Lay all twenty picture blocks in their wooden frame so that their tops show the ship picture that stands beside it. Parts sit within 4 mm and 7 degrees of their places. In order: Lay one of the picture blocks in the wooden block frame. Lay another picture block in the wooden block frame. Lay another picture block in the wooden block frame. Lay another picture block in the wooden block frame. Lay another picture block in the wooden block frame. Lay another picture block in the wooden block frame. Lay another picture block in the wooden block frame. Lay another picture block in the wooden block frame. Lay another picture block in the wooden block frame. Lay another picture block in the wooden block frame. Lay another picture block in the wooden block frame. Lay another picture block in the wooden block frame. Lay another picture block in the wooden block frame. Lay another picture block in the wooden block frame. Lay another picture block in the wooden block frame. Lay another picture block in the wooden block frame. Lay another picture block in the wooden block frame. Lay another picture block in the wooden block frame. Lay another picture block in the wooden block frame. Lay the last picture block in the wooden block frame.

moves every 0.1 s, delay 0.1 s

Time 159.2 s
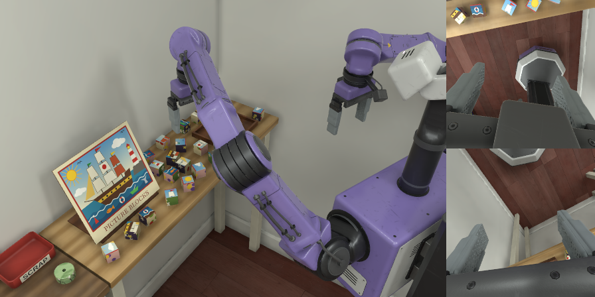C539 R582671487500600500417500444094e653643524 L483669485500600500583500556094e510634408

hold
B500500502
B500500509
B500500519
B500500529
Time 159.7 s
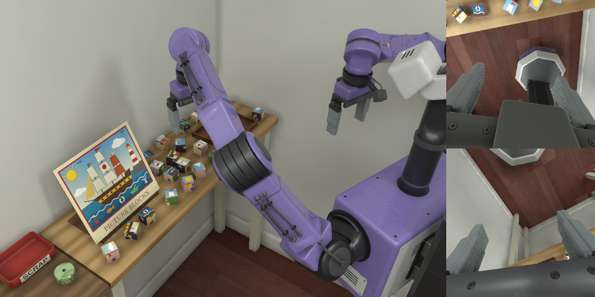C539 R581671486500600500418500442094e652643524 L482669483500600500582500558094e510634407

L499500498 B500500538
R499500499 B500500546
B500500554
L500500499 B500500561
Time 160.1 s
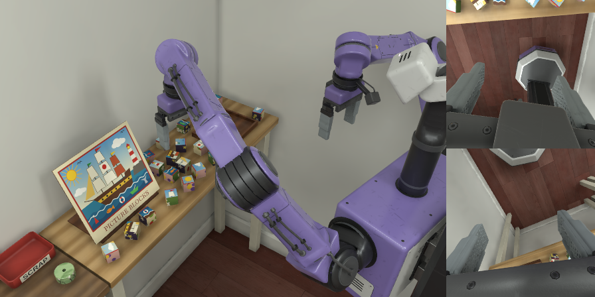C539 R574671482500600500425500433094e641643527 L475669467500600500575500567094e512634396

B500500568
B500500573
B500500577
L500499499 B500500580
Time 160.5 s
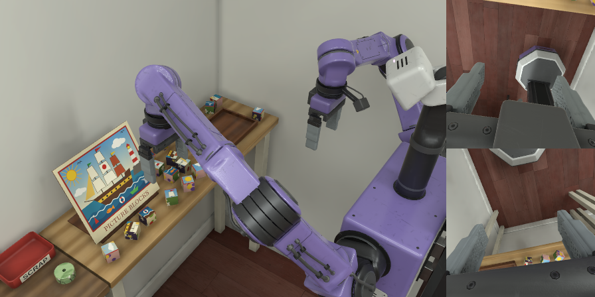C539 R562671472500600500440500420094e620643530 L469669438500600500560500580094e519634377

B500500583
B500500585
R500500499 L500500499 B500500585
B500500584
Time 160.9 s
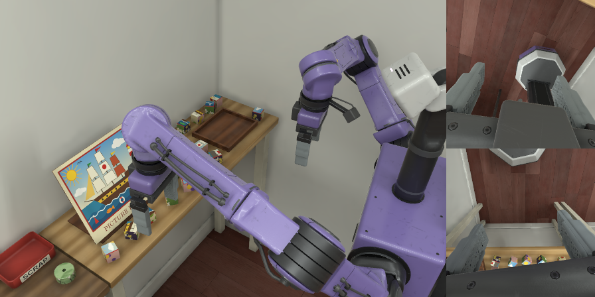C539 R551671458500600500461500408094e594643528 L469669402500600500539500592094e532634355

B500500582
B500500579
B500500575
B500500569
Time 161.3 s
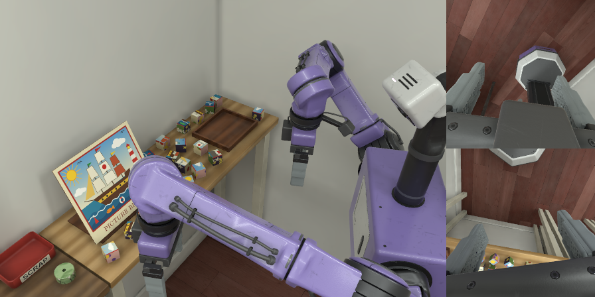C539 R544671442500600500484500401094e569643520 L478669368500600500516500599094e550634338

B500500563
L500500501 B500500556
L500500502 B500500549
R500499501 B500500541
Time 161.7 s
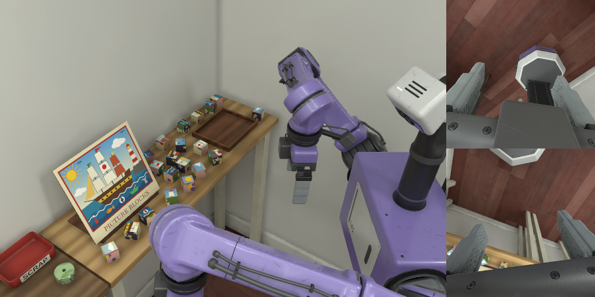C539 R542671429500600500502500400094e551643510 L489669345500600500498500600094e567634327

B500500532
B500500523
R500500502 B500500513
L499499502 B502500503
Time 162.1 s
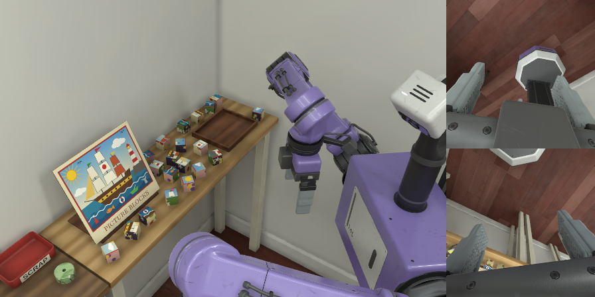C539 R541671423500600500511500401094e543643503 L497669334500600500489500599094e577634323

B509500492
B520500481
B533499470
L495503501 B544498461
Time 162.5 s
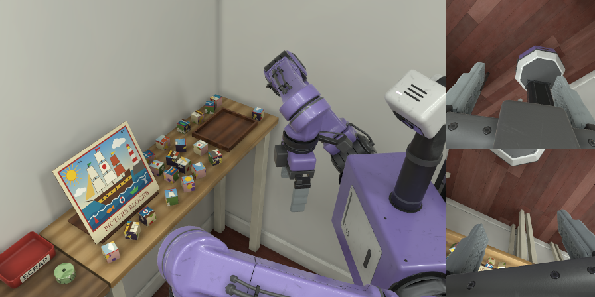C539 R537671425499600500508500400094e540643504 L490669338499600500492500600094e572634323

B553498454
R498501502 L497501502 B560497449
B565497444
B567496442
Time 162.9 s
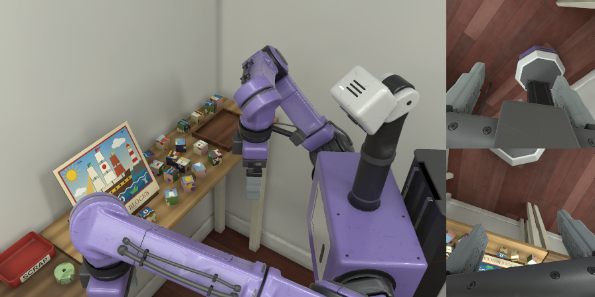C539 R515671435500600500494500400094e530643512 L455669355500600500506500600094e538634329

B567497443
B564497445
B559497450
L502499500 B552498454
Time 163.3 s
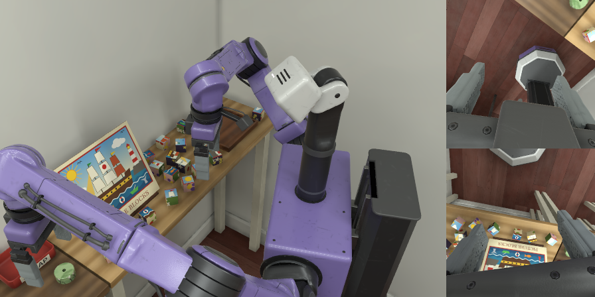C539 R490672451500600500477500403094e519643524 L418670382500600500523500597094e496634342

B543498464
B532499473
L503499498 B520499483
R503499498 L504498497
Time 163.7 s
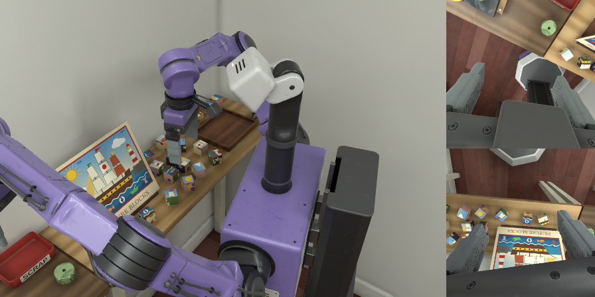C539 R477672462500600500468500405094e513643533 L398670401500600500532500595094e469634355

R503499497
hold
hold
L498501501
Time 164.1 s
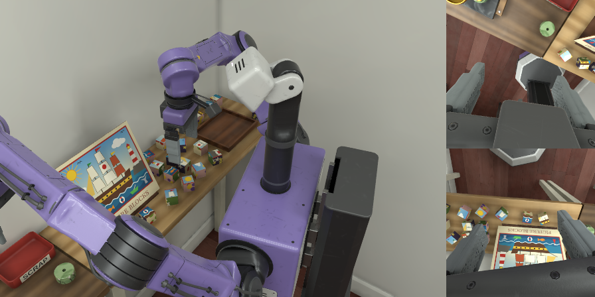C539 R478671462500600500467500405094e512643534 L399669401500600500533500595094e467634356

hold
hold
hold
R501500500500500500460
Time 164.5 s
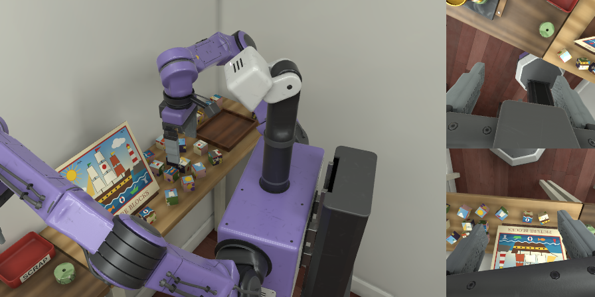C539 R477672462500600500467500406094e512643534 L398669402500600500533500594094e466634356

R500500500500500500460
R499500500500500500477
R500500500
R500501501
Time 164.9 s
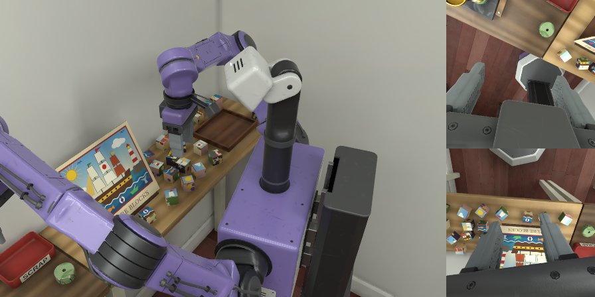C539 R477671462500600500467500406050e512643534 L398669402500600500533500594094e466634356

R499504505500501500500
R496509511500502500500
R491518522500504500500
R487526533500506500500
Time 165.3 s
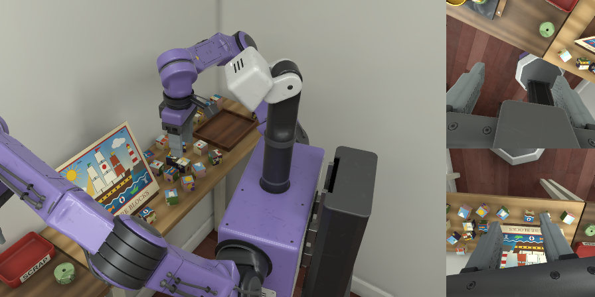C539 R476673465500600500466500406050e512644536 L398669401500600500533500594094e466634356

R483535544500509500500
R481540551500510500500
R480543555500511500500
R480543557500510500500
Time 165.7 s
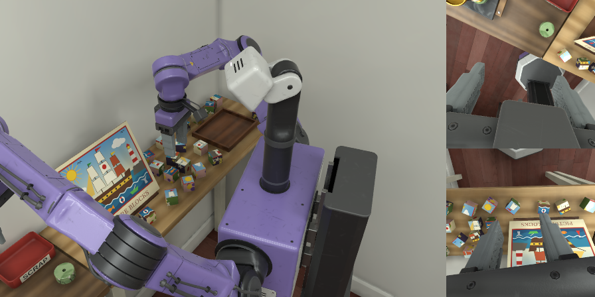C539 R470686480500600500456500410050e516651545 L398669401500600500533500594094e466634356

R480543558501510500500
R480543558501510500500
R480543558501511500500
R478543557501511500500
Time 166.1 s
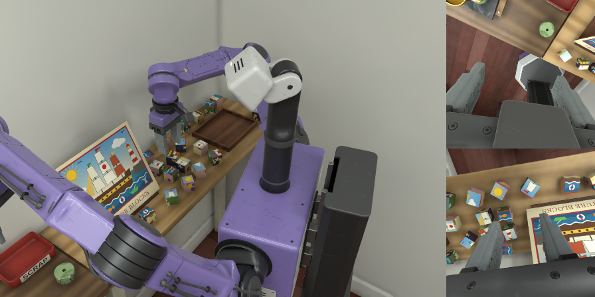C539 R463702501500600500445500417050e523662555 L398669401500600500533500594094e466634356

R475544555501510500500
R471546552501510501500
R467547549501510501500
R466546545501510501500
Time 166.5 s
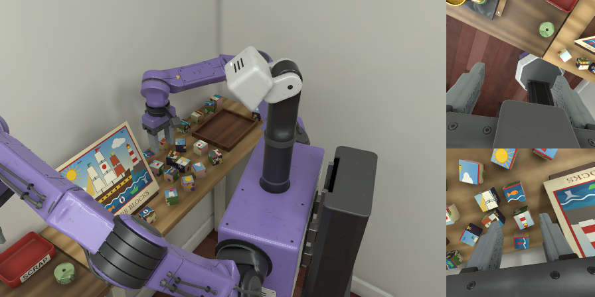C539 R454718521500600500434500424050e527670560 L398669402500600500533500594094e466634356

R467542539500509501500e485518500
R471535532500508501500e485516499
R479525522501506501500e486512498
R486515514501504501500
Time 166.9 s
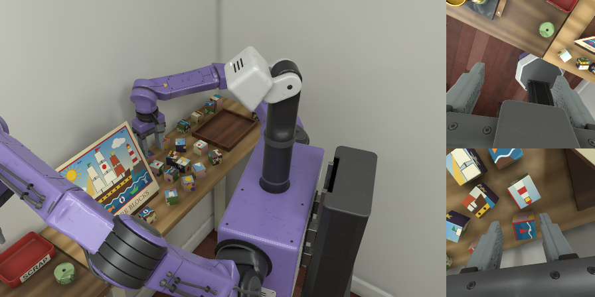C539 R444732533501600499427500431050e523676560 L398669402500600500533500594094e466634356

R492507506
hold
hold
hold
hold
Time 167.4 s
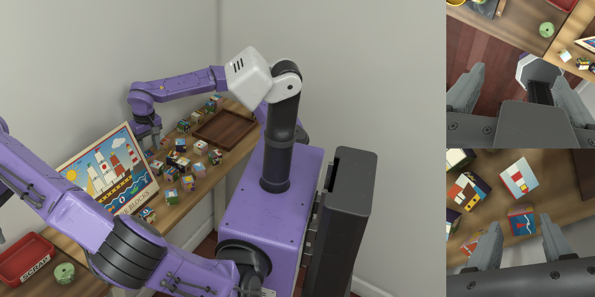C539 R440736537500600500425500434050e521678560 L398669402500600500533500594094e466634356

hold
hold
R499499500
hold
R500499499
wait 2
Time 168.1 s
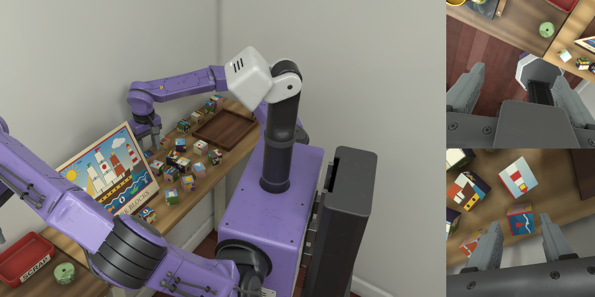C539 R440736537500600500425500434050e521678560 L398669402500600500533500594094e466634356

R500500501
R498504502
R497508503500499500500
R498511502
R499510501
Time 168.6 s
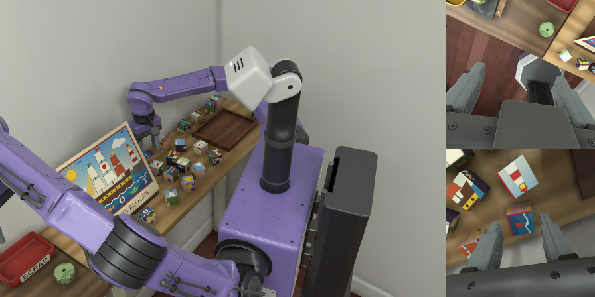C539 R439737537500600500425500434050e520678560 L398669401500600500533500594094e466634356

R500507500
hold
R500501500
hold
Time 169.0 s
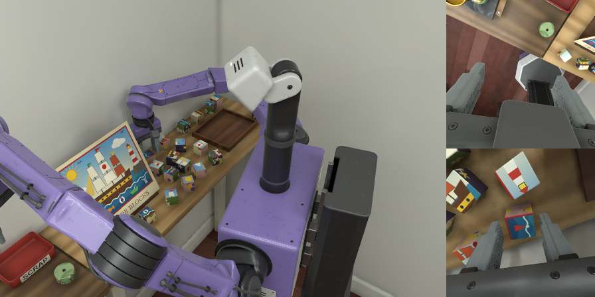C539 R439740537500600500425500433050e520679560 L398669402500600500533500594094e466634356

hold
hold
R500500500500500500483
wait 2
R500500500500500500497
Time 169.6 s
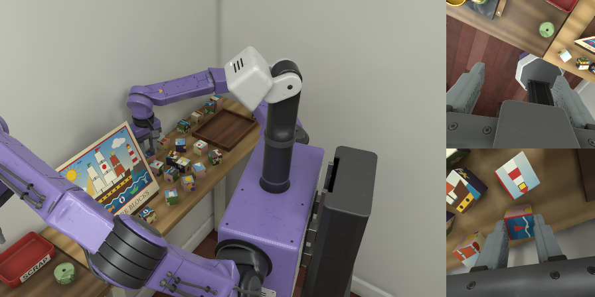C539 R439740537500600500425500433035e520680560 L398669401500600500533500594094e466634356

R500499500
R500494500
R501486500
R506474502500503500500
R514467504500508500500
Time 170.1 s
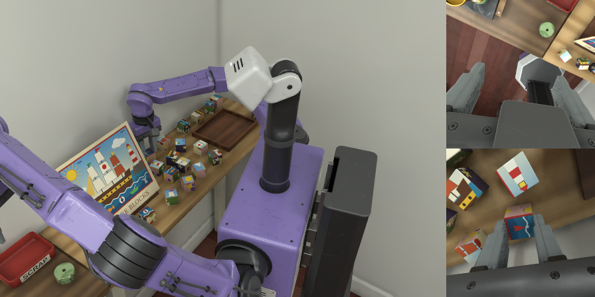C539 R439737538500600500425500433035e520679560 L398669402500600500533500594094e466634356

R528468509500517500500
R543476514500525500500
R558486520500533499500
R568493523500539499500
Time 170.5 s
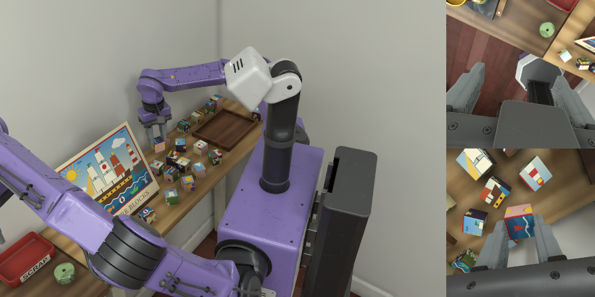C539 R450726541499600500412500452035e529676562 L398669401500600500533500594094e466634356

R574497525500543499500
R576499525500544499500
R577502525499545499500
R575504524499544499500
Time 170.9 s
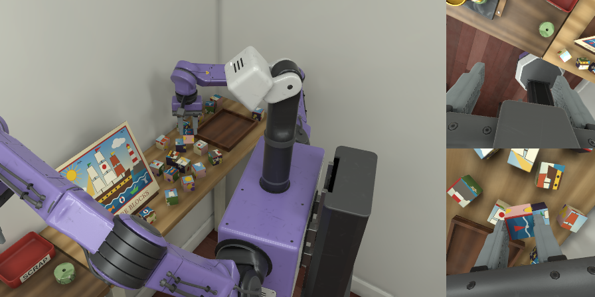C539 R476725550499600501400499502035e554684565 L398669402500600500533500594094e466634356

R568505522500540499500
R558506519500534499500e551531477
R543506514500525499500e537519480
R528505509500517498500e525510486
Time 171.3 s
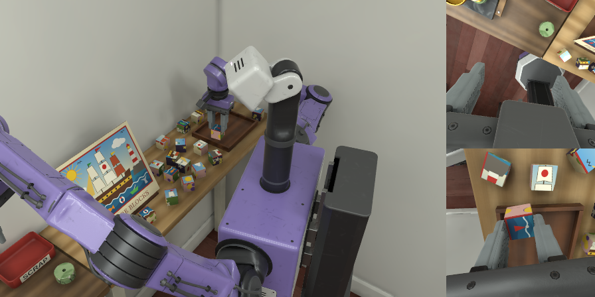C539 R499727558499600500412499547035e577700559 L399669402500600500533500594094e466634356

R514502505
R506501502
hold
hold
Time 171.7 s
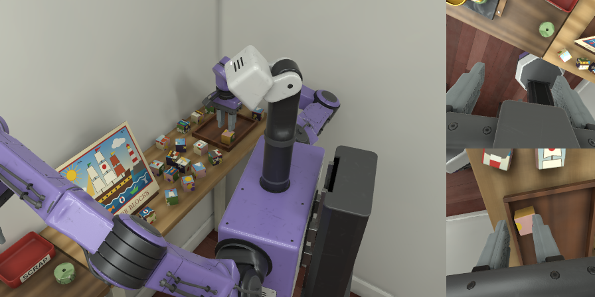C539 R505728559500600500417500556032e583702555 L398669402500600500533500594094e466634356

R500500500500500500518
hold
hold
hold
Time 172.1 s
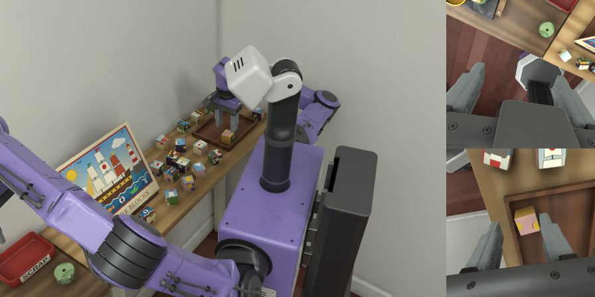C539 R505728559500600500417500556050e583702555 L398669402500600500533500594094e466634356

hold
R500500501498500502500
R501502502495499504500
R502504505490498508500
R504507508484496510500
R504509511479495513500
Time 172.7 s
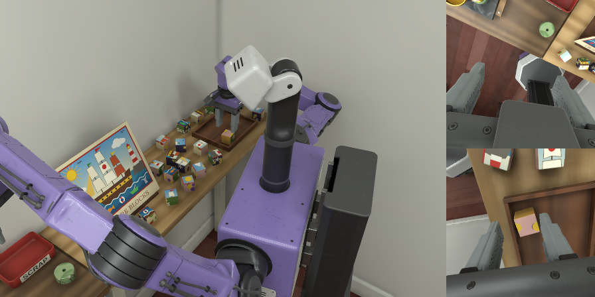C539 R505728560496600494417500555050e585705553 L398669401500600500533500594094e466634356

R505511513475495515500
R505511514473495516500
R505510513473495516500
R505509512476495514500
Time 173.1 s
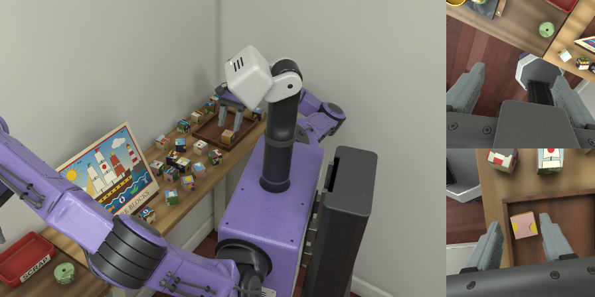C539 R507732564480592465413500550050e588711549 L398669402500600500533500594094e466634356

R504508510480496511500
R503506507485497508500
R502504504490498505500
R501502502
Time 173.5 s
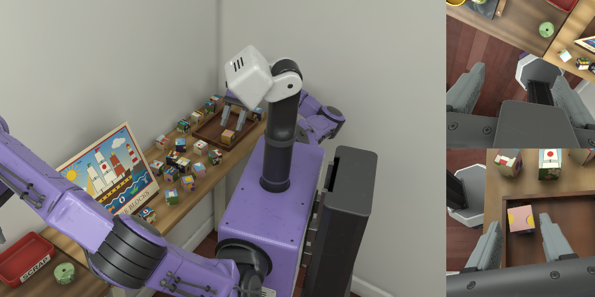C539 R508735568470575441411500545050e588713549 L398669402500600500533500594094e466634356

hold
hold
hold
R500501499
R499504498
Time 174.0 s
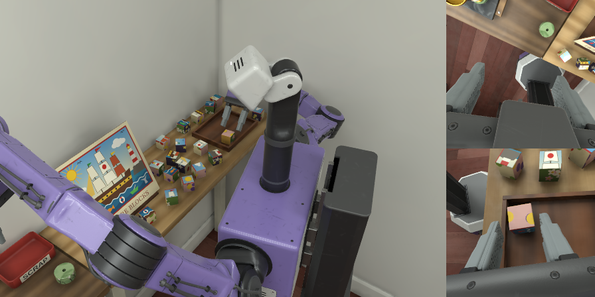C539 R508735569469572438410500544050e587713549 L398669401500600500533500594094e466634356

R498508497
R497510496500501500500
R498509496
R499507497
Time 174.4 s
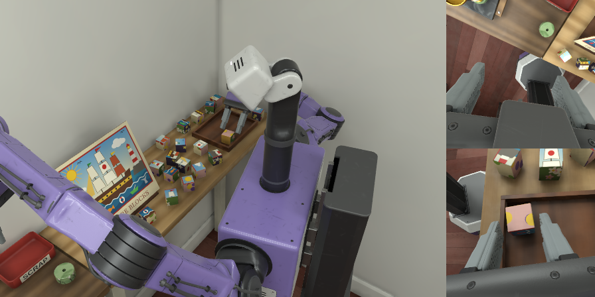C539 R508738568469572438411500545050e587714548 L398669402500600500533500594094e466634356

R499504498
hold
hold
hold
R500500500500500500481
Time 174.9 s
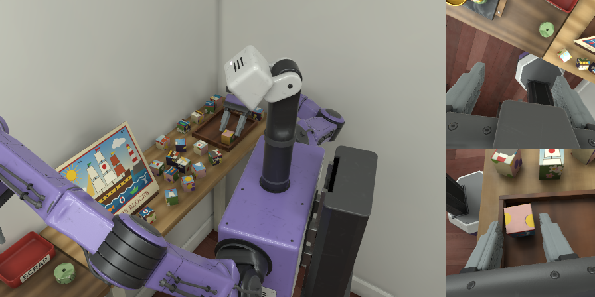C539 R507740567469572438411500545050e588715548 L398669402500600500533500594094e466634356

hold
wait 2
R500499500
R500497500500500500495
R500493501501500499500
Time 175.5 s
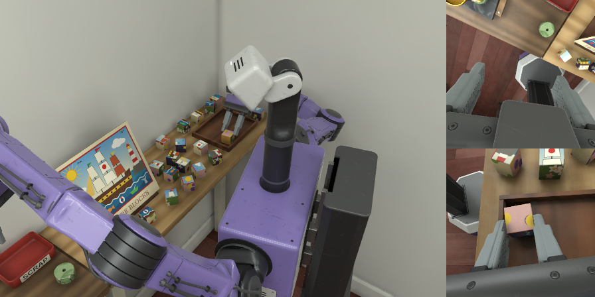C539 R507740567469572438411500545035e588715548 L398669402500600500533500594094e466634356

R500487503506500497500
R499483506512499494500
R497485510521499489500
R496489514529498485500
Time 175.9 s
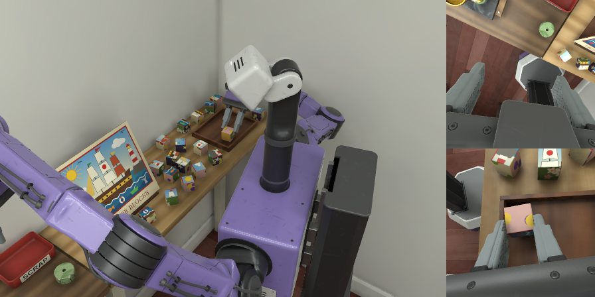C539 R507736568471577443411500545035e587713549 L398669402500600500533500594094e466634356

R495494518537498482500
R494496520542498480500
R494498521545498480500
R494499522545497480500
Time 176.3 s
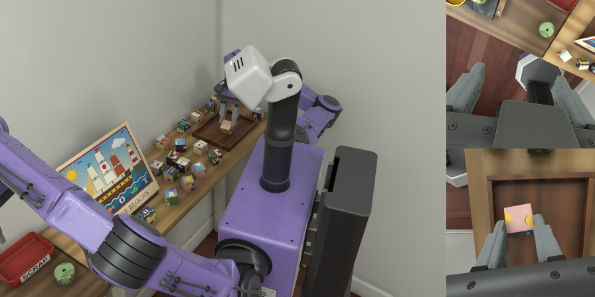C539 R506733574491597479410501543035e584704554 L398669402500600500533500594094e466634356

R494500522545497480500
R494501522544498480500
R494502519541498483500
R495504516535498486500
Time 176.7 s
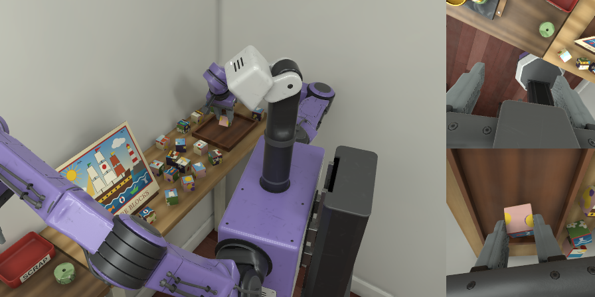C539 R504733582516593535408500540035e578696559 L398669401500600500533500594094e466634356

R497506512525498490500
R499508508517499493500
R500510505
R500510502
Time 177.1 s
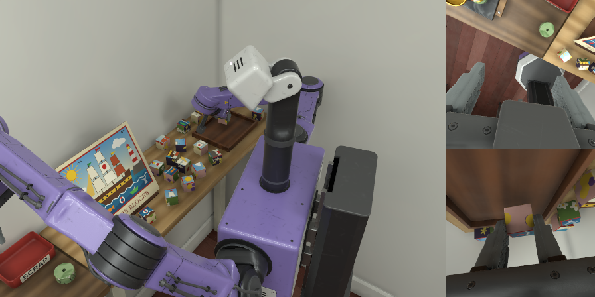C539 R502735587527572564408500538035e571693562 L398669401500600500533500594094e466634356

R500510501
R500508500500500500500
R500506500
hold
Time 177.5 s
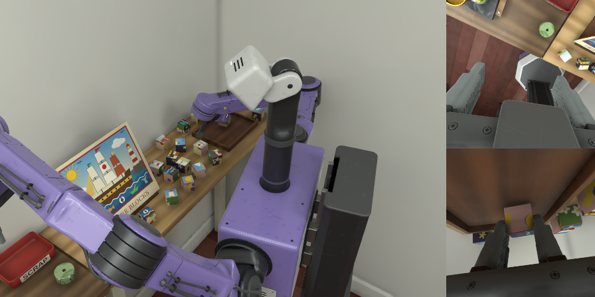C539 R502739588527569567408500538035e570693562 L398669402500600500533500594094e466634356

R500501500
hold
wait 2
R500500500500500500515
hold
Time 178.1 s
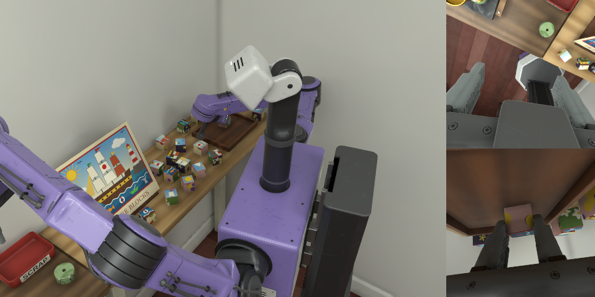C539 R502740588527569567408500538035e570693562 L398669402500600500533500594094e466634356

hold
hold
hold
R500499500498500501500
R500498500495500502500
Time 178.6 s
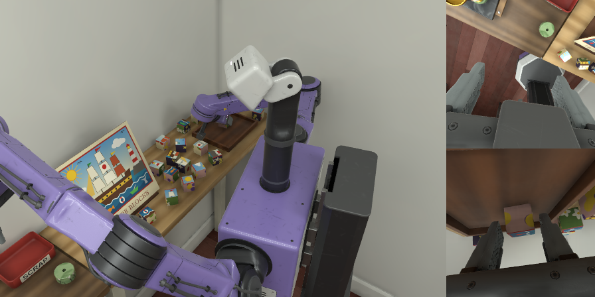C539 R502740587528569566408500538050e570693562 L398669402500600500533500594094e466634356

R501497501488500505500
R502496502483500507500
R502495503476500510500
R502494503472500512500
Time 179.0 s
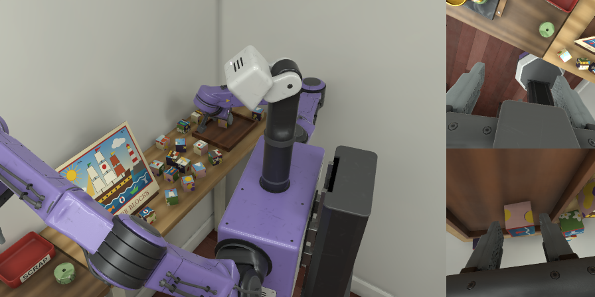C539 R502739588523580555408500538050e573694561 L398669401500600500533500594094e466634356

R501493503470500513500
R501493502470500513500
R501493502473500511500
R501494502476500510500
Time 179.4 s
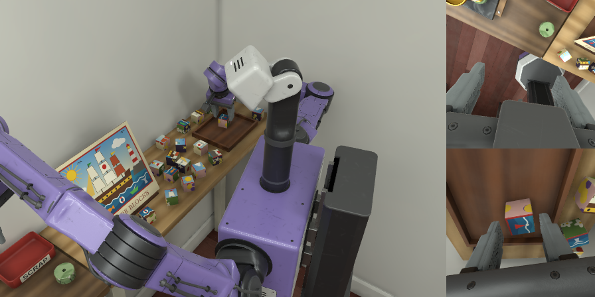C539 R503736589509597522408500538050e578696558 L398669402500600500533500594094e466634356

R500496502483500507500
R500497501489500505500
R500499500
R500499500498500501500
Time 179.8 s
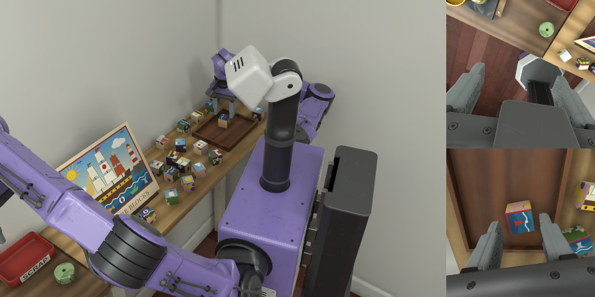C539 R503735590500600501408500538050e579697558 L398669402500600500533500594094e466634356

R500500500
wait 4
R501501500
hold
hold
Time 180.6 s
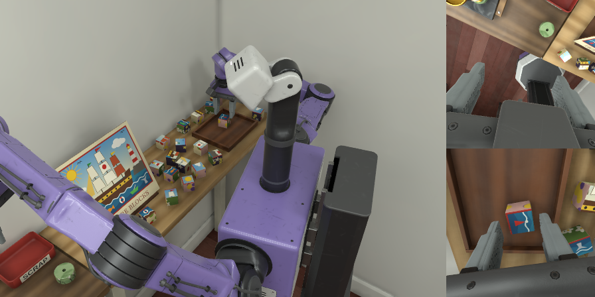C539 R503735590500600501408500538050e579698558 L398669402500600500533500594094e466634356

hold
R500503500
R500506500
R500509500
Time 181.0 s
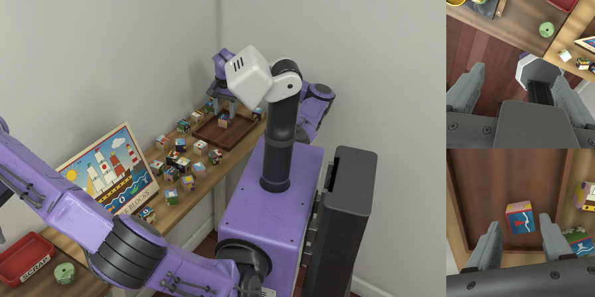C539 R503736590500600501408500538050e579698558 L398669401500600500533500594094e466634356

R500509500
R500506500
hold
hold
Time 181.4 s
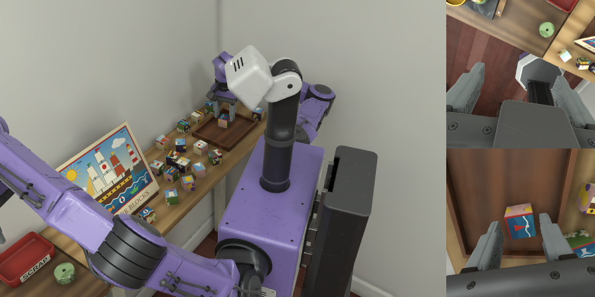C539 R503738590500600500408500538050e579698557 L398669402500600500533500594094e466634356

hold
R500500500500501500483
hold
hold
hold
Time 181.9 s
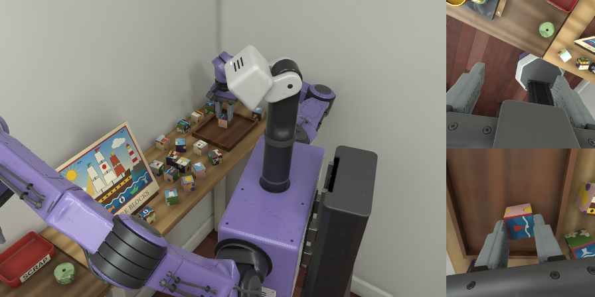C539 R503739590500600500408500539035e580698557 L398669402500600500533500594094e466634356

R500497500
R500491500500500500497
R500482499
R500472497500500500497
R500470489500502500500
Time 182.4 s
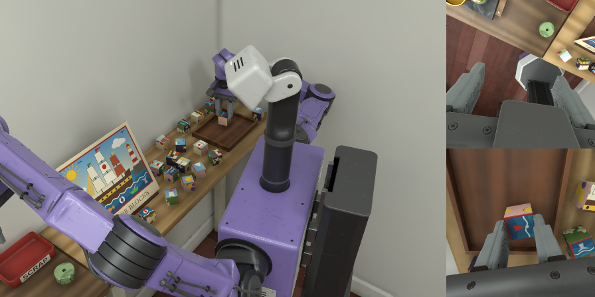C539 R503735590500600501408500539035e579698558 L398669402500600500533500594094e466634356

R501476479500504500500
R502486466500506499500
R504494453500509499500
R505499446499511500500
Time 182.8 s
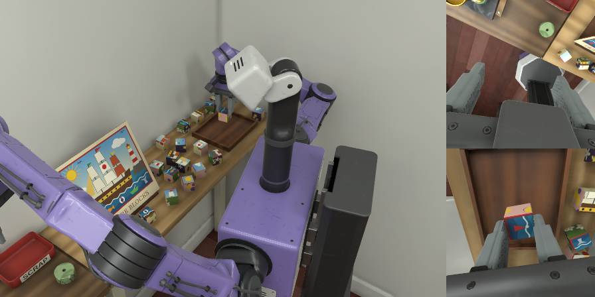C539 R504727581500600501410500544035e580697557 L398669402500600500533500594094e466634356

R504503447499511500500
R504505457499509500500
R502505469
R501504482499503500500
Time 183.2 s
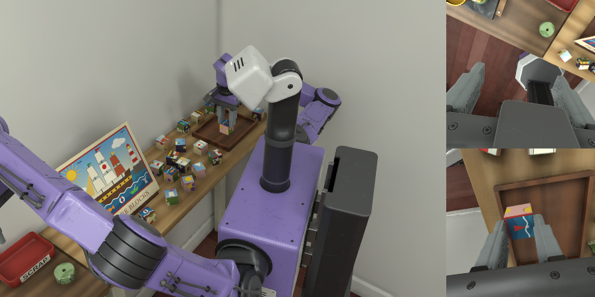C539 R505728564500600501416500555035e583700555 L398669401500600500533500594094e466634356

hold
hold
hold
R500504499
R500509499
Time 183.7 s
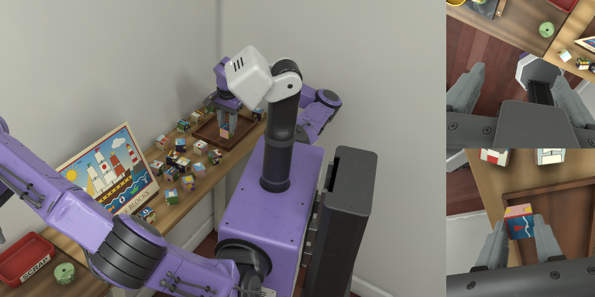C539 R505728561500600500417500556035e584701554 L398669402500600500533500594094e466634356

R500514499
R500515500
R500517500
R500516499
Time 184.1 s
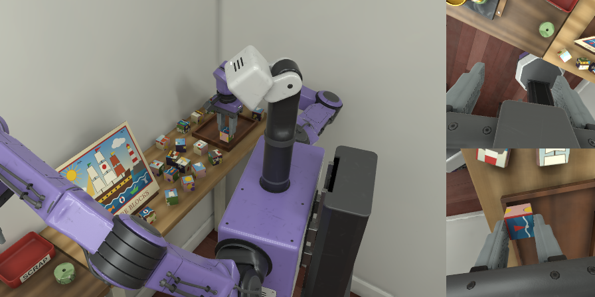C539 R505733561500600500417500556035e585703554 L398669402500600500533500594094e466634356

R500514498
R501510497
R501506498
hold
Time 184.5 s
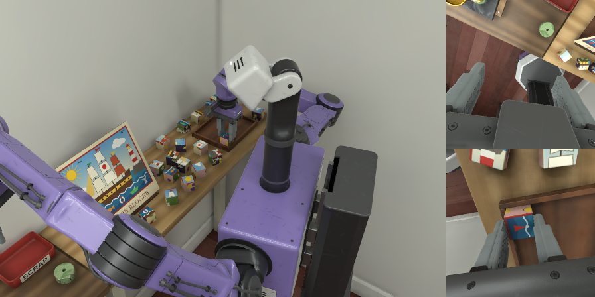C539 R505738560500600500417500556035e586704553 L398669402500600500533500594094e466634356

hold
hold
R500500500500501500515
hold
hold
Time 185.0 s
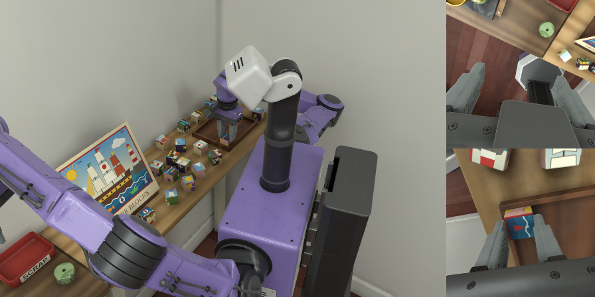C539 R505738560500600500417500556044e586704552 L398669402500600500533500594094e466634356

hold
R500498500
R500495500
R497491497
R491487491500499500500
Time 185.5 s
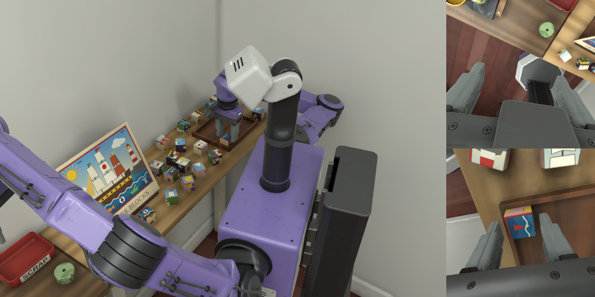C539 R505738560500600500418500557050e586704552 L398669402500600500533500594094e466634356

R482486483
R473487474
R464489465500499500500
R457491457500498500500
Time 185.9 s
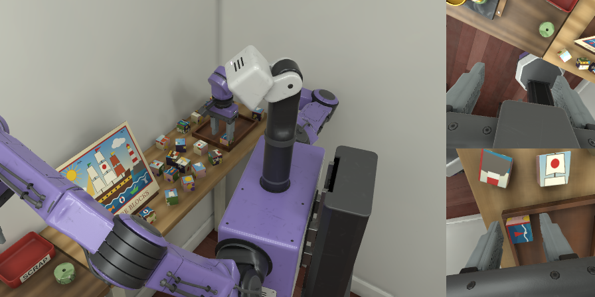C539 R500733555500600500417500556050e581701556 L398669402500600500533500594094e466634356

R452494453
R451497452
R450501452500499501500
R451505453499498501500
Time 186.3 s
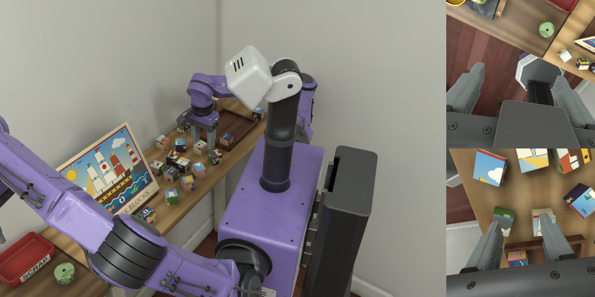C539 R486731541501600501416500555050e562689564 L398669402500600500533500594094e466634356

R453509454
R459512459
R467513467499499501500
R477511478
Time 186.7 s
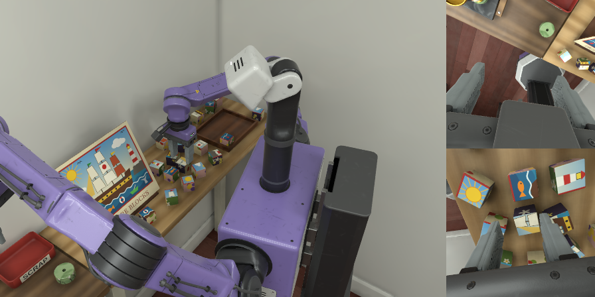C539 R469733525501600501415500553050e539676564 L398669401500600500533500594094e466634356

R486507487
hold
hold
hold
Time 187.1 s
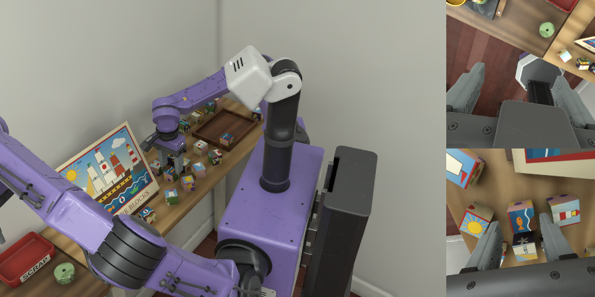C539 R461736517501600500415500552050e531675562 L398669401500600500533500594094e466634356

hold
hold
R499504501
R498507502
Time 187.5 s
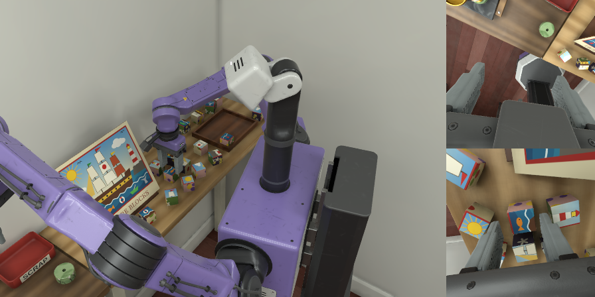C539 R461736517500600500415500552050e531675562 L398669402500600500533500594094e466634356

R498510502
R499509501
R500506500
hold
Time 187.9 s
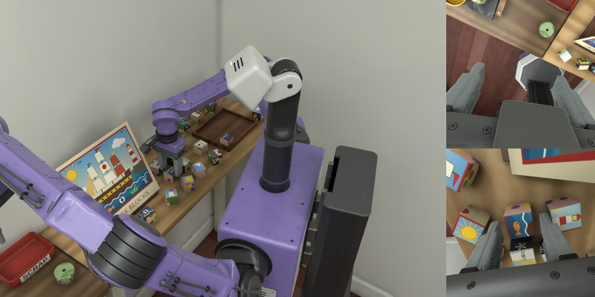C539 R460740517500600500415500552050e530676562 L398669402500600500533500594094e466634356

hold
R500500500
hold
R500500500500500500483
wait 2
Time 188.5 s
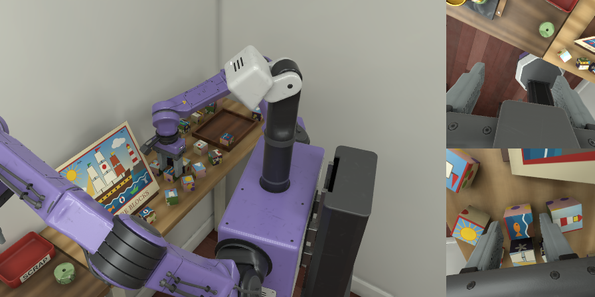C539 R460740517500600500415500552042e530676562 L398669401500600500533500594094e466634356

R500500500500500500497
R500499500
R500494500
R500487500
R502475501
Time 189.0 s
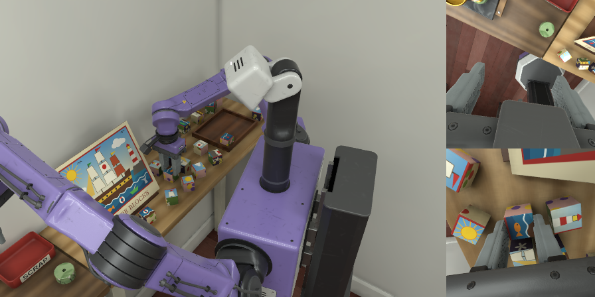C539 R460740517500600500415500552035e530676562 L398669402500600500533500594094e466634356

R505468504
R512469511
R520477521500501500500
R532487533
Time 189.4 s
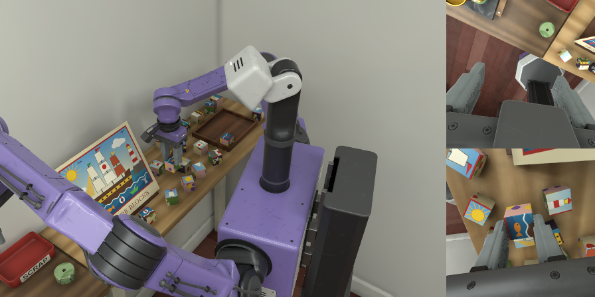C539 R462730519500600500415500552035e533673562 L398669401500600500533500594094e466634356

R541493542500501500500
R548497548500501500500
R550498550
R551500551501502499500
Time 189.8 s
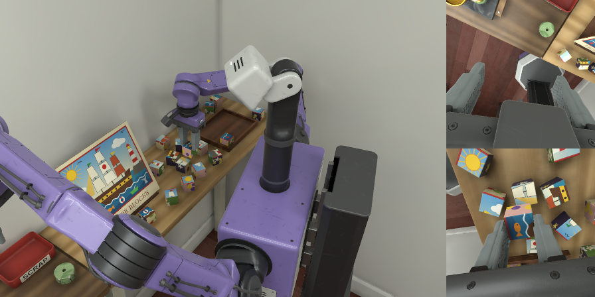C539 R477726535499600500416499554035e552680565 L398669402500600500533500594094e466634356

R552501551
R552502552501502499500e549544481
R551503551e545532478
R547505547501502499500
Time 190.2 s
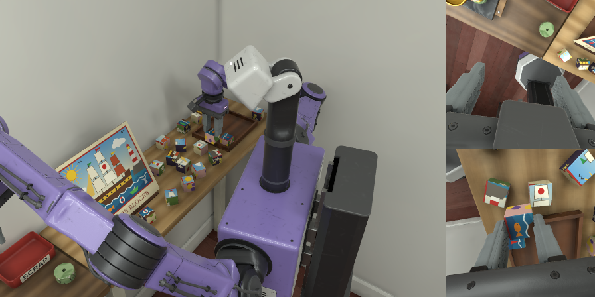C539 R495726553499600500417499555035e572699561 L398669402500600500533500594094e466634356

R541506540
R530505530
R520504520
R510502511
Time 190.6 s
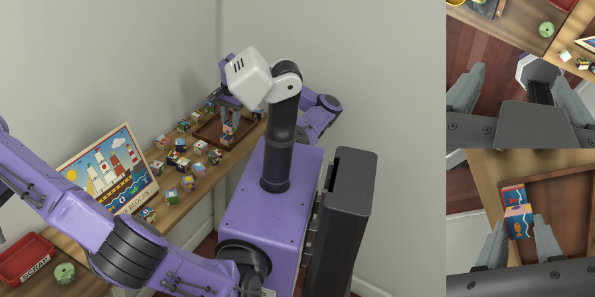C539 R509728566499600500417499556035e585705553 L398669402500600500533500594094e466634356

hold
hold
hold
R500505500500500499500
R499510499
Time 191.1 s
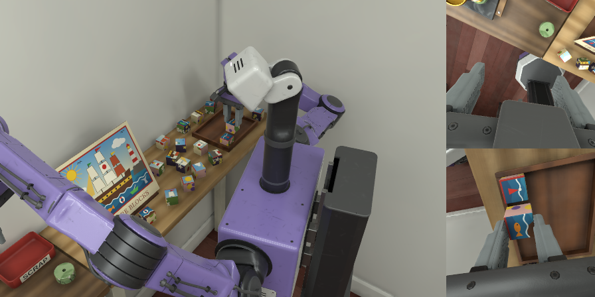C539 R510728568500600501417499556035e587705552 L398669402500600500533500594094e466634356

R499515498
R498516498
R499516498
R500516499
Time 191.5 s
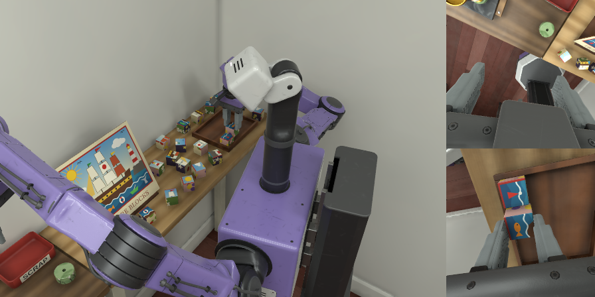C539 R510733568500600500417500556035e587707551 L398669402500600500533500594094e466634356

R501514499
R501511499
R501506499
hold
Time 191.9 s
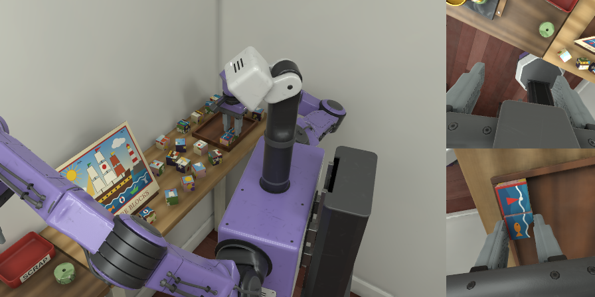C539 R510738567500600500417500556035e588709550 L398669402500600500533500594094e466634356

hold
R500500500500500500515
hold
hold
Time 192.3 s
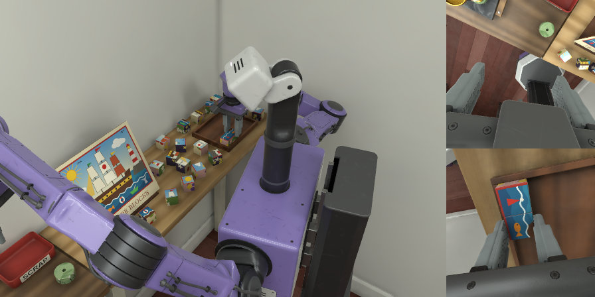C539 R510739567500600501417500556035e588709550 L398669402500600500533500594094e466634356

hold
R500499500
R500497499
R499493498
R495489492
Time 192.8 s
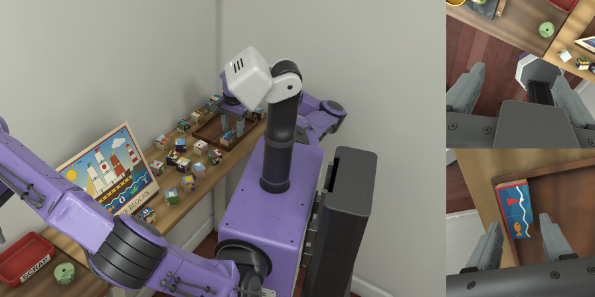C539 R510738567500600500417500556050e588709550 L398669402500600500533500594094e466634356

R489487484500501500500
R480488470
R472490458
R464492446500501500500
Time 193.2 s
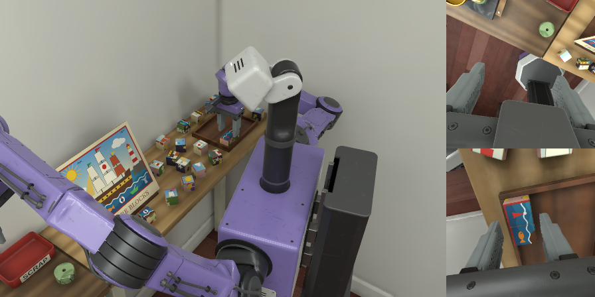C539 R506734560500600501418500557050e585707553 L398669402500600500533500594094e466634356

R459493439
R456494435500502501500
R456495434499502501500
R457497434499503501500
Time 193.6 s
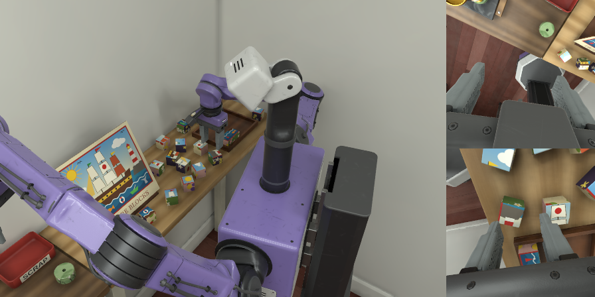C539 R491731539501600502419499558050e571699561 L398669402500600500533500594094e466634356

R457498434
R456500433499502501500
R455501432498502501500
R455503432498502501500
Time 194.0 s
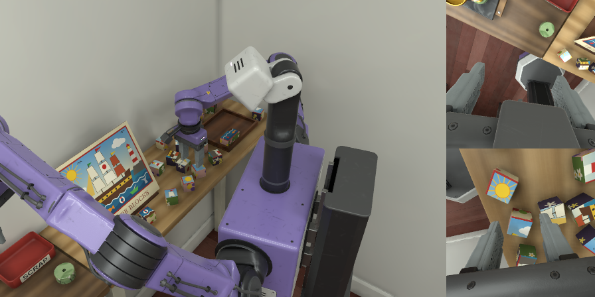C539 R475731515501600502420499560050e547674564 L398669402500600500533500594094e466634356

R456504432498502501500
R456506432
R457507433498502501500
R460510439
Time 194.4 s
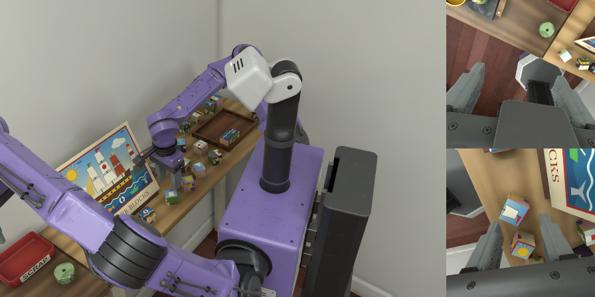C539 R460732492501600502422500562050e518662553 L398669402500600500533500594094e466634356

R465511448
R475510463
R483507476499501501500
R491504488
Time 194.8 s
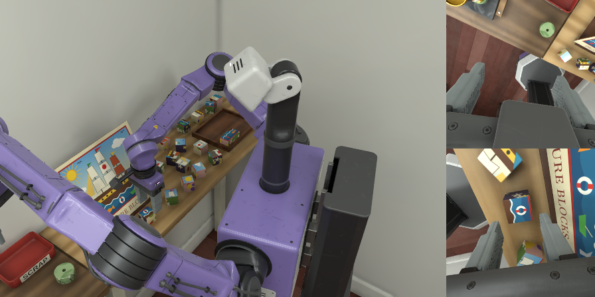C539 R449736475501600501422500563050e499661539 L398669401500600500533500594094e466634356

hold
hold
hold
R499503500
R499506500500500501500
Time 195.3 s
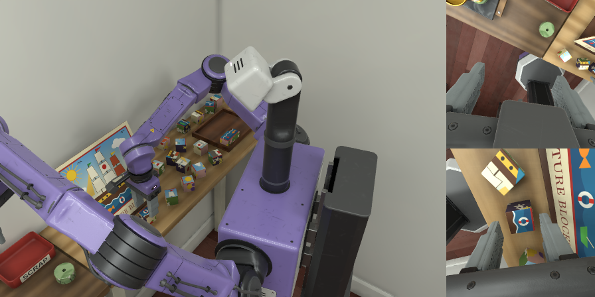C539 R447737472501600500423500564050e496662537 L398669401500600500533500594094e466634356

R499509500
R499509500
R500507500
hold
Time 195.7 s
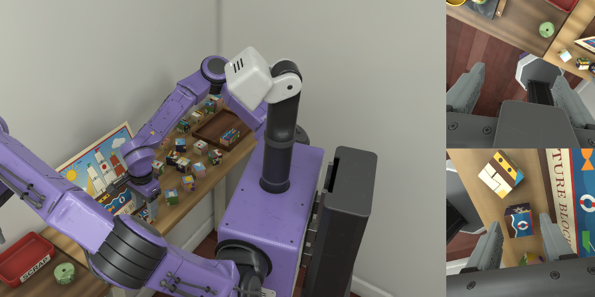C539 R446739472500600500423499564050e496663537 L398669401500600500533500594094e466634356

hold
hold
R500499500500500500483
hold
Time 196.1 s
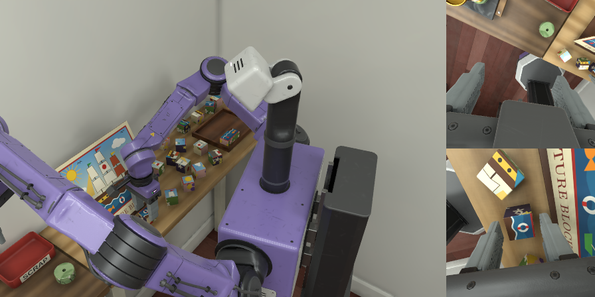C539 R446740472500600500423499564050e495664537 L398669401500600500533500594094e466634356

hold
R500500500500500500497
R500499500
R501494501500501500500
R502486503500503500500
R507475510499509500500
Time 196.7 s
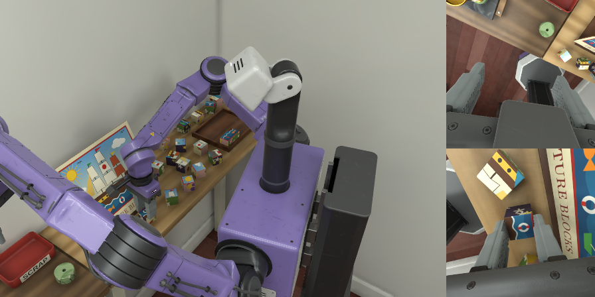C539 R446740472500600500423499564035e496663537 L398669401500600500533500594094e466634356

R514468519499516500500
R523469533500528500500
R530477545500538499500
R537487555500546499500
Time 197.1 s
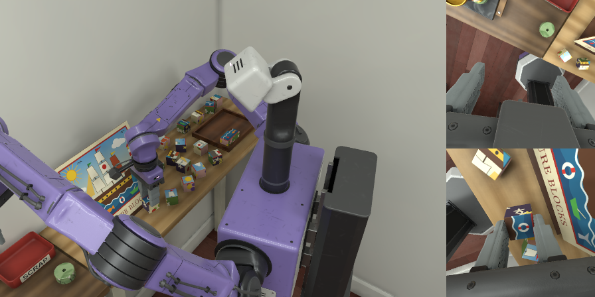C539 R451730478499600500436500577035e504660543 L398669401500600500533500594094e466634356

R540494560500550499500
R542498562501552499500
R542499562501553499500
R542499563501554499500
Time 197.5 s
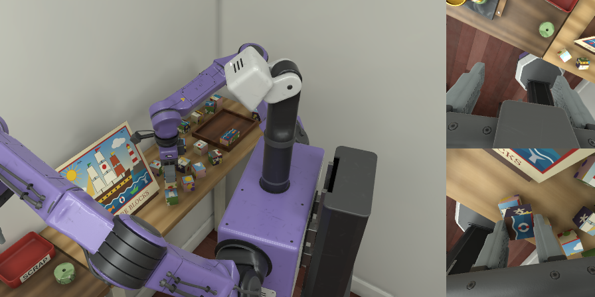C539 R464726499499600499490501600035e526663557 L398669402500600500533500594094e466634356

R543499563501554499500
R543500563500554499500
R542501562500553499500
R542502562500553498500
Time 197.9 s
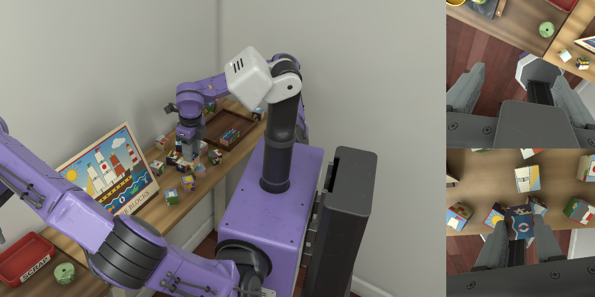C539 R479726522499600499554501584035e552677564 L398669401500600500533500594094e466634356

R542502562501553498500e550563488
R542502562501554498500e544553482
R543502562501554498500e541537479
R543503562500554498500e538523478
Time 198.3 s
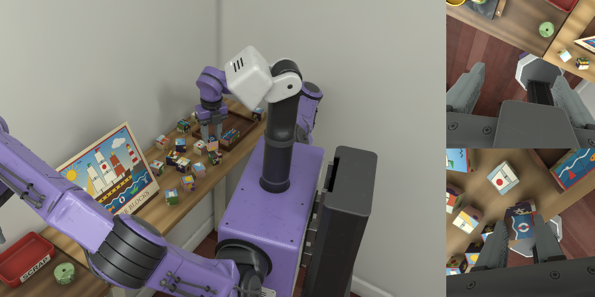C539 R494726544499600499594502534035e572701561 L398669402500600500533500594094e466634356

R542504561500552498500e536508479
R538504556501547499500e532499481
R533504549501541499500e522496486
R524504536501530499500
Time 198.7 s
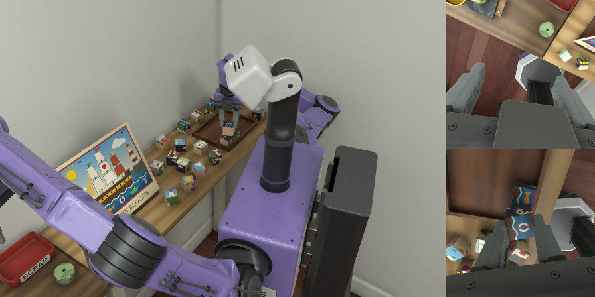C539 R509727565499600499596501471035e585706553 L398669402500600500533500594094e466634356

R515503524501520499500
R508502512501510499500
R503501505
hold
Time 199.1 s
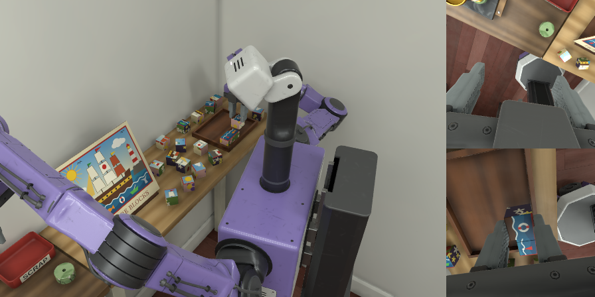C539 R515728575499600500584500445035e589707550 L398669402500600500533500594094e466634356

hold
hold
R500504500
R499509499
R499514498
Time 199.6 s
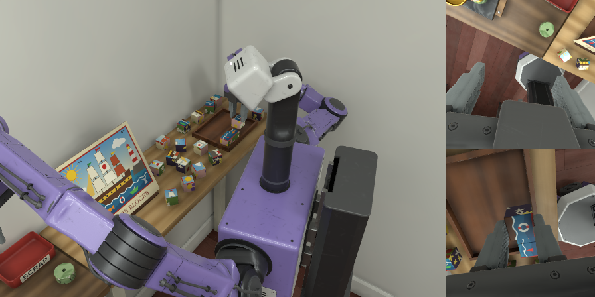C539 R515729575500600500583500444035e589707550 L398669402500600500533500594094e466634356

R499516497
R500517498
R500516499
R501514499
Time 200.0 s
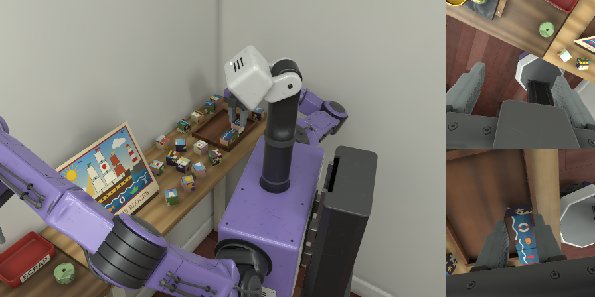C539 R515734575500600500583500444035e589709549 L398669402500600500533500594094e466634356

R501510499
R501506499
hold
hold
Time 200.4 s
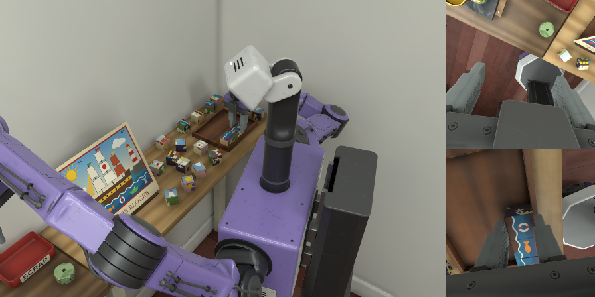C539 R515738574500600500583500444035e590712548 L398669402500600500533500594094e466634356

hold
R500500499500500500515
hold
hold
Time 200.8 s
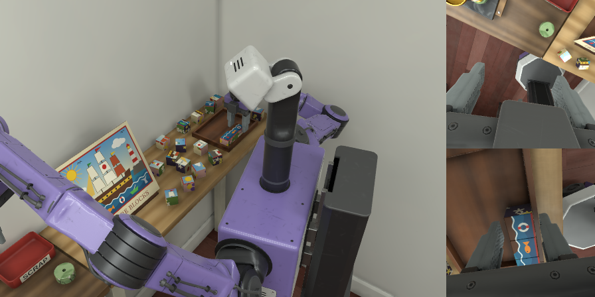C539 R515739574500600500583500444050e590712547 L398669402500600500533500594094e466634356

hold
R500498500
R500495500
R500487499500502500500
R498478496500506500500
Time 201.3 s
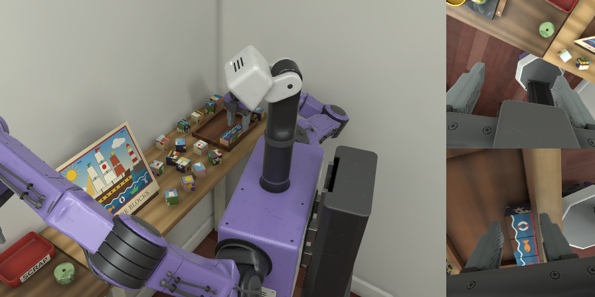C539 R515738574500600500583500444050e590711548 L398669402500600500533500594094e466634356

R493468491499512500500
R486460486499519500500e487474516
R475455484499527500500e478467522
R461455484500532500500e465466527
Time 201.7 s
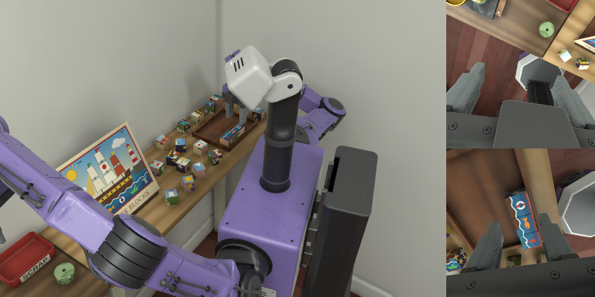C539 R512726571499600500572500430050e588707551 L398669402500600500533500594094e466634356

R447462488499536501500e453468529
R437473495499538501500
R434489503499541501500
R434505511500542501500
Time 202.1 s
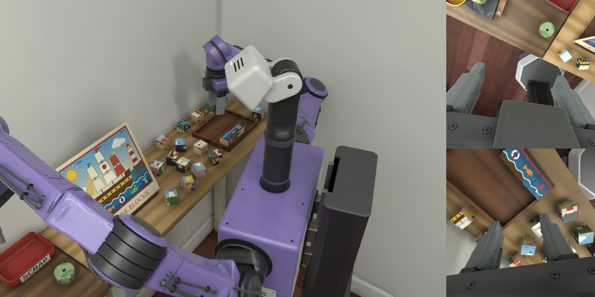C539 R493713567499600499534500406050e573694561 L398669401500600500533500594094e466634356

R440521518500544501500
R449536524501546502500
R462545527501545502500
R475549526501541502500
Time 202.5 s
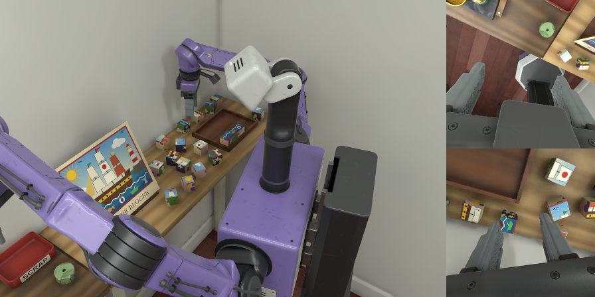C539 R472721574499600500480500402050e556685565 L398669401500600500533500594094e466634356

R486542522501532502500
R494529514501521502500
R498517508501512502500e500510501 Le499500500
R500511505500507501500e501516501 Le499500500
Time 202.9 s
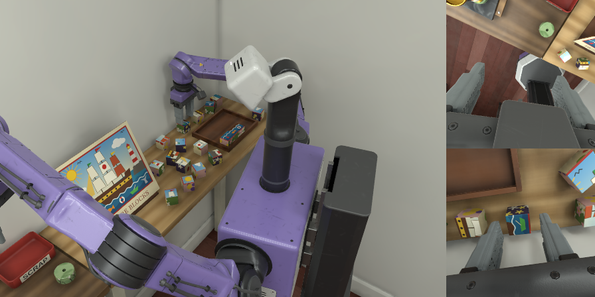C539 R467734580498600502446500416050e551686565 L398669402500600500533500594094e466634356

R501507504500505501500e501515502
hold
hold
hold
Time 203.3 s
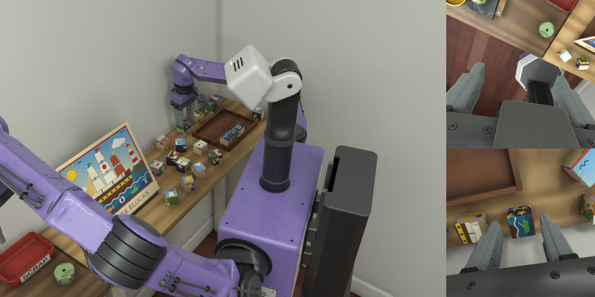C539 R467736581497600502441500419050e551690566 L398669402500600500533500594094e466634356

hold
R500504500
R500507501
R500510500500499499500e499508500 Le500500500
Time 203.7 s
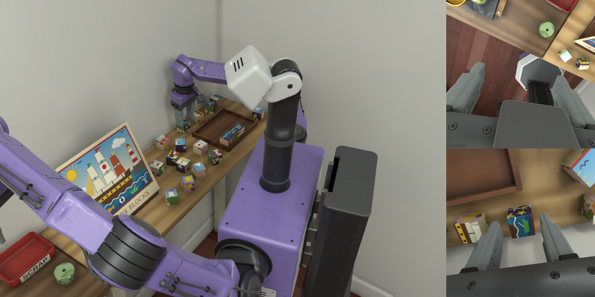C539 R467737581497600502441500419050e551690566 L398669401500600500533500594094e466634356

R500509500e499509499
R500507500e498508499
hold
R500500500
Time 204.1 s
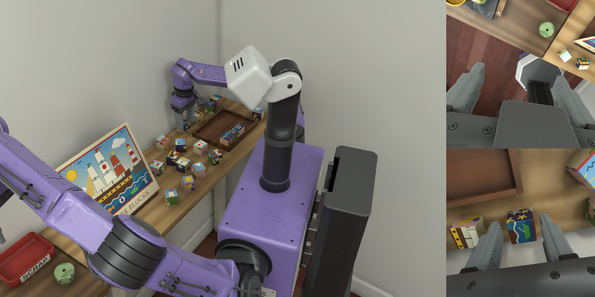C539 R467740582498600502442500419050e551693566 L398669402500600500533500594094e466634356

hold
hold
R500500500500500500483
hold
hold
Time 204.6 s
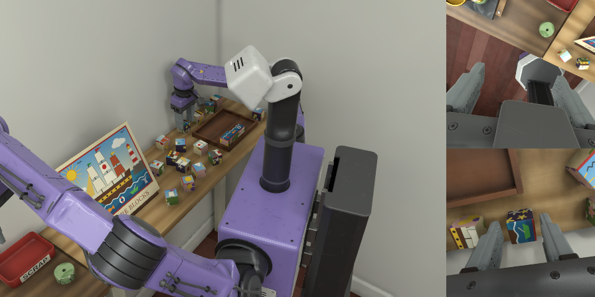C539 R467740581498600502442500419048e551693566 L398669402500600500533500594094e466634356

R500500500500500500497
R500499500
R501494500
R504486500500498500500
R512474500500490500500
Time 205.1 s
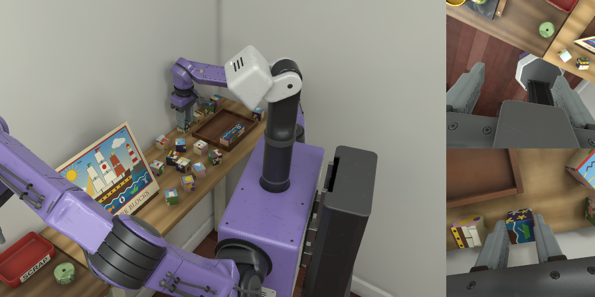C539 R467739582498600502442500419035e551693566 L398669402500600500533500594094e466634356

R523466501500481500500
R538467502500468500500
R552476503500457500500
R563487503500447500500
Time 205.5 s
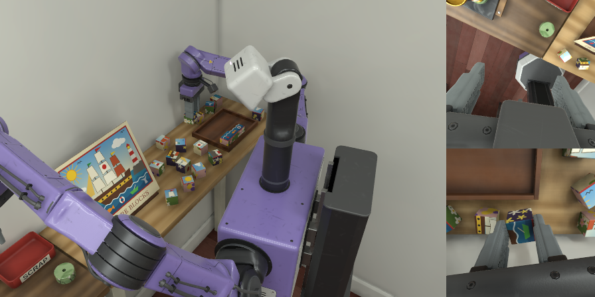C539 R477728582497600502466500406035e557690565 L398669401500600500533500594094e466634356

R569494503500442499500
R572499503500440499500e559493474
R571502503500440499500e556490470
R565504503500446499500e550487468
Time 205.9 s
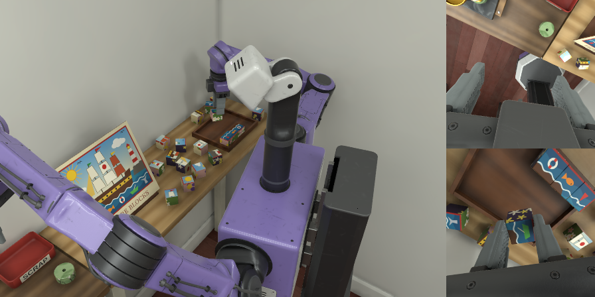C539 R501726583496600499536501407035e578689559 L398669402500600500533500594094e466634356

R555505502500453499500
R540506502500466499500
R526505502500477499500
R513503501
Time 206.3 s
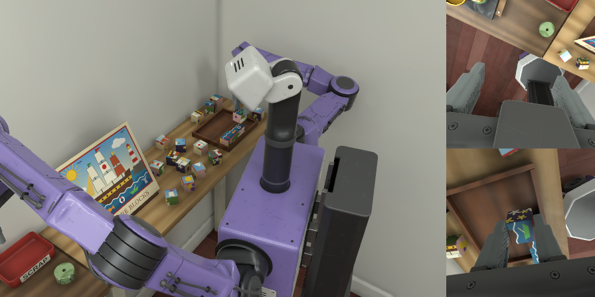C539 R519728584498600498579501438035e594685548 L399669401500600500533500594094e466634356

hold
R501500500500499500500
hold
hold
R500504500
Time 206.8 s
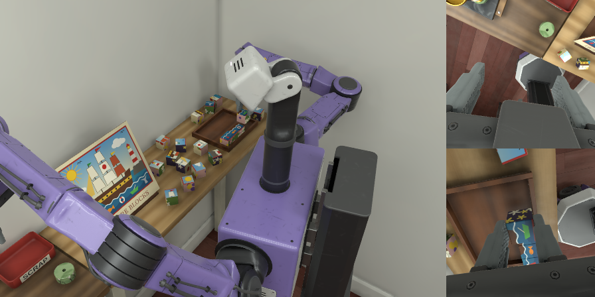C539 R522728584498600498583500444035e596685546 L398669401500600500533500594094e466634356

R500509499
R500514498
R499516498
R499517498
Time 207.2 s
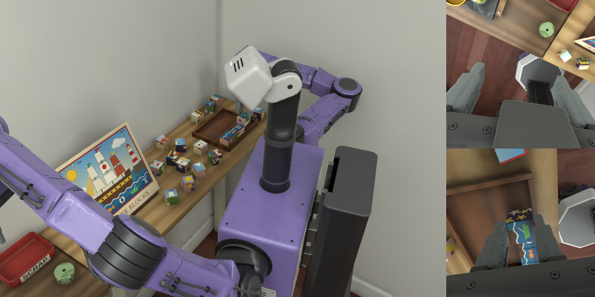C539 R522732584498600498583500444035e596685546 L398669402500600500533500594094e466634356

R500516499
R501514499
R502510499
R501506499
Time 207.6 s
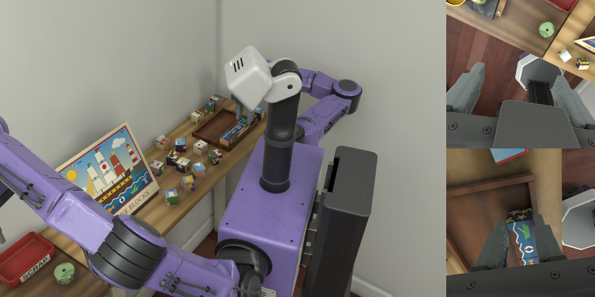C539 R522737584498600498583500444035e596687545 L398669402500600500533500594094e466634356

hold
hold
hold
R500500500500500500515
hold
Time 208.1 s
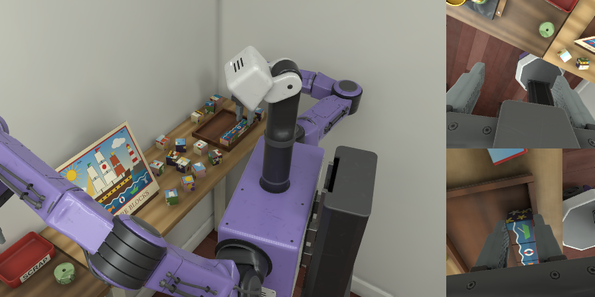C539 R522738584498600498583500444035e597687545 L398669402500600500533500594094e466634356

hold
hold
R500498500
R500495500
R496491503500499500500
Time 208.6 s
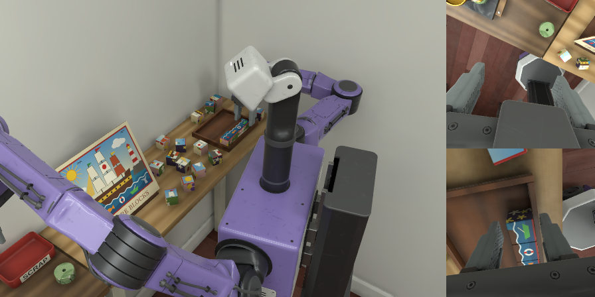C539 R522738584498600498583500444050e597687545 L398669402500600500533500594094e466634356

R490486508501496499500
R479485518501491499500
R467487529502486498500
R456492539503482498500
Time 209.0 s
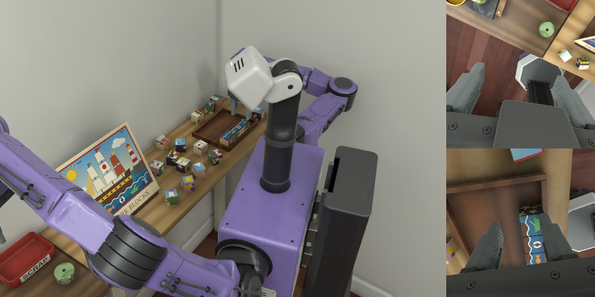C539 R517733588499600499586500450050e593686548 L399669401500600500533500594094e466634356

R447497546505478498500
R445503547505478499500
R449509544505479499500
R460512534504484499500
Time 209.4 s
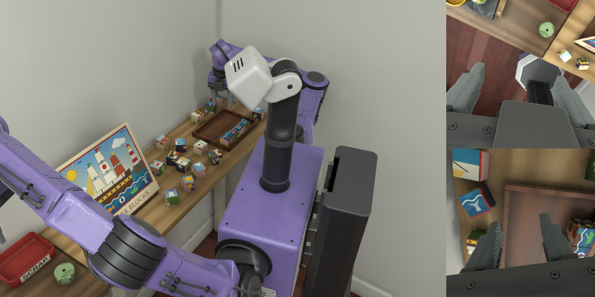C539 R499733604501600503596500473050e574688560 L398669402500600500533500594094e466634356

R472511524504488500500
R484507514503493500500
R493503507
hold
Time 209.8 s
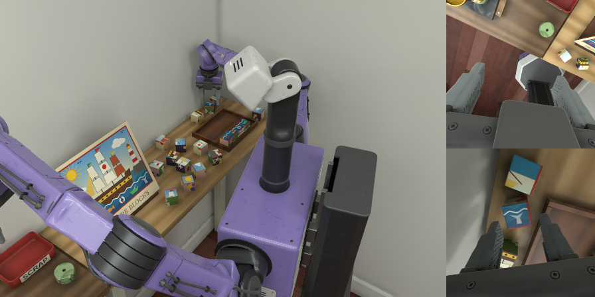C539 R489736612501600506599499487050e560691565 L398669402500600500533500594094e466634356

hold
hold
R500503500
R500507500500499501500
R500509500
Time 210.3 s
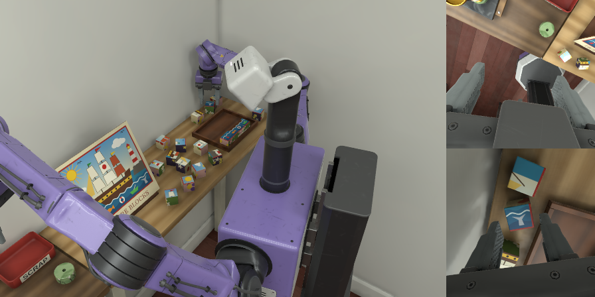C539 R489737612501600507599500487050e559692565 L398669402500600500533500594094e466634356

R501509500
R500506500
hold
hold
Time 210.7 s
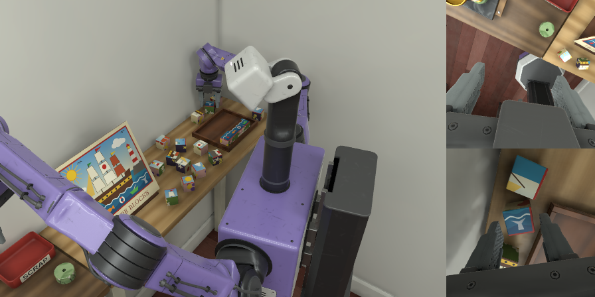C539 R489740612500600507599500488050e560692565 L398669402500600500533500594094e466634356

hold
R500499500500500500483
hold
hold
R500500500500500500497
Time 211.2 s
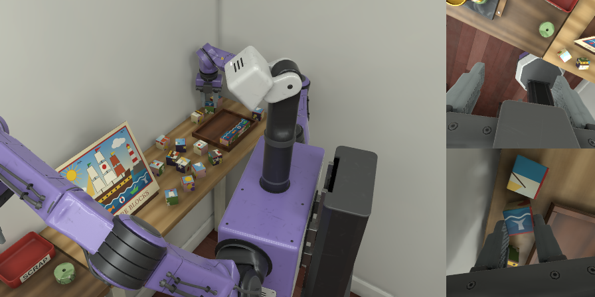C539 R489740612501600507599500488035e560692565 L398669402500600500533500594094e466634356

R500499500
R501494500501500500497
R501486499
R505475497500497500500
R510467493500492500500
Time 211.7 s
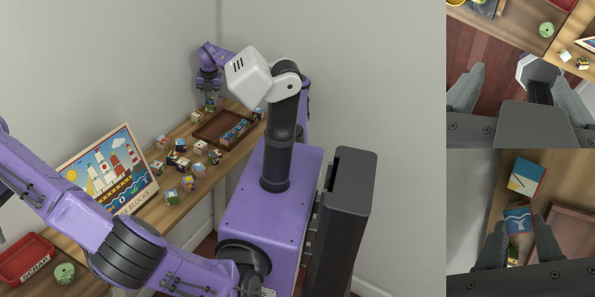C539 R489738612500600507599500488035e560691565 L398669402500600500533500594094e466634356

R520469487500483500500
R531476481500474499500
R543486475499465499500e549488482
R550493470499459499500e556485476
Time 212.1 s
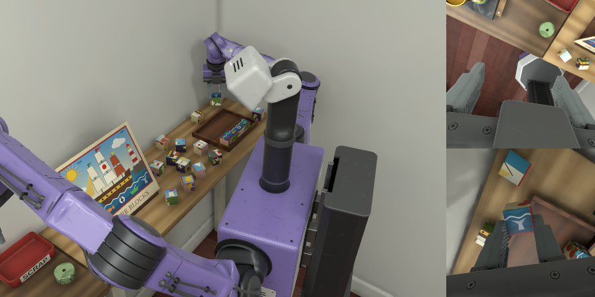C539 R497727607499600508599500511035e567690563 L398669402500600500533500594094e466634356

R555499467499456500500e562484467
R555501466499455500500
R550504469499459500500
R542506474499465499500
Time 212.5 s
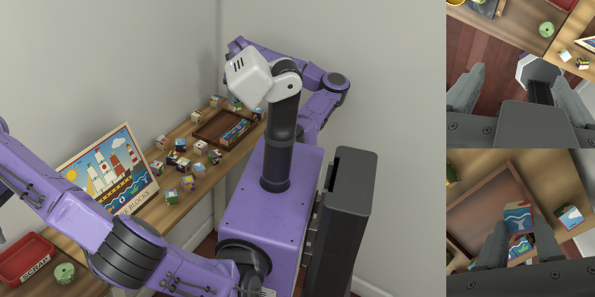C539 R516726596496600506579500561035e588685552 L398669402500600500533500594094e466634356

R530506481499475499500
R520505488499483499500
R510503494500491500500
R504502497
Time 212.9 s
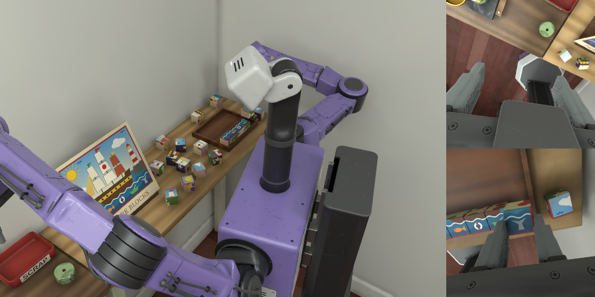C539 R527728589495600504558499582035e599683542 L398669401500600500533500594094e466634356

hold
hold
hold
R500504500
R501509500
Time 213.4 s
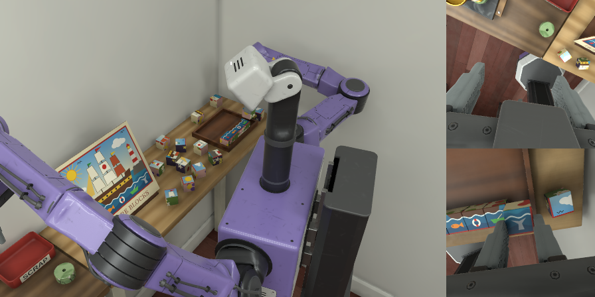C539 R527728589494600504556500583035e600683541 L398669402500600500533500594094e466634356

R500514499499500500500
R499515498
R499515498
R500514498
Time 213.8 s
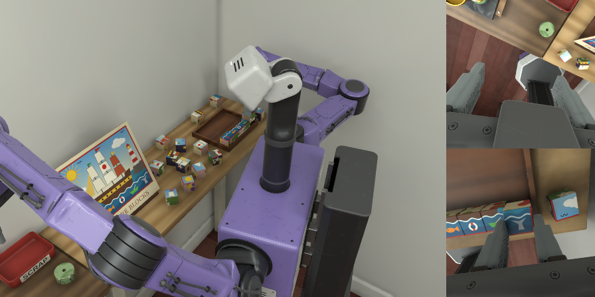C539 R527732589494600504556500583035e600684541 L398669402500600500533500594094e466634356

R502511499
R502508499
hold
R501502500
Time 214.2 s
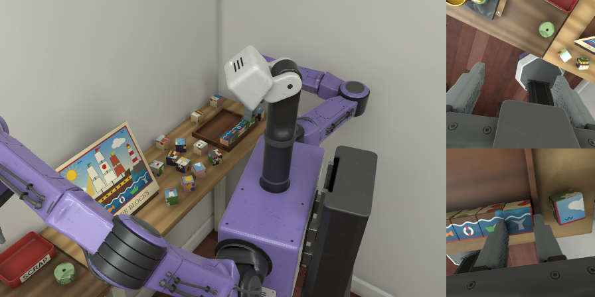C539 R527737588494600504556500583035e601685541 L398669402500600500533500594094e466634356

hold
hold
R501500500500500500515
hold
hold
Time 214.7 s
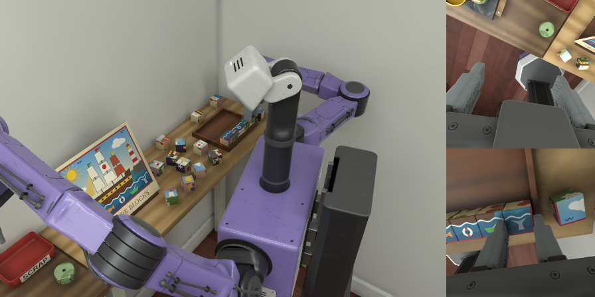C539 R527737588494600504556500583037e601686541 L398669402500600500533500594094e466634356

hold
R498499500500503499500
R496498501500507499500
R492497503500516499500e494498507
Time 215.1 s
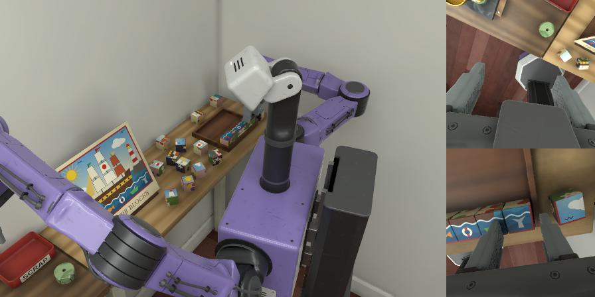C539 R527737588495600504558500581050e601686541 L398669402500600500533500594094e466634356

R487496506500526500500
R482495509499538499500
R477494512499548499500
R475494515499555499500
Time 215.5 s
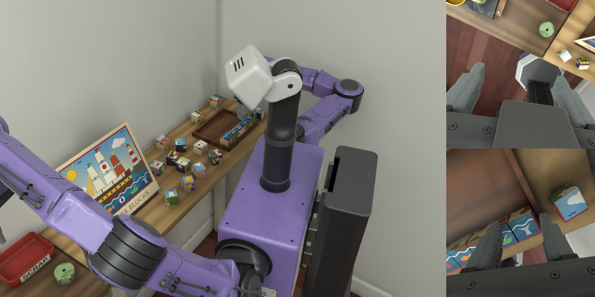C539 R523736591497600504583500556050e597686545 L399669401500600500533500594094e466634356

R474495516499558500500
R475496518499558500500
R476497519498558500500
R477498520498558501500
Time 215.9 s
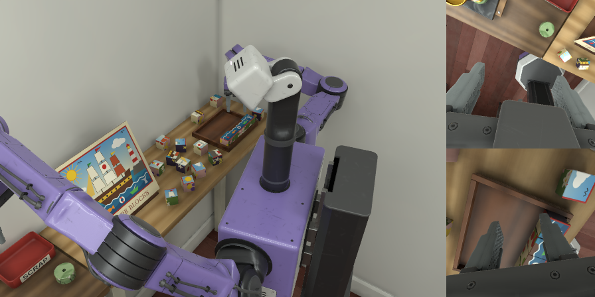C539 R514734596500600504600500497050e587689553 L398669402500600500533500594094e466634356

R478499521499558501500
R480499523500558501500
R481500524499558501500
R483501526499559502500
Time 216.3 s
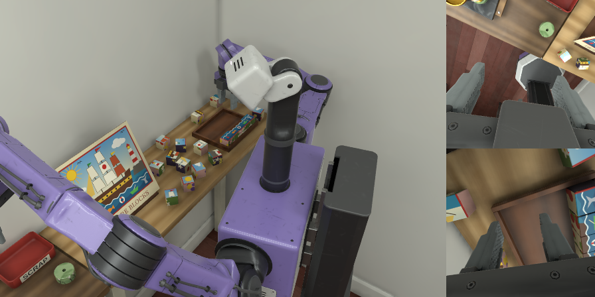C539 R506734605501600501566500425050e576690559 L398669402500600500533500594094e466634356

R484503527500558502500
R486503528501558502500
R488504529501558502500
R490504528501555502500
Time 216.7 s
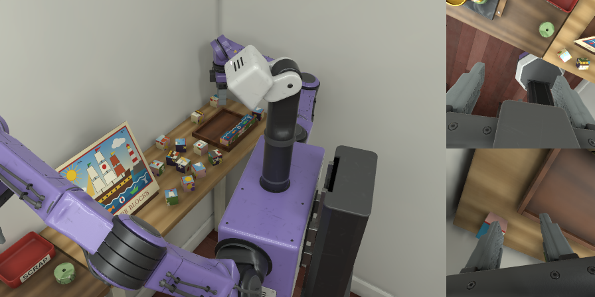C539 R500735615499600500500500400050e567691563 L398669402500600500533500594094e466634356

R492504526501548502500
R494504520501538501500
R497503514501526501500
R498501508501516501500
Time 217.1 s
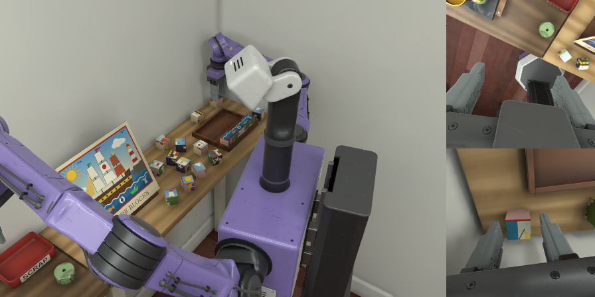C539 R497736623498600502446500416050e559690565 L398669402500600500533500594094e466634356

hold
R500500501
hold
hold
R500503499
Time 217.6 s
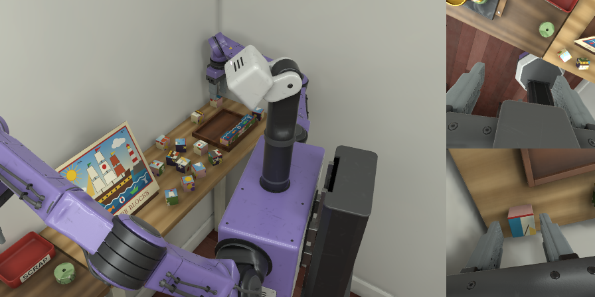C539 R497736625497600503438500422050e558690565 L398669402500600500533500594094e466634356

R500507499500501499500
R500509499
R500509500
R500506500
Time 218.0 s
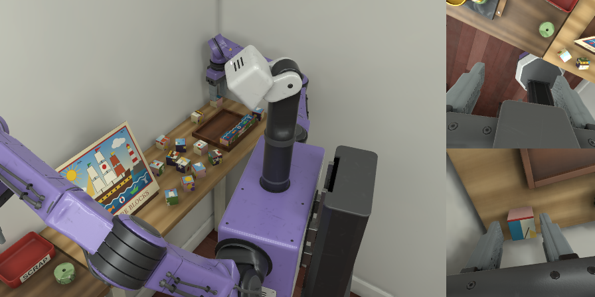C539 R497738625498600503437501422050e558690565 L398669402500600500533500594094e466634356

hold
hold
hold
R500500500500500501483
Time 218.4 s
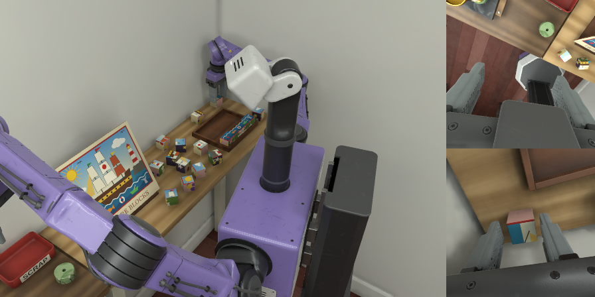C539 R497740625498600503437501422050e558690565 L398669402500600500533500594094e466634356

hold
hold
R500500500500500500496
R500497499500499500500
R500491499
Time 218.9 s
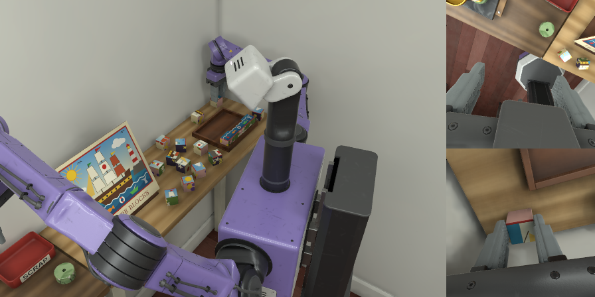C539 R497740625497600503437500422035e559690565 L398669401500600500533500594094e466634356

R500481497500494500500
R500470493500486500500
R499467487500473500500
R500472482500460499500
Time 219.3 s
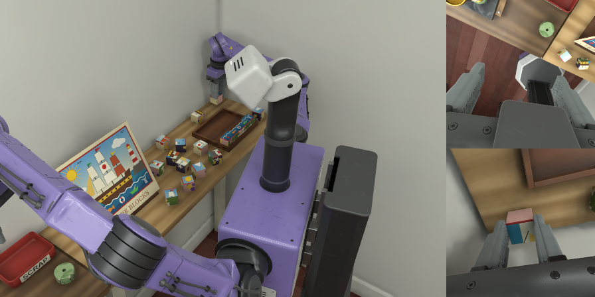C539 R497734624497600502443500418035e559690565 L398669402500600500533500594094e466634356

R500483477500450499500
R500491474499443499500
R499496472499439500500
R500498472499438500500
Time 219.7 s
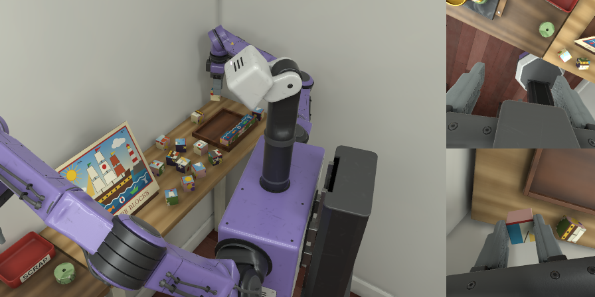C539 R497726616497600501496501400035e562689564 L398669402500600500533500594094e466634356

R500499472500437500500
R500499472500437500500
R500499472500437500500
R500499472500437499500
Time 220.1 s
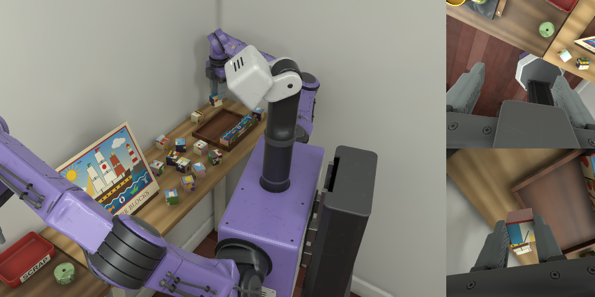C539 R497726606497600498568501426035e567690563 L398669402500600500533500594094e466634356

R500499472500437499500
R501499472499437500500
R501500473499438500500
R501500473499438500500
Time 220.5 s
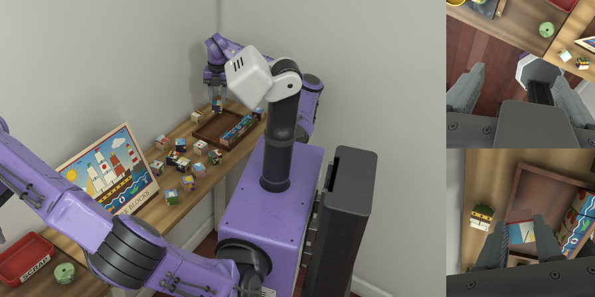C539 R497726596500600497600500496035e570691562 L398669402500600500533500594094e466634356

R500500473500438500500e507497497 Le500500500
R500500472500437500500
R500501472500437500500
R500501473500437500500
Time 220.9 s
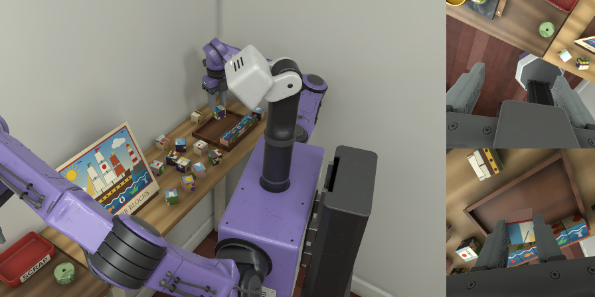C539 R497726586502600498574500567035e573691561 L398669402500600500533500594094e466634356

R500501473499437500500
R500501473499437500500
R500501473499438500500
R500502473500438500500
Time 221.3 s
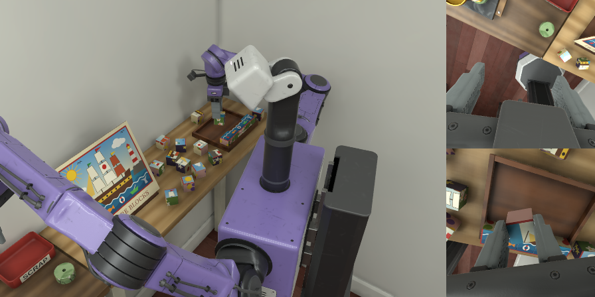C539 R497726576503600500504500600035e575691560 L398669402500600500533500594094e466634356

R499503475500442500500
R499504477500448500500
R500504482500459500500
R500503488500471500500
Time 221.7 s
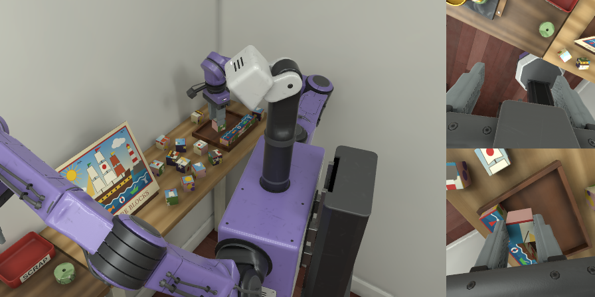C539 R496727567502600502436500577035e577691559 L398669401500600500533500594094e466634356

R500502493499483499500
hold
hold
hold
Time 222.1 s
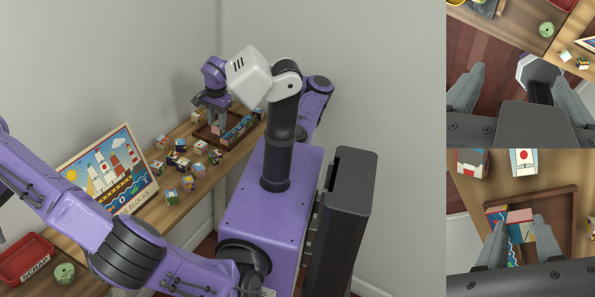C539 R496728564502600502418500557035e577691559 L398669402500600500533500594094e466634356

hold
R501504500
R501509500
R502514500e506499496
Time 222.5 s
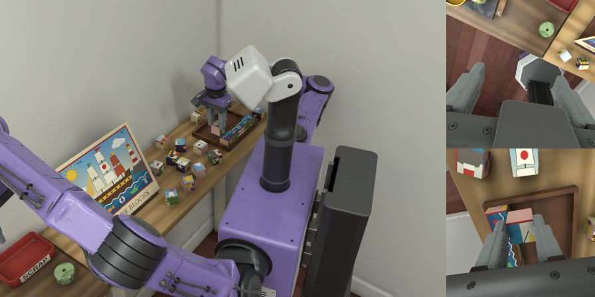C539 R497729564502600502418501557035e577691559 L398669401500600500533500594094e466634356

R502515499501500501500e505498496
R502515499
R501514499
R500511499
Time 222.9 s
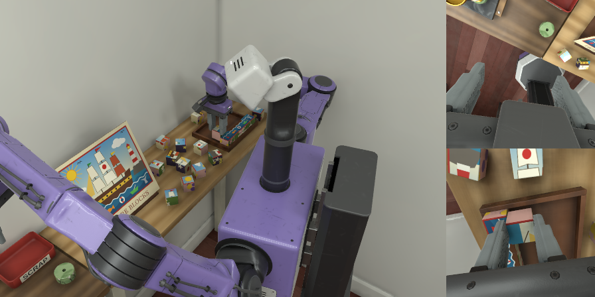C539 R497734563501600503418499557035e579690558 L398669402500600500533500594094e466634356

R499509499
hold
R499502499
hold
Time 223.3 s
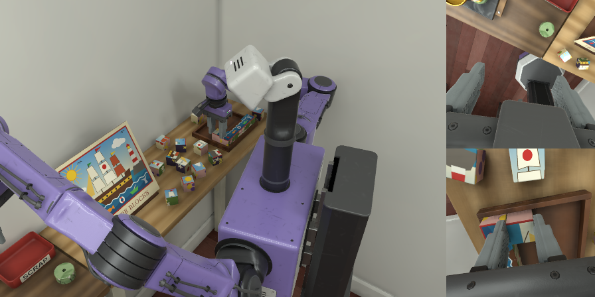C539 R497737563501600503418499557035e580691558 L398669402500600500533500594094e466634356

hold
hold
R500500500500500500515
hold
hold
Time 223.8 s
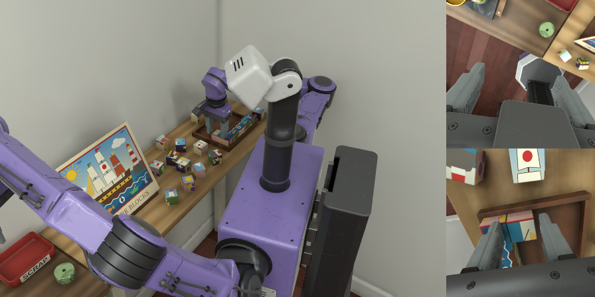C539 R497737563501600503418499557050e579691558 L398669402500600500533500594094e466634356

hold
R500499499
R498499494500501500500
R493498487
R486497474499503500500
R479495461499503500500
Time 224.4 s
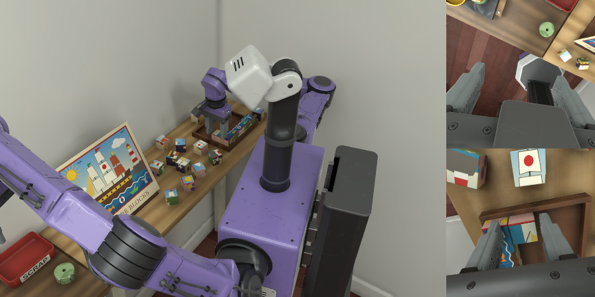C539 R496737562501600503418499557050e579691558 L398669402500600500533500594094e466634356

R471494447499505500500
R466493437500505500500
R463494431500506500500
R462494429500506501500
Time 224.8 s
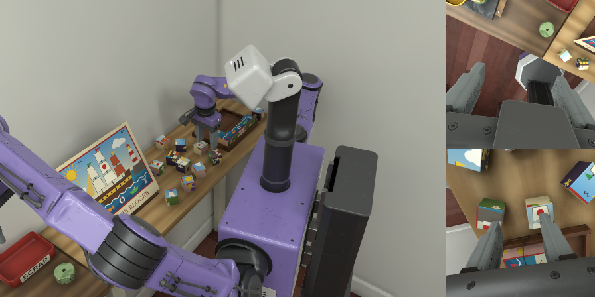C539 R487735544502600502421500562050e566690563 L398669402500600500533500594094e466634356

R461495429499506501500e426497506
R461496429499506501500e421499498
R461498429498506501500e418502489
R461498430499506501500e419503481
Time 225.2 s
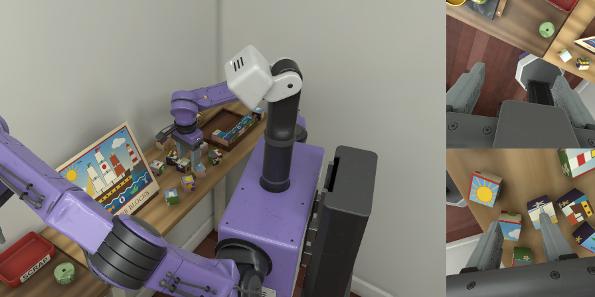C539 R473733519502600502426500567050e540689566 L398669401500600500533500594094e466634356

R461499429499506501500
R461500429499506501500
R460500429499507501500
R459501430499507501500
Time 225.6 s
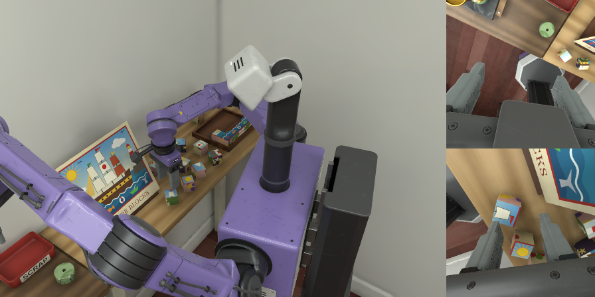C539 R459733494502600502431500573050e511689557 L398669402500600500533500594094e466634356

R459502430499506502500
R459504431499506502500e448506442
R459505431499506502500
R459505433499506501500
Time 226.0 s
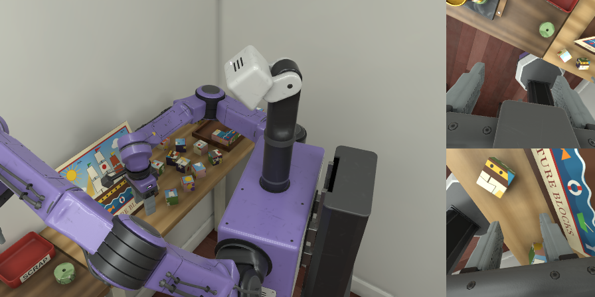C539 R444734469501600502438500578050e489689538 L398669401500600500533500594094e466634356

R462506439499505501500
R467505448499505501500
R476505462
R484503476499502502500
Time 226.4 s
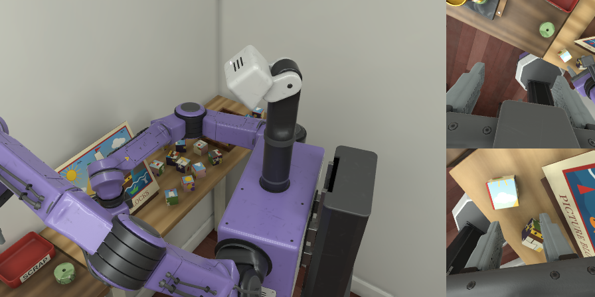C539 R432735449501600501442500582050e477690515 L398669401500600500533500594094e466634356

R491502488
hold
hold
hold
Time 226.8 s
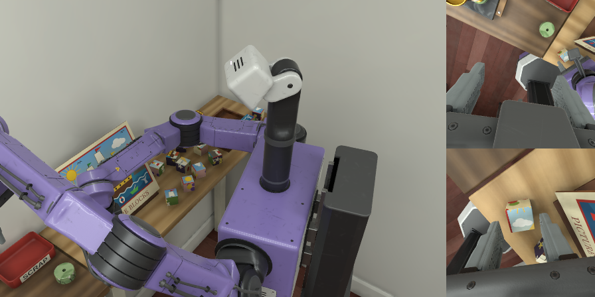C539 R427736440500600501445499583050e475690508 L398669401500600500533500594094e466634356

R499503500
R498506500
R498509500500501500500
R499509500
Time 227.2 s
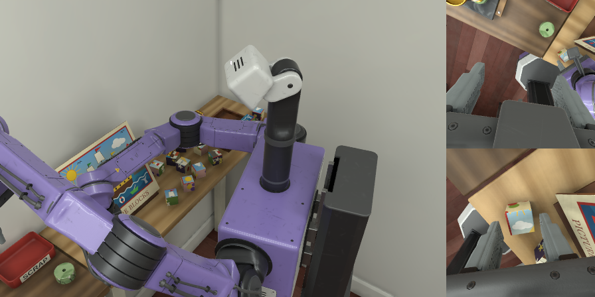C539 R426738440500600500445500583050e475691508 L398669401500600500533500594094e466634356

hold
R500503500
hold
hold
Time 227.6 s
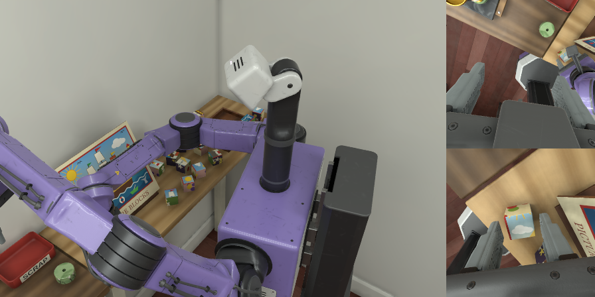C539 R426740440500600500445500584050e475692508 L398669401500600500533500594094e466634356

hold
R500500500500500500483
hold
hold
R500500500500500500497
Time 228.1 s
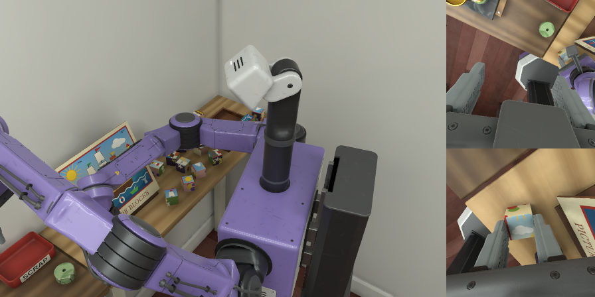C539 R426740440500600500445499584035e475692508 L398669401500600500533500594094e466634356

R500499500
R500493500
R501486501
R503475505499501500500
R507468512499503500500
R513471525500506499500
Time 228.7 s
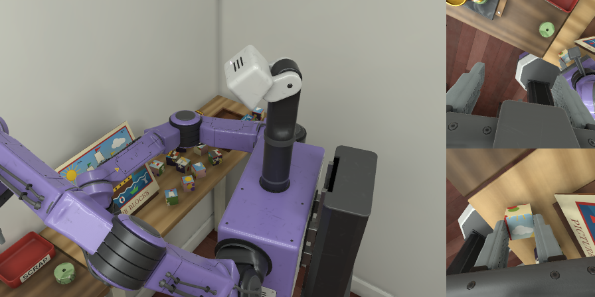C539 R426736440500600500445500584035e475690508 L398669401500600500533500594094e466634356

R519479537500510499500
R526489550500513499500e519503551
R532495560500516499500e526507558
R535498566501517499500e534510562
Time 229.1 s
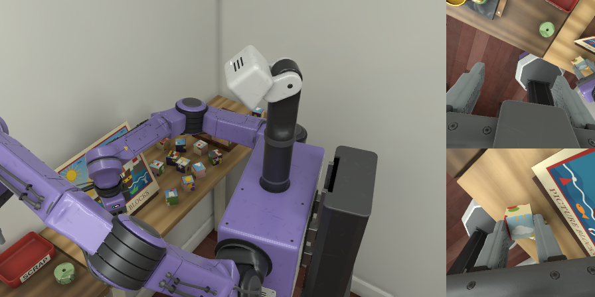C539 R432727452500600499455500589035e479687521 L398669401500600500533500594094e466634356

R536499567501517499500
R536498566501517499500
R536499566501518499500
R536499567500518499500
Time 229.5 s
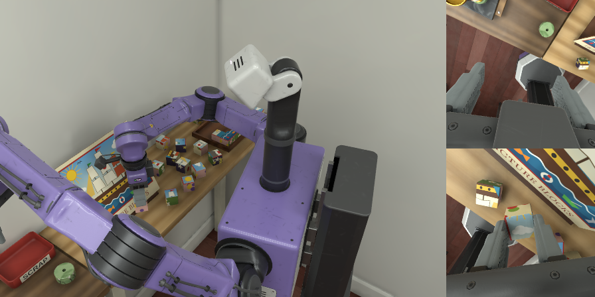C539 R445726475499600499474500597035e493690542 L398669402500600500533500594094e466634356

R536499567500518499500
R535499568500518499500
R534498567501518499500
R534499568501518499500e569501524
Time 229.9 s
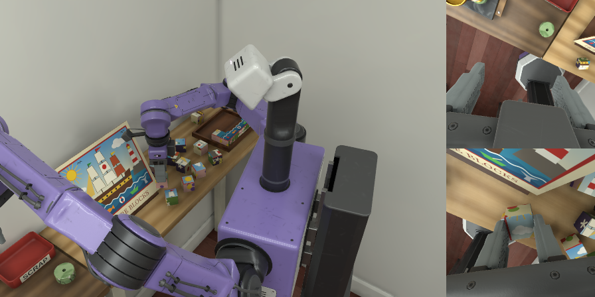C539 R457726499499600499496501600035e514691559 L398669402500600500533500594094e466634356

R533499568501518499500
R533500568500518499500
R533500568500518499500
R532501569501517499500
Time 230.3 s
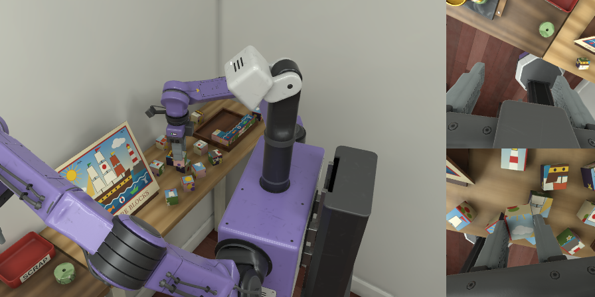C539 R469725523500600499518501598035e539691566 L398669402500600500533500594094e466634356

R531502569501517499500
R530503570501518500500
R530504568501518500500
R528505562501516500500
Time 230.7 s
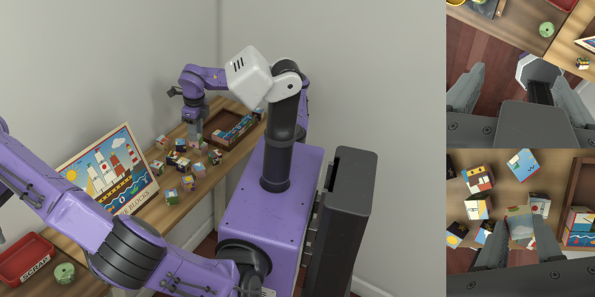C539 R480726548500600499539501592035e561690564 L398669401500600500533500594094e466634356

R524505553500513499500
R517505539500510499500
R510504526
R505502513501503500500
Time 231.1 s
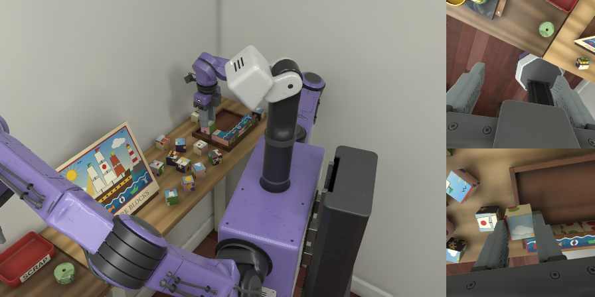C539 R489728567500600499555501584035e571690561 L399669402500600500533500594094e466634356

R502501505
hold
hold
hold
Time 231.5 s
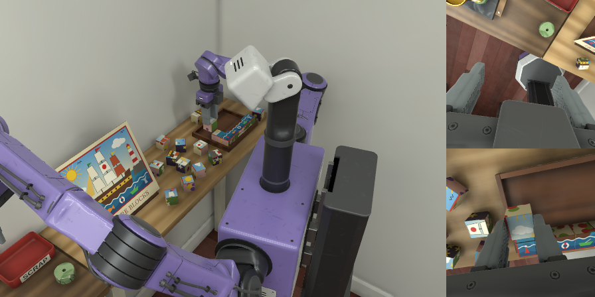C539 R490728571500600500557500582035e572690561 L398669401500600500533500594094e466634356

R500504500501500502500e505497497
R500508500502500503500e508496496
R501513499502500503500
R501515498
R501516499
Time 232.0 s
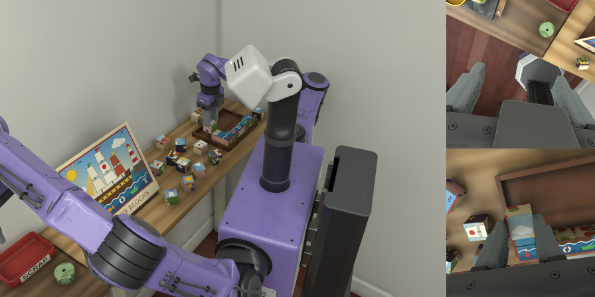C539 R490731571498600502557500582035e574689560 L398669402500600500533500594094e466634356

R500516499
R500514499
R499510499
R500506499
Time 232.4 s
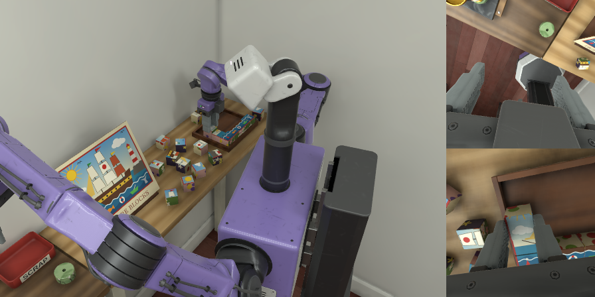C539 R491737570497600502557500582035e575689560 L398669402500600500533500594094e466634356

hold
hold
hold
R500500500500500500515
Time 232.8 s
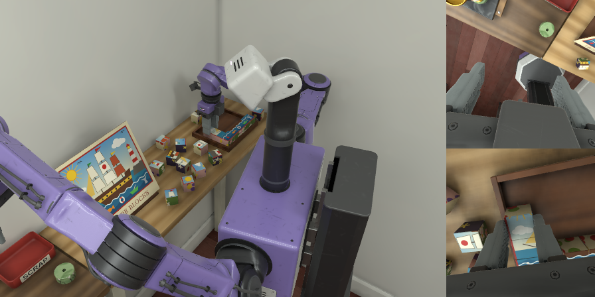C539 R491738570497600502557500582035e576689560 L398669402500600500533500594094e466634356

hold
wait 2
R500499500
R500497499
R499493498500499500500
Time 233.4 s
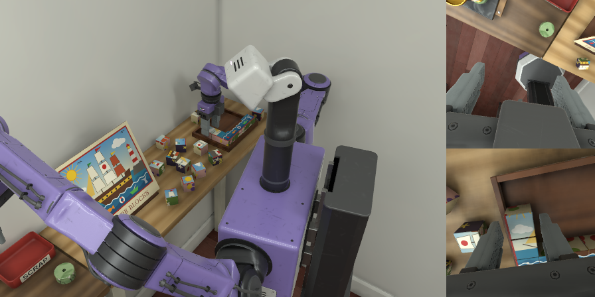C539 R491738570497600502557500582050e575689560 L398669402500600500533500594094e466634356

R497489492500497500500
R495486483500493500500
R492487468500487500500
R489488454500482499500
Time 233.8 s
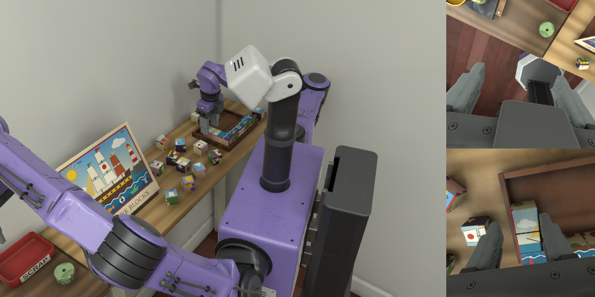C539 R490735567497600502554500584050e575689560 L398669402500600500533500594094e466634356

R485491442500477499500
R483493435500474499500
R482496431499472499500
R483499430499472498500
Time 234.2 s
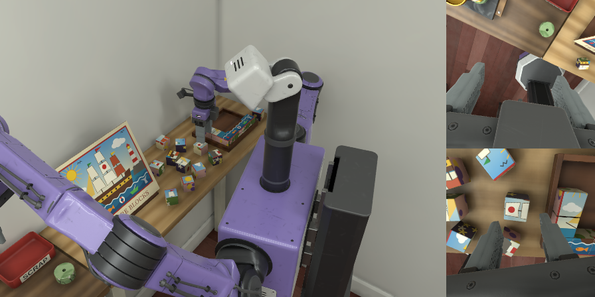C539 R485731549497600502530499595050e568690563 L398669402500600500533500594094e466634356

R483503429499472498500
R483507431499473499500e442505506
R484510437499475499500e444506502
R486513447499479499500e450510498
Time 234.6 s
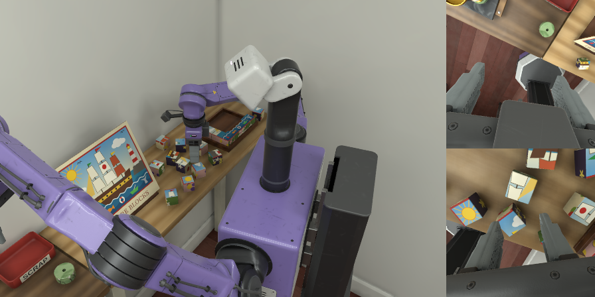C539 R478732523499600501496499600050e550690566 L398669402500600500533500594094e466634356

R490512461499485500500e463506497
R494510474499490500500e476505497
R497505487e488502498
R499502495
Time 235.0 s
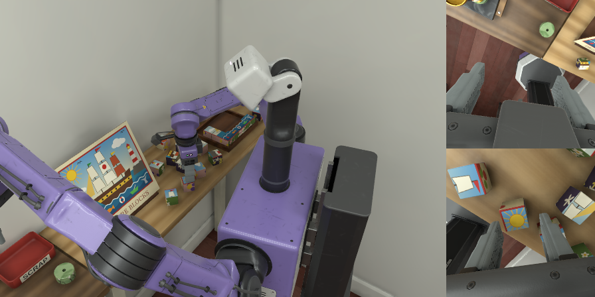C539 R474736508500600500474500597050e535693565 L398669401500600500533500594094e466634356

hold
R500500500500500500500
hold
R500501500
R500504500
R500507500
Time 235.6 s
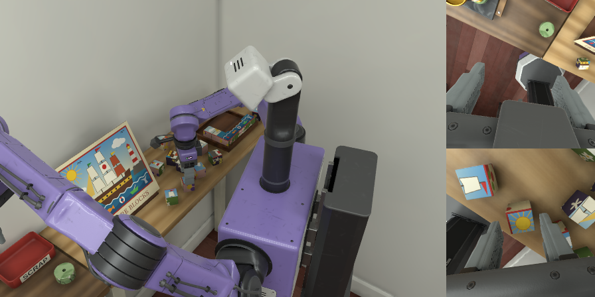C539 R474736506500600500473500596050e533693565 L398669401500600500533500594094e466634356

R500509500
R500509500
R500506500
R500503500
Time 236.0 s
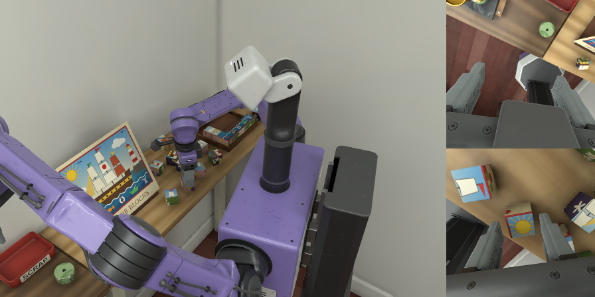C539 R474739506500600500473500596050e534694565 L398669402500600500533500594094e466634356

hold
hold
hold
R500500500500500500483
hold
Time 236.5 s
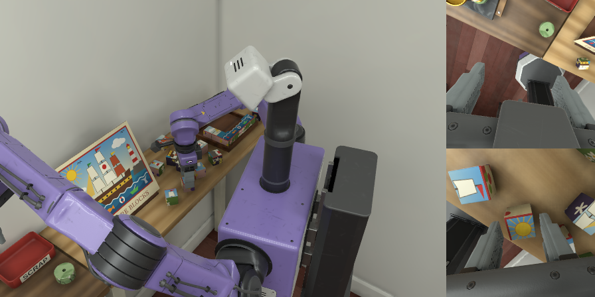C539 R474740506500600500473500596050e534694565 L398669401500600500533500594094e466634356

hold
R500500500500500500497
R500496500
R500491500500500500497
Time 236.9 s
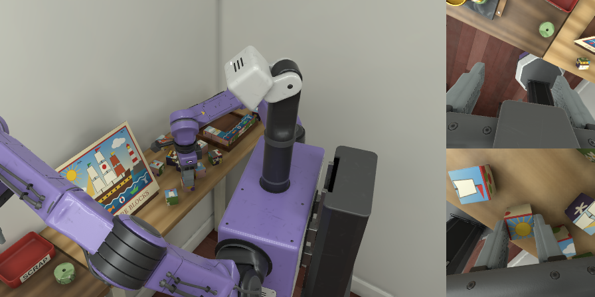C539 R474740506500600500473500596035e534694565 L398669401500600500533500594094e466634356

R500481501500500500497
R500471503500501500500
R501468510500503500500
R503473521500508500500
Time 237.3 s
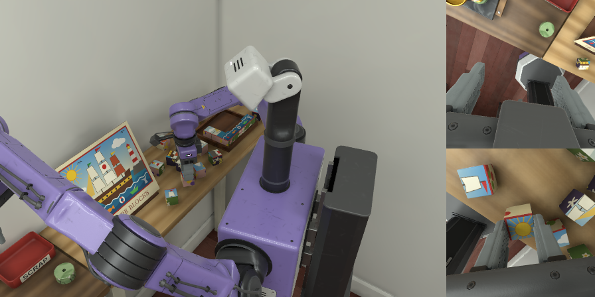C539 R474733507500600500473500596035e534692565 L398669401500600500533500594094e466634356

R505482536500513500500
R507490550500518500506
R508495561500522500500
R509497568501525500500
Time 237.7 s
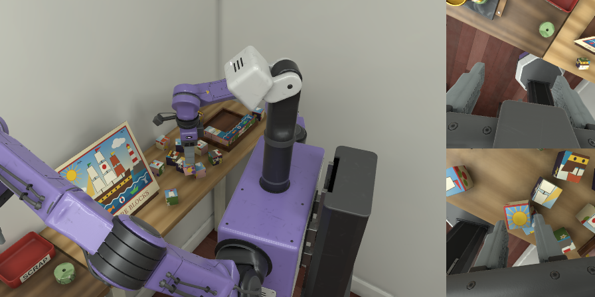C539 R476726521500600500490500599032e543689566 L398669401500600500533500594094e466634356

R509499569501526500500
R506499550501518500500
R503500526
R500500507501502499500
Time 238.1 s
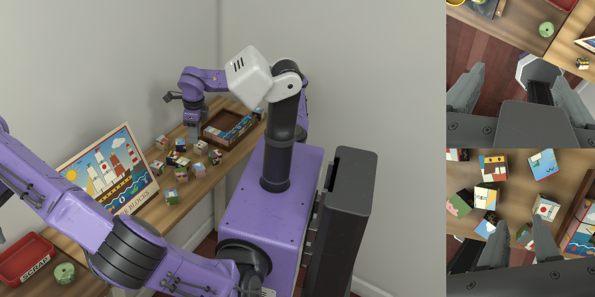C539 R479726542499600500517501599032e557689565 L399669402500600500533500594094e466634356

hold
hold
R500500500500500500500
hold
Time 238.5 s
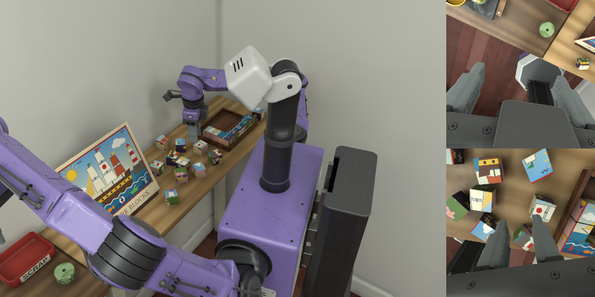C539 R478726543500600500518500598032e557689565 L398669401500600500533500594094e466634356

hold
R500500500500500500512
hold
hold
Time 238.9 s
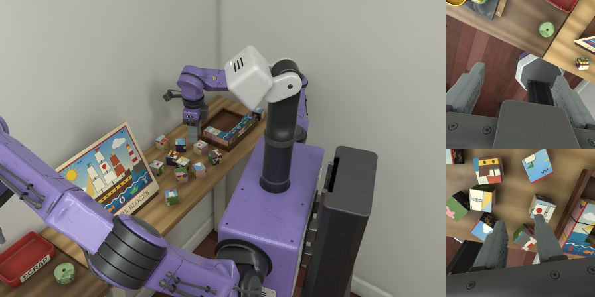C539 R479726543500600500518500598044e557689565 L398669401500600500533500594094e466634356

hold
R500500499
R498500495500498500500
R495501489500494501500
R490504479500489502500
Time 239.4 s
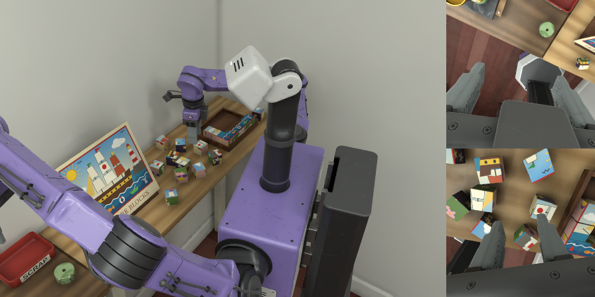C539 R478726542500600500517500599044e557689565 L398669402500600500533500594094e466634356

R485507469500484503500
R480512459500479504500
R477517453500476505500
R478520454499476505500
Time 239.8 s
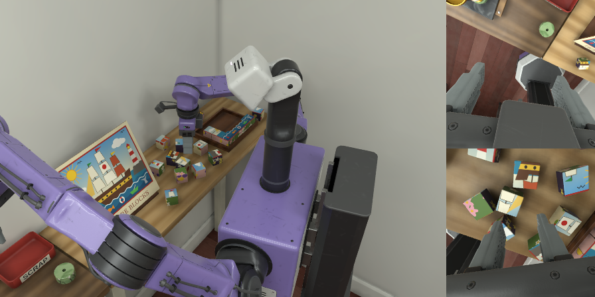C539 R472729530497600500496500600044e551689566 L398669402500600500533500594094e466634356

R481520460499479504500
R486516471499485503500
R491511481499491502500
R496505491
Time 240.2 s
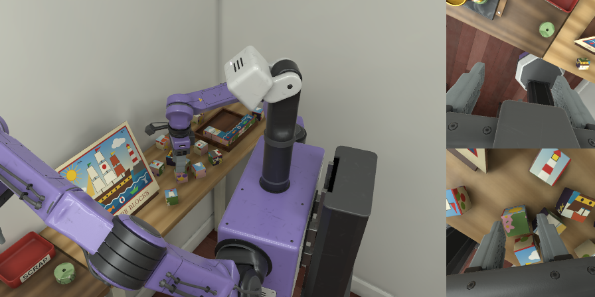C539 R466736517493600498472500596044e539690566 L398669401500600500533500594094e466634356

hold
R500500499500499501500
hold
R500500500
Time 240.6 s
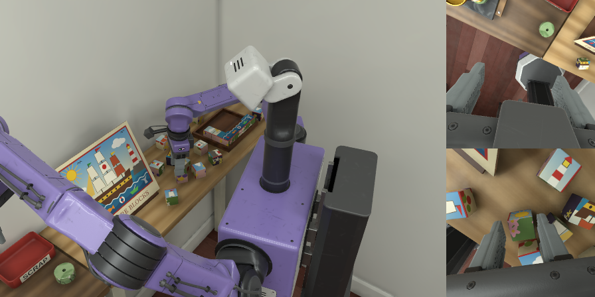C539 R465736515492600497470500595044e538691565 L398669402500600500533500594094e466634356

hold
R500502500500501500500
R500505500
R500509500500502500500
R500512500
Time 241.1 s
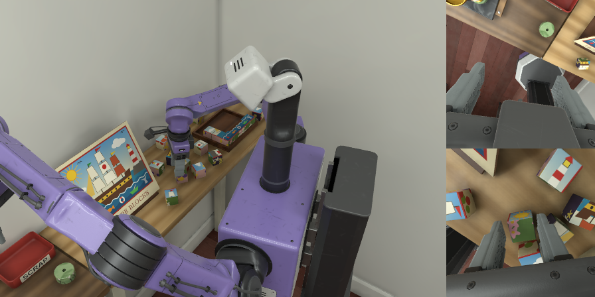C539 R465738515491600498470500595044e538691565 L398669401500600500533500594094e466634356

R500511500
R501509500
hold
hold
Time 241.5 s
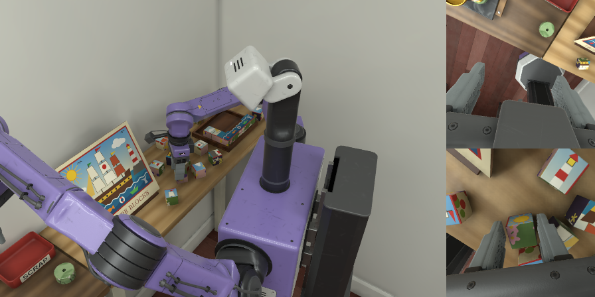C539 R465741516491600498471500596044e538692565 L398669402500600500533500594094e466634356

hold
R500500500500500500488
hold
hold
hold
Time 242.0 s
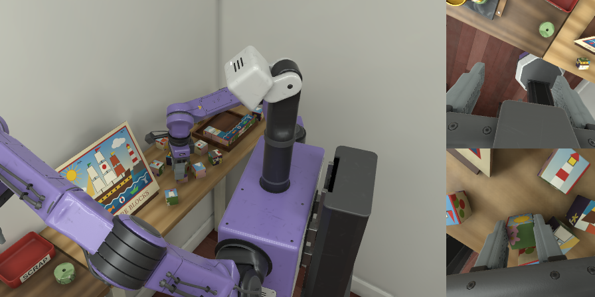C539 R465741515491600498471500596035e538692565 L398669401500600500533500594094e466634356

R500499500500500500495
R500498499
R501497497500498500500
R502498494500492500500e498503499
R504498490500483500500
R506499487500471499500
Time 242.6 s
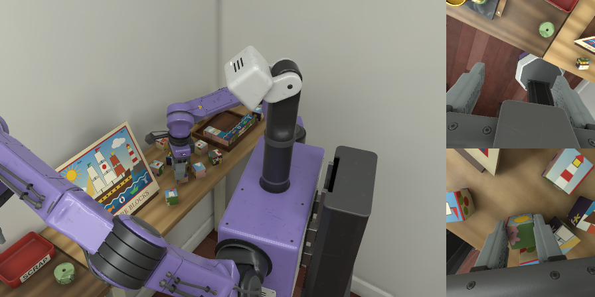C539 R466741514491600497466500594035e538692565 L398669401500600500533500594094e466634356

R507499486500461499500
R507501487500457500500
R506502489499459500500
R504502493499469500500
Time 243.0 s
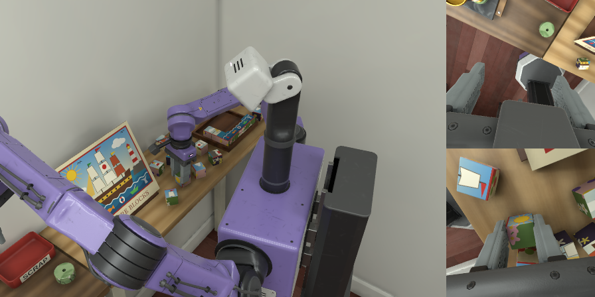C539 R468741509494600494427500568035e537692565 L398669401500600500533500594094e466634356

R503501497500480500500
R501501499500490500500
hold
hold
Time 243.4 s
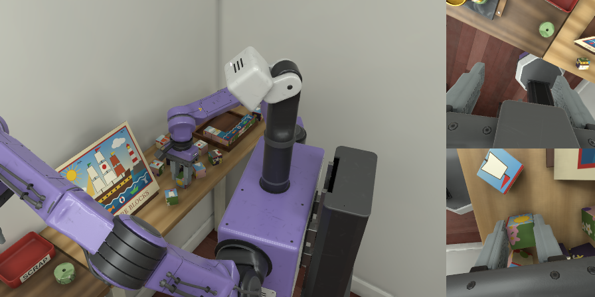C539 R469741508496600492413500549035e537691565 L398669402500600500533500594094e466634356

hold
R500500500500500500515
hold
hold
hold
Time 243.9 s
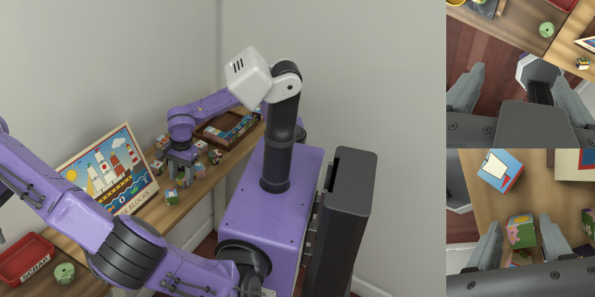C539 R469741508496600492412500548050e536691565 L398669402500600500533500594094e466634356

R500500500501500500500
R500500500503500499500
R500500500507500497500
R500499500513500493500
R500499500519500489500e456490489
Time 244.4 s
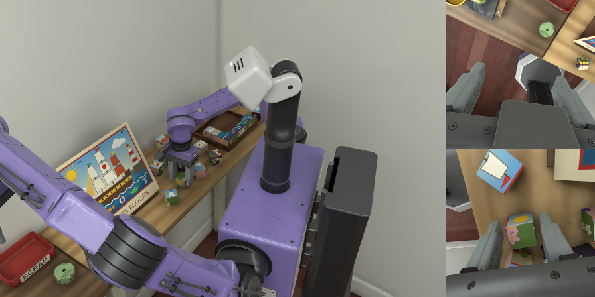C539 R469741508497600496412500548050e534691565 L398669402500600500533500594094e466634356

R500500500525500486500
R500500500529500484500
R500500500532500483500
R500499500532500483500
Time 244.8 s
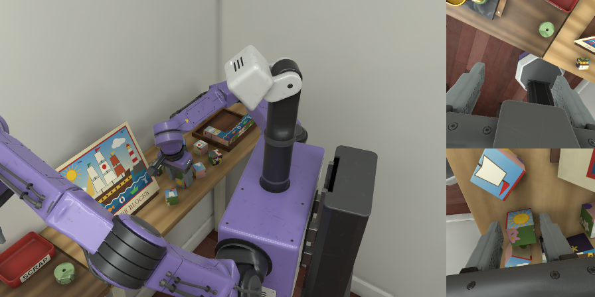C539 R469742508513596523412500548050e516685559 L398669402500600500533500594094e466634356

R500499500529500484500
R500499500524500487500
R501499500517500491500e473479466
R501499500511500494500
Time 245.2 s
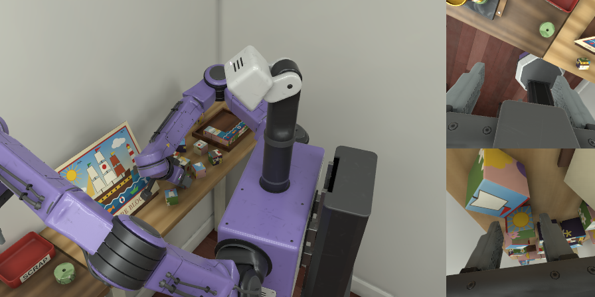C539 R469741508531577556413500548050e497674544 L398669401500600500533500594094e466634356

R501499501506500497500
hold
R500500500
hold
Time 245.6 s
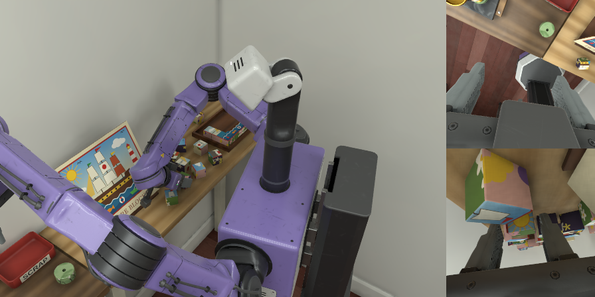C539 R469741508535569563413500548050e493670538 L398669401500600500533500594094e466634356

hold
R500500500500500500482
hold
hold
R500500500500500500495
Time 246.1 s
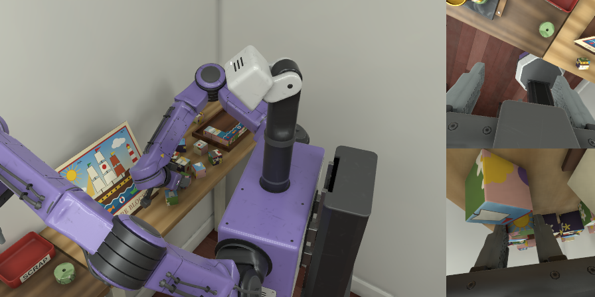C539 R469741508535569563412500548035e493670538 L398669401500600500533500594094e466634356

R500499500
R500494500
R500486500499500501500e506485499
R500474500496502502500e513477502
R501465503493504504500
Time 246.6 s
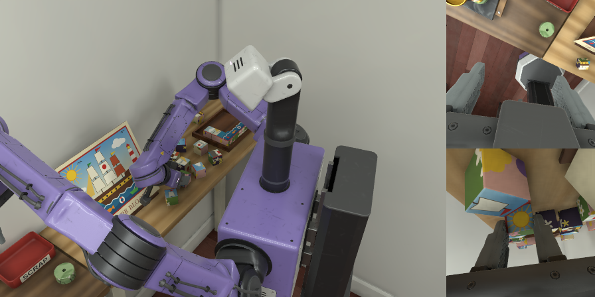C539 R469739508535569563412500548035e493668538 L398669402500600500533500594094e466634356

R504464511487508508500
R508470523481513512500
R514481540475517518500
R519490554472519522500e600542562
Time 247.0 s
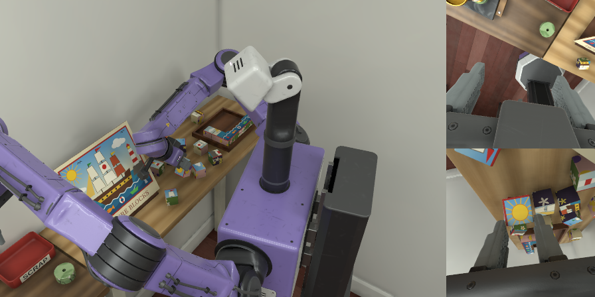C539 R471726513532583545418500558036e506663546 L398669401500600500533500594094e466634356

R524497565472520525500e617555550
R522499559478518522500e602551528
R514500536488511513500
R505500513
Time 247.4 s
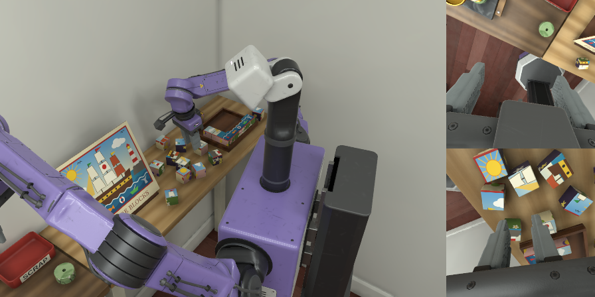C539 R478725534511599510434500575030e544679565 L399669402500600500533500594094e466634356

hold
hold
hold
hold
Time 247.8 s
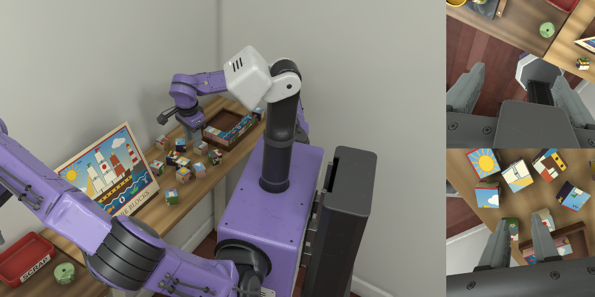C539 R479725535510599509435500576030e549682565 L398670401500600500533500594094e466634356

R501500500500500500520
hold
hold
hold
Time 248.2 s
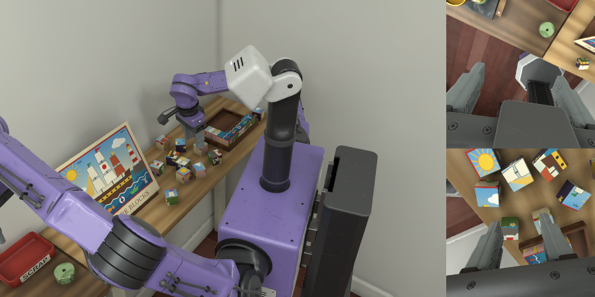C539 R479725535510599509435500576050e549682565 L398669401500600500533500594094e466634356

R499501499
R497503495499499501500
R494507487498497502500
R490514476497493504500
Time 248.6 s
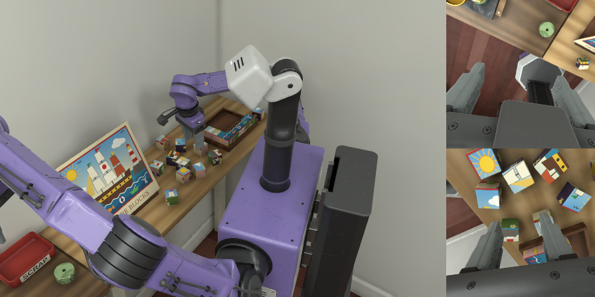C539 R478725535509599508435500576050e549682565 L398669402500600500533500594094e466634356

R486520467496491505500
R484524462494490505500
R484522462494490505500
R487517470495492504500
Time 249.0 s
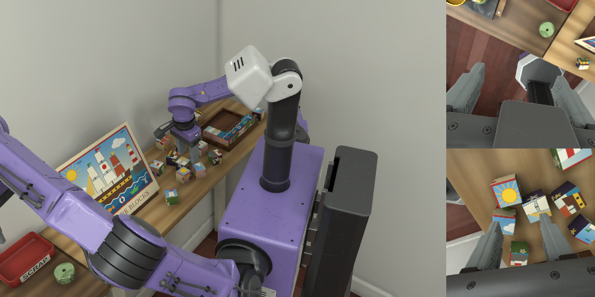C539 R473733523504600504427500568050e544682565 L398669401500600500533500594094e466634356

R492511480497495503500
R496505491498498502500
R499502496
hold
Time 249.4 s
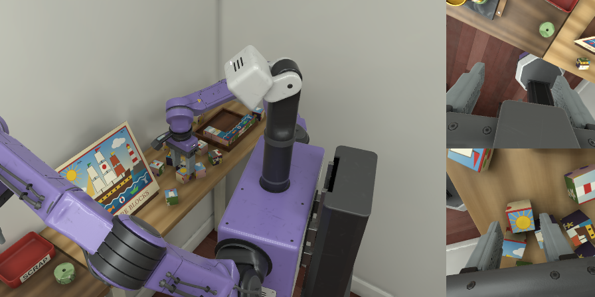C539 R470736516500600500423500564050e539682565 L398669401500600500533500594094e466634356

hold
hold
R500504501
R500508501500499500500
R500511501
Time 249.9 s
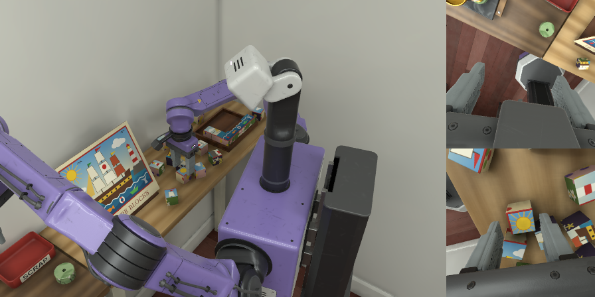C539 R470737516500600500423500564050e539682565 L398669401500600500533500594094e466634356

R500510500
R500507500
hold
hold
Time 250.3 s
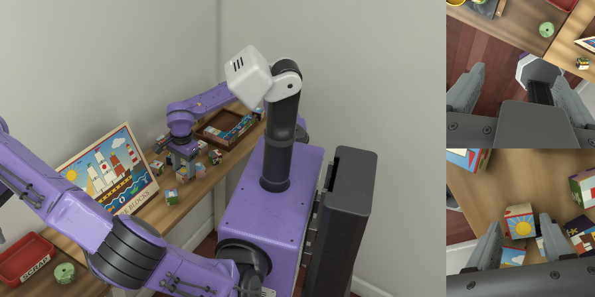C539 R470740516500600500422500563050e539683565 L398669402500600500533500594094e466634356

hold
R500499500500500500479
hold
hold
hold
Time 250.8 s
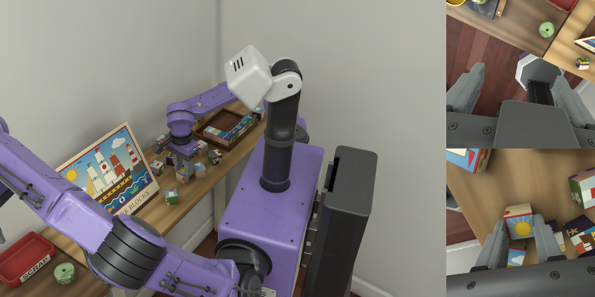C539 R470740516500600500422500563035e539683565 L398669402500600500533500594094e466634356

R500499500
R500494500500500500492
R500487500
R500476500
R500469500500501500500
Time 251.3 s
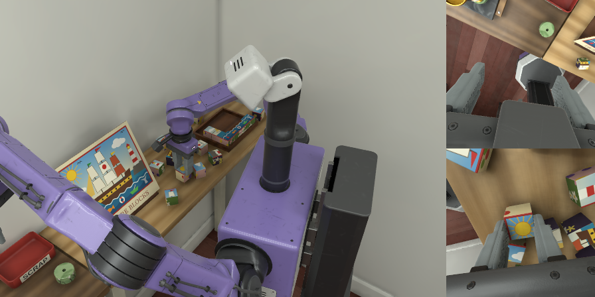C539 R470737517500600500422500563035e539683565 L398669402500600500533500594094e466634356

R501470503500503500500
R502478509500506500500
R505488521500515500500
R507494534500524500500
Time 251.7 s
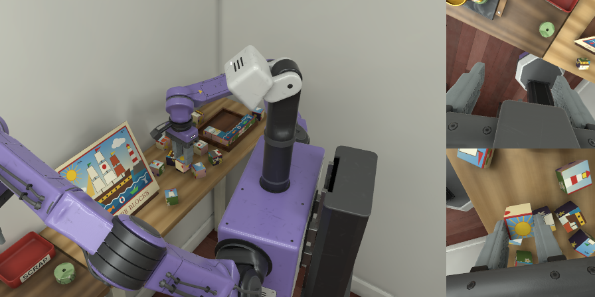C539 R471728518500600500426500567035e540680565 L398669401500600500533500594094e466634356

R511496549500535500500
R513496560500543500500
R515498567500549499500
R516499570501551499500
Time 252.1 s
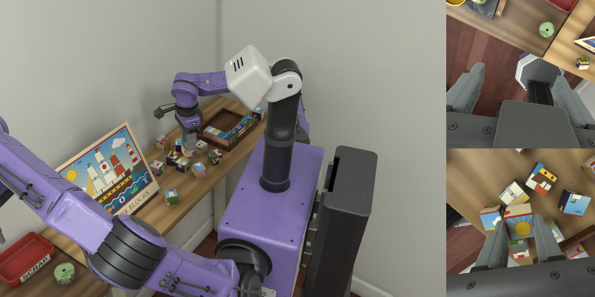C539 R475726536499600499462500592035e551684565 L398669402500600500533500594094e466634356

R516501571501551499500
R515503570501550500500
R514505564501546500500
R512506554501539500500
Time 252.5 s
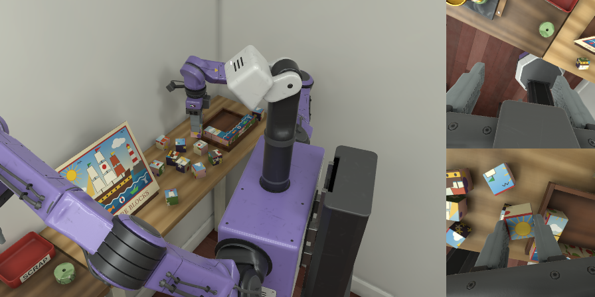C539 R480727561499600499523501597035e562689564 L398669402500600500533500594094e466634356

R509506540501529499500
R505504526501519499500
R502502513
R501501505501504500500
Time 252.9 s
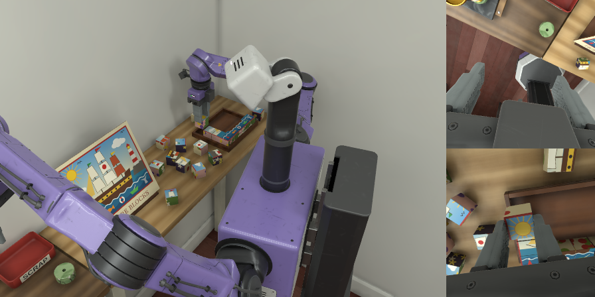C539 R483728575500600500555500584035e565691564 L398669402500600500533500594094e466634356

hold
hold
hold
R500504500
R500509500
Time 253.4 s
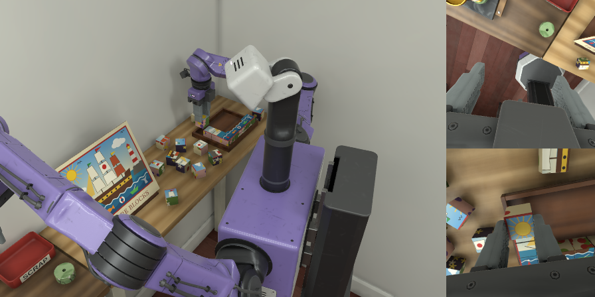C539 R483729575500600500557500582035e565691563 L398669402500600500533500594094e466634356

R501514499
R501516498
R501517498
R500517499
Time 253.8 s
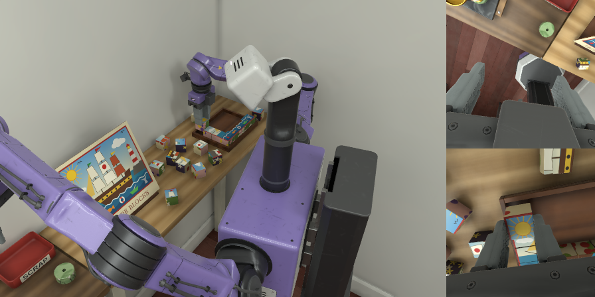C539 R484733575500600500557500582035e566691563 L398669402500600500533500594094e466634356

R499514499
R499510499
R499506499
hold
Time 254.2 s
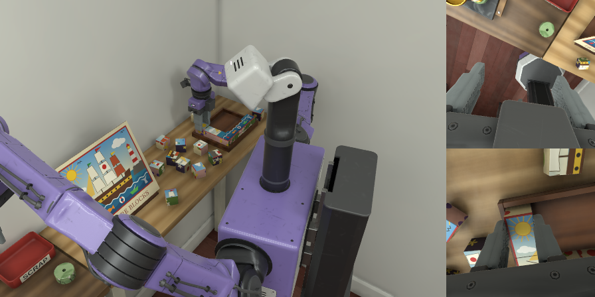C539 R483738575500600500557500582035e566692563 L398669402500600500533500594094e466634356

hold
hold
R500500500500500500515
hold
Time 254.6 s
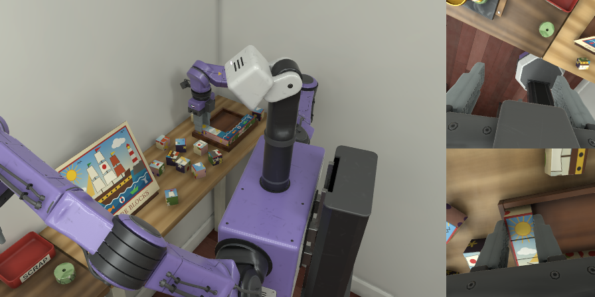C539 R483739575500600500556500583035e566692563 L398669402500600500533500594094e466634356

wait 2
R500499500
R500496500
R499493498
R498489491500502500500
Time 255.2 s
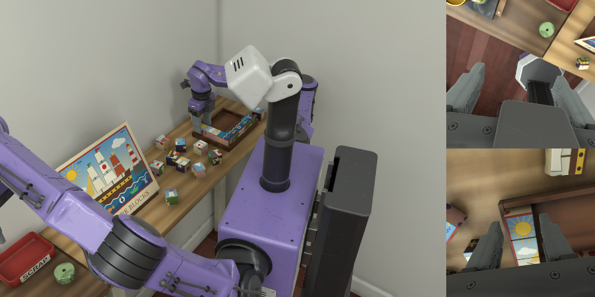C539 R483739575500600500556500583050e566692563 L398669402500600500533500594094e466634356

R496487481499504500500
R492488466500509500500
R488491452500512500500
R484493439500516500500
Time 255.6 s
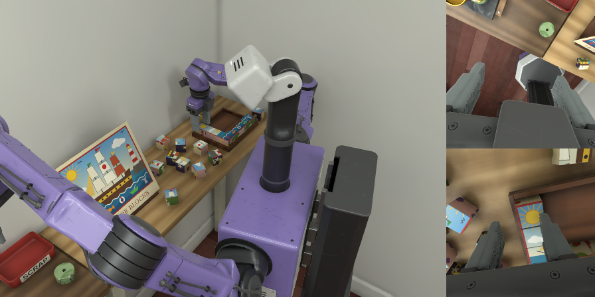C539 R482734569500600500561500580050e565691563 L398669402500600500533500594094e466634356

R482494431499518500500
R481495426499519500500e466486505
R480496425499519500500e460486504
R479496425499519500500
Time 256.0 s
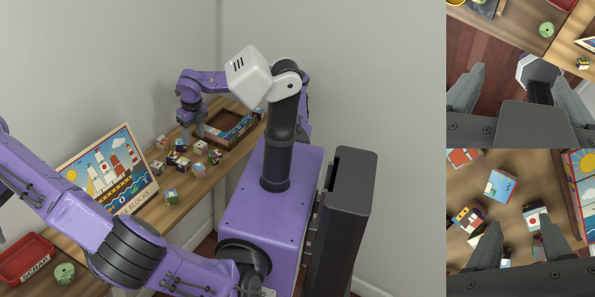C539 R476732546500600501576500565050e557687565 L398669402500600500533500594094e466634356

R477496425499519500500
R476497426499519500500
R474498426499519500500
R472500427499519501500
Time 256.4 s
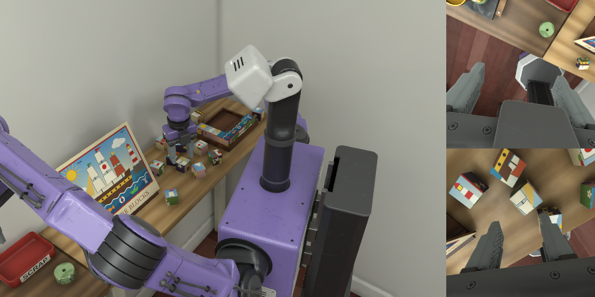C539 R468731519500600501589499545050e538681565 L398669402500600500533500594094e466634356

R470501427499519501500e429496474
R468502428499519501500e430501468
R466503429499520501500
R465505430499520501500
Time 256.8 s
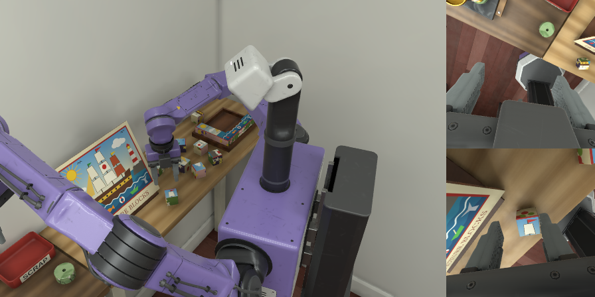C539 R457731493500600501597500523050e512678556 L398669402500600500533500594094e466634356

R464507432499519501500
R467510439499517500500
R471511449499514500500
R478510463499510501500
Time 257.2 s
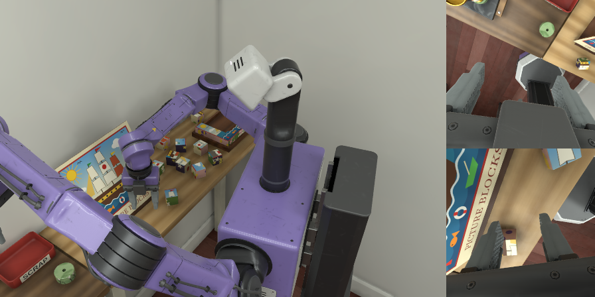C539 R445733469500600501600500499050e491679539 L398669401500600500533500594094e466634356

R485507476499507501500
R492504488
hold
R499501499
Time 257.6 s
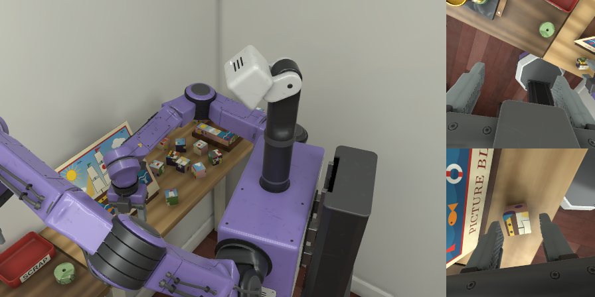C539 R439736459500600500599500489050e484682530 L398669401500600500533500594094e466634356

hold
hold
R498504500
R497507500500501500500
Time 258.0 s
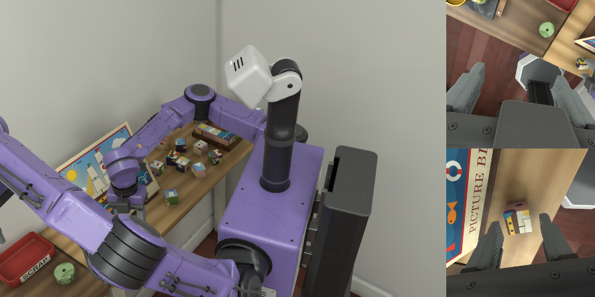C539 R439736458500600500599500489050e484682530 L398669401500600500533500594094e466634356

R498510500
R499510500
R500507500
hold
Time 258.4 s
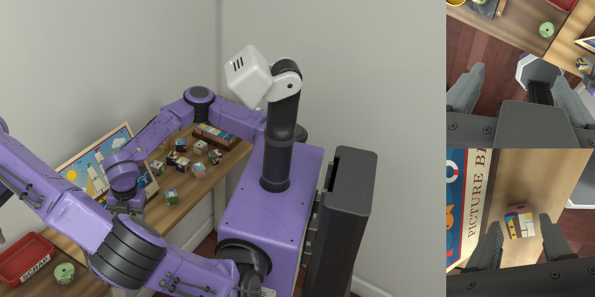C539 R438740458500600500599500488050e483683529 L398669401500600500533500594094e466634356

hold
hold
R500500500500500500480
hold
hold
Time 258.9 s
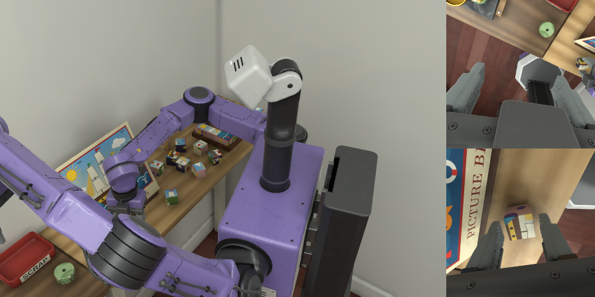C539 R438740458500600500599500488035e483684529 L398669401500600500533500594094e466634356

hold
R500497501500499501492
R501491502
R504481507500495500500
R509470516500490500500
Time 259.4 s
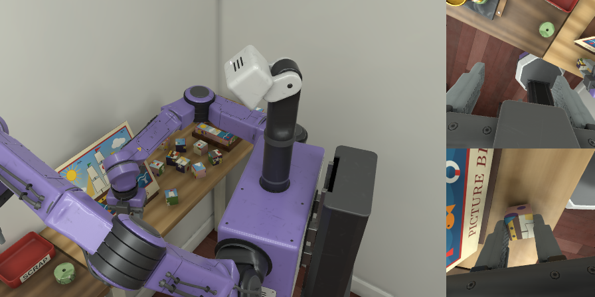C539 R438738459499600500599501489035e484683530 L398669401500600500533500594094e466634356

R517467529501481500500
R525472544501471500500
R532482556501463499500
R536490564500458499500
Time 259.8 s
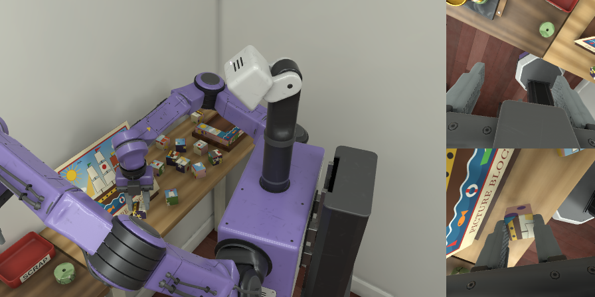C539 R443729468499600500600501510035e490677537 L398669401500600500533500594094e466634356

R539495568500455499500
R540498570500454499500
R541499570501453499500
R540499569501453499500
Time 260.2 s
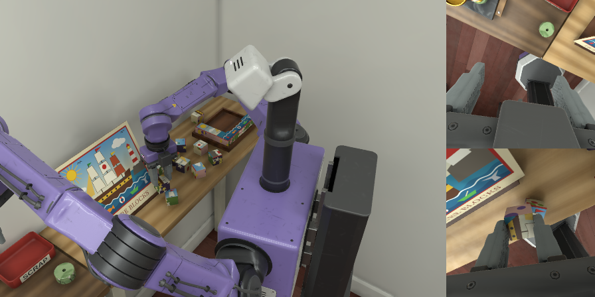C539 R458726494499600499576501565035e512674555 L398669402500600500533500594094e466634356

R540499569501453499500
R540500569501453499500
R540501570501454499500
R540501570501454499500
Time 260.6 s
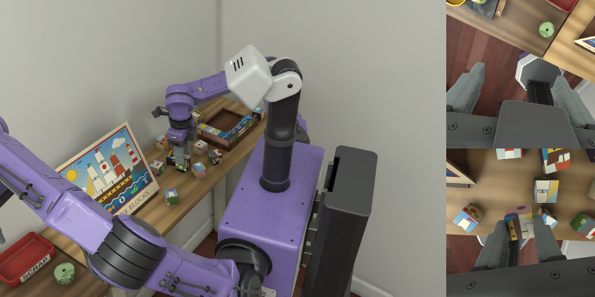C539 R472726519499600500528501596035e539678564 L398669402500600500533500594094e466634356

R539501569501453499500
R539502569501453499500
R540503569501453499500
R540503570501454499500e545526485
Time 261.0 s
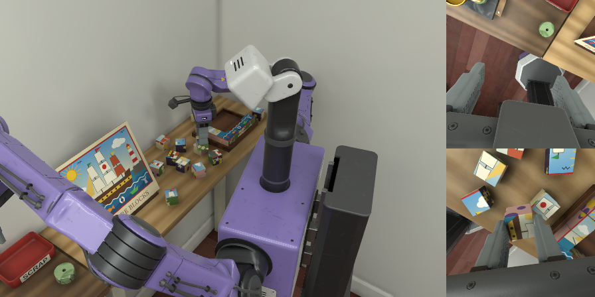C539 R486726544499600500471500596035e564689564 L398669402500600500533500594094e466634356

R537504566501457499500e537517485
R534505559501462499500
R526504546501469499500
R519503533501478499500
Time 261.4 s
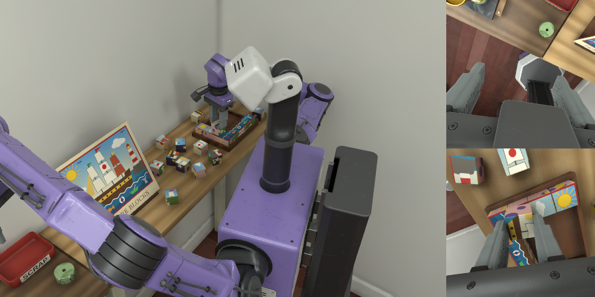C539 R499728566499600500427500569035e578698558 L398669402500600500533500594094e466634356

R511503519501487499500
R505502509
hold
hold
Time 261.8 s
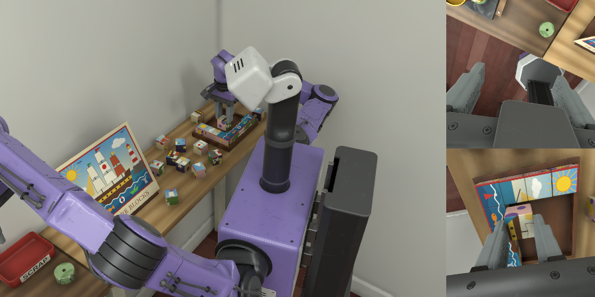C539 R503728573500600500417500556035e581698556 L398669402500600500533500594094e466634356

hold
R500504500
R500509499
R501514498
R501515497
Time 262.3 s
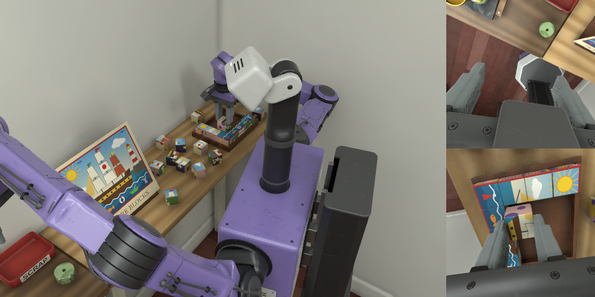C539 R503730573500600500417500556035e582698556 L398669402500600500533500594094e466634356

R501515497
R500513498
R500511499
R500508500
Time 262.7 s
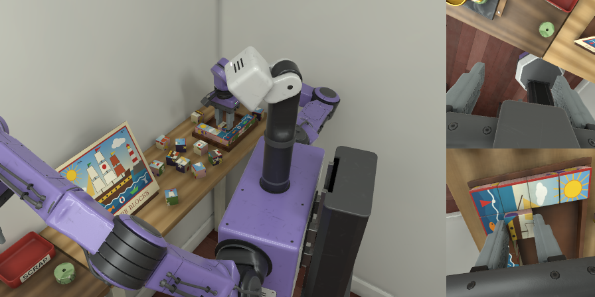C539 R503736572500600500418500557035e583700555 L398669402500600500533500594094e466634356

hold
hold
R500500500
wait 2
R500500500500500500515
hold
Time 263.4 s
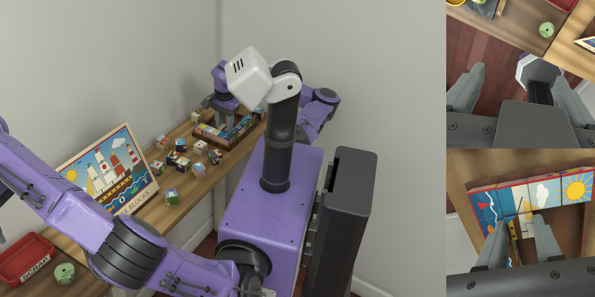C539 R503737572500600500417500557035e583700555 L398669402500600500533500594094e466634356

hold
hold
R498499497500497500500
R494497492500492500500
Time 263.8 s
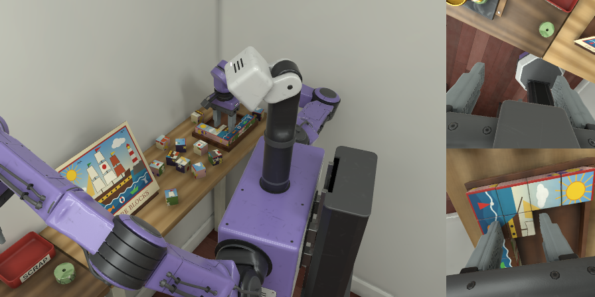C539 R503737572500600500417500556050e583700555 L398669402500600500533500594094e466634356

R486494483500481500500
R477491471500469500500
R467490458500455500500
R459491447500443500500
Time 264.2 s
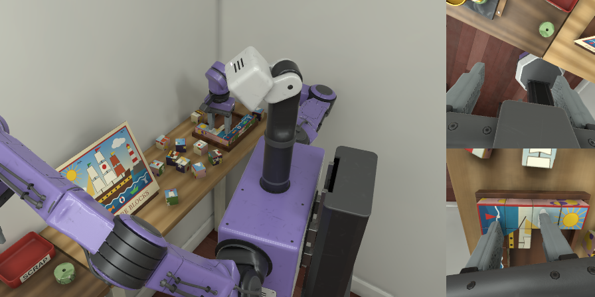C539 R497735565500600501405500532050e580698557 L398669402500600500533500594094e466634356

R453494440500436500500
R451498437500433500500
R454503440499436500500
R459507447499443500500
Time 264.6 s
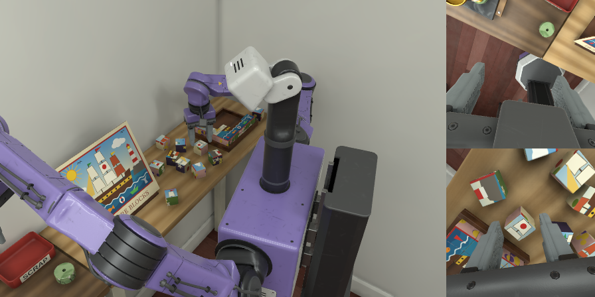C539 R483733547500600501406501466050e564691564 L398669402500600500533500594094e466634356

R468508458499455500500
R477507471499469501500
R487504483499482501500
R494502493499492501500
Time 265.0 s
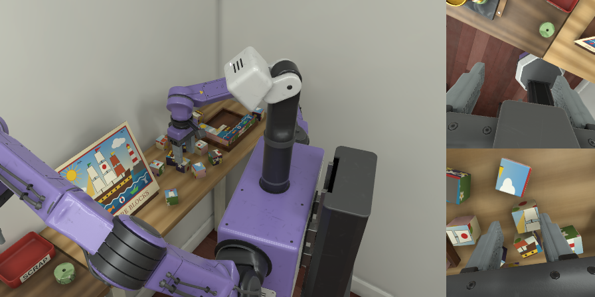C539 R470736530500600501445501417050e546684565 L398669401500600500533500594094e466634356

hold
hold
R500500500
hold
R500502500
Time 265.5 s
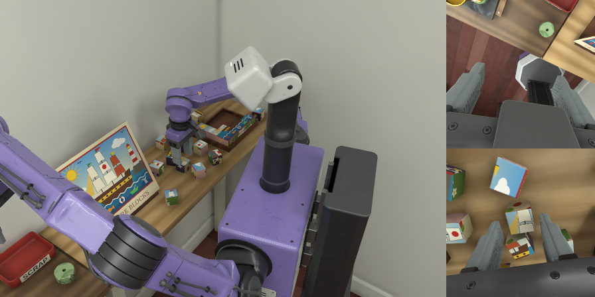C539 R469736529500600500449500414050e545684565 L398669402500600500533500594094e466634356

R500506501500499500500
R500509501
R500511501
R500509500
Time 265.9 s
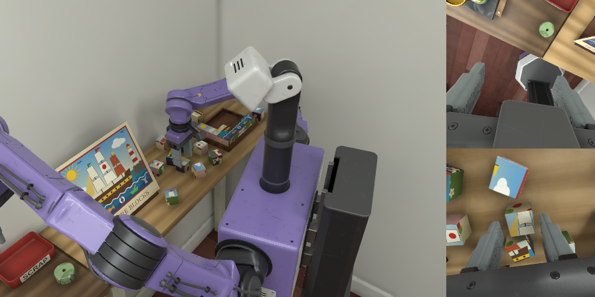C539 R469738529500600500449500414050e545684565 L398669402500600500533500594094e466634356

hold
hold
hold
R500500500500500500480
hold
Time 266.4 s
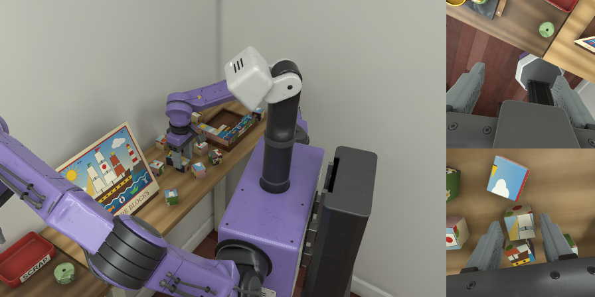C539 R469740529500600500449500414050e545685566 L398669401500600500533500594094e466634356

hold
hold
R500499500
R500494500500500500492
R500486500
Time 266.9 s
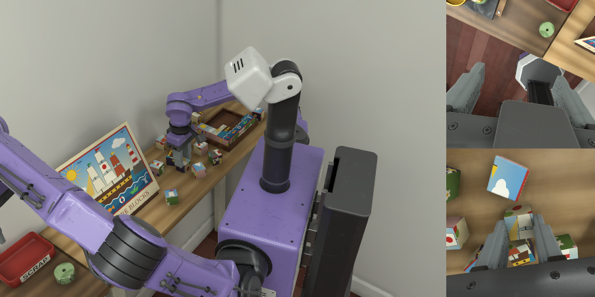C539 R469740529500600500449500414035e545685566 L398669401500600500533500594094e466634356

R501475501500502500500
R502468502500505500500
R504470507500513500500
R507478513500524500500
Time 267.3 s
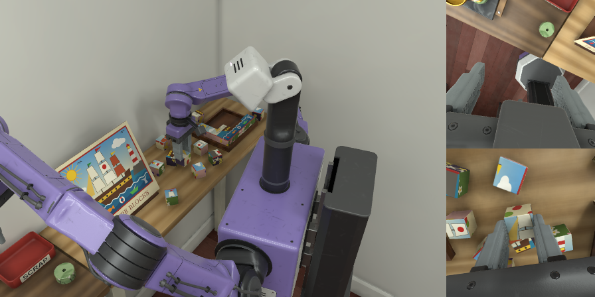C539 R469731530499600500446500416035e545683565 L398669401500600500533500594094e466634356

R511488520500537500500
R514493526500548500500
R516497530500555500500
R517498532500559500500
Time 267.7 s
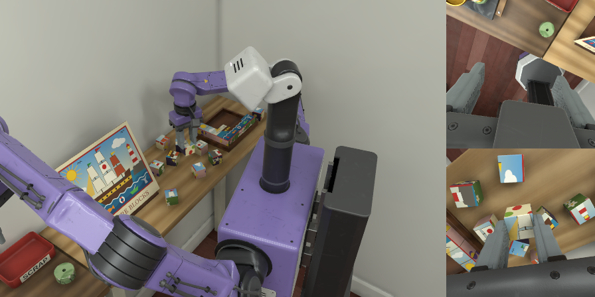C539 R473727537499600500413499450035e550684565 L398669402500600500533500594094e466634356

R518499532500560499500
R518499532500561499500
R517499532500561499500
R517499532501561500500
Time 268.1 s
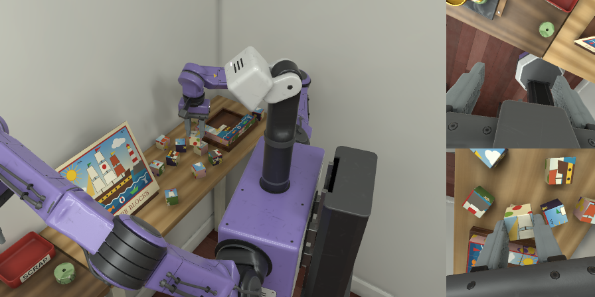C539 R479726549500600500403500523035e559688565 L398669402500600500533500594094e466634356

R518500532501561500500
R518500532500561500500
R518501532500561500500e517507496
R517501532500560500500e515506495
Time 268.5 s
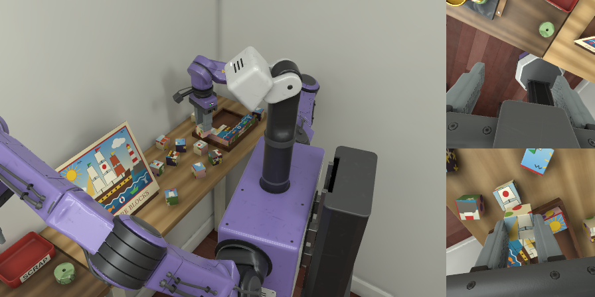C539 R486726560500600500446500584035e566692563 L398669401500600500533500594094e466634356

R517502532500560499500e514504496
R517503531500559500500
R516504528500554500500
R513504524501546500500
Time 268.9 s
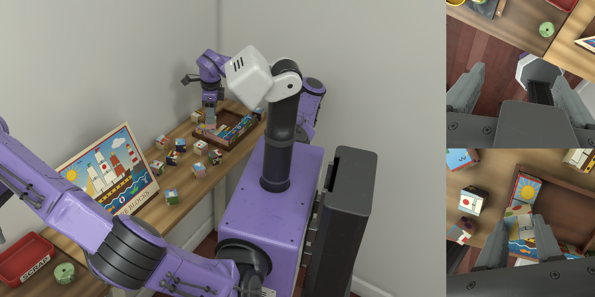C539 R492727572500600499518501598035e572694561 L398669402500600500533500594094e466634356

R509504518501533499500
R506503512500522499500
R503502506500511500500
hold
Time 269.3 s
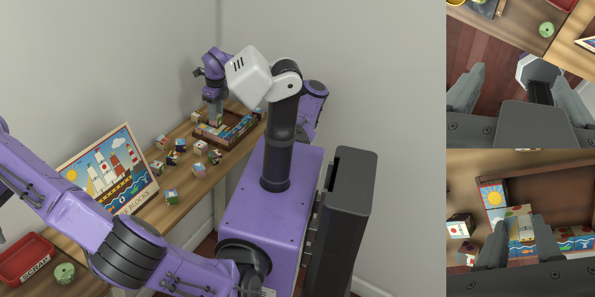C539 R495728578500600500555500584035e574696560 L398669402500600500533500594094e466634356

hold
hold
R500504499
R500509498
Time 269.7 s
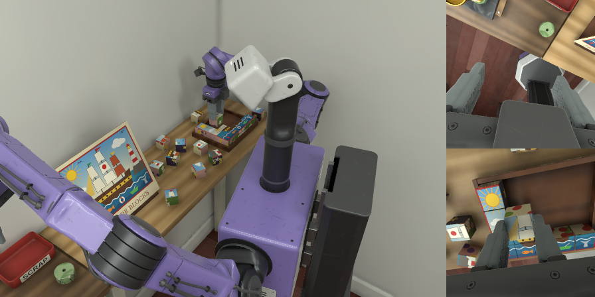C539 R496729578500600500556500583035e574696560 L398669402500600500533500594094e466634356

R500514497
R500516496
R501515497
R501513498
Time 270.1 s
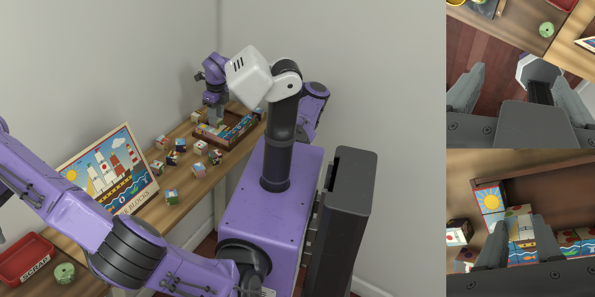C539 R496734577500600500556500583035e575697560 L398669402500600500533500594094e466634356

R500510499
R500507500
R500504500
hold
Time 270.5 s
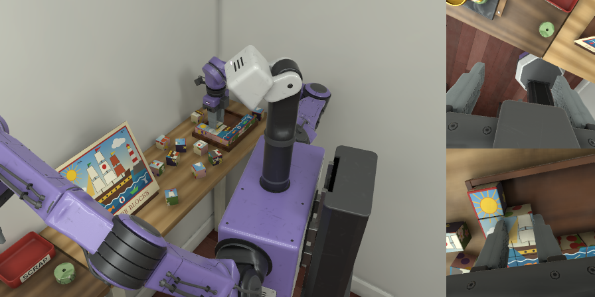C539 R496737577500600500556500583035e576698559 L398669402500600500533500594094e466634356

hold
hold
R500500500500500500515
hold
hold
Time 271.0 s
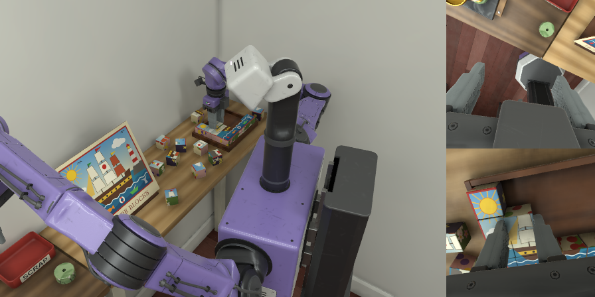C539 R496737577500600500556500583048e576698559 L398669402500600500533500594094e466634356

hold
R498499498500502500500
R493497494500506500500
R484495487500514500500
R472492479500523500500
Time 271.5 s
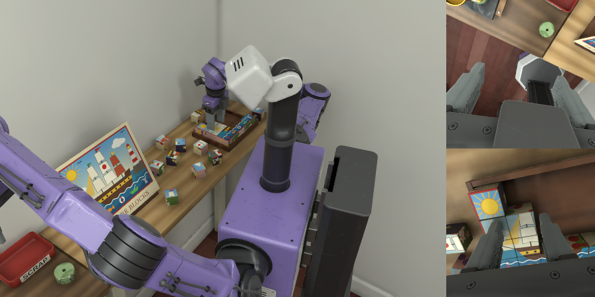C539 R495737577500600500558500581050e576698559 L398669402500600500533500594094e466634356

R460492471500533500500
R450494463500541500500
R447498461500544500500
R451502463500541500500
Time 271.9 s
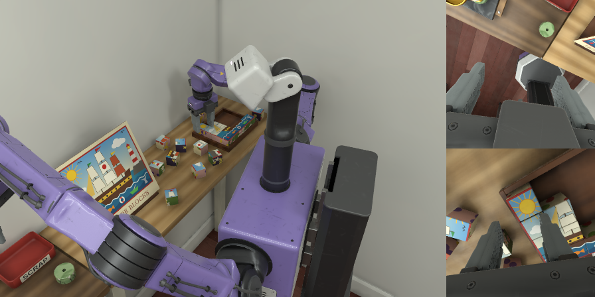C539 R482735567500600500583500555050e565692563 L398669402500600500533500594094e466634356

R461505471500533501500
R473506479500523501500
R484504488500514501500
hold
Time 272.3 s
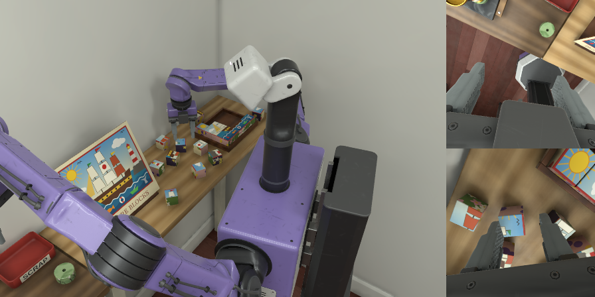C539 R467736556501600501599499515050e550683565 L398669401500600500533500594094e466634356

hold
R499500500
hold
hold
R500503500
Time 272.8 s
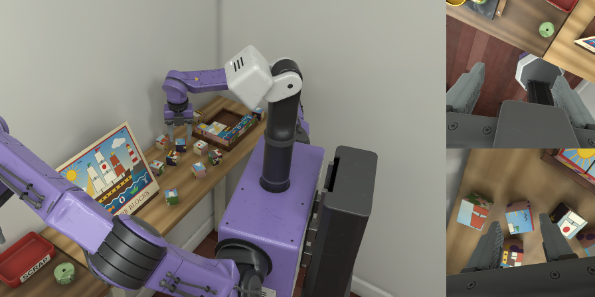C539 R465736555500600501600500509050e548683565 L398669402500600500533500594094e466634356

R500507500
R500510500
R500511500
hold
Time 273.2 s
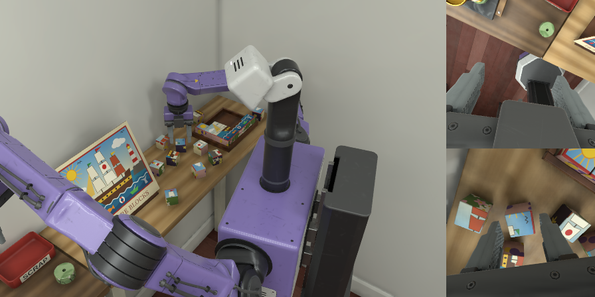C539 R465739555500600500600500509050e548683565 L398669402500600500533500594094e466634356

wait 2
R500500500
hold
R500500500500500500480
R500500500
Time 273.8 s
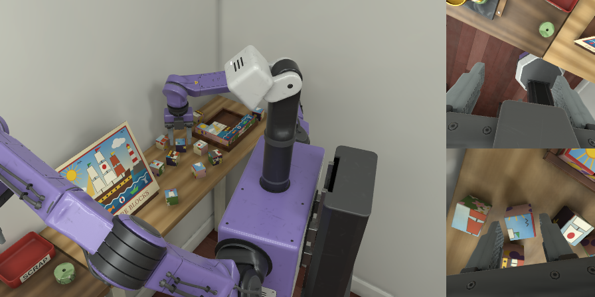C539 R465740555500600500600500509050e548683565 L398669401500600500533500594094e466634356

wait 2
R500499500500500500492
R500494500500499500500
R501486501500497500500
R505475502500490500500
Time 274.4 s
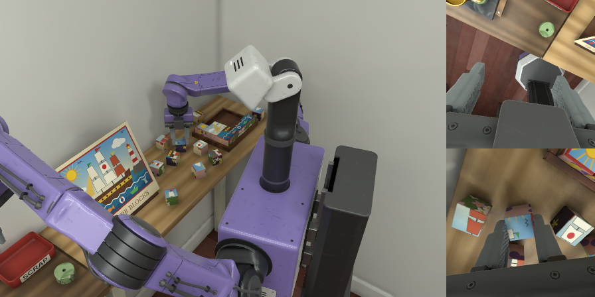C539 R465740555500600500600500510035e548683565 L398669402500600500533500594094e466634356

R511467504500480500500
R517469507500467500500
R522477512500455500500
R524488517500446499500
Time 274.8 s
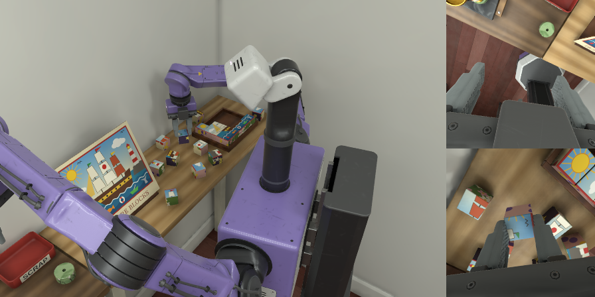C539 R468730556499600501595500531035e552682565 L398669401500600500533500594094e466634356

R524494521500441499500
R522498524500438499500
R521499526500437500500
R519500528500437500500
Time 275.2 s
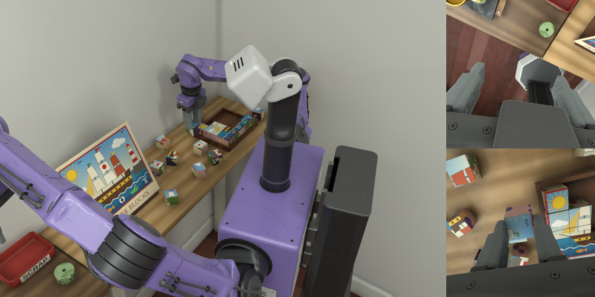C539 R477726563500600500552500585035e559686565 L398669402500600500533500594094e466634356

R517501529500437500500
R515502530500436500500
R514502530500437500500
R513503527501443500500
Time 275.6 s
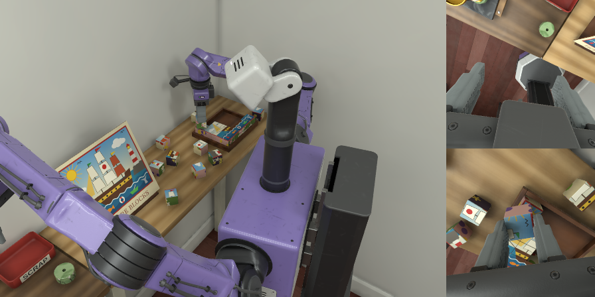C539 R483727573499600499477500597035e564691564 L398669402500600500533500594094e466634356

R512504523501451500500
R509504516501464500500
R506503510500476500500
R503501505500488500500
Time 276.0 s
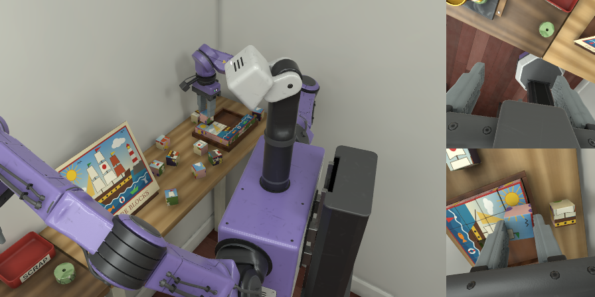C539 R487728582499600500424500565035e567693563 L398669402500600500533500594094e466634356

hold
hold
hold
R500505499
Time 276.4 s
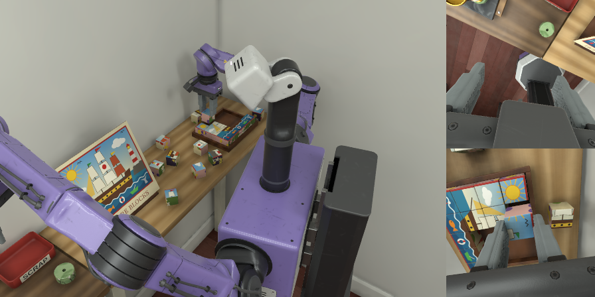C539 R488728583499600500417500556035e567694563 L398669402500600500533500594094e466634356

R500510499
R500515497
R500516496
R500515497
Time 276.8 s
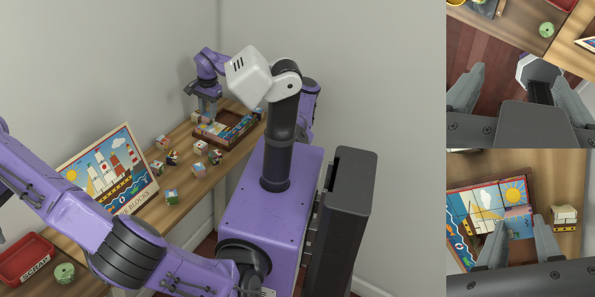C539 R488731583500600500418500557035e568694563 L398669402500600500533500594094e466634356

R500513498
R500510499
R499508500
hold
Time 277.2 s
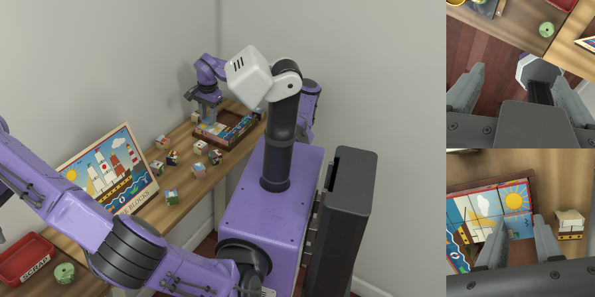C539 R488737582500600500417500556035e569695562 L398669402500600500533500594094e466634356

hold
hold
R500500500500500500515
hold
hold
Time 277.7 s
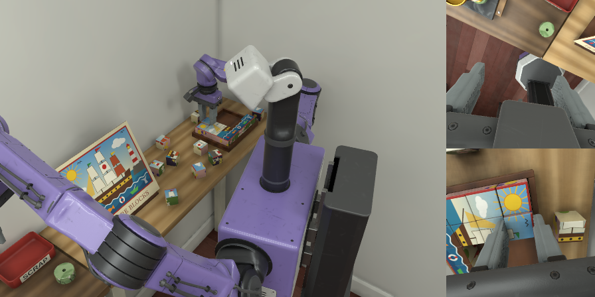C539 R488738582500600500417500556040e569695562 L398669402500600500533500594094e466634356

hold
hold
R498498504
R495497509498501501500
R489495519496503503500
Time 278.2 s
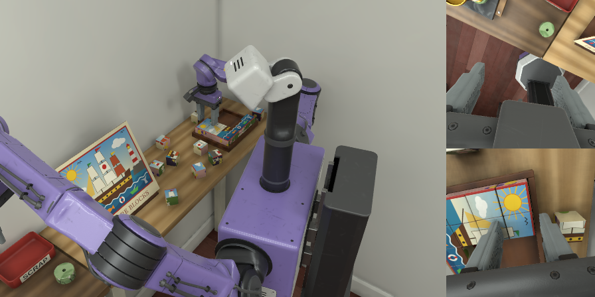C539 R488737583500600500417500556050e568695562 L398669401500600500533500594094e466634356

R485495527495506504500
R482496533494507505500
R482499534494507505500
R486501527495505504500
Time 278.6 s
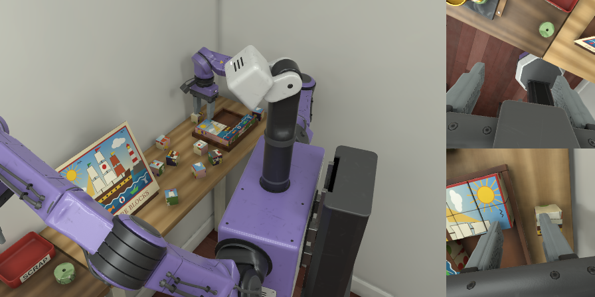C539 R484736590496600495420500560050e563691564 L398669401500600500533500594094e466634356

R490502519497503503500
R495501509499502502500
hold
hold
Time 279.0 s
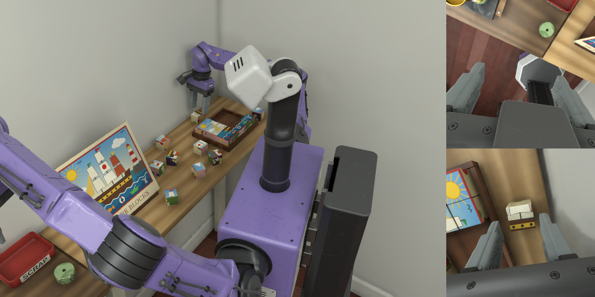C539 R479736599491599489424501565050e557686565 L398669402500600500533500594094e466634356

R500500500
hold
hold
R500503500
R500507499
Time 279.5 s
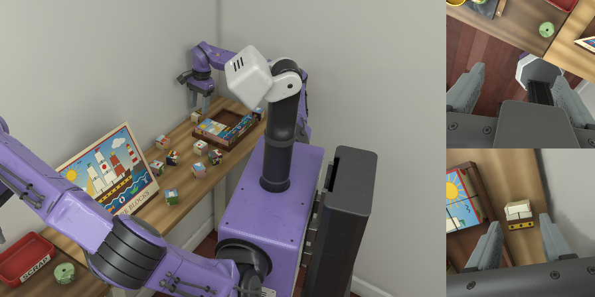C539 R479736599491599489424500565050e558686565 L398669402500600500533500594094e466634356

R501510499
R501510500
R500507500
R500503500
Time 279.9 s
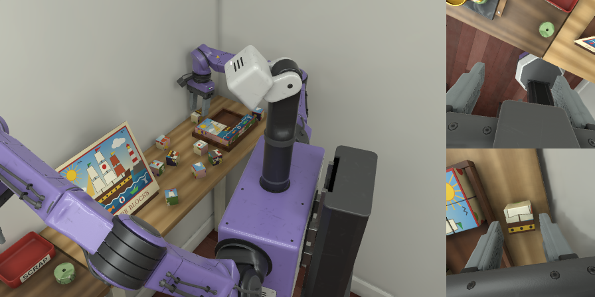C539 R479739599491599490424500565050e558687565 L398669402500600500533500594094e466634356

hold
hold
R500499500500500500480
hold
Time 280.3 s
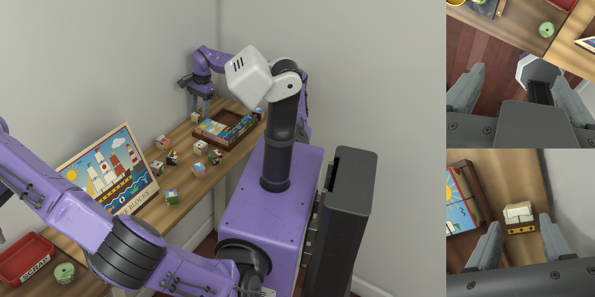C539 R479740599491599490424500565050e558687565 L398669402500600500533500594094e466634356

hold
hold
R500497500
R500491500500500500492
R502481498500502500500
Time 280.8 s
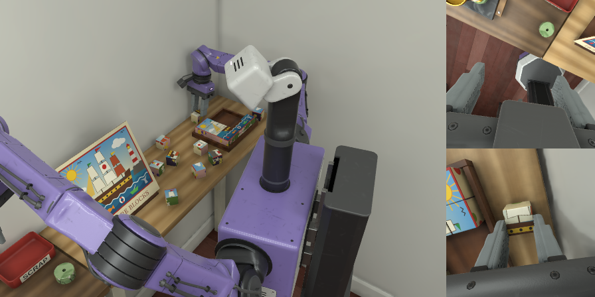C539 R479740599491599490424500565035e558687565 L398669402500600500533500594094e466634356

R505470496500507500500
R512467491500516500500
R520472486500528500500
R529482480500540500500
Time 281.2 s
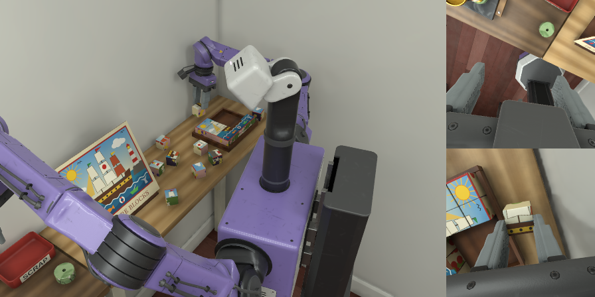C539 R481730597489599491433499574035e560688564 L398669401500600500533500594094e466634356

R537491476500551500500e539535487
R542497473499558500500e541536482
R546501472499561499500e540535478
R544503473499558499500
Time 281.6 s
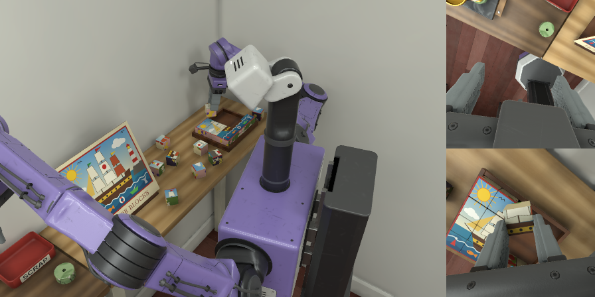C539 R494726589485599499489499599035e573699560 L398669402500600500533500594094e466634356

R539505476499551499500
R530505481499540499500
R521505486499529499500
R512504492500517499500
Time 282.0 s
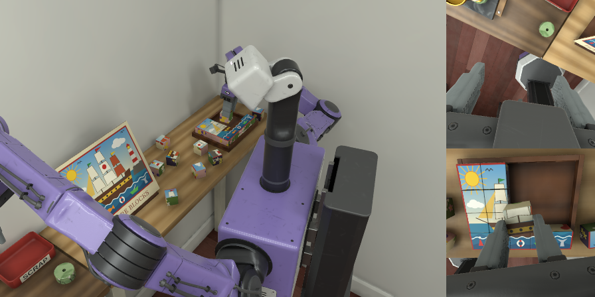C539 R507727581487599507547500588035e585710552 L398669402500600500533500594094e466634356

R506502496500508500500
R502501499
hold
hold
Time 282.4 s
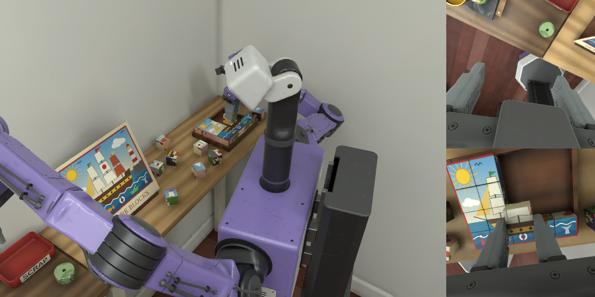C539 R510728579488599508556500583035e587712550 L398669402500600500533500594094e466634356

R500505499
R500510499
R500514498
R500515497
R501514497
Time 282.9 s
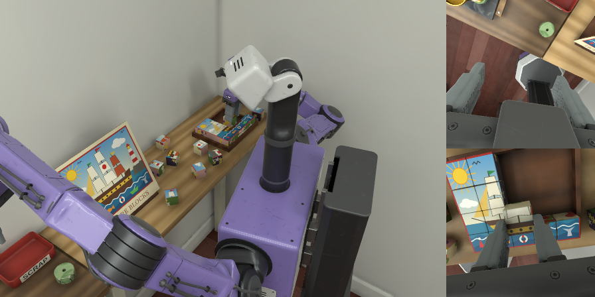C539 R510731579488599508556500583035e587713549 L398669401500600500533500594094e466634356

R501513498
R501510499
R500507500
R500504500
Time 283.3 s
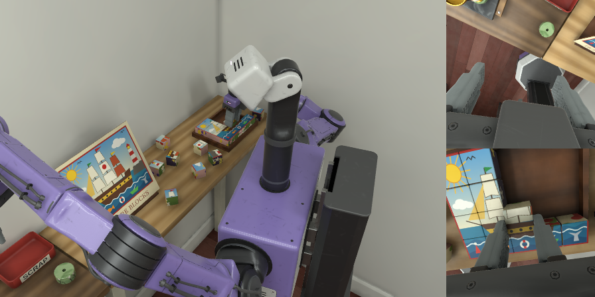C539 R510736578488599508556500583035e588716547 L398669402500600500533500594094e466634356

hold
hold
hold
R500500500500500499515
hold
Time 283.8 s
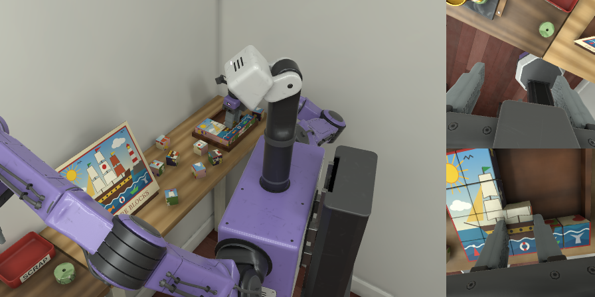C539 R510737578488599508556500583035e588716547 L398669402500600500533500594094e466634356

hold
hold
R498499497500497500500
R493497494500492500500
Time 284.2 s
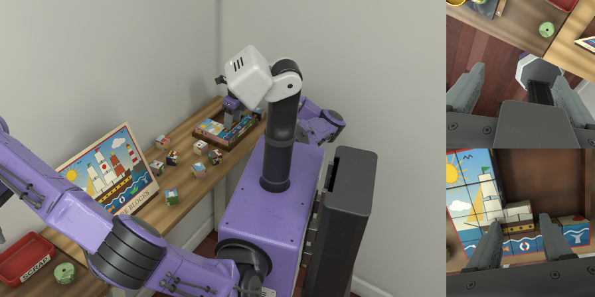C539 R510737578489599508556500583050e588716547 L398669402500600500533500594094e466634356

R484495486500483499500
R473493477499471498500
R461492467499459497500
R452491460499448496500
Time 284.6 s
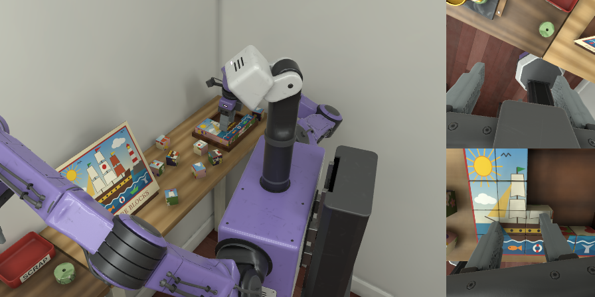C539 R503735573489599505534499594050e586713550 L399669402500600500533500594094e466634356

R446492454500441496500
R443495452500437496500
R443499452501437496500
R443503453501437496500
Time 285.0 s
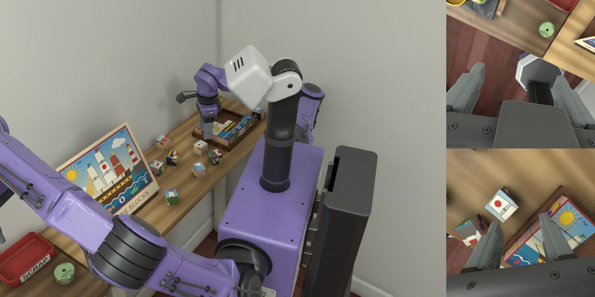C539 R484733557495600499463499593050e571699561 L398669402500600500533500594094e466634356

R446505456502441497500
R452507460502447499500
R462508468501458500500
R473506478501471500500
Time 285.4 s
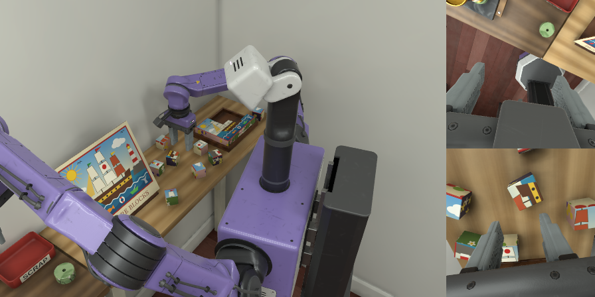C539 R465735542500600500411500546050e548677564 L398669401500600500533500594094e466634356

R484504488500483501500
R492502495500492501500
hold
hold
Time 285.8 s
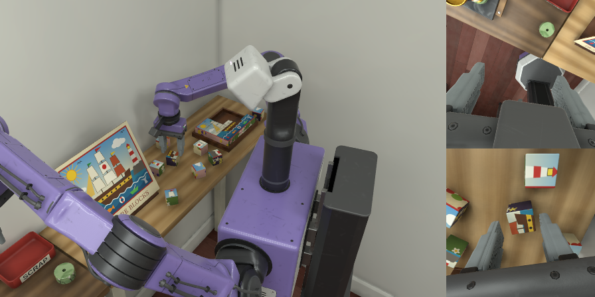C539 R460737537501600501404500526050e539672563 L398669401500600500533500594094e466634356

hold
R500503500
R500507500
R500510500
R500510500
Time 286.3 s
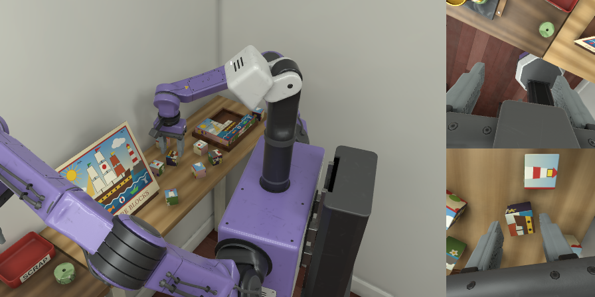C539 R460738537500600500404500527050e539672563 L398669401500600500533500594094e466634356

hold
hold
hold
R501500500500500500480
hold
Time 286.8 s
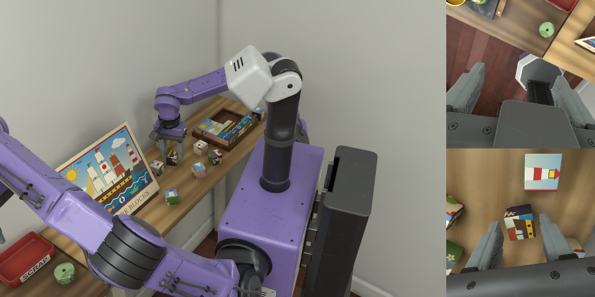C539 R460740537500600500404500527050e538673563 L398669401500600500533500594094e466634356

hold
hold
R500499500
R500494500500500500492
R501487501500502500500
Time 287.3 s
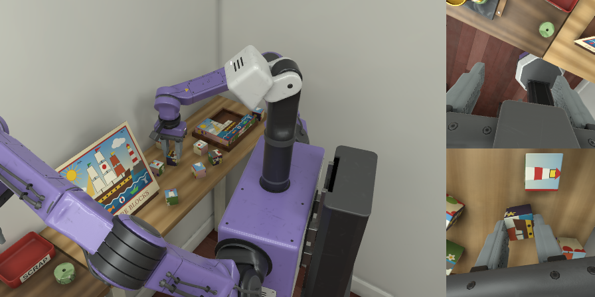C539 R460740537500600500404500527035e539673563 L398669401500600500533500594094e466634356

R505475505500510500500
R510467510500519500500
R517469516500532500500
R524477522500543500500
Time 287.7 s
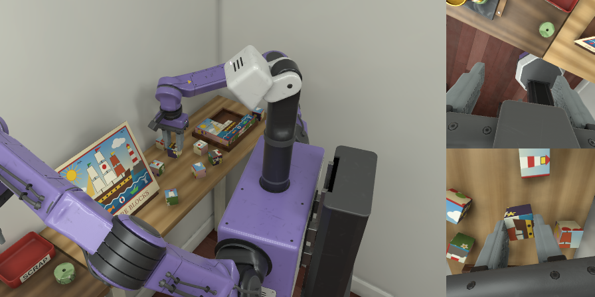C539 R462731539500600500409500541035e542672563 L398669401500600500533500594094e466634356

R529487526500552500500
R531494529500557499500
R532498530500560499500
R532499531500561499500
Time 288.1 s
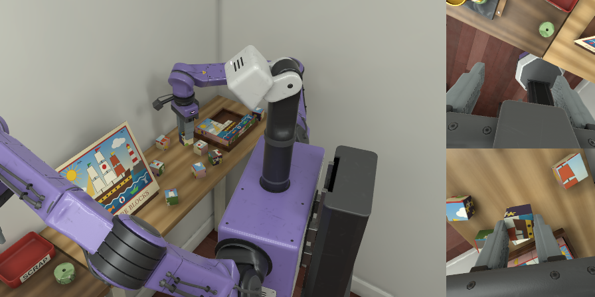C539 R472726549500600500451500587035e553678564 L398669402500600500533500594094e466634356

R532499530500561499500
R533500530500561499500
R533500531501561499500
R532500531501561499500
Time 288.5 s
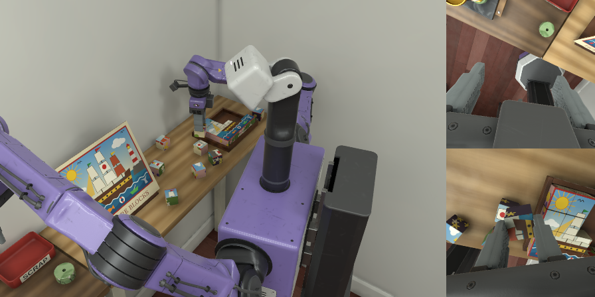C539 R484726560499600499525501597035e564691564 L398669402500600500533500594094e466634356

R532501531501561499500
R532501531500561499500
R533502531500560499500
R533502531500560499500e518512490
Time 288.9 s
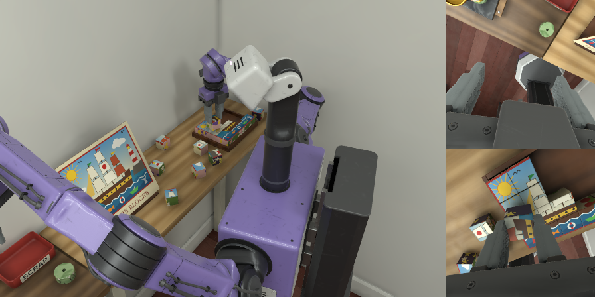C539 R495726571499600499585501553035e572702560 L398669401500600500533500594094e466634356

R533503531500561499500e519505490
R532503530500560499500e520500490
R529503528500554499500e518499491
R525504524501546499500e513499493
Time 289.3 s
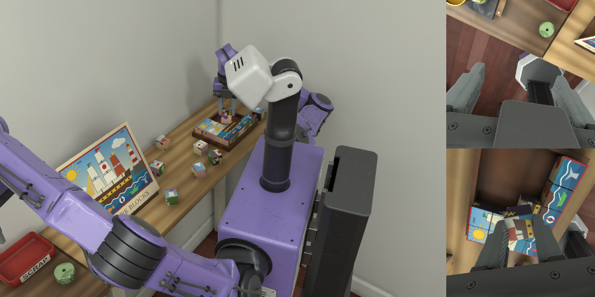C539 R507727582499600499598501482035e579706557 L398669402500600500533500594094e466634356

R518504517501533499500
R511503511501522499500
R505502505
R502501502500504500500
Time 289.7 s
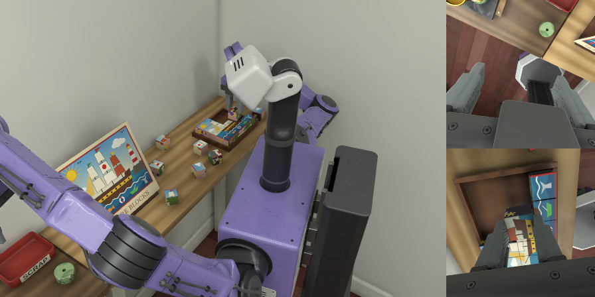C539 R513728588500600500583500445035e583706554 L398669402500600500533500594094e466634356

hold
hold
R500504500
R500509499
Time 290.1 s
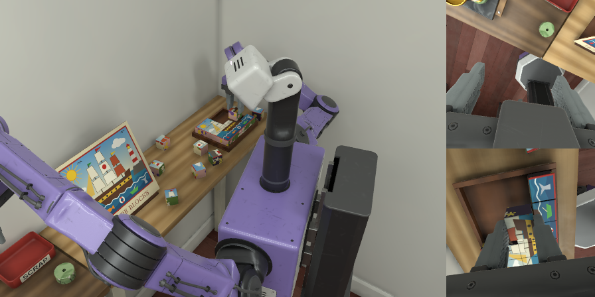C539 R513729588500600500583500444035e583707554 L398669402500600500533500594094e466634356

R500514498
R501515497
R501515498500501500500
R500513499
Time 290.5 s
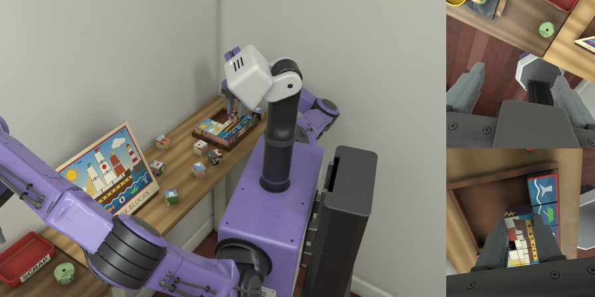C539 R513733587500600500583500444035e583709553 L398669402500600500533500594094e466634356

R500510499
R500507500
R500504500
R500502500
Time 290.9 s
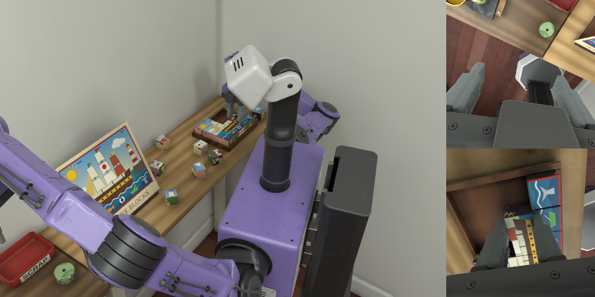C539 R513737587500600500582500443035e584711552 L398669402500600500533500594094e466634356

hold
hold
hold
R500500500500500500515
hold
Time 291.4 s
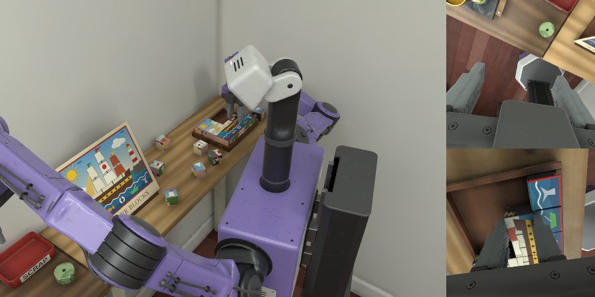C539 R513737587500600500582500443036e584712552 L398669402500600500533500594094e466634356

hold
hold
R498499497500497500500
R495497493500492500500
R488495486500482500500
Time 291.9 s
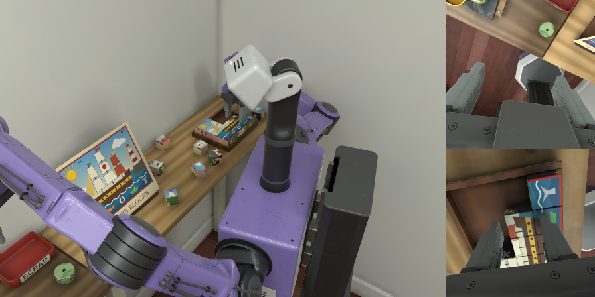C539 R513737587500600500583500445050e584712552 L398669402500600500533500594094e466634356

R480492476500471500500
R470491466500458500500
R462491457500448500500
R457494451500441500500
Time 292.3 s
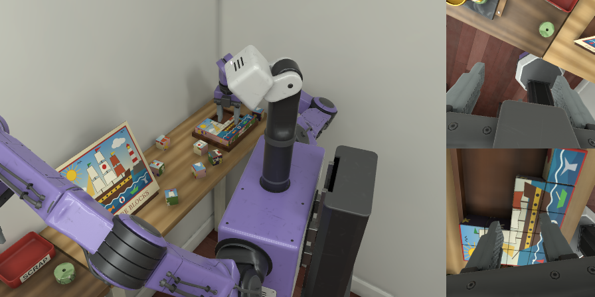C539 R505735578500600500598500481050e582709554 L398669402500600500533500594094e466634356

R456498449500438500500
R458503451500441500500
R463506456499447500500
R471506465499458501500
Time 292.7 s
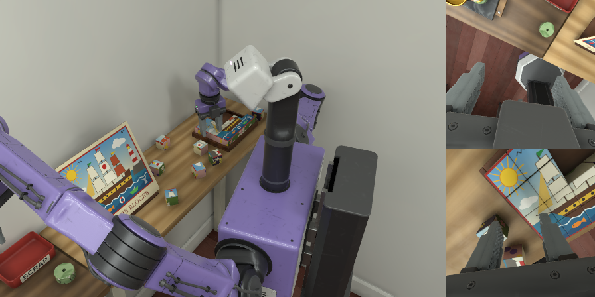C539 R489734560501600501585499552050e572700561 L398669401500600500533500594094e466634356

R480505476499471501500
R488504486499483501500
hold
hold
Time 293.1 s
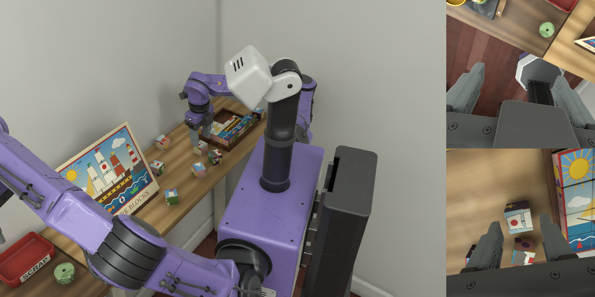C539 R483736552501600500562499578050e565692563 L398669401500600500533500594094e466634356

hold
R500503500
R500507500
R500510500
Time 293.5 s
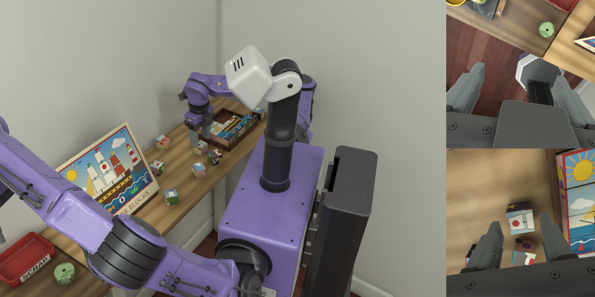C539 R482737552500600500562500579050e565692564 L398669402500600500533500594094e466634356

R500510500
R500507500
hold
hold
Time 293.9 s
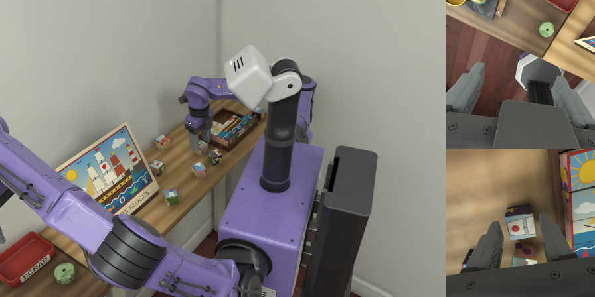C539 R482740552500600500562500579050e565693563 L398669402500600500533500594094e466634356

hold
R500500500500500500480
hold
hold
hold
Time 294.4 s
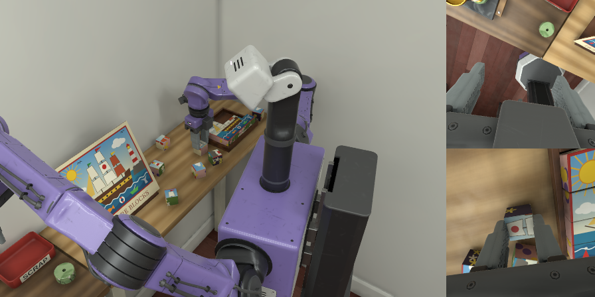C539 R482740552500600500562500579035e565693563 L398669402500600500533500594094e466634356

R500499500
R500494500500500500492
R501486501500501500500
R502475504500505501500
R505467509500512500500
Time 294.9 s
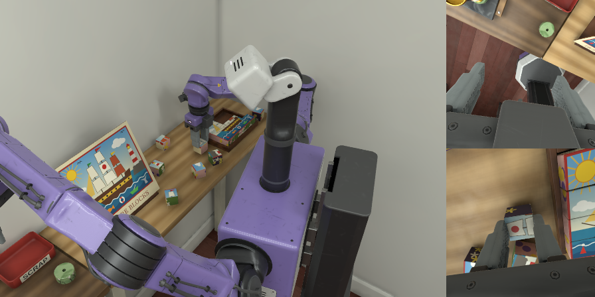C539 R482737552500600500562500578035e565693563 L398669402500600500533500594094e466634356

R510469518500523500500
R515476528500535499500
R520487537500547500500
R524494544500556499500
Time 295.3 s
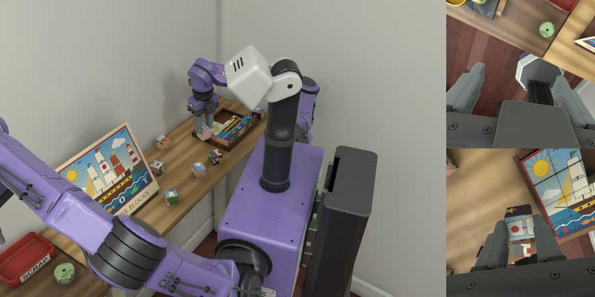C539 R486727559500600500583501555035e567694563 L398669401500600500533500594094e466634356

R526499548500561499500
R526502549500562499500
R524504544500556499500
R520506538501548499500
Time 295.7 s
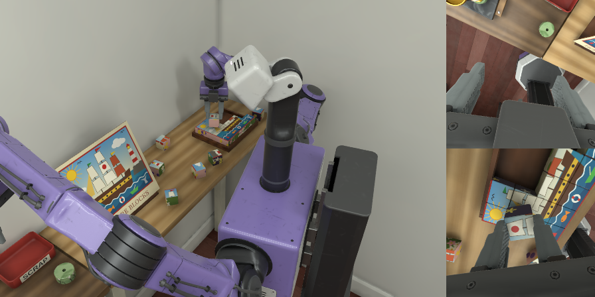C539 R495726576499600499599501484035e572700561 L398669402500600500533500594094e466634356

R515505528501535499500
R510505518501524500500
R505503509500512500500
R502501504500505500500
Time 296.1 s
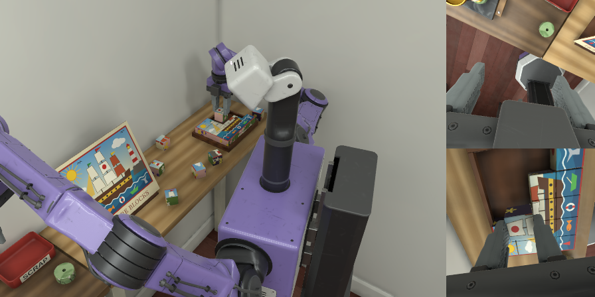C539 R500728585499600500584500445035e574704559 L398669402500600500533500594094e466634356

R500500501
hold
hold
R500505499
R500510499
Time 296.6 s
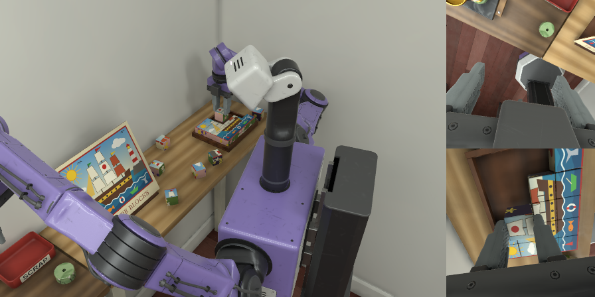C539 R500728586499600499583500444035e574704559 L398669402500600500533500594094e466634356

R500514498
R500515497
R501515497
R501513498
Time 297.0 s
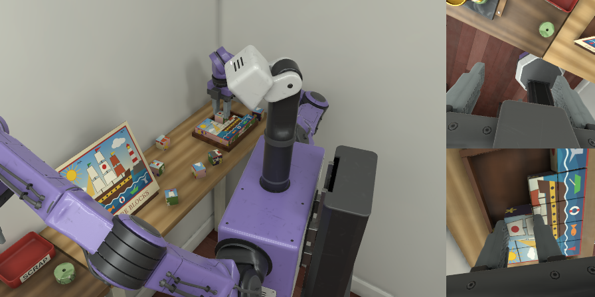C539 R500733585500600499583500444035e575706558 L398669402500600500533500594094e466634356

R500510499
R500507500
R500505500
R500502499500500500500
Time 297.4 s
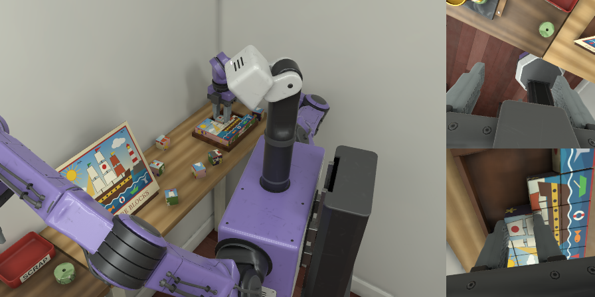C539 R501737585500600500583500444035e576708557 L398669402500600500533500594094e466634356

hold
hold
R500499500500500500515
hold
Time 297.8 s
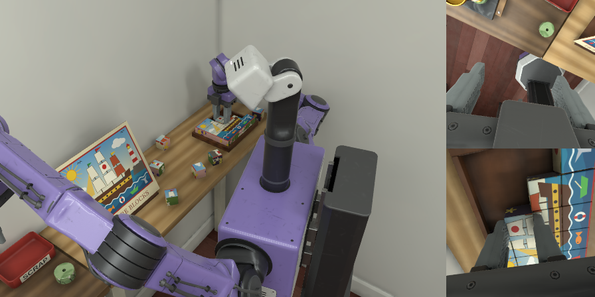C539 R501737585500600500583500444035e576708557 L398669402500600500533500594094e466634356

R500500500
hold
R500500499500499500500
R498499494500495500500
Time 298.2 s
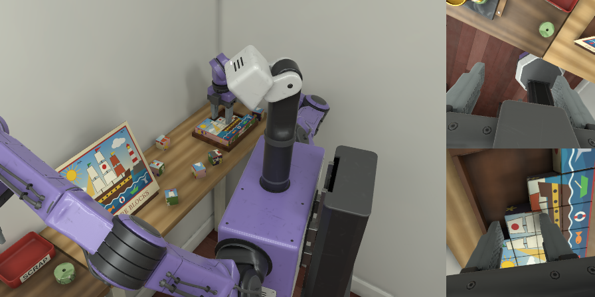C539 R501737585500600500583500444050e576708557 L398669402500600500533500594094e466634356

R494497486500490500500
R488495472500479500500
R483493458500469500500
R477492443500457500500
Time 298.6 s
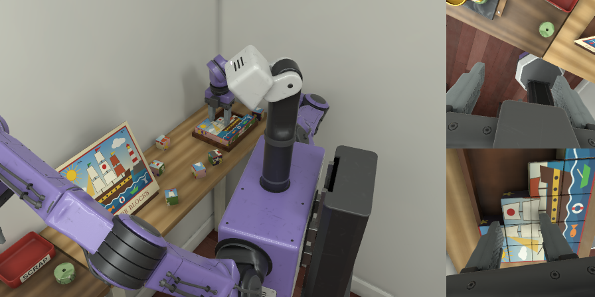C539 R498736578500600500591500458050e576708558 L398669402500600500533500594094e466634356

R473492432500450500500
R470493426500445500500
R470494424500443500500
R470496424499443500500
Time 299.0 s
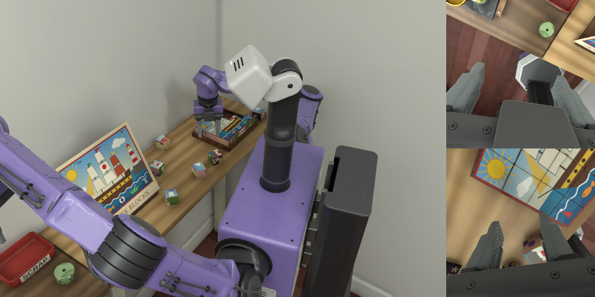C539 R488734554500600501598500519050e570701561 L398669402500600500533500594094e466634356

R470498423499443500500
R469500423499444500500e445433501
R469502423499444500500
R469504422498443500500
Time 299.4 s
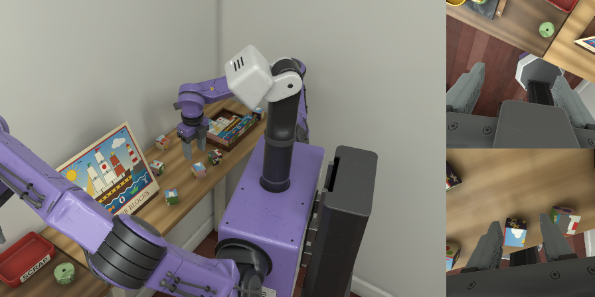C539 R477733527501600502562498578050e555679564 L398669402500600500533500594094e466634356

R470506424498444500500
R472507431498449501500
R476507441498457501500
R482505457498469501500
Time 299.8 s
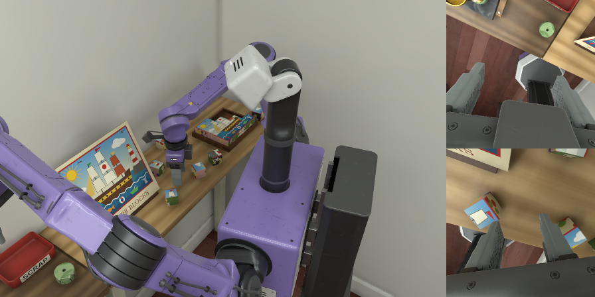C539 R467735501501600502500498600050e529662557 L398669401500600500533500594094e466634356

R488503471498479501500
R494501485498489501500
R497500494
hold
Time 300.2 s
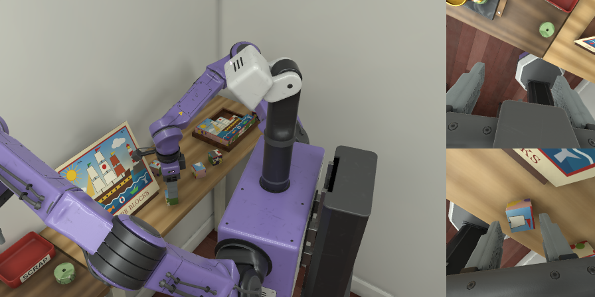C539 R463736492500600501476499597050e517659552 L398669401500600500533500594094e466634356

hold
hold
R499504501
R498508501
R498511501
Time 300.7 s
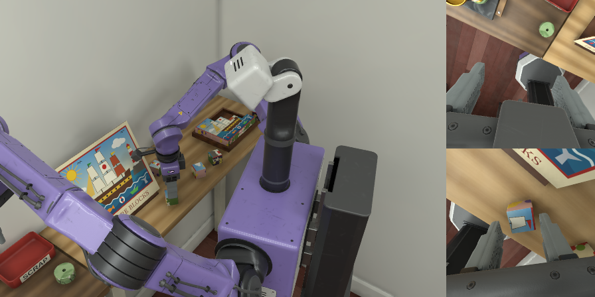C539 R463737492500600500475500597050e517659552 L398669401500600500533500594094e466634356

R499510500
R500507500
hold
hold
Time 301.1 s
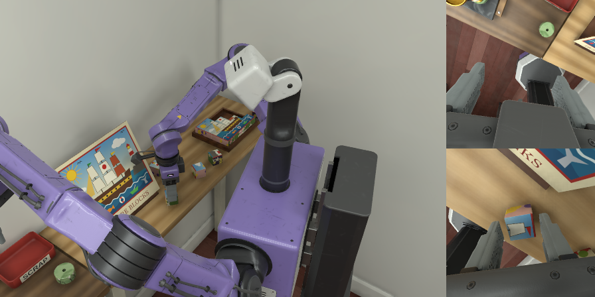C539 R462740492500600500476500597050e516661552 L398669402500600500533500594094e466634356

hold
R500500500500500500480
hold
hold
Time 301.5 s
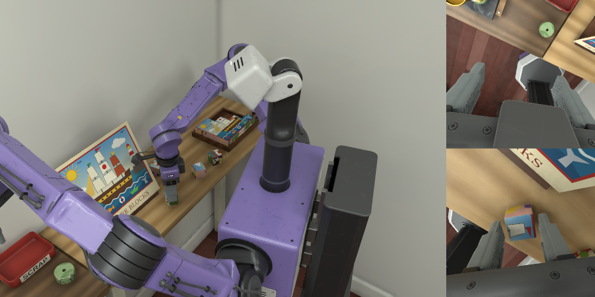C539 R462740492500600500476500597047e516661552 L398669401500600500533500594094e466634356

hold
R500498500500500500492
R500493501
R501486504500499500500
R504475513500497500500
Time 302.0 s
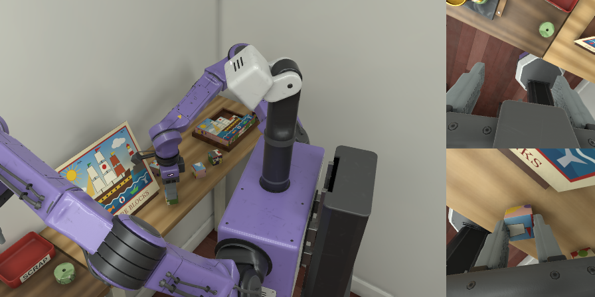C539 R462739492500600500475500597035e516661552 L398669401500600500533500594094e466634356

R508467524500495500500
R513469540500492500500
R517477555501489500500
R521487567501486499500
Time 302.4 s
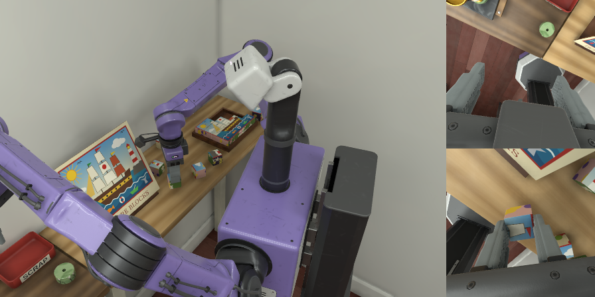C539 R465729502499600500468500595035e526659555 L398669401500600500533500594094e466634356

R523493573501485499500
R524497575501484499500
R524499576501484499500
R524500576501483499500e545554508
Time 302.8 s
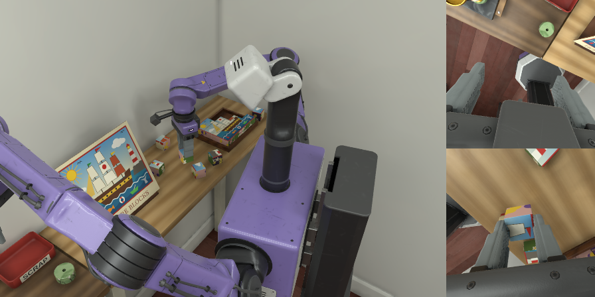C539 R472726524499600499454500589035e548669562 L398669402500600500533500594094e466634356

R524501577501484499500e537557504
R525502577501484499500
R525502577501484499500
R525502577501484499500
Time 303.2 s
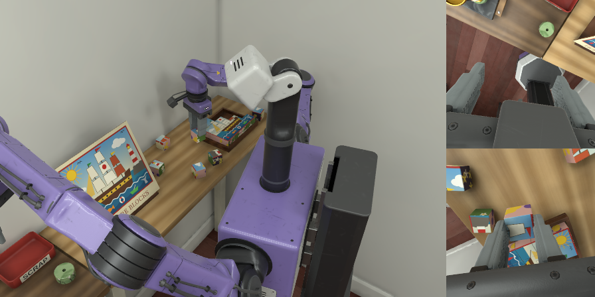C539 R482726555499600499435500576035e563688564 L398669402500600500533500594094e466634356

R524503575502484499500
R522505568502486499500
R519505559501488499500
R514505543501491499500
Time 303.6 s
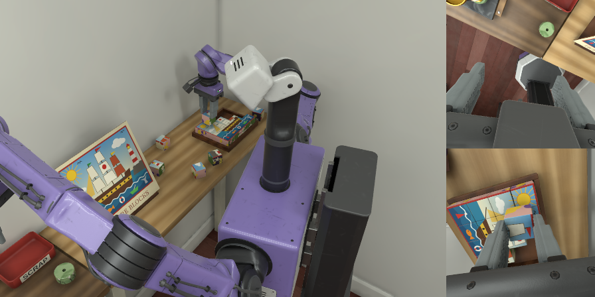C539 R490727581499600499422500562035e568698562 L398669402500600500533500594094e466634356

R509504529501494499500
R505502515
hold
hold
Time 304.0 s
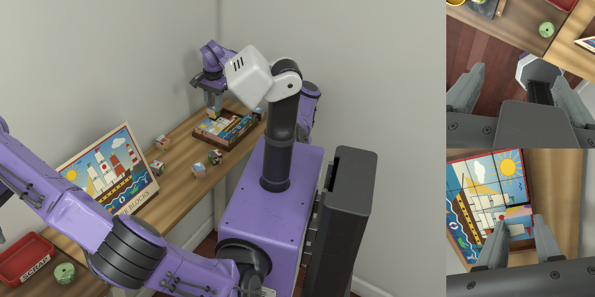C539 R493728590500600500417500556035e568698562 L398669402500600500533500594094e466634356

R500500500
hold
R500501500
R500505500
R500510499
R500514497
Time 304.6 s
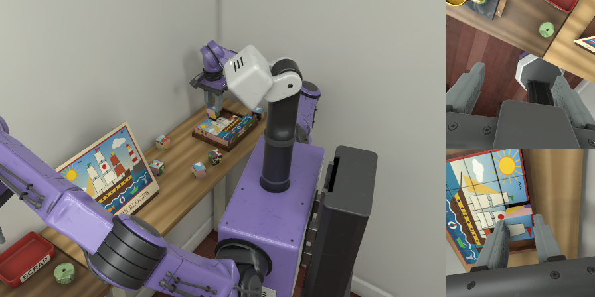C539 R493729591500600500417500556035e568698562 L398669402500600500533500594094e466634356

R500516497
R500515497
R500513499
R500510500
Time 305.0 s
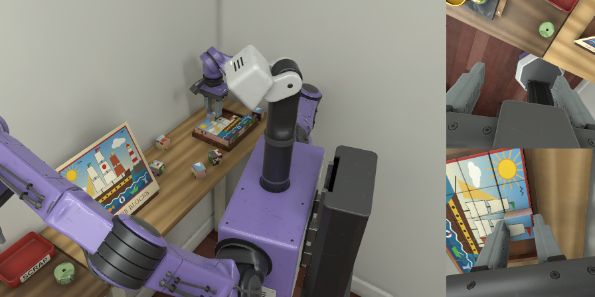C539 R493735590500600500417500556035e569700562 L398669402500600500533500594094e466634356

R499507500
hold
R500501500
R500500500
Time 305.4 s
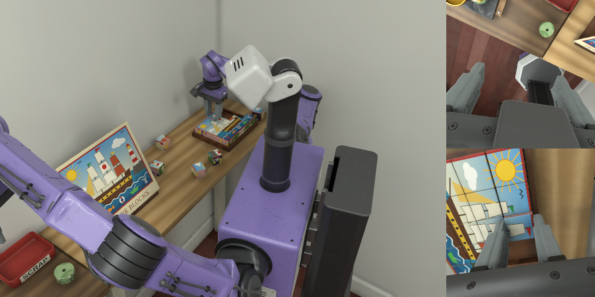C539 R493737590500600500417500556035e570701561 L398669402500600500533500594094e466634356

hold
hold
R500500500500500500515
hold
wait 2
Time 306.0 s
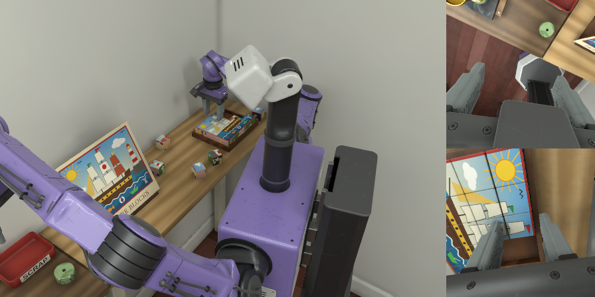C539 R493737590500600500417500556050e570701561 L398669402500600500533500594094e466634356

R498499498500497500500
R493497494500492500500
R483494487501481500500
R472491478501469500500
R459490469501456500500
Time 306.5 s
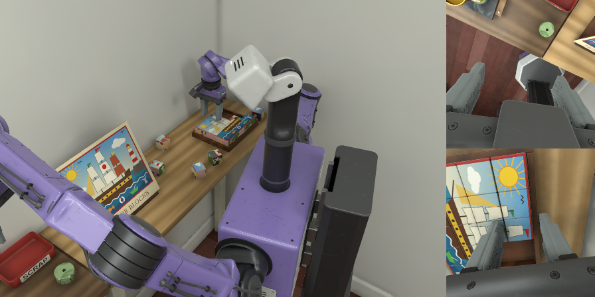C539 R491737588500600500412500548050e568699562 L398669402500600500533500594094e466634356

R449491461501444500500
R442494456501437500500
R439498453501433501500e450453500
R442503455501436501500
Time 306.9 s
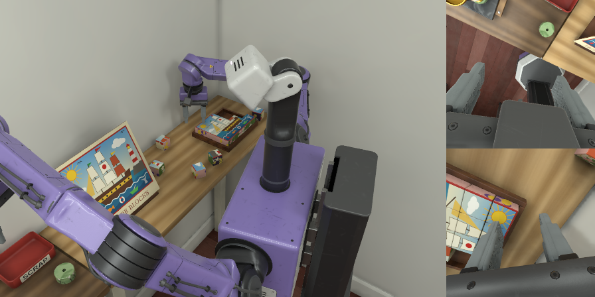C539 R474733575500600502401501487050e557682565 L398669402500600500533500594094e466634356

R448507459500443501500
R459508468500455501500
R471506478499469502500
R483504487499481502500
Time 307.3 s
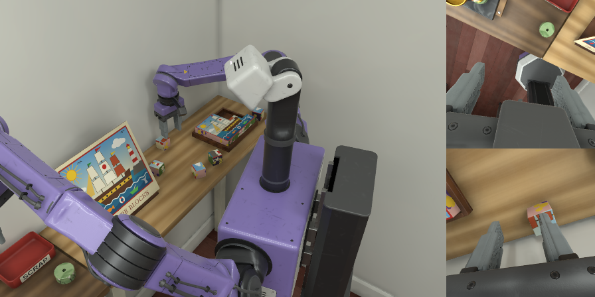C539 R455735561499600503434501425050e539671563 L398669401500600500533500594094e466634356

R492502494
hold
hold
hold
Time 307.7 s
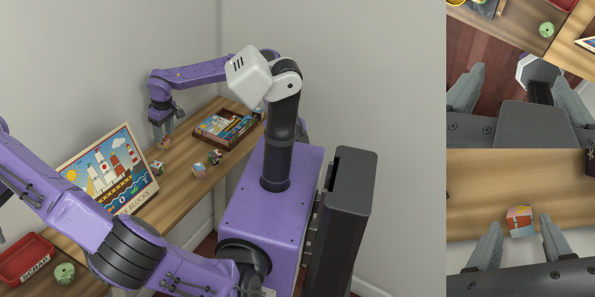C539 R451736557497600502447500415050e535670562 L398669402500600500533500594094e466634356

R501503500
R501507500
R501510500
R500510500
R500507500
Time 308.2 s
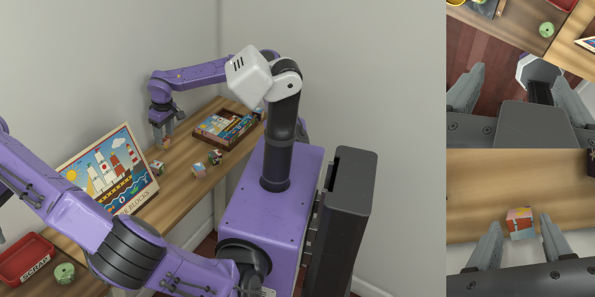C539 R451738557497600502447500415050e535671562 L398669401500600500533500594094e466634356

hold
hold
hold
R500500500500500500480
hold
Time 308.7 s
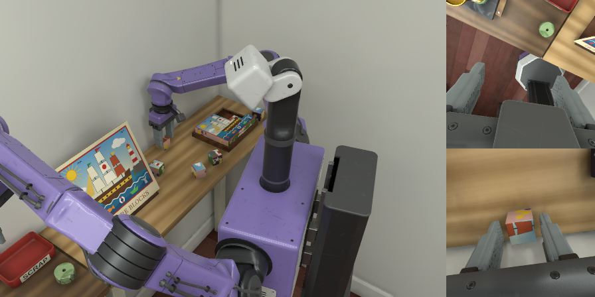C539 R451740557497600502447500415050e535671562 L398669401500600500533500594094e466634356

hold
hold
R501496501
R502490501501501500492
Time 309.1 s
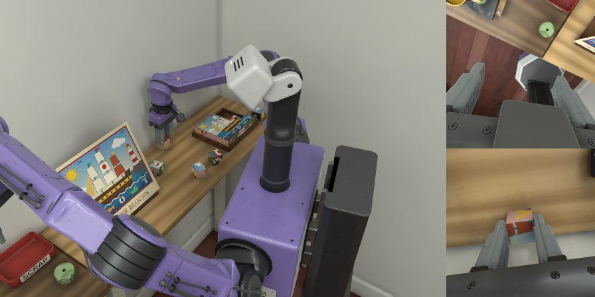C539 R451740557497600502447500415035e535671562 L398669401500600500533500594094e466634356

R507480505501506500500
R516469510500514500500
R530466519500526500500
R546471528500539500500
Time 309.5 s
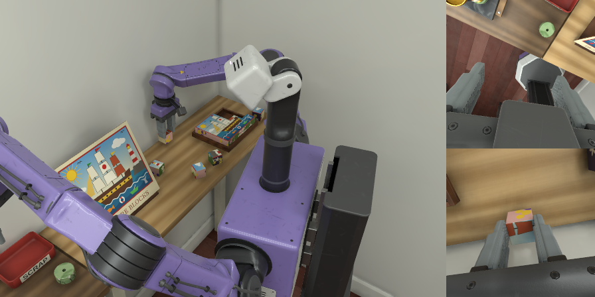C539 R453734559497600503441500419035e538670562 L398669401500600500533500594094e466634356

R558482536500549499500
R566491541499556499500
R569498543499560499500
R570502543500561499500e545568494
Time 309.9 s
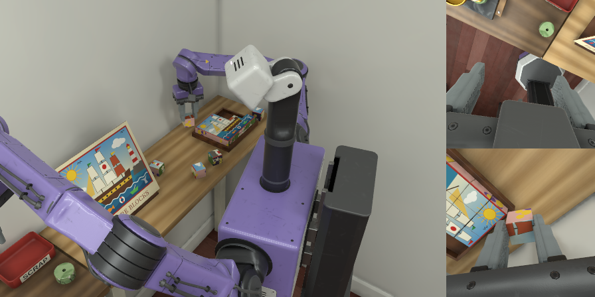C539 R475725573498600503405499470035e556679564 L398669402500600500533500594094e466634356

R567505540500558499500e535556489
R562506537500552498500
R549506529500542498500
R534505520500529498500
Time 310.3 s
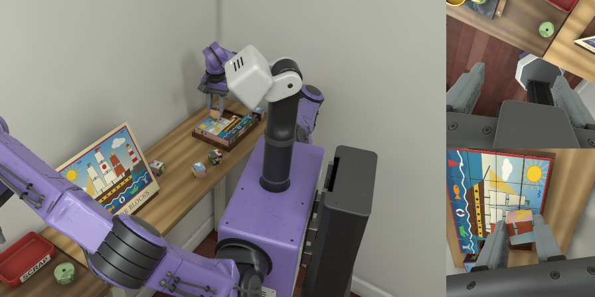C539 R498727587500600503407499537035e571701561 L398669402500600500533500594094e466634356

R519504512500517499500
R509502506500508499500
hold
hold
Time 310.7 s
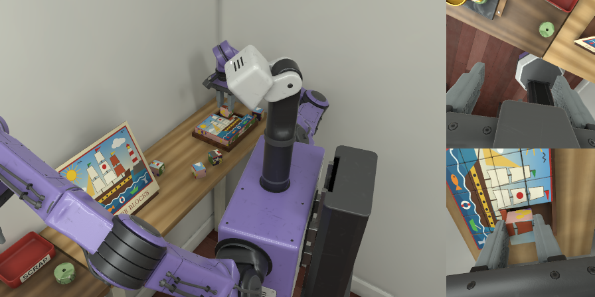C539 R504728591502600503417500556035e575705559 L398669402500600500533500594094e466634356

hold
R500504500
R500510500
R500514498
R500516497
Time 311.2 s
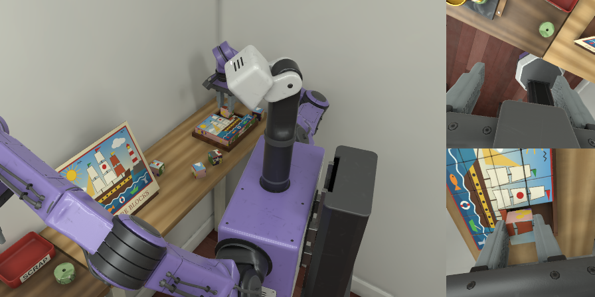C539 R505730591502600503417500556035e575705558 L398669401500600500533500594094e466634356

R501515497
R501513498
R500510499
R500508500
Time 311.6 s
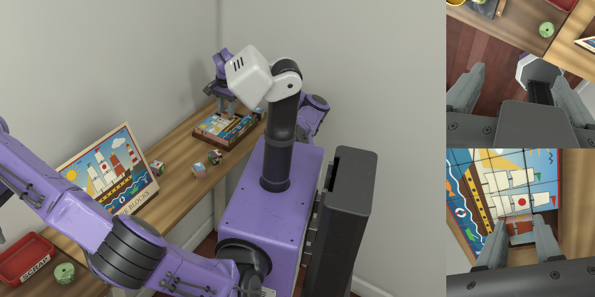C539 R505735590502600503417500556035e576708557 L398669402500600500533500594094e466634356

hold
hold
hold
R500500500501500500515
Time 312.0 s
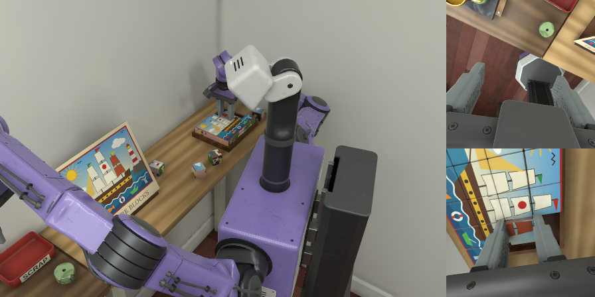C539 R505737590502600503417500556035e576709557 L398669402500600500533500594094e466634356

hold
hold
hold
R500499499
R498498493500501500500
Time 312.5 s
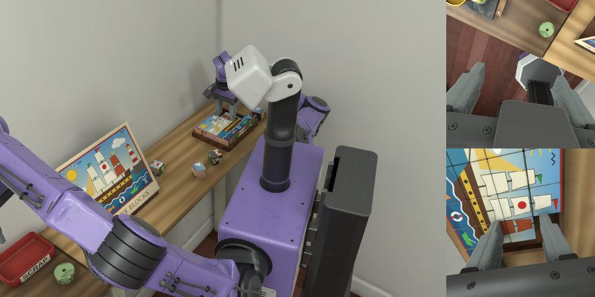C539 R505737591502600504417500556050e576709557 L398669402500600500533500594094e466634356

R495496485500503501500
R490494471499506501500
R486492456499509501500
R481491440499513500500e495493504
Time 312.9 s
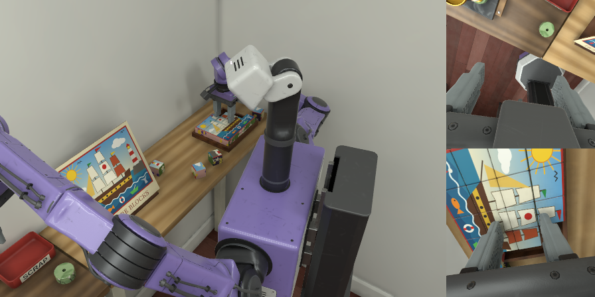C539 R502736584501600503420499560050e576710557 L398669402500600500533500594094e466634356

R477491429499515500500e492488507
R474493423499516501500e486483510
R474497421499517501500e480478513
R474501421498517502500e477465514
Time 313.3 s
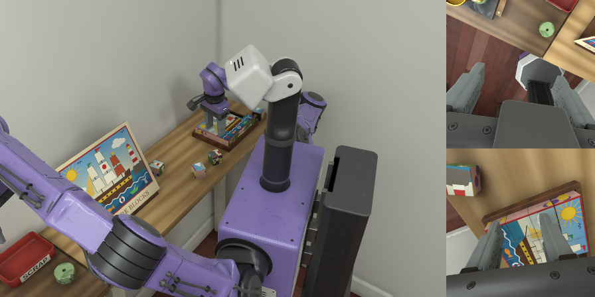C539 R494733559501600503432499574050e573706559 L398669401500600500533500594094e466634356

R475505422498517502500
R477507429498515502500
R480508439498513501500
R486507455498510501500
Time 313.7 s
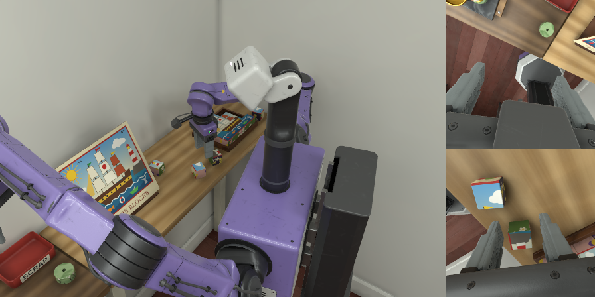C539 R485735532501600502448498585050e563691564 L398669401500600500533500594094e466634356

R490505470498506501500e479471500
R495503485498503501500
R497501494
hold
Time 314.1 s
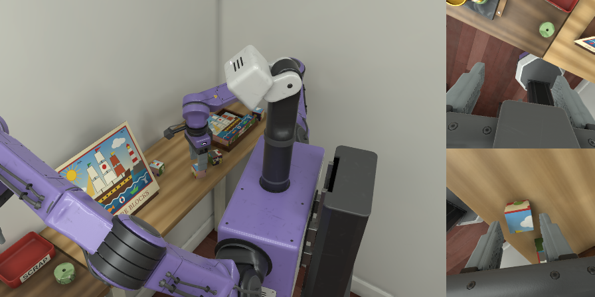C539 R482736522501600501454499589050e554678564 L398669401500600500533500594094e466634356

hold
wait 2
R500503500
R500507500
R501510500
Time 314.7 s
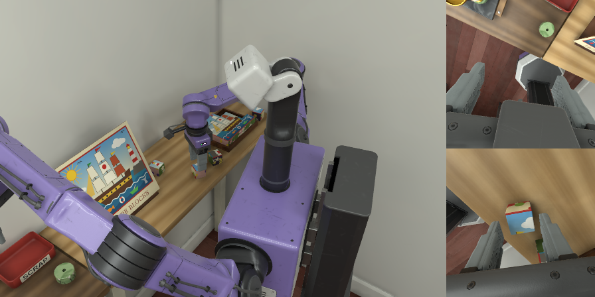C539 R482737522500600500455500589050e554678564 L398669401500600500533500594094e466634356

R501510500
R501507500
hold
hold
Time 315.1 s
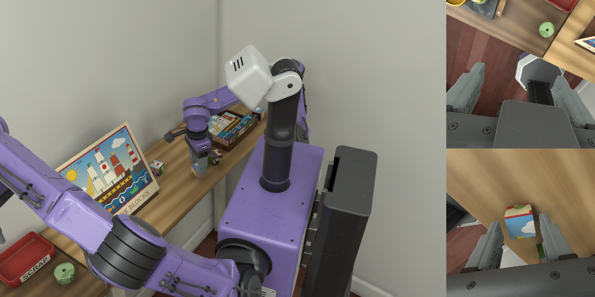C539 R482740522500600500455500589050e554679564 L398669402500600500533500594094e466634356

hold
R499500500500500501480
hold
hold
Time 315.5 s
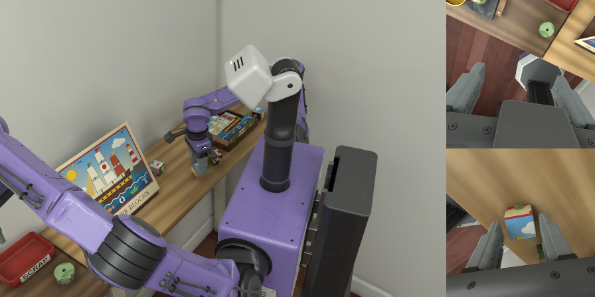C539 R482740522500600500455500589035e554679564 L398669401500600500533500594094e466634356

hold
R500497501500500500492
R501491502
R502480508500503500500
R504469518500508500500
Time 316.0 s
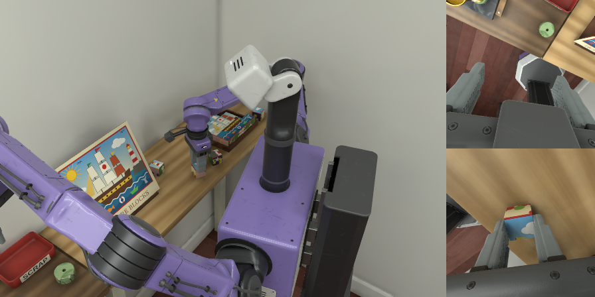C539 R482739522499600500455500589035e555680564 L398669402500600500533500594094e466634356

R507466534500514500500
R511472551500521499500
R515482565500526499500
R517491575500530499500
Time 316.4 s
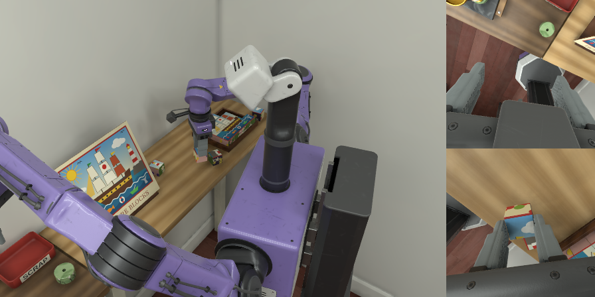C539 R484728533499600500468500595028e562687564 L398669401500600500533500594094e466634356

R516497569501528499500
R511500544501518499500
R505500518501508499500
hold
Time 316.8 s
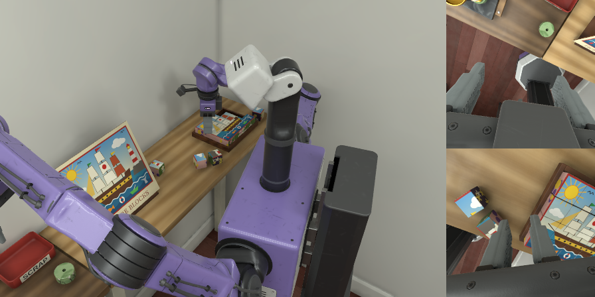C539 R489726556499600499500501600027e569700562 L398669402500600500533500594094e466634356

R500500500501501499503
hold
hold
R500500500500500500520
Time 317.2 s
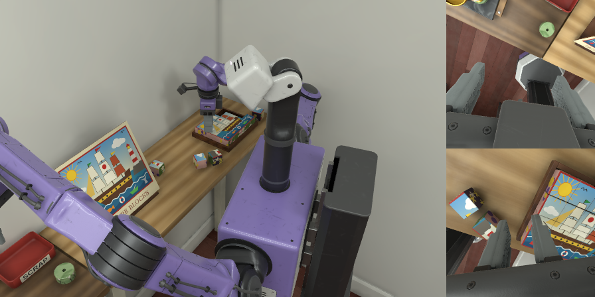C539 R490726557500600500502500600030e569700562 L398669401500600500533500594094e466634356

hold
hold
hold
R500500499500499500500
R499501494500497500500
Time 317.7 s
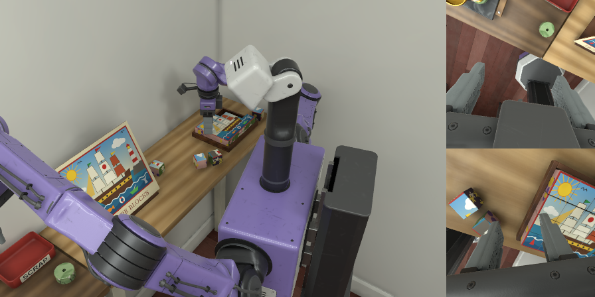C539 R490726557500600500502500600050e568700562 L398669401500600500533500594094e466634356

R496503486500493500500
R492508473500487500500
R488513461500482500500
R486519454500478500500
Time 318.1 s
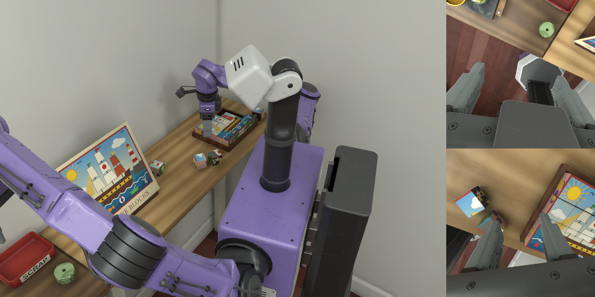C539 R488727552500600500494500600050e568698562 L398669402500600500533500594094e466634356

R486522455500478500500
R490520464499483500500
R493515475499489500500
R497508487499494501500
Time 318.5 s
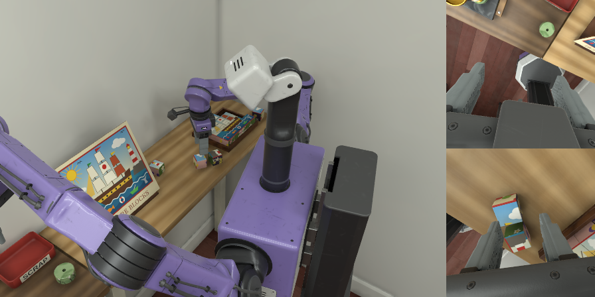C539 R484734537501600501469499595050e562688564 L398669401500600500533500594094e466634356

hold
hold
R500500500
hold
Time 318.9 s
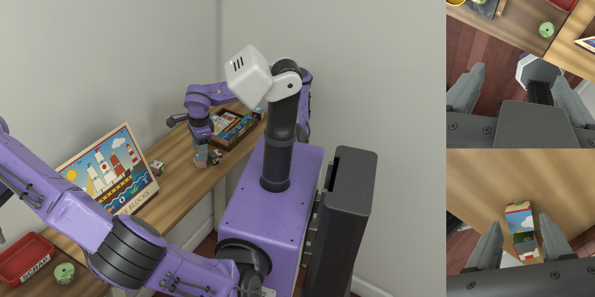C539 R483736534500600500464500593050e561686564 L398669402500600500533500594094e466634356

R500501500
R500504500
R500508499
R499510499
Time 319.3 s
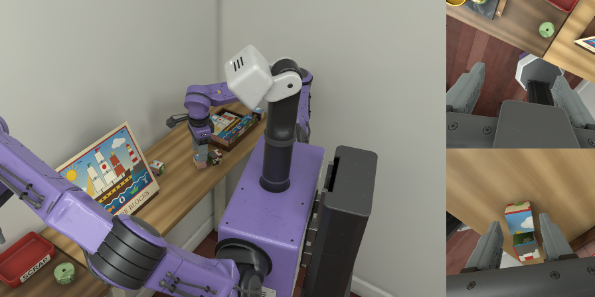C539 R483737534500600500464500593050e561687564 L398669401500600500533500594094e466634356

R499510500
R500506500
hold
hold
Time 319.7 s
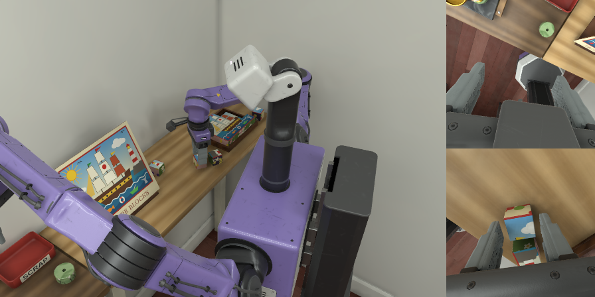C539 R483740534500600500464500593050e561687564 L398669402500600500533500594094e466634356

R500500500
hold
R500500500500500500479
R500500500
hold
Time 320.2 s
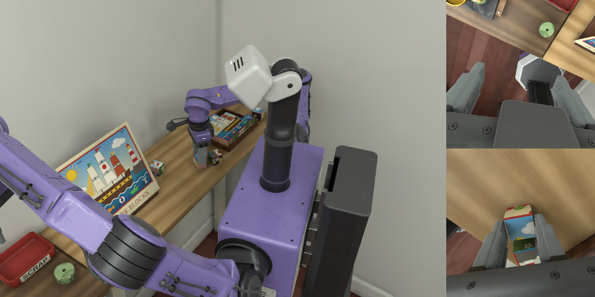C539 R483740534500600500464500593035e561687564 L398669402500600500533500594094e466634356

hold
R500499500
R500493500500500500492
R500485501
R500474503500501500500
R502468507500503499500
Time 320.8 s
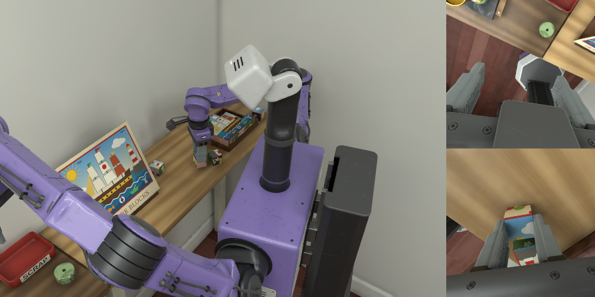C539 R483738534500600500464500593035e561687564 L398669402500600500533500594094e466634356

R505470518500508499500
R508478533500514500500
R512487551500522500500e517531497
R516494566500528500500e519532494
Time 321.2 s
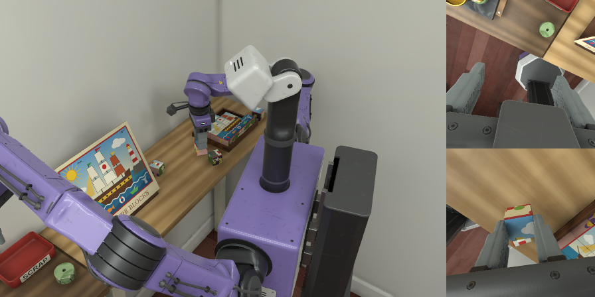C539 R483729538500600500470500595035e563689564 L398669401500600500533500594094e466634356

R519498576500533499500
R521500580501535499500
R521501581501535499500
R520503579501534499500
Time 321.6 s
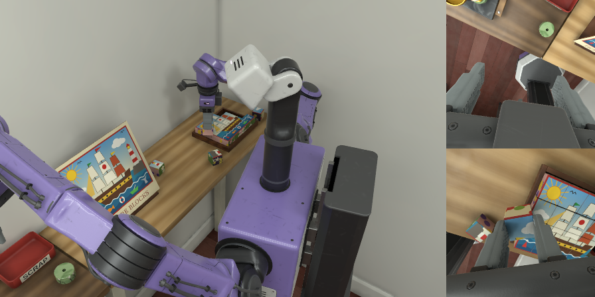C539 R490726565499600499510501600035e569699562 L398669402500600500533500594094e466634356

R518505572501531499500
R515506561502526499500
R511506544502519499500
R507504528502513500500
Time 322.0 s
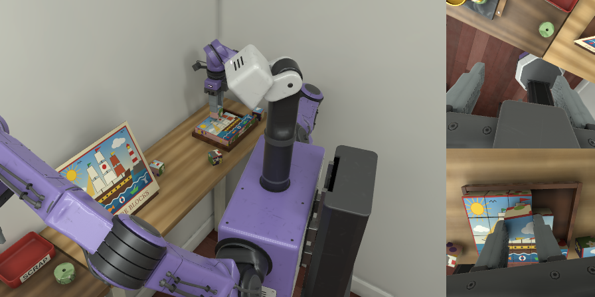C539 R496727591500600499547501588035e570700561 L398669402500600500533500594094e466634356

R504503515501507500500
hold
hold
hold
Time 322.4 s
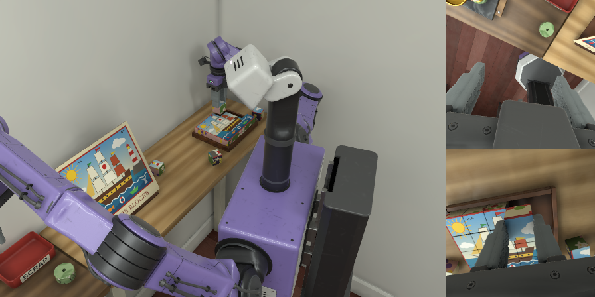C539 R498729598500600500557500582035e570699562 L398669402500600500533500594094e466634356

hold
R500505499
R500511499500500499500
R500515497
R500516497
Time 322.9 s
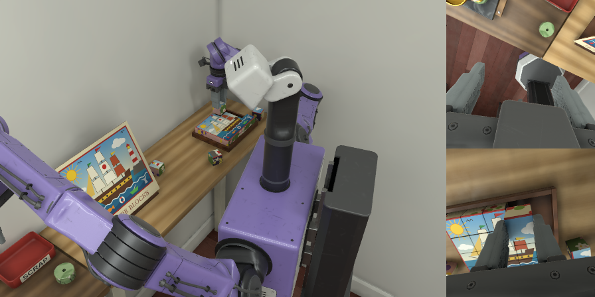C539 R498730598500600500557500582035e570700561 L398669401500600500533500594094e466634356

R500514497
R500512498
R500509500
R500507500
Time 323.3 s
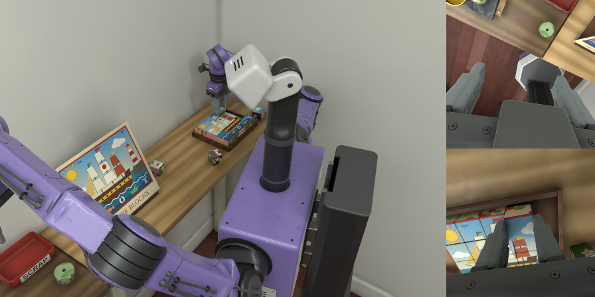C539 R498736597501600500557499582035e571702561 L398669402500600500533500594094e466634356

hold
hold
hold
R500500500500501500515
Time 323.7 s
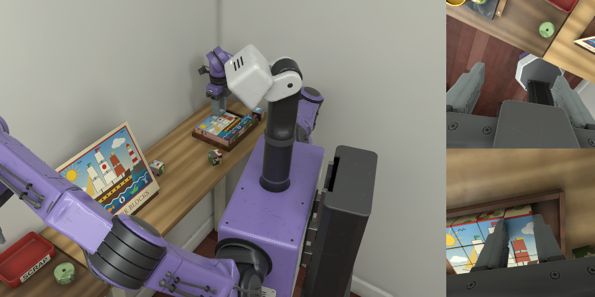C539 R498737597501600500557500582035e571702561 L398669402500600500533500594094e466634356

hold
hold
hold
R500499499
R500498493500501500500
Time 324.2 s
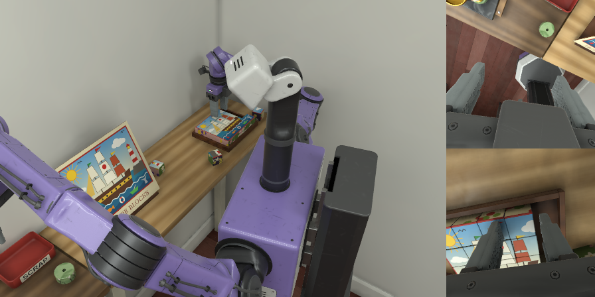C539 R498738597501600500557500582050e571702561 L398669402500600500533500594094e466634356

R499496485500503500500
R498493469500507500500
R497490453500511500500
R496489436500514500500
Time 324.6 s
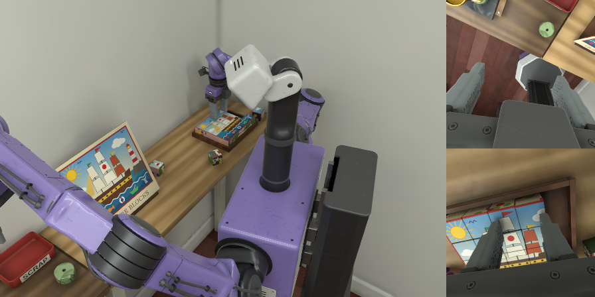C539 R498736590501600500562500579050e572704560 L398669402500600500533500594094e466634356

R496491425500517500500
R495496418499518500500e505507497
R495501417499519500500e501504499
R496505425499517500500e498499501
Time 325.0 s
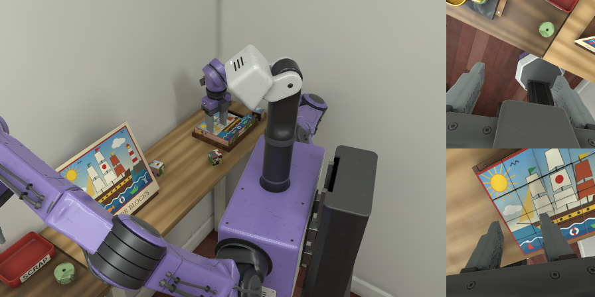C539 R496733564500600501577499564050e574708558 L398669401500600500533500594094e466634356

R497507436499515500500e495497503
R498508453499511500500e495497503
R499506468499507500500
R499503484
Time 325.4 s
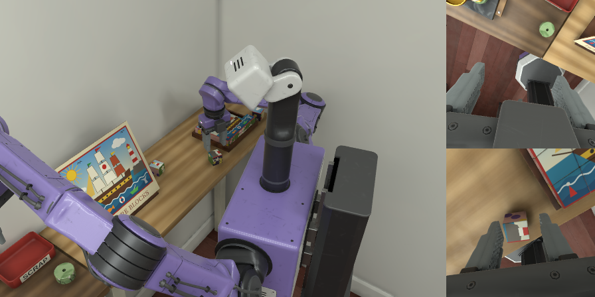C539 R495736542501600501586499550050e573707559 L398669401500600500533500594094e466634356

R499501493
R500501498
hold
hold
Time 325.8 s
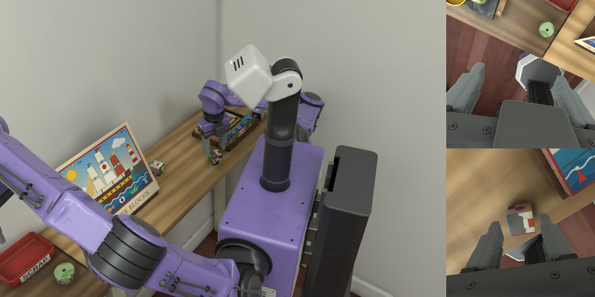C539 R495736540500600500587499549050e572706559 L398669402500600500533500594094e466634356

R500503500
R500507500
R500510500
R500511500
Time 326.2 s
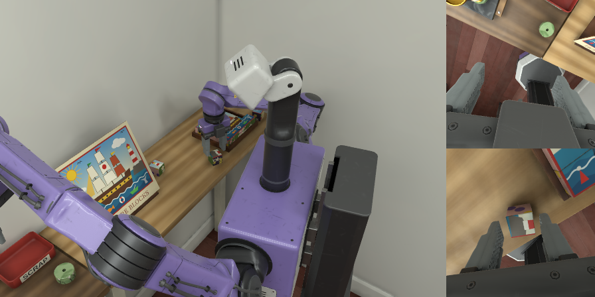C539 R495738540500600500587500549050e572707559 L398669401500600500533500594094e466634356

hold
hold
hold
hold
R499500500500500501480
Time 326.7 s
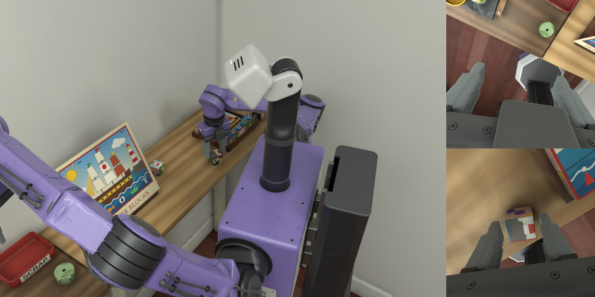C539 R495740540500600500587500549050e573708558 L398669402500600500533500594094e466634356

hold
R500500500
hold
R500497501500500500492
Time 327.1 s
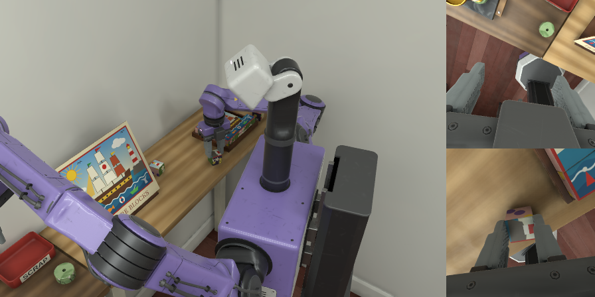C539 R495740540500600500587500549035e573709558 L398669401500600500533500594094e466634356

R500491501500499500500
R502481506500494500500
R506470513500486500500
R511466525500473500500
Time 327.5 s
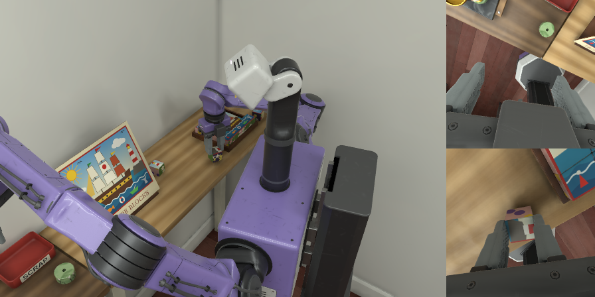C539 R495736541499600500585500553035e573708559 L398669402500600500533500594094e466634356

R516471537500461499500
R520482547500450499500
R523491554500443499500
R524496558501439500500
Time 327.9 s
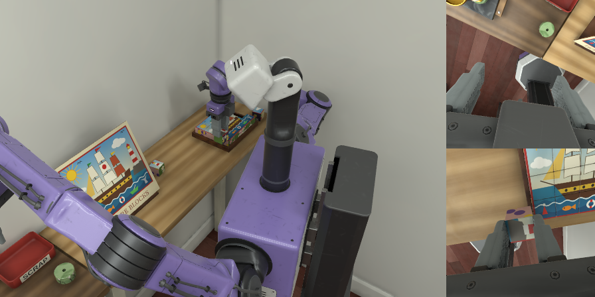C539 R500727552500600500557501582035e577704558 L398669401500600500533500594094e466634356

R525499560501438500500
R525501560501437500500
R525503559501437500500
R523504556501441500500
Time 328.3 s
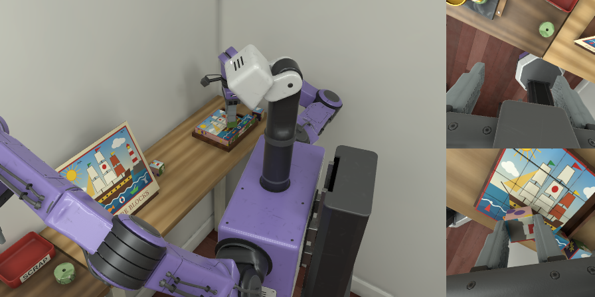C539 R509726575500600499475501597035e584701554 L398669401500600500533500594094e466634356

R521505550501448500500
R517506539501459500500
R512505527501471500500
R507504516501483500500
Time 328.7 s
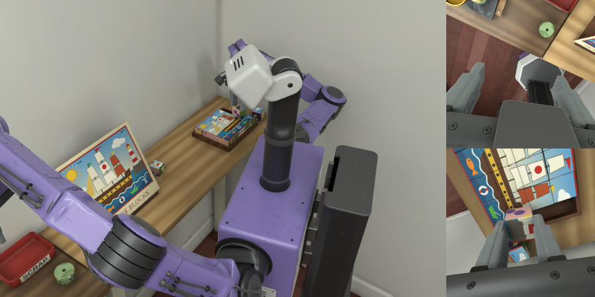C539 R516728592500600499424500565035e587697553 L398669402500600500533500594094e466634356

R503502507501492499500
hold
hold
R500500500
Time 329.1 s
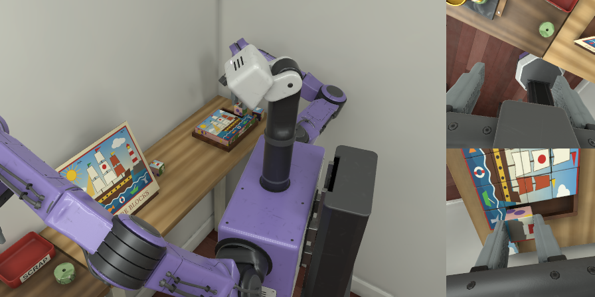C539 R518729595500600500417500556035e587697553 L398669402500600500533500594094e466634356

hold
R500502500
R500507500
R500511499
R500514497500500501500
R501515497
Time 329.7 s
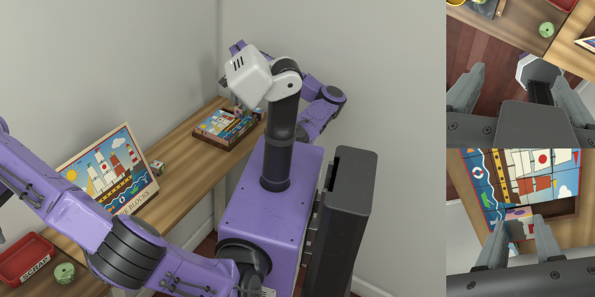C539 R518731595501600500417500557035e587697553 L398669402500600500533500594094e466634356

R501514498
R501512499
R500509500
R500506500
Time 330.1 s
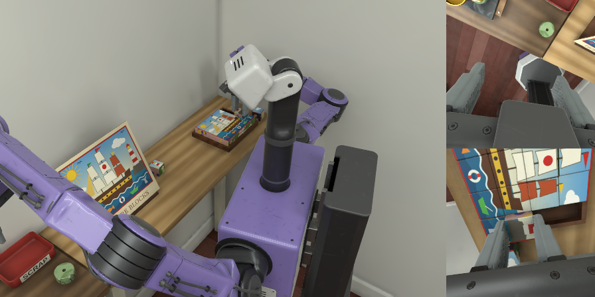C539 R518736594500600500418500557035e589699552 L398669402500600500533500594094e466634356

hold
hold
hold
R500500500500500500515
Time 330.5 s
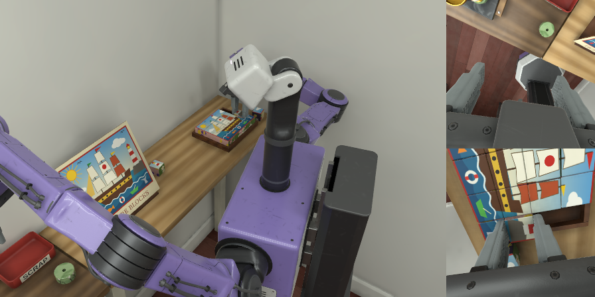C539 R518737594500600500417500556035e589699552 L398669402500600500533500594094e466634356

hold
hold
hold
R500500499
R496499495500503500500
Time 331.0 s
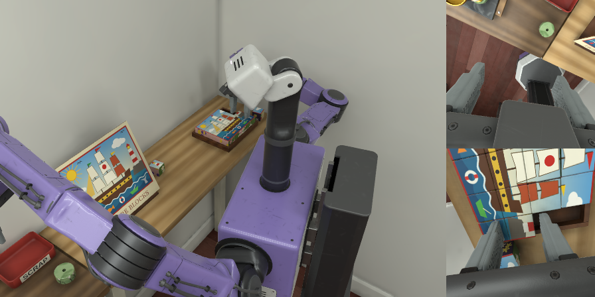C539 R518737594500600500417500556050e589699552 L398669402500600500533500594094e466634356

R490497490500506500500
R479495479500512500500
R468493469500518500500
R456492458500525500500
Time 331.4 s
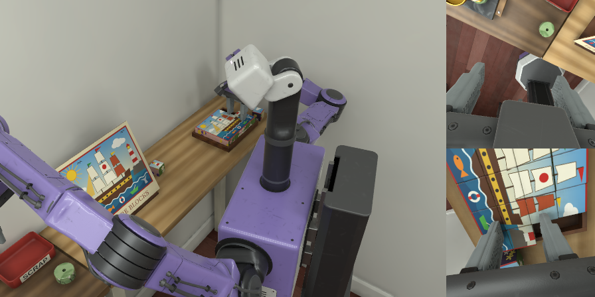C539 R513736589500600500423500564050e587699552 L399669402500600500533500594094e466634356

R449492450500530500500
R444493445500532500500
R443494444500533500500
R443496443499534500500
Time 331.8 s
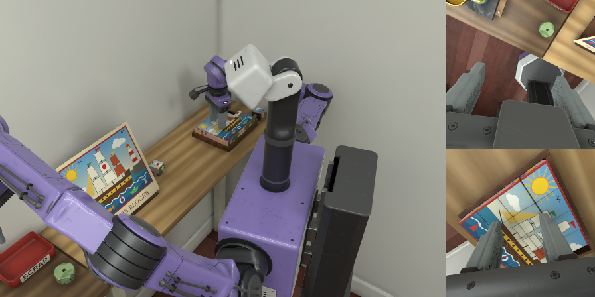C539 R497734574500600501447499585050e578698558 L398669402500600500533500594094e466634356

R443498443499534501500
R443500443500534501500
R443502444500533501500
R442504444499533501500
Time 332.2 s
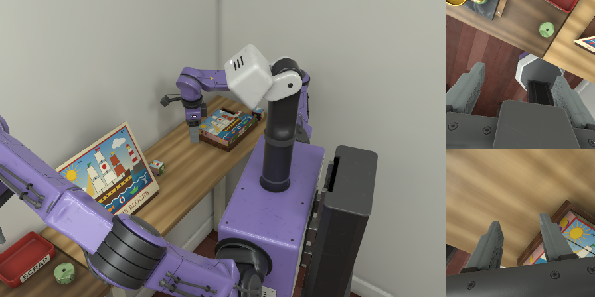C539 R474733551501600501492499600050e559687565 L398669402500600500533500594094e466634356

R443506444499533501500e432480496
R448507449499530501500
R456507456499526502500
R468505468499519502500
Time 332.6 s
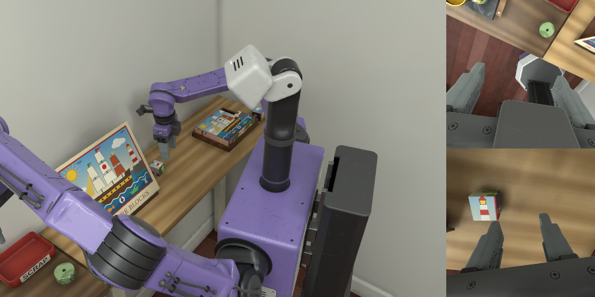C539 R455735532501600501530499595050e535678564 L398669401500600500533500594094e466634356

R479503479500512502500
R489502490500506501500
hold
hold
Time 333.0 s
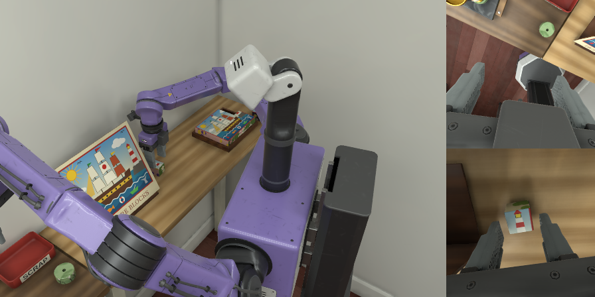C539 R448736525500600501544499590050e524677561 L398669401500600500533500594094e466634356

R500500500
hold
hold
R500504500
R500507500
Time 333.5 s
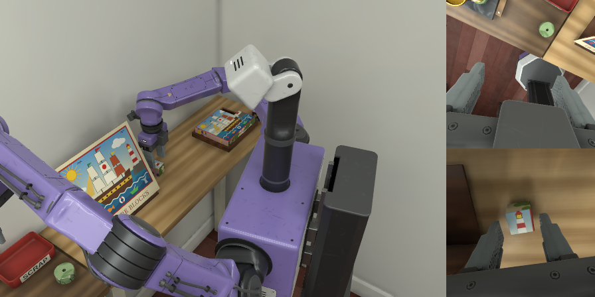C539 R448736525500600500544500590050e523677561 L398669401500600500533500594094e466634356

R500510500
R500510500
R500507500
hold
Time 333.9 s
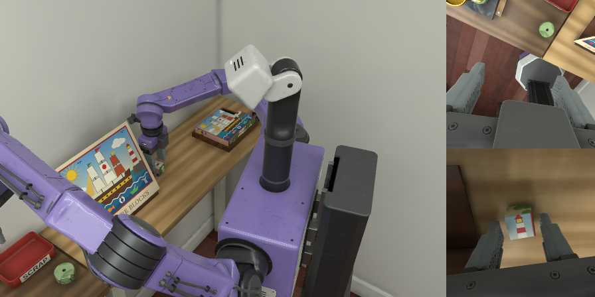C539 R448739525500600500544500590050e523678561 L398669402500600500533500594094e466634356

hold
hold
R500500500500500500480
hold
hold
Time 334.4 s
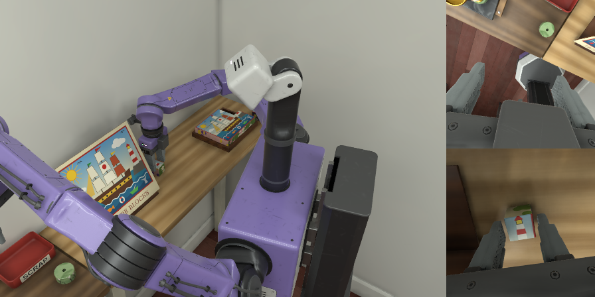C539 R447740525500600500544500590035e523679561 L398669401500600500533500594094e466634356

hold
R501497500
R501491501499500500492
R505480506
R511469513
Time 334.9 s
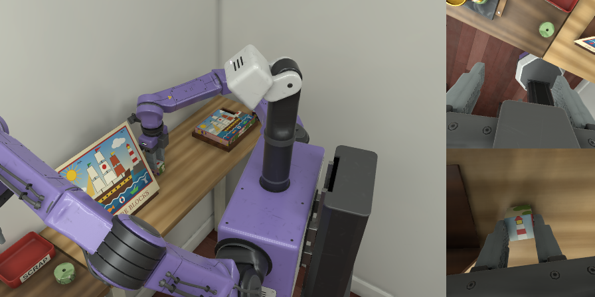C539 R448739525500600500544500590035e523678561 L398669402500600500533500594094e466634356

R521466524500501500500
R531472537501502500500
R539482547501503499500
R545491554500503499500
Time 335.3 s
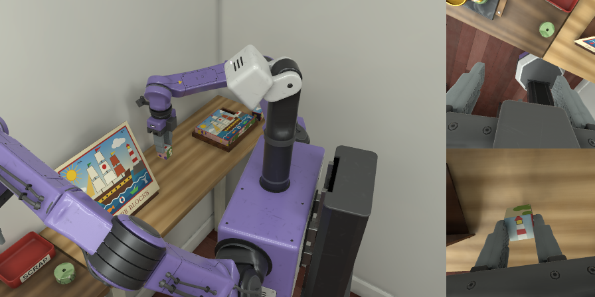C539 R456728535499600500545500589035e533676563 L398669401500600500533500594094e466634356

R548496557500503499500
R549499558500503499500
R549500558501503499500
R549500558501503499500
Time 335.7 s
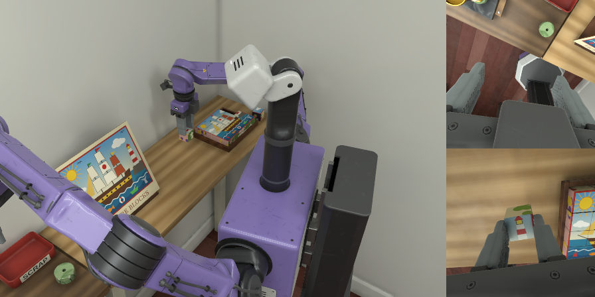C539 R473726555499600499549501587035e553683565 L398669402500600500533500594094e466634356

R549501559501504499500
R549502559500504499500
R549503559500504499500
R549503559501503499500
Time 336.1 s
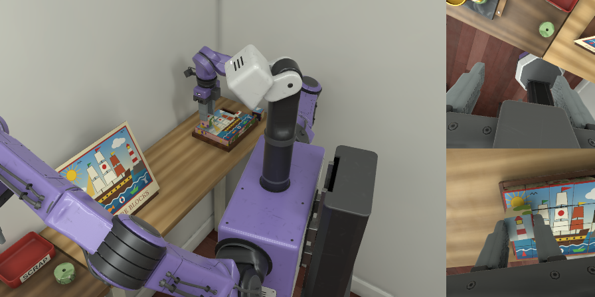C539 R490726576499600499553501585035e568694562 L398669402500600500533500594094e466634356

R546504555501503499500
R541505549501503499500
R533505539
R523505528
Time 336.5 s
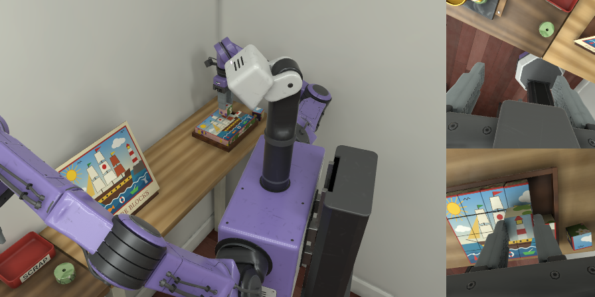C539 R504727593499600499555501583035e576699559 L398669402500600500533500594094e466634356

R513503516
R506502507
hold
hold
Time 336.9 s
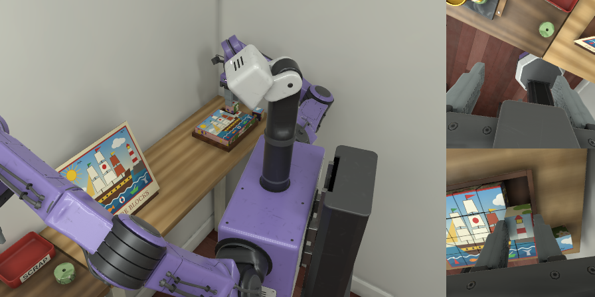C539 R510729600500600500556500583035e578700558 L398669402500600500533500594094e466634356

hold
R500503500
R501507500499501499500
R501512498e502501499
R501515497e504501498
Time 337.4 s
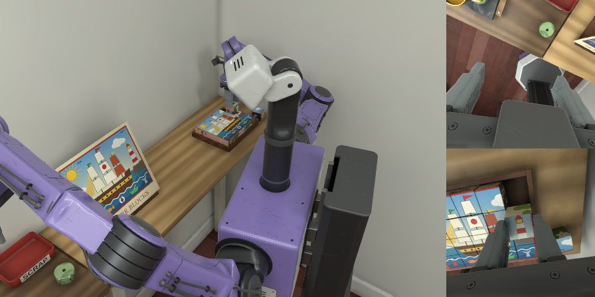C539 R511730600501600500557500583035e578700558 L398669402500600500533500594094e466634356

R500515497
R500514498
R500511500
R501509500
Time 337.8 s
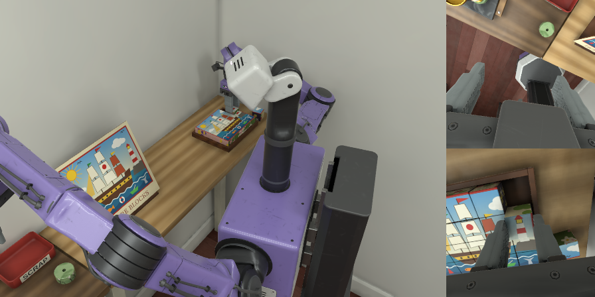C539 R511736600501600499557500582035e579701557 L398669402500600500533500594094e466634356

R501505500
hold
hold
hold
R500500500500500500515
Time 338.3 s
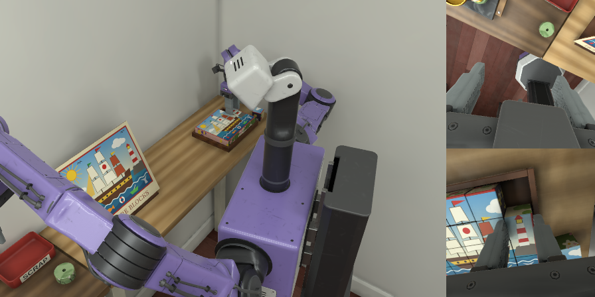C539 R511737600501600499557500582035e580702557 L398669402500600500533500594094e466634356

hold
hold
hold
R503499500500499500500
R509497501500498500500
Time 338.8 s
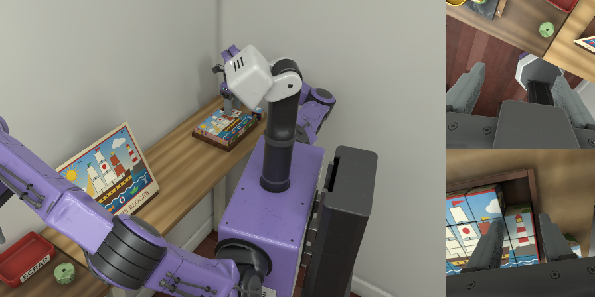C539 R511737600501600499557500582050e580702557 L398669402500600500533500594094e466634356

R520495503500496500500
R533493505500494500500
R544495507500492500500
R549498508501491500500
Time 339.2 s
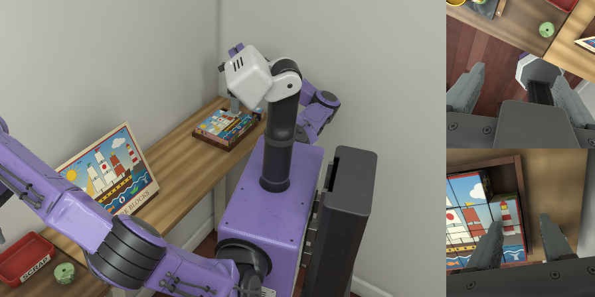C539 R519736601500600499552500585050e583702555 L398669402500600500533500594094e466634356

R543501507501491500500
R532503505500493500500
R518502503
R509502501
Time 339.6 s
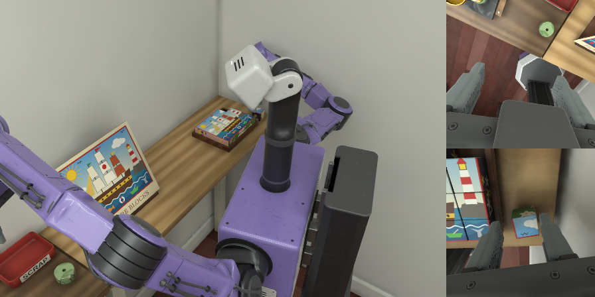C539 R533736603500600500543500590050e592704548 L399669402500600500533500594094e466634356

hold
hold
hold
R499503501
R499507501
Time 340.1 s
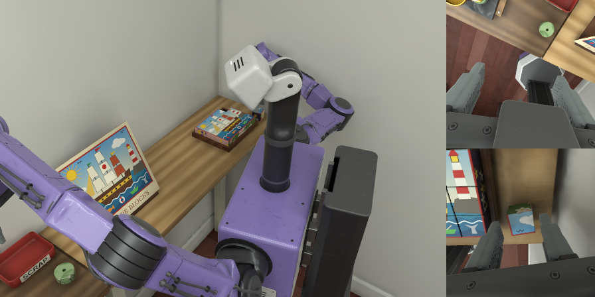C539 R535736603500600500543500590050e593704547 L398669402500600500533500594094e466634356

R499510501
R500511500
hold
hold
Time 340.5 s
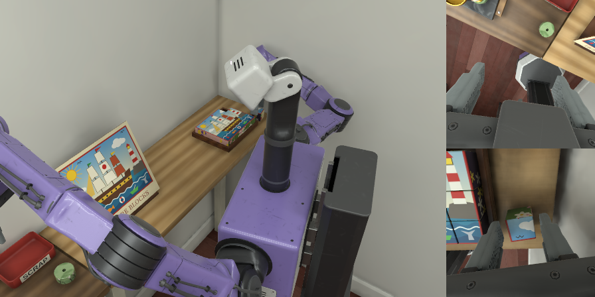C539 R534740604500600500543500590050e593705547 L398669402500600500533500594094e466634356

hold
R500500499
hold
R500500500500500500480
R500500500
hold
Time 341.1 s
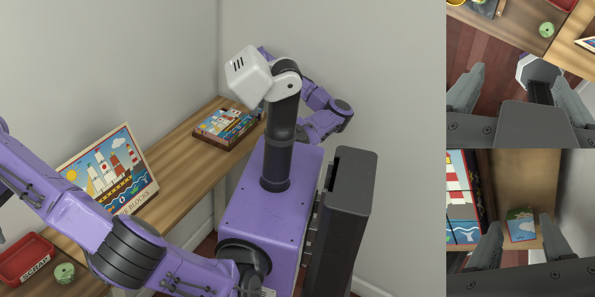C539 R535740604500600500543500590048e593706547 L398669402500600500533500594094e466634356

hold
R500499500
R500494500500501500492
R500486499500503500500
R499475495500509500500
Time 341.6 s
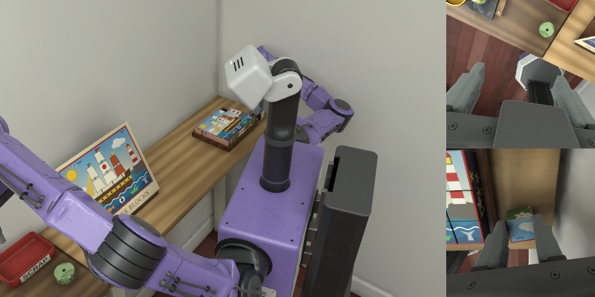C539 R535739604500600500543500590035e593705547 L398669402500600500533500594094e466634356

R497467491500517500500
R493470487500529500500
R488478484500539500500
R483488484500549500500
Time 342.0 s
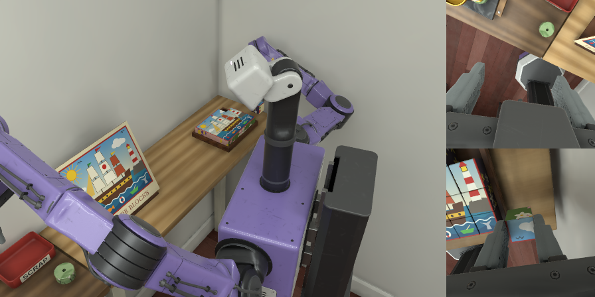C539 R534730601500600500560500580036e593703548 L398669402500600500533500594094e466634356

R480494485500555500500
R477498488500560500500e489502508
R475499491499562500500e488500509
R473500494499563500500e485497511
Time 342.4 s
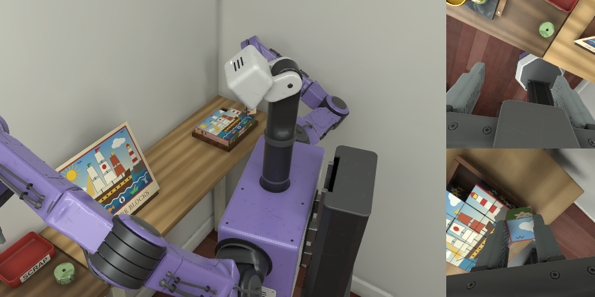C539 R527727596500600500596500527035e589705550 L398669402500600500533500594094e466634356

R473500497500564500500
R473500501500566500500
R473500504500567500500
R474500506500568501500
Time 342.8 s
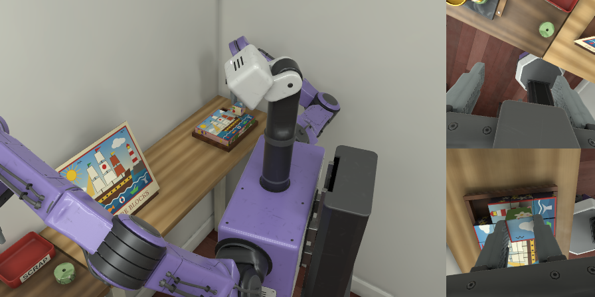C539 R516727595500600500581500441035e583704554 L398669402500600500533500594094e466634356

R475500509500569500500
R477500513500569500500e481495510
R480501516500568500500e482489510
R486503518501561501500e488489507
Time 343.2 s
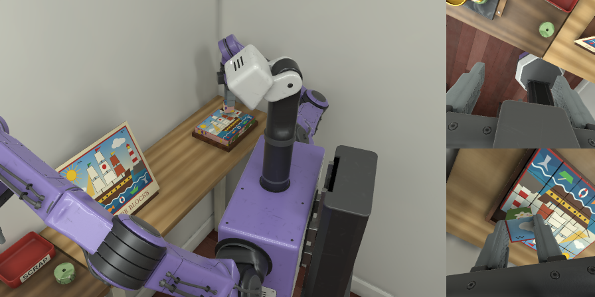C539 R507727598500600500509500400035e575705559 L398669402500600500533500594094e466634356

R492504518501552501500e491491505
R497504514501538501500
R499502509500525500500
R500501505500513500500
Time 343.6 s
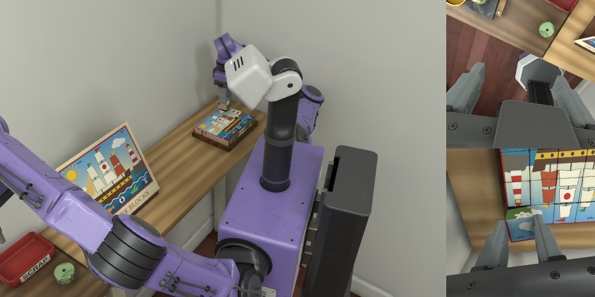C539 R504728604500600500450500413035e571701561 L398669402500600500533500594094e466634356

hold
hold
hold
R500505499
R500510499
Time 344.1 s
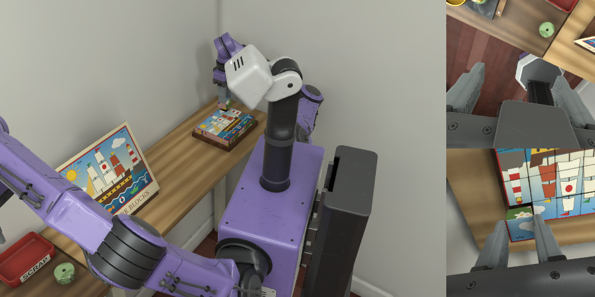C539 R504728605500600500444500417035e570701561 L398669402500600500533500594094e466634356

R500514498500501500500
R500515497
R501515497
R501514499
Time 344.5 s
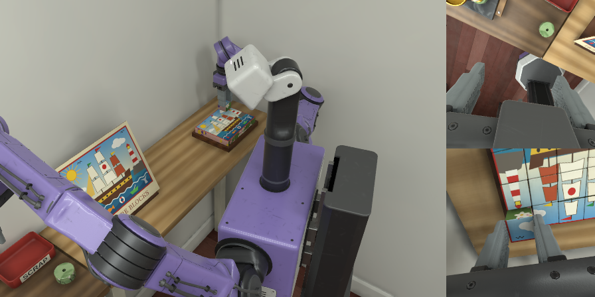C539 R504733604500600500443500418035e571703560 L398669402500600500533500594094e466634356

R500511500
R500508501
hold
hold
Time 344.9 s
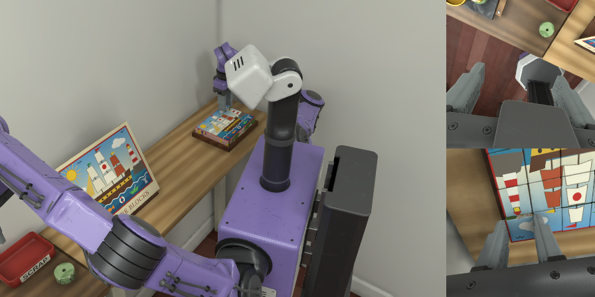C539 R504737604500600500443500418035e572705560 L398669402500600500533500594094e466634356

hold
R500500500500500500540
R500500500500500500540
R500500500500500500530
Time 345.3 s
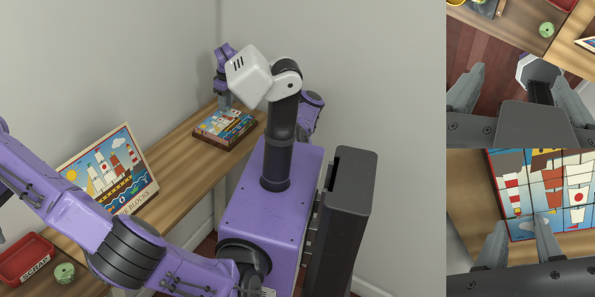C539 R504737604500600500443500418050e572705560 L398669402500600500533500594094e466634356

hold
hold
hold
R500499500
R500496500
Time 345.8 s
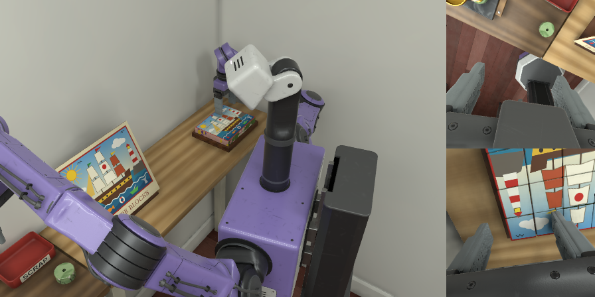C539 R504737604500600500443500418080e572705560 L398669402500600500533500594094e466634356

R501490500
R505480498
R511471496
R521462492
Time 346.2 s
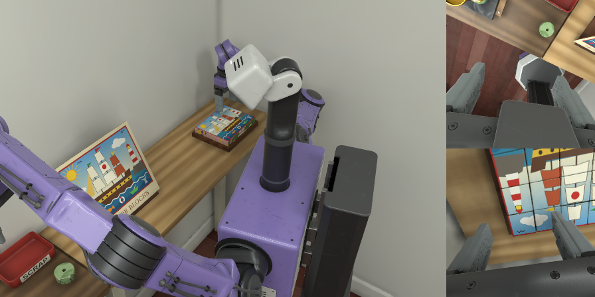C539 R505733604500600500443500418080e572704560 L398669402500600500533500594094e466634356

R529456490
R532455488e520482494
R531457489e522476493
R524467491e518476494
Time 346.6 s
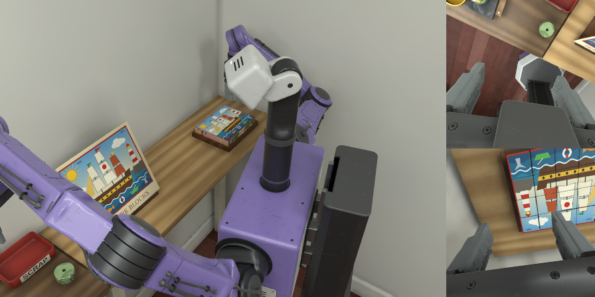C539 R515718601499600501443500418080e577701558 L398669402500600500533500594094e466634356

R516477494
R508488497
hold
hold
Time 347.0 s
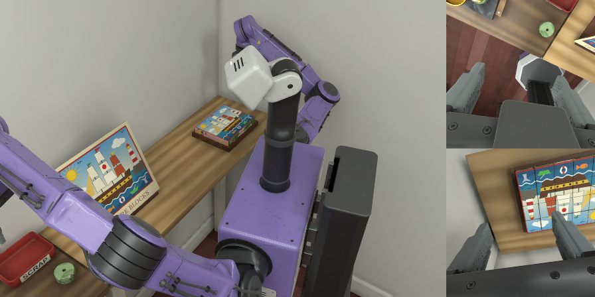C539 R521710599499600500443500418080e582695556 L398669401500600500533500594094e466634356

hold
hold
hold
hold
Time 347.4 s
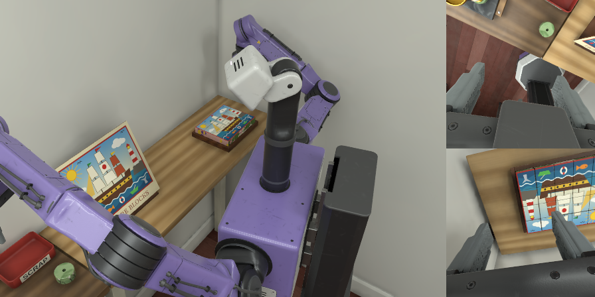C539 R521710599500600500443500418080e582694556 L398669402500600500533500594094e466634356

hold
hold
hold
hold
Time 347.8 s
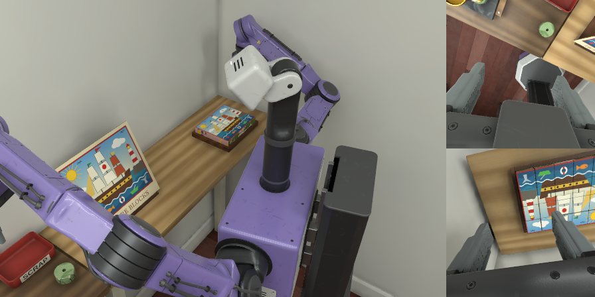C539 R521710599500600500443500418080e582694556 L398669402500600500533500594094e466634356

done
